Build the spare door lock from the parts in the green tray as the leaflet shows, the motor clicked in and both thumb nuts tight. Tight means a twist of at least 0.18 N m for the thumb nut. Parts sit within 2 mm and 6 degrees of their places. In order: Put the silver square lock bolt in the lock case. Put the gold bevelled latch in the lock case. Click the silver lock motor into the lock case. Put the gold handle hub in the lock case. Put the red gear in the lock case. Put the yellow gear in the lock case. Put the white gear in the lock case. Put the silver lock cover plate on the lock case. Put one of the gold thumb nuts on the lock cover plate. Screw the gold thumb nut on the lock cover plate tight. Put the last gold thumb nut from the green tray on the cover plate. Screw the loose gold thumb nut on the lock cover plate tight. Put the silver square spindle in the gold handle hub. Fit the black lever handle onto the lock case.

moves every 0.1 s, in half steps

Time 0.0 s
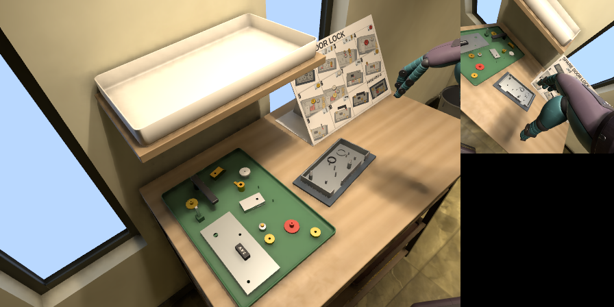C545 R586600371500600500423500564096t515488623i521606624m504606625r487607622l472604602e659504297

R503500500
B501503499
B503510496
B507519492
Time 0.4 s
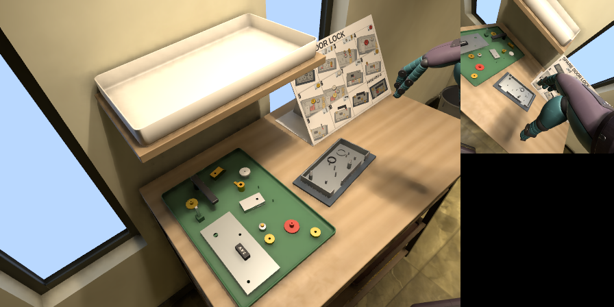C545 R585600370500600500424500565096t515488623i521606624m504606625r487607622l472604602e658504297

B511529488
R495500497 B514538485
B517546482
B519552480
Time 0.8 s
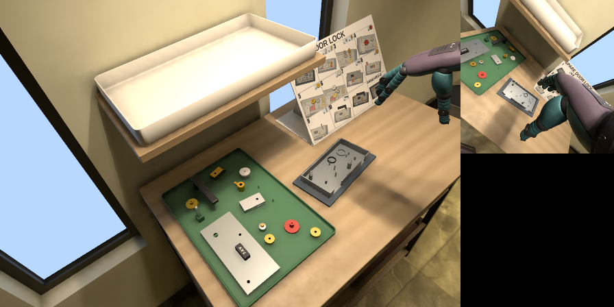C545 R572600365500600500427500568096t515488623i521606624m504606625r487607622l472604602e643504289

B521557478
B522560476
B523562475
B523563475
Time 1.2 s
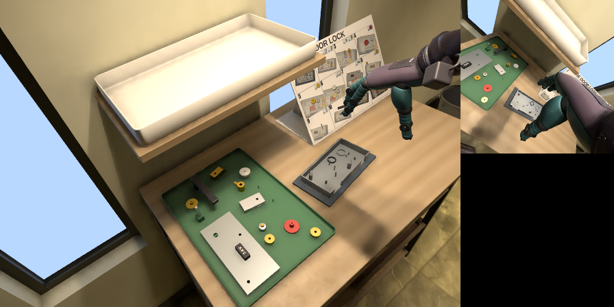C545 R553600358500600500432500573096t515488623i521606624m504606625r487607622l472604602e619504277

B523562475
B522559476
B520555478
B518549481
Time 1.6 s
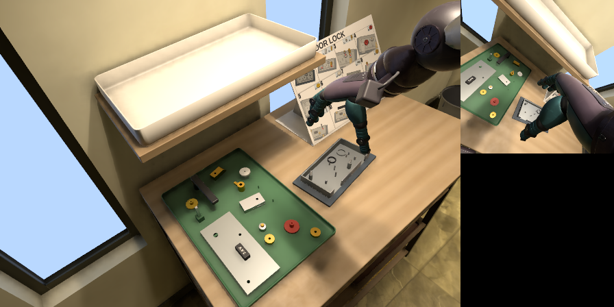C545 R534600353500600500438500578096t515488623i521606624m504606625r487607622l472604602e594504267

B516542483
B513535486
B509526489
B505517493
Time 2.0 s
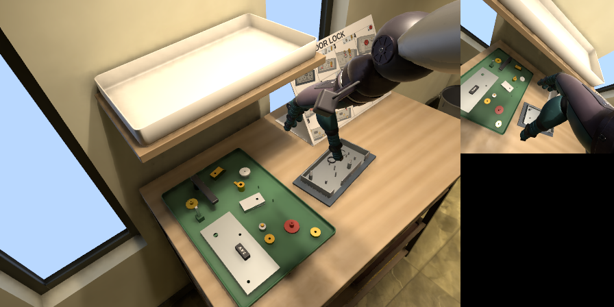C545 R523600351500600500441500581096t515488623i521606624m504606625r487607622l472604602e578504263

hold
hold
hold
hold
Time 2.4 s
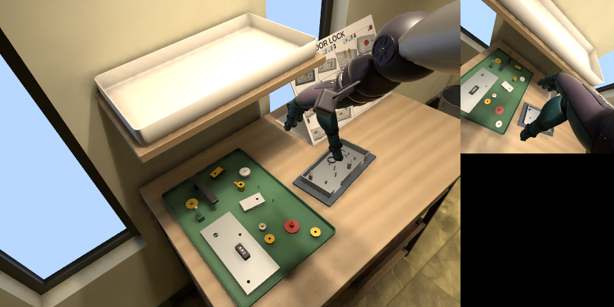C545 R524600351500600500441500581096t515488623i521606624m504606625r487607622l472604602e577504262

hold
hold
hold
hold
R503502500
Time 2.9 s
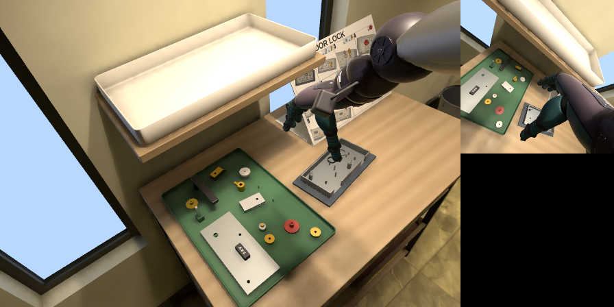C545 R523600351500600500441500581096t515488623i521606624m504606625r487607622l472604602e577504262

R503508500e500508500
R501518498e500520500
R501530498e501534498
R501542498e500544500
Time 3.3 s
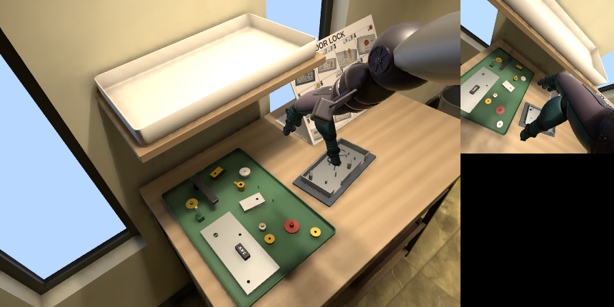C545 R523603351500600500441500581096t515488623i521606624m504606625r487607622l472604602e577507262

R503554500e497550503
R503562500e495552506
R503562500e496552505
R503556500e499552502
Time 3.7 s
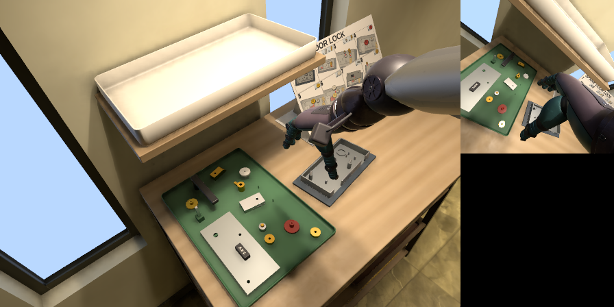C545 R523613351500600500441500581096t515488623i521606624m504606625r487607622l472604602e576515263

R503554500e500554500
R503554500e500556500
R501554498e500556500
R501552498e500554500
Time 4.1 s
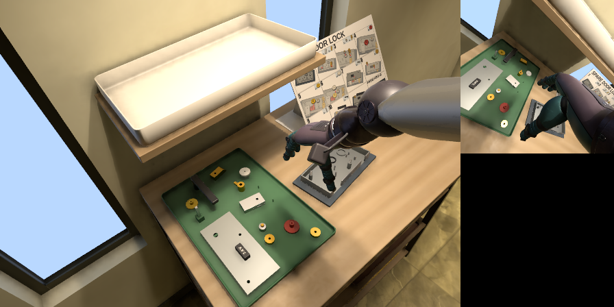C545 R523622351500600500441500581096t515488623i521606624m504606625r487607622l472604602e576524263

R501550498e501552498
R503552500e500552500
R503552500e500554500
R503554500e500554500
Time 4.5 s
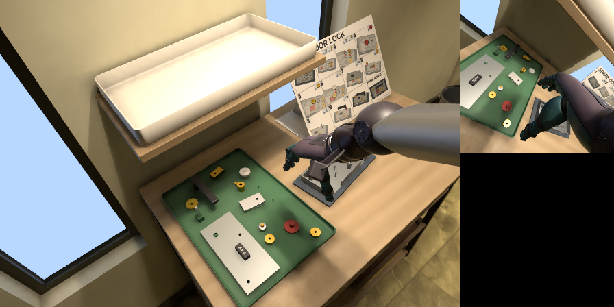C545 R523631351500600500441500581096t515488623i521606624m504606625r487607622l472604602e576533263

R502554501e500554500
R500554500e500554500
R500554500e500554500
R501552498e501554498
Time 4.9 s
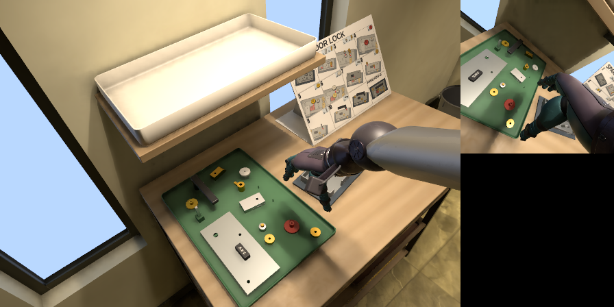C545 R523640351500600500441500581096t515488623i521606624m504606625r487607622l472604602e576542263

R503552500e501554498
R503552500e501554498
R503554500e500554500
R501552498e501554498
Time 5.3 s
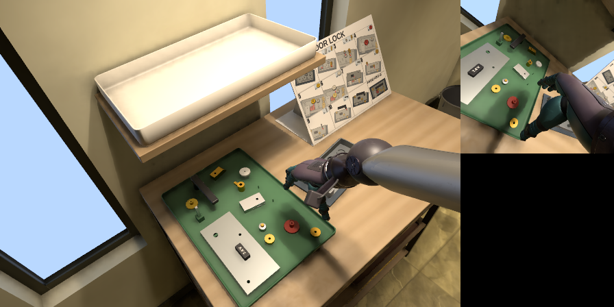C545 R523649351500600500441500581096t515488623i521606624m504606625r487607622l472604602e576551263

R501548498e503554497
R501540498e505554494
R503528500e505542494
R503516500
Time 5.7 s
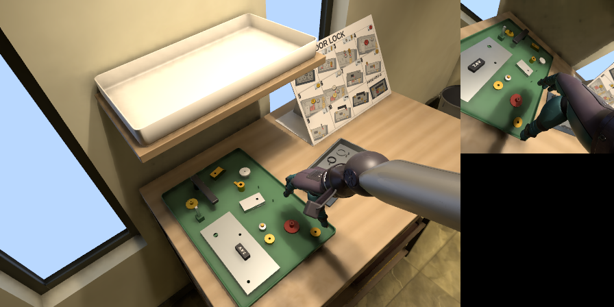C545 R523655351500600500441500581096t515488623i521606624m504606625r487607622l472604602e577559262

hold
hold
R500502500
hold
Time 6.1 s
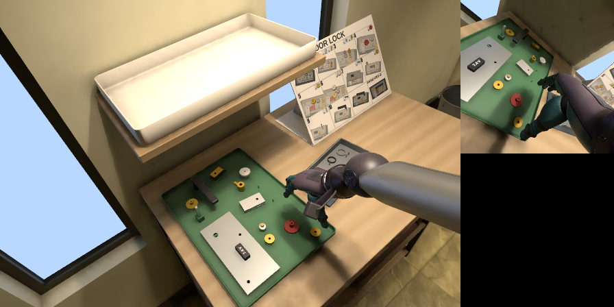C545 R523656351500600500441500581096t515488623i521606624m504606625r487607622l472604602e577560262

hold
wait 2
Ri498500500m500488501r500494501l500499500
Ri496500500m500457488r500467498l502482507
Ri495500500m502442464r502438474l505451500
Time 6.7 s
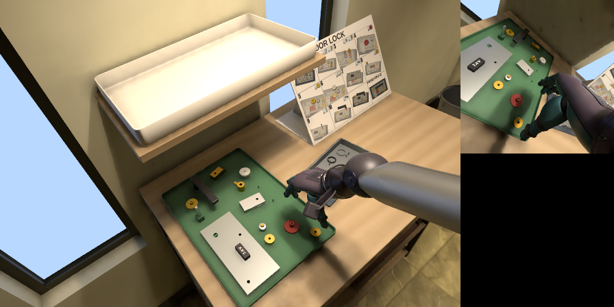C545 R523656351500600500441500581088t515488623i518605624m504576621r487585622l473594607e577560262

Rm502456455r502445453l507438474
Ri498500500m502480465r503469452l505456455
Rl503484459
Rm500498493l500499479
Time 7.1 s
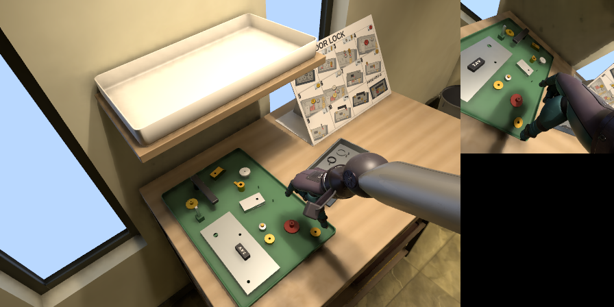C545 R523656351500600500441500581072t515488623i516605624m506544578r490540571l478539564e577560262

Rm500499495
R496500505500506500500t500510501i500490501r500501496l501500498
R483504512500518500500t500512501i500489501
R470508522500532500500t500508501
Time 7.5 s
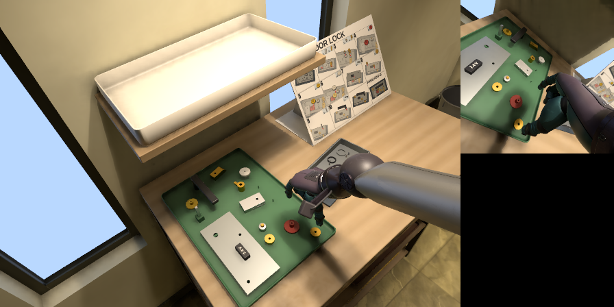C545 R522656352500600500445500584056t515498624i516595625m506543574r490540567l479539560e576560263

R460510527500544500500t500501500i500498500
R459510529500550500500t500501500
R458508530502558501500t500502500i499499500
R455508533502566501500
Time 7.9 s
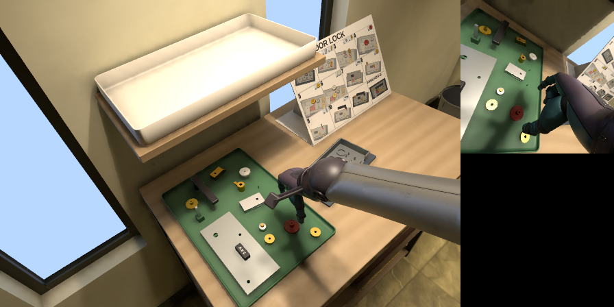C545 R516658356501600499467501594055t515499624i515594625m506543574r490540567l479539560e571561268

R454508535503574500500
R454508535503578500500
R455508533503578500500e404524533
R457508532503578500500
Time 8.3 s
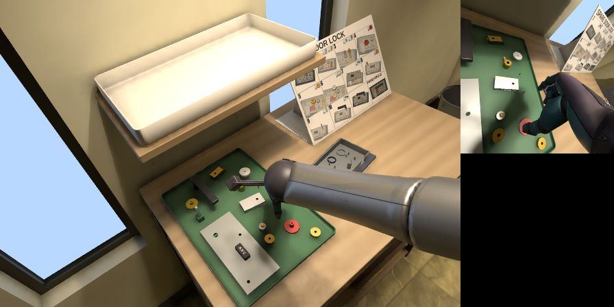C545 R507660362500600499514501599054t515499624i515593625m506543574r490540567l479539560e558563275

R458510530503578500500
R459512529503578500500
R457516527502578501500
R456518529502578501500
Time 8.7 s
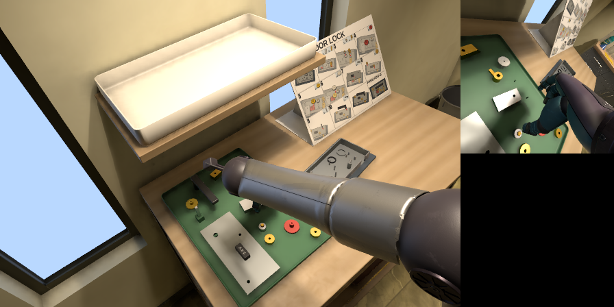C545 R500662367500600500556500583054t515499624i515593625m506543574r490540567l479539560e541570281

R455524531500578500500
R454530532500576500500
R459536529500568500500
R470542522500554500500
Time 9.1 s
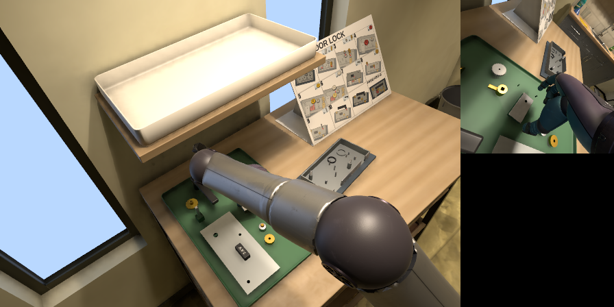C545 R492667372500600500585500553054t515499624i515593625m506543574r490540567l479539560e525583290

R484534513500536500500
R495522506500520500500
hold
hold
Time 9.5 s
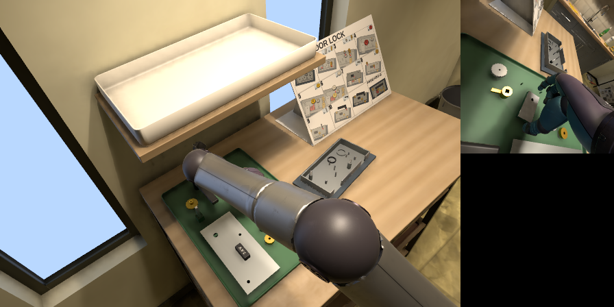C545 R490671373501600500591499543054t515499624i515593625m506543574r490540567l479539560e520589294

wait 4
R503496500
hold
R506496499
hold
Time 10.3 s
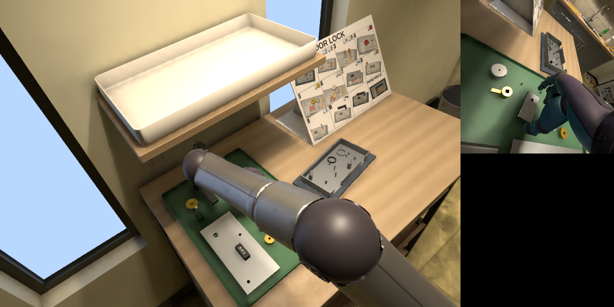C545 R491670373501600500590499543054t515499624i515593625m506543574r490540567l479539560e520589294

hold
hold
R503500500
R502508501499500502500
R502516501
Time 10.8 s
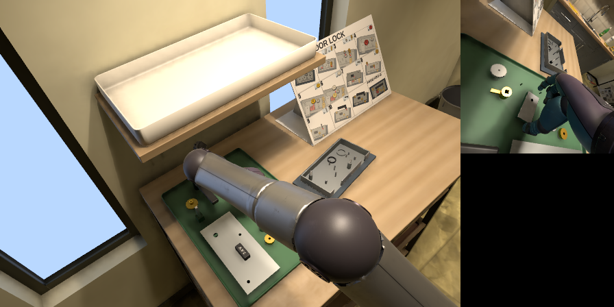C545 R491671373500600500590500543054t515499624i515593625m506543574r490540567l479539560e520589294

R502526501
R503530500
R503528500
R503524500
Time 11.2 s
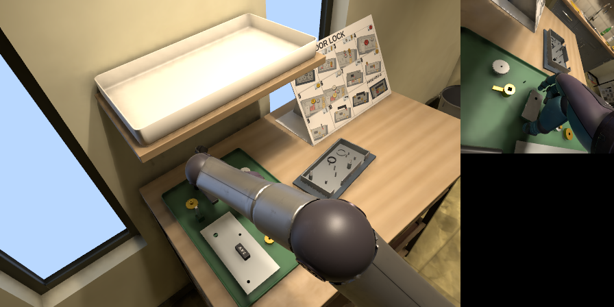C545 R491675374500600500590500543054t515499624i515593625m506543574r490540567l479539560e519591295

hold
R503508500
hold
hold
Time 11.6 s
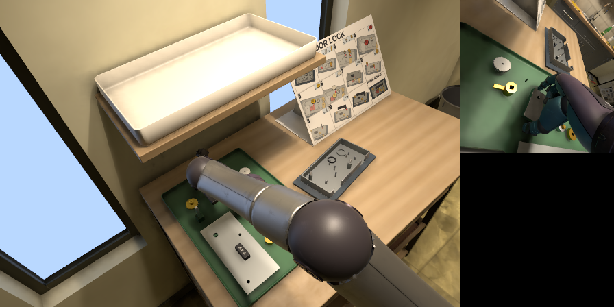C545 R491677374500600500590500543054t515499624i515593625m506543574r490540567l479539560e518591295

hold
R503498500t500505500i500493500
hold
Rt500505500i500493500
Rt500505500i500493500
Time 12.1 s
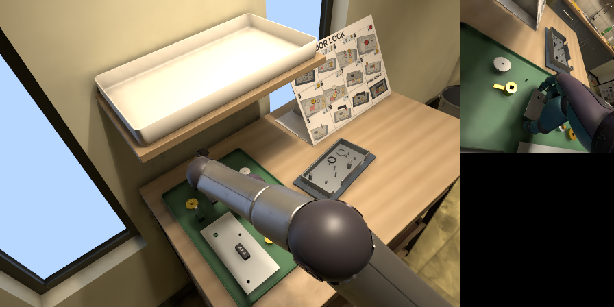C545 R491677374500600500590500543046t515504624i515587625m506543574r490540567l479539560e518591295

Rt500505500i500499500
Rt500505500
Ri501494500r500500499l500500499
Rt500511500i501485500m500500498r500500497l500500498
Rt501519499i502477498m500500497l501500497
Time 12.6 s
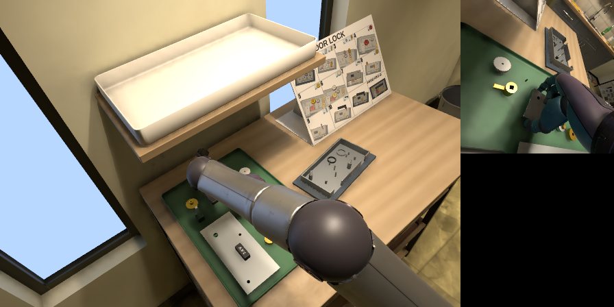C545 R491677374500600500590500543042t515507624i515584625m506543573r490540565l479539559e518591295

Rt501521499i502478498m500500497r500500497
Rt501522498i502478497m501500497r500500497l501501497
Rm501500497r500500497
R503496500500498500500m500500497r500500497l500500498
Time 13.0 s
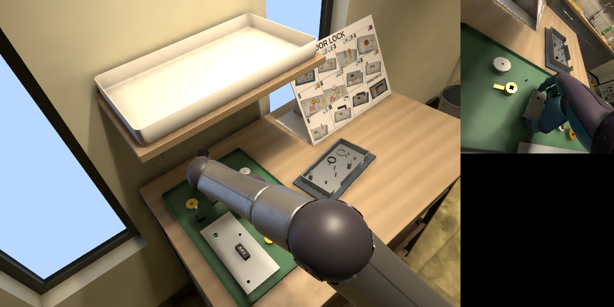C545 R491677374500600500590500543041t515507624i515583625m507543569r490540562l479540555e518591295

R503480500m500500497r500500497l500500498
R507460501500492500500
R530442504500476500500t502521498m500500497r500501497l500501498
R558436508500456500500
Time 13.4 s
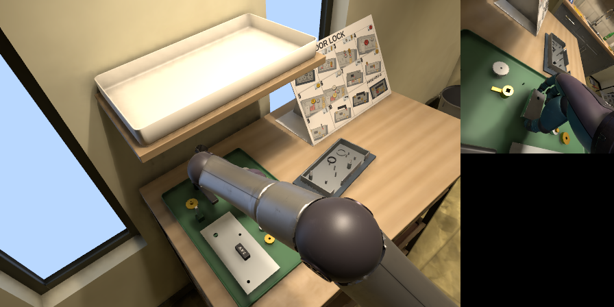C545 R493672374500600500587500550041t515507624i515583625m506543566r490540559l479540553e520589294

R579444510500438500500
R588456512500426500500m500501498r500501498l500501499
R589470510500420500500
R587478510500416500500
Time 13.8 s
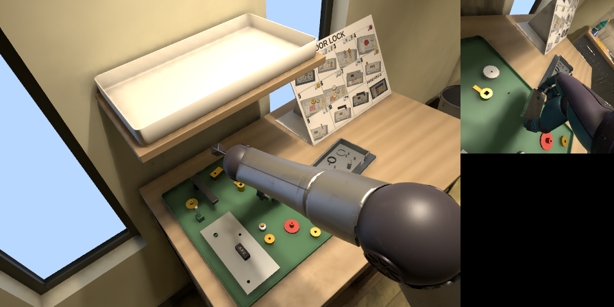C545 R507665376500600499560500580041t516507624i515583625m506544563r490542557l478541552e535575288

R585482509502416501500
R582484510502416501500m500501499r500501499l500501499
R579486510502418501500
R579488510500418500500
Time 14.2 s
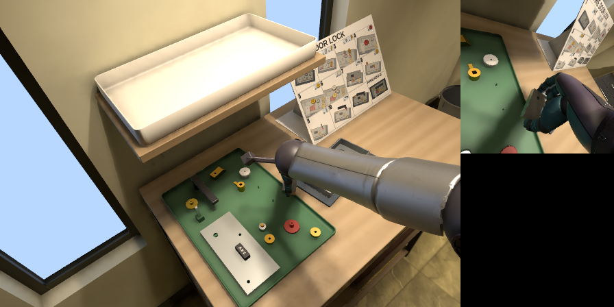C545 R520663378500600499516501599042t516507624i515583625m506545562r490542556l478542551e552567283

R574488510500424500500
R569488509502430501500
R565490509502436501500
R565492509502440501500
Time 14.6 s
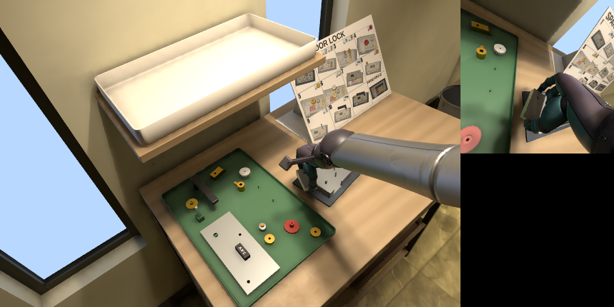C545 R531662380500600499477501597042t516507624i515583625m506545562r490542556l478542551e566564284

R564494510502442501500
R568498511502442501500
R575506512502440501500e595514535
R578514511502442501500
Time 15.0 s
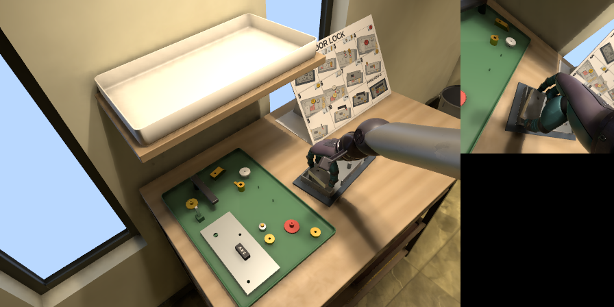C545 R542663382501600499446501584042t516507624i515583625m506545562r490542556l478542551e579564288

R562524509502452501500
R542528505502468501500
R520522501502482501500
hold
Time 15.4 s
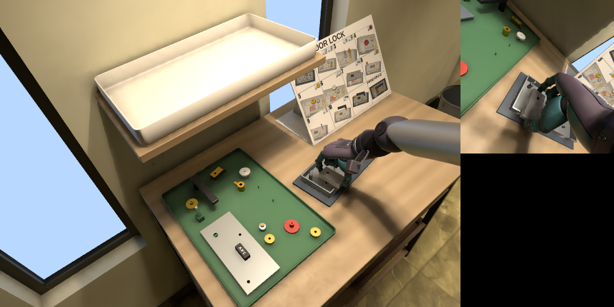C545 R548667383500600500433500574042t516507624i515583625m506545562r490542556l478542551e590567294

hold
hold
R501498498
hold
hold
hold
R500498497t500521498
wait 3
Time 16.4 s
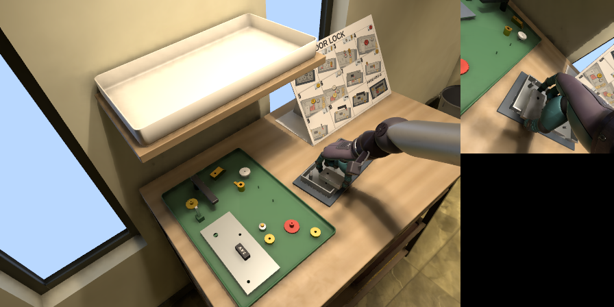C545 R548668383500600500432500573042t515507624i515583625m506545562r490542556l478542551e591568294

hold
R500500497506498499500
R500502497508498499500
R500504497
R501504498
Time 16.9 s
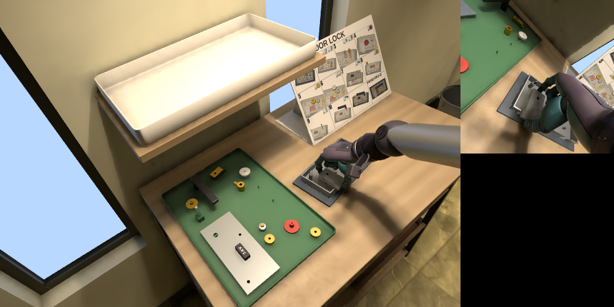C545 R548668383500600503431498572042t515507624i515583625m506545562r490542556l478542551e592568294

R501504498
R501504498
R501504498501500498500
R500504497
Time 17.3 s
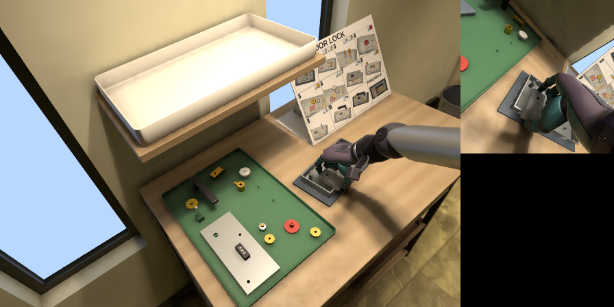C545 R548670383501600504431498572042t515507624i515583625m506545562r490542556l478542551e592568295

R500508497
R503510497
R503512497
R501512498
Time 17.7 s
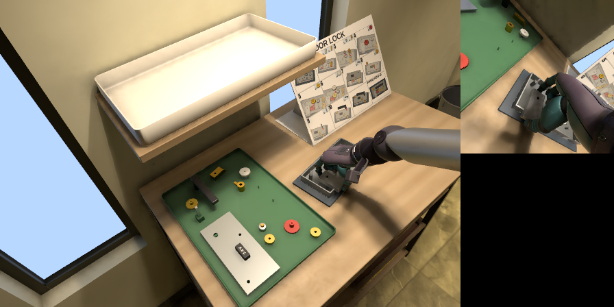C545 R548672383501600504431498572042t515507624i515583625m506545562r490542556l478542551e592568295

R501512498
R501512498
R501512498
R500510497
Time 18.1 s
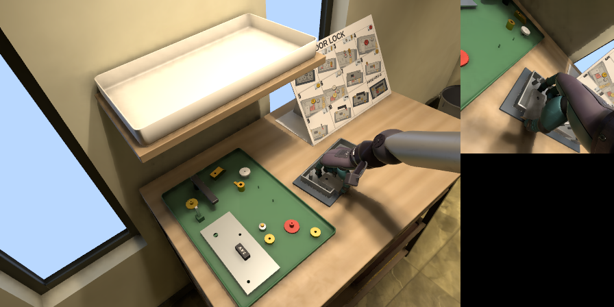C545 R548674383501600504431498572042t515507624i515583625m506545562r490542556l478542551e593569297

R500508497
hold
hold
R501502498t501519499i502481498
Rt501509500i501491500
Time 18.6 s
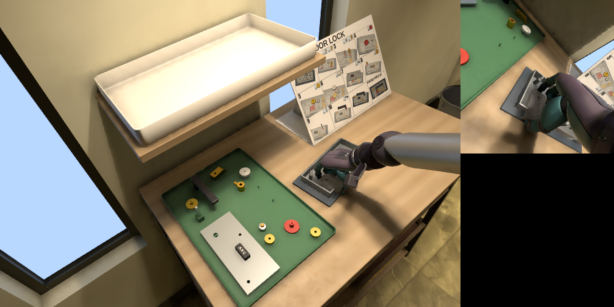C545 R548675383501600504431498572042t515507624i515583625m506545562r490542556l478542551e593570298

R501502498t500499500i500501500
Rt500497500i500502500
Rt500495500i500504500
Rt500494500i500507500m500499504r500498502l500499501
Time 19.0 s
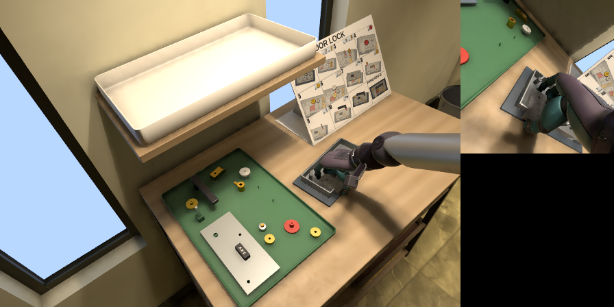C545 R548675383501600504431498572048t515503625i515587625m506545562r490542556l478542551e593570298

Rt500496500i500508500m500499506r500498506l501497503
Rt500499500r500499505l501498506
Rt500501500i500501500m500500506r500500503l501499504
R501484498i500499500m500500506r500500502l500500502
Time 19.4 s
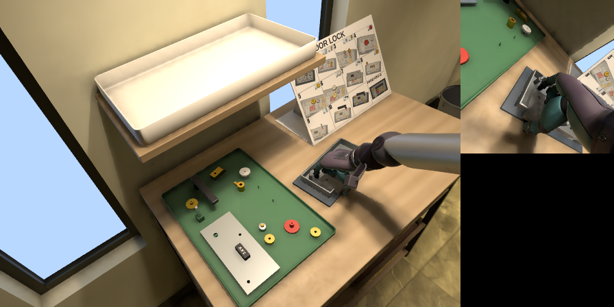C545 R548676383501600504431498572053t515501625i515593625m506544570r490541561l479540556e594570298

R500466497i500498500r500500502l500500502
R489444501
R472430506r500500502
R439434515499498502500r500500502l500500502
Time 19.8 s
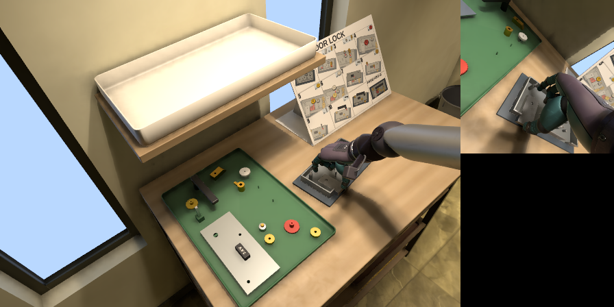C545 R546667383501600504431498572051t515501625i515592625m506544574r490541564l478540558e591568294

R407452523m500499501r500500502
R381474530499496502500r500500502
R368492533
R363500533497496500500
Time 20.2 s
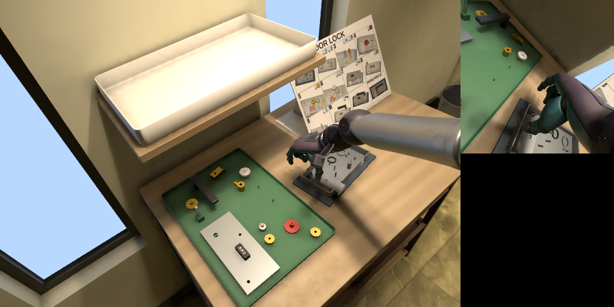C545 R527663388500600503430498571051t515501625i515592625m506543574r490540566l478540559e582568298

R363506534497496500500l501499501
R363508534
R363508534500496500500
R363508534500496500500
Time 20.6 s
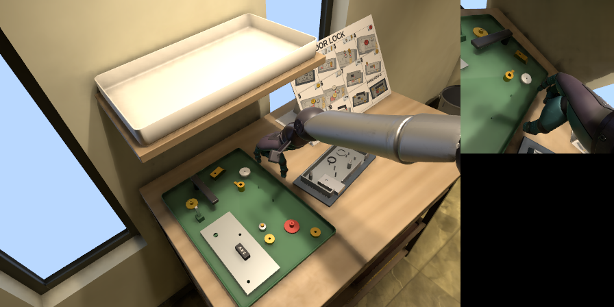C545 R504664394501600501428500569051t515501625i515592625m506543574r490540566l479539560e570574308

R363508534500494500500
R363510534
R363512534499496502500
R373512531
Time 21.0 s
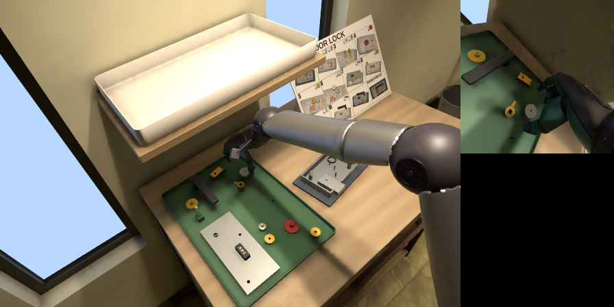C545 R481666400501600500426500568051t515501625i515592625m506543574r490540566l479539560e556582317

R385514528
R407516523502498501500
R431520516
R457518509
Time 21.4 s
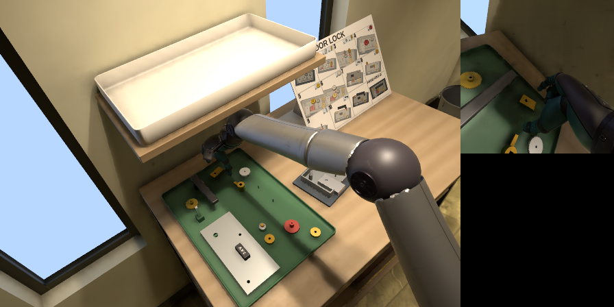C545 R466669404501600500426500567051t515501625i515592625m506543574r490540566l479539560e544592322

R479510504
hold
hold
hold
Rt500508500i500492500
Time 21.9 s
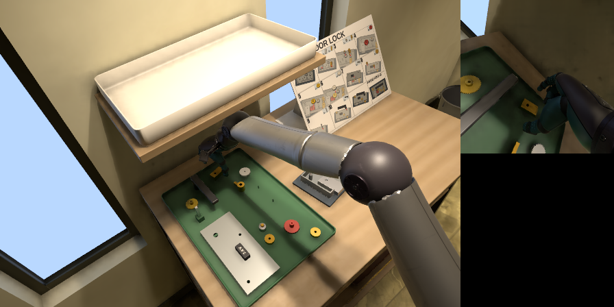C545 R464670404500600500426500567051t515502625i515592625m506543574r490540566l479539560e542594323

Rt500511500i500488500
Rt500511500i500488500
Rt500510500i500488500
Rt500510500i500489500
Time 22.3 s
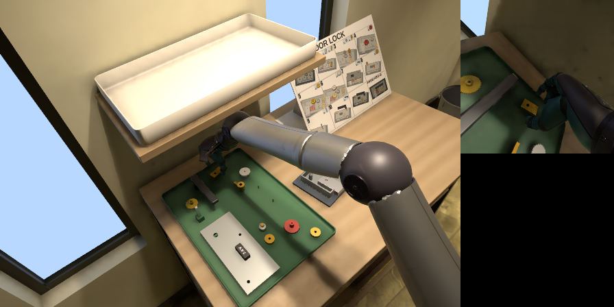C545 R464670404500600500426500567030t515515625i515576626m506543574r490540566l479539560e542594323

Rt500509500i500495500
Rt500499500i500498500
Rt500505499i500491499m500500499r500500499l500501499
Rt500500499i500499500m500501500r499500500
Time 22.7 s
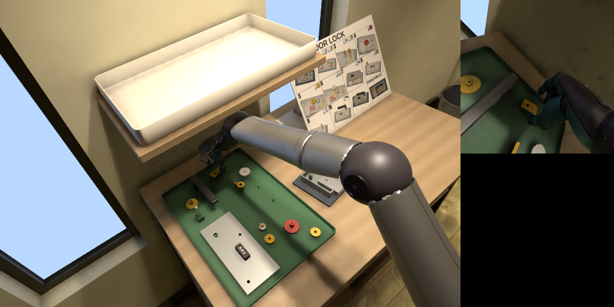C545 R464670404500600500426500567020t515521624i515568625m506543574r490540566l479539559e542594323

Rt501509499i501493499m500500499r500500499l500500499
R503500500t500502500i500503500m500500501r500500501l500500501
R504508501
R504518501
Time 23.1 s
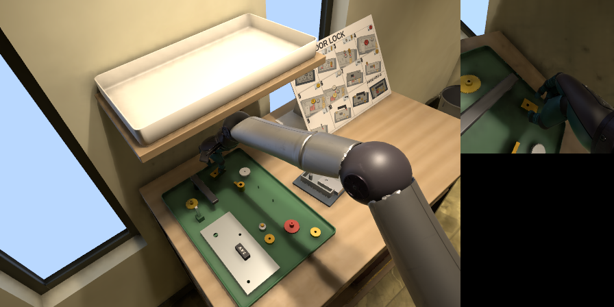C545 R464671404500600500426500567017t515524624i516570625m506543575r490540566l479539560e542595323

R504524501
R504526501
R503526500
R503522500
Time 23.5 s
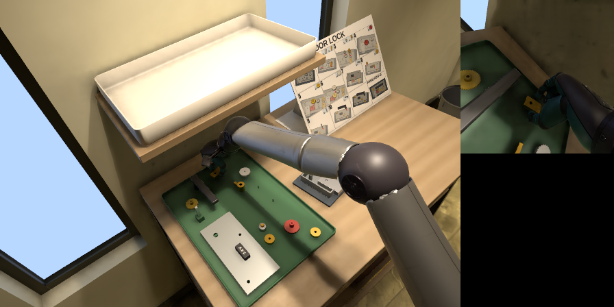C545 R464675404500600500426500567018t515524624i515570625m506543575r490540566l479539560e542596324

hold
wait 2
Rt500501500i500499500
Rt500504500i500496500
hold
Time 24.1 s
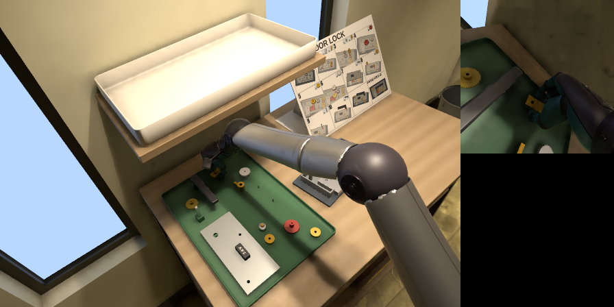C545 R464677404500600500426500567016t515525624i516569625m506543575r490540566l479539560e542596324

Ri500496500
Rt500503500i500496500
Ri500496500
Rt500503500i500496500
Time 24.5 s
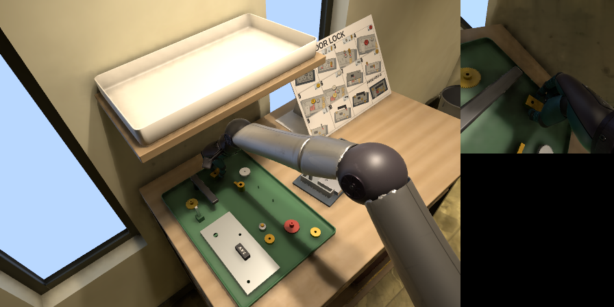C545 R464677404500600500426500567010t516528624i516564625m506543575r490540566l479539560e542596324

Rt500498500i500495500
Rt500503499i500496499m500500499r500500499l500500499
Rt500511497i501489496m500500497r500500497l500500498
Rt502520494i503484494l501500497
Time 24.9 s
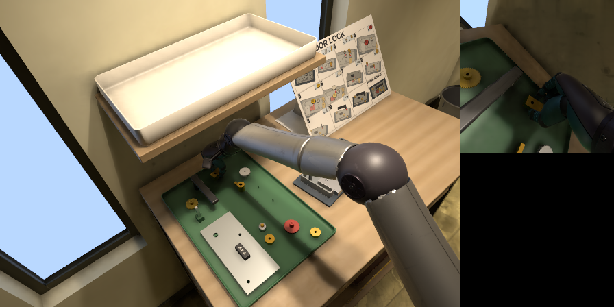C545 R464677404500600500426500567008t515529624i515561625m507543573r490540565l478539559e542596324

Rt502520494i503483494m500500497r500500497
Rt502520494i503483494m500500497r500500497l501501497
R501484498m500500497r500500497
R504466498500502500500m500500497r500500497l500500498
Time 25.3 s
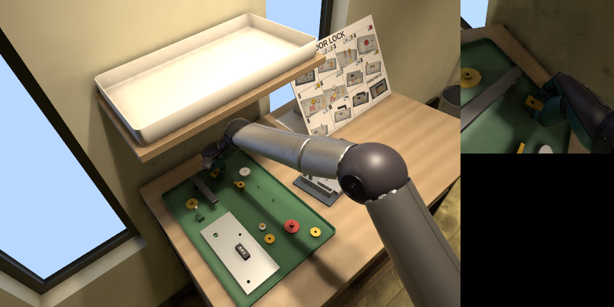C545 R464676404500600500426500567007t515530624i516562625m507544569r490540561l479540555e542596324

R526450500500510500500m500500497r500500497l500500498
R557444499500518500500
R597450498499532502500m500500497r500501497l500501498
R627460499499544502500
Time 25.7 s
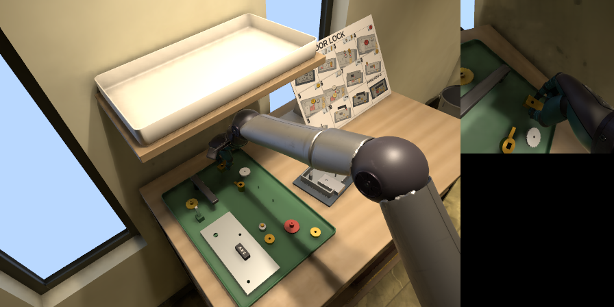C545 R474668405500600500434500575007t516530624i516562625m507544566r490541558l479541553e545590320

R646470497500554500500m500500497l500501498
R655478499498562499500
R661482498498570499500m500501498r499501499
R662484499500576500500
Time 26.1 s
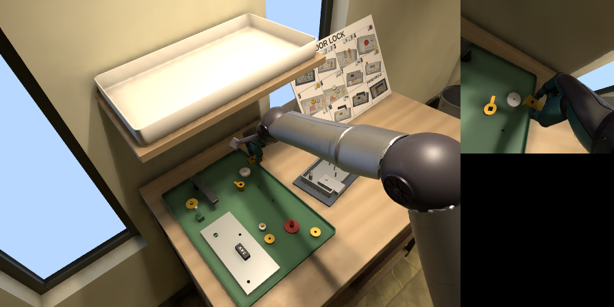C545 R499665405500600499464500593008t516530624i516562625m507544563r490542557l478541552e549579309

R663484498501580498500
R663484498501582498500
R662484499500584497500
R662484499498584499500
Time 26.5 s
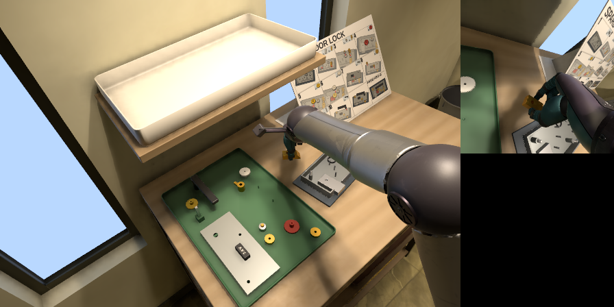C545 R526662405499600500510500600008t516530624i516562625m507545563r490542556l478541552e547574299

R662484499498580499500
R662486499501578498500
R661488498501572498500
R658494498500566497500
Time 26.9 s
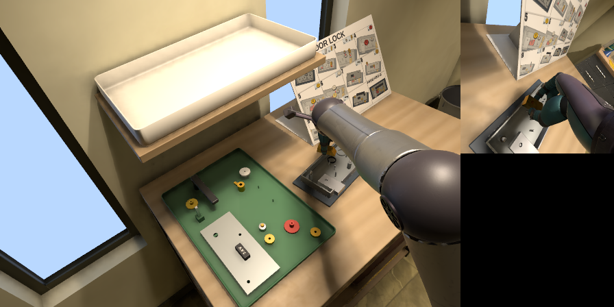C545 R552661405499600500551500586008t516530624i516562625m507545563r490542556l478541552e545574297

R645504498500556497500
R628514497500544497500
R594528498498532499500
R561536498500520500500
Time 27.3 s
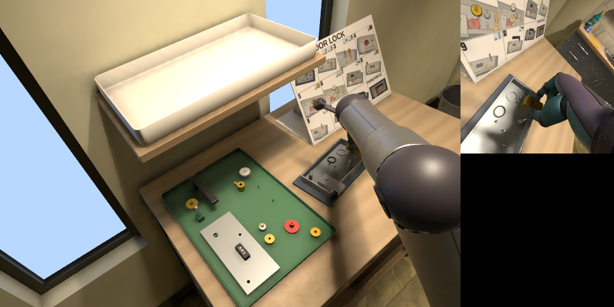C545 R571663405500600500570501571008t516530624i516562625m507545563r490542556l478541552e545576301

R530532498500512500500
R514520498
hold
hold
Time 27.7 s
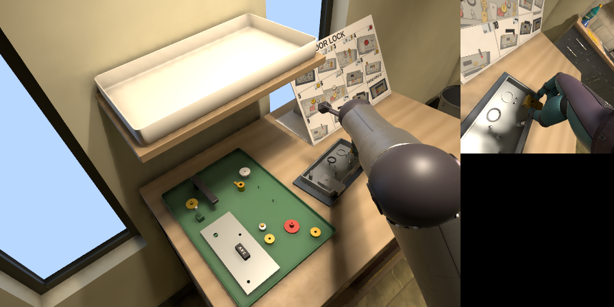C545 R574667405500600500573500569008t516530624i516562625m507545563r490542556l478541552e544578304

hold
hold
R500498497498500499500
R500500500495504493500
R500500500493506492500
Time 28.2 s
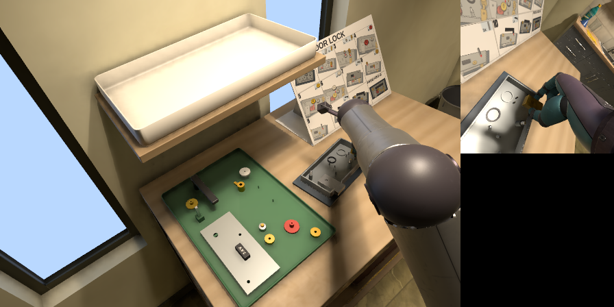C545 R574667405502600498573500568008t516530624i516562625m507545563r490542556l478541552e543579304

R499502502
R500504500
R501506498498502499500
R501506498
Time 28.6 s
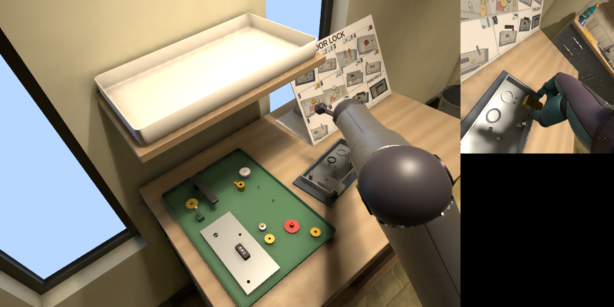C545 R574668405503600496575500566008t516530624i516562625m507545563r490542556l478541552e541580306

R501504498
R501504498
R501508498
R501512498
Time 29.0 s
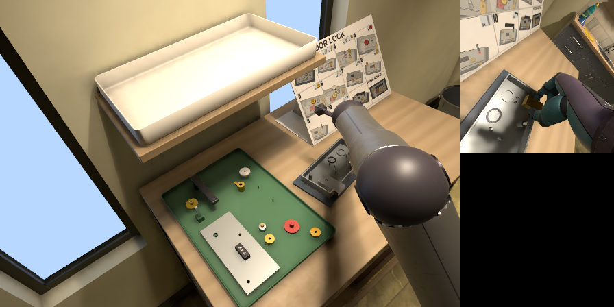C545 R574670405504600496575500566008t516530624i516562625m507545563r490542556l478541552e541581306

R501514498
R501514498
R501514498
R501514498
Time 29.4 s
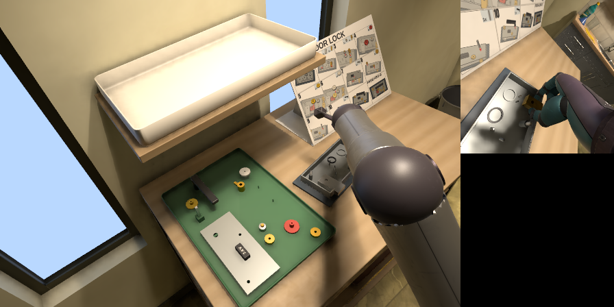C545 R574672405504600496575500566008t516530624i516562625m507545563r490542556l478541552e540582307

R501512498
R501512498
R501508498
R501506498
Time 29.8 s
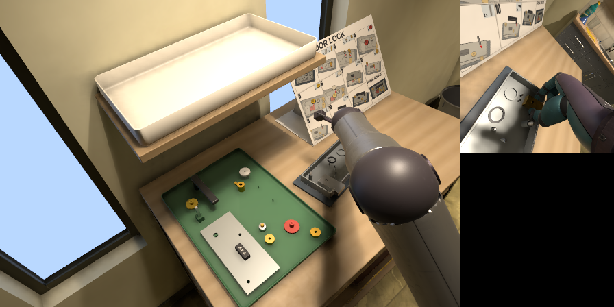C545 R574674405504600496575500566008t516530624i516562625m507545563r490542556l478541552e540583308

hold
hold
Rt502517494i502484494r500501499
Rt501508498i501493498
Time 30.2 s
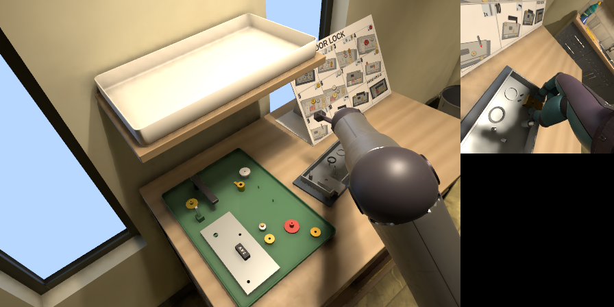C545 R574675405504600496575500566008t516530624i515562625m507545563r490542556l478541551e540583308

Rt500499500i500501500r500499500
Rt500497500i500502500r500499500
Rt500496500i500504500
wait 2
Rt500497500
Rt500496500i500504500
R501486498
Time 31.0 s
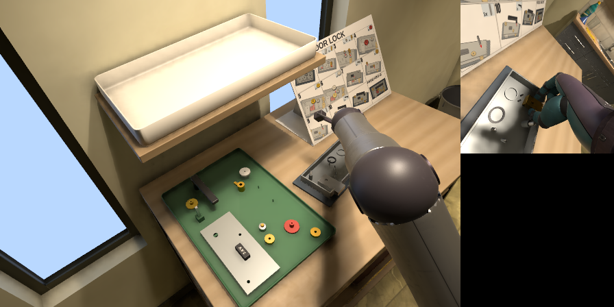C545 R574675405504600496575500566010t516528623i516563624m507545563r490541556l478541551e540583308

R500468497t500495501i500505501
R492444494500498500500t500494501i500506501
R480430484500496500500i500502501
R454432468500494500500t500501500m500499504r500499502l500499501
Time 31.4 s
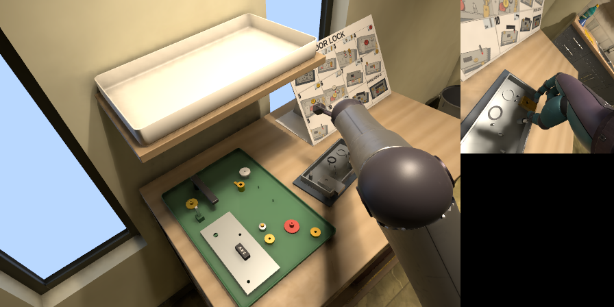C545 R572666404504600496574500567019t516523624i516569626m507545563r490541556l478541551e541580305

R426446448502490501500i499499500m500500506r500499506l500498505
R405466434502488501500m500500506r500499505
R391482425502484501500t499501500m499500506l500499503
R388492423502482501500m499499505r500500502l501500502
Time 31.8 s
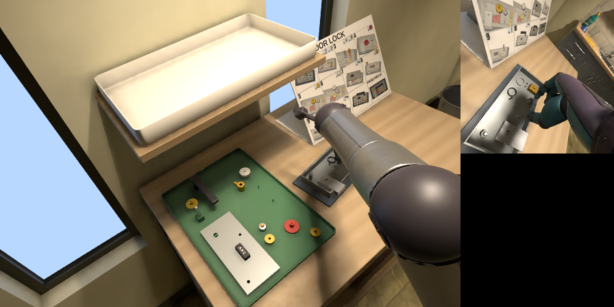C545 R556660393503600498569499572016t515525624i515568626m506544571r490540562l478539556e540574292

R386498421500480503500r500500502
R387502420500480503500m500500502r500500502l501500502
R389502421500480503500r500500502l500500502
R389502421500480503500r500500502
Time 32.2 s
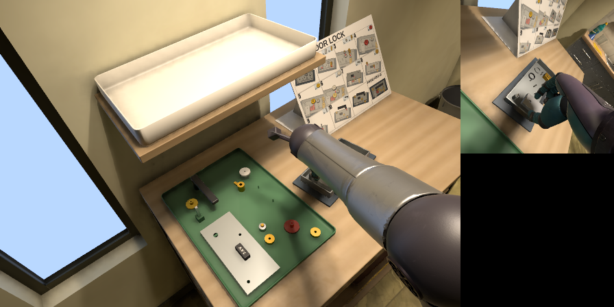C545 R537661380502600499560499580015t515525624i515568626m506543573r490540564l479539558e539571280

R388502423500478503500m500500501r500500502l500500502
R386502421500478503500
R386504421500480503500
R388506423500482503500
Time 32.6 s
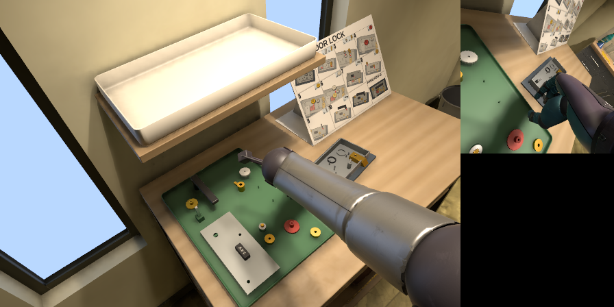C545 R518661368501600500550500586015t515525624i515568626m506543574r490540566l478539560e539569271

R389508424499482502500
R398516429499484502500
R408522436499486502500
R429530451502490501500
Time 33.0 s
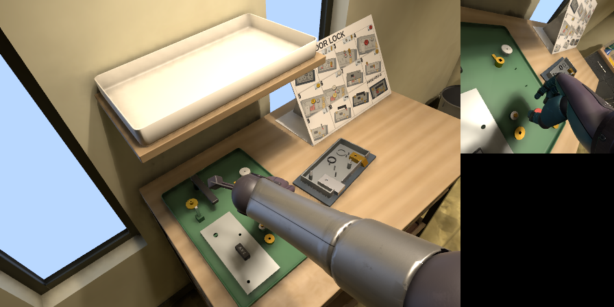C545 R501664356501600500543500590015t515525624i515568626m506543574r490540566l478539560e537570266

R454534465
R475530480
R490516490499498502500
R498506496
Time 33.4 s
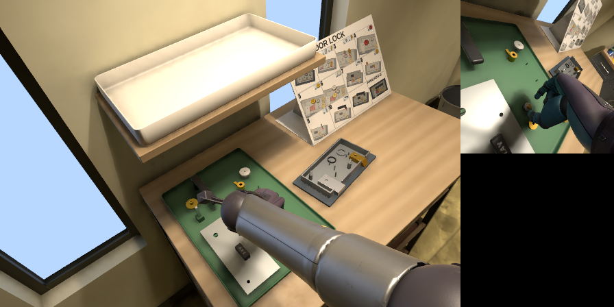C545 R496668353501600500541500591015t515525624i515568626m506543574r490540566l478539560e533572264

hold
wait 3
R503498503
hold
hold
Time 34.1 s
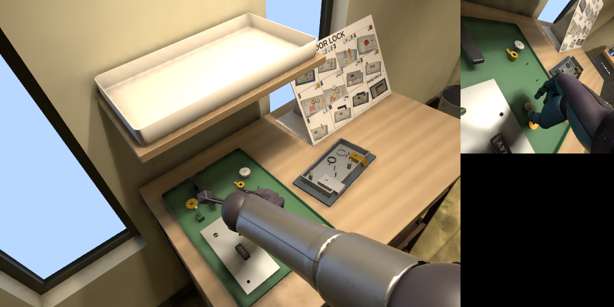C545 R496669353500600500541500591015t515525624i515568626m506543574r490540566l478539560e533572265

hold
R503508500t500498500i500502500
R504518501
R504530501
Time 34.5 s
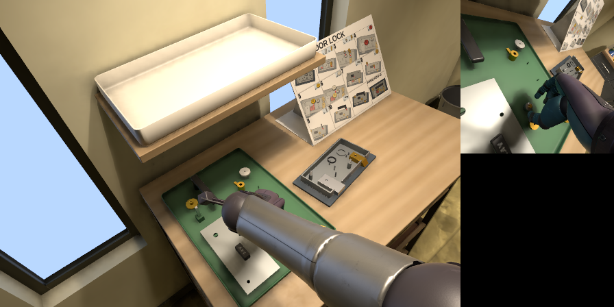C545 R497670353500600500541500591018t515524624i515570626m506543574r490540566l478539560e532573265

R503534500
R503534500
R503528500
R503518500
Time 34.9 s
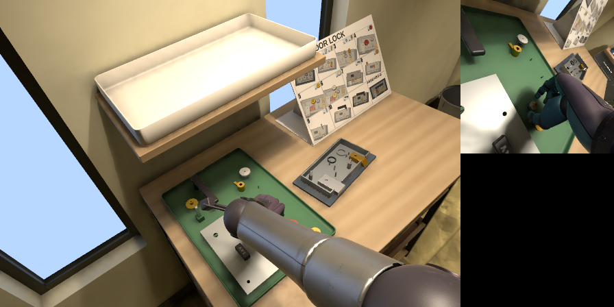C545 R497676353500600500541500591018t515523624i515570626m506543574r490540566l478539560e529574266

hold
hold
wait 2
Rt500505500i500494500
hold
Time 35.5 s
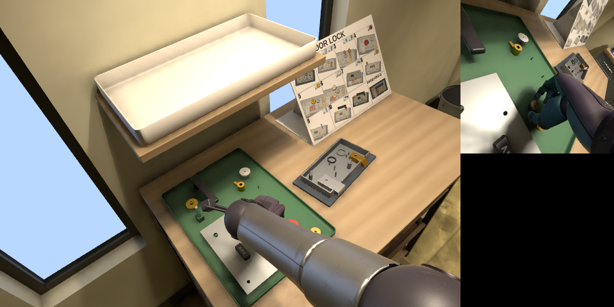C545 R497677353500600500541500591017t515524624i515569626m506543574r490540566l478539560e529575266

Rt500505500i500494500
Rt500504500i500494500
Rt500504500i500494500
Rt500504500i500494500
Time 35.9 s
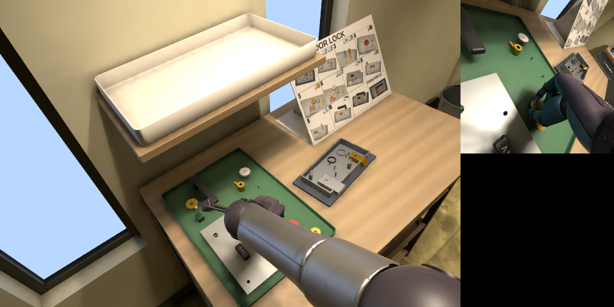C545 R497677353500600500541500591008t515530624i515562626m506543574r490540566l478539560e529575266

Rt500503499i501494498
Rt501513496i502485495m500500498r500500498l500500498
Rt502522492i504478490m500500497r500500497l501500497
Rt503526490i505476489m500500497
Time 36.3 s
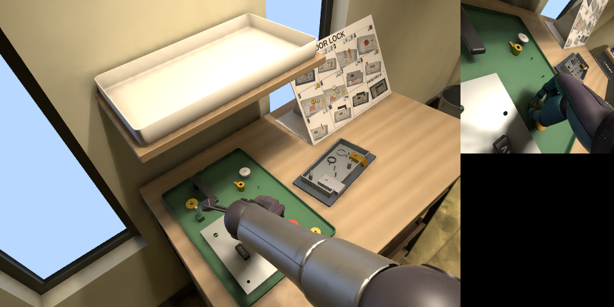C545 R497677353500600500541500591006t515530624i516559625m506543573r490540564l478539558e529575266

Rt503526490i505475489m500500497r500500497l501501497
Rm500500497r500500497
R503488500m500500497l500500498
R503470500m500500497r500500497l500500498
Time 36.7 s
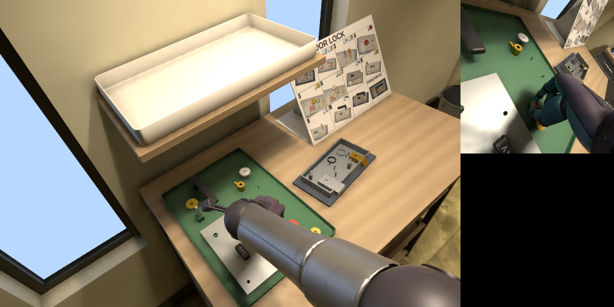C545 R497676353500600500541500591005t515531624i516559625m506544569r490540561l479540555e529575266

R512452510500504500500
R531442525500510500500m500500497r500501497l500501498
R554444548500518500500
R576454569500524500500m500500497l500501498
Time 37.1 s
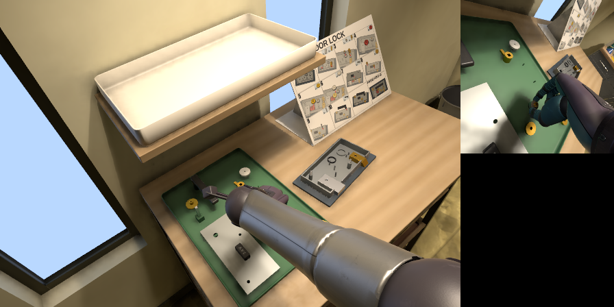C545 R500668357500600500545500590005t515531624i516559625m506544566r490541558l478541553e533572266

R593464582500532500500
R601474589500536500500m500501498r500501499l500501498
R604480591500540500500
R604482594502544501500
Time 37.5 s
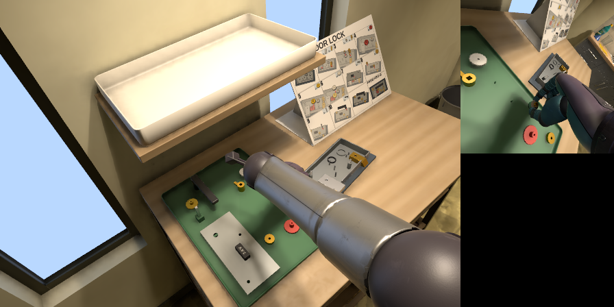C545 R513664369500600499559500581006t515531624i516559625m506544564r490541557l478542551e532573274

R605486592500544500500m500500499r499501499
R605486592500546500500
R605488592500544500500
R604488594503542500500
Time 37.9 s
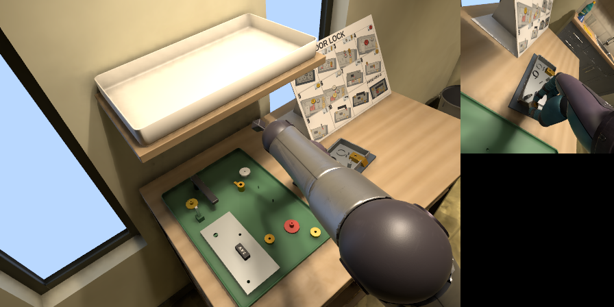C545 R532661386500600499579501561006t515531624i516559625m506545563r490542556l478542551e529578286

R604494594503540500500
R603500593500536500500
R594514584500532500500
R577534567500524500500
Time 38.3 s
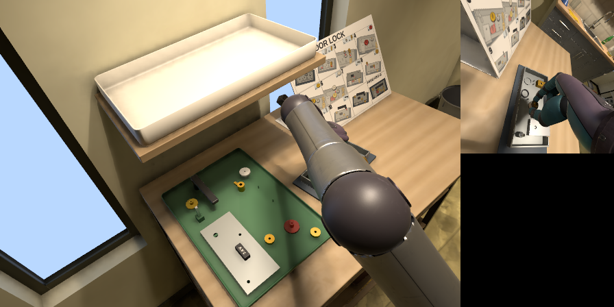C545 R548661402500600499590500543006t515531624i516559625m506545563r490542556l478542551e529586302

R555548544502516501500
R530554524
R514544508
hold
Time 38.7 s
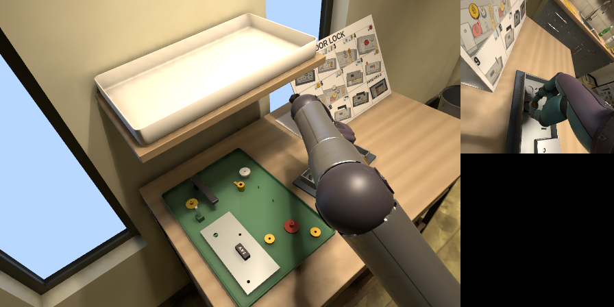C545 R555669408499600500593501536006t515531624i516559625m506545563r490542556l478542551e530591310

hold
R501502498
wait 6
R501500498
R504502498500500503500
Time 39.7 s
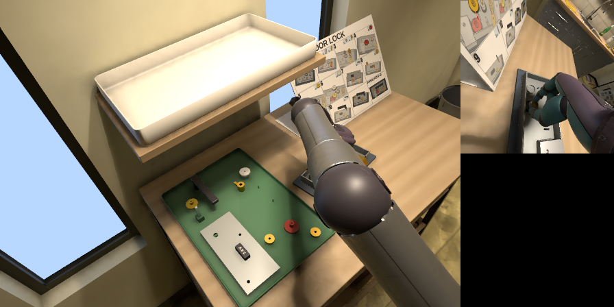C545 R555671408499600500593500536006t515531624i516559625m506545563r490542556l478542551e529592310

R504506498502500504500
R504510498
R504512498
R501512498
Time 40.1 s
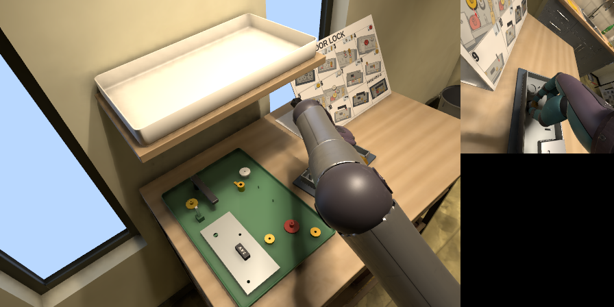C545 R555672408498600501593502537006t515531624i516559625m506545563r490542556l478542551e529592310

R501510498
R501506498
R501506498
hold
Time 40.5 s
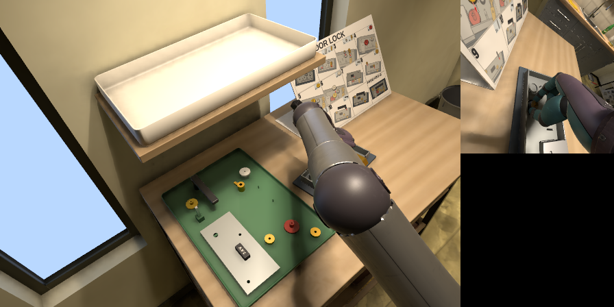C545 R555674408498600501593502536006t515531624i516559625m506545563r490542556l478542551e529592311

R501506498
R501508498
hold
hold
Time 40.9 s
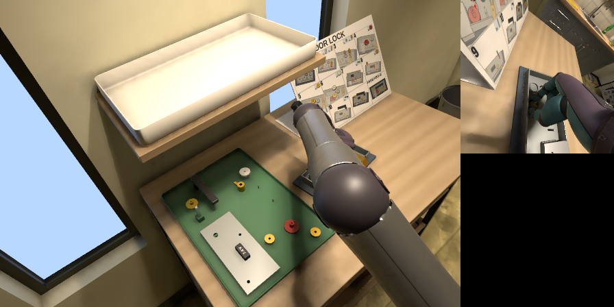C545 R555675408498600501593502537005t515532624i516559626m506545563r490542556l478542551e529592311

hold
Rt501513496i502487495
Rt500501500i500500501
Rt500498500i500502500
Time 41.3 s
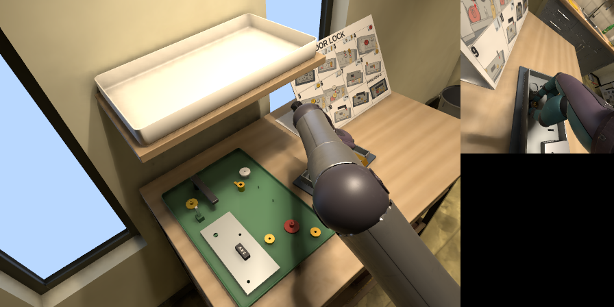C545 R555675408498600501593502537007t515531624i515560626m506545563r490542556l478542551e529593311

Rt500496500i499504500
Rt500494500i499507499m500500502r500499502l500499501
Ri499507499m500497504r501497503l501497503
Rt500499500i500506499m500499507r500498506l500499504
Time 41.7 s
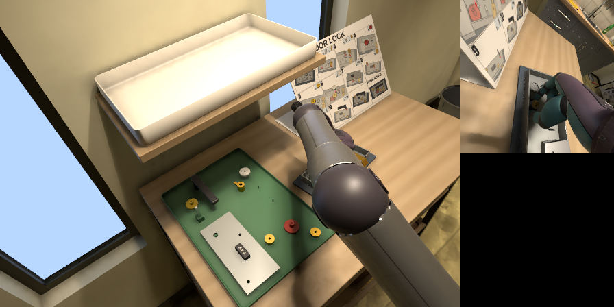C545 R555675408498600501593502537014t515526624i515565625m507544564r490542557l478541551e529593311

Ri500503500m500500504r500499504l501499503
R503488500i500499500m500500503r500500503l501499506
R501470498499498502500m500500502r500500502
R488454496500484500500r500500502
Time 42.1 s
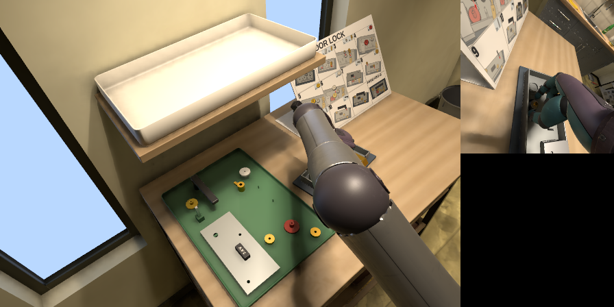C545 R555674408498600501593502537015t515526624i515569625m507543569r490540562l479539558e529592311

R465448490500460500500m500500502r500500502
R443454485500438500500m500500502r500500502
R431466481500426500500m500500502r500500502
R429478479500420500500m500500502
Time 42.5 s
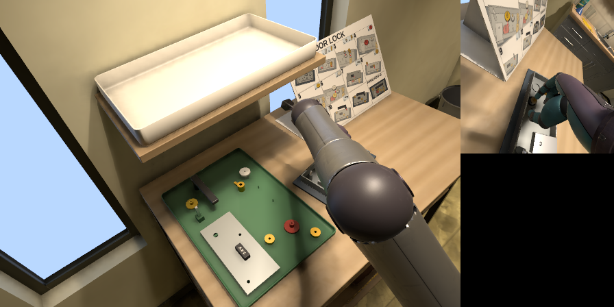C545 R548666406498600500579502561014t515526624i515568625m507543572r490540565l479539559e532584303

R429488479500418500500m500500502
R434492480500418500500
R438494481502418501500m499501501
R440496482502418501500
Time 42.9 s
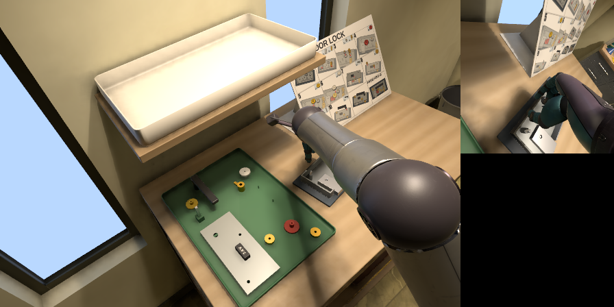C545 R536665403498600498543502590014t515526624i515568625m507543573r490540566l479539559e540576297

R444498483502418501500m500501501
R444498483503418500500
R446498485502418501500
R446498485502418501500
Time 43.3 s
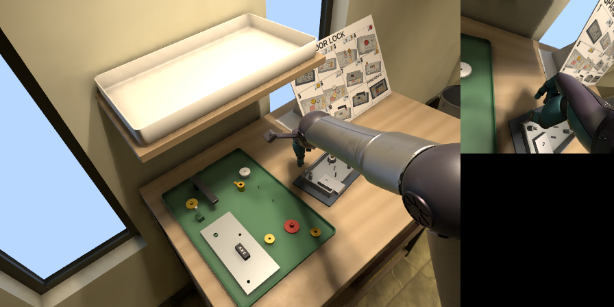C545 R527665400500600498497502600015t515526624i515568625m507543574r490540566l479539559e551572297

R448498484502418501500
R448498484502416501500
R448496484502416501500
R446498485500416503500
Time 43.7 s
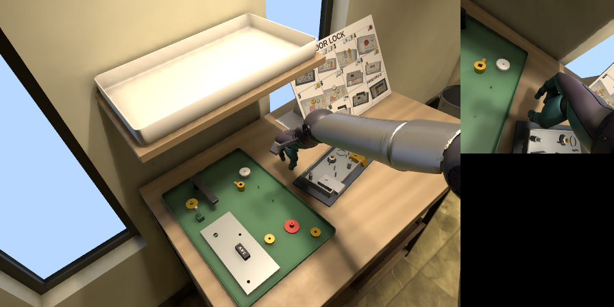C545 R518665397501600499452502588015t515526624i515568625m507543574r490540566l479539559e565572304

R446496485500418503500
R446498485500418503500
R444498483500418503500
R444500483500416503500
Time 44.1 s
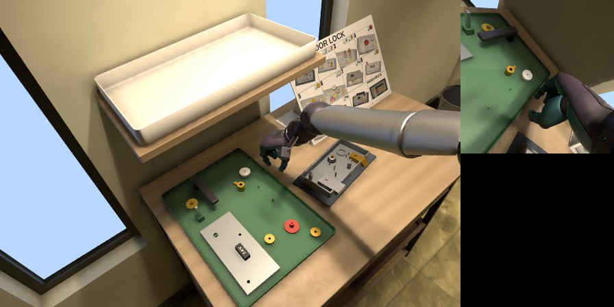C545 R509665395501600500418501557015t515526624i515568625m507543574r490540566l479539559e574577313

R441500484497416503500
R440500482499416502500
R435502481499418502500
R431504478500418503500
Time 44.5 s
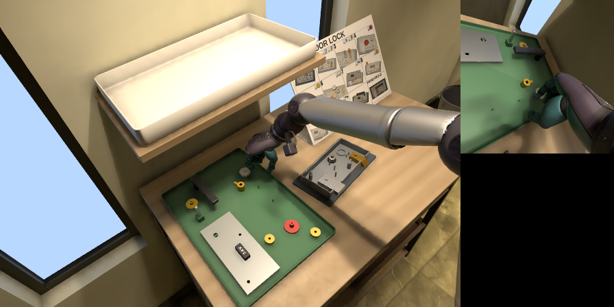C545 R498665392501600500401501512015t515526624i515568625m507543574r490540566l479539559e576586325

R426506477499420502500
R428510478499428502500
R438516481499440502500
R456516485499458502500
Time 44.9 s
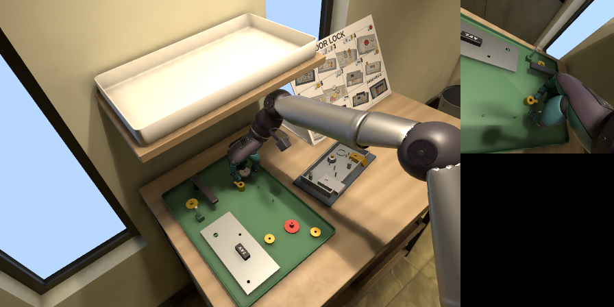C545 R487667389500600500404500471015t515526624i515568625m507543574r490540566l479539559e568599334

R475510490
hold
hold
hold
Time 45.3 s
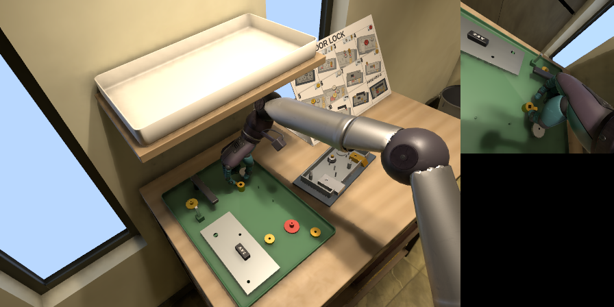C545 R483668388500600499408500461015t515526624i515568625m507543574r490540566l479539559e564602336

hold
R503508500500498500500t500496500i500503500
R503516500503496500500
R503524500
R501528498
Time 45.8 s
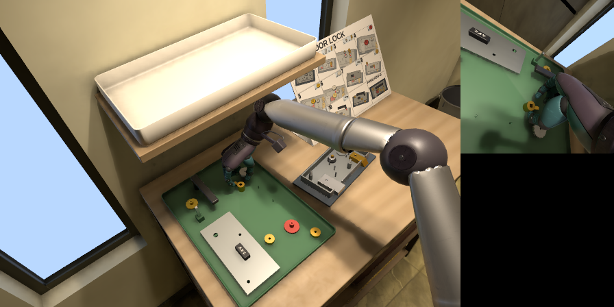C545 R483671388500600500408500460020t515522624i515571625m507544574r490540566l479539559e564603337

R501528498
R501524498
R501514498
hold
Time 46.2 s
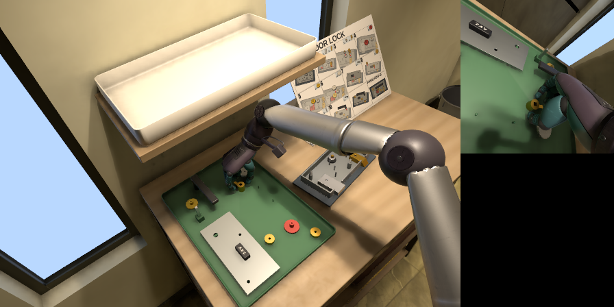C545 R483675388500600500409500460020t515522624i515571625m507544574r490540566l479539559e564605338

hold
R501500498
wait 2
Rt500505500i500496500
hold
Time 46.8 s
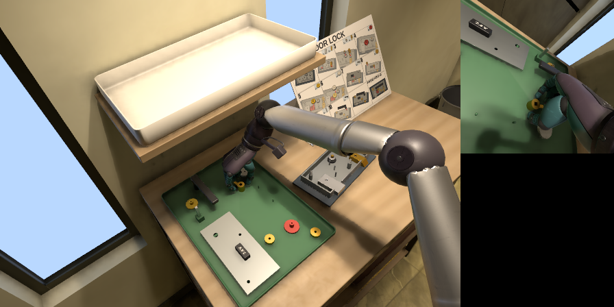C545 R483675388500600501409500460019t515523624i515570625m507544574r490540566l479539559e564605338

Rt500505500
Rt500504500i500496500
Rt500504500i500496500
Ri500496500
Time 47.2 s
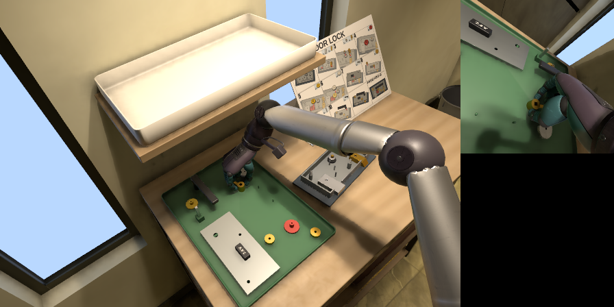C545 R483675388500600501409500460011t515529624i515565625m507544574r490540566l479539559e564605338

Rt500504500i500496500
Rt500501500i500499500
Rt501506498i501494498m500500499r500501499l500501499
Rt501513496i502487496m500500497r500500497l500500498
Rt502516495i503484495l501500497
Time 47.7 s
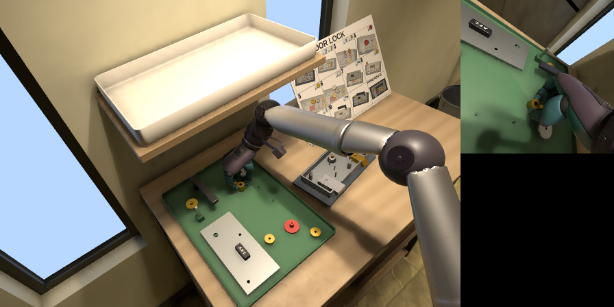C545 R483675388500600500409500460008t515531624i515563625m507544573r490540564l479539558e564605338

Rm500500497r500500497l501500497
Rt501516495i502485495m500500497r500500497
Rm500500497r500500497l500500498
R501488498m500500497r500500497l500500498
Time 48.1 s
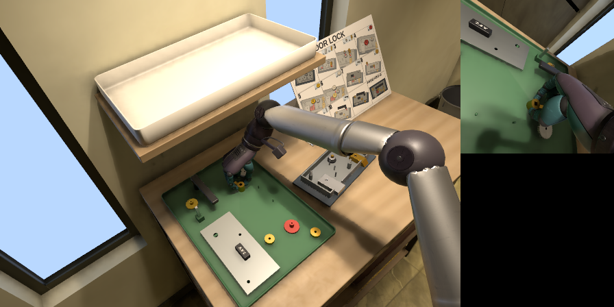C545 R483675388500600500409500460007t515531624i515562625m507544569r490540561l479539555e564605338

R504468498500504500500m500500497l500501498
R517452504500516500500m500500497r500501497l500501498
R547446512500538500500
R571452521500558500500m500500497l500501498
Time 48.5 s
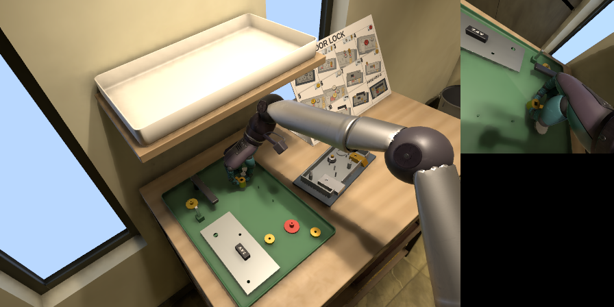C545 R486669389500600500406500467007t515531624i515562625m507544566r490541558l479540553e567600335

R585464525500574500500
R585474525499580502500m500501498r499501499
R582484525500584500500
R578488524500584500500
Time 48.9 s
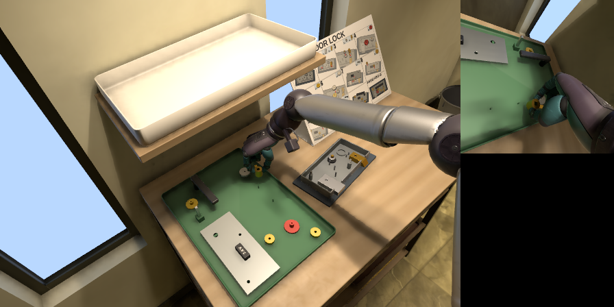C545 R499665393500600500400500510007t515531624i515562625m507545563r490541556l478541551e577587326

R575490522500584500500m500500499r500502499l500501499
R573490520502584501500
R571492521503584500500
R569492519501584498500
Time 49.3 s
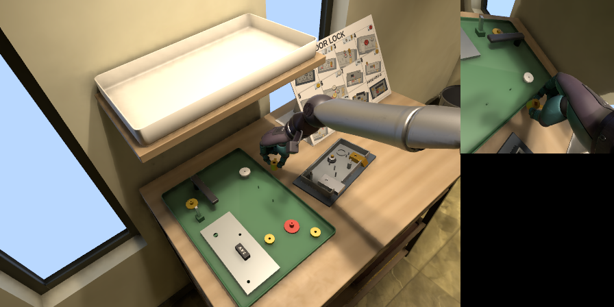C545 R511664397500600499416500555007t515531624i515562625m507545563r490543556l478542551e577577314

R566492520501584498500
R565492519500584500500
R565492519501584498500
R565492519501584498500
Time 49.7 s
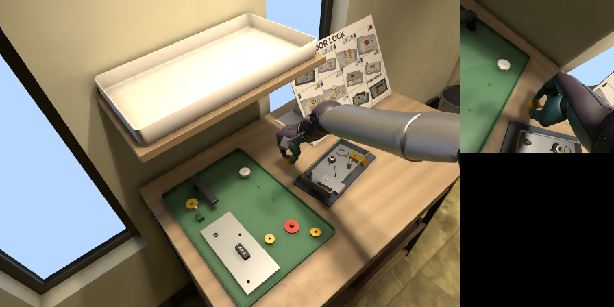C545 R520663400500600499446501584007t515531624i515562625m507545562r490543556l478542550e568572305

R563490520501584498500
R563490520501584498500
R563490520501586498500
R566492520501586498500
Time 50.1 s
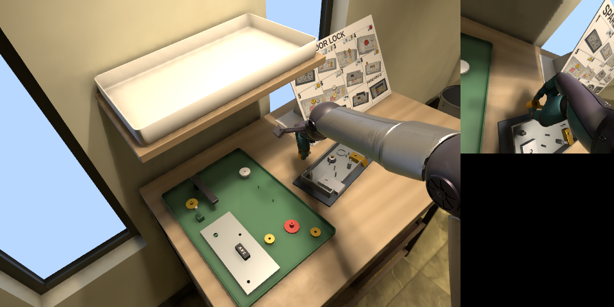C545 R532662404499600499497501600007t515531624i515562625m507545562r490543556l478542550e555571299

R568490521501584498500
R571492521500584497500
R572494522500584497500
R574496523500586497500
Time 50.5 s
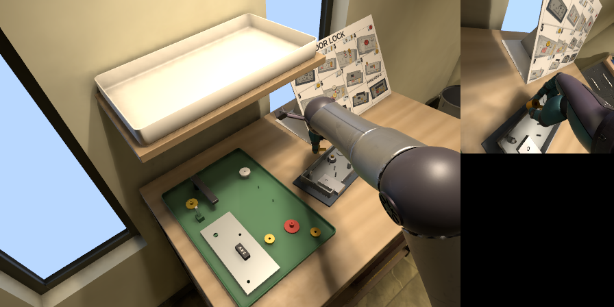C545 R543661408499600499544501590007t515531624i515562625m507545562r490543556l478542550e544576300

R580498525500586497500e455550546
R584504526500584497500
R588514527500580497500
R578526524500568497500
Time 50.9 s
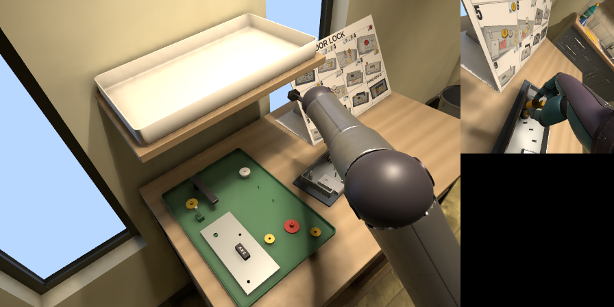C545 R557662412499600500580501560007t515531624i515562625m507545562r490543556l478542550e537584308

R557538515500550500500
R532536508500530500500
hold
R506510499
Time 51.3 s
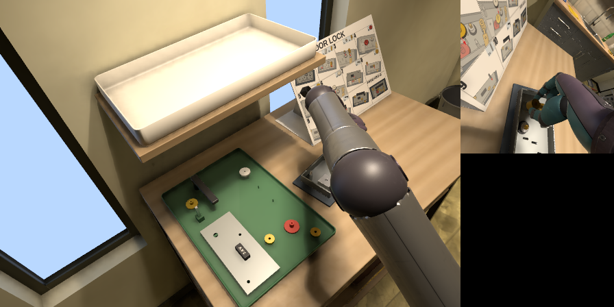C545 R564667415500600500592501540007t515531624i515562625m507545562r490543556l478542550e536591315

hold
hold
hold
hold
R500500500498498496500
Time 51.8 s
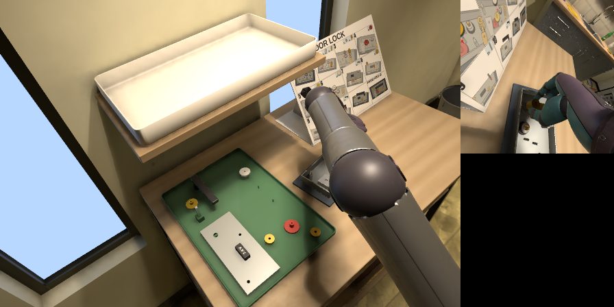C545 R564668414500600500592500540007t515531624i515562625m507545562r490543556l478542550e536591316

R500500500498496493500
R500502500496494492500
R500502500496494492500
R500506500493496489500
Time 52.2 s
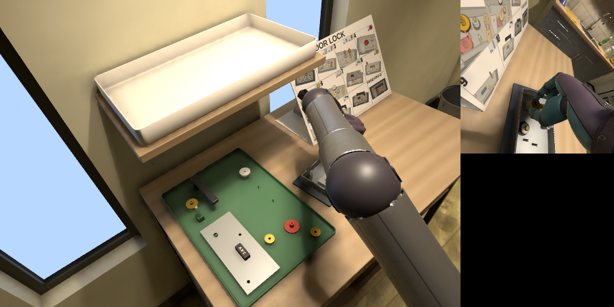C545 R564668415504600498591497542007t515531624i515562625m507545562r490543556l478542550e535593316

R499508502490498490500
R499512502489500488500
R497512503490500490500
R499512502492500494500
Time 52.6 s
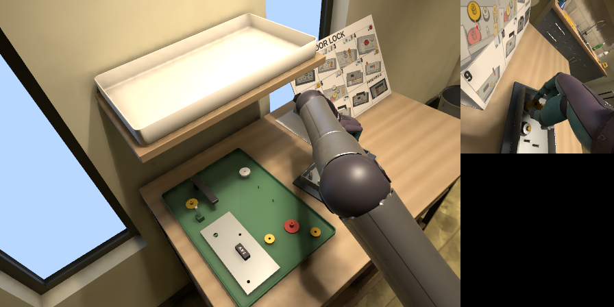C545 R564670415511599492590494543007t515531624i515562625m507545562r490543556l478542550e533596319

R500510500
R501508498
R501506498
R501506498
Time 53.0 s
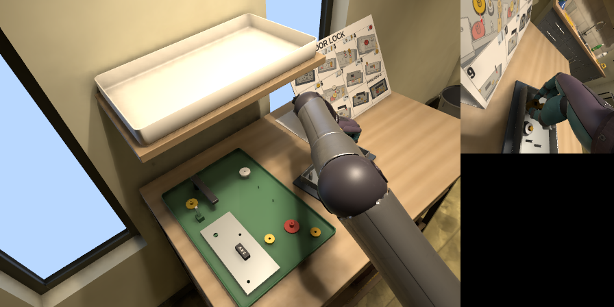C545 R564672415511599490590494543007t515531624i515562625m507545562r490543556l478542550e533598320

hold
R500502500
hold
R501498498506500505500
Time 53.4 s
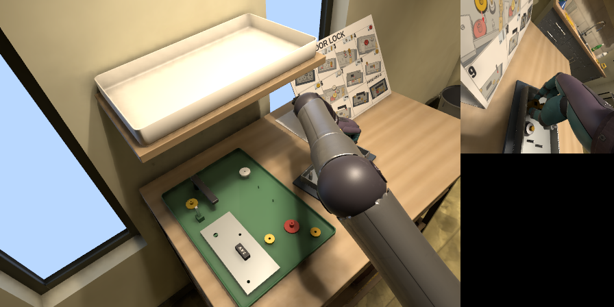C545 R564673415511599491590494543007t515531624i515562625m507545562r490543556l478542550e533598320

R503498497512500510500
R505500494516500515500
R506502492516500515500
R505502494511500512500
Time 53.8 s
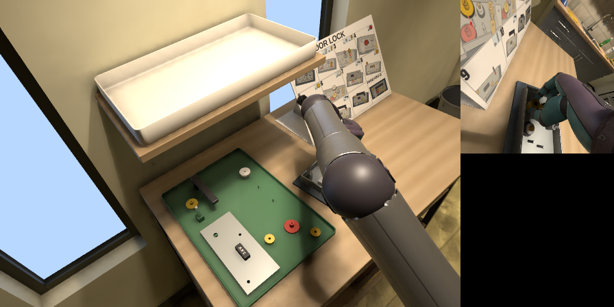C545 R564673415504600498590497543007t515531624i515562625m507545562r490543556l478542550e534595317

R504502495
R503500497503500503500
R501500498
hold
hold
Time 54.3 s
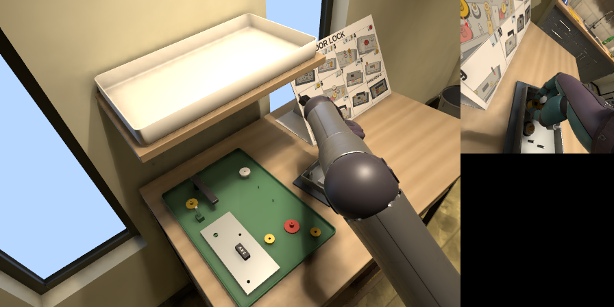C545 R564673415502600501590498543007t515531624i515562625m507545562r490543556l478542550e534593316

R501500498t501508498i501492498
Rt501500500i500499500
Rt500498500i500502500
Rt500496500i500504500
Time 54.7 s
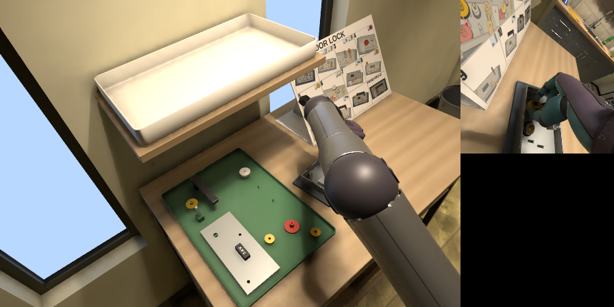C545 R564673415502600501590498543010t515529624i515565625m507545562r490543556l478542550e534593316

hold
hold
Rt500498500i500501500m500499505r500499502l500499501
Ri500501500m500498507r500498506l501498505
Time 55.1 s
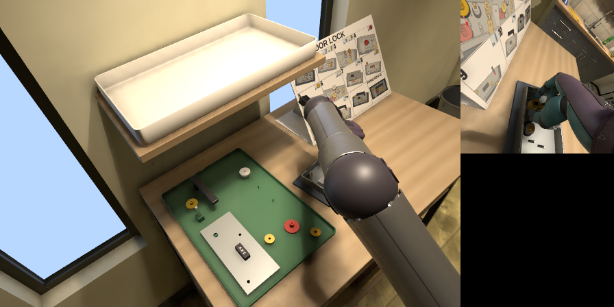C545 R564673415502600501590498543014t514526624i515567625m507544565r490542557l478541551e534593316

R501488498i500501500m500498508r500499505l500498504
R501470498500498500500t501499500i500501500m499500503r500499503l501498506
R491454485500492500500m499500502r500498504
R473444463500484500500m500500502l501500504
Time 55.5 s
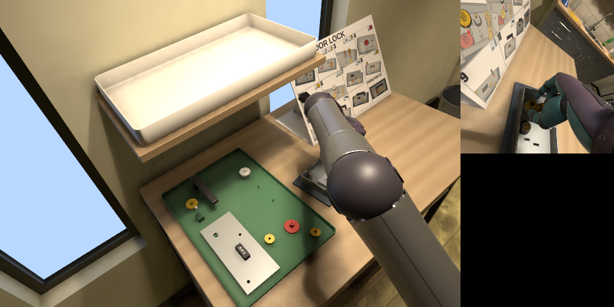C545 R563669414502600500589498545015t515525624i515569625m506543570r490540563l479539558e535591315

R455450438500472500500m500500502r500499503l500500502
R439462420500462500500m500500502r500500502
R433476411500454500500m500501502l500500501
R433486411499452502500r500501501
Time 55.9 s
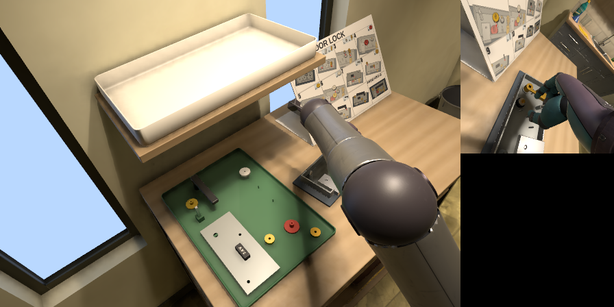C545 R554663401502600501578498563015t515525624i515569625m506543573r490540565l478539559e535581300

R435494415499450502500r500501501
R440498418499450502500m500501501
R442498422499450502500
R443498424499450502500
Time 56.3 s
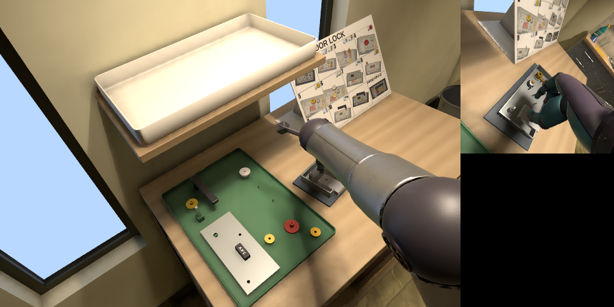C545 R543662388501600501557499582016t515525624i515569625m507544574r490540566l478539560e540572286

R443498424499452502500
R443500424499452502500
R443500424499450502500
R442500422499450502500
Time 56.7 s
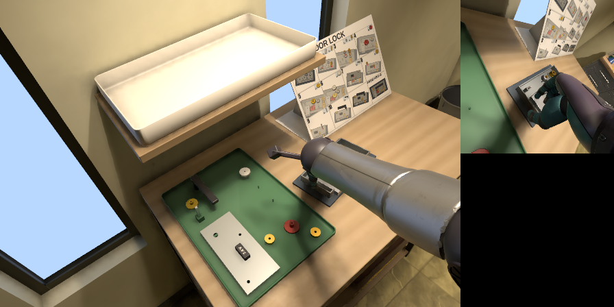C545 R534662376500600501532499595016t515525624i515569625m507544574r490540566l478539560e549566276

R439502420499450502500
R435504415500450500500
R434510413500452500500
R436518413497458500500
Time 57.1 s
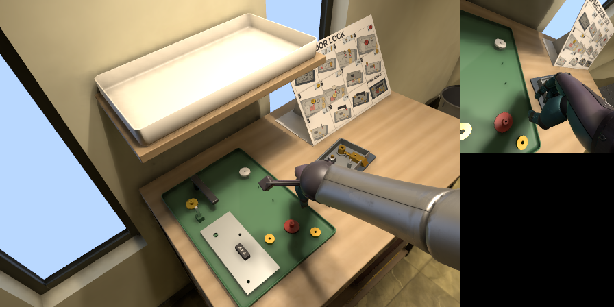C545 R523663362500600501505499600016t515525624i515569625m507544574r490540566l478539560e558563269

R446526426497466500500
R460534445499474502500
R476530466500482500500
R488520483
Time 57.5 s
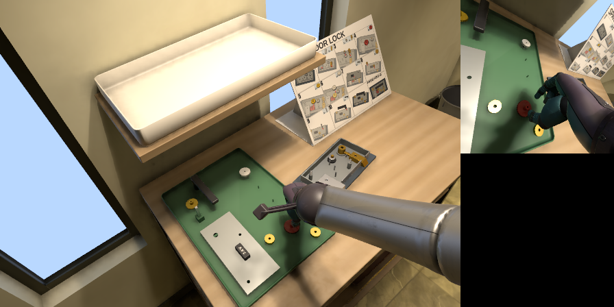C545 R516668353501600500490500600016t515525624i515569625m507544574r490540566l478539560e560562267

hold
hold
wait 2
R503506500t500499500
R503514500t500504500i500495499r500500499l500500499
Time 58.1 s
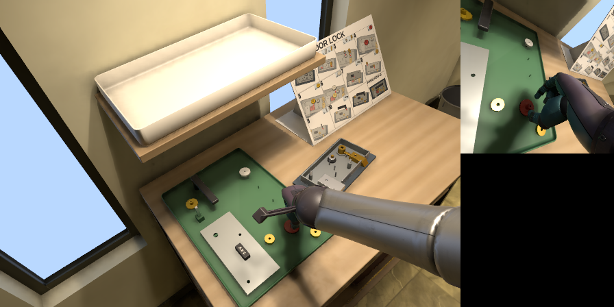C545 R516669353500600500489500599016t515525624i515569625m507544574r490540566l478539560e559562267

R503524500t500502500i500498500r500499500l501500500
R503528500t500505499i500495499m500500499r500500499l501500499
R503528500t500498500i500502500m499500500r500500501l501500500
R503522500t500505499i501495499m500500499r500500499l500500499
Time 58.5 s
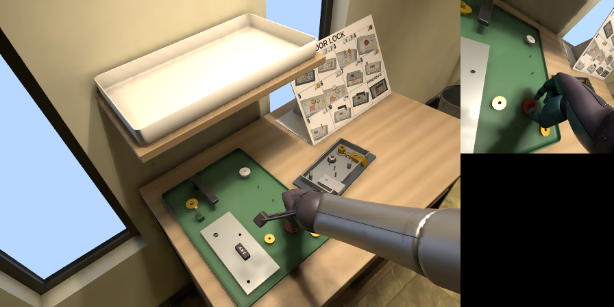C545 R516673353501600500489500599011t515529623i515565625m507544574r490540565l479539559e555563268

R503514500t501510498i502490498m500500497r500500497l500500498
Rt501515496i502485496l500500497
Rt500496501i499504501m500500502r500500501l500500501
Rt499491502i498509502m500500502
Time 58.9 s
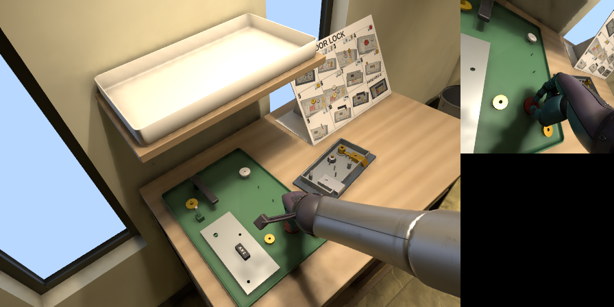C545 R516675353500600500489500599001t516535622i517558623m506544571r490540563l479539557e553564269

Rt499490502i498511502m500500502l500500502
Rt499495501i499504501m500500501l500500501
Rt500505500i500496500r500500501
Ri500495500
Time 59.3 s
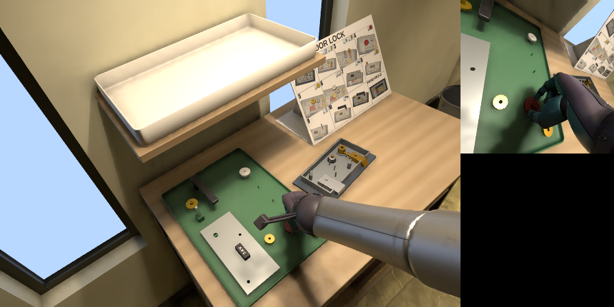C545 R516675353500600500489500599013t515527624i515567626m507544574r490540566l479539559e553564269

Rt500506500i500494500
Rt500504500i501495500
Rt500503500i501494500
Rt500503500i501494500
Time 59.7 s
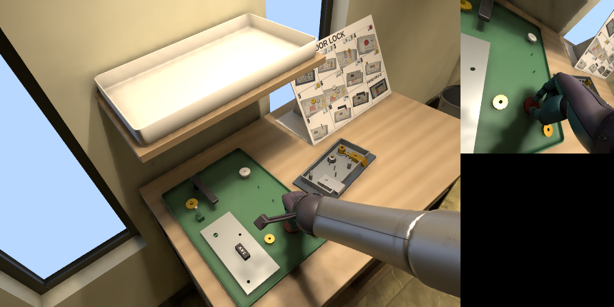C545 R516675353500600500489500599003t515534624i516560626m507544574r490540566l479539560e553564269

Rt500504500i500495500
Rt500502500i500497499
Rt501508498i501492497m500500498r500501498l500500498
Rt501513495i502487494m500500497r500500497l501500497
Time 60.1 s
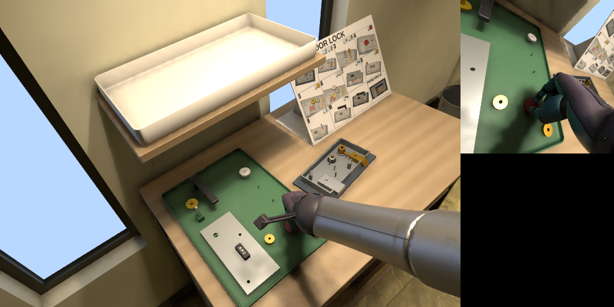C545 R516675353500600500489500599001t515534625i516557626m507544574r490540566l478539559e553564269

Rt501514495i502487495m500500497
Rt501515495i502486495m500500497r500500497l501501497
R501488498t502515495m500500497r500500497
R503468500m500500497r500500497l500500498
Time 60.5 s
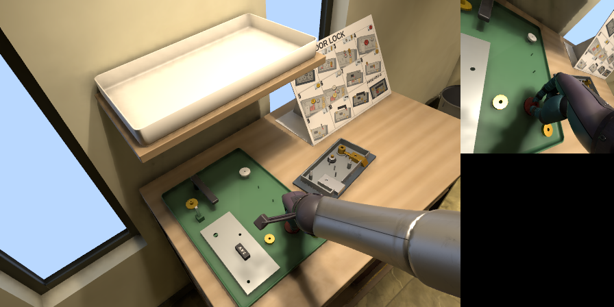C545 R516675353501600500489500599000t514536624i516556625m507544570r490540562l479540555e553564269

R514450511m500500497r500500497l500500498
R535440533499498502500
R559442558499496502500m500500497r500501497l500501498
R581452581500492500500
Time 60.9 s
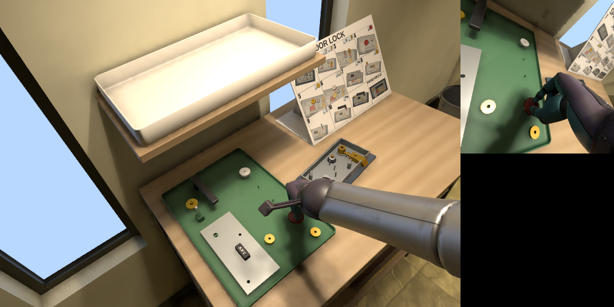C545 R520667357500600500488500599000t514536624i516556625m507544567r491540559l479540553e561562269

R595464592500490500500m500500497l500501498
R602472600500490500500m500500497r499501498
R607480604502490501500
R607486604502488501500
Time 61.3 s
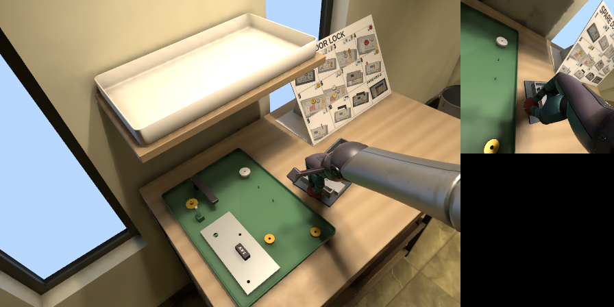C545 R535662373500600499483501599000t514536624i516556625m507544563r490541556l478541551e564562275

R605496600503490500500t504514495m500501499r500502499l500501499
R594508591503492500500
R576522571501494498500
R551536546500496500500
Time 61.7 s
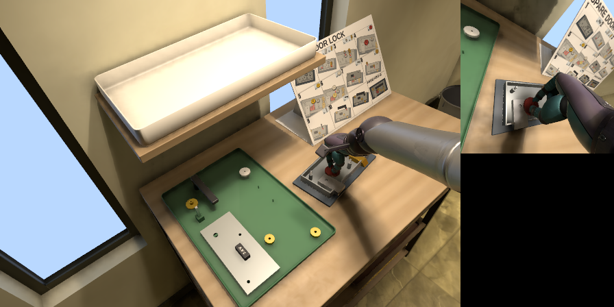C545 R551663388500600500478500598000t516536624i516556626m507545562r490543556l478542550e567564287

R530534524
R514524508502498501500t501510497i502490496
Rt501506499i501493498m500500501l500500501
Rr500500501
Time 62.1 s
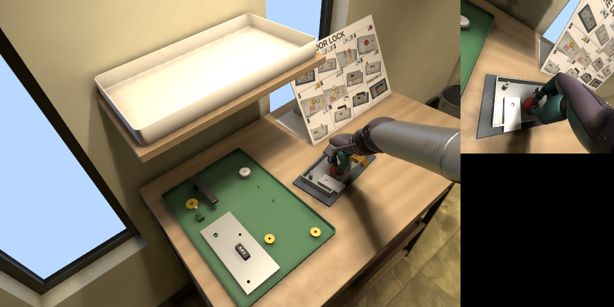C545 R554667391500600500477500597001t515535624i516557625m507545562r490543556l478542551e569566292

Rt501507498m500499502r500499502l501499502
Ri501493498
hold
R500498497503500500500
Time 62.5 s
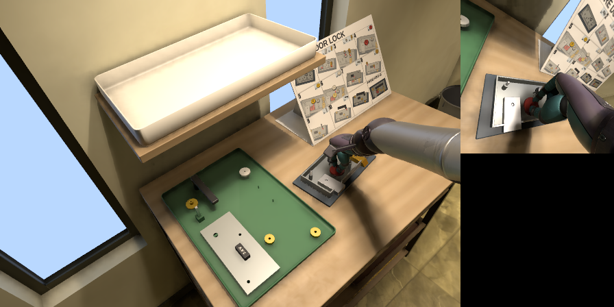C545 R554667392500600500477500597000t515535624i516557626m507544564r490542558l479541552e569566293

R498498496506500499500
R498500496506500499500
R498504496
R498506499503500500500
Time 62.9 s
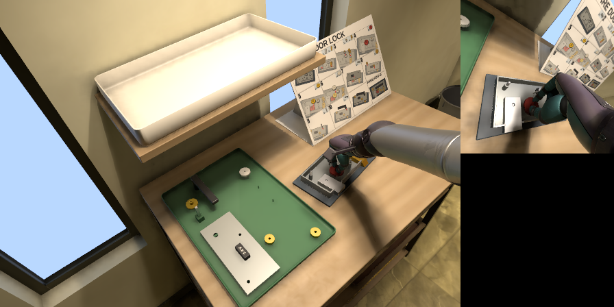C545 R554668391500600502477498597000t515535624i516557626m507544564r490542558l479541552e569566292

R501506498
R503504500
R503506500
R501508498
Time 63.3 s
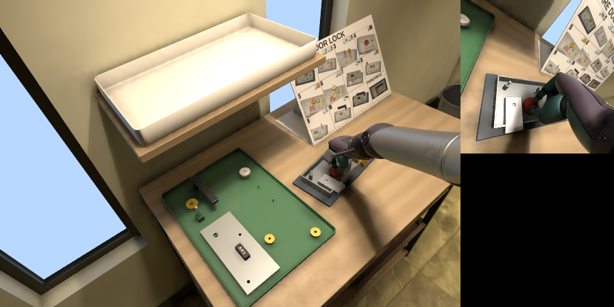C545 R554669391501600503477497597000t515535624i516557626m507544564r490542558l479541552e569566292

R501512498
R501512498
R501514498
R500514497
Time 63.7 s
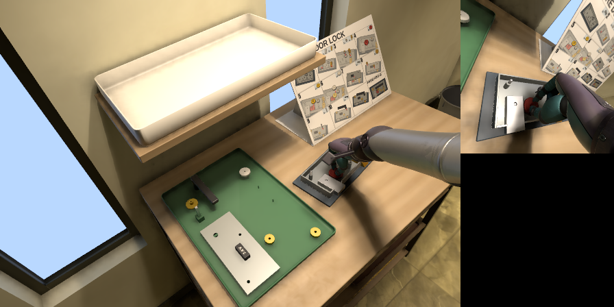C545 R554671391501600503477497597000t515535624i516557626m507544564r490542558l479541552e570566294

R500514497
R501510498
R501508498
hold
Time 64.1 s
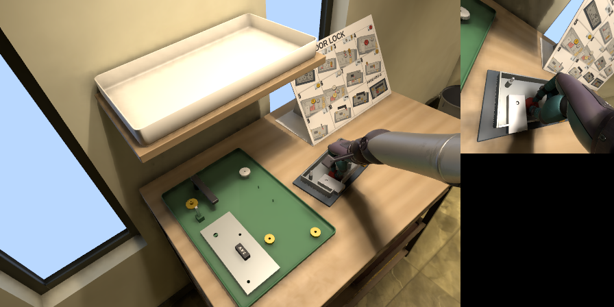C545 R554673391501600503477497597000t515535624i516557626m507544564r490542558l479541552e570567295

R501502498
hold
hold
Rt500503499i500496499
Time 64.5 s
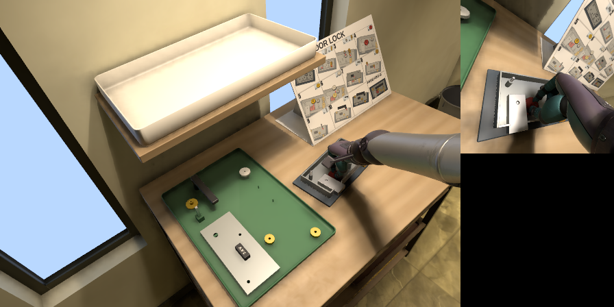C545 R554673391501600503477497597000t515535624i516557626m507544564r490542558l479541552e570567295

Rt499500500i500499500
Rt500498500i500502500
Rt500496500i499504500
Rt500494500i499508499m500500502r500500502l500500502
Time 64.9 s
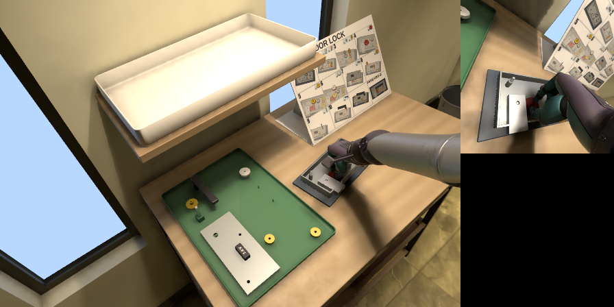C545 R554673391501600503477497597004t515533624i516559626m507544564r490542558l479541552e570567295

Rr500500503l500500503
Rt500498500i499504500m499499507r500499504l500499503
Ri500501500r500500503l500500503
R501488498i500499500r500500502l500500502
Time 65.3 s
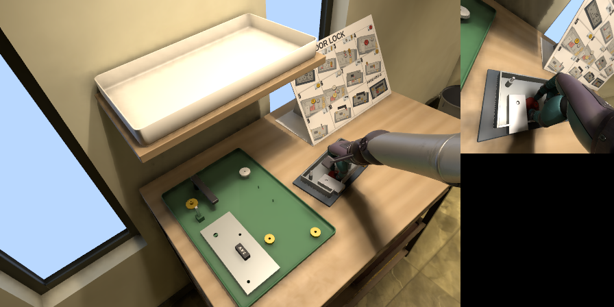C545 R554673391501600503477497597011t515529624i515566626m506543570r490542562l478540556e570567295

R500470497m500500502r500500502l500500502
R488454486500498500500m500500502r500500502
R469446468500492500500m500500502
R441450445500486500500r500500502l500499501
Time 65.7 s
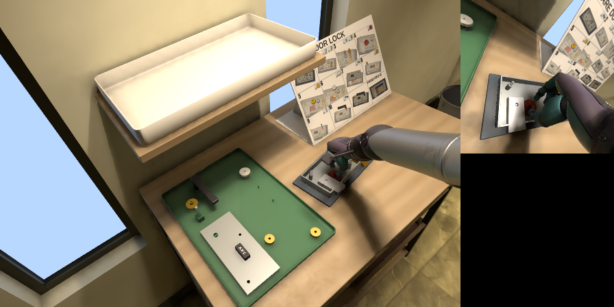C545 R552668390500600503476497597010t515529624i515565625m506543573r490542564l478540558e569565291

R421462426500482500500m500501501r500499501
R405474414499478502500m500501501
R397486407497474500500r500499501l501500501
R394492405497472500500
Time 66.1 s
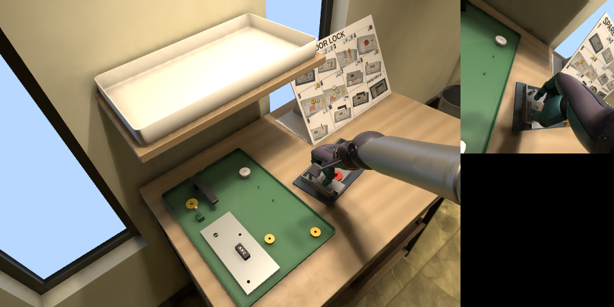C545 R537663377500600503465497593010t515529624i515565625m506544574r490541565l478539559e569562280

R391496405498468499500l501500501
R388498413500468500500
R382498420499466502500
R375498435497464500500
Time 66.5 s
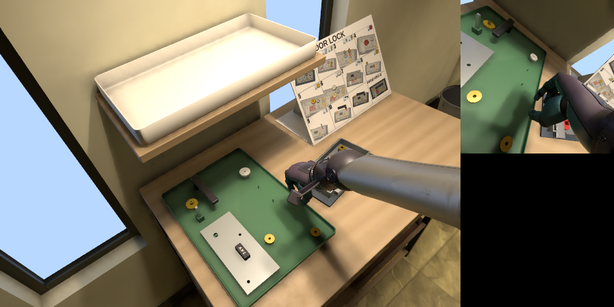C545 R519662362500600503448498586010t515529624i515564625m506544574r490540566l479539560e569561274

R370498452497464500500
R364498471497464500500
R361498488499464502500
R360498508499464502500
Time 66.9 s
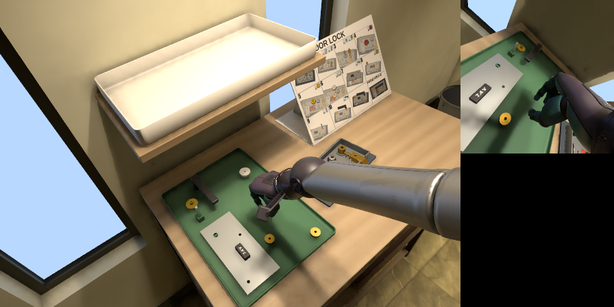C545 R497662356500600501432499573010t515529624i515564625m506544574r490540566l479539560e564563279

R363498526499464502500
R367498542499466502500
R369498554499468502500
R374500561500470500500
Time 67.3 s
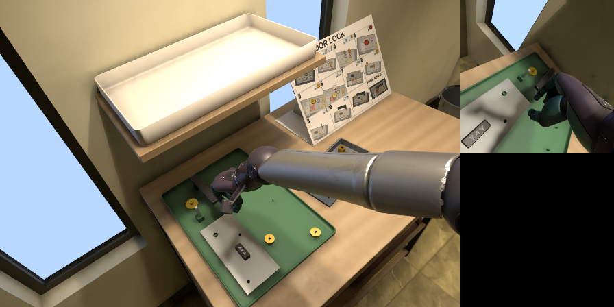C545 R474662362500600500419500558010t515529624i515564625m506544574r490540566l479539560e553569293

R376504565500472500500
R383510563500476500500
R394518556500480503500
R415526545500484503500
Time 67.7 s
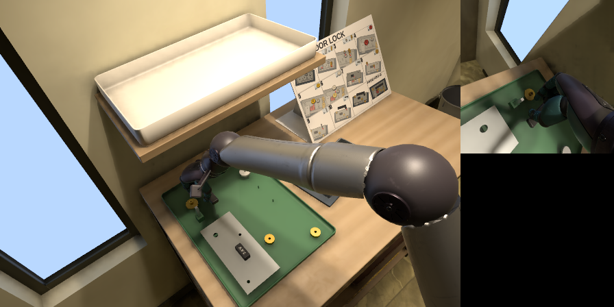C545 R454664372501600500411501546010t515529624i515564625m506544574r490540566l479539560e541581307

R442532531500488503500
R467530519
hold
hold
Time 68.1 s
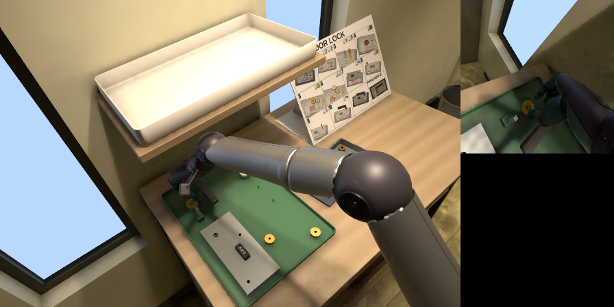C545 R446669376500600500409500541010t515529624i515564625m506544574r490540566l479539560e536589313

hold
R503500500
hold
hold
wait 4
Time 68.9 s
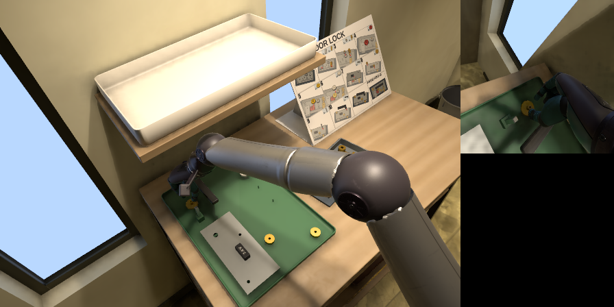C545 R446669376500600500409500541010t515529624i515564625m506544574r490540566l479539560e536589313

R506504499t500488500i500512500
R506512499t500486500i500514500
R506520499
R506526499
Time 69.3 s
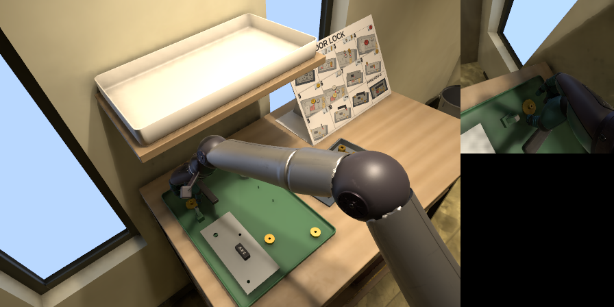C545 R446671376500600500409500541029t515517624i515577625m506544574r490540566l479539560e536589313

R506528499
R504528498
R503524500
R503518500
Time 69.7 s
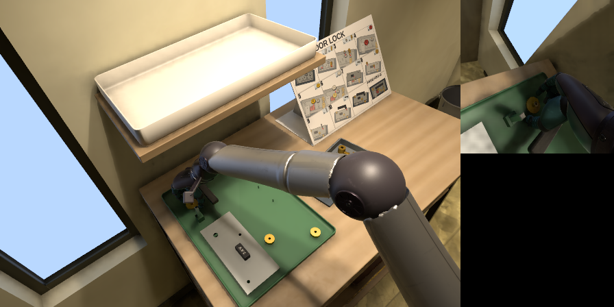C545 R446676376500600500409500541031t515515624i515578625m506544574r490540566l479539560e535591314

R503510500
hold
hold
hold
Rt501507500i500495500
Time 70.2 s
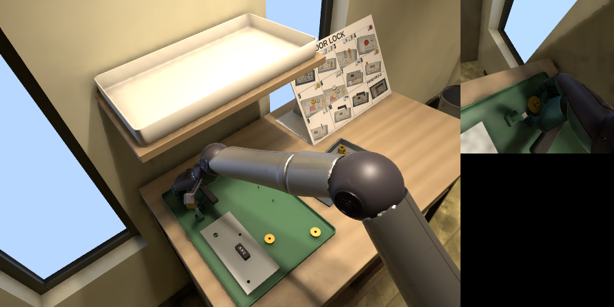C545 R446677376500600500409500541031t515515624i515578625m506544574r490540566l479539560e535591315

hold
Rt500506500i500495500
Rt500504500i500495500
Rt500504500i500495500
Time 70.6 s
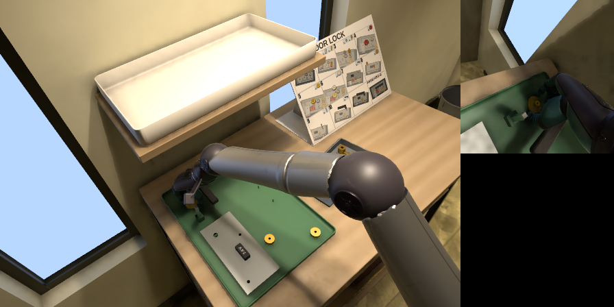C545 R446677376500600500409500541020t515522624i515572626m506544574r490540566l479539560e535591315

Ri500495500
Rt500501500i500499500
Rt500504499i500494499l500500499
Rt500510498i501489498m500500497r500500497l500500497
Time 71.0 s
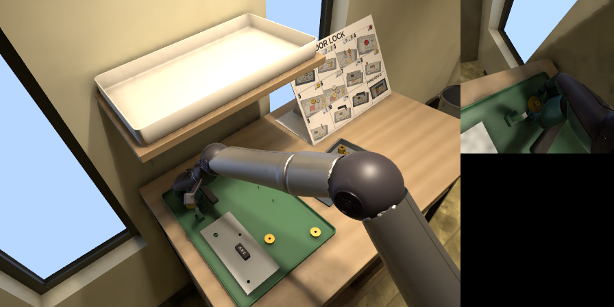C545 R446677376500600500409500541018t515524624i515570626m506544574r490540566l479539559e535591315

Rt501514496i502485496
Rm500500497r500500497
Rt502515496i502485496m500500497r500500497l501501498
R503496500i501486497m500500497l501501498
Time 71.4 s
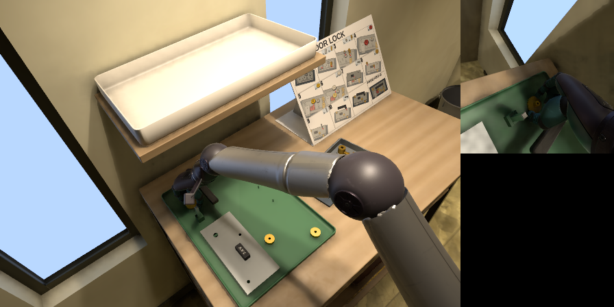C545 R446677376500600500409500541017t515524624i516568625m506544570r490540562l479540556e535591315

R503480500m500500497r500500497l501501498
R503462500503500503500m500500497r500500497l500500498
R504448498515500510500
R505446494526500518500t501515497m500500497r500501497l500500498
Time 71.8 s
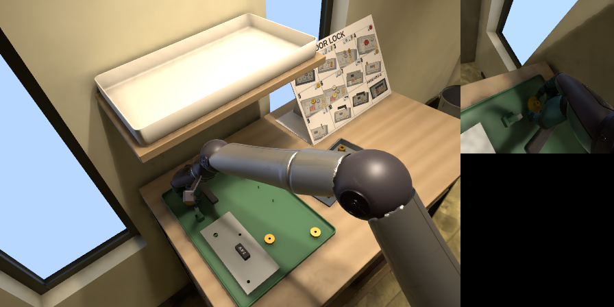C545 R446671376497600504409496541017t515525624i515569626m506544566r491540559l479540553e537589313

R506450492534498525500
R513456493537498527500i502485496m500500497l500501498
R536454500532500523500m500501498r499501499
R565452506525500517500
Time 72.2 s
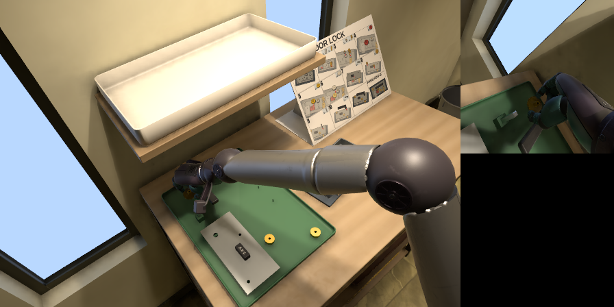C545 R449664377483596523411475538017t515525624i515569626m506544563r490542557l479541551e545581310

R597458516515498510500
R622470521r500501499
R634482525
R639490525500498500500
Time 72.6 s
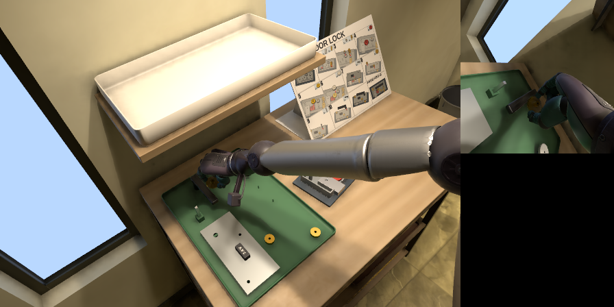C545 R468659380480594528411471536017t515525624i514569625m506545563r490542556l478541551e564577312

R641496526498496499500
R641500526495496496500
R641500529489496491500
R641500529484496487500
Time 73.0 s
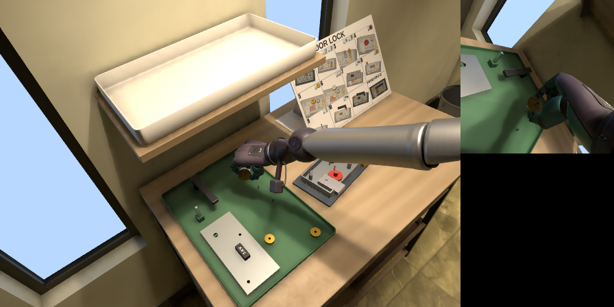C545 R491659385482595524410474535017t515525624i514569625m506545563r490543556l478541551e583577313

R640498530480496487500e558498485
R638498529478496485500e545498485
R638498529477498484500e537500489
R638500529478498482500
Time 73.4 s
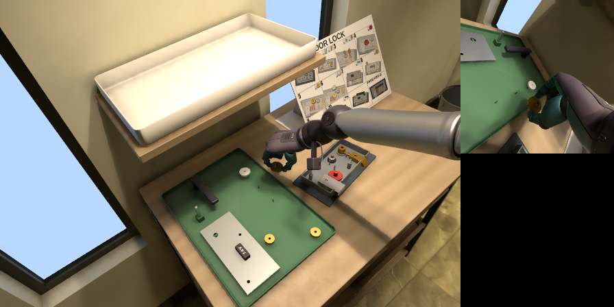C545 R513659390490599513407486535017t515525624i514569625m506545563r490543556l478541551e592577311

R641500529480498484500
R641502529480498487500
R640504527483498489500
R635512526488496490500
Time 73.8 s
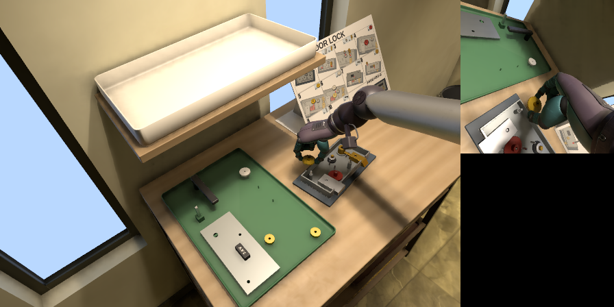C545 R537660394498600502406497535017t515525624i514569625m506545563r490543556l478541551e599579311

R623520522
R605530520495498496500
R574538513
R545542508
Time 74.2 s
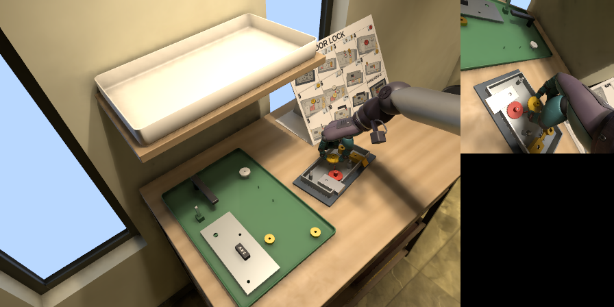C545 R553665398500600500406500534017t515525624i514569625m506545563r490543556l478541551e605582313

R522530502
R510516498
R503504497
R500500497
hold
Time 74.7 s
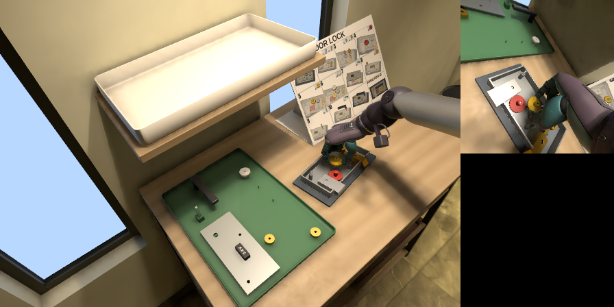C545 R555668398500600499406500534017t515525624i514569625m506545563r490543556l478541551e607584314

hold
Rt500515497i503485496
hold
R498498496
hold
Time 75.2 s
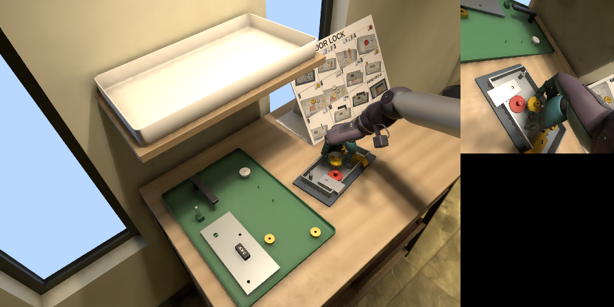C545 R555668398500600500406500534017t514524624i516568625m506545563r490543556l478541551e607584314

hold
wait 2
R498498496
R499500494t503515496i501486496
R499502494502500501500
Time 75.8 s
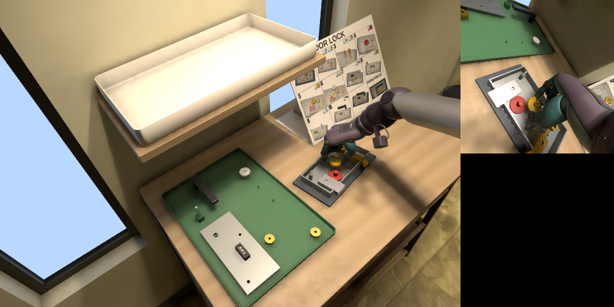C545 R554668398500600500406500534017t513524624i516568625m506545563r490543556l478541551e607584314

R501504496
R500506497
R500506497
R500506497
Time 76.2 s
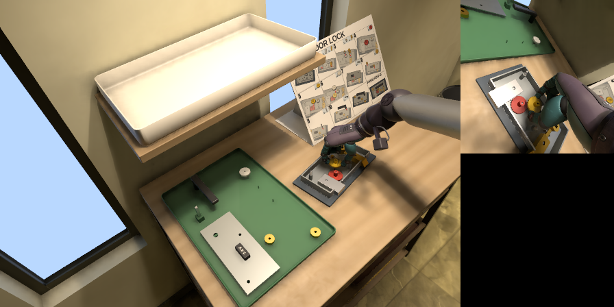C545 R554670397499600500406499534017t515525624i515568625m506545563r490543556l478541551e607584314

R500506497
R500506497
R501510498
R501514498
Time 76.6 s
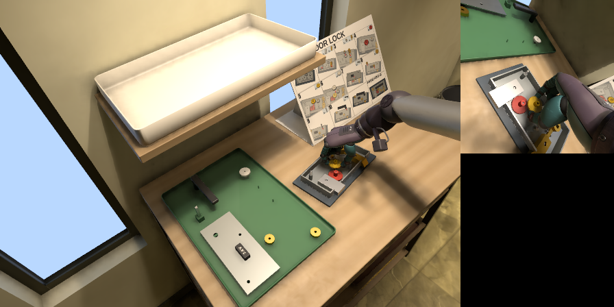C545 R554670397499600500406499534017t515524624i515568625m506545563r490543556l478541551e607584314

R501516498
R500496497
R500486497
hold
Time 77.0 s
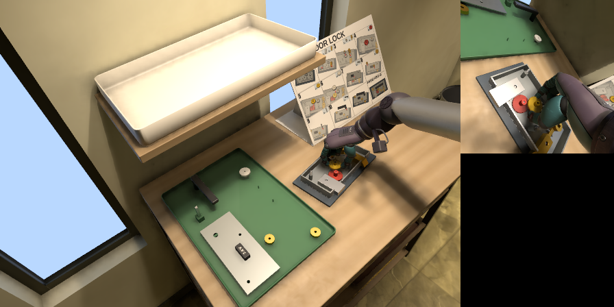C545 R554671397499600500406499534017t515524624i515568625m506545563r490543556l478541551e607584314

hold
hold
hold
R501498498499500502500
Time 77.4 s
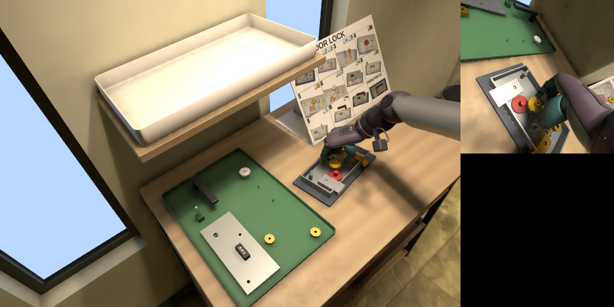C545 R554671397499600500406499534017t515525624i515568625m506545563r490543556l478541551e607584314

R503498500495500509500
R503500500494500513500
R504502498
R503504497
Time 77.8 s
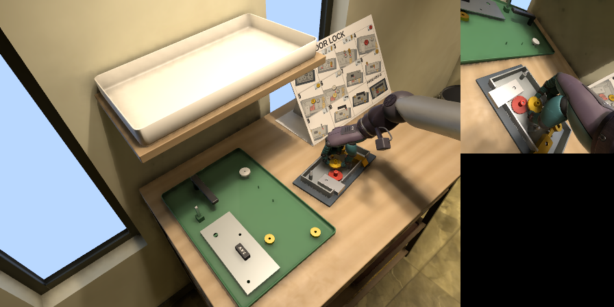C545 R554671397494600497406495534017t515525624i515568625m506545563r490543556l478541551e610586315

R501508498
R500512497
R500514497
R500514497
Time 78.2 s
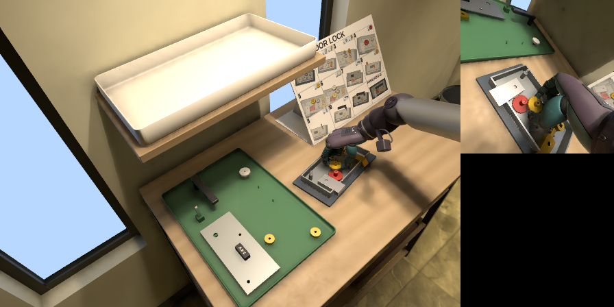C545 R555672397493600497406495534017t515525624i515568625m506545563r490543556l478541551e610587316

R500514497
R500512497
R500510497
hold
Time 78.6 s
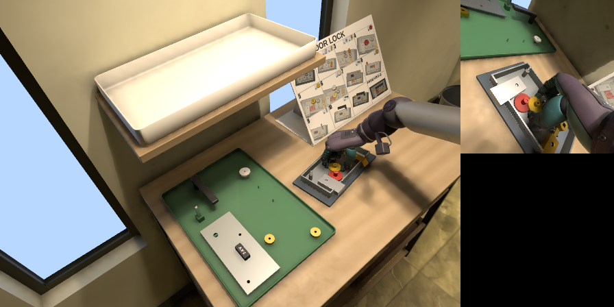C545 R555675397493600497406495534017t515525624i515568625m506545563r490543556l478541551e611588317

R501502498
hold
hold
Rt500508498i501492498
Rt500501500i500499500
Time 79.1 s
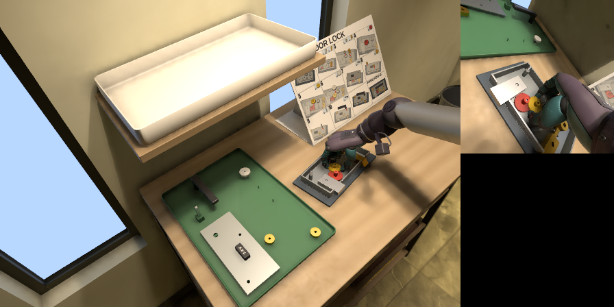C545 R555675398494600497406495534017t515525624i515569625m506545563r490543556l478541551e611588317

Rt500498500i500502500
Rt500496500i500504500
Rt500494500i500505500m500499502r500499502l500499502
Rt500494500m500499506r500499504
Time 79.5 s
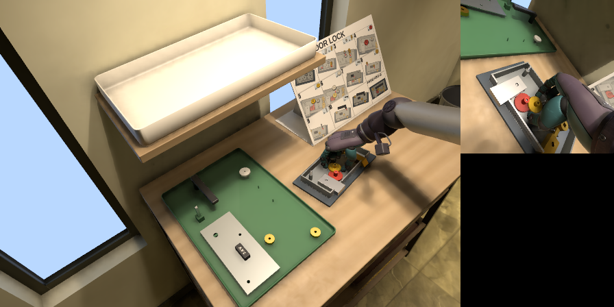C545 R554675398494600497406495534022t515521624i514574625m506544564r490542557l478541552e611588317

Rt500494500m500498507l500498505
Rt500494501m500499507r500499506l500499503
R500492497m500500505
R500472497m500501504r500499505l501500502
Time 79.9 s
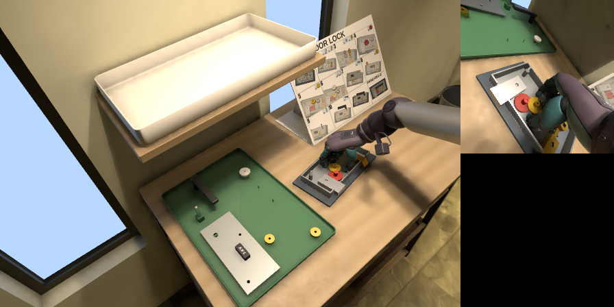C545 R554675397494600497406495534028t515516625i514575625m506543572r490540563l478539556e611588317

R484454497500502500500t499497500r500500502
R454442499501506498500t500502500r500500502
R420446500501512498500t500503500l500500502
R388458502503518497500
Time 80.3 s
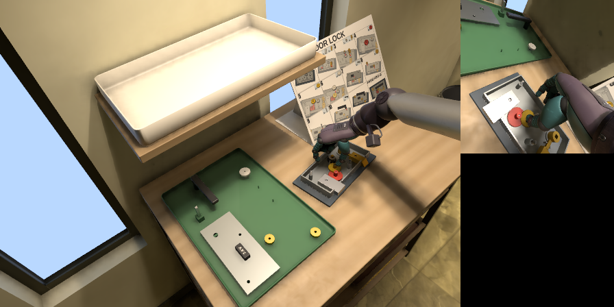C545 R547666398494600498408495538027t515517625i515575625m506544574r490540566l479539558e606584315

R368470502503522497500l500500502
R357480503503526497500
R353486505504528495500
R353490505502530494500
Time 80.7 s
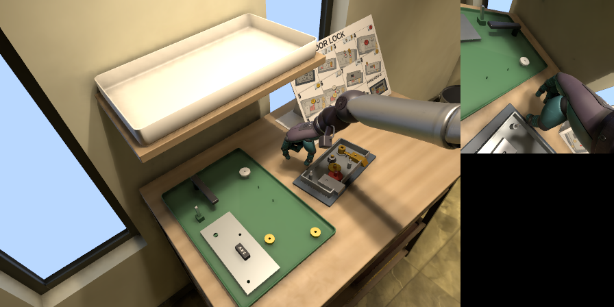C545 R523664399497600499414498551027t515518625i515575625m506544574r490540566l479539559e592580316

R353492505504530495500
R353496505503528497500
R358502504503526497500
R369510503503522497500
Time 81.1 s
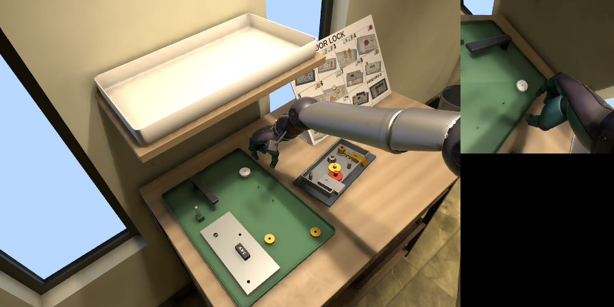C545 R500664400499600500423499564027t515518625i515575625m506544574r490540566l479539560e573579317

R392520503503518497500
R422530501503512497500
R453528501501508498500
R477520500
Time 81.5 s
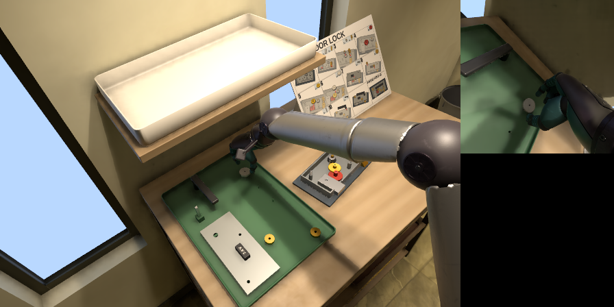C545 R487668400501600500428500569027t515518625i515575625m506544574r490540566l479539560e559582318

hold
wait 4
R503500500
hold
R503500500
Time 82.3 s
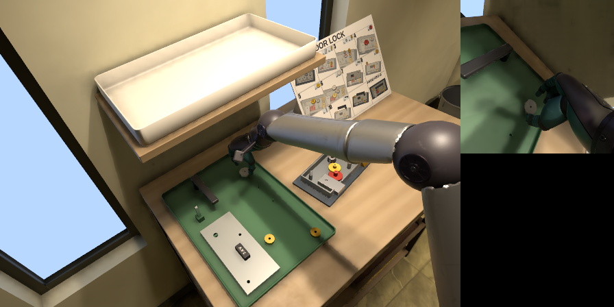C545 R486669401501600500428500569027t515518625i515575625m506544574r490540566l479539560e558583318

hold
hold
R503506500t500499500i501502500
R506514499
R506522499
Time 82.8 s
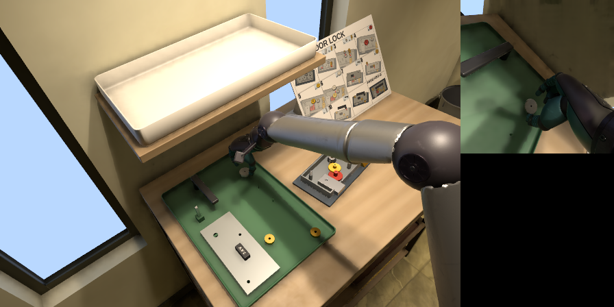C545 R487670401501600500428500569028t515517625i515577625m506544574r490540566l479539560e558583319

R503524500t500499500
R501522498
R501518498
R501512498
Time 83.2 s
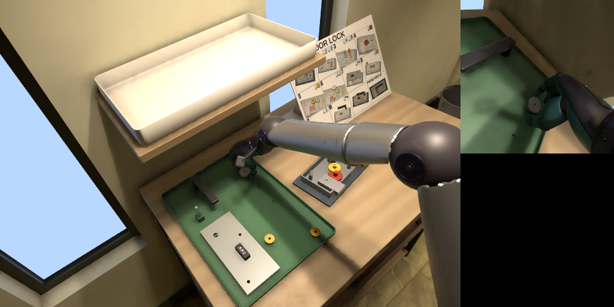C545 R487674401501600500428500569029t515517625i515577625m506544574r490540566l479539560e558585320

hold
hold
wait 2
Rt500506500i500495500
hold
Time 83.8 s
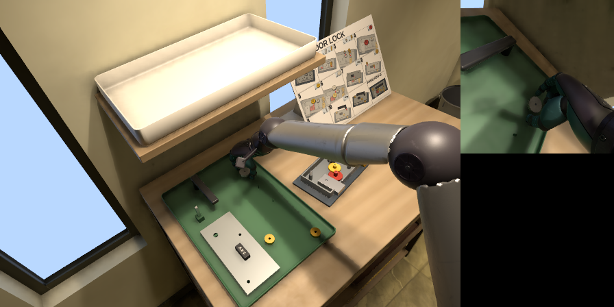C545 R487675401501600500428500569028t515517625i515576625m506544574r490540566l479539560e557585320

Rt500506500i500495500
Rt500505500i500495500
Rt500505500i500495500
Rt500505500i500495500
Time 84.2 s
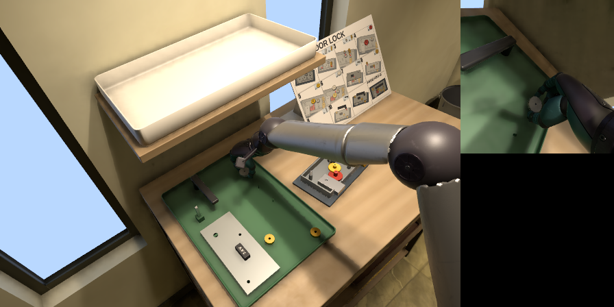C545 R487675401501600500428500569018t515524625i516570626m506544574r490540566l479539560e557585320

Rt500501500i500499500
Rt500506498i500494498m500500499r500500499l500500499
Rt501512497i501488497m500500497r500500497l500500497
Rt501515496i502486496l501500497
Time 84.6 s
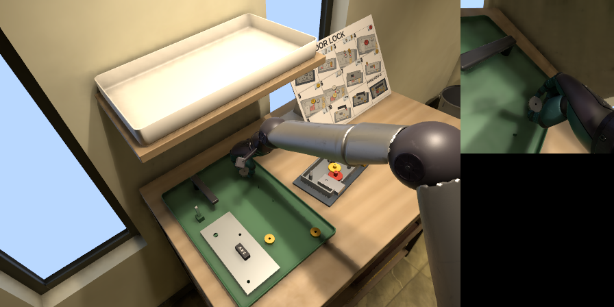C545 R487675401501600500428500569016t515526624i515569625m506544573r490540565l479539558e557585320

Rm500500497r500500497
Rt501515496i502486496m500500497r500500497l501501498
R501488498m500500497l500500498
R501468498m500500497r500500497l500500498
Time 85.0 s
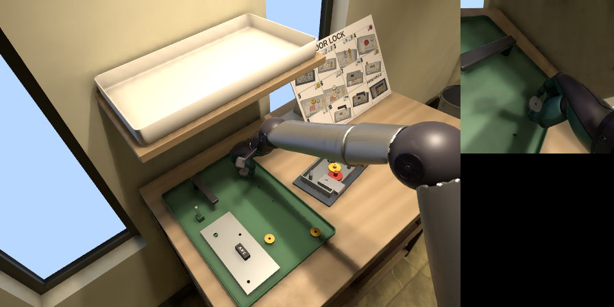C545 R487675401501600500428500569015t515526624i516568625m506544569r490540562l479540556e558585320

R513446500502496501500m500500497r500500497l500500498
R533428501500490500500
R566428501500478500500m500500497r500501497l500501498
R597442501500466500500
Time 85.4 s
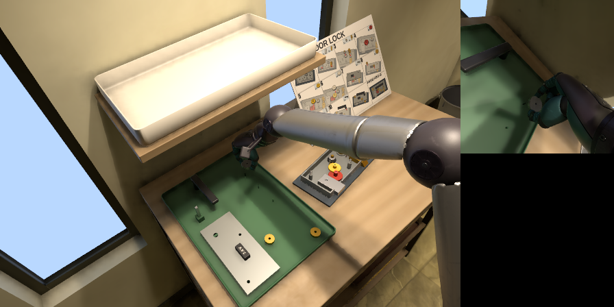C545 R491665401501600501424500565015t515526624i516568625m507544566r490540558l479540553e563582318

R617460501500456500500
R623474504500452500500m500501498r499501499l500501499
R620484504499448502500
R616490503499448502500
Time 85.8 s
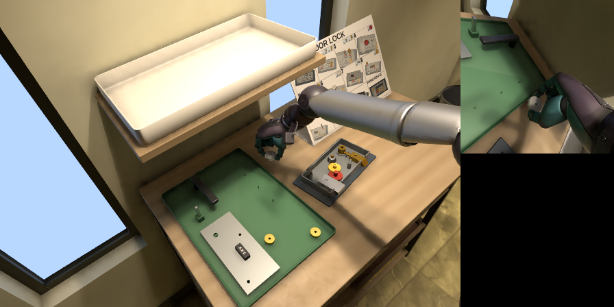C545 R510660402501600501410500544015t515526624i516568625m507545563r490542557l478541551e580582320

R616492503499448502500r500502499
R614492502500448500500
R618496503500448500500
R622500501498448499500
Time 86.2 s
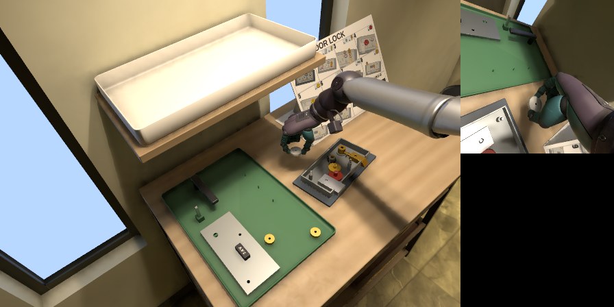C545 R526659402500600502402500520015t515526624i516568625m507545563r490543556l478542551e593587323

R624508502498452499500
R618518503498458499500
R597530501498466499500
R567540500498478499500
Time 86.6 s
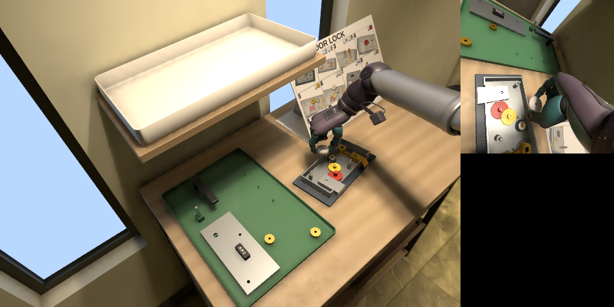C545 R548661403500600502400501491015t515526624i516568625m507545563r490543556l478542551e601593326

R537536499500486500500
R514524498500494500500
hold
hold
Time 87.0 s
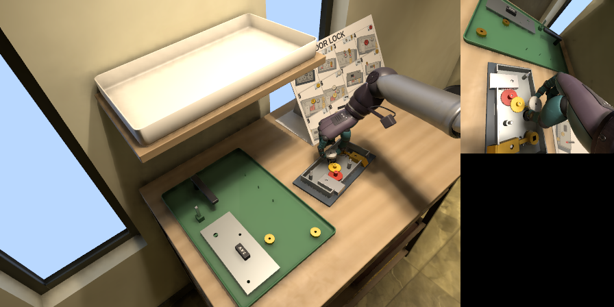C545 R552666404500600501401500486015t515526624i516568625m507545563r490543556l478542551e603596328

hold
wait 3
R498496496
hold
hold
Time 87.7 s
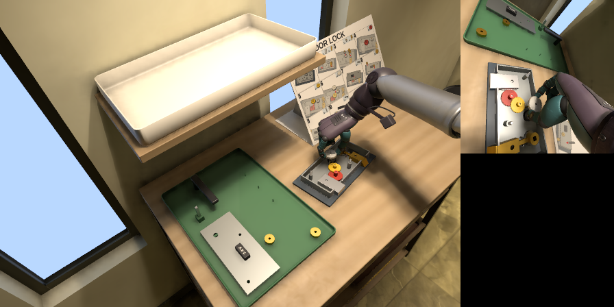C545 R552666403500600501401501486015t515526624i516568625m507545563r490543556l478542551e603596328

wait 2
R501500498
R504504495502500501500
R504506495
R502508494
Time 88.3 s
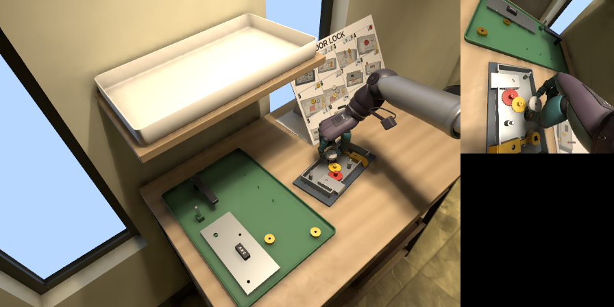C545 R552667403500600502401500486015t515526624i516568625m507545563r490543556l478542551e604596327

R500508497502500501500
R500508497
R500506497
R500504497
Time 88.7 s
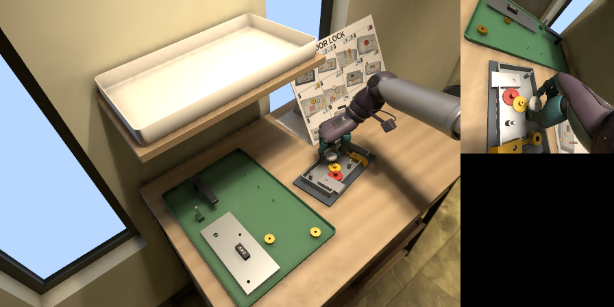C545 R552668403499600502401500486015t515526624i516568625m507545563r490543556l478542551e604596327

R500506497
R500508497
R500512497
R501512498
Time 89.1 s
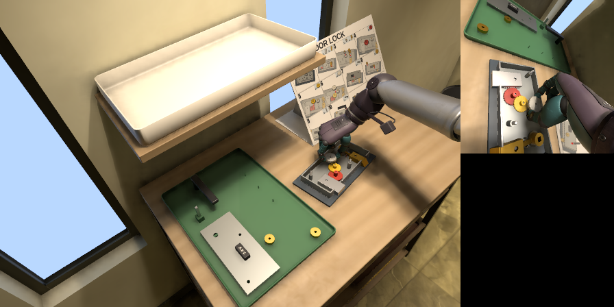C545 R552670403499600502401500486015t515526624i516568625m507545563r490543556l478542551e604597328

R501514498
R501514498
R500512497
R500510497
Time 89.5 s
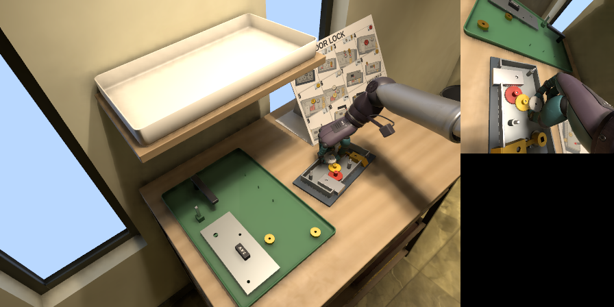C545 R553672403499600502401500486015t515526624i516568625m507545563r490543556l478542551e605597328

R500506497
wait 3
Rt501507499i501493499
Rt500501500i500499500
Rt500498500i500502500
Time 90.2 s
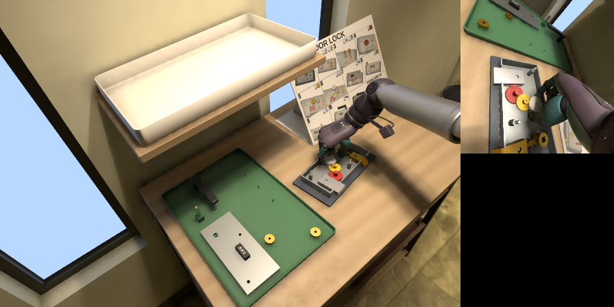C545 R553673403499600502401500486017t515525625i516569625m507545563r490543556l478542551e605598328

Rt500496500i500504500
Rt500496500i500504500
hold
Rt500497500m500499505r500498504l500499501
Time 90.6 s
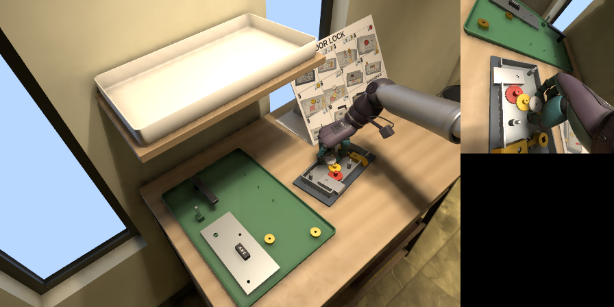C545 R553673403499600502401500486023t515521625i516573625m507545563r490543556l478542551e605598328

Rm500499506r500499503l501498505
Rm500500506r500498507l500499504
Rm500500506r500499504l500499503
R500490497i499501500m500500505r500500504l500500502
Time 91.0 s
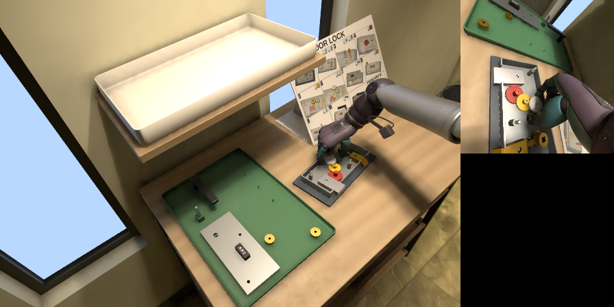C545 R553673403499600502401500486024t515520624i516574625m507544571r490541562l478540556e605598328

R500472497m500499504r500500502
R487454487500498500500r500500502l500500502
R468444469500496500500r500500502
R444448448500492500500r500500502l500500502
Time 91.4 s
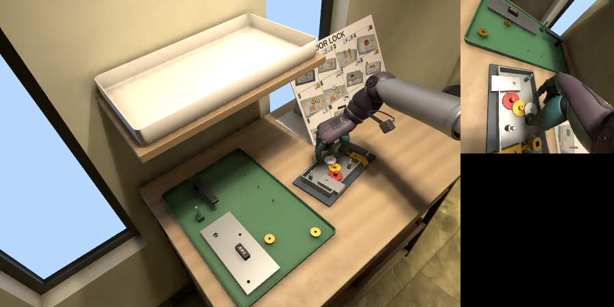C545 R550666401499600502401500484024t515520624i515574625m507543574r490541565l478540558e604595327

R424460426500488500500r500499501
R411474413500484500500r500499501l501500501
R403484404500482500500
R401492403498480499500e478468477
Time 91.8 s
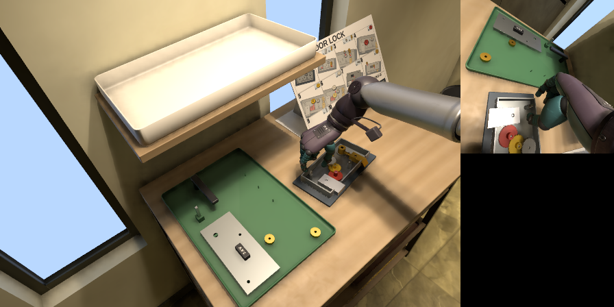C545 R537662389499600502403500477024t515520624i515574625m507543574r490540566l479540559e600587321

R400494401498478499500
R400496401498478499500
R400498401500476500500
R400498401500476500500
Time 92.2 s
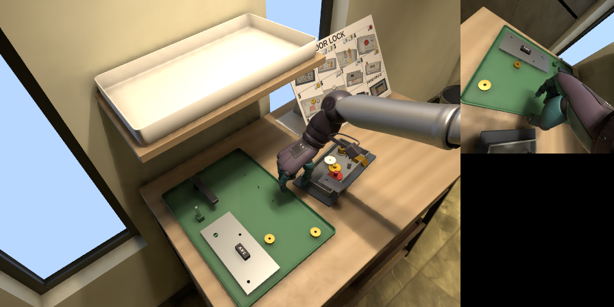C545 R519662371500600502407501463024t515520624i515574625m507543574r490540566l479540559e596583318

R400498401500476500500
R398496403500478500500
R400498401499478502500
R400500401497480500500
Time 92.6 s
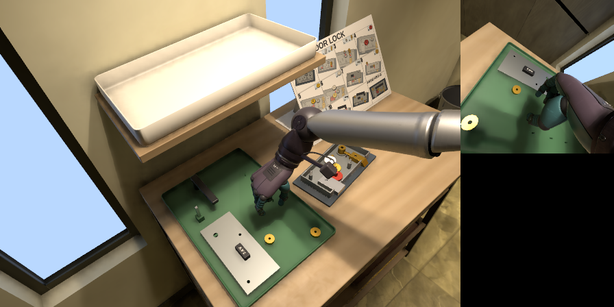C545 R502662355500600501413501451024t515520624i515574625m507543574r490540566l479540559e589580317

R401504403498480499500
R406510409500482500500
R415516417500486500500
R433524433499490502500
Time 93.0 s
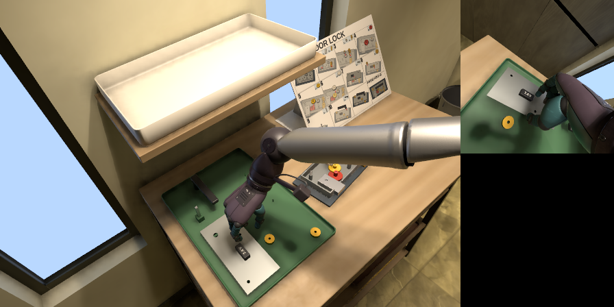C545 R487664341501600501418501443024t515520624i515574625m507543574r490540566l479540559e580580318

R454532452499492502500
R474530472
R488520486
hold
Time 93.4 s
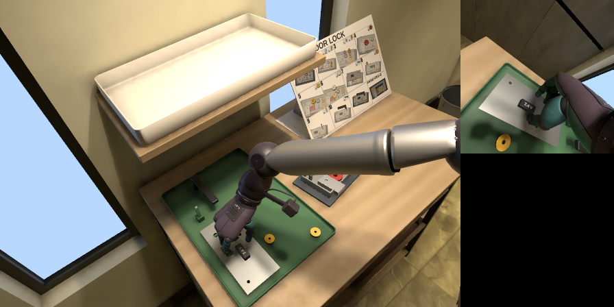C545 R482668336500600500419500441024t515520624i515574625m507543574r490540566l479540559e576582320

hold
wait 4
R503498503
hold
hold
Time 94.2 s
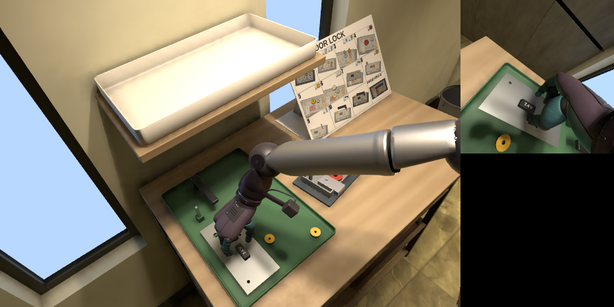C545 R482668336500600500419500441024t515520624i515574625m507543574r490540566l479540559e576582321

R503500500
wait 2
Rt500499500i500501500m500500501
Rt500492501i501509502m499501510
Rt500481501i503520501m498515535
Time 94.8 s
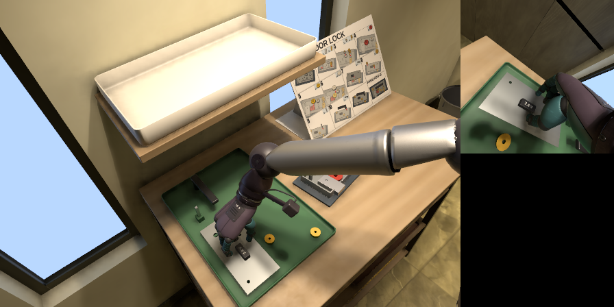C545 R482668336500600500419500441031t515515625i515580627m506543580r490540566l479540559e576582321

Rt500474499i507525499m497543547
Rt500476497i506518498m499557538
Ri506512498m502543517
Ri503506499m503523502
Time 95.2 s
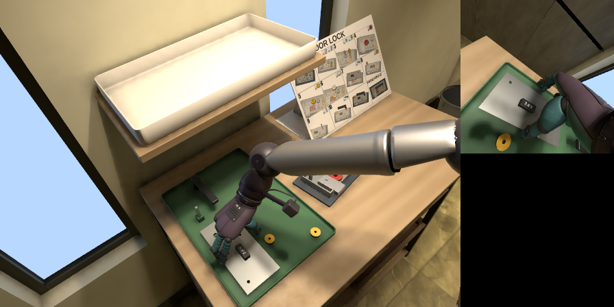C545 R482668336500600500419500441096t515489623i523604625m505598626r490540566l479540559e576582321

Rm502511500
Rt500499500
hold
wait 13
Rt500502501i500498501m500499500
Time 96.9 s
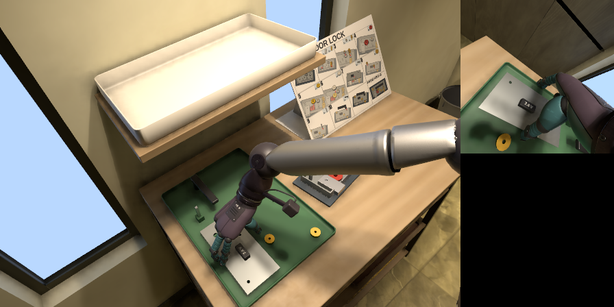C545 R482668336500600500419500441096t515488623i523604625m507606626r490540566l479540559e576582321

Rt500517502i500488501m500488500
hold
Ri500490499m500489499
Rt500508499i500491499m500489499
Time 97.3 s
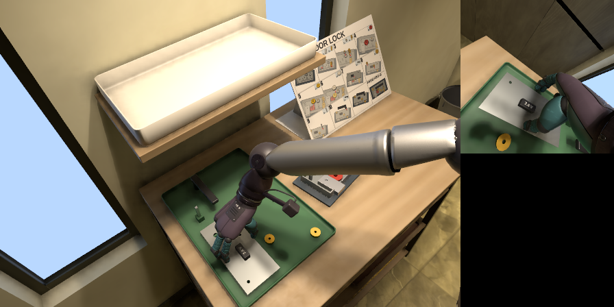C545 R482668336500600500419500441073t515504625i523591625m506593625r490540566l479540559e576582321

Rt500510500i500489500m500488500
Rt500513499i500487500m500488500
Rt500512500i500488500m500488500
Rt500510500i500489500m500488500
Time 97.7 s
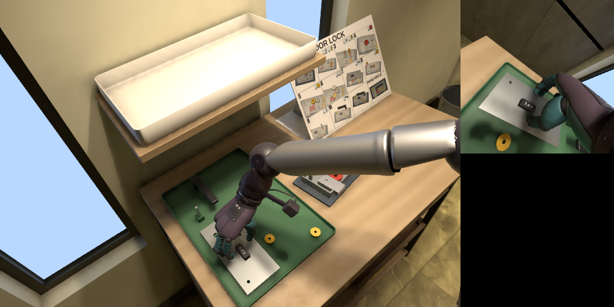C545 R482668336500600500419500441044t515518624i523576625m506578625r490540566l479540559e576582321

Rt500502500i500495500m500495500
Rt500502500i500497500m500495500
Rm500499500
Rt501506499i500497499m500497499r500500499l500500499
Rt500502500i500498500m500499500r499500500l500499500
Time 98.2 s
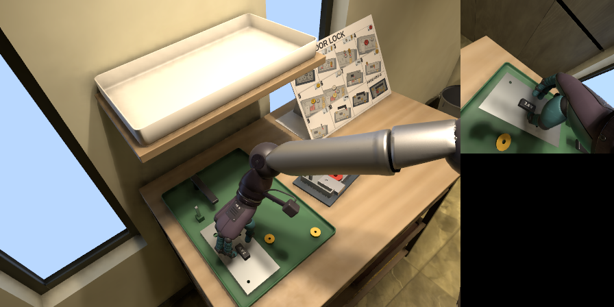C545 R482668336500600500419500441033t515523624i523570625m506571625r490540566l479540559e576582321

Rt501507499i500496499m500496499r500500498l500500499
R503502500t500502500i500500501m500499500r500501500l500500501
R504510498t500499500i500502500m500500501r500500501
R504518498m500502501r500500501
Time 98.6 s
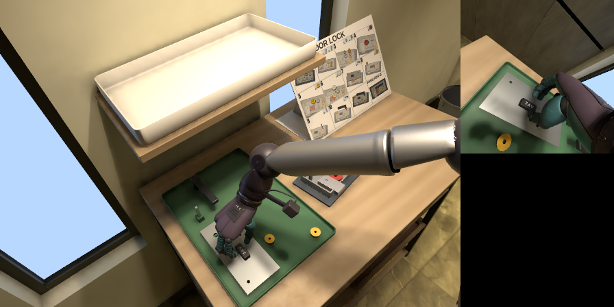C545 R482669336500600500419500441030t515525624i523570625m506570625r490540566l478539559e576582321

R504524498
R503524500
R503522500
R501516498
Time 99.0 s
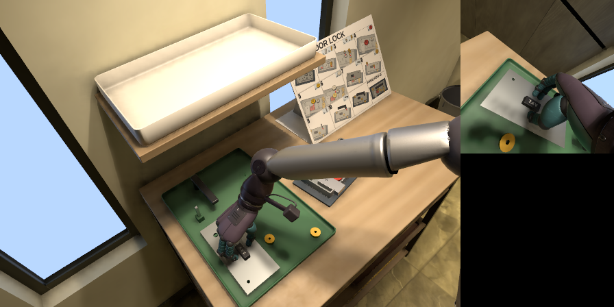C545 R482673336500600500419500441033t515523624i523571625m506571625r490540566l478539560e575584323

hold
hold
hold
Rm500498500
Rt500504501i500496501m500495500
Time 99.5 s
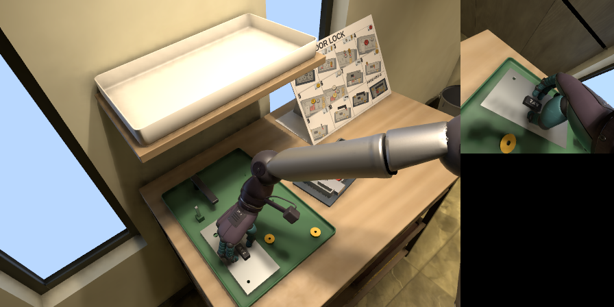C545 R482674336500600500419500441032t515523624i523571625m506570625r490540566l478539560e575584323

Rt500504500i500496500m500495500
Rt500504500i500495500m500495500
Rt500505500i500494500m500495500
Rm500495500
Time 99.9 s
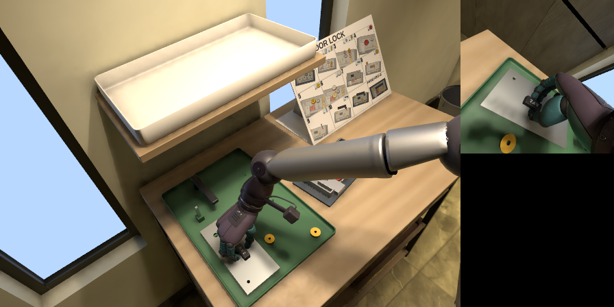C545 R482674336500600500419500441022t515528624i523565625m506564626r490540566l478539560e575584323

Rt500504500i500495500m500494500
Rt500504500i500494500m500494500
Rt499500500i500494500m500499500
Rt500502499i500499499m500498499
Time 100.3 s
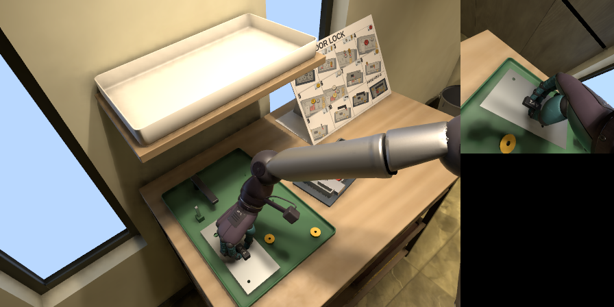C545 R482674336500600500419500441016t515529625i524560626m507560626r490540566l478539560e575584323

Rt501514496i499495498m499493497r500500498l501500499
R503488500t502525491i498491496m499489495r500500497l501500497
R503468500500502500500t503530488i498487495m499486493r500500497
R515450510500508500500t503528489r500500497l501500497
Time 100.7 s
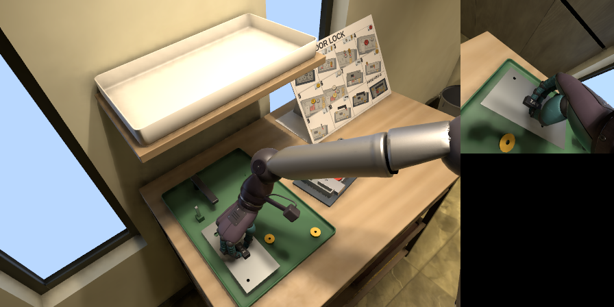C545 R482672336500600500419500441012t515532624i524560625m506560626r490540563l479539557e576584322

R537440527500518500500i498486495m499485493r500500497l500500498
R564442551500530500500r500500497l500500498
R589450571500542500500r500500497l500500498
R606460585500554500500
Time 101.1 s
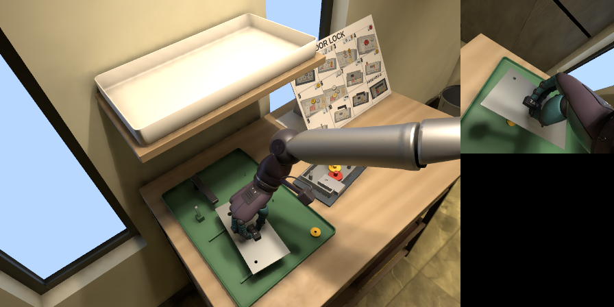C545 R493663345500600500410500457012t515532624i524559625m506559626r490540560l479540554e582578316

R617470594500564500500r500501497l500501498
R622478598500572500500
R623480599502578501500
R622482598500580500500r500501499l500501498
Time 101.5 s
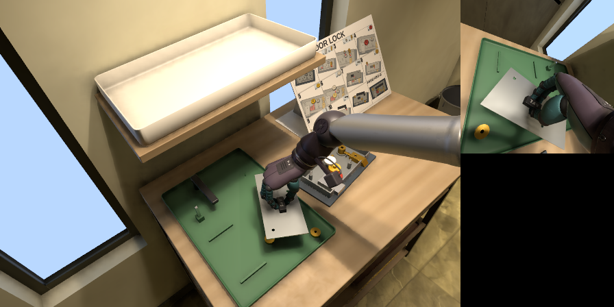C545 R512659361500600500400500496012t515532624i524559625m506559626r490541557l478541552e591573305

R622482598501582498500
R622482598501580498500
R622482598501578498500r499501499
R622486598502574501500
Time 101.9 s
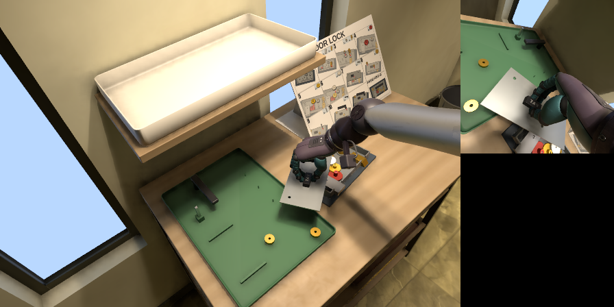C545 R532657378500600500409500541012t515532624i524559625m506559626r490542556l478541551e593569298

R620490596502568501500
R611498589503558500500
R597510578501546498500
R573522559501532498500
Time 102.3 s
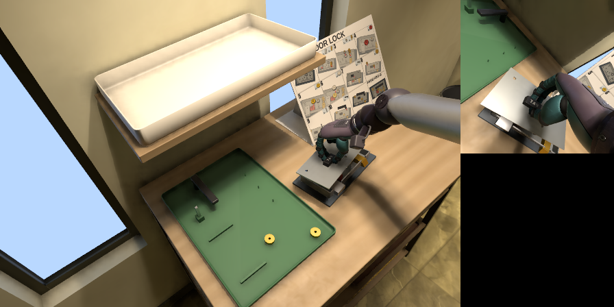C545 R549657392500600500426500568012t515532624i524559625m506559626r490542556l478541551e594569298

R547534538501522498500
R525532517
hold
hold
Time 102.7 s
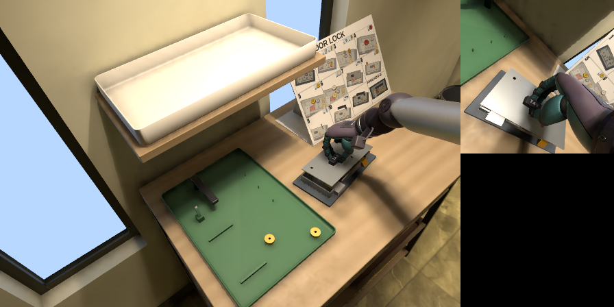C545 R554662396500600500431500573012t515532624i524559625m506559626r490542556l478541551e595571301

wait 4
R500498497
hold
hold
R498498496
R497500497506498499500
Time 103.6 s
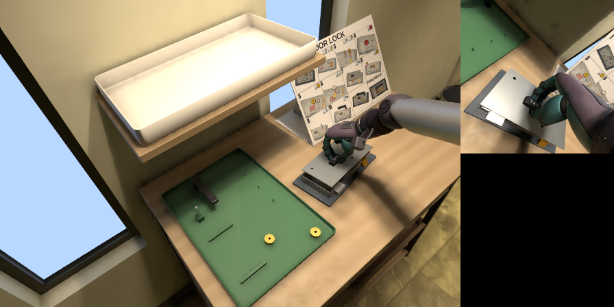C545 R554663396500600501431500573012t515532624i524559625m506559626r490542556l478541551e595571301

R494504498510496498500
R497506497
R497508497
R500506497
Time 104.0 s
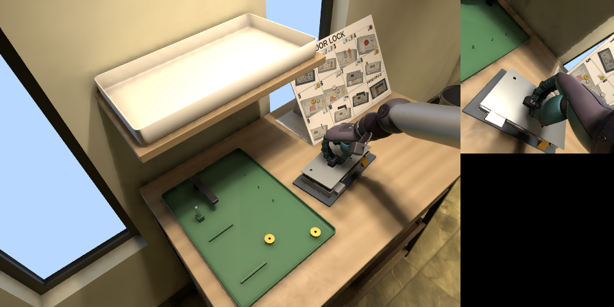C545 R553664396501600505430498571012t515532624i524559625m506559626r490542556l478541551e595571301

R500506497501500498500
R500504497
R501504498
R501508498
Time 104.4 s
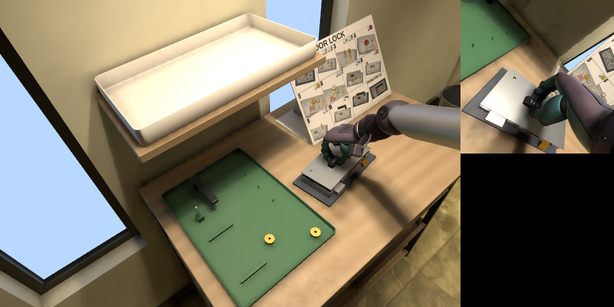C545 R553665396502600505430498571012t515532624i524559625m506559626r490542556l478541551e595571301

R500512497
R500512497
R500512497
R500508497
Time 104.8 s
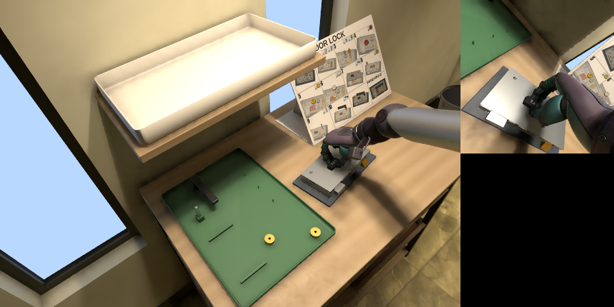C545 R553668396502600505430498571012t515532624i524559625m506559626r490542556l478541551e595572303

R500504497
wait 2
Rt502527489m500487493r500501500
R500500497t501513496i499493498m500493497
Rt500499500i500501500m499500500r500499500
Rt500498500i500502500m499502500r500499500
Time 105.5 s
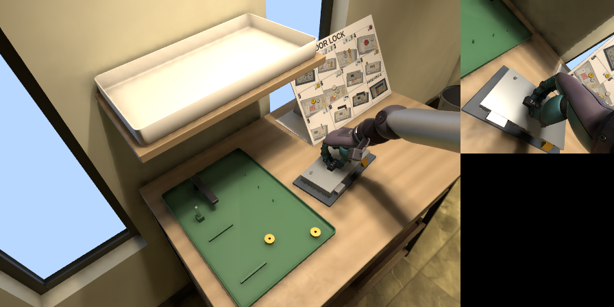C545 R553668396502600505430498571014t515531624i524560626m506560626r490543556l478541551e595572303

Rt500496500i500504500m500504500
Rt500495500i500507500m500508500r500499502l500499501
Rt500495500m500507500r500499504l500499503
Rt500496500i500503500m500504500l501498506
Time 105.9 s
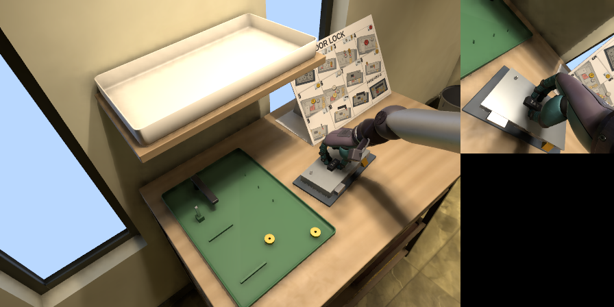C545 R553668396502600505430498571025t515526624i524566626m506567626r490541558l478541552e595572303

Rm501500499r500499506
R501488498
R501470498r500500504l500500502
R494454482500492500500t500501500r500500502l500500502
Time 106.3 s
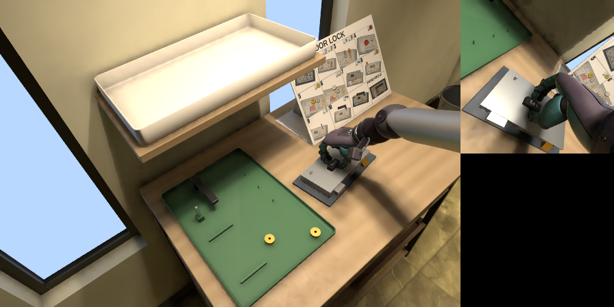C545 R553667396502600505430498571028t515524624i524567626m507567625r490540564l479539557e595572302

R483450461499480502500t500502500r500500502
R473460437499468502500l501500502
R466474424499460502500t500502500
R464488420497456500500
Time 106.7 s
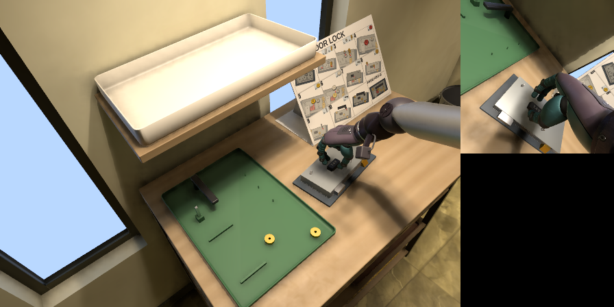C545 R549660388501600505420498560026t515526624i524567626m507567625r490540566l479539560e596569296

R465496423497454500500
R466502427497454500500
R468506428497452500500
R468506431497452500500
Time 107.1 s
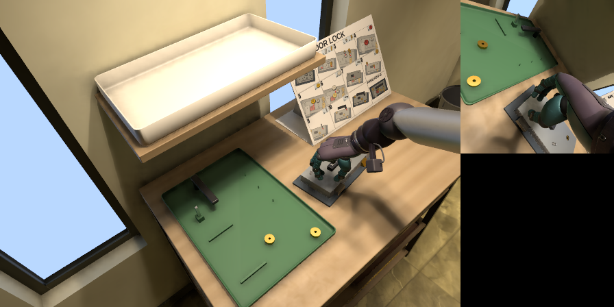C545 R543660376500600504407499538025t515527624i524567626m507567625r490540566l479539560e598569293

R470508432497452500500
R470510432497454500500
R470512432497454500500
R468514428497452500500
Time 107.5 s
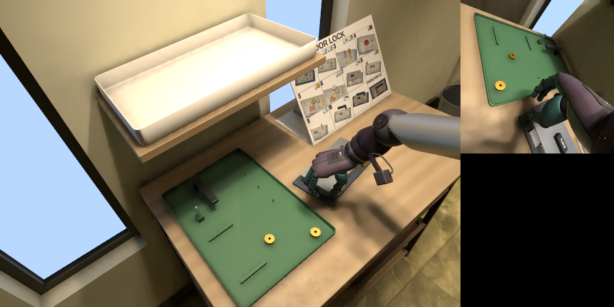C545 R538662365500600502401499512025t515527624i524567626m507567625r490540566l479539560e600569294

R466516427498452499500
R466522424498454499500
R466528424498456499500e509512518
R470534435498464499500
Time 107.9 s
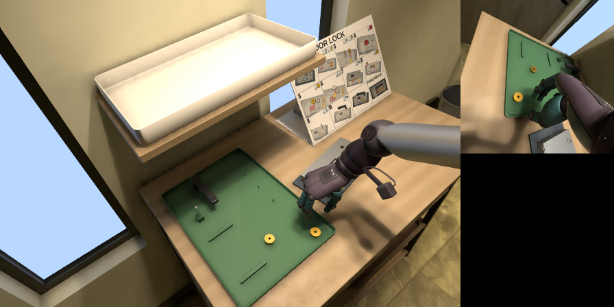C545 R533665353500600502401500485025t515527624i524567626m507567625r490540566l479539560e601570295

R478538451497472500500
R488532470498482499500
R494520485
R498508493
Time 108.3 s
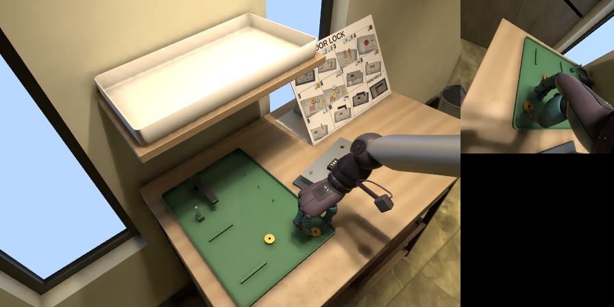C545 R530671347500600501404500473025t515527624i524567626m507567625r490540566l479539560e602573299

hold
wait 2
Rt500498501i500502501m500499500
Rt500489502i499513502m499491494
Rt500476502i497526502m498479475
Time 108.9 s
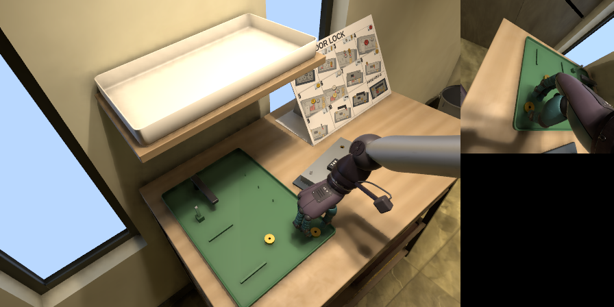C545 R529671346501600501404501472029t515524625i524571627m506564624r490540566l479539560e602573299

Rt500468499i494531499m499479460
Rt500471497i495525496m500488463
Ri497514496
Ri496507498m501499491
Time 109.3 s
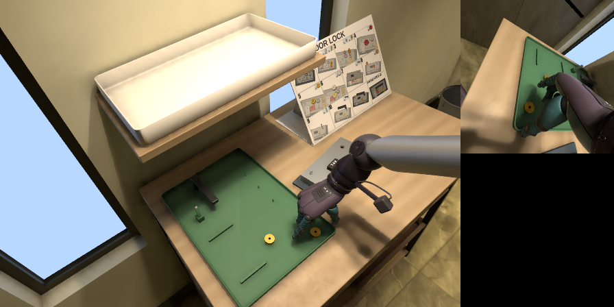C545 R529671346501600501404501472065t515492624i518602625m505544583r490540566l479539560e602573299

Ri497502499m501499494
Rt500499500m500500495
hold
Rt500502501i500499500
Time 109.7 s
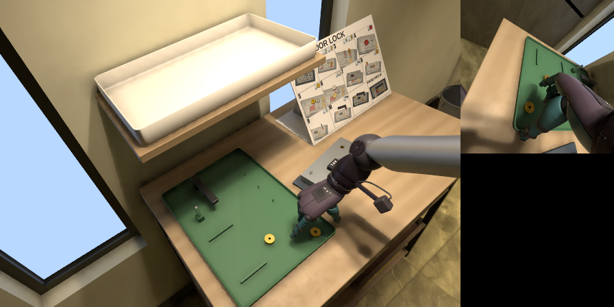C545 R529671346501600501404501472072t515487623i515606624m506543575r490540566l479539560e602573299

Rt500517502i500489502
Rt500512501i500488501
Rt500513500i500485501
Rt500509499i500488500
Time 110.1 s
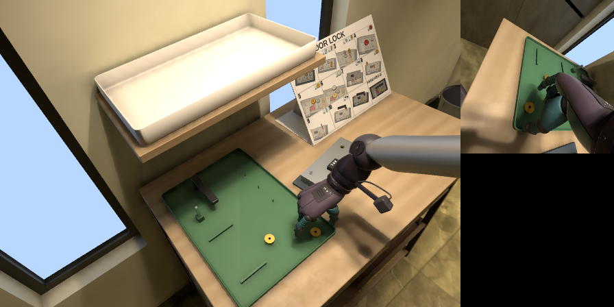C545 R529671346501600501404501472053t515500625i515594625m506544574r490540566l479539560e602573299

Rt500512500i500487500
Rt500514500i500488500
Rt500512500i500488500
Rt500503500i500497500
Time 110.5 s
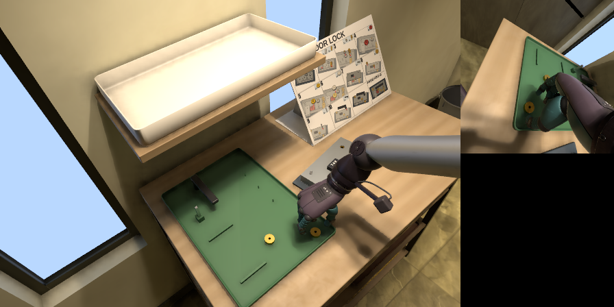C545 R529671346501600501404501472029t515516624i515577625m506544574r490540566l479539560e602573299

Rt501511498i501488498m500500498r500501498l500500498
Rt500502500i500498500m501500500r500501500l499500500
Rt500502500l500500501
Rt500506499i500493499m500500499r500499500l501500500
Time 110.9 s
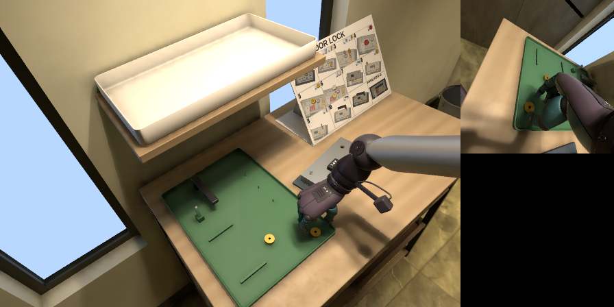C545 R529671346501600501404501472021t515521624i516572625m507543574r490541566l478539559e602573299

R503504500t500499500i500501500m499500501r500499501l501500500
R504512498
R506520499i499505501m500500501
R504524498
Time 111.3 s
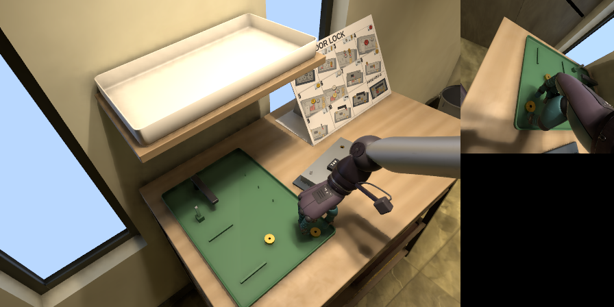C545 R530672346501600501404501472021t515522624i516572625m506543574r490540566l479539559e603573300

R504526498
R503524497
R501516498
hold
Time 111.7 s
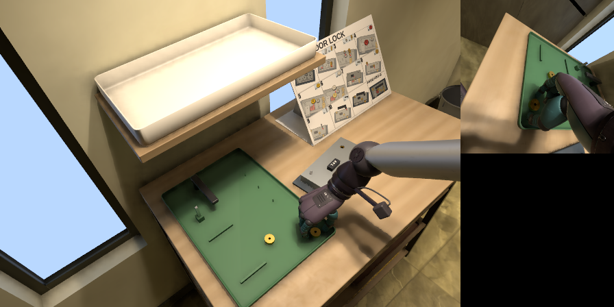C545 R530677346501600501404501472022t515521624i515573626m506543574r490540566l479539559e603575303

hold
R501500498
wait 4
R501502498
hold
Ri500501500
R501502498500500500500
hold
hold
Rt500504501i500495500
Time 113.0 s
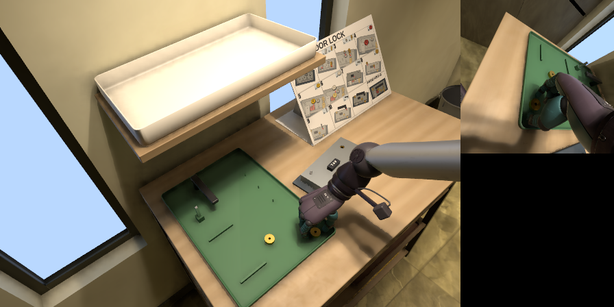C545 R530677346500600501404500472023t515520624i515573625m506543574r490540566l479539559e604575303

R501500498
Rt500504500i500495500
Rt500505500i500494500
Rt500505500i500494500
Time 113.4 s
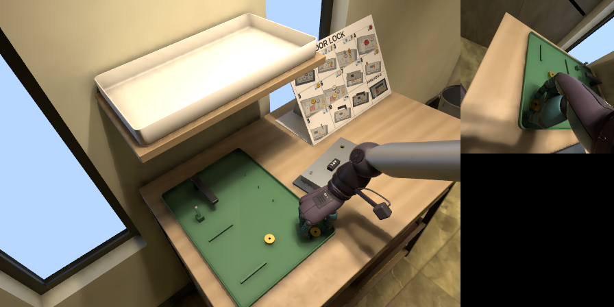C545 R530677346500600500404500472016t515525624i515569626m506543574r490540566l479539559e604575303

Rt500504500i501494500
R502496501t500505500i501493500
R502478501500502500500t499501499i500497499
R506458505500506500500t500505498i500494498r500501499
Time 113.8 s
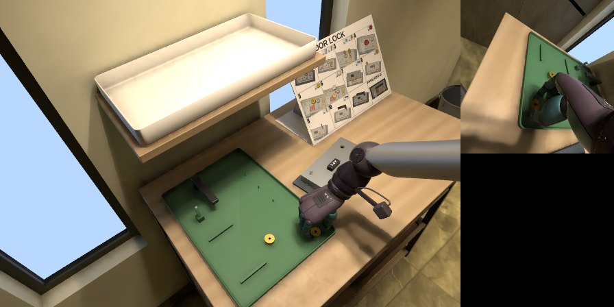C545 R530677346500600500404500472012t515528625i515566626m506543574r490540566l479539559e604575303

R518440525500518500500t501510497i501490497m500500497r500500497l500500498
R535434549500534500500t501508498i501494498l500500497
R555440578500554500500t501506499i501495499m500500497r500500497
R569448596500568500500m500500497r500500497l500500497
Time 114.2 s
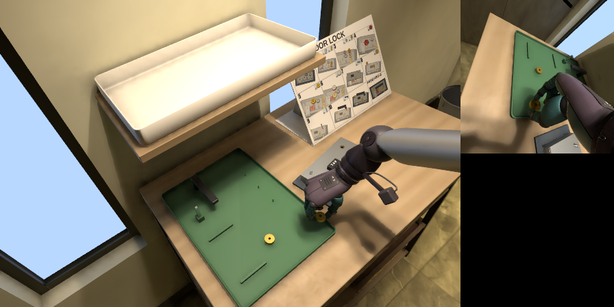C545 R535667353500600500401500488011t515528624i515565625m506543571r490540563l479539557e603571295

R574458606500578500500m500500497
R576464607500582500500t501505499m500500497r500501498l500501498
R574468606502584501500t501506499i501494498m500500497
R574472606503584500500t501507499i501493498r500501498l500501499
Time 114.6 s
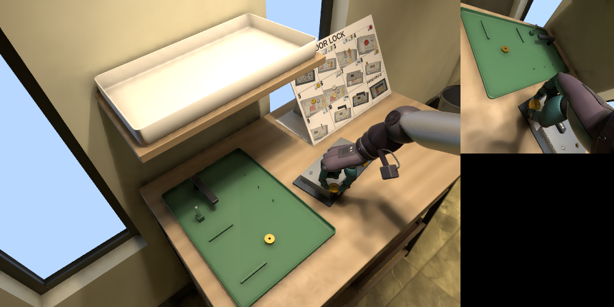C545 R547660371500600500406500533011t515528624i515565626m507544568r490541561l478540554e600569291

R577476608503584500500t501508498i501492498m500501498r500501498l500501498
R578480611501582498500t501510498i501491498m500501498r500501497
R574492606501572498500t501511497i501490497m500501497l500501498
R564504593501558498500t501511497i501488497r499501498l500501498
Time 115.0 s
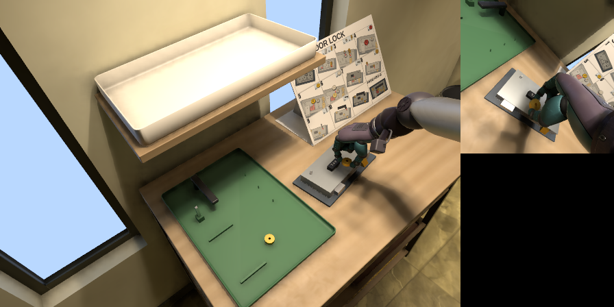C545 R559657389500600500430500572011t516529624i515565625m507545565r490542558l478541552e596568293

R547522566503540500500
R527532540503524500500m500500499r500501499
R513528516r500501499
R503516505t501509497i501491497
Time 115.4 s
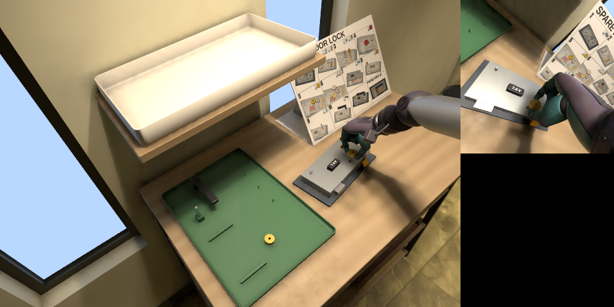C545 R565661398500600500444500583010t516529624i515564626m507545563r490543556l478542551e596570299

R503506500500502500500t501506499i501494499
Rt501504499i501495499m500500502r500500501l501499501
Rr500499502l501499502
Rt500505499m500499503
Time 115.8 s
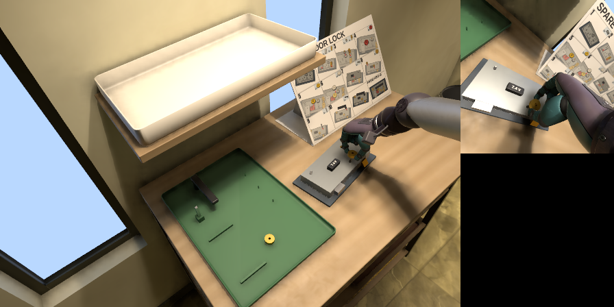C545 R566662398500600500445500584011t516528624i515565626m507545564r490543557l478541552e596571299

R500500497503500500500r500499502l500500502
R497502497
R495506496506500499500
R497510497
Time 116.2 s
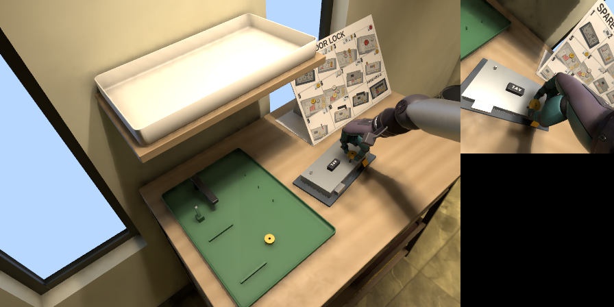C545 R565663398500600502445499584011t516528624i515565626m507544566r490542559l478541554e596571299

R500512497
R501512498500500500500
R500510497
R500508497
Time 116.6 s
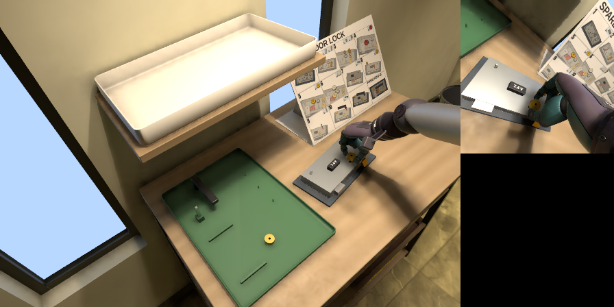C545 R565665398500600502445498584011t516528624i515565626m507544566r490542559l478541554e596571300

R500506497
R501506498
R501506498
R501508498
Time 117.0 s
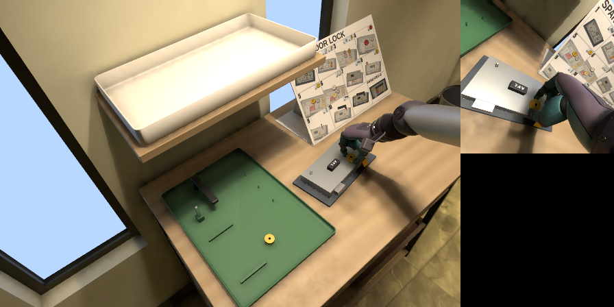C545 R565666398500600502445499583011t516528624i515565626m507544566r490542559l478541554e597572300

R500508497
hold
hold
hold
hold
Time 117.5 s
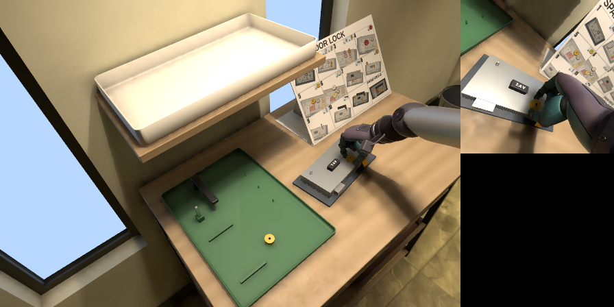C545 R565667398500600502445499583011t515528624i515565626m507544566r490542559l478541554e597572301

Rt501504499i500496499
Rt500501500i500499500
Rt500499500i500501500
Rt500496500i500504500
Rt500496500i500504500
hold
Rt500499500i500502500m500499503r500500502l500500502
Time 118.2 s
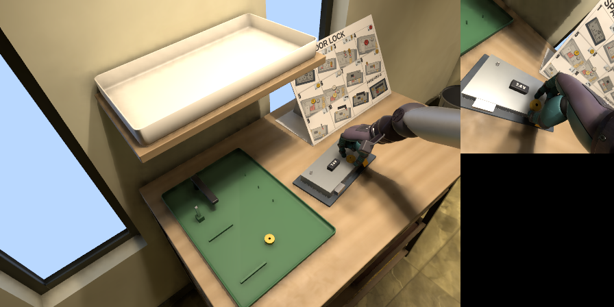C545 R565668398500600502445499583017t515524624i515569626m507544566r490542559l478541554e597572301

R501498498m500500506r500500503
R498498496m500500506r500500504l501498503
R490496487499500502500m500501505r500500502l501498503
R485496477497500500500i500499500r500500502l501499503
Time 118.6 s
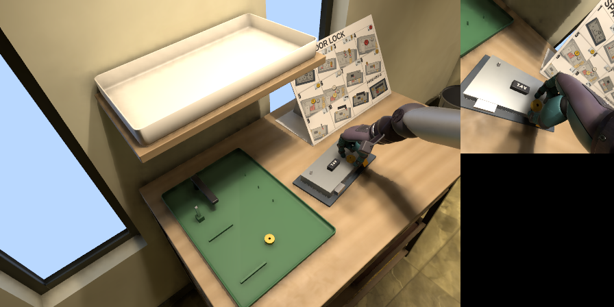C545 R564668397500600502445499584018t515524624i515570626m507544573r490541563l479539557e597572301

R494496472497500500500r500500502
R510496475l500500502
R524498486r500499501
R532498498r500499501
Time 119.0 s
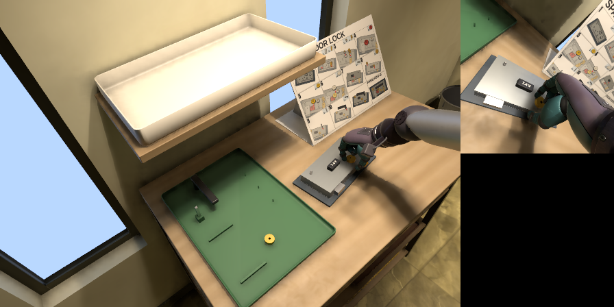C545 R565667394500600501445500583019t515524624i516572626m507544574r490541565l479539560e596570298

R539500503
R547500502i499496499
R549500493i499491498
R544500490i499485498
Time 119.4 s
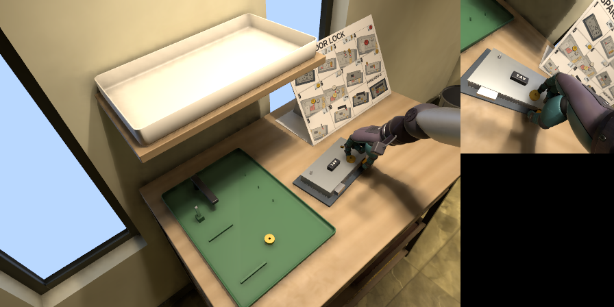C545 R571667395500600501445499583024t515524624i513583626m507544574r490540566l479539560e599571297

R527500504i501480497
R505500522i502481497
R474498536i501489498
R451500530i500502501
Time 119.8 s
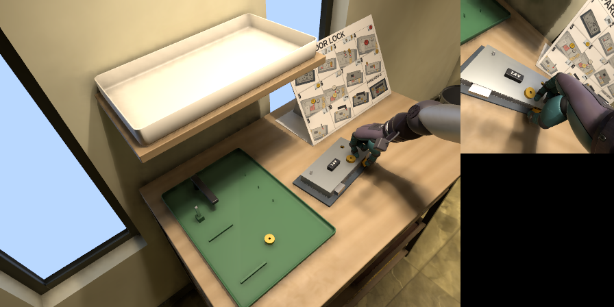C545 R571667398500600500445500584013t515524624i516561623m507544574r490540566l479539560e600572300

R440500501i499507502
R442498474i499509502
R467498461i500505501
R499498466i500502500
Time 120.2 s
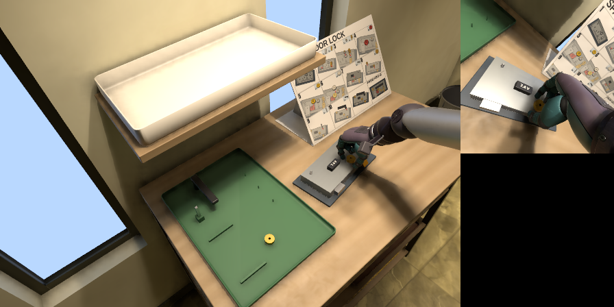C545 R564667395500600501445500583018t515524624i515570626m507544574r490540566l479539560e596571300

R523498485i500499500
R532500498i500499500
R537500502
R546500501i500495499
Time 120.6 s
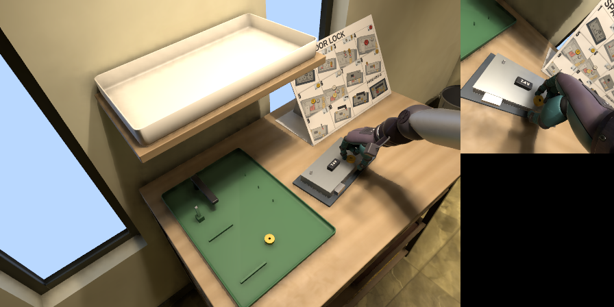C545 R567667394500600501444499583022t515524624i516578627m507544574r490540566l479539560e598571298

R549500493i499492499
R546500491i499485498
R530500504i500480498
R508500522i503480497
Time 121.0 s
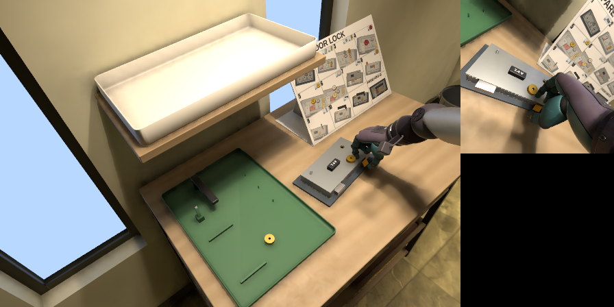C545 R573667394500600501445499584019t515524624i514572626m507544574r490540566l479539560e600571297

R474500536i502488497
R451500530i500501500
R439500500i499506502
R442498474i499509502
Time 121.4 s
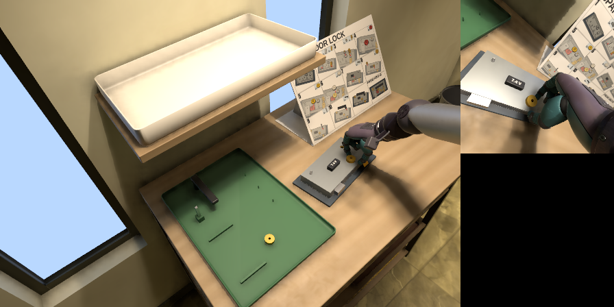C545 R567668399500600500445500584016t515524624i515567625m507544574r490540566l479539560e598572301

R467498461i500506501
R499498466i500502500
R524498483
R532500498i500499500
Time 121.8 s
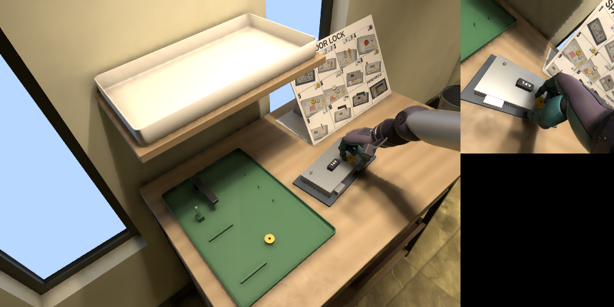C545 R565667394500600501445500583019t515524624i515573626m507544574r490540566l479539560e596570298

R537498502
R544498502i499495500
R548500495i499492499
R546502491i499485498
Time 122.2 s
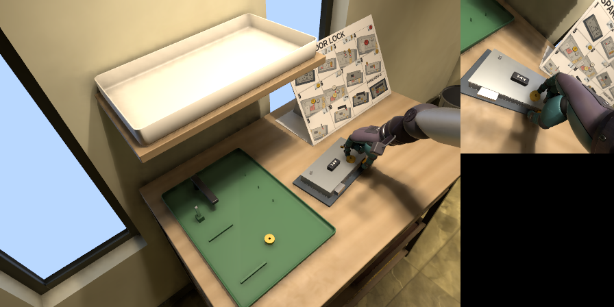C545 R571667395500600501445499583024t515524624i513583626m507544574r490540566l479539560e599571298

R530502504i501480498
R508500522i503480497
R475498534i502488498
R451498530i500501500
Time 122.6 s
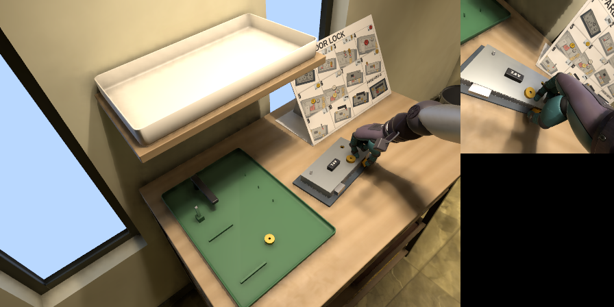C545 R572667398500600500445500584013t515524624i516561624m507544574r490540566l479539560e600572300

R438500501i499507502
R442498474i499509502
R467498461i500506501
R501498467i500502500
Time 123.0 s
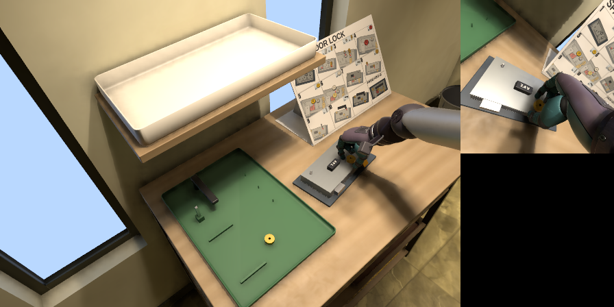C545 R563667395500600501445500583018t515524624i515570626m507544574r490540566l479539560e596571300

R523498485
R534500496i500499500
R537500502
R546500501i499495499
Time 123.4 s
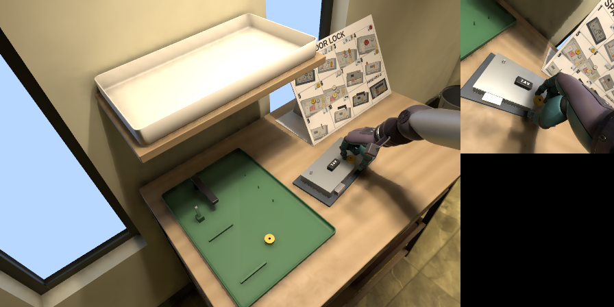C545 R567667394500600501444499583022t515524624i516578627m507544574r490540566l479539560e597571298

R548500495i499491499
R546500491i499485498
R530500504i501480498
R507500521i503480497
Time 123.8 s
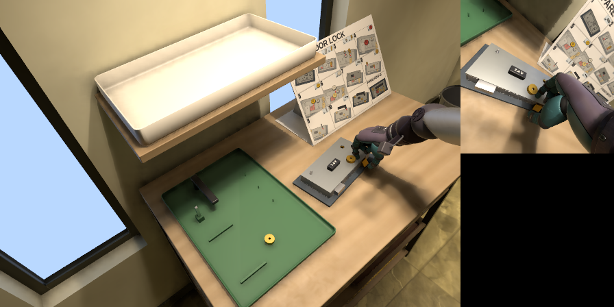C545 R574667395500600501445499584016t515524624i515567625m507544574r490540566l479539560e600571297

R474500536i502489498
R451500530i500502500
R438500501i499507502
R442498474i499509502
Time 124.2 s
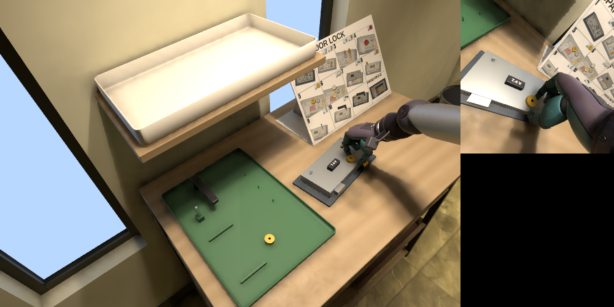C545 R566668399500600500445500584016t515524624i515567625m507544574r490540566l479539560e598572301

R467498461i500506501
R499498466i500502500
R524498483
R534500496i500499500
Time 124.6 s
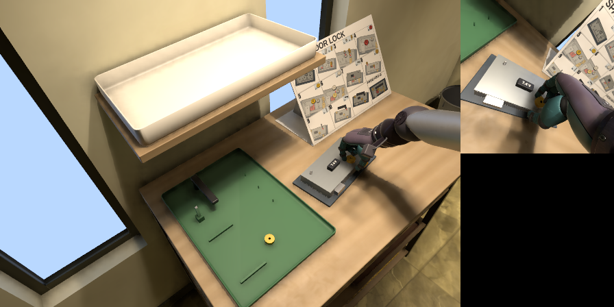C545 R565667394500600501445500583019t515524624i515573626m507544574r490540566l479539560e596570298

R537498502i500497500
R544498502
R548500495i499491499
R546502491i499485498
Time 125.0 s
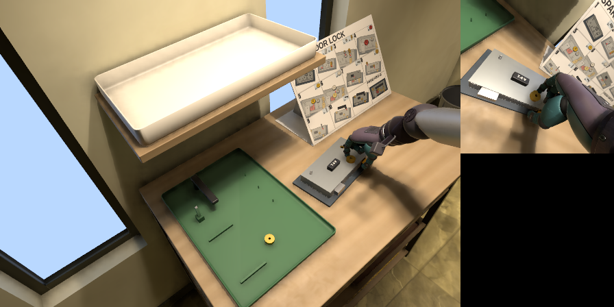C545 R571667395500600501445499583025t515524624i514583627m507544574r490540566l479539560e599571298

R532502505i500479497
R508500522i503479497
R475498534i502487497
R455498533i500502501
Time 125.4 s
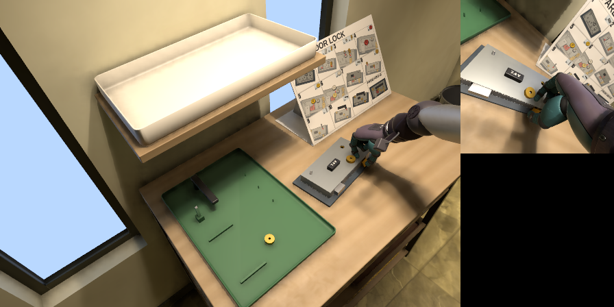C545 R572668398500600500445500584013t515524624i516560623m507544574r490540566l479539560e600572300

R458498520i499507502
Ri499509502
Ri500506501
R498498499i500502500
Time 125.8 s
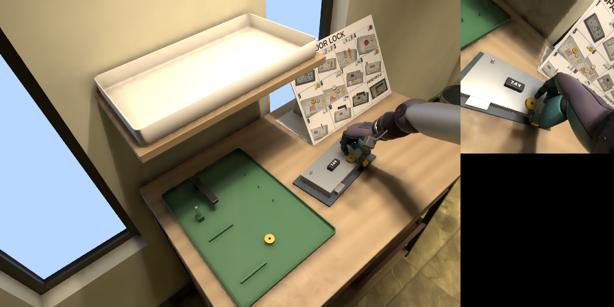C545 R567667400500600500445500583017t515524624i515569625m507544574r490540566l479539560e597573302

hold
hold
R490500487
R473500470
R473500460
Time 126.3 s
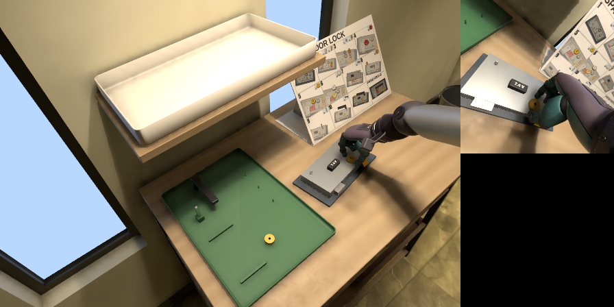C545 R565668398500600501445500584017t515524624i515569625m507544574r490540566l479539560e597572302

R490498461
R513498474
R529498490
R536500500
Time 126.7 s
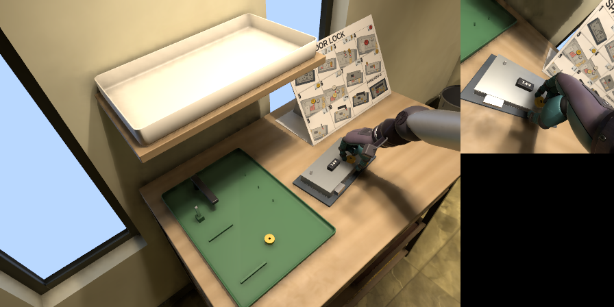C545 R565667394500600501445500583019t515524624i516573626m507544574r490540566l479539560e596570298

R543500504
R547500499i499494499
R547500489i499488499
R538500494i500482498
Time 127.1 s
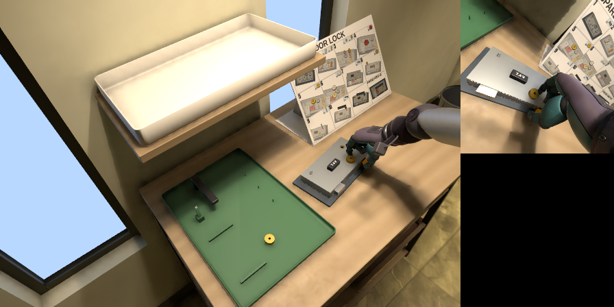C545 R572667395500600501445499584023t515524624i513580626m507544574r490540566l479539560e599571297

R521500512i502479498
R489500530i502484497
R462500538i501497500
R443500516i500505501
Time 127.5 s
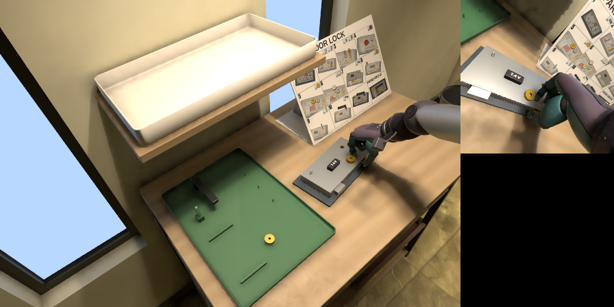C545 R570668399500600500445500584014t515524624i515562624m507544574r490540566l479539560e599572301

R439498487i499507502
R453498465i500507501
R484498462i500503500
R513500474i500501500
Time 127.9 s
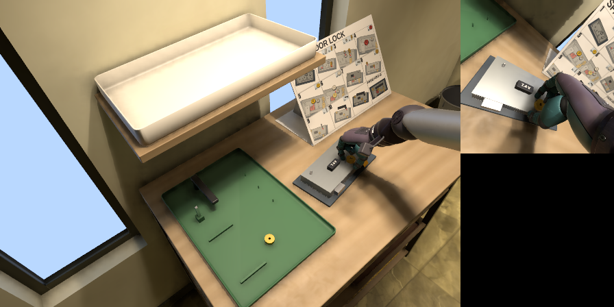C545 R564668395500600501445500583018t515524624i515570625m507544574r490540566l479539560e596571299

R529500490
R536500500
R542500503i500496499
R547500499i499494499
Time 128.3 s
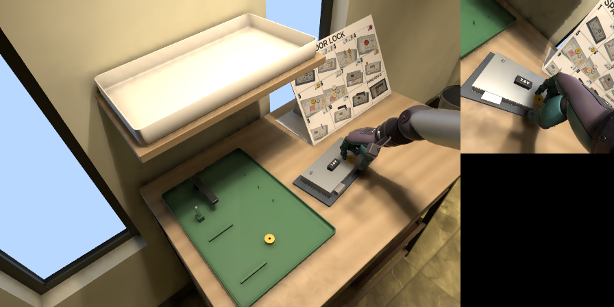C545 R567668395500600501444499583023t515524624i516580626m507544574r490540566l479539560e598571298

R549500490i499489498
R541500497i499482498
R523500513i501479498
R492500529i502483498
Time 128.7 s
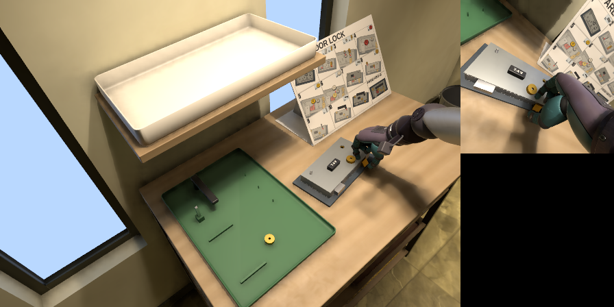C545 R574668395500600501445499584017t515524624i515567625m507544574r490540566l479539560e600571298

R461500536i501496500
R443500516i500504501
R437498486i500507501
R453498465i500507501
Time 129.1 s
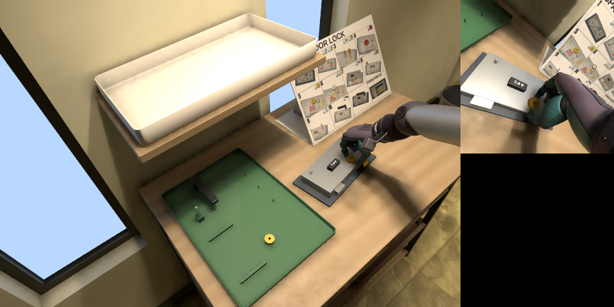C545 R565668398500600500445500584017t515524624i515568625m507544574r490540566l479539560e597572301

R484498462i500503500
R512498476i500501500
R528498491
R536498500
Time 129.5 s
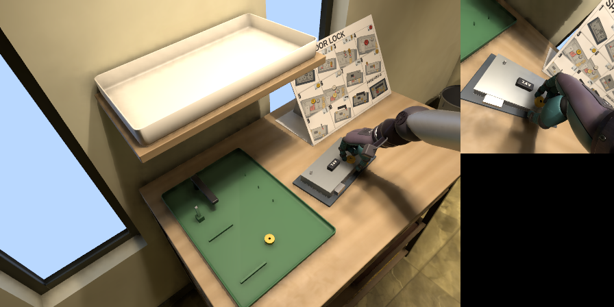C545 R565668394500600501445500583019t515524624i516572626m507544574r490540566l479539560e596570298

R542500503i499497500
R548500498i499494499
R549500490i499489499
R539500496i499483498
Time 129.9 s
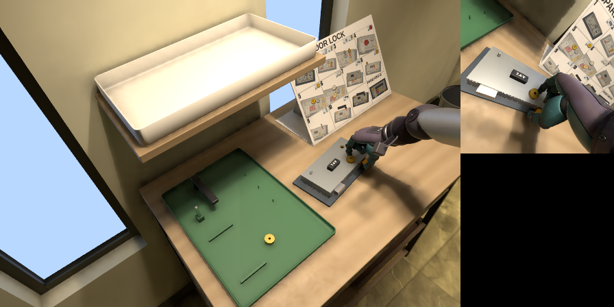C545 R572668395500600501445499584023t515524624i513581626m507544574r490540566l479539560e599571298

R520500513i501479498
R489500530i502483497
R461500536i501495499
R443500516i500504501
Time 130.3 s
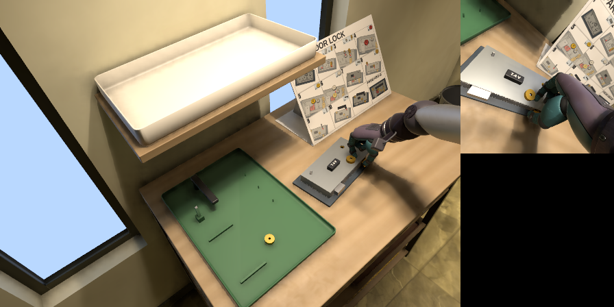C545 R570668399500600500445500584014t515524624i516562624m507544574r490540566l479539560e599572301

R439498487i499507502
R453498465i500508501
R484498462
R513498474i500501500
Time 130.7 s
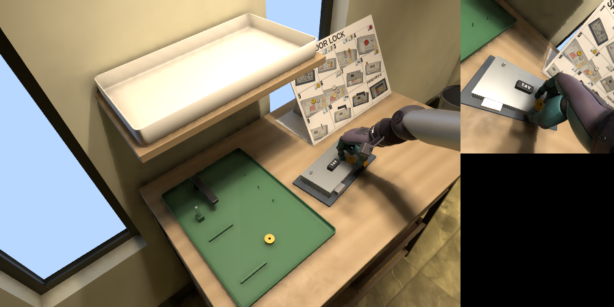C545 R564668395500600501445500583018t515524624i515570625m507544574r490540566l479539560e596571299

R528498491
R536500500
R542500503
R548500498i499494499
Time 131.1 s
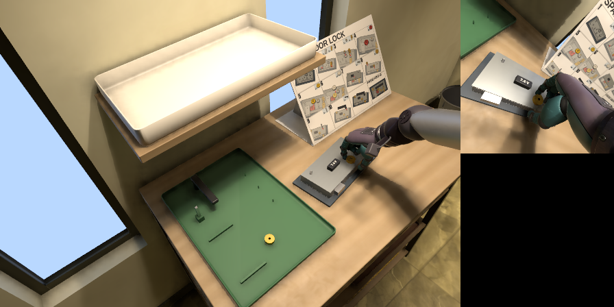C545 R567668395500600501444499583023t515524624i516580627m507544574r490540566l479539560e598571298

R549500490i499488498
R539502496i500482498
R520500513i502479498
R489500530i502484498
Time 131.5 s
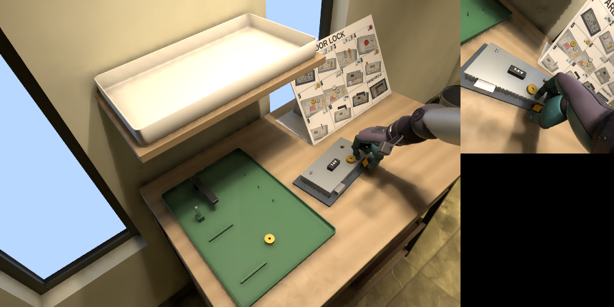C545 R574668396500600501445499584015t515524624i515565625m507544574r490540566l479539560e600571298

R460498537i501497499
R443500516i500505501
R439498487i499508501
R453498465i500508502
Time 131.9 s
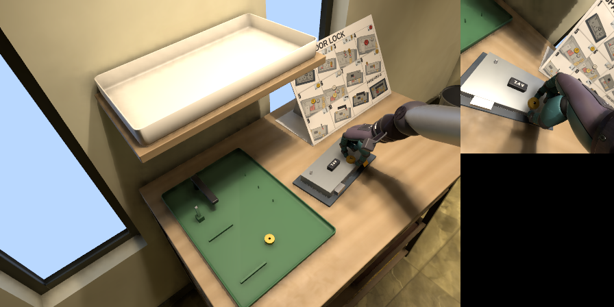C545 R565668398500600500445500584017t515524624i515568625m507544574r490540566l479539560e597572302

R484498462
R513498474i500501500
R529498490
R536500500i500499499
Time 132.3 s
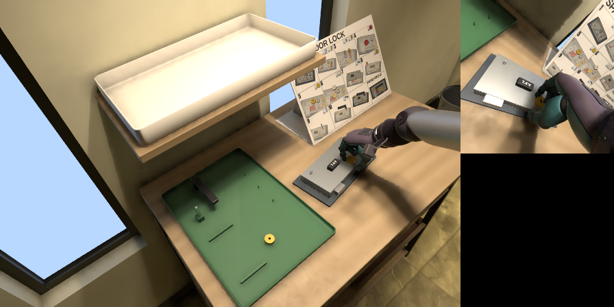C545 R565668394500600501445500583020t515524624i516574626m507544574r490540566l479539560e596570298

R542500503i500496499e526506500
R547500499i499493499
R549500490i499488499
R539500496i499482498
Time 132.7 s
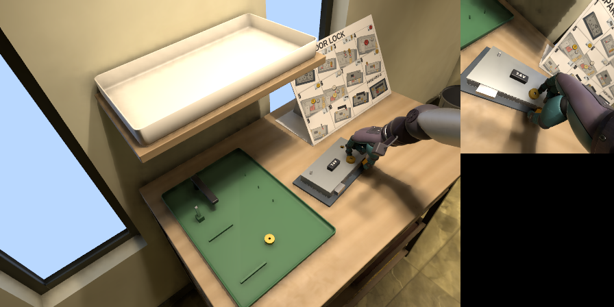C545 R572668395500600501445499584023t515524624i513580626m507544574r490540566l479539560e600571298

R521500512i501479498
R489498530i502484498
R461500536i501496500
R455500528i500505501
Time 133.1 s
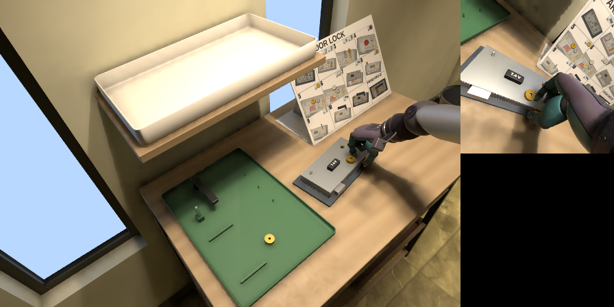C545 R570668399500600500445500584014t515524624i516562624m507544574r490540566l479539560e600573301

R467498515i500508501
Ri500508501
Ri500503500
hold
hold
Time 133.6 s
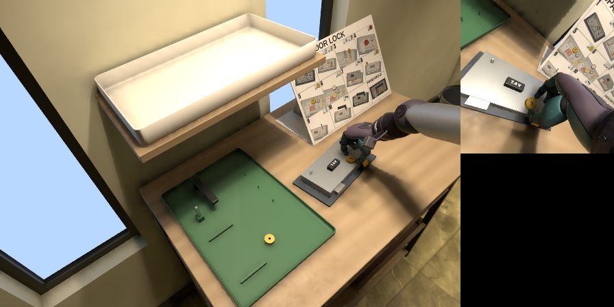C545 R567668400500600500445500584017t515524624i516569625m507544574r490540566l479539560e598573303

R482498481
R468500464
R475498457
R500498464
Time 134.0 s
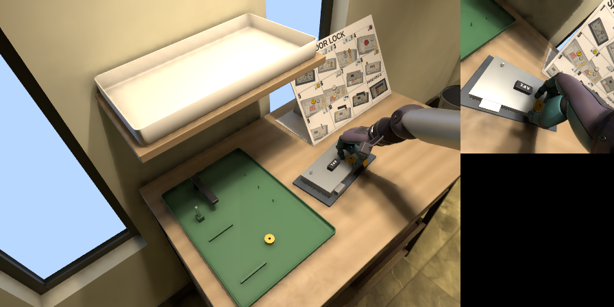C545 R564668396500600501445500583017t515524624i516569625m507544574r490540566l479539560e596571300

R522498482
R532498495
R537500502i499498500
R544500502i499495500
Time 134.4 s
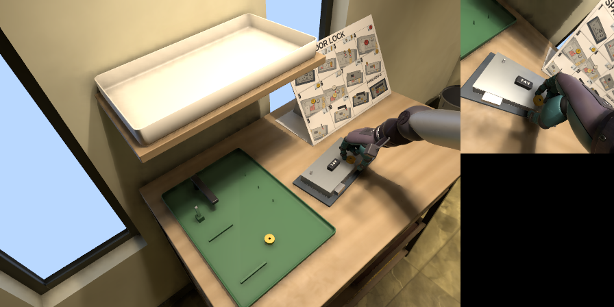C545 R567668394500600501444499583022t515524624i516578626m507544574r490540566l479539560e598571298

R548500495i499491499
R544500490i499485498
R530502501i501481498
R508500519i502481498
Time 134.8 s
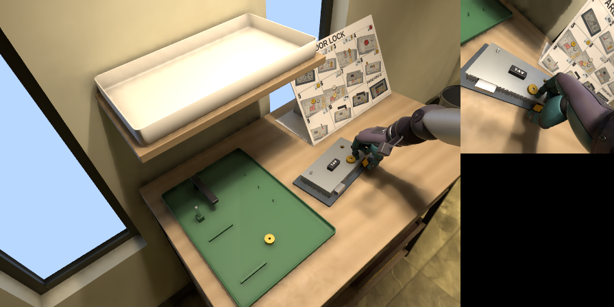C545 R574668395500600501445499584016t515524624i515567625m507544574r490540566l479539560e601571297

R478498534i501489498
R452500531i500501500
R439500505i500507501
R441498478i499509501
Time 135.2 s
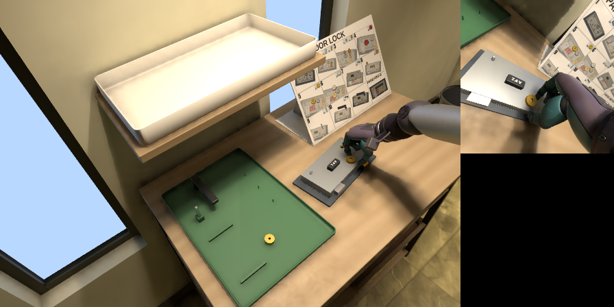C545 R567668399500600500445500584016t515524624i515567625m507544574r490540566l479539560e598573302

R463498463i500506501
R496498466i500502500
R521498481
R532498495i500499500
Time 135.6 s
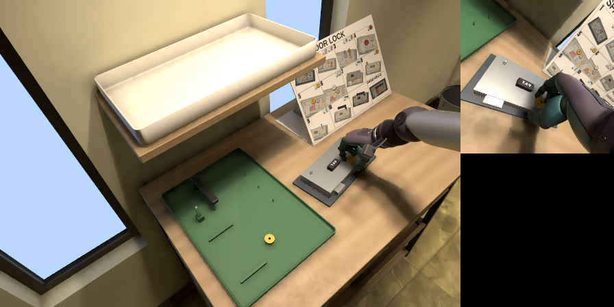C545 R565668394500600501445499583019t515524624i515572626m507544574r490540566l479539560e597571299

R537498502
R544500502i499495500
R548500495i499491499
R546500491i499486498
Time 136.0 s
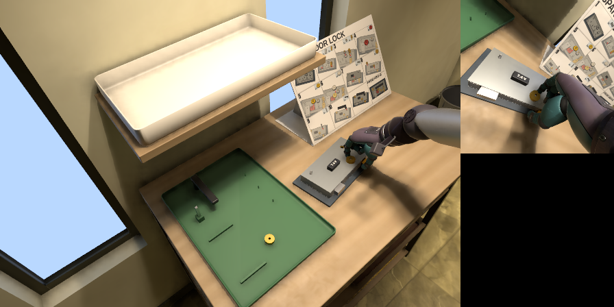C545 R571668395500600501445499583024t515524624i513582626m507544574r490540566l479539560e599571298

R530500501i501480498
R509500520i503481497
R478500534i502488498
R454500532i500501500
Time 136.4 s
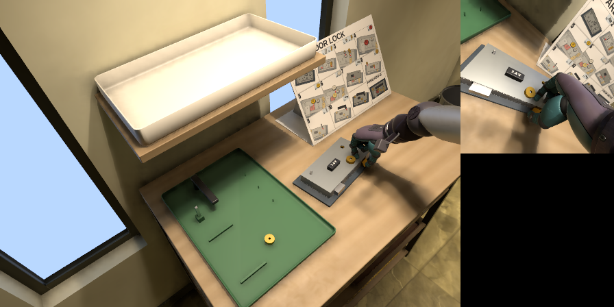C545 R572668398500600500445500584013t515524624i516561624m507544574r490540566l479539560e601572300

R444500509i499507502
R448498484i499509502
R472498467i500507501
R503498467i500502500
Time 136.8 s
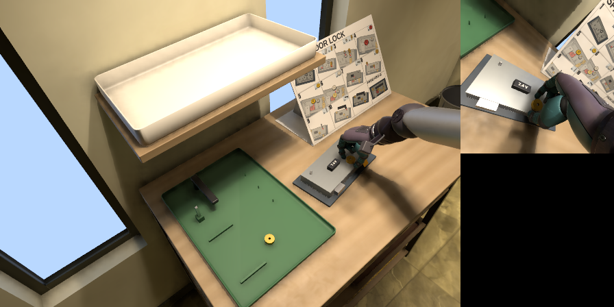C545 R565668396500600500445500583018t515524624i515570626m507544574r490540566l479539560e597572301

R524498476
R534498486i500498500
R540500491i500494499
R545500495i500490499
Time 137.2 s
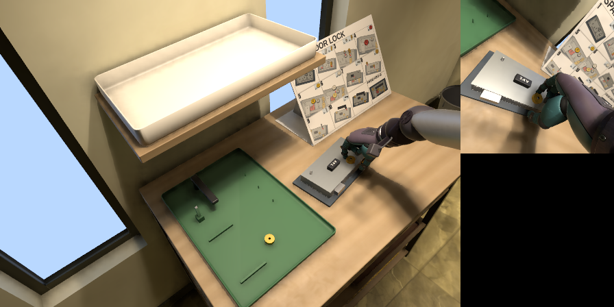C545 R568668394500600501444499583024t515524624i515583626m507544574r490540566l479539560e599571298

R543500504i500484498
R532500515i501479498
R498500524i502479497
R468500531500496500500i502488498
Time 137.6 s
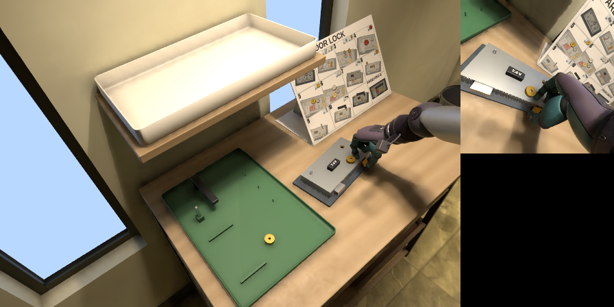C545 R572668397500600501445500583014t515524624i515562624m507544574r490540566l479539560e601572299

R462500526500476500500i500502500
R470500512500452500500i499508502
R477498500500434500500i499511502
R487498494500426500500i500507501
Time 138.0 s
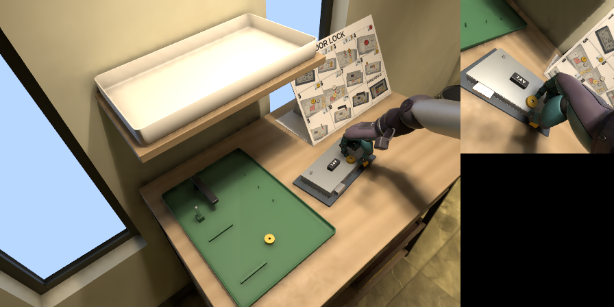C545 R567668400500600500425500567017t515524624i515569625m507544574r490540566l479539560e604576305

R492498494500424500500i500502500
R493498492500424500500
R492498494500424500500i500499500
R492498494499428502500
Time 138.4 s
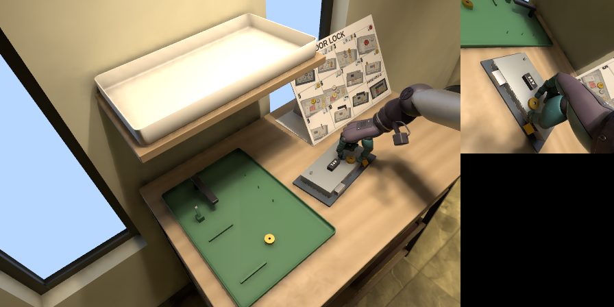C545 R566668399501600501404501529018t515524624i515570625m507544574r490540566l479539560e611584312

R494500495499448502500
hold
hold
hold
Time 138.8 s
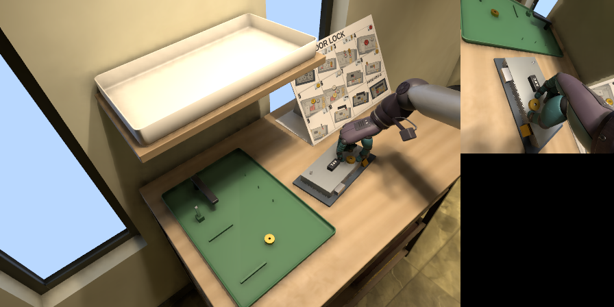C545 R565668399500600500401500512018t515524624i515570625m507544574r490540566l479539560e612589317

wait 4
R500496497
hold
hold
hold
R501498496t500505500i500495500
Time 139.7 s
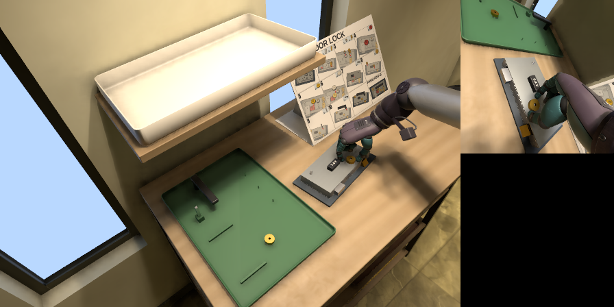C545 R565668399500600500401500512018t515524624i515570625m507544574r490540566l479539560e612589317

hold
Rt500505500i500495500
R500498497500504500500t500499500i500495500
R500498497500526500500t500505499i500495499
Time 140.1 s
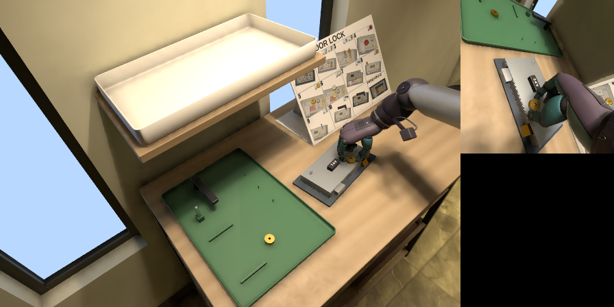C545 R565668398500600500401500514013t515526625i515565626m507544574r490540566l479539560e612589317

R500498497500552500500t501514496i502488496m500500498r500500498l500500498
R501498496500572500500t502523493i503481493m500500497r500500497l501500497
R501498496503582500500t503521494i503483494
R501498496503586500500t504521493i503481493m500500497r500500497l501501497
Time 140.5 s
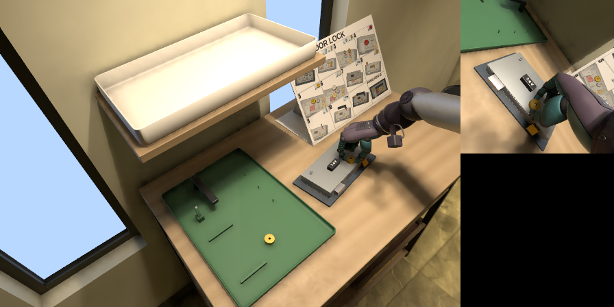C545 R565668398500600500414500550009t513529624i516563625m507544571r490540563l479539557e609582310

R503498497503586500500t505522493i503480493m500500497r500500497
R501498498500586500500m500500497l500500498
R503498497500586500500m500500497r500500497l500500498
R501498496500586500500
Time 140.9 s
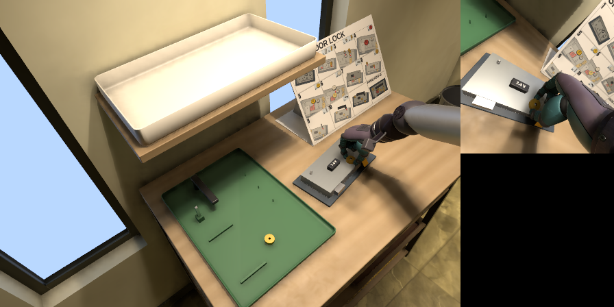C545 R565668398500600499448500585009t513530624i515563625m507544567r490540559l479540554e598573302

R501498496501586498500t505521493m500500497r500501497l500501498
R501498496501584498500e383474473
R501498496501582498500i504479492m500500497l500501498e388484479
R501498496503582500500t505520493r499501499e394492485
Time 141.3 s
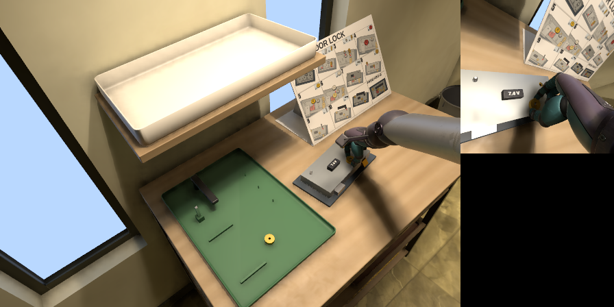C545 R566668398500600500493500600009t514530624i516564625m507544564r490541557l478541552e580568298

R501498496501580498500
R500496497501562498500
Ri502479492m500501499r500501499l500501499
hold
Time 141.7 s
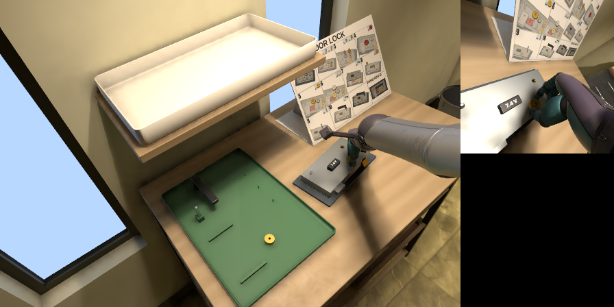C545 R566668398499600501523500597008t514531624i516564625m507545563r490542557l478541551e566568296

hold
hold
hold
Rt503512497i502487496
Rt500502500i500498500
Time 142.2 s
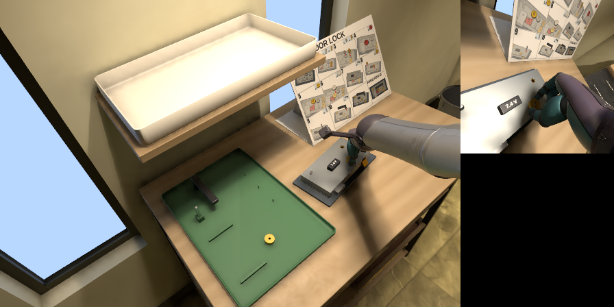C545 R566668398500600501525499597009t515530624i515564625m507545563r490543556l478542551e565568296

Rt500498500i500502500
Rt500496500i500503500
Rt500495500i500504500m500500502r500499502l500499501
Rt500495500i500504500m500499505r500497503
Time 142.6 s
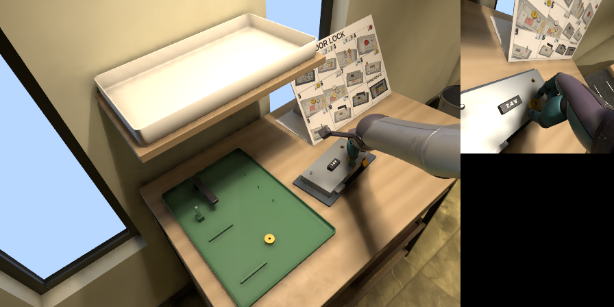C545 R565668398500600500525500597015t515527624i515568626m507545563r490542556l478542551e565568296

R501500498m499499506r500498506l501498505
Ri500501500m499500506l501499503
R501500498500490500500m499500506r500500503l501499506
R501500498500466500500m500499505r500500502
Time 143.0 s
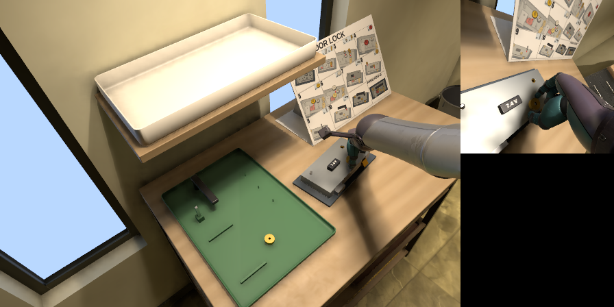C545 R565668398500600500524500597019t514524624i515571626m506544570r490540562l478540555e565568296

R501500498500442500500r500500502l500499504e579498504
R504498498500426500500m500500502r500500502l500500502e599500508
R503498500500420500500r500500502e605508513
R500498500502418501500r500500502
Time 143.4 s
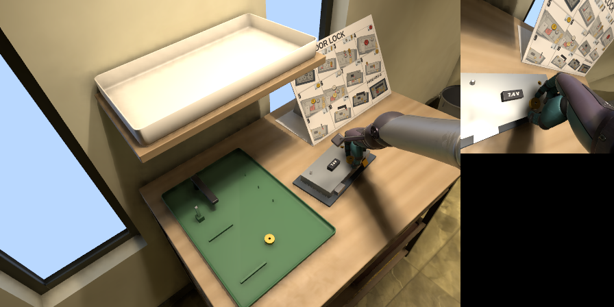C545 R566668398501600499488501599019t514524624i515571626m506543574r490540564l478539559e579568298

R500498500502410501500
R498498499500398503500i500499499
R500498500500388503500
R500496500500382503500
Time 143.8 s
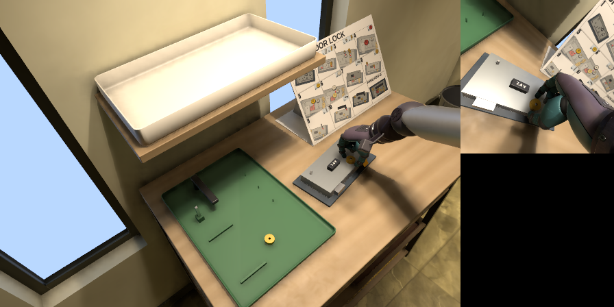C545 R565668398501600500439501579018t514523624i515570625m506544574r490540566l478539559e600574303

R503496500500380503500
R501496498500378503500
R503500497500398503500i500500501
R503500497499436502500
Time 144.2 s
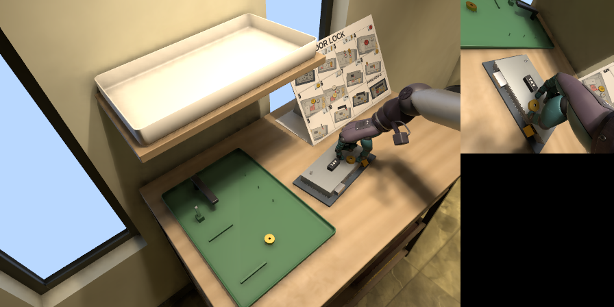C545 R565668398500600501405500531018t514523624i515570625m506544574r490540566l478540559e613587314

hold
hold
hold
R500500497
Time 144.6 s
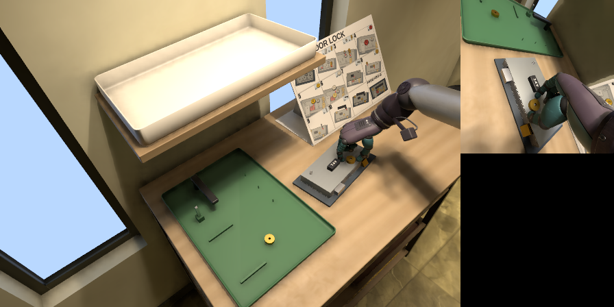C545 R565668398500600500401500512019t514523624i515570626m506544574r490540566l478540559e614590317

Rt501504501i500494500
hold
Rt500505500i500493500
Rt500506500i500493500
Rt500502499i500497499
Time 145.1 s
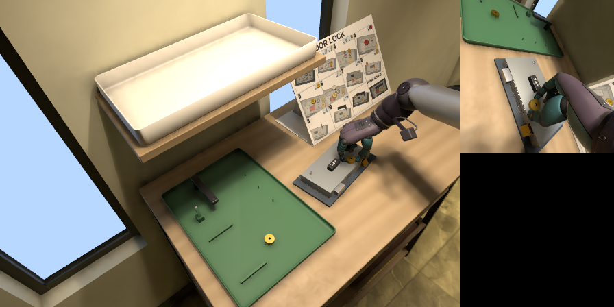C545 R565668398500600500401500512012t515528625i515565627m506544574r490540566l478540559e614590317

Rt501510497i502489496m500500499r500500499l501500499
R501498498500502500500t501518494i503482493m500500497r500500497l501500497
R501498498500520500500t502524492i504477491
R501496498500542500500m500500497r500500497
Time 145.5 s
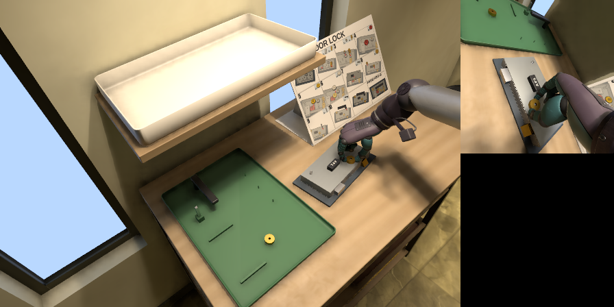C545 R565668398500600500401500515009t515529624i515563625m506544572r490540563l479540557e614590316

R500496497501558498500m500500497r500500497l500500498
R501496498503564500500m500500497l500500498
R501496498502566501500m500500497r500500497l500501498
R501496498502568501500
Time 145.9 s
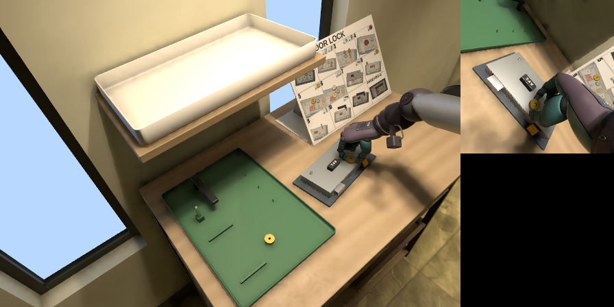C545 R565668398500600500412500547009t513529624i516563625m506544568r490540560l479540555e610582309

R501498498500568500500t505522492m500500497r500501497l500501498
R501496498500568500500
R501496498501566498500
R501498496501566498500m500500497r500501498l500501498
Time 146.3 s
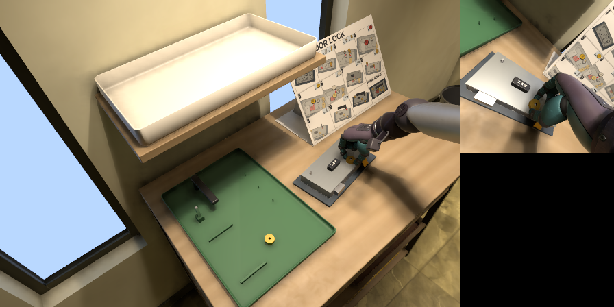C545 R565668399500600500436500577009t515529624i516563625m506544566r490541558l478541553e602575304

R501498496501568498500
R501498496500568500500
R501498496500568500500t504522493m500501499r499502499
R501498496500568500500
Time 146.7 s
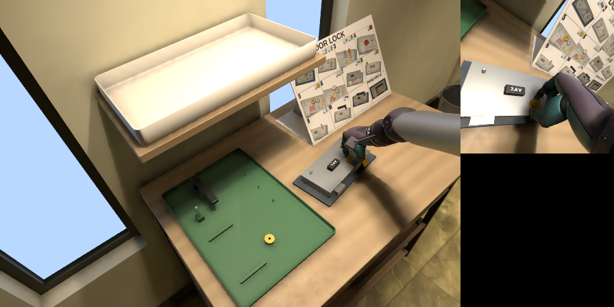C545 R565668399500600500474500597009t514530624i516563625m506545563r490542556l478542551e587569299

R501498496501566498500
R501498496501566498500
R501498496501566498500
R501498496501568498500
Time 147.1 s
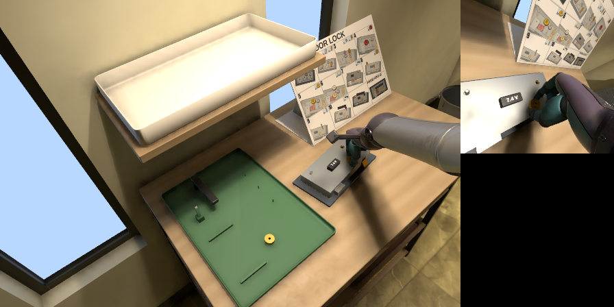C545 R565668398499600500511500599009t514530624i516563625m506545563r490543556l478542551e570568297

R501498496500568500500
R503498497498566499500
R503496497500548497500
hold
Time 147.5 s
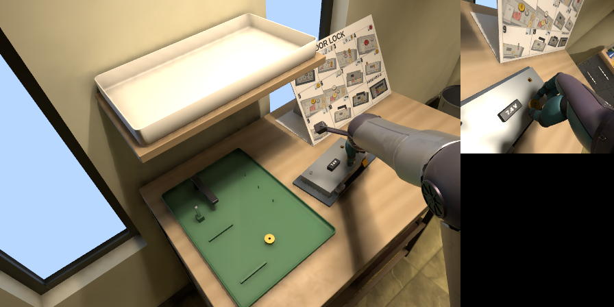C545 R565668398499600501541500591009t515530624i516563625m506545563r490543556l478542551e554570296

hold
hold
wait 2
R500498497t502511497i502488497
Rt499500500i500499500
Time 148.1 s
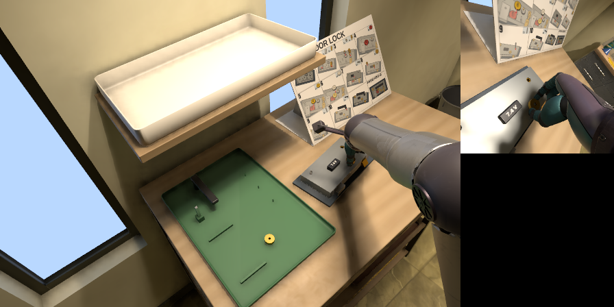C545 R566668398500600501545499589010t515530624i516564626m506545563r490543556l478542551e552571296

Rt500498500i500502500
Rt500496500i500504500
Rt501494500i500505500m500500502r500499502l500499501
Rt500495500i499505499m500499507r501497503l501498505
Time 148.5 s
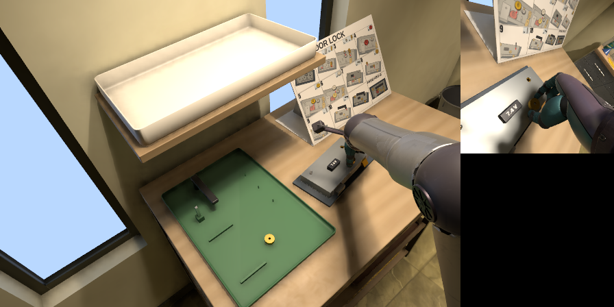C545 R565668398500600501545499589017t515525624i516569626m506545564r490542557l478541552e552571296

Ri499502500m500498507r500498506l500499503
Rt500499500m500499508r500499504l501499505
R501500498500484500500l501499504
R501500498499458502500m500500502r500500502
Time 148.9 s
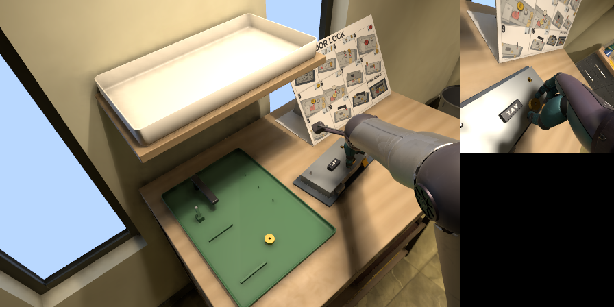C545 R565668398500600500541500591019t515523624i515571626m507543573r490540562l479539558e553571296

R504500498499434502500m500500502r500500502l500499502
R504498498500422500500r500500502e607482504
R501498498500418500500r500500502l500500501e609488508
R500498500503418500500r500500502e605498513
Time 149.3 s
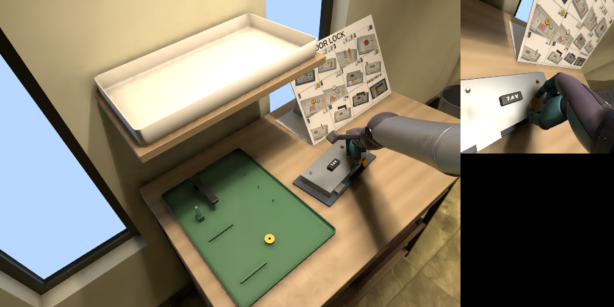C545 R565668398501600499500501600019t515523624i514571626m507543574r490540564l478539559e568568297

R500498500502416501500r500500502
R500498500502412501500i501499499
R500498500502408501500
R500498500500398503500
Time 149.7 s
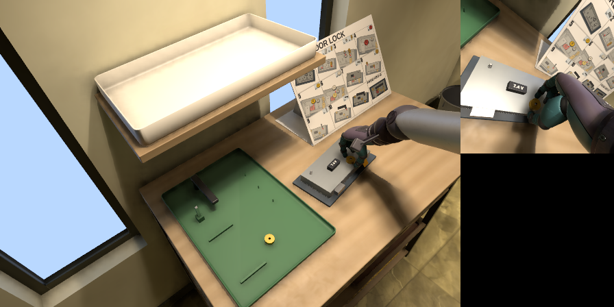C545 R565669398502600500452501588018t515523624i515569625m507543574r490540566l478539559e586570300

R500496500500388503500
R501496498500380503500e590562564
R501496498500384503500i500501501
R503498497500416503500
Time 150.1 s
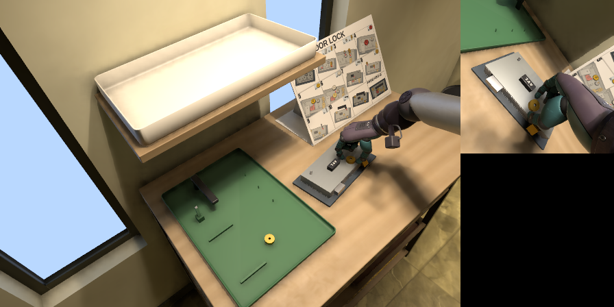C545 R565668399501600501409500541019t515523624i516570625m507543574r490540566l478539559e601578309

R503500497500452503500
hold
hold
hold
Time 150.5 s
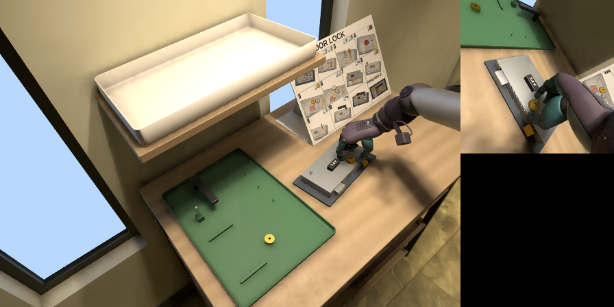C545 R565668398500600501404499529019t515523624i516571626m507543574r490540566l478539559e604582313

hold
Rt500505500i500494500
hold
Ri500494500
Rt500504500i500494500
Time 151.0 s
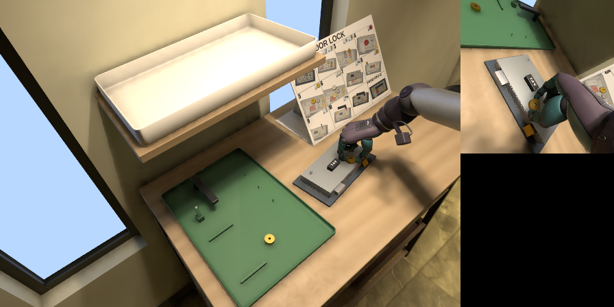C545 R565668398500600501404500529012t515527624i515565626m507543574r490540566l478539559e604582313

Rt500503500i500495499
Rt501511497i502488496m500500498r500500498l501500498
Rt501519494i503480493m500500497r500500497
Rt502522492i504478491m500500497l501500497
Rt501523492i503477491m500500497r500500497
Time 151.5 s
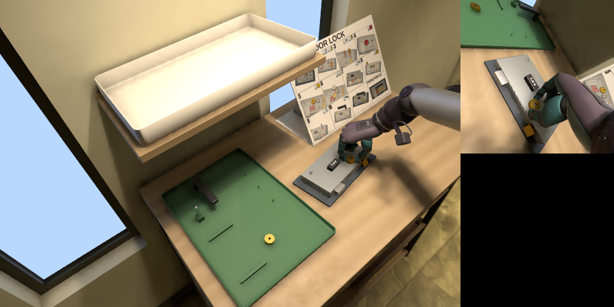C545 R565668398500600501404500529009t515529624i516563625m507543571r490540563l479539557e604582313

Rt502522493m500500497r500500497l501500497
R500496497500510500500m500500497
R501496498500526500500m500500497r500500497l500500498
R501496498500542500500m500500497l500500498
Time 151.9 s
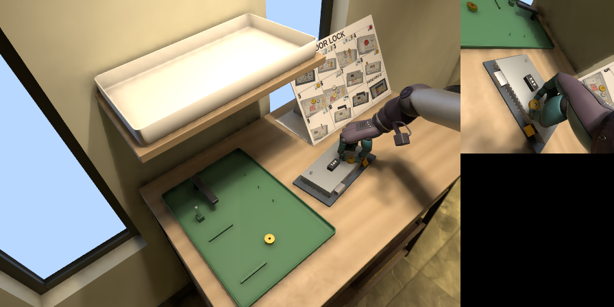C545 R565668398500600500406500533009t514529624i515563625m507544568r490540560l479539554e604581312

R501498498500550500500
R501498498500554500500m500500497r500501498l500501498
R501498498500556500500
R501498498500556500500
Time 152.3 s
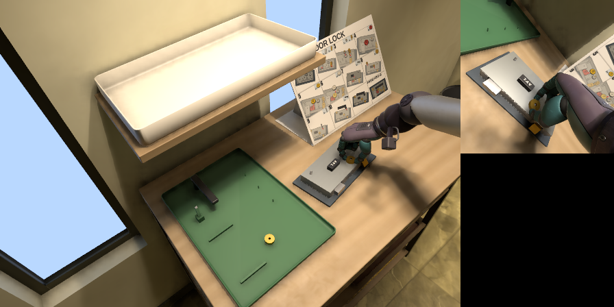C545 R565668398500600500419500559009t514529624i515563625m507544564r490540558l479540552e600576307

R501496498501556498500t504522493i504478492m500501498r500501499l500501499
R503496497501554498500
R503496497501554498500
R503498497502554501500t505522493r499501499l500501499
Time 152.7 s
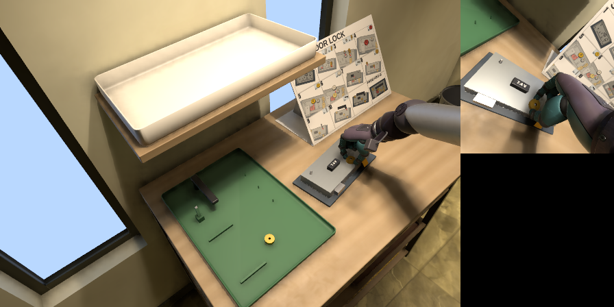C545 R565668398500600500439500579009t513529624i516563625m507545563r490541557l478541551e592572302

R503498497502556501500
R503498497500556500500
R501498496500556500500
R500498497500554500500
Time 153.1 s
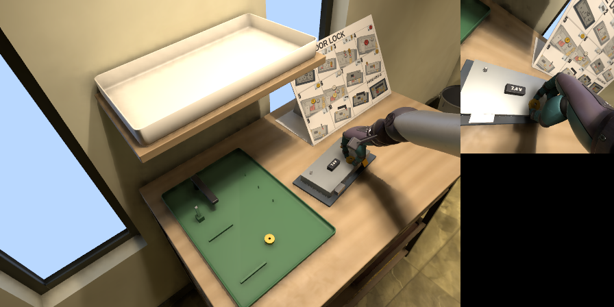C545 R565668398500600500466500594009t513530624i516563625m507545563r490542556l478542551e582569299

R501498496501554498500
R503498497501556498500
R503498497500556500500t507521493r500501500
R503498497500556500500
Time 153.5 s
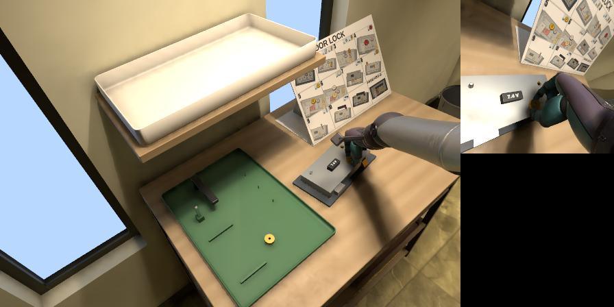C545 R565668398499600501500499600009t512530624i516563625m507545563r490542556l478542551e569568297

R503498497498556499500
R501498496498556499500
R501498496498556499500t509521493
R501498496500556497500
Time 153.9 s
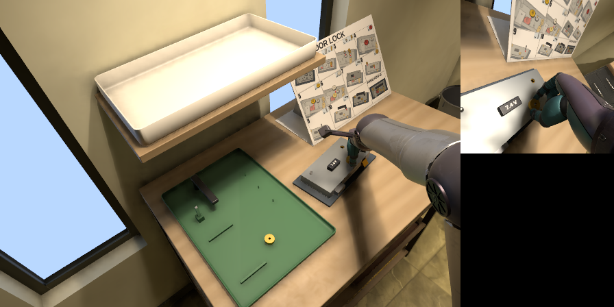C545 R566668398499600500531500595008t512531624i516563625m507545563r490543556l478542551e554570296

R501498496500556497500
R500498497500548497500
hold
Rt511521493
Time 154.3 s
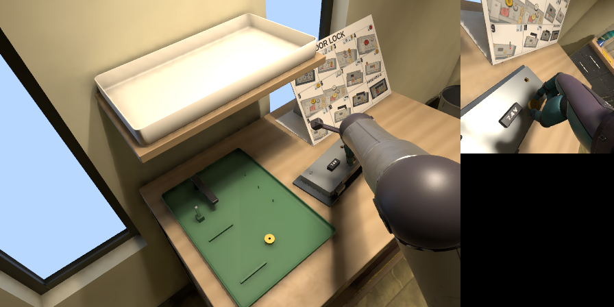C545 R566668399500600501555499584008t511530624i517563626m507545563r490543556l478542551e542575296

R501498496
Rt513521493
hold
R501498496499504502500
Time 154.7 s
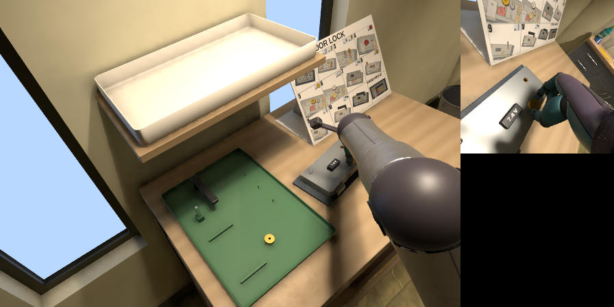C545 R566668398500600501556499583009t512530624i517563626m507545563r490543556l478542551e541575296

R500498497499512502500
R500498497497520500500t513522492i502478492
R500498497498526499500
R500498497498528499500
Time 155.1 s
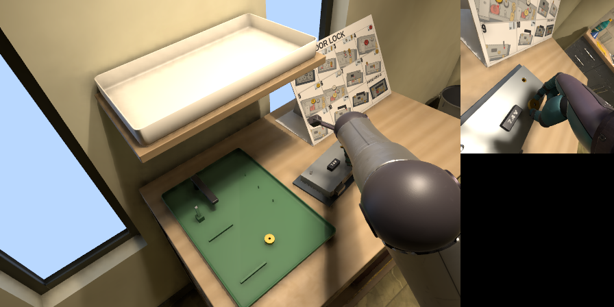C545 R566668398500600501563499578009t513530624i515563626m507545563r490543556l478542551e538577296

R498500496500522500500
hold
hold
R501498496
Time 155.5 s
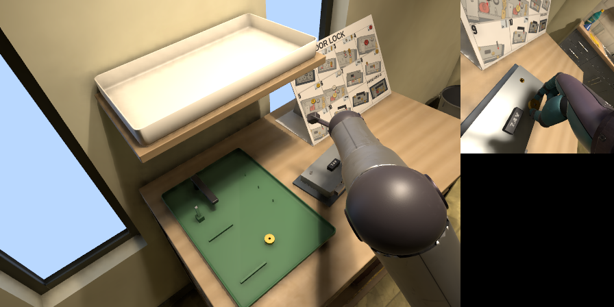C545 R565668398500600501570499572009t513530624i515564626m507545562r490543556l478542551e535579297

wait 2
Rt507511497i501489497
Rt499500500i500499500
Rt500498500i500502500
Rt501496500i500504500
Rt502493500i500506499m500500502r500499502l500499501
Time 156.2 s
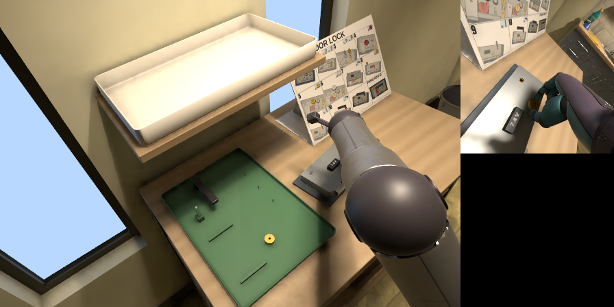C545 R565668398500600501570499571013t513528624i515567626m507545562r490543556l478542551e535579297

Rt502495500m500499506r500497503l501498505
Ri500502499r500498506l500499504
Rm499500506r500499504l501498504
R501490498i500499500m499500506r500500503l501499504
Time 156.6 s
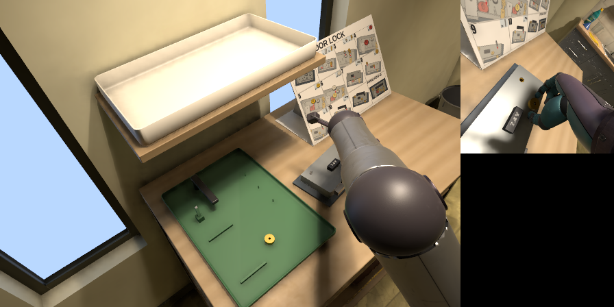C545 R565668398500600501570499571019t514523624i515571625m507544569r490540561l478540555e535579297

R501472498r500500502l501499504
R490456490m500500502r500500502
R469450472m500500502r500500502
R442458451r500500502l500500501
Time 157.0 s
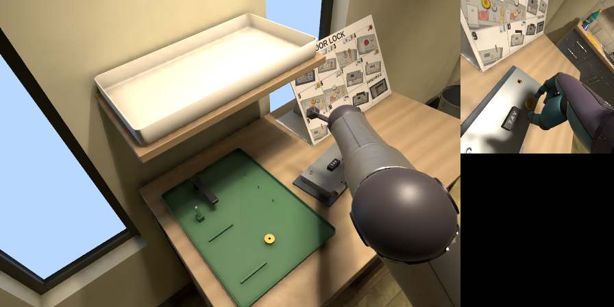C545 R564662397500600501570499571019t514523624i515571625m506543573r490540564l479539559e536577293

R420470431r500500502
R406486419
R398496413
R396506412
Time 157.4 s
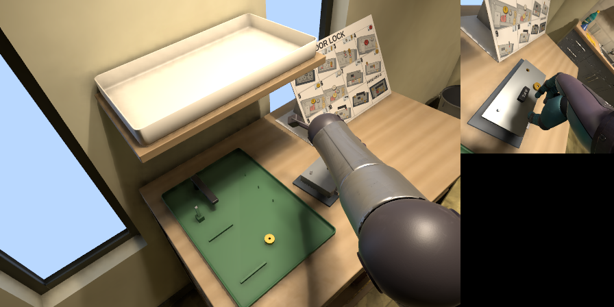C545 R549659385500600501570499571019t514523624i515571625m506543574r490540566l479539559e533574280

R396508409
R395510410
R396510412
R396512412497498500500
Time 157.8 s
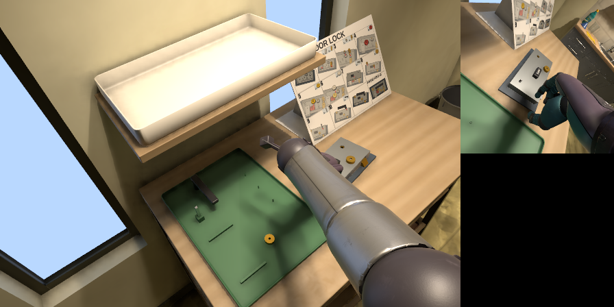C545 R532661370500600501570499571019t514523624i515571625m506543574r490540566l479539559e530574268

R398512410
R398514410
R396516412
R404522418
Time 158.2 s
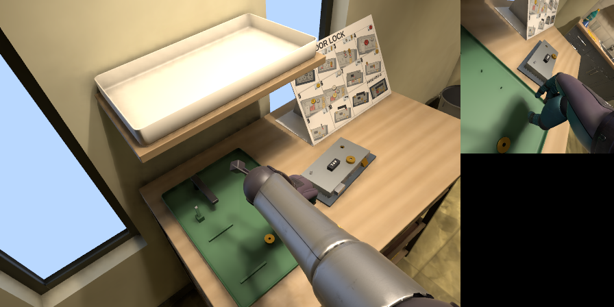C545 R514663355500600500570500572019t514523624i515571625m506543574r490540566l479539559e527576258

R415528427
R432534441500498500500
R453538460
R473534476
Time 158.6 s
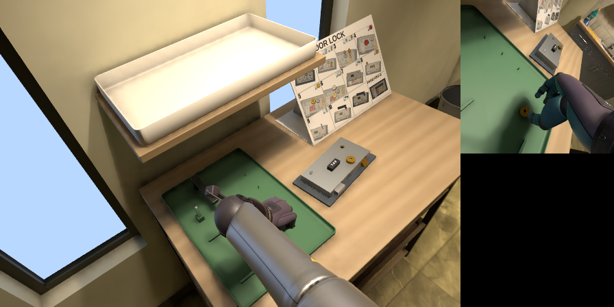C545 R502668345501600501569499572019t514523624i515571625m506543574r490540566l479539559e523579252

hold
hold
hold
hold
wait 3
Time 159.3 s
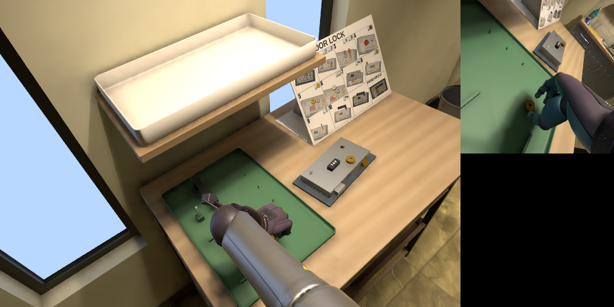C545 R500671343500600500569499572019t514523624i515571625m506543574r490540566l479539559e522580252

R504498501
hold
hold
R506506502t501498500i500502500
R505514504
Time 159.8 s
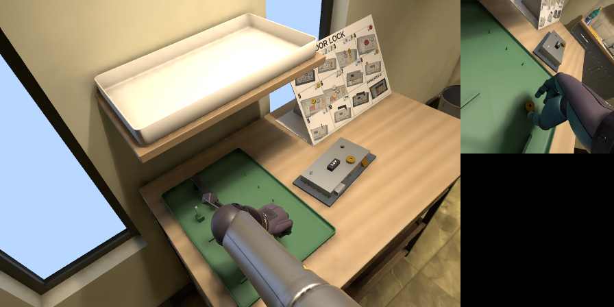C545 R500671344500600500569499572020t515522624i515572625m506543574r490540566l479539559e522580252

R505522504
R503526503
R503526500
R503522500
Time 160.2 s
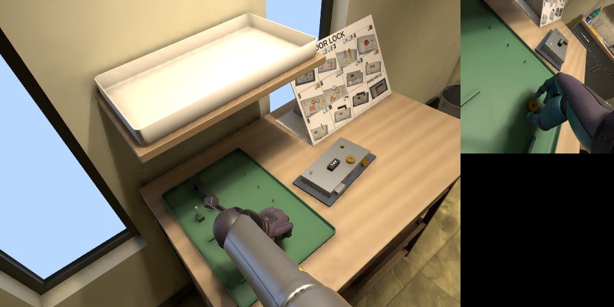C545 R501676344500600500569499572022t515521624i515573625m506543574r490540566l479539559e520582253

hold
hold
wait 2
Rt500504500i500496500
hold
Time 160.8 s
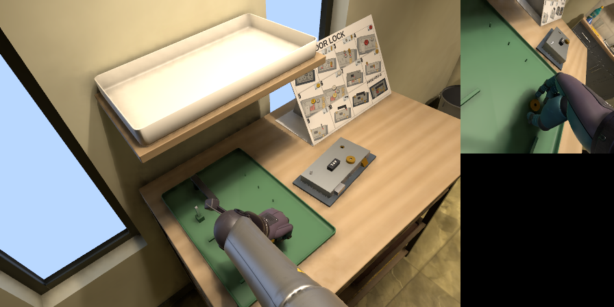C545 R501677344500600500569499572021t515522624i515572625m506543574r490540566l479539559e519583253

Rt500504500i500496500
Rt500503500i500495500
Rt500503500
Ri500495500
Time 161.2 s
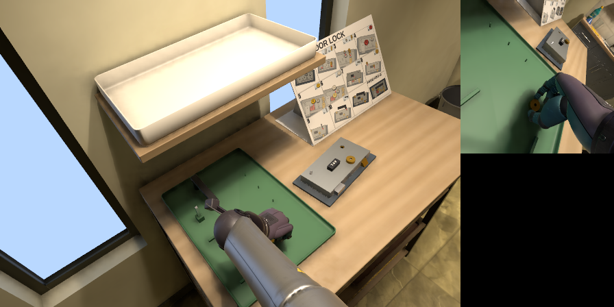C545 R501677344500600500569499572014t515526624i515567625m506543574r490540566l479539559e519583253

Rt500503500i500495500
Rt500503500i500495500
Rt500499500i500499499
Rt500503499i501495498m500500499
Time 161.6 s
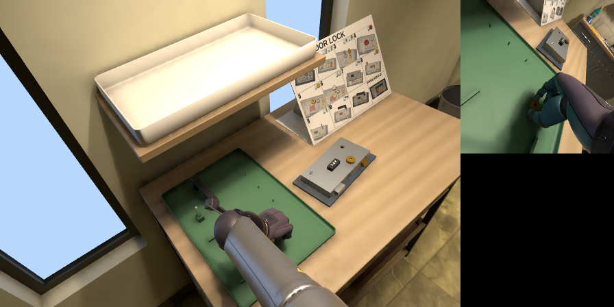C545 R501677344500600500569499572011t515527624i515564626m506543574r490540566l479539559e519583253

Rt500508498i501491497m500500497r500500497l501501498
Rt501512497i501490497
Rm500500497r500500497l501500497
Ri501491498m500500497r500500497l500500498
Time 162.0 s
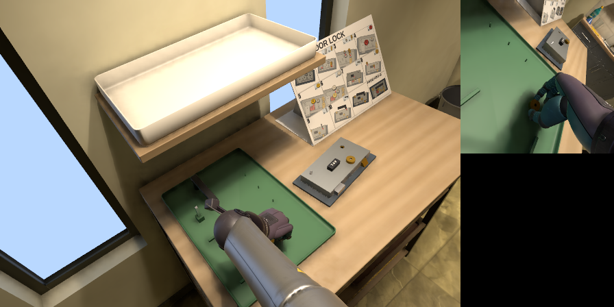C545 R501677344500600500569499572010t515528624i515562625m506544571r490540563l479540557e519583253

R503490500m500500497l500500498
R503474500m500500497r500500497l500500498
R509454508500492500500m500500497r500500497l501501498
R521442525500480500500
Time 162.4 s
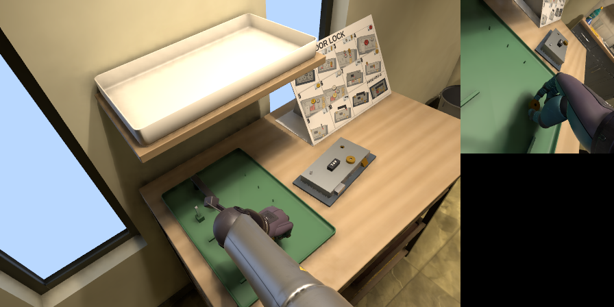C545 R501674344500600501568499573010t515528624i515563625m506544568r490540560l479540555e521581253

R538438546500464500500m500500497r500501497l500501498
R554444567500448500500
R565452578500436500500m500500497l500500498
R567460582500428500500
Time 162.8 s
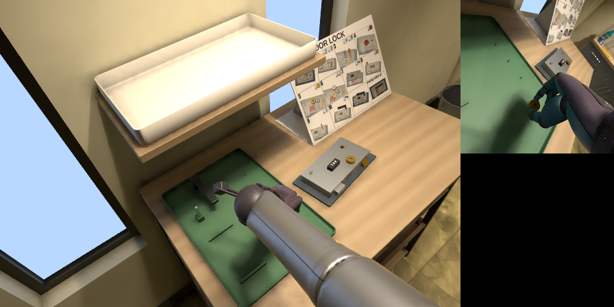C545 R506665352500600500552500585010t515528624i515563625m506544565r490541557l479541553e532573257

R567468582502424501500m500501498r500501499l500501499
R564474580502424501500
R562476576502426501500
R558476572502430501500r499502499e579478561
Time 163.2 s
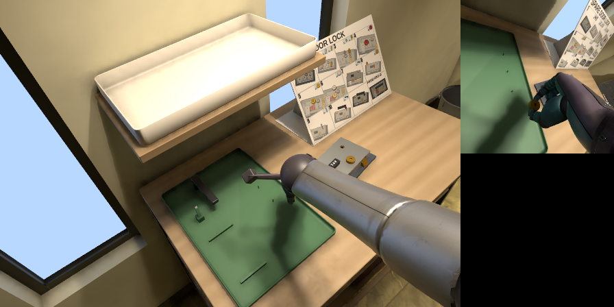C545 R518660367500600499507501600010t515528624i515563625m506545563r490542556l478542551e548565268

R557478569502434501500e565486557
R557482569503438503500e551494558
R558484572503442503500e543500565
R559490573503444503500e540506571
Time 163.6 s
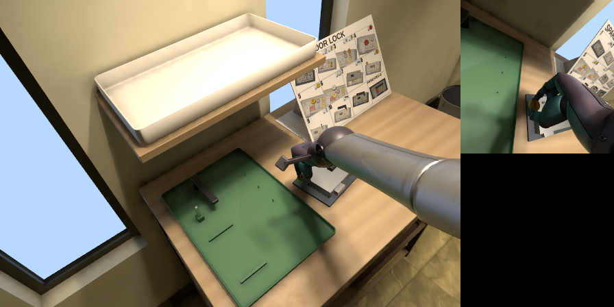C545 R527658378500600499472501596010t515528624i515563625m506545563r490543556l478542551e557564278

R556498573503448503500
R550512563503456503500
R535526543502470501500
R520530523502482501500
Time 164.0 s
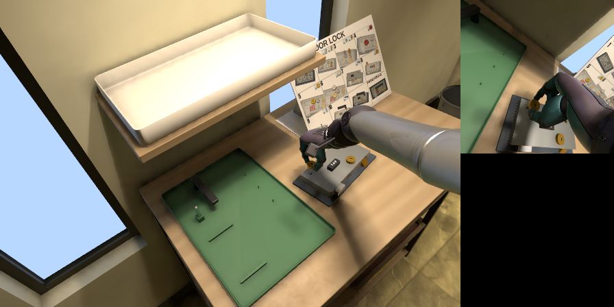C545 R535659389500600500449500586010t515528624i515563625m506545563r490543556l478542551e562566290

hold
R505508504
hold
hold
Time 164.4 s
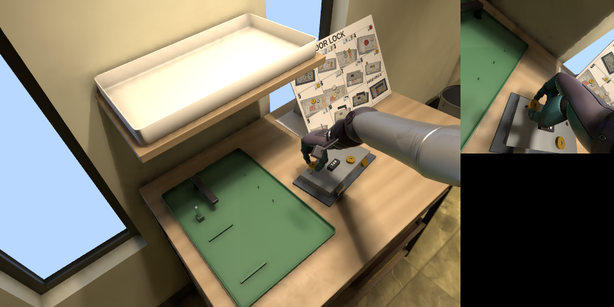C545 R536662391500600500445499584010t515528624i515563625m506545563r490543556l478542551e562567293

R501500498
hold
R497502497
R494504498
R494508498
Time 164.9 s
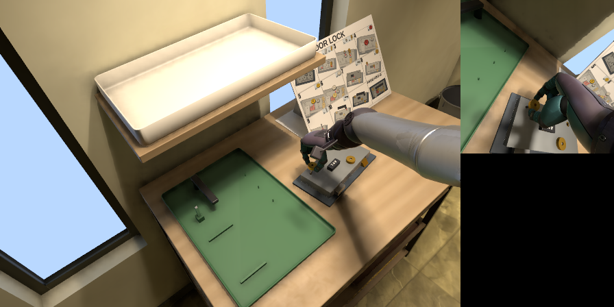C545 R535662391500600500445499584010t515528624i515563625m506545563r490543556l478542551e562567293

R498510499
R501512498
R501514498502500501500
R501512498
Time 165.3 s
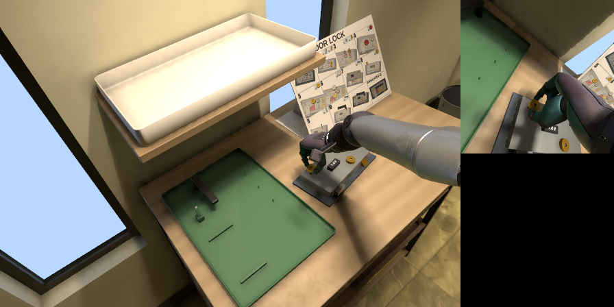C545 R535665391499600501445499584010t515528624i515563625m506545563r490543556l478542551e562567294

R501508498
R501506498
R501506498
R501506498
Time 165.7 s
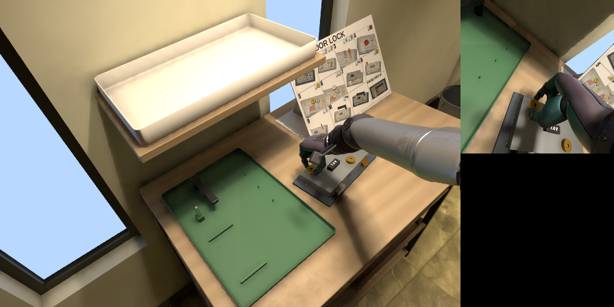C545 R535666391499600501445499584010t515528624i515563625m506545563r490543556l478542551e562568295

R503506500
R503506500
R503508500
hold
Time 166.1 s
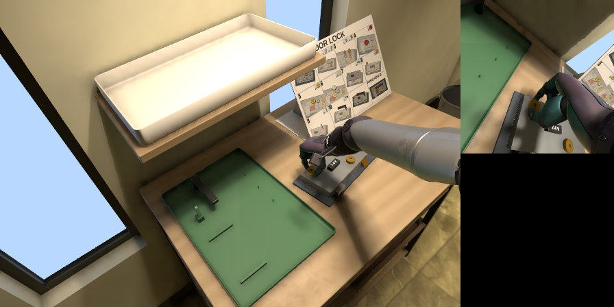C545 R535667391499600501445499584010t516528624i515562625m506545563r490543556l478542551e562568295

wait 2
Rt500506499i501495499
Rt500501500i500499500
Rt500498500i500502500
Rt500496500i500504500
R501502498
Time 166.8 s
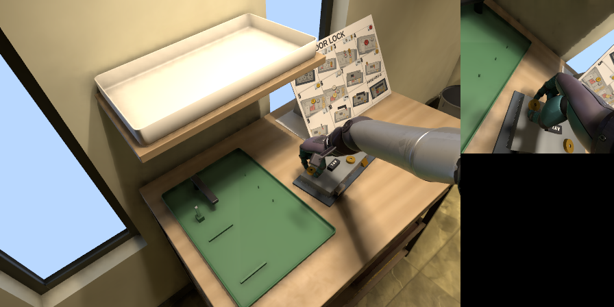C545 R535668391499600501445499584015t515525624i515565625m506545563r490543556l478542551e562568296

hold
Rt500501500i500503500m500499505r500499502l500500502
Rt500501500m500498507r500498506l501498505
R495498493m500499509r500498504l500499503
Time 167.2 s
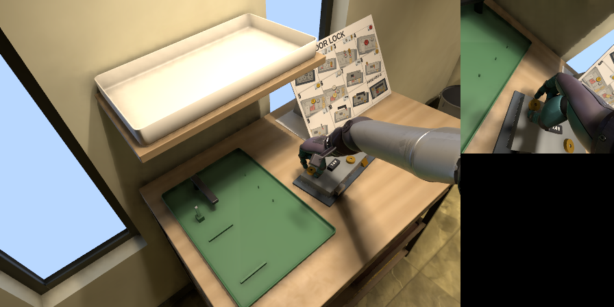C545 R535668391499600501445499584016t516525624i515569625m506543568r490541559l478541554e562568296

R485496480498500499500m500498504r500499507l501498505
R484496472m500500502r500499505
R497496469m500500502r500499505
R516496477r500500502l500500502
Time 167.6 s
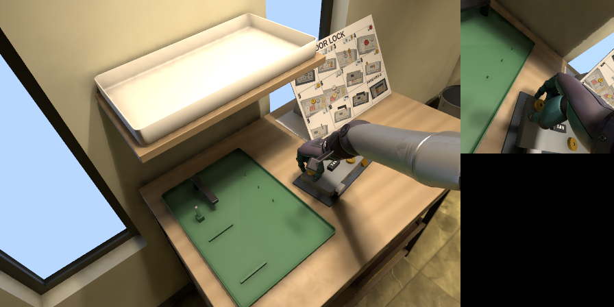C545 R533667387500600500445500584016t516525624i515569625m506542572r490540565l479539558e562567293

R529498490
R536498500m500501501
R542500503m500501501
R548500500i499495499
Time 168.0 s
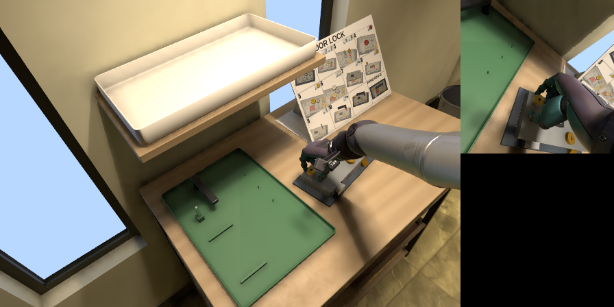C545 R537667386499600500445499583022t516525624i516580626m506543574r490540566l478539559e564566292

R550500492i499490499
R542500495i499483498
R525500510498500499500i500478498
R497500526i502481497
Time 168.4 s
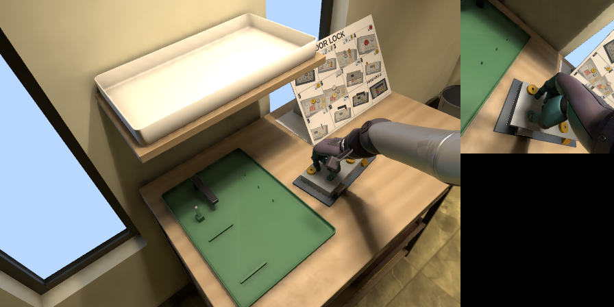C545 R543667387500600500445500584015t515525624i515566625m507543574r490540566l478539559e566566292

R467502538i501494499
R447500524i500504501
R439500492i499507501
R451498468i500508501
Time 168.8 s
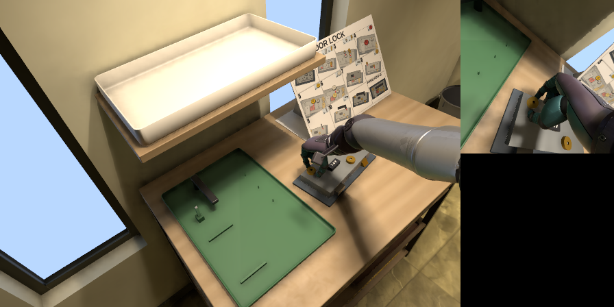C545 R535668390500600500445500584016t515525624i515568625m506544574r490540566l478539559e563568295

R480498461
R508498473
R527500488i500499500
R534500499
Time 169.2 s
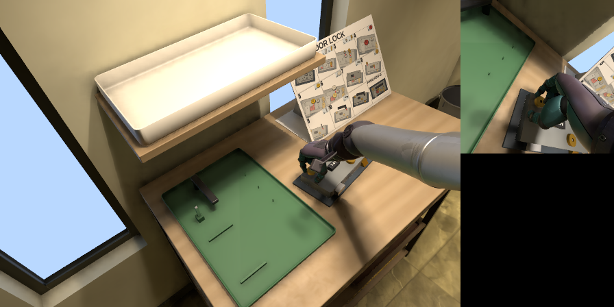C545 R535667386500600500445500584018t515525624i516573626m506544574r490540566l478539559e563567292

R542500503i499496500
R547500499i499493499
R549500493i499489499
R542500495i499482498
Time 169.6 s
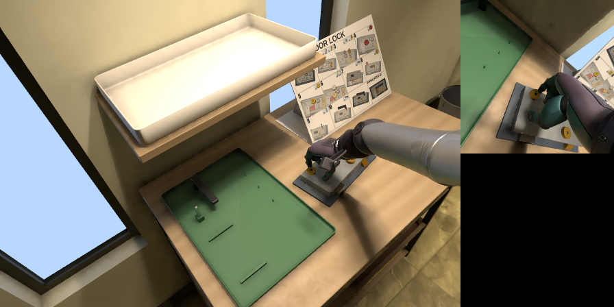C545 R541667387500600501445500584023t515525624i513582626m506544574r490540566l478539559e566566292

R527500511i501478498
R499500527i502481497
R468500536i501494499
R447500522i500504501
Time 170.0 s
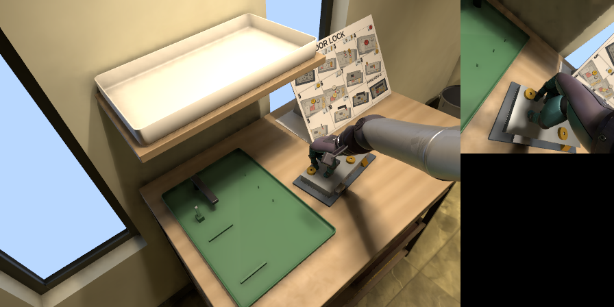C545 R541667390500600500445500584013t515525624i516561624m507543574r490540566l478539559e565567295

R439500492i499508501
R448498469t500499500i500508501
R477500461i500504500
R507498472i500501500
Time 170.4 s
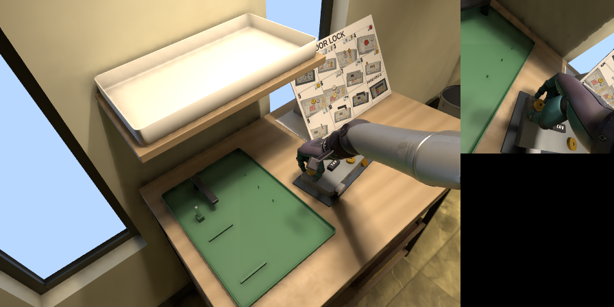C545 R534668387500600500445500584018t515524624i515570625m506544574r490540566l478539559e563567293

R527498488
R536498500i500499500
R542500503
R548500500i499494499e508498499
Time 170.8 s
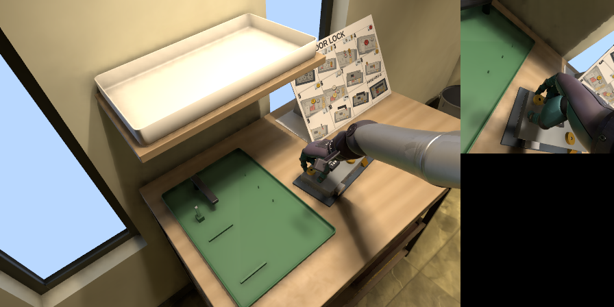C545 R537667386500600500444500583023t515524624i516580626m506544574r490540566l478539559e565566292

R549500493i499489499
R542500495i499482498
R525500510i501478498
R499500527i503481497
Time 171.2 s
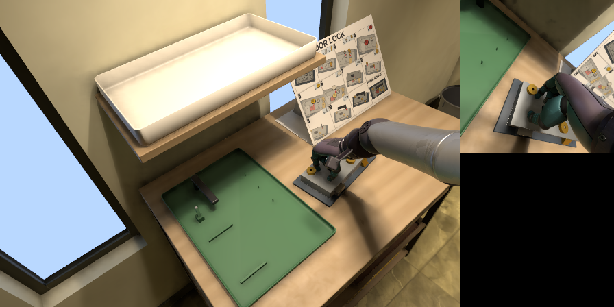C545 R543667387500600500445500584016t515524624i515565625m507543574r490540566l478539559e566566292

R468500536i501493499
R447500524i500504501
R439500492i499508502
R448498469i499508501
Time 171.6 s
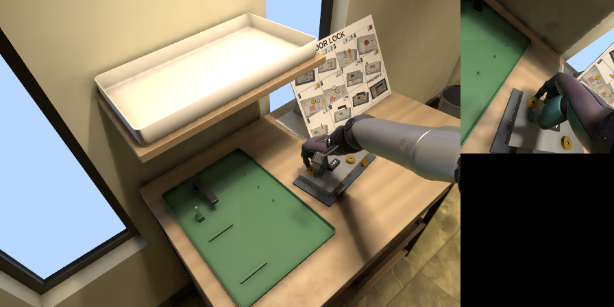C545 R536668390500600500445500584016t515524624i515568625m506544574r490540566l478539559e562568296

R477500461i500504500
R508498473
R527498488i500500501
R534498499i500499500
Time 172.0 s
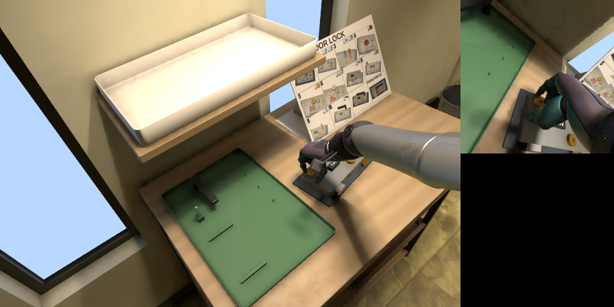C545 R535667386500600500445500583019t515524624i515573626m506544574r490540566l478539559e563567292

R542500503
R548500500i499494499
R550500492i499489499
R542500495i499483498
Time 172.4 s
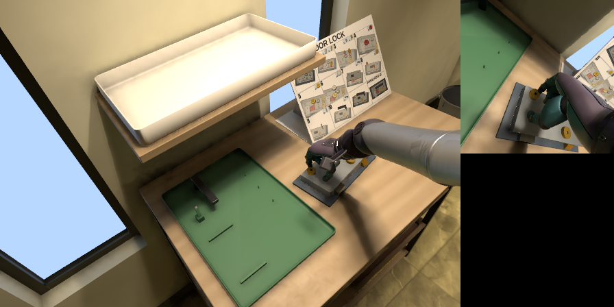C545 R541667387500600501445500584024t515524624i513582626m506544574r490540566l478539559e565566292

R525502510i502478497
R497500526i502482497
R467500538i501494499
R448500523i500504501
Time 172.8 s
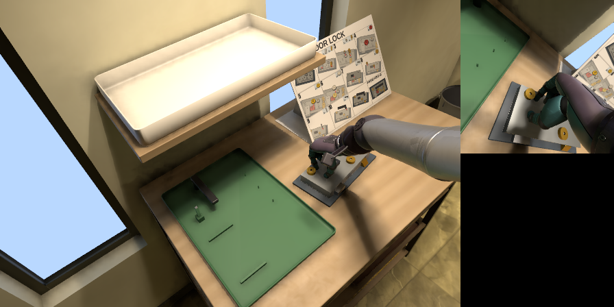C545 R541668390500600500445500584014t515524624i516562624m507543574r490540566l478539559e565567295

R439500492i499507502
R450498470i500508502
R477498461i500504501
R508498473i500502500
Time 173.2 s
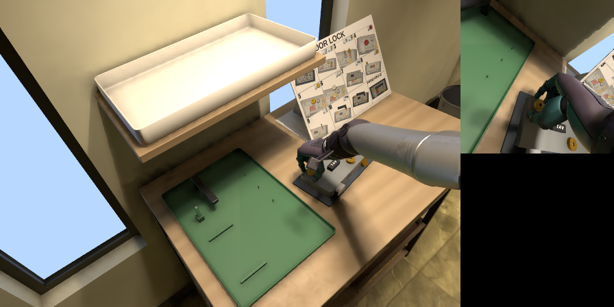C545 R534668387500600500445500584018t515524624i515570626m506544574r490540566l478539559e562567293

R527500488i499500500
R534500499
R542500503i500497499
R547500499i500494499
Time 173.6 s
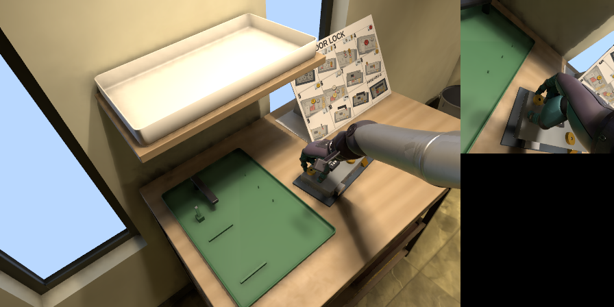C545 R537667386500600500444500583023t515524624i515580626m506544574r490540566l478539559e564567292

R550500492i500489498
R541500494i500482498
R525500510i501478497
R499500527i502481497
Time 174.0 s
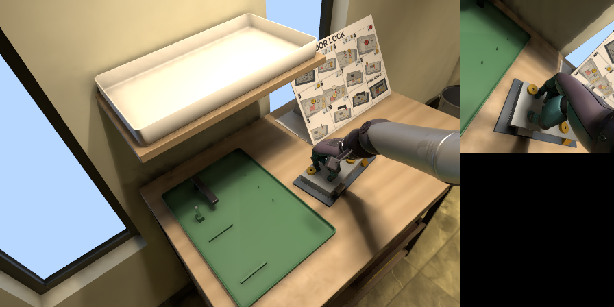C545 R543668387500600500445500584016t515524624i515565624m507543574r490540566l478539559e567566292

R468500536i501491498e472516532
R457500532i500503501
R463500517i499508502
Ri499510502
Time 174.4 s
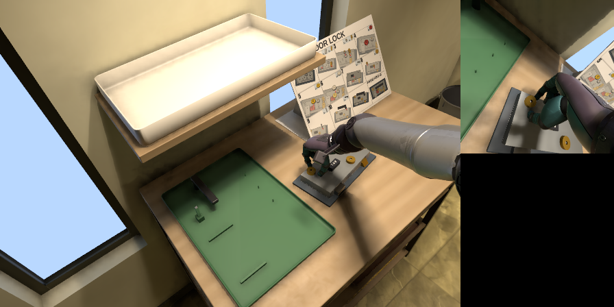C545 R537668392500600500445500584016t515524624i515567625m506544574r490540566l478539559e563568297

R494498501
Ri500502500
hold
R498498496i500499500
R484498482
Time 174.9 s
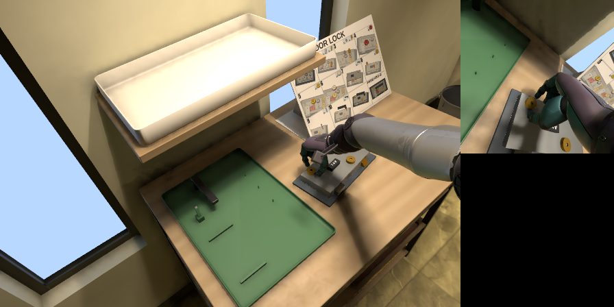C545 R537668392500600500445500584018t515524624i515570625m506544574r490540566l478539559e562569297

R469498468
R477498461
R499498466
R521498481
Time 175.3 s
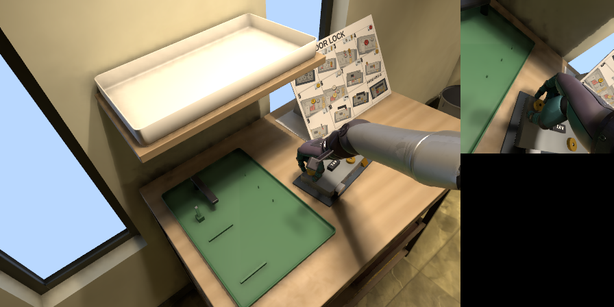C545 R534668387500600500445500584018t515524624i515569625m506544574r490540566l478539559e562567293

R532498495
R539500503
R546500504i499496500
R549500496i499492499
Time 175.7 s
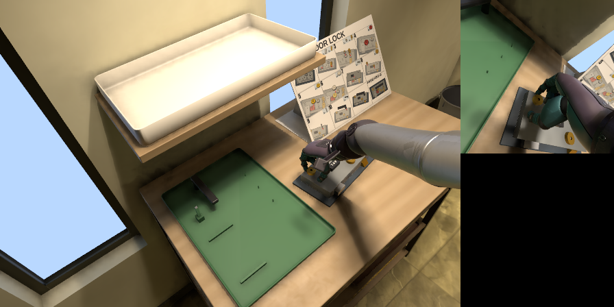C545 R537667387500600500444500583023t515524624i515580626m506544574r490540566l478539559e564566292

R546502488i500486498
R531502499i501481498
R512500520i503481498
R482500535i502487498
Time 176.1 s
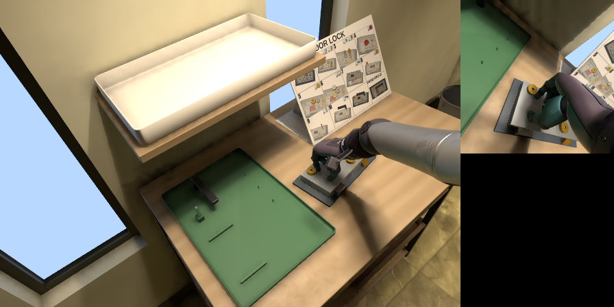C545 R543667386500600500445500584017t515524624i515568625m507543574r490540566l478539559e566566293

R457500535i500501500
R443500508i499506501
R441498478i499508501
R463498463i500506501
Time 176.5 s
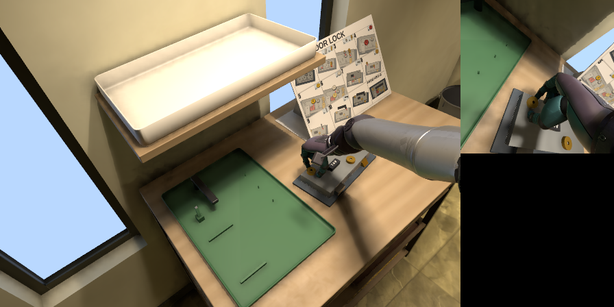C545 R536668390500600500445500584017t515524624i515568625m507544574r490540566l478539559e562568295

R493498467
R519498482i500501500
R532500495i500499500
R537500502
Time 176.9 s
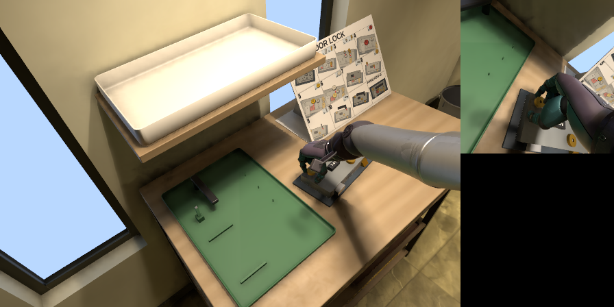C545 R535668386500600500445500583019t515524624i515574626m506544574r490540566l478539559e563567292

R544500502i500495499
R549500496i499491499
R549500490i499486498
R534500502i500480498
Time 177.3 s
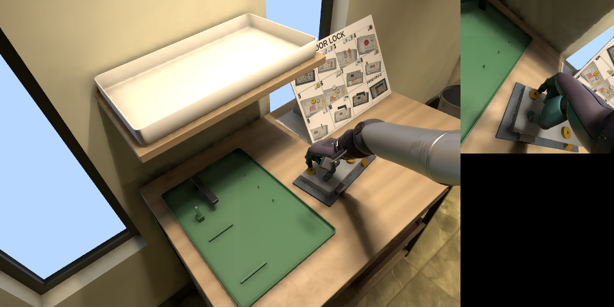C545 R542667387500600500445500584023t515524624i513581626m506544574r490540566l478539559e566566292

R513500518i502479498
R481500533i502487498
R457500535i500501500
R441500509i500507501
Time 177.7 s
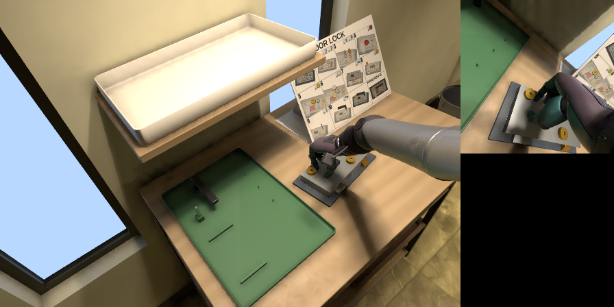C545 R541668390500600500445500584013t515524624i516561624m507543574r490540566l478539559e564568296

R441498478i499509501
R462498462i500506501
R495498465
R521498481i500500501e504494485
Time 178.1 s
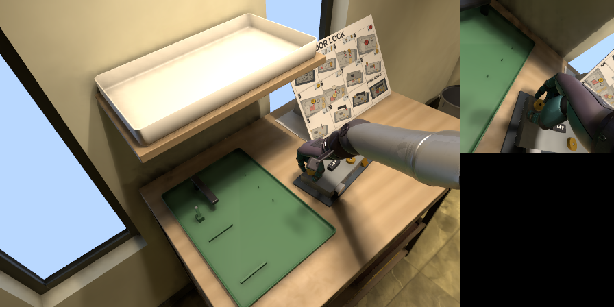C545 R534668387500600500445500584018t515524624i515570625m506544574r490540566l478539559e563567293

R531500497i500499500
R539500503
R544500502i499495499
R549500496i499492499
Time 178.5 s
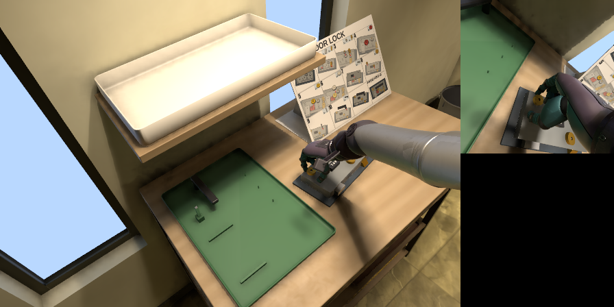C545 R537667386500600500444500583023t515524624i516580626m506544574r490540566l478539559e564567292

R549500490i499486498
R534502502i500480498
R515500520i502479497
R481500533i502487497
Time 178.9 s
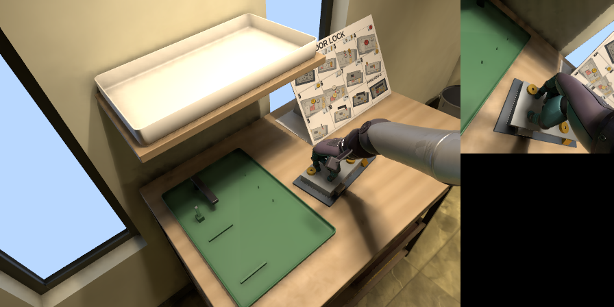C545 R543668387500600500445500584017t515524624i515568625m507543574r490540566l478539559e565567293

R457500535i500501500
R441500509i500506502
R442498479i499508502
R463498463i500506501
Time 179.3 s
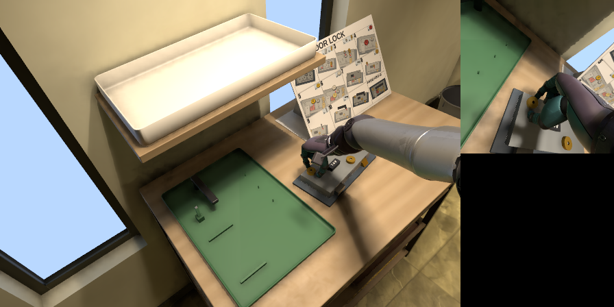C545 R536668390500600500445500584016t515524624i515568625m506544574r490540566l478539559e562568295

R495498465i500503500
R518498481i500501500
R531500494i500499500
R537500502
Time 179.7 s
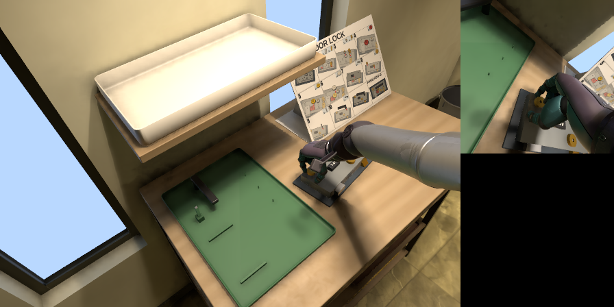C545 R535668386500600500445500583020t515524624i516574626m506544574r490540566l478539559e563567292

R544500502i499494499
R549500496i499491499
R549500490i499485498
R534500502i501480498
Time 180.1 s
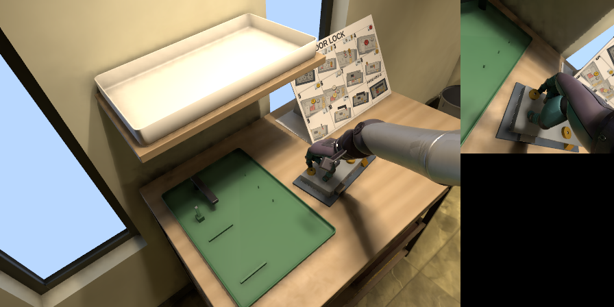C545 R542668387500600500445500584023t515524624i513581626m506544574r490540566l478539559e565566292

R513500518i503479497
R481500533i502487498
R457500535i500501500
R441500509i499507501
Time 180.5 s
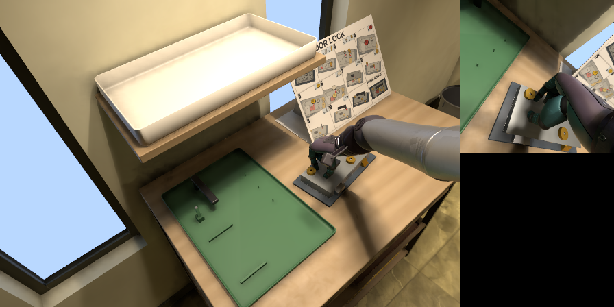C545 R541668390500600500445500584013t515524624i516560624m507543574r490540566l478539559e564568296

R442500479i499509502
R462500462i500507501
R495498465i500503501
R521498481i500501500
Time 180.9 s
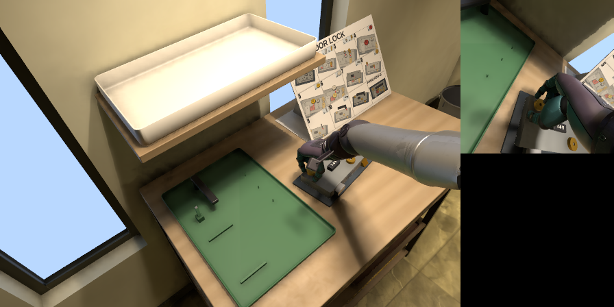C545 R534668387500600500445500584018t515524624i515570625m507544574r490540566l478539559e562567293

R531498497i500499500
R537500502
R544500502i499495499
R549500496i499492499
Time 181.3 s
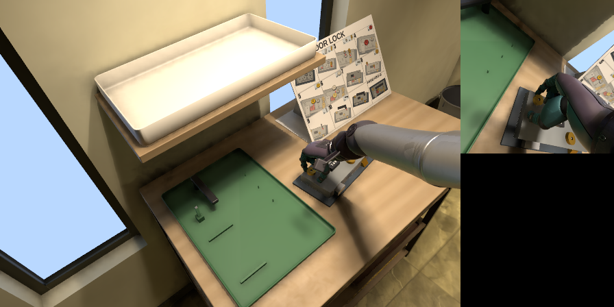C545 R537668386500600500444500583023t515524624i516580626m506544574r490540566l478539559e564567293

R548500492i499486498
R534500502i501480498
R513500518i502480497
R481500533i502487498
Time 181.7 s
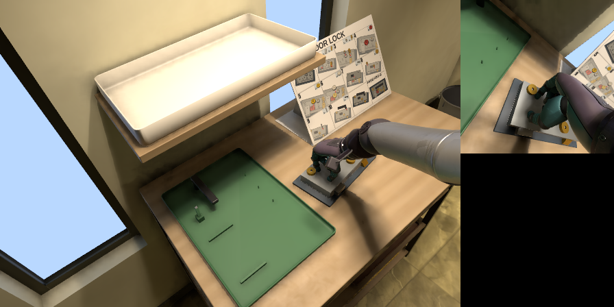C545 R543668387500600500445500584015t515524624i515565624m507543574r490540566l478539559e566567293

R458500536i500501500e467516528
R457500525i500506502
Ri499508502
hold
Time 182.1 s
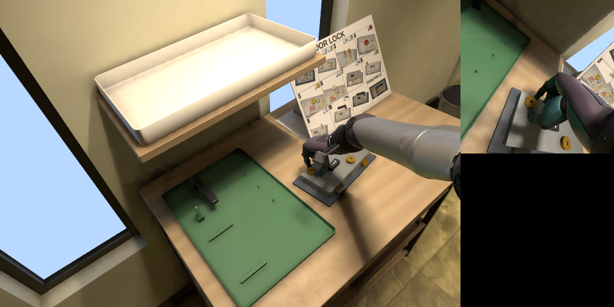C545 R537668392500600500445500584016t515524624i515567625m506544574r490540566l478539559e562569297

hold
hold
R482498481
R469500465
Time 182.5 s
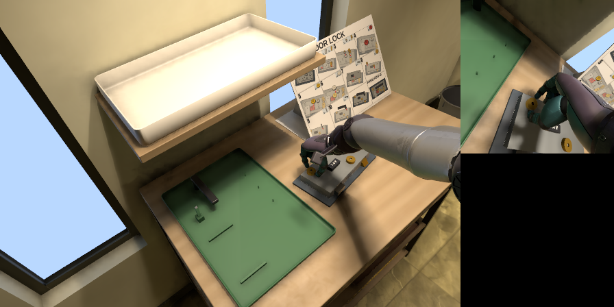C545 R536668391500600500445500584017t515524624i515569626m506544574r490540566l478539559e561569296

R477498458
R501500467
R522500482
R532500495
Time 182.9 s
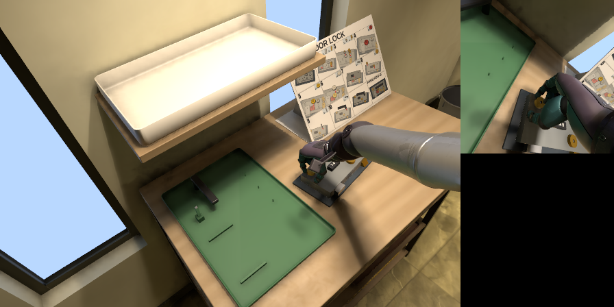C545 R535668386500600500445500583019t515524624i515572626m506544574r490540566l478539559e562567292

R540500501
R546500504i500495499
R548500495i500490498
R544500490i500485498
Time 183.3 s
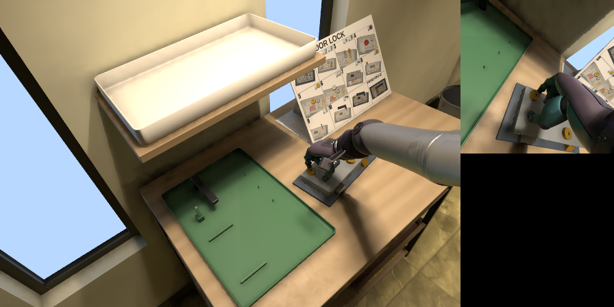C545 R541668387500600500445500584024t515524624i514582626m506544574r490540566l478539559e564566293

R530500501i501480497
R509500520i502481497
R478500537i502489498
R452500534i500502501
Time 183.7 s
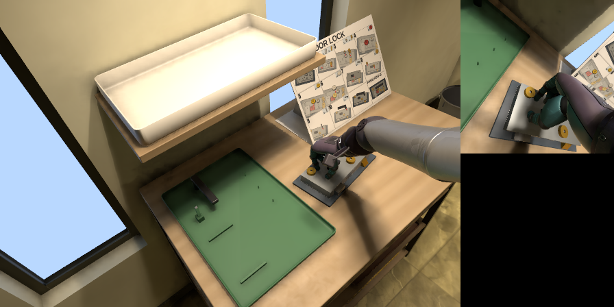C545 R542668390500600500445500584013t515524624i516561623m507543574r490540566l478539559e565567295

R439500505i500507502
R443498475i499508502
R466498462i500505501
R498498468i500502500
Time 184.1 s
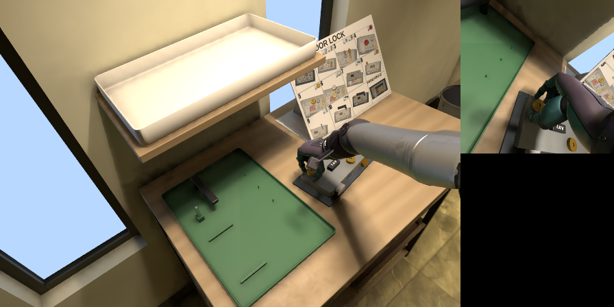C545 R534668387500600500445500584017t515524624i515570625m506544574r490540566l478539559e562567294

R521500483
R532500495i500499500
R540500501
R546500501i499494499
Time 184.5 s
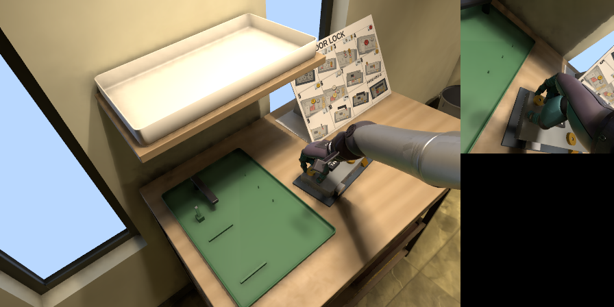C545 R537668386500600500444500583022t515524624i516578626m506544574r490540566l478539559e563567293

R549500496i499491499
R546500491i499485498
R533500504i500479498
R511500522i502479497
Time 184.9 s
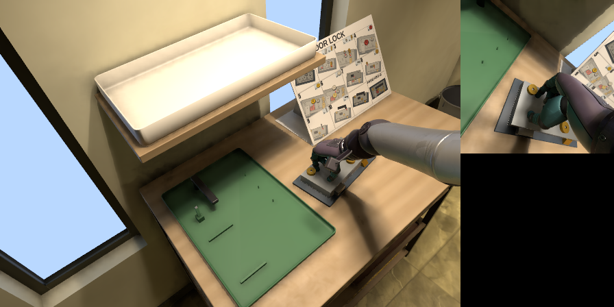C545 R544668387500600500445500584016t515524624i515567625m507543574r490540566l478539559e566566292

R480500535i502487498
R454500532i500502500
R441500504i499507501
R442498476i499509502
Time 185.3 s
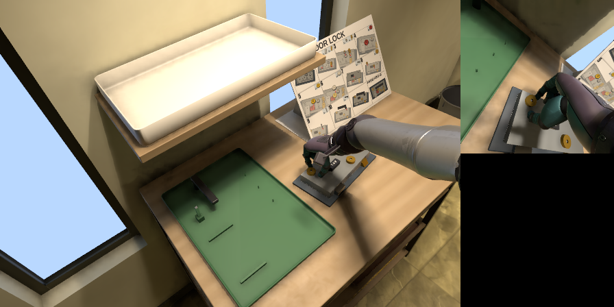C545 R538668391500600500445500584015t515524624i515565624m507544574r490540566l478539559e563568296

R466498462i500506501
R498498468
R522498482i500501500
R531500497i500499500
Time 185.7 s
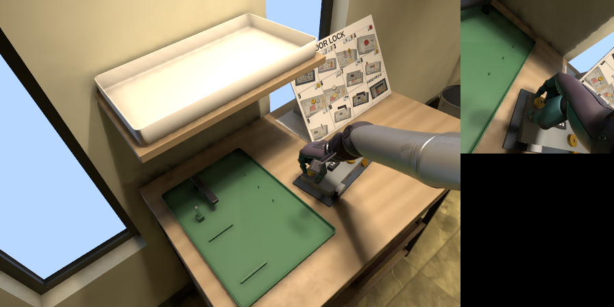C545 R535668386500600500445500584019t515524624i515573626m506544574r490540566l478539559e563567292

R539500503
R544500502i499495499
R549500496i499491499
R546502491i499485498
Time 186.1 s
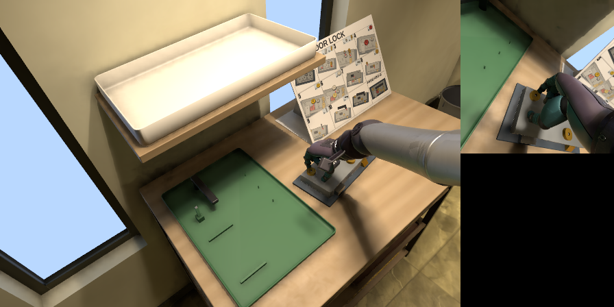C545 R541668387500600501445500584024t515524624i513582626m506544574r490540566l478539559e565566293

R532500502i501480498
R509500520i503481497e489510520
R480500535i502488498
R454500532i500501500
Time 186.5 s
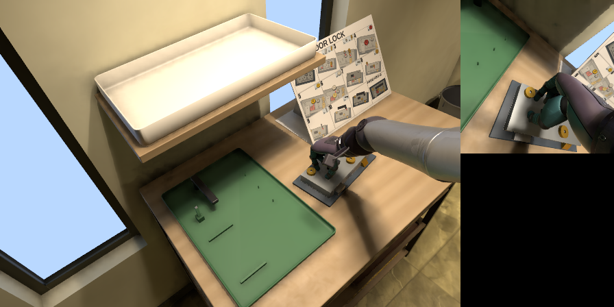C545 R541668390500600500445500584013t515524624i516561623m507543574r490540566l478539559e565567295

R441500504i499507502
R442498476i499509502
R466498462i500506501
R498498468i500502500
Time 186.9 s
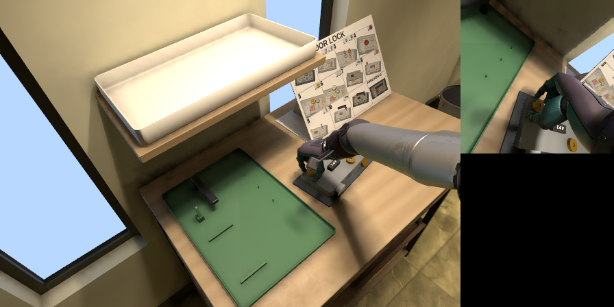C545 R534668387500600500445500584018t515524624i515570625m506544574r490540566l478539559e561568294

R522500482
R531500497i500499500
R537500502
R544500502i499495499
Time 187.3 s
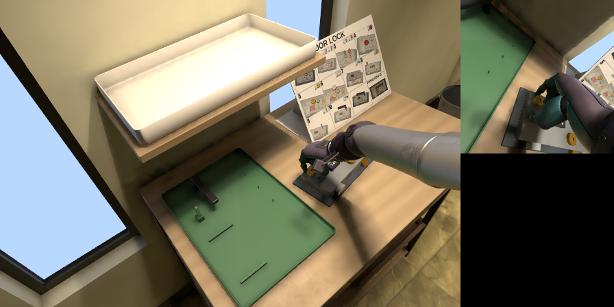C545 R536668386500600500444500583022t515524624i516578626m506544574r490540566l478539559e563567292

R549500496i499492499
R548500492i499486498
R533500504i501480498
R511500522i503480498
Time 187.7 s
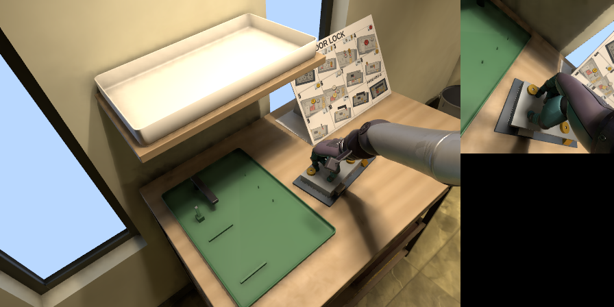C545 R543668387500600500445500584017t515524624i515568625m507543574r490540566l478539559e566566292

R480500535i502487498
R455500533i500500501
R445500507i499506501
R450498483i499508501
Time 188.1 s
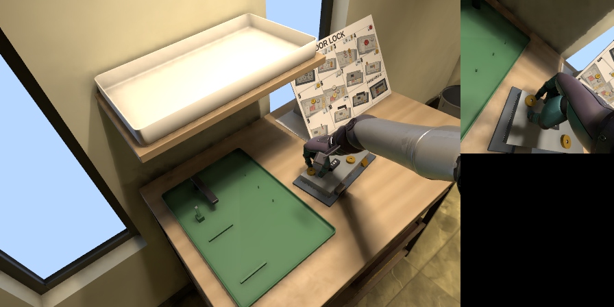C545 R538668391500600500445500584015t515524624i515565625m506543574r490540566l478539559e563568296

R475498467i500506500
R503498467
R525500479i500501500
R533500488i500498500
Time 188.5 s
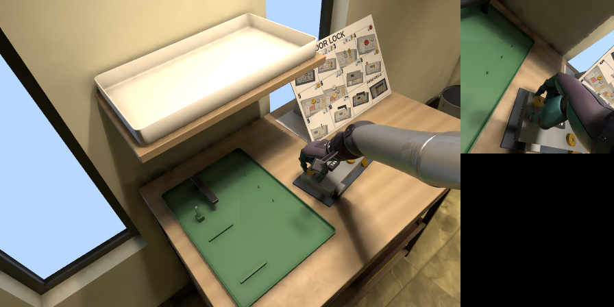C545 R536668387500600500445500583021t515524624i515576626m506544574r490540566l478539559e563567293

R540500491i500494500
R545500495i500490499
R545502505i500484498
R533502516i501478498
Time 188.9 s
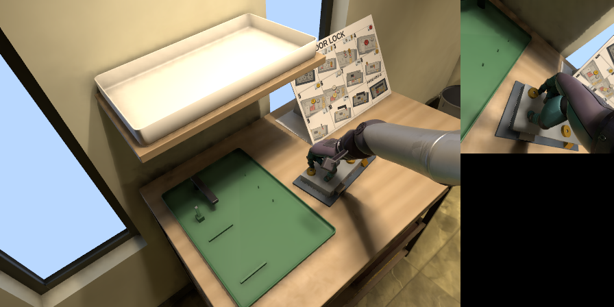C545 R541668387500600501445500584024t515524624i513581626m506544574r490540566l478539559e565566293

R500500526i502478497
R468498533500494500500i502487498
R463500524500472500500i500502500e490516535
R473500512500448500500i499508502
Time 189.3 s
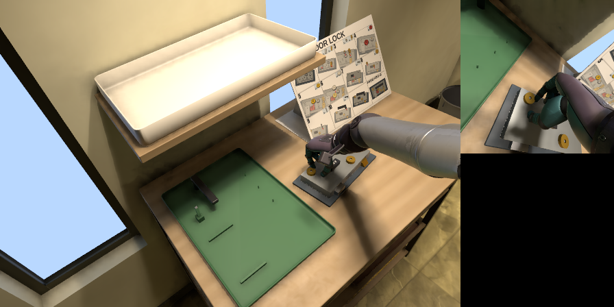C545 R539668392500600500439500579014t515524624i516562624m506544574r490540566l478539559e564569297

R481500498500428500500i499511502
R488498496502420501500i500508501
R493498497502416501500i500503500
R494498495500416503500i500499500
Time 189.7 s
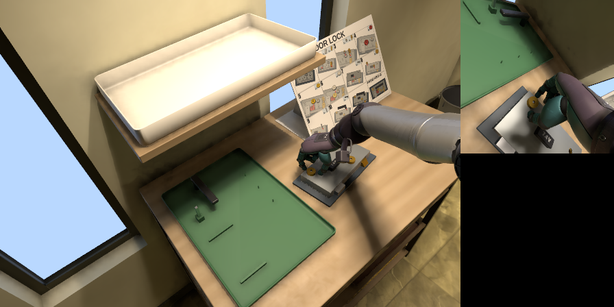C545 R536668391501600500411500545018t515524624i515571625m506544574r490540566l478539559e568572305

R494498495499416502500
R494498495499420502500
R497500495500442500500
hold
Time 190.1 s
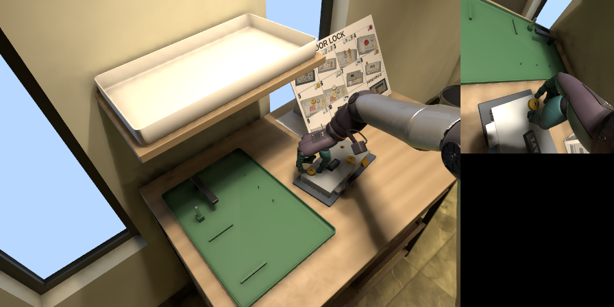C545 R535668391500600500400500506017t515524624i515569626m507543574r490540566l478539559e570577314

hold
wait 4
R498498499
R497500497
hold
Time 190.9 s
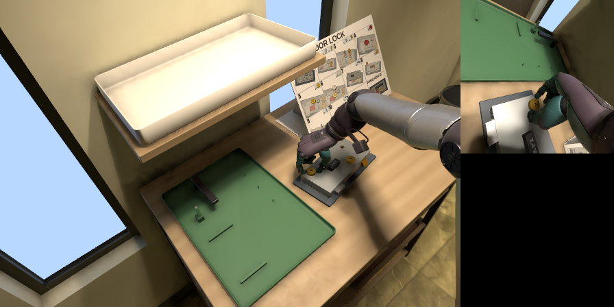C545 R535668391500600500400500503017t515524624i515569626m507543574r490540566l478539559e570578315

R500500497
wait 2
R503498497t500504500i500495500
hold
Ri500494500
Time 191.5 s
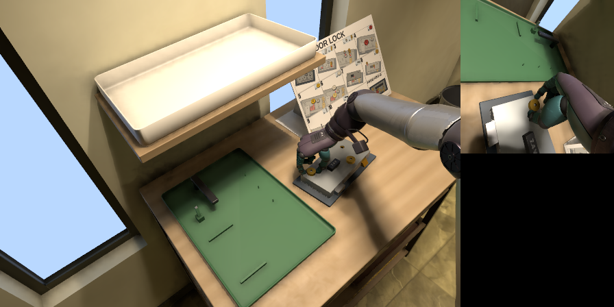C545 R535668390500600500400500503014t515526624i515566626m507543574r490540566l478539559e570578314

R503498497500502500500t499498500i500494500
R501498498500518500500t500503500i500495499
R501498498500534500500t501512497i502488496m500500498r500500498l501500498
R504498498500548500500t502521494i504480492m500500497r500500497
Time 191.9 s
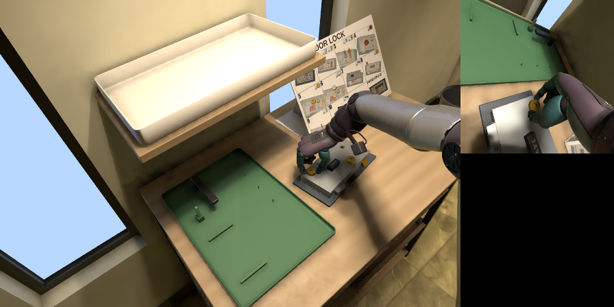C545 R535668390500600500401500511012t515527624i515563626m507544574r490540565l478539559e570576313

R504498498500552500500t502519495i503481493m500500497l501500497
R504498498502554501500t501510497i501488496m500500497r500500497
R503498500502556501500t503512497i501486495m500500497r500500497l501500498
R503496500500556500500t505514496i503484494m500500497l500500498
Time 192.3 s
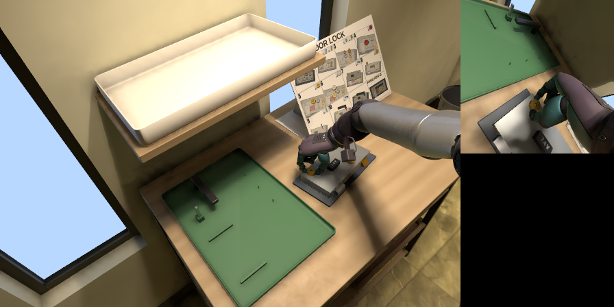C545 R535668390500600500408500540010t513528624i515563625m507544570r490540562l479539556e569573307

R503496500500556500500t505517495i503482493m500500497r500500497l500500498
R503498497500556500500t504519494i503480492m500500497l500500498
R503496497501556498500t504520494i503479492m500500497r500501497l500501498
R503496497501556498500m500500497l500501498
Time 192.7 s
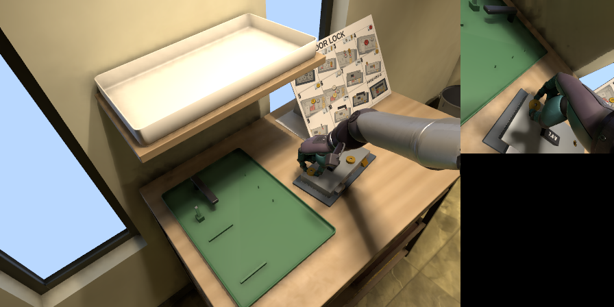C545 R535668390500600500425500567009t514529624i515563625m507544566r490540559l479540553e566570300

R503496497501554498500t505519494r500501498e465488464
R504498498502554501500
R504496498502554501500m500501498r500501499l500501499
R503498497500556500500
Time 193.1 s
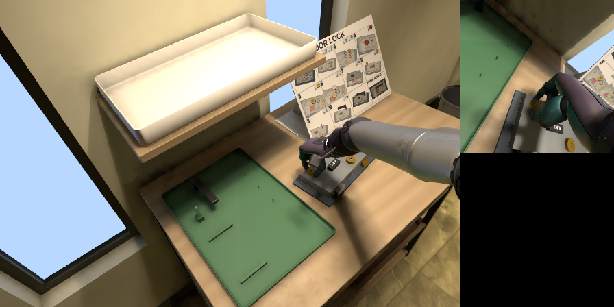C545 R535668390500600500449500586009t514530624i515563625m507544564r490541557l478541552e561568295

R503498497500556500500
R503498497500556500500i503479492r500501499
R503498497501556498500
R503498497501556498500
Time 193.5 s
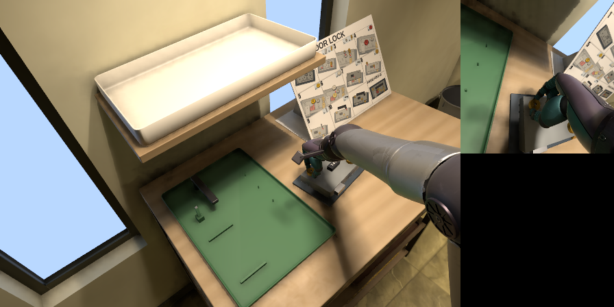C545 R535668390499600500478500598009t513530623i515563625m507545562r490542556l478541551e550569290

R503498497500556497500
R503498497498556499500e384546466
R503498497498556499500t508518494
R501498496500556500500
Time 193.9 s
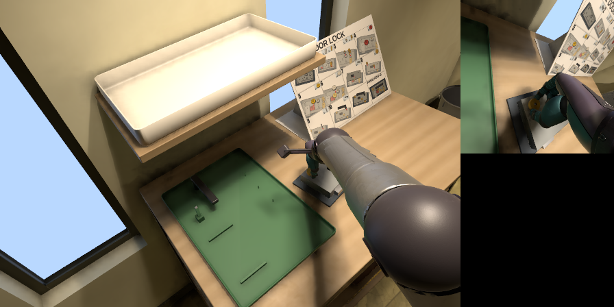C545 R535668390500600500509500600009t512530623i515563625m507545562r490543556l478541551e534575285

R501498496501556498500
R501496496501556498500
R501496496500558497500
R501498496498558499500
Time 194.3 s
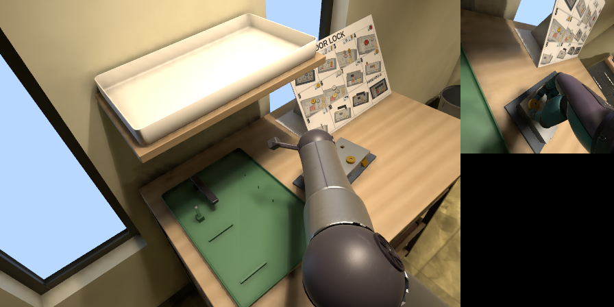C545 R536668390500600501539499592009t511530623i515563625m507545562r490543556l478541551e518585281

R501498496498554499500t510518494i503480493
R501498496500540500500
hold
hold
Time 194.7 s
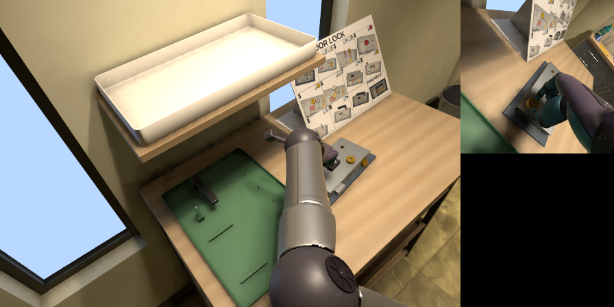C545 R536668390500600501560499580008t513531623i515562625m507545562r490543556l478541551e510594281

hold
hold
Rt510518494
R501500498
hold
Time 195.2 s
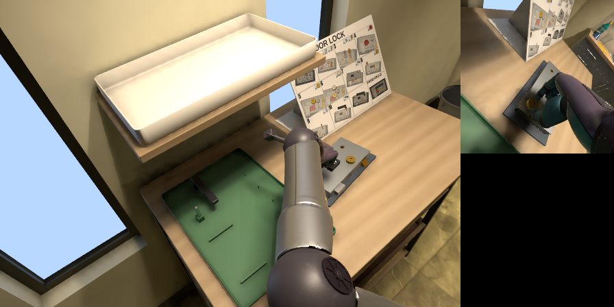C545 R536668390500600501561499579008t512531623i515562625m507545562r490543556l478541551e509595281

hold
hold
R497498500
R503498500
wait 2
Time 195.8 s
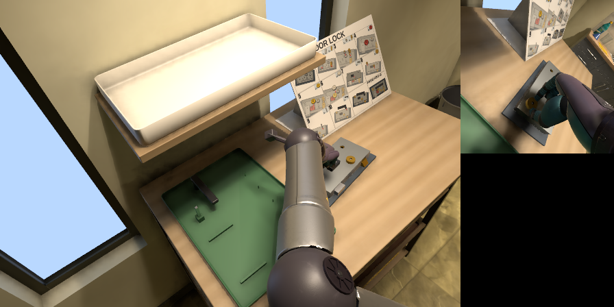C545 R537668390500600501561499579007t514530623i516561625m507545562r490543556l478541551e510594281

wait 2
Rt505512497i501490497
Rt501502500i500498500
Rt500498500i500502500
Rt500497500i500504500
R500500500t501495500i500506500m500500502r500499501l500499501
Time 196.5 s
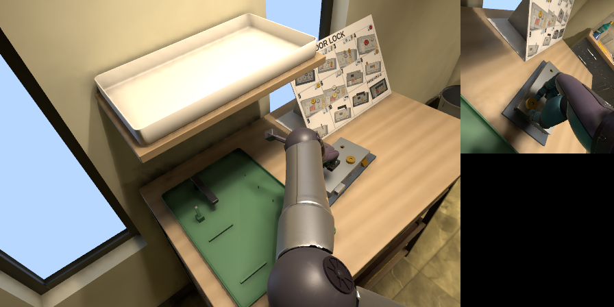C545 R537668390500600501561499579011t514528624i515563625m507545562r490543556l478541551e510594281

Rt501494500i499507500m500497504r500497503l500499504
Rt501496500i500505500m500499509r500498506l500499503
Rt500499500i500503500m499499509l501499506
R500500500500488500500t500500501r500500503
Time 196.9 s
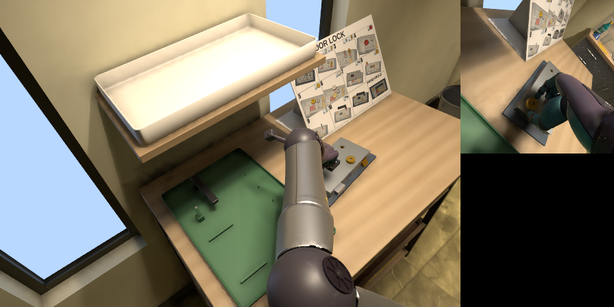C545 R537668390500600501561499579018t515523624i515570625m506543572r490540562l478540556e510594281

R494498501500458500500r500500502l501499504
R493498502500430500500m500501502r500500502
R494498501499410502500r500500502
R497500500500404500500r500500502l500500501
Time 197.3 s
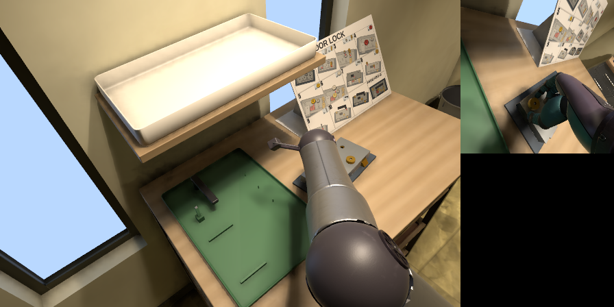C545 R536669390500600499527501596019t515523625i515570625m506543574r490540564l479539559e521583282

R497500500500406500500r500500502
R496498499502410501500i500500501
R498498499502414501500
R500498497502416501500
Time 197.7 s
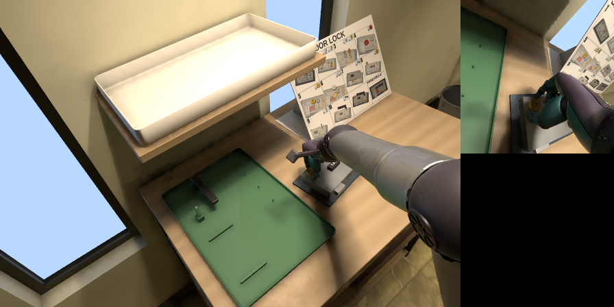C545 R535669390501600499477501597019t516523625i515571626m506544574r490540566l479539560e547570289

R501496498502430501500
R501496498502454501500
hold
hold
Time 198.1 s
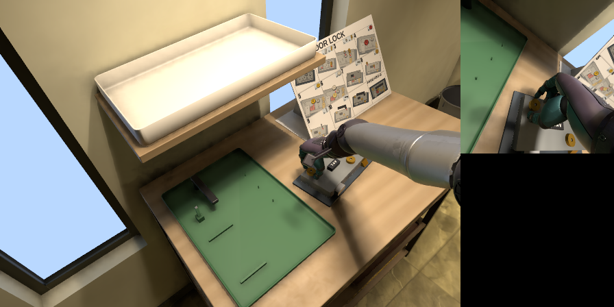C545 R535668390501600500453500588019t515523625i515571626m506544574r490540566l479539560e560568294

hold
hold
R503500500t500506500i500493500
R504500501
Ri500493500
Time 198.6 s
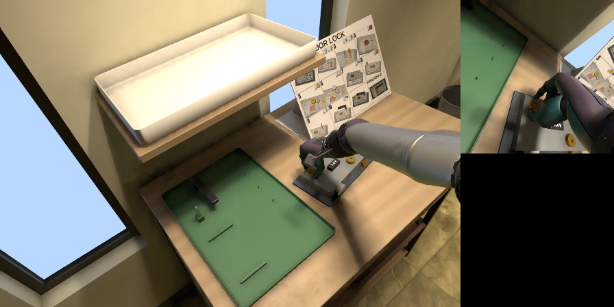C545 R535668390500600500453500588013t515527625i515566626m506544574r490540566l479539560e561568295

R503498500500502500500t500505500i501492500
R503498500500514500500t500505499i501493498
R503500500500528500500t501514496i502485495m500500498r500501498l500500498
R503500500500536500500t502522492i503478491m500500497r500500497l501500497
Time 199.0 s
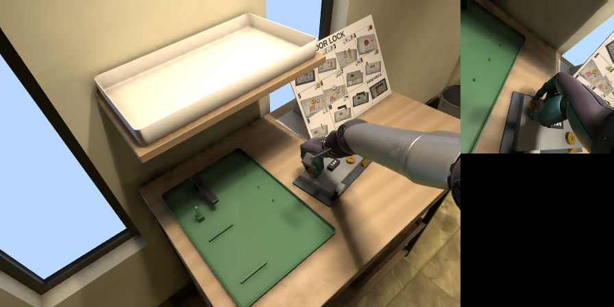C545 R535668391500600500458500591010t515528625i516563626m506544574r490540565l479539559e559568294

R501500498500542500500t503524492i504477491
R503500500500542500500t504523492m500500497r500500497l501501497e432510473
R503498500500544500500t506523492i503478491m500500497r500500497
R501498498500542500500m500500497l500500498
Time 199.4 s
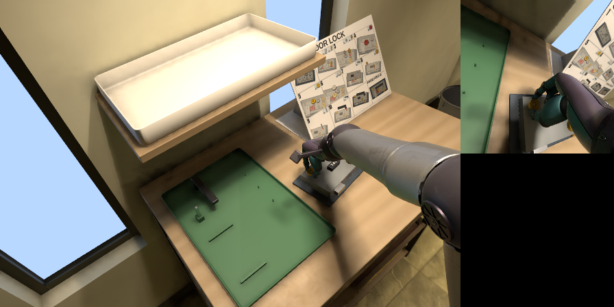C545 R535668391500600500481500598009t512529624i519562626m506544570r491540561l479540556e549569290

R501498498501544498500t508522493m500500497r500500497l500500498
R504498498501544498500
R506498499501542498500t512523492m500500497r499501497l500501498
R508498499501536498500
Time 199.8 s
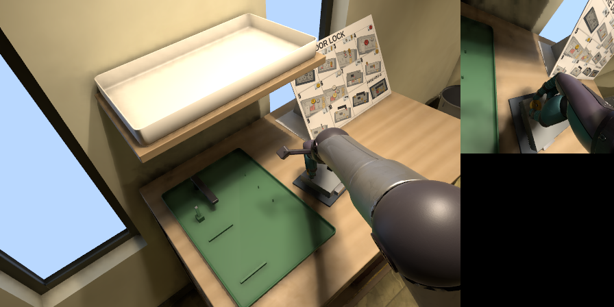C545 R534668390500600500501500600008t513530624i517562625m506544567r491540559l479540554e537573286

R510498498500526500500t507522492m500500497l500501498
R511498499500520500500
R511498499500518500500m500501498r500501499
R511498499498516499500
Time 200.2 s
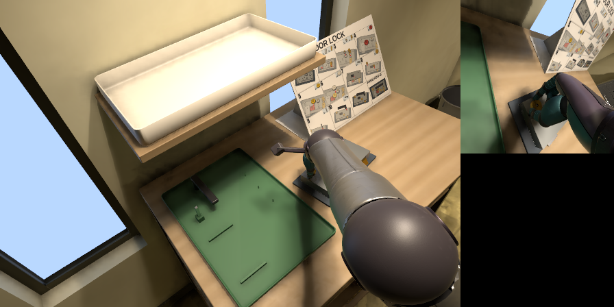C545 R534668391499600501517499599008t514530624i517562625m506544564r490541557l478541552e530577283

R511498499498516499500
R503498500500498500500r500501499l500501499
hold
Rt509522493r500501499
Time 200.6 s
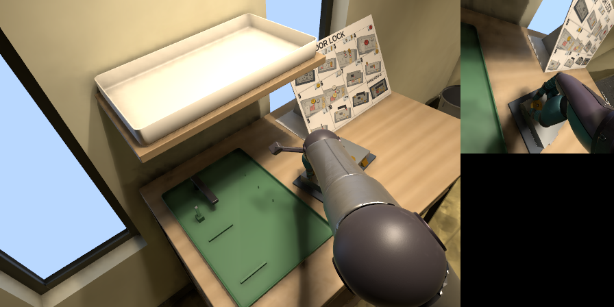C545 R534668391500600501519499598008t513530624i517562625m506545563r490542556l478542551e529577283

hold
hold
R503498500500500500500
Rt503518493
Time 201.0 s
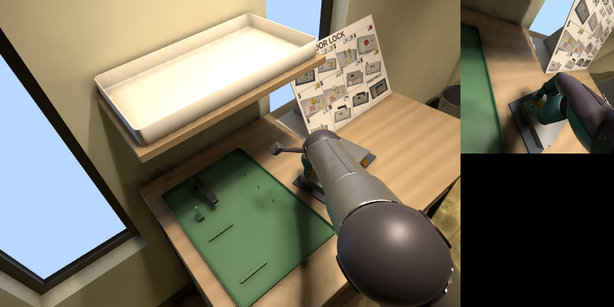C545 R533668391500600501517499598000t522537623i517560625m506545563r490543556l478542551e529577283

Rt498512495
R507500495t494507497i503481492
hold
Rt494505498i502481492
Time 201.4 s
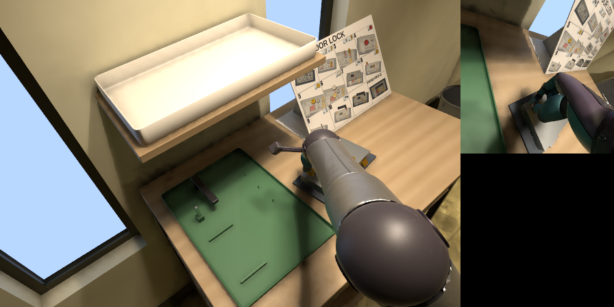C545 R533668391499600501518499598000t523548619i519555624m506545563r490543556l478542551e529577283

Rt494502499i500486494m500500501r500500501l500500501
Rt494491503i500498499m500500502r500498503l501498504
Rt494479505i499511501m500500506r500498506l501498506
Rt494475506i499515502m500499506r500498509l501498507
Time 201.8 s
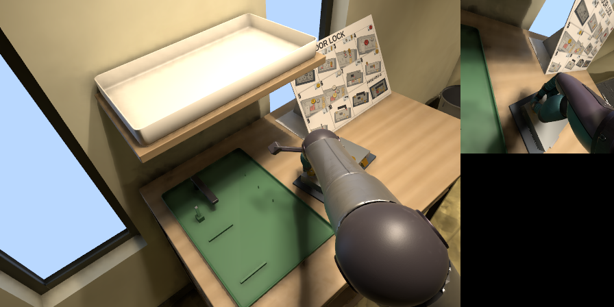C545 R533668391499600502518499598000t522546619i517556624m506545565r490541559l479540554e529577283

Rt492473506i498516502m500499505
Rt490474504i499509501m500500503l500499503
Rt492483501i499502500m500500502
Rt499499500m500500502
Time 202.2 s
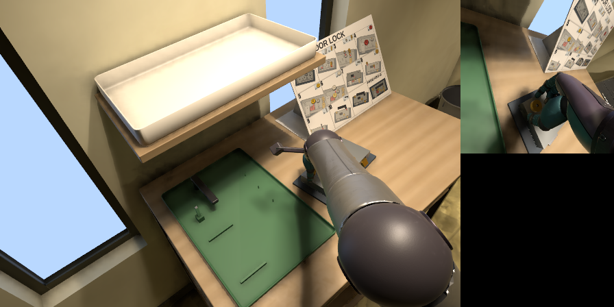C545 R534668390500600501518499598025t513517624i515571625m506544571r490540566l479539559e529577283

R504498498t502506500m500500502
R511498499i500499500m500500502
R514498498m500500502
R511498499t501502500
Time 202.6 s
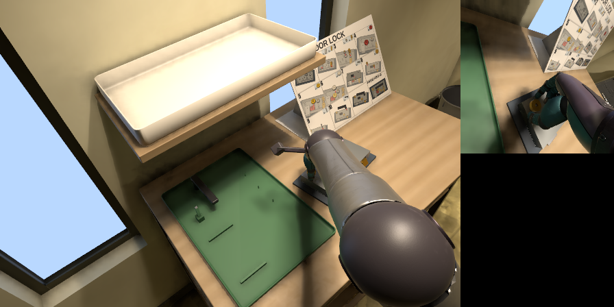C545 R535668390500600501518499598019t515523624i515570625m506544573r490540566l479539559e530577283

hold
Rm500500501
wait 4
R506498499
hold
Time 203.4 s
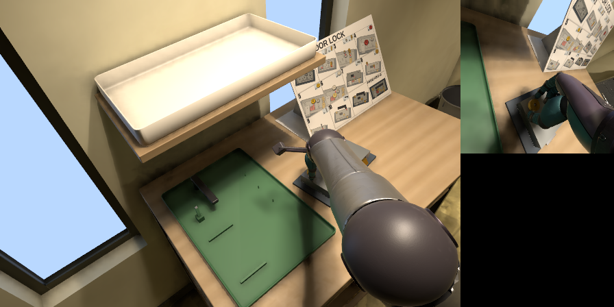C545 R535668390500600501517499598018t515524624i515570625m507544574r490540566l479539559e530577284

hold
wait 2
R500500500t500505500i500495500
hold
R498498499t500505500i500495500
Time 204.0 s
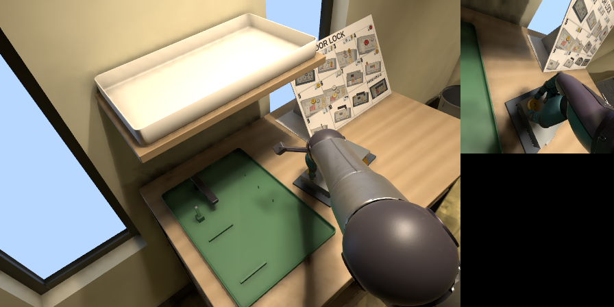C545 R536668390500600501517499598014t515527625i515567626m507544574r490540566l479539559e530577284

R501498498500504500500t500500499i500495500
R501498498500512500500t500499500i500495500
R501500498500524500500i500494500
R501500498499532502500t501509498i501493498m500500499
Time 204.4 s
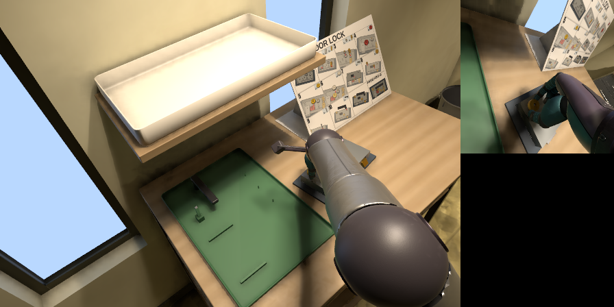C545 R536668390500600501523499597012t515526625i515563626m507544574r490540566l479539559e527578283

R501498498500536500500t502518495i503484494m500500497r500500497l501501498
R501498498500536500500t503524492i504478490
R501498498500536500500m500500497r500500497l501500497
R501498498500536500500i504478491m500500497r500500497l500500498
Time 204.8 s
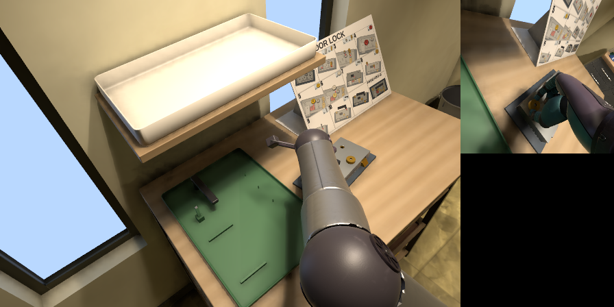C545 R535668391500600501542500591009t512529624i515562625m507544571r490540563l479540557e518585281

R503498497500536500500t506523493i504479492m500500497r500500497l500500498
R503498497500526500500m500500497r500500497l500500498
R501498498
Rt509522493m500500497r500501497l500501498
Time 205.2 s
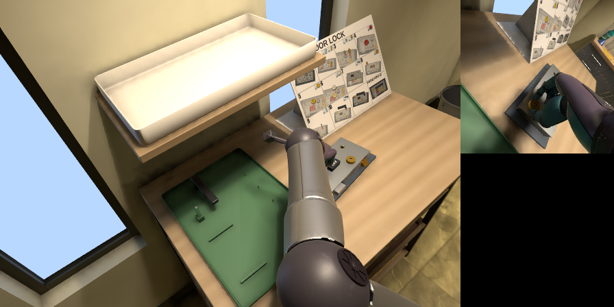C545 R535668390500600501556499583008t510530624i518562625m507544568r490540560l479539555e513591281

hold
Rt511522493m500500497l500501498
hold
R503498500500506500500t512522493m500501498r499501499l500501498
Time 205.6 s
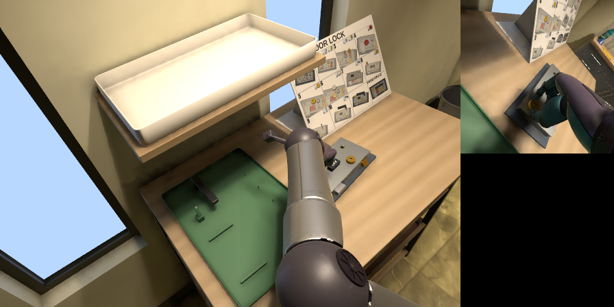C545 R535668390500600501556500583009t511530624i518562625m507544564r490541557l479541552e512591281

R503498500500516500500
R503498500500524500500
R501498498500530500500t513523493m500500499r500501499
R501498498500526500500
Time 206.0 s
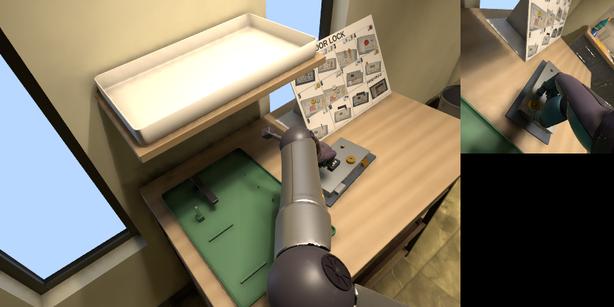C545 R535668390500600501566499575009t513529624i519562625m507545563r490542556l478542551e510595282

hold
hold
Rt504520493r500501499
hold
hold
R503498500500500500500
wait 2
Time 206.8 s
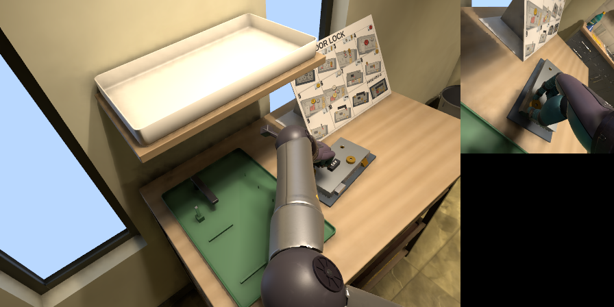C545 R535668391500600501569499572007t518531624i518562625m507545563r490543556l478542551e508597282

hold
R503498500
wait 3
Rt503514495i500484494
Rt501504499i500495499
Rt500499500i500501500
Rt501497500i501503500
Rt501495500i501505500m500500501r500500501
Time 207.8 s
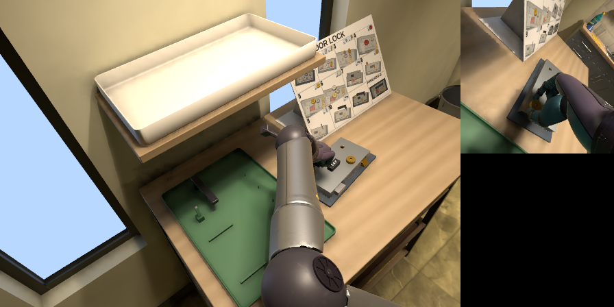C545 R535668391500600501569499572011t518528624i518565626m507545563r490543556l478542551e508597282

Rt499493500i499508500m500499505r500499502l500499501
Rt498495500i498507500m500499506r500498506l501498505
Rt497497500i497503500m500500506r500499504l500498504
R503498500m500500506r500497504
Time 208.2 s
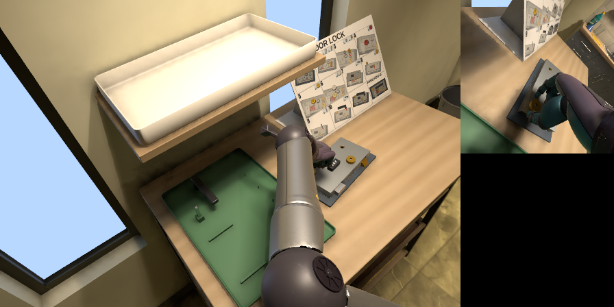C545 R535668391500600501569499572020t516523624i516572626m507544569r490541561l478539555e508597282

R505490497t499500500m500500505r500498504l501498503
R508480496499502502500l501499503
R508474496
R504474498m499500501r500501501
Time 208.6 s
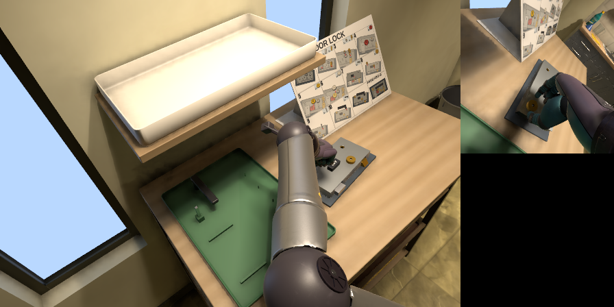C545 R536665390499600501570500572020t515523624i515571626m507544573r490539564l479538558e509596282

R503482500r500501501l500500501
Rm500500501r500501501
R503496500r500500501l500500501
Rr500500501l500501501
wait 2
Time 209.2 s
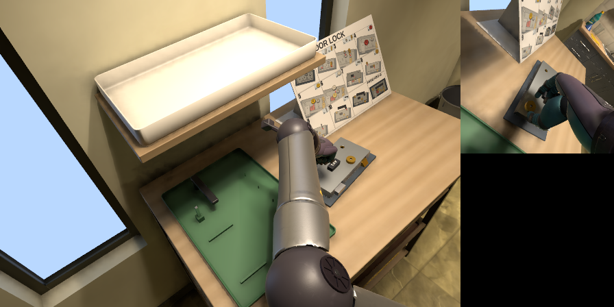C545 R536664390499600500570500571020t515523624i515571626m507543574r490540566l478539559e509595282

Rt499499500i500502500m500500501
Rt499491501i501511501m499501513
Rt499478501i503522501m498512534
Rt500472500i507528499m497546547
Rt501474498i506522498m500558537
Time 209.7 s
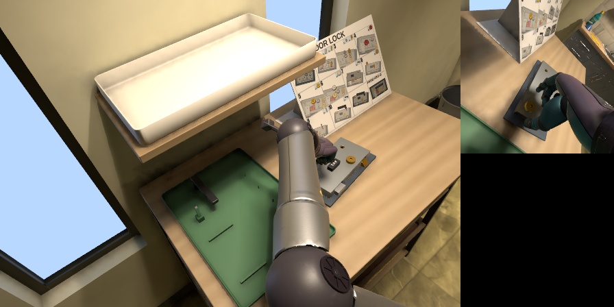C545 R536664390499600500570500571056t514503626i518593627m504556610r490540566l479539559e509595282

Ri505513498m502542517
Rm502524501
Rm501510498
Rm500507499
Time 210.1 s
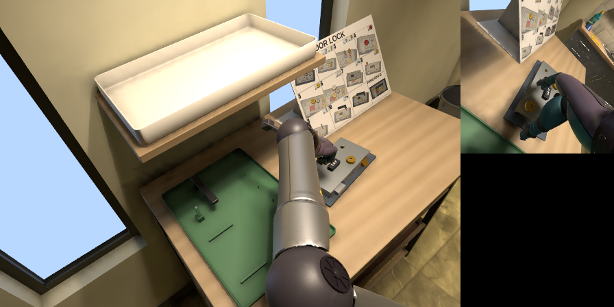C545 R536664390499600500570500571096t515488623i523604625m506604625r490540566l479539559e509595282

R503500500500498500500t500510501i501495500m500494500
R503500500500484500500t500516501i501489500m500487500
R501502498500470500500t500515501
R501502498500458500500t500512500i500494499m500488500
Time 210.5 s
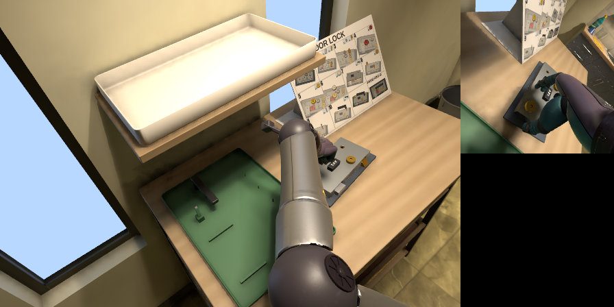C545 R535664390500600500565500576076t516502624i524593626m506594625r490540566l479539559e511593281

R501504498500454500500t499513500i500492499m500488500
R503504500500452500500t499514500i500488500m500488500
R503504500500452500500t500512500i500489500m500488500
R503506500500458500500t500510500i500488500m500488500
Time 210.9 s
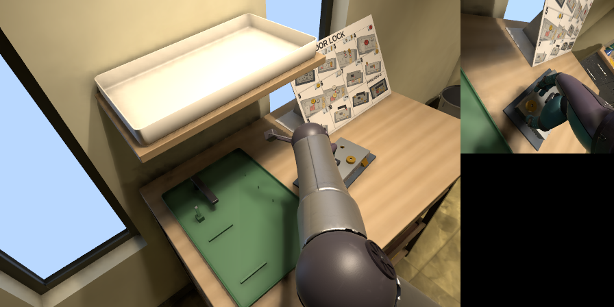C545 R535665390500600500542500591049t515517625i524582625m506580625r490540566l479539559e519584281

R503510500501466498500t500502500i500489500m500494500
R500516500t500502500i500495500m500495500
R501518498500490500500t500499500m500499500
R501514498t501506499i500498499m500496499r500500499
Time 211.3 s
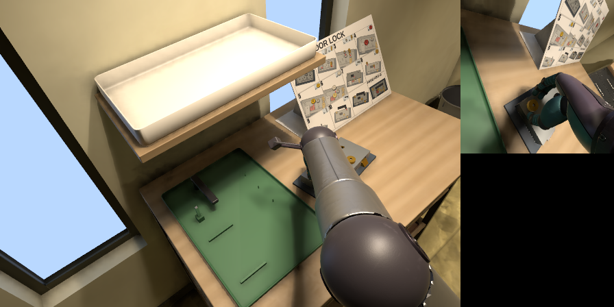C545 R535667390501600500528500596037t515521625i524573626m506572625r490540566l479539559e524580282

Rt500502500i500497500m500498500r499500500
Rt501508498i499495499m500496499r500500499l500500499
Rt500499500i500501500m500501500r500500501l501500500
Ri500500501m500501500
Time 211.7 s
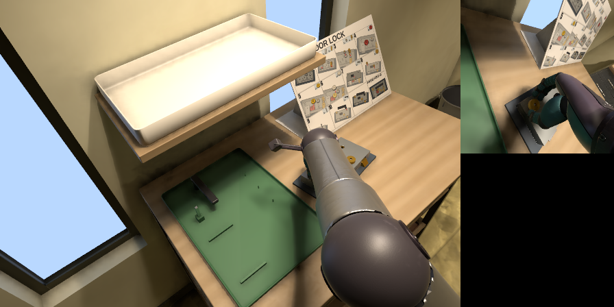C545 R535668390500600500528500596029t516526624i523570625m506570625r490540566l479539559e525580283

Ri500501501l500500501
R501498498t500503500i500496500m500496500
R500498497t500504500i500493499
Ri500494500
Rt500503500i500495500m500496500
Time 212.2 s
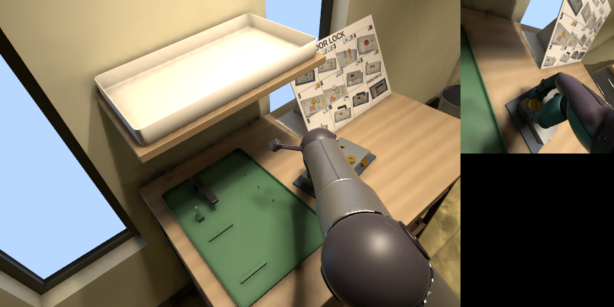C545 R535668390500600500528500596023t515527624i524565625m506566625r490540566l478539560e525580282

R501500498500504500500t500503500i500496500
R501500498502514501500i500499500m500496501
R501500498500522500500t500499500i500499499m500501500
R501500498500528500500t501511497i499493498m500495498r500500498l501500498
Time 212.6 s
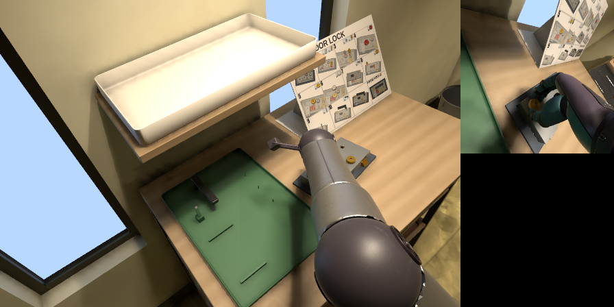C545 R535668390500600500534500594021t515528624i524564626m506564626r490540566l478539560e522582282

R501500498500530500500t502523492i498487496m500490495r500500497
R503498500500530500500t503527490i498485495m500487494l501500497
R503498500500530500500t503526490r500500497l501500497
R503498500500530500500t504527489i497484494m499486494r500500497
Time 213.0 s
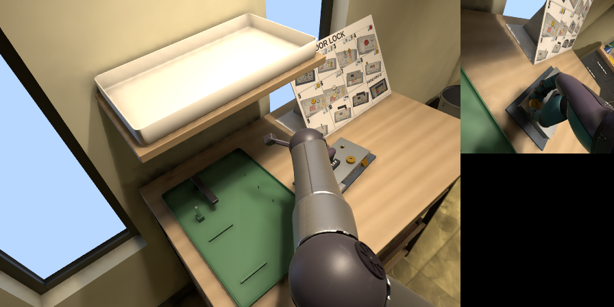C545 R535668390500600500549500587017t515531623i525562625m507564625r490540563l479539557e515588281

R503498500500532500500t504528489r500500497l500500498
R504498498500532500500t504529488m499485493r500500497l500500498e463544504
R504498498500532500500t504529488i497485494m500484493l500500498
R505498497500530500500r500501497l500501498
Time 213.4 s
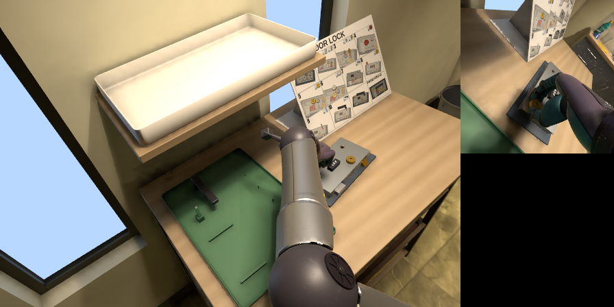C545 R535668390500600500564500577015t514532623i524560625m506564625r490540560l479539554e510595281

R505498497500526500500t505529488l500501498
hold
Rt507529488m498483492r500501498l500501498
hold
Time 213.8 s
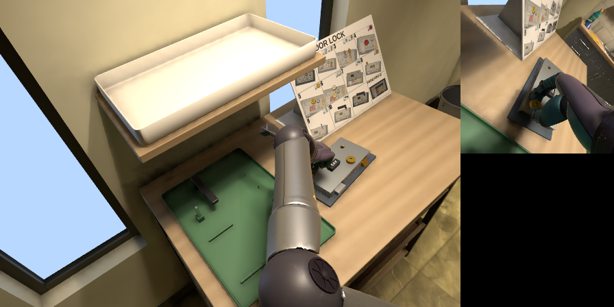C545 R535668390500600501572500570015t513532623i525560625m508565625r490541557l479541552e507598282

hold
R505498497500512500500t508529488m497482492r499502499l500501500
R505498497500524500500
R505498497498534499500
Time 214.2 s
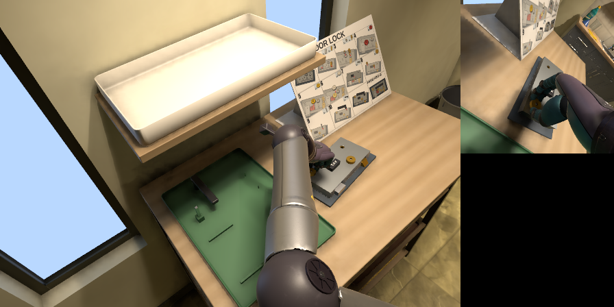C545 R534668390500600501575499566015t513533623i525559624m505565625r490543556l478542551e506600283

R505498497497536500500
R505498497499526502500t509528487
R507498495500516500500
hold
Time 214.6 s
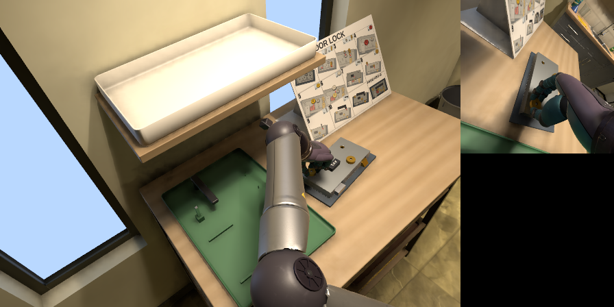C545 R534668390500600501584500554014t513533623i525559624m504565625r490543556l478542551e504604285

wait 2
R503498500500500500500
hold
Rt510527488i496485494
hold
R503500500500500500500
hold
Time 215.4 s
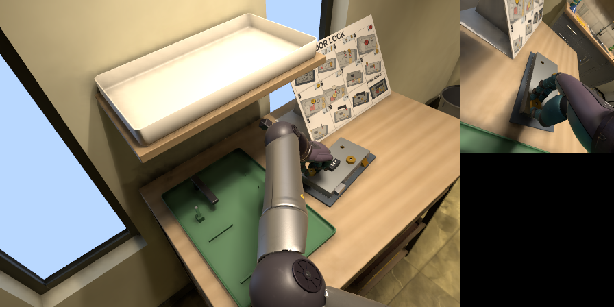C545 R534668390501600501584499554014t513533623i525559624m504565625r490543556l478542551e504604285

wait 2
Rt510526489m501482491
Rt505513496i497493498m501491497
Rt500499500i500501500m500500501
Rt500498500i500502500m500502500
Rt500496500i501504500m499504500
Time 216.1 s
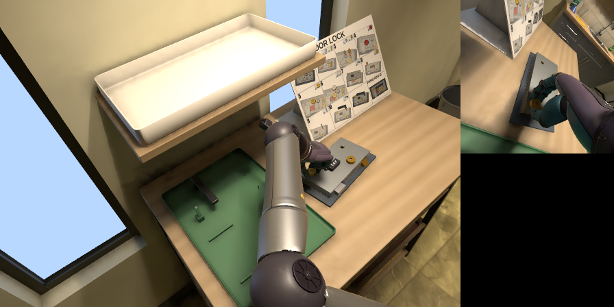C545 R535668390501600501584499554018t513531623i526561625m504567626r490543556l478542551e504604285

Rt501490500i501512500m500510499r500499502l500499502
Rt502488500i501513500m502511499r500499504l500499503
Rt502492501i498509501m502504500r500497505l501498505
Rm502499500r500499506l500499503
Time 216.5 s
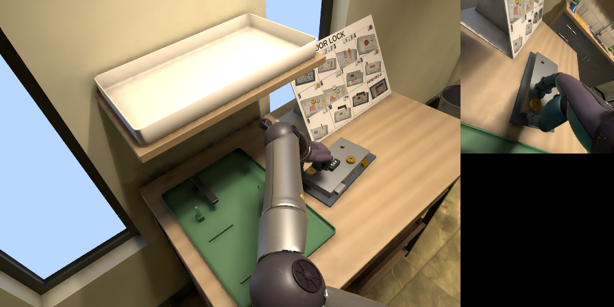C545 R534668390501600501584499554040t514520624i525574625m505576625r490540561l478540555e504605285

R503486500499500502500r500500504
R504466498i499499500r500500504l500500502
R489450491499492502500r500500502
R461442484499480502500r500500502
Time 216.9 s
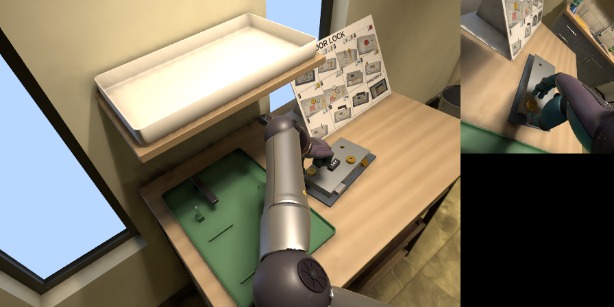C545 R534664390500600500584500554039t515520624i524573626m506574625r490540565l478540557e505602285

R426446474500464500500r500500501l501500501
R394456466500446500500l501500501
R376470459500434500500
R370480457500424500500l500499501
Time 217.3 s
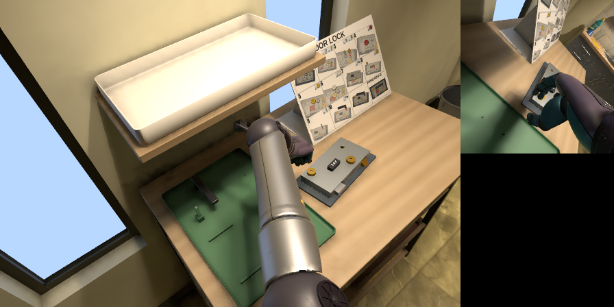C545 R516656384500600500563500578039t515520624i524573626m506574625r490540566l479540558e507596275

R372486459500420500500e530454440
R376490459500418500500e535454454
R380490460500418503500e541454469
R382490462500418503500l501500501e547452484
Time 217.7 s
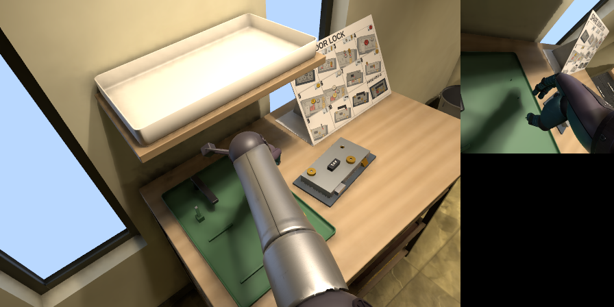C545 R495655378500600500521500598039t515520624i524573626m506574625r490540566l478539559e513588266

R380490460500418503500e548454498
R378492461502418501500e547458512
R373494460502420501500
R369496459502422501500
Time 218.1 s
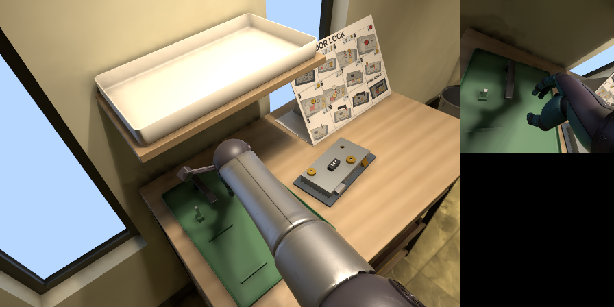C545 R475654371501600500475500597039t515520624i524573626m506574625r490540566l479539560e520581267

R375502458499430502500
R386510463499442502500
R411520470500456503500
R439530480500470503500
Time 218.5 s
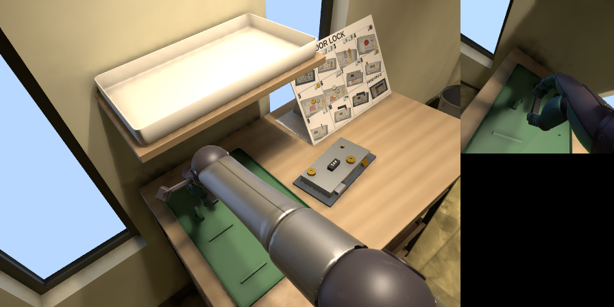C545 R457656365501600500446500584039t515520624i524573626m506574625r490540566l479539560e522580273

R466528488499482502500
R484518495499490502500
hold
hold
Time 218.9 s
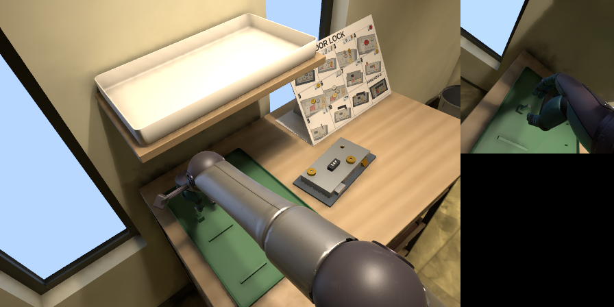C545 R453659364500600500441500580039t515520624i524573626m506574625r490540566l479539560e521581275

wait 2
Rt500499500i499502500m500498500
Rt500492502i498511502m499489494
Rt500480501i496522501m499475477
Rt501474499i495524499m500472458
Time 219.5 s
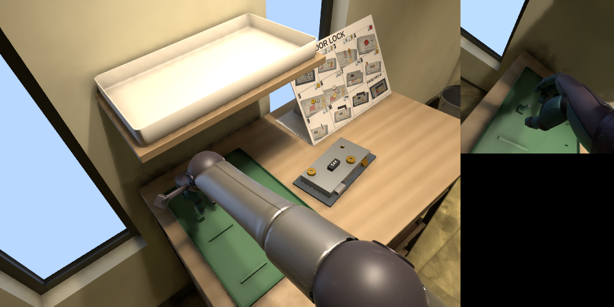C545 R453659364500600500441500580050t515507626i521590627m505554610r490540566l479539560e521581275

Rt500476497i494521496m501482461
Ri495512497
Rm501500489
Rt500498500
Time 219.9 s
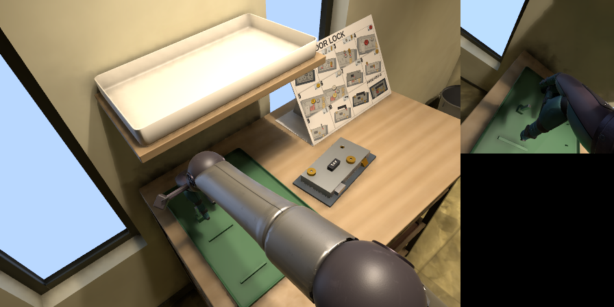C545 R453659364500600500441500580072t515488623i515606624m506543576r490540566l479539560e521581275

Rt501502501i500499501
Rt501517502i500489502m500500499
Rt500513501
Rt500512501i500485501
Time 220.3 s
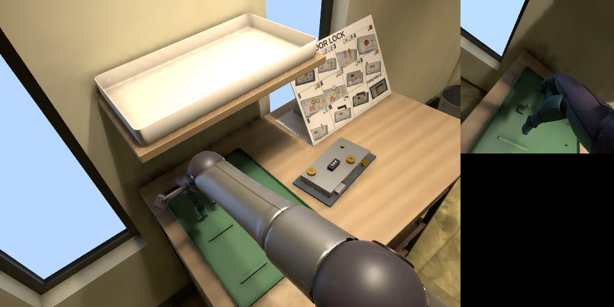C545 R453659364500600500441500580057t515498624i515597625m506543575r490540566l479539560e521581275

Ri500488500
Rt500502499i500489500
Rt500501498i500489500
Rt500506499i500489500
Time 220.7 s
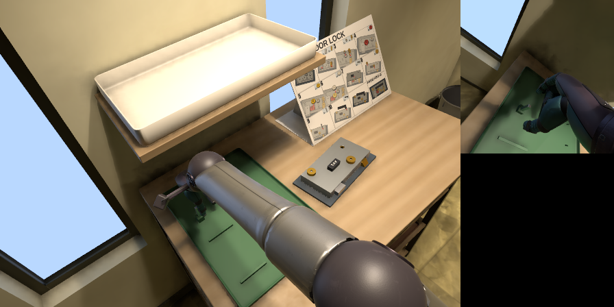C545 R453659364500600500441500580042t515504625i515580626m506543575r490540566l479539560e521581275

Rt500509500i500489500
Rt500510500i500487500
Rt500510500i500494500
Rt500509500i500494500
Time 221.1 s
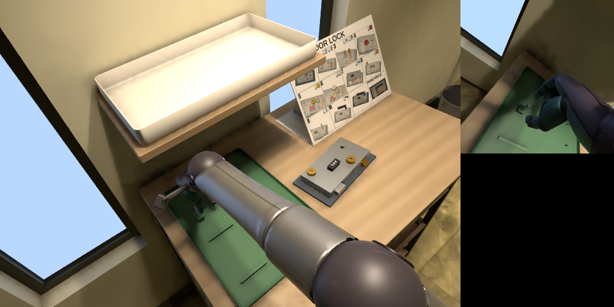C545 R453659364500600500441500580024t515516625i515568626m506543574r490540566l479539560e521581275

Rt500510500
Ri500498500
Rt500509498i501490497m500500499r500500499l500500499
Rt500505500i500499500m500501500r500500501l500500499
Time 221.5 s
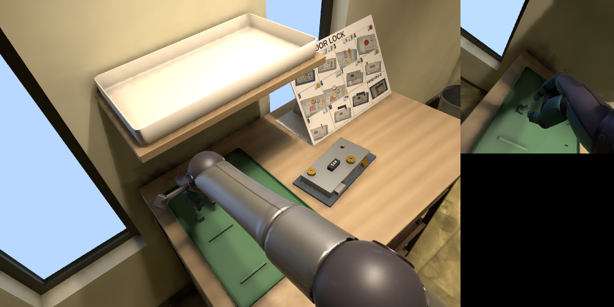C545 R453659364500600500441500580011t515527624i516561625m506543574r490540566l479539559e521581275

Rt501509498i501491498m500500499r500500499
R503504500t501516495i502486495m500500497r500500497l500500498
R501512498500502500500t499499500i499504500m500500501r500500501l500500501
R503522497m500500501r500500501l500500501
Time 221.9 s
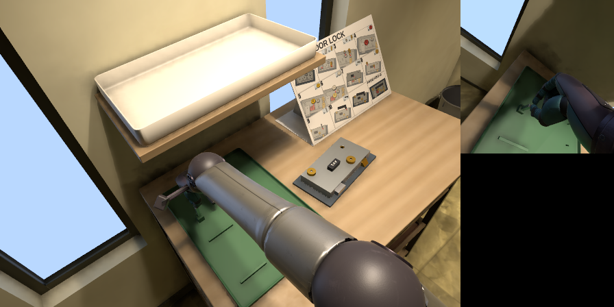C545 R453660364500600500441500581000t516537621i517553622m506543572r490540564l479539558e521581275

R503528497t499491503
R501528498
R503526500
R503518500
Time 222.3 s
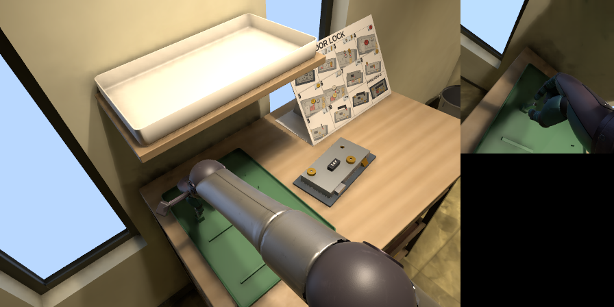C545 R453665364500600500441500581011t515528624i515565625m507544574r490540566l479539559e520583276

R503510500
hold
hold
hold
Rt500505500i500497500
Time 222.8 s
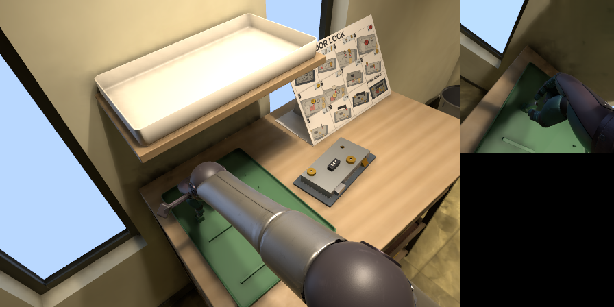C545 R453666364500600500441500581011t515528624i515565625m507544574r490540566l479539559e520583276

hold
Rt500505500i500497500
Rt500504500i500497500
Rt500504500i500497500
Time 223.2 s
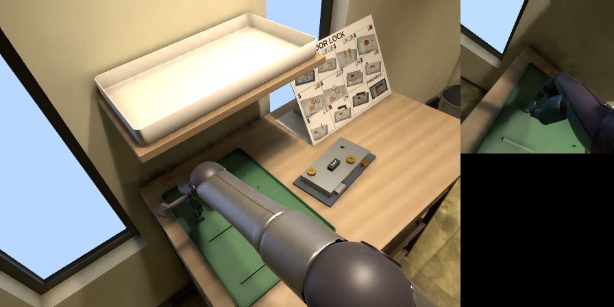C545 R453666364500600500441500581003t515534624i515561625m507543574r490540566l479539559e519583276

Rt500504500i500496500
Rt500504500i500496500
Rt500504500i500496500
Ri500498500
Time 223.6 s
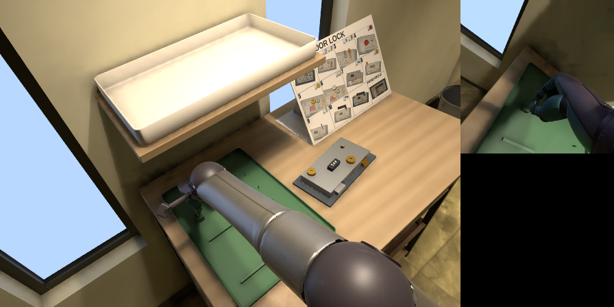C545 R453666364500600500441500581000t515538625i516558626m507543574r490540566l479539559e520583276

Rt501506498i501495498m500500499
Rt501512495i502488495m500500497r500500497l501500497
Rt502516493i503484493
Ri503485494m500500497r500500497
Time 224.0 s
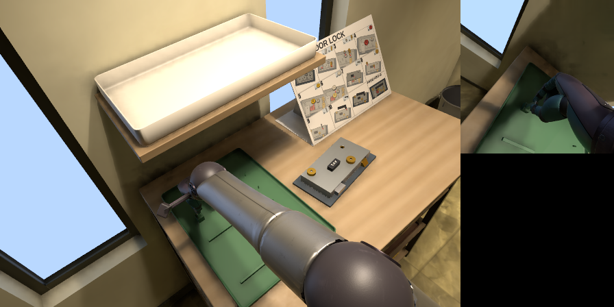C545 R453667364500600500441500581000t515539624i516557625m507544571r490540563l479539557e519583276

Rt502516494m500500497r500500497l501500497
R503494500m500500497
R503476500m500500497r500500497
R504454501m500500497r500500497l500500498
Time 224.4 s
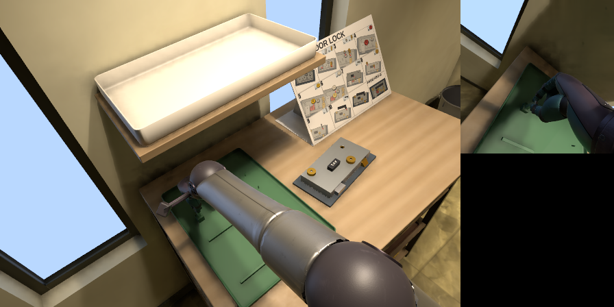C545 R453665364500600500441500581000t515539624i517557625m507544568r490540560l479539554e520583276

R516428505
R536418513m500500497r500501497l500501498e529474493
R570426528500498500500
R600444545500496500500
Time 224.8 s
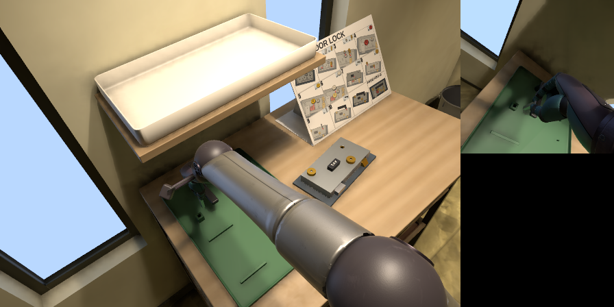C545 R459653367500600500441500581000t515539624i517557625m507544565r490541557l479540552e524579275

R623464555m500501498r500501499l500501499
R633478558500496500500
R636486558500496500500
R636490558500496500500r499501499l500501499
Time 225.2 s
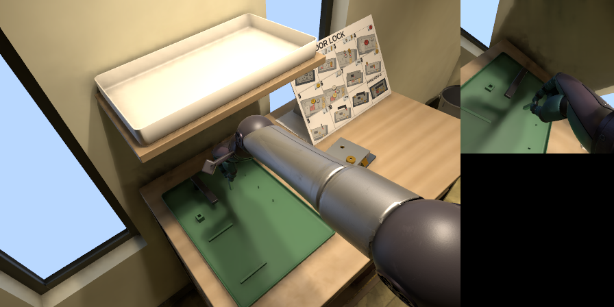C545 R481649377500600500439500579000t515539624i517557625m507545563r490541557l479541551e536572280

R636492558500496500500e555482534
R637492559500496500500e551488536
R637492559500494500500e547492538
R636492561500494500500
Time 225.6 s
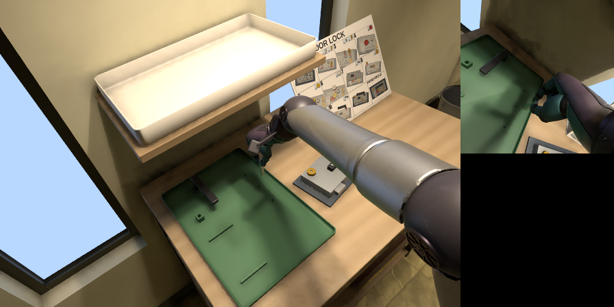C545 R503648387500600500437500578000t515539624i517557625m507545563r490542556l478542551e545570286

R636492561500494500500
R636492561
R637492559500496500500
R637494559500496500500t503515494r500501500
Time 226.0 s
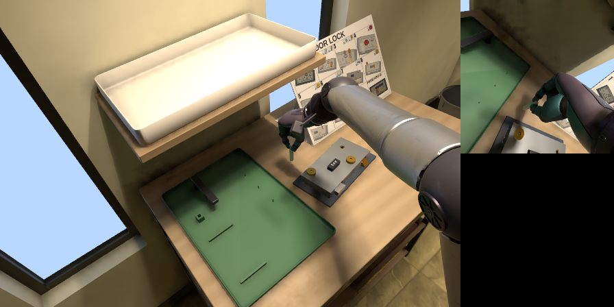C545 R525647397500600500435500576000t515539624i517557625m507545563r490542556l478542551e552570293

R637494559500494500500
R637494559e534520560
R636498558500496500500e534526566
R631504557502496501500e536530567
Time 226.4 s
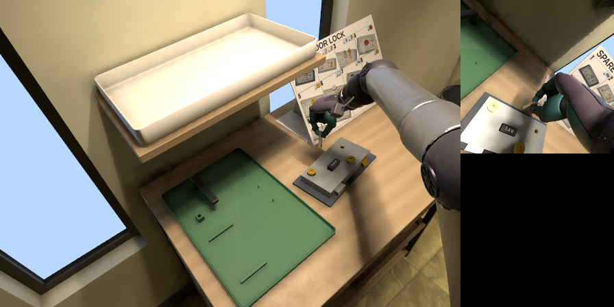C545 R547647407501600500433501574000t516540624i517557625m507545563r490543556l478542550e558572303

R622514552
R605524545
R573534530500498500500
R543538517
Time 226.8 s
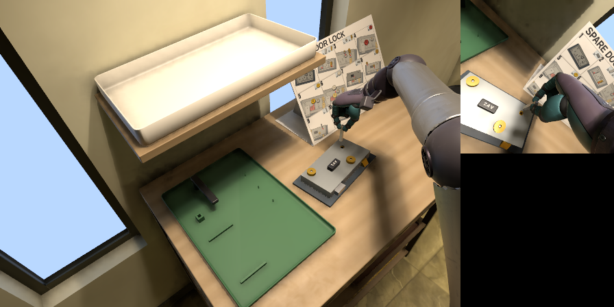C545 R563651414500600500432500573000t516540624i517557625m507545563r490543556l478542550e564577313

R521530506
hold
hold
hold
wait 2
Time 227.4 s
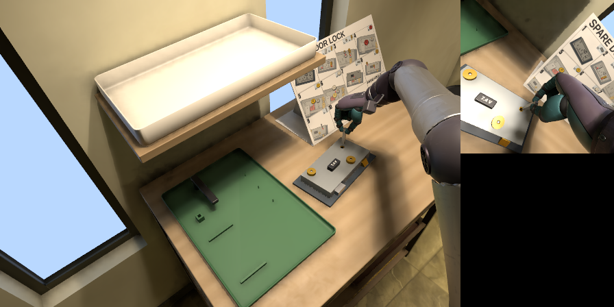C545 R564654415500600500432500573000t516540624i517557625m507545563r490543556l478542550e565579315

R500498497
R498498496
hold
Rt504515494
hold
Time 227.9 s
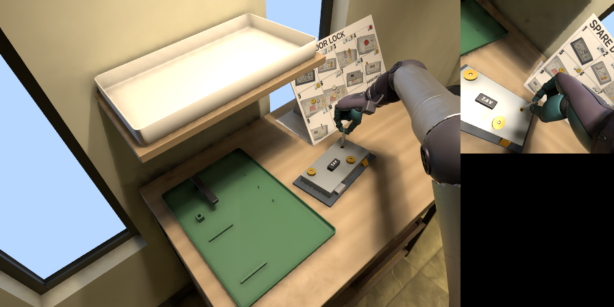C545 R564654415500600500432500573000t517539624i517557625m507545563r490543556l478542550e565579315

hold
hold
R501500496503504503500
R504500495506506502500
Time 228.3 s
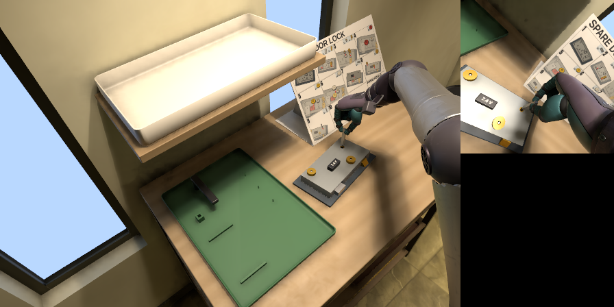C545 R564654415500600501432499574000t517539624i517557625m507545563r490543556l478542550e565579315

R504502495510508503500
R504504495510508503500
R504508495
R503510497
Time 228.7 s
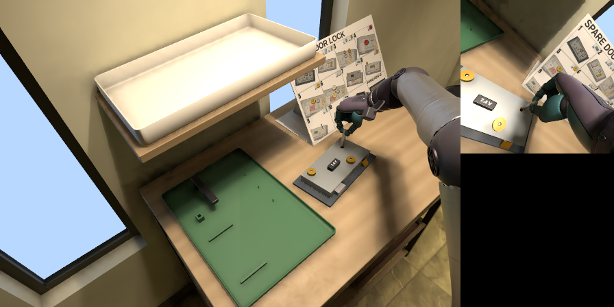C545 R564655414498600505435495576000t517539624i517557625m507545563r490543556l478542550e565577312

R501512498
R501512498
R500512497
R500512497t501515494
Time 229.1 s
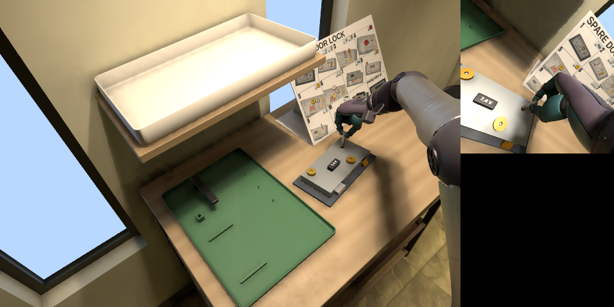C545 R564658415498600506436494576000t517539624i517557625m507545563r490543556l478542550e565577313

R500510497
R501508498
R501506498
R501506498
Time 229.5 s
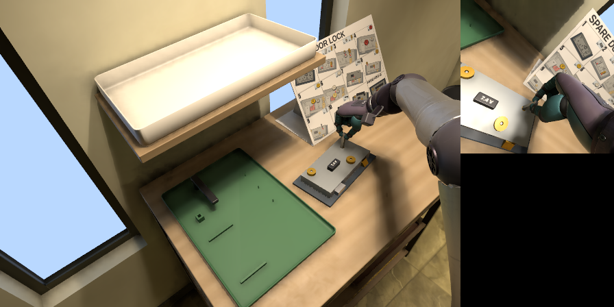C545 R564659415498600506436494576000t517540624i517557625m507545563r490543556l478542550e565577313

R501510498
R501514498
R501498498
hold
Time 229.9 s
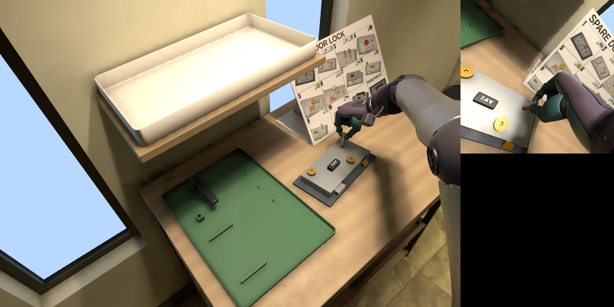C545 R564659415498600506436494576000t517540623i517557625m507545563r490543556l478542550e566577313

hold
hold
hold
hold
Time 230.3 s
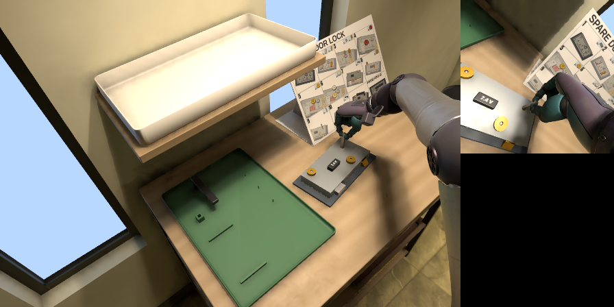C545 R564659415498600506435494576000t517540623i517557625m507545563r490543556l478542550e566577313

R500498497
R500496497
R501496496504496498500
R502496494507494498500
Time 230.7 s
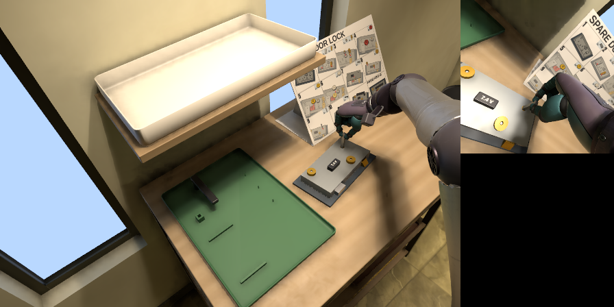C545 R564659414498600506435494576000t517540624i517557625m507545563r490543556l478542550e566577313

R502498494507494498500
R501498496
R500500497503498500500
hold
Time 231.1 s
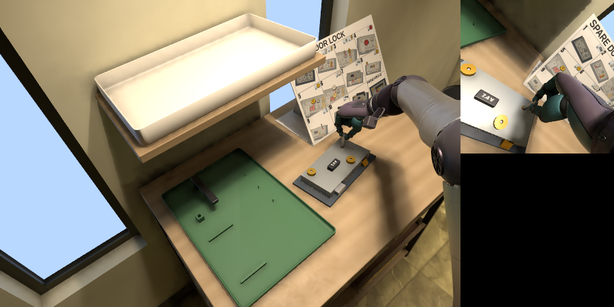C545 R564659414499600509433493574000t517540624i517557625m507545563r490543556l478542550e566576312

hold
R501498498
R501498498499500502500
R503498500499498504500
hold
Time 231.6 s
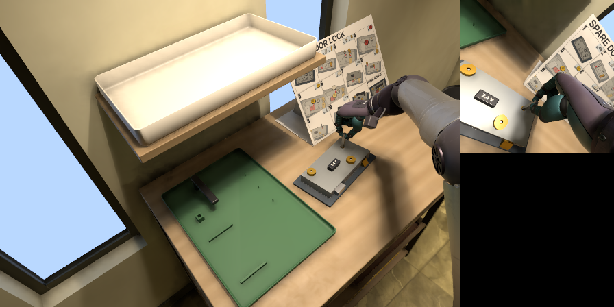C545 R565659414498600509433492574000t517540624i517557625m507545563r490543556l478542550e567577312

R501502498
R501504498
R500504497
R501506498
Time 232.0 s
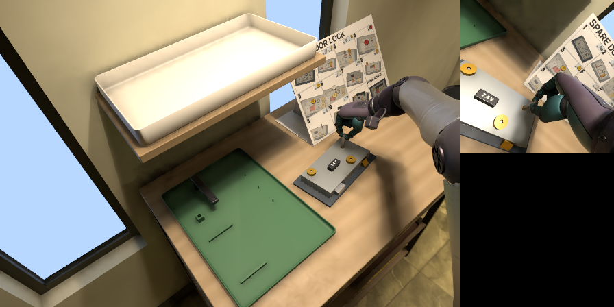C545 R565660414497600509432492573000t517540624i517557625m507545563r490543556l478542550e567577313

R500508497
R501512498
R501514498
R501514498t502514495i502484494
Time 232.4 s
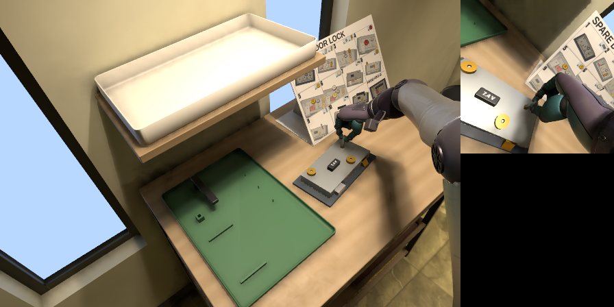C545 R565662414497600509432492573000t517540624i517557625m507545563r490543556l478542550e567577314

R500514497
R500512497
R501512498
R501512498
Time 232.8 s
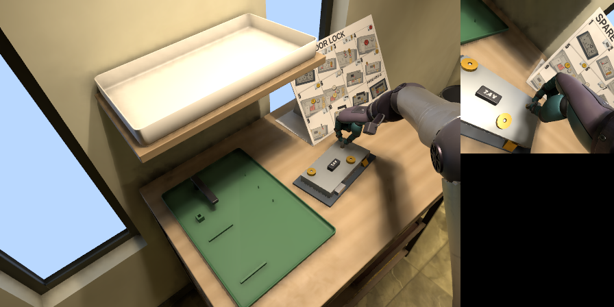C545 R565664414497600509432492573000t517539624i517557625m507545563r490543556l478542550e567578314

hold
hold
hold
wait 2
Rt501508497i500492497
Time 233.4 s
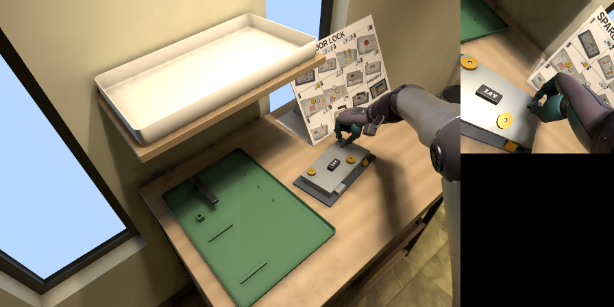C545 R565665414497600509433491573000t517539624i517557625m507545563r490543556l478542550e568578315

Rt500499500i500499500
Rt500498500i500502500
Rt500496500i500504500
Rt500496500i500504500
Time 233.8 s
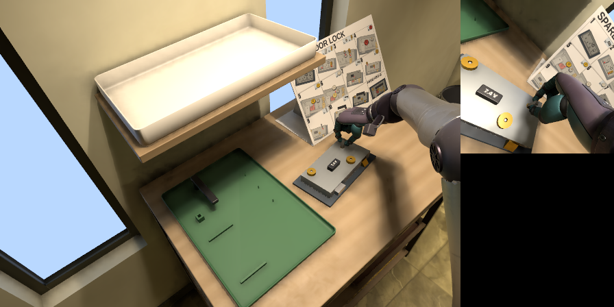C545 R565665414497600509432492573001t516536624i517560625m507545563r490543556l478542550e568578315

hold
Rt500496500m500499504r500498502l500499501
Rt499497500i499501500m500499506r500497504l501498505
R501488498m500500506r500498506l500498504
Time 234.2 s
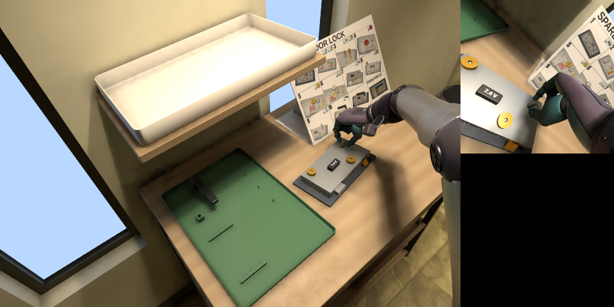C545 R565665414497600509433492573006t516532624i517562625m507544567r490540559l478540553e568578315

R501470498i499501500m500500506l501499506
R488450496500496500500t499499500i499501500m500500505
R466436491501490498500m500499504r500500502l501500504
R433438485505480497500m499500502r500500502l500500502
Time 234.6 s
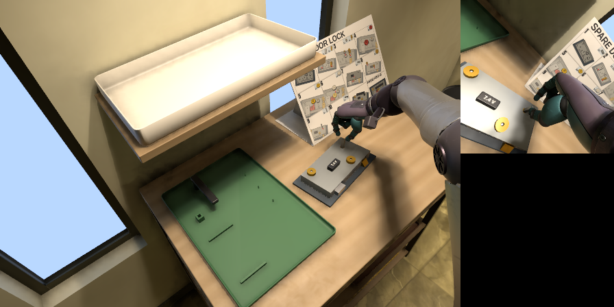C545 R562657414497600509430492571008t515531624i516563625m507543573r490540563l479539558e567577312

R396454476509472495500r500500502
R370472470517462495500m500500501r500500502e472484467
R353486466522454498500r500500502
R350496464530448498500
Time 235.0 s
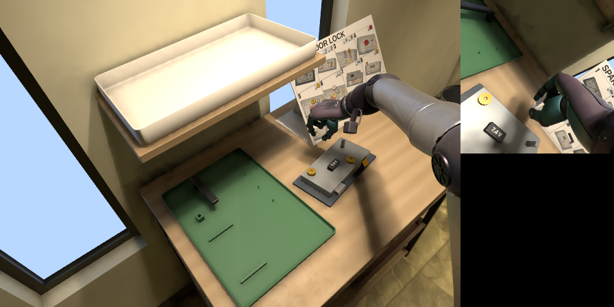C545 R541653410497598518416488553008t515531624i515563625m507543574r490540566l478539559e563574307

R346500461537444499500
R349504461543442501500
R349506461547442502500
R351506462550440502500e492502504
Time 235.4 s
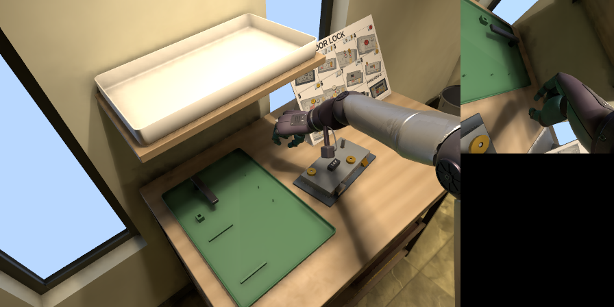C545 R518653405489593536405480524008t515531624i515563625m507543574r490540566l478540559e562572304

R351506462551440500500e486508512
R351506462550440499500e479514519
R350508464548442498500e474522526
R350508464542444495500
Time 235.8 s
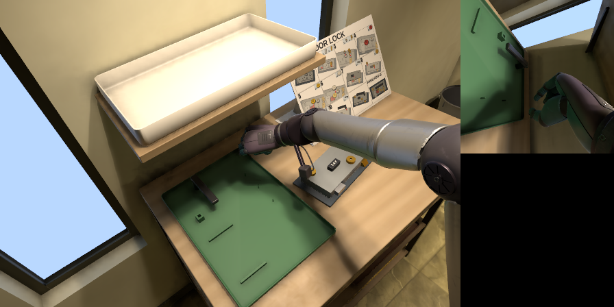C545 R490654399473579555404480481008t515531624i515563625m507543574r490540566l478540559e559574307

R350506467536446493500
R353508466531450494500
R357512470525454494500
R372514474509462489500
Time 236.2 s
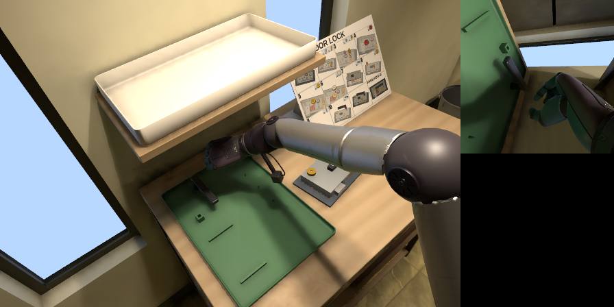C545 R465656394459570558413490452008t515531624i515563625m507543574r490540566l478540559e552580312

R391516482483470476500
R418520488467478468500
R444530493462484467500
R467530497470490473500
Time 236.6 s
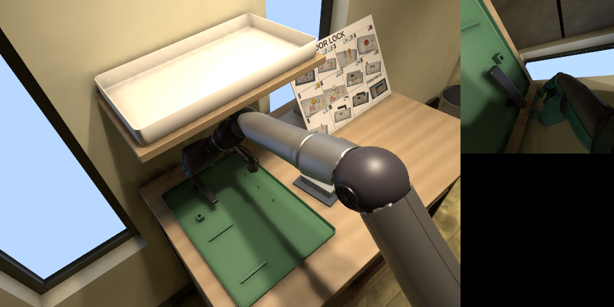C545 R451660392465584541419494442008t515531624i515563625m507543574r490540566l478540559e538592317

hold
hold
hold
hold
hold
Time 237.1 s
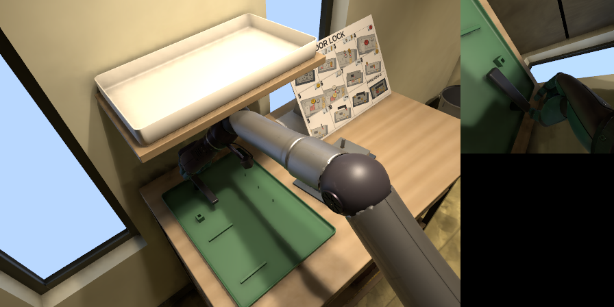C545 R450662391469588536419495441008t515531624i515563625m507543574r490540566l478540559e534597320

hold
hold
hold
R506498499
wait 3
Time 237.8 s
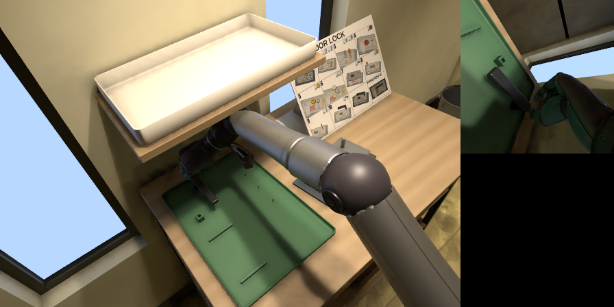C545 R450662391469588536419495441008t515531624i515563625m507543574r490540566l478540559e534597320

hold
Rt500498501i500502501
Rt500490502i500513502m499501511
Rt500475502i502526502m498514534
Rt500466499i505533499m497543547
Rt500468497i507528497m498557538
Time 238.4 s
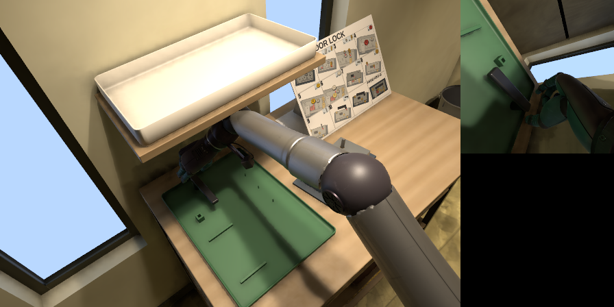C545 R450662391469588536419495441049t515508626i517588628m505556609r490540566l478540559e534597320

Rt500479497i506518497m502548517
Ri504508498m503526502
Rm502510499
hold
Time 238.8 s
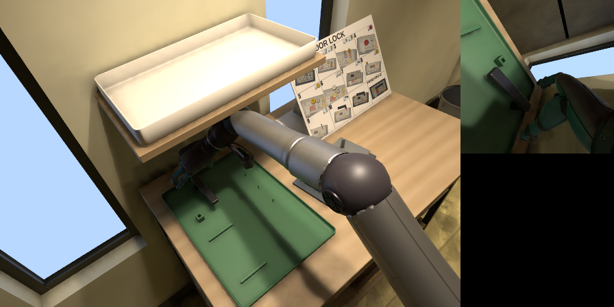C545 R450662391469588536419495441096t515488623i524605625m506605625r490540566l478540559e534597320

Rt500511502i500488501m500488500
Rt500517502m500488500
Rt500515501i500489500m500488500
Rt500510500i500491499m500488500
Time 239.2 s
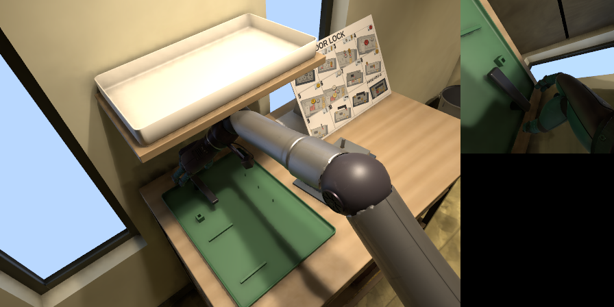C545 R450662391469588536419495441076t515503625i523592626m506594625r490540566l478540559e534597320

Rt500509500i500490500m500488500
Rt500512500i500489500m500488500
Rt500511500i500488500m500488500
Rt500509500i500489500m500490500
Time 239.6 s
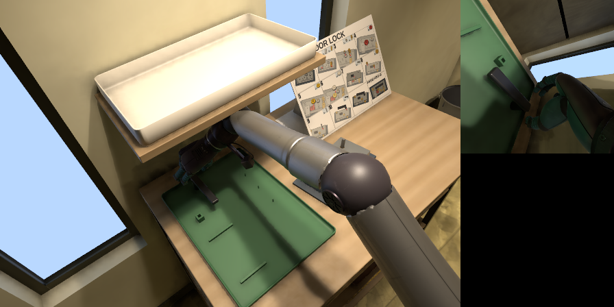C545 R450662391469588536419495441049t515515625i524579626m506579625r490540566l478540559e534597320

Rt500502500i500495500m500495500
Rt500502500i500497500m500497500
Rt500500499m500499500
Rt500506499i500496499m500496499r500500499
Rt500503500i500499500m500499500r500500501
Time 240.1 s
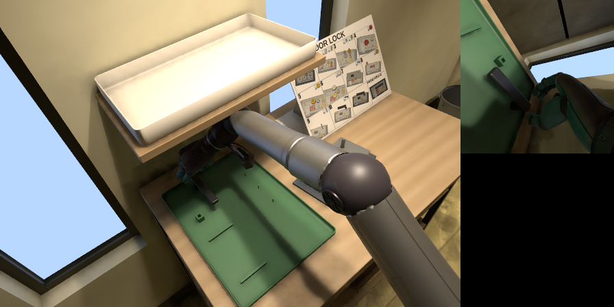C545 R450662391469588536419495441037t515520624i523572625m506572625r490540566l478540559e534597320

Rt501506499i500497499m500497499r500500499
R501502498t500500501i500501500m500501500r500500501
R501508498t500499500
R501516498
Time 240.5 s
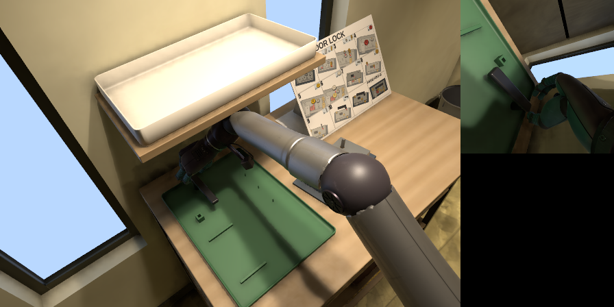C545 R450663391469588536419495441034t515522625i523571625m506571625r490540566l478540559e534597320

R503522500e490510502
R503524500
R503526500
R503524500
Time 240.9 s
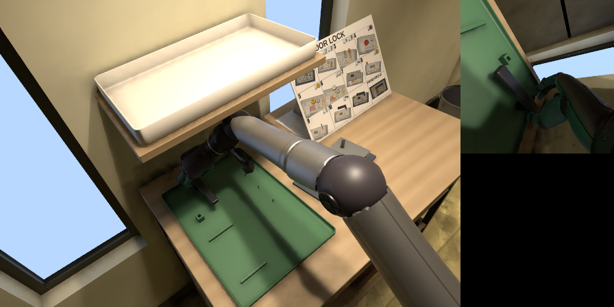C545 R450667391469588536419495441035t515521624i523572625m506572625r490540566l478540559e533598320

R503520500
R503514500
hold
hold
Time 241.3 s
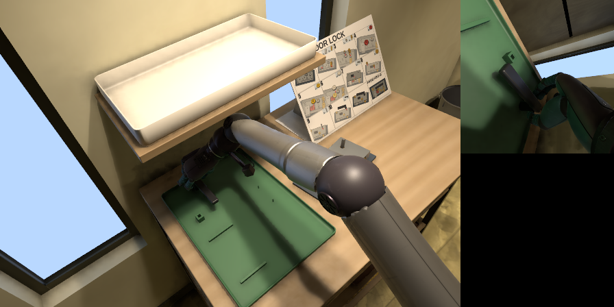C545 R450670392469588536419495441035t515521624i523572625m506572625r490540566l478540559e533599321

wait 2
Rt500505500i500496500m500496500
hold
Rt500505500m500496500
Rt500504500i500496500m500496500
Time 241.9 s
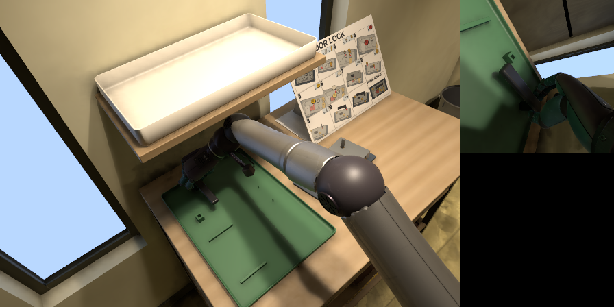C545 R450670392469588536419495441027t515526624i523568625m506568625r490540566l478540559e533599321

Rt500504500m500496500
Rt500504500i500496500m500496500
Rt500504500i500496500m500496500
Rt500499500i500496500m500498500
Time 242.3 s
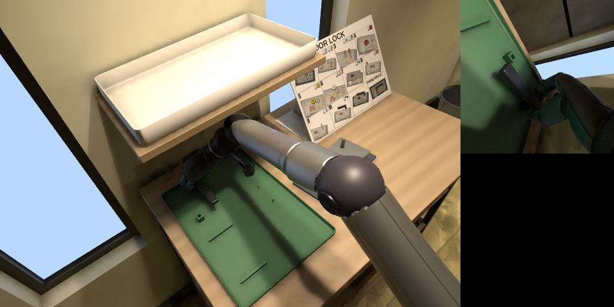C545 R450670392469588536419495441020t515529625i524564625m506564625r490540566l478540559e533599321

Rt500501500i500501500m501500500
Rt501515496i499495499m500494498r500500498
Rt503529489i498489496m499488495r500500497l500500498
Rt504537482i498482493m499483491l501500497
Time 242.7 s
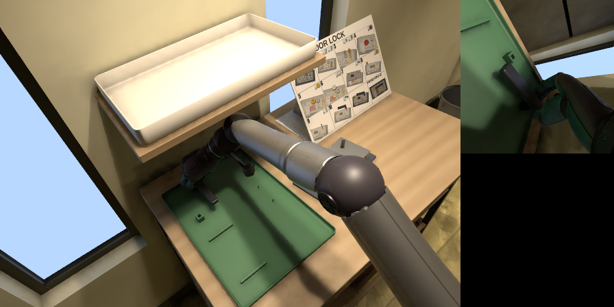C545 R450670392469588536419495441017t515531624i523563625m506563625r490540565l478540559e533599321

R503494497t504535483m499483491r500500497
R503490497t504535484i497482493m499482492r500500497l501501498
R503482497m498482492r500500497l501501498
R503476497r500500497l500500498
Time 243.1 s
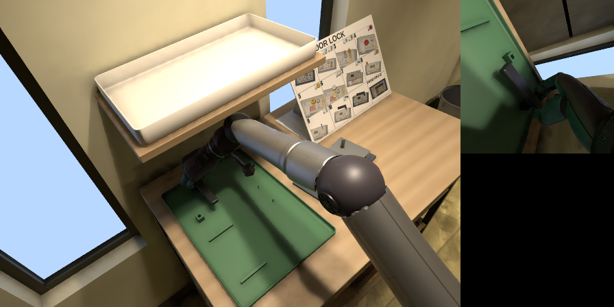C545 R450669391469588536419495441016t515532624i523563625m506563625r490540561l479540555e533599321

R501470498r500500497l500500498
R501466498
R501464498t504535483r500501497l500501498
R503466500499500502500
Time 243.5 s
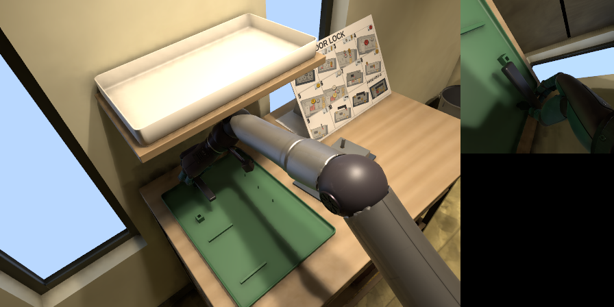C545 R450665391469588536419495441016t515532624i522563625m505562625r490540558l479541553e534598320

R503470500
R503478500r500501499l500501499
R503486500
hold
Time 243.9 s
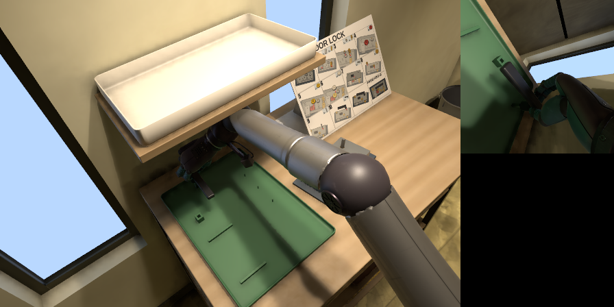C545 R450661391468588535419495441016t515532624i522563625m505562625r490541557l478542551e534597320

Ri499481493r499501499
hold
hold
R521492499512504510500
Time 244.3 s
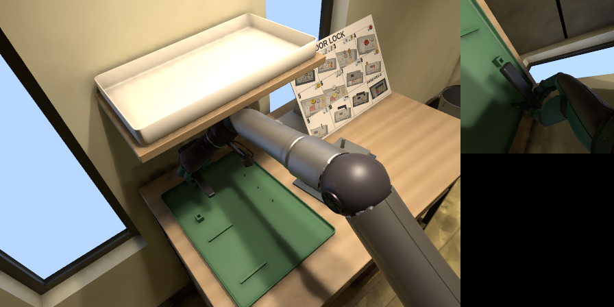C545 R450661391468588535419495441016t515532624i524563625m505562625r490542556l478542551e534597320

R540488501525508520500
R564484503539514531500
R582488504545518536500e593422470
R606488508533528529500
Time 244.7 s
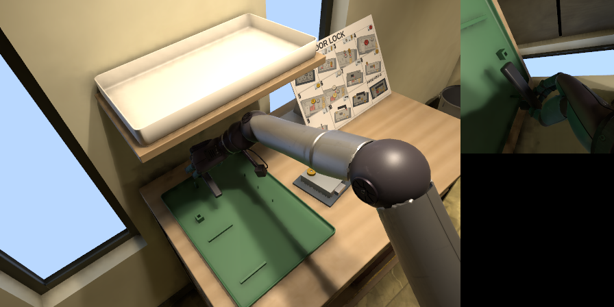C545 R458658393458574552417492445015t515532624i525562625m505562625r490542556l478542551e545586315

R628482516515536520500
R645476521499544514500
R652474525488550511500
R655474524481556511500t502534484i496483493r500501500
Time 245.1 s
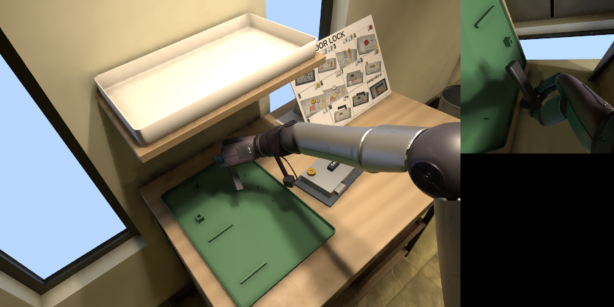C545 R480655397465568565407485465014t516532624i525561625m505562625r490542556l478542551e559576309

R655472524477560507500
R655470527472564503500
R654470529467566499500
R653470530465566495500
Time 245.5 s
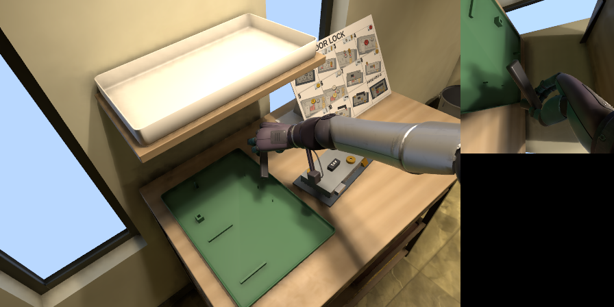C545 R506651402485577562402480502014t516532624i523561625m504562624r490543556l478542551e566570300

R653470530465566492500
R654468532469566491500
R656468533472564490500e473494476
R654472532476560491500
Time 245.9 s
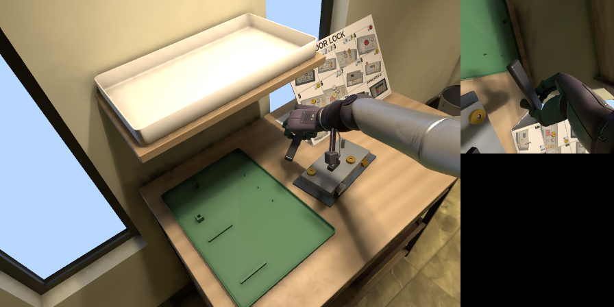C545 R532647406509587548409488540014t516532624i523561625m504562624r490543556l478542551e565567294

R651478529482554493500
R641492526488544493500
R622504521494536495500
R588520515497524497500t501534484
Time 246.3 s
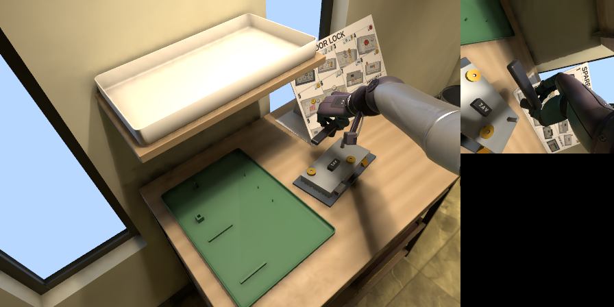C545 R556645411524590536423495563014t516532624i523561625m504562624r490543556l478542551e563568295

R557530509498516499500
R527526504
R513516500
hold
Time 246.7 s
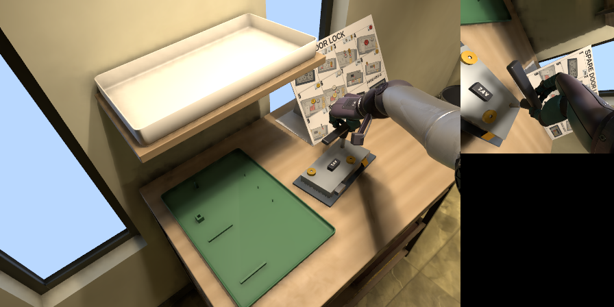C545 R563649412527590533427496569014t515532624i523561625m504562624r490543556l478542551e563569297

hold
R501498498
hold
R500500500500500497500
R498502499500500490500
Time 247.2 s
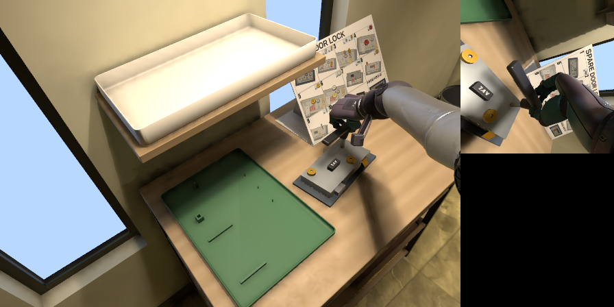C545 R563650412528590533427497569014t515532624i523561625m504562624r490543556l478542551e563569297

R496504499500500484500
R496506499499498482500t500534484m501483492
R496506499499498482500
R497508500501498480500
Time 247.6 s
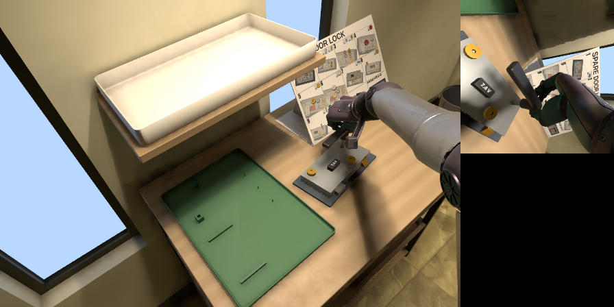C545 R562651412536587534427504568015t514532624i523561625m506563625r490543556l478542551e560569297

R497506500501498483500
hold
hold
hold
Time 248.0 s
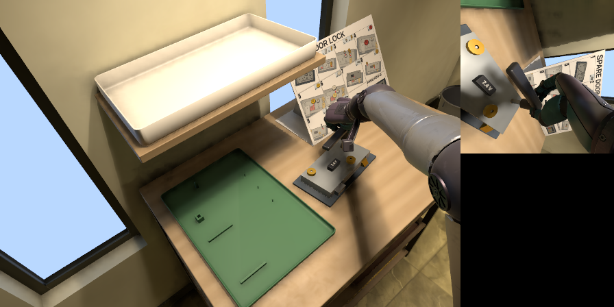C545 R562652413542584534427509568015t514532624i523561625m506563625r490543556l478542551e557570297

hold
hold
hold
R500498497
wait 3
R500498497t503534484
R500500497503504500500
R501500496506508502500
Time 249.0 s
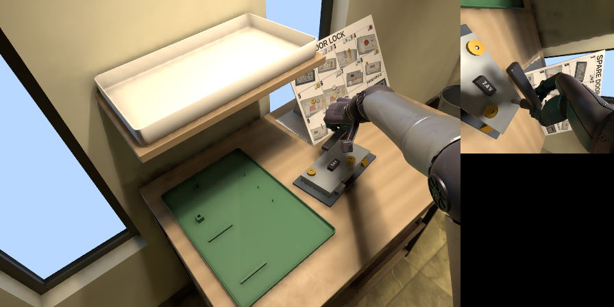C545 R562652412542584534428508568014t514532624i523561625m506563625r490543556l478542551e556570297

R501502496509510502500
R501502496510510503500
hold
hold
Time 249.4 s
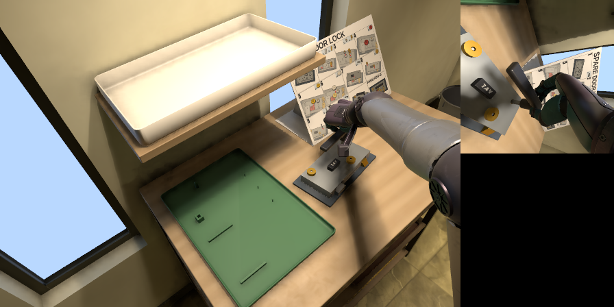C545 R562652412543583536431504572015t514532624i523561625m506563625r490543556l478542551e556570296

R501498498
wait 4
R501500498498500499500
hold
R501502498
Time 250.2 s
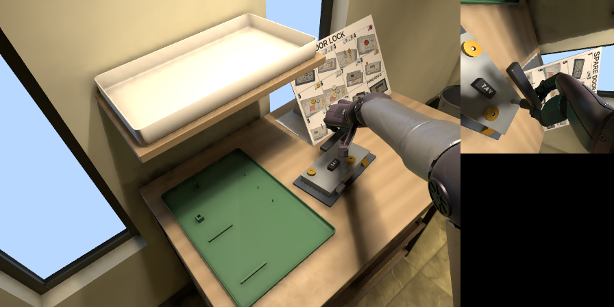C545 R562653412543583536431504572014t514532624i523561625m506563625r490543556l478542551e556570296

R501504498
R501504498
R501506498
R501506498
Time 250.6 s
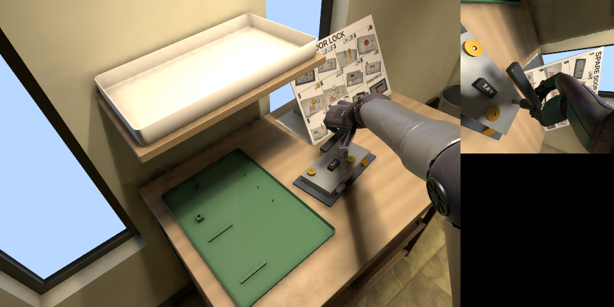C545 R562653412543583536431505572014t514532624i523561625m506563625r490543556l478542551e556570296

R501510498t504534484i497483493
R501514498
R501498498
hold
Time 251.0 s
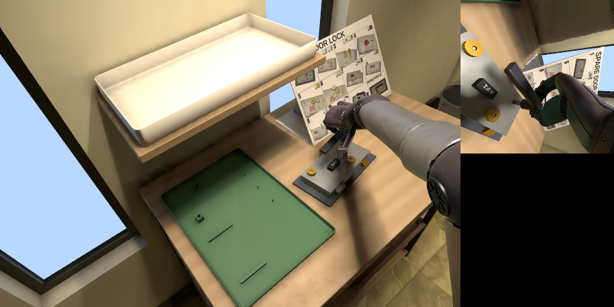C545 R562654412543582536431504572014t514532624i523561625m506563625r490543556l478542551e556570296

hold
hold
hold
hold
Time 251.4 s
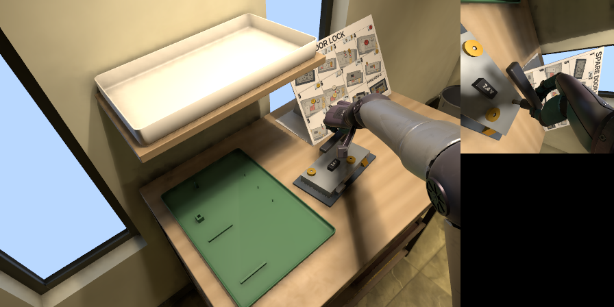C545 R562654412543583536431505572014t514532624i523561625m506563625r490543556l478542551e556570296

R503496500
R503496500499498502500
R504496501
R503496503497498503500
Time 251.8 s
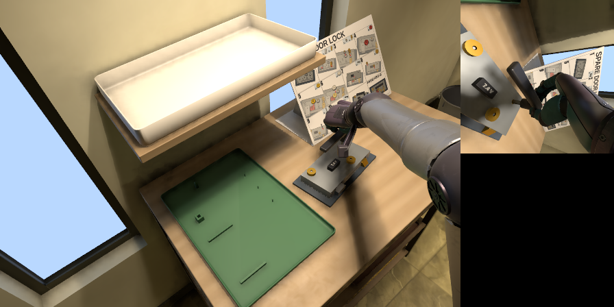C545 R562653412543583536431505572014t514532624i523561625m506563625r490543556l478542551e556570296

hold
hold
R501498498
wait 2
R501498498500500497500
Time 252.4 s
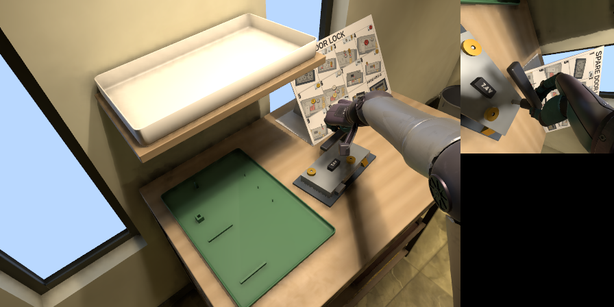C545 R562653413542584535430505571014t514532624i523561625m506563625r490543556l478542551e557570297

R500498497501500496500
R500498497
hold
hold
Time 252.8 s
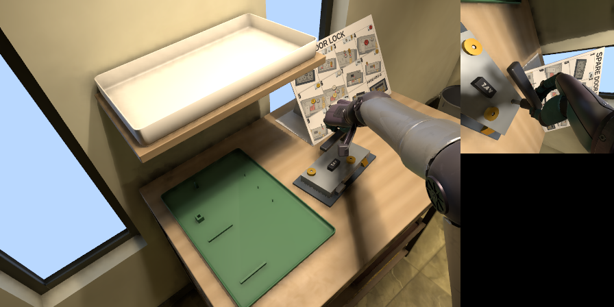C545 R562653413543583536430506571014t514532624i523561625m506563625r490543556l478542551e556570297

hold
R501500498
R501502498
hold
R503502497t505534484
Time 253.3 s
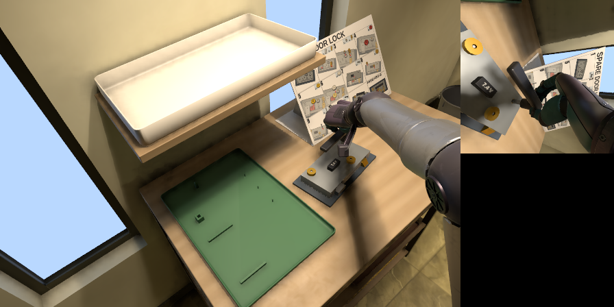C545 R562654413543583536430506571014t514532624i523561625m506563625r490543556l478542551e556570297

R501502498
R501504498
R501506498
R501508498
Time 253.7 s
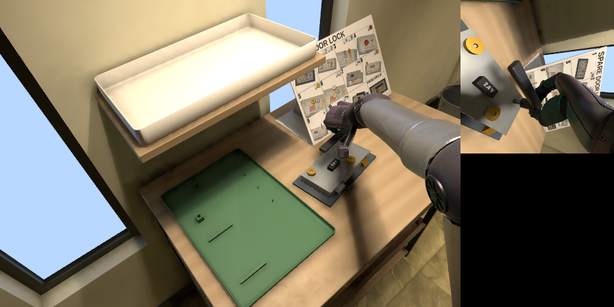C545 R563655413543583536430506571014t515532624i523561625m506562625r490543556l478542551e556570297

R501510498
R500512497
R500512497
R501512498
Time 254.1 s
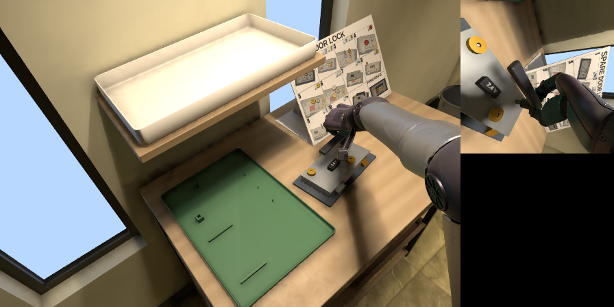C545 R562657413543583536430506571014t515532624i523561625m506562625r490543556l478542551e556570298

R501514498
R501514498
R501514498
R501512498
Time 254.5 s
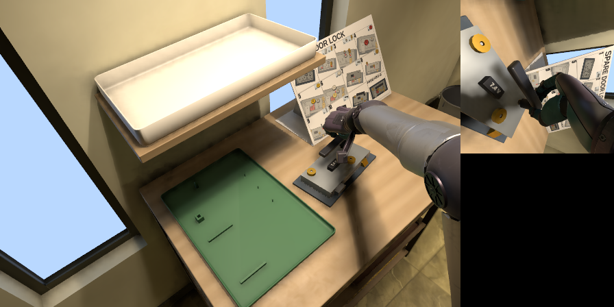C545 R563659413544583536430506571014t515532624i523561625m506562625r490543556l478542551e557571299

R501510498
R500508497
R500508497
R501506498
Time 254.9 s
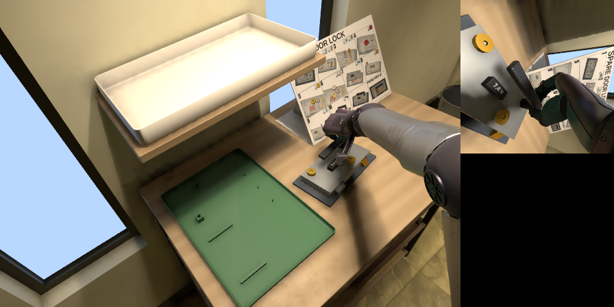C545 R562661413543583536430506571014t515532624i523561625m506562625r490543556l478542551e557571300

R501504498
R501502498
hold
R501500498
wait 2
Rt501518494i499491497m500491496
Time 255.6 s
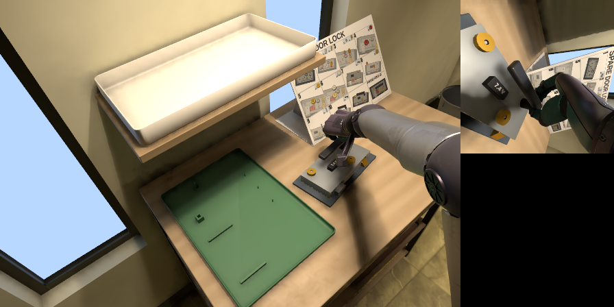C545 R563662413543583536430506571014t515532624i523561625m506562625r490543556l478542551e557571300

Rt500499500i500499500m500499500
Rt500498500i500502500m500502500
Rt500497500i500504500m500504500
Rt500490500i500511500m500511500r500499502l500499501
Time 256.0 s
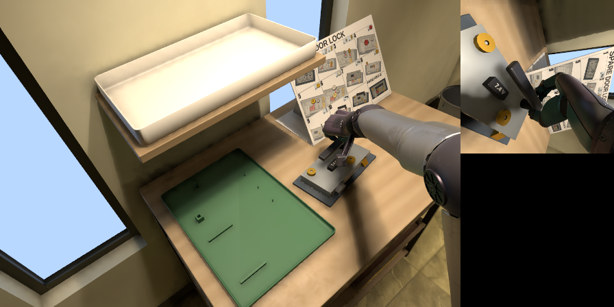C545 R562662413543583536430506571020t515529624i523563625m506565625r490543556l478542551e557571300

Rt500485500i500517500m500516500r500499504l501497503
Rt500489500i500511500m500510500l500499503
Rt500495500i500504500m500503500r500499506l501499506
hold
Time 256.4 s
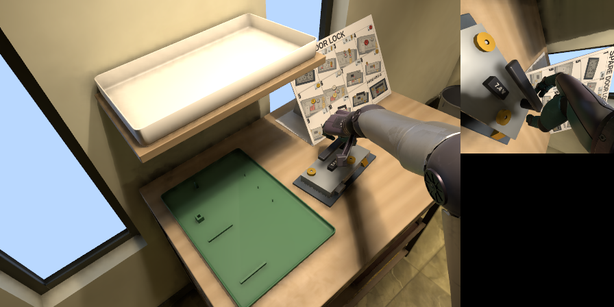C545 R563662413543583535430506571046t515517624i523577625m506578625r490541561l478540555e557571300

Rt500501500r500499505l501499504
Rr500500502
Rr500500502
R501488498
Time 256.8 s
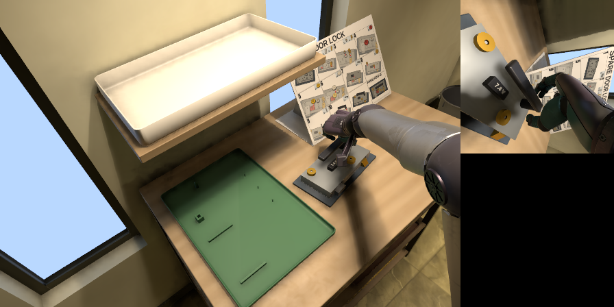C545 R563662413543583535430506571044t515517624i523576625m506576625r490541566l479539559e557571300

R501470498
R504446495
R509422489
R523412472
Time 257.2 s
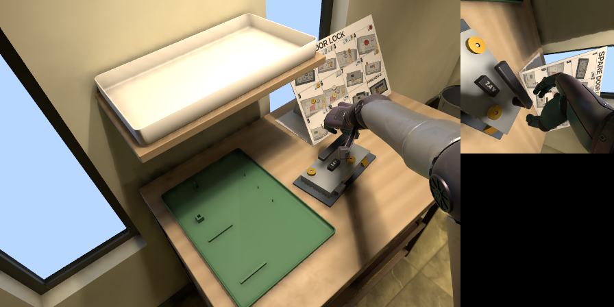C545 R563655412543583536430506571044t515517624i523576625m506576625r490541566l479539559e557570297

R543414450
R558426431
R563440425
R558452431
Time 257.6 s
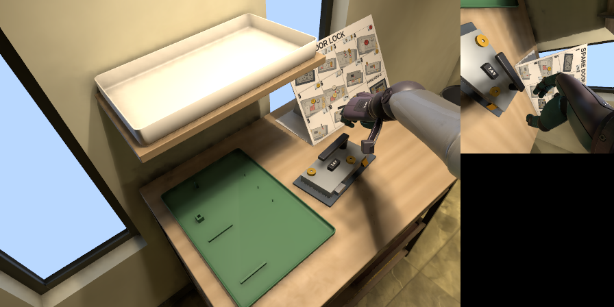C545 R572641402543583536430505571044t515517624i523576625m506576625r490541566l479539559e562564285

R548464444498500499500
R535474459
hold
hold
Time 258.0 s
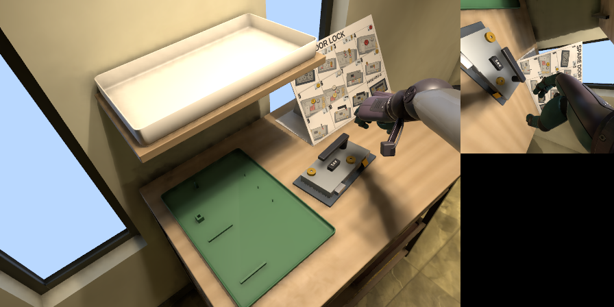C545 R577637395544583536430506571044t515517624i523576625m506576625r490541566l479539559e567562277

hold
hold
hold
hold
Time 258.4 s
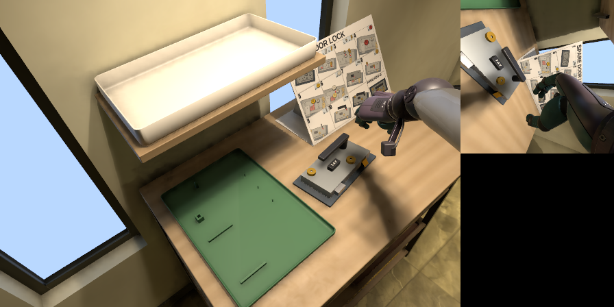C545 R577637395544583535430506571044t515517624i523576625m506576625r490541566l479539559e567562276

hold
hold
hold
hold
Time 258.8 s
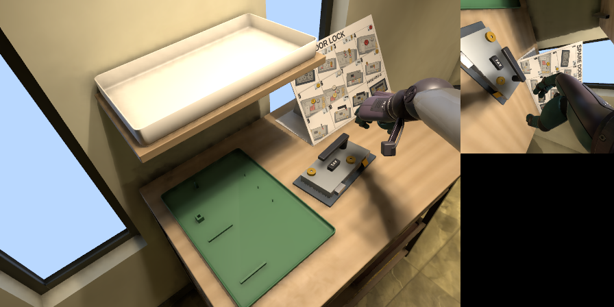C545 R577637395544583535430506571044t515517624i523576625m506576625r490541566l479539559e567562276

done
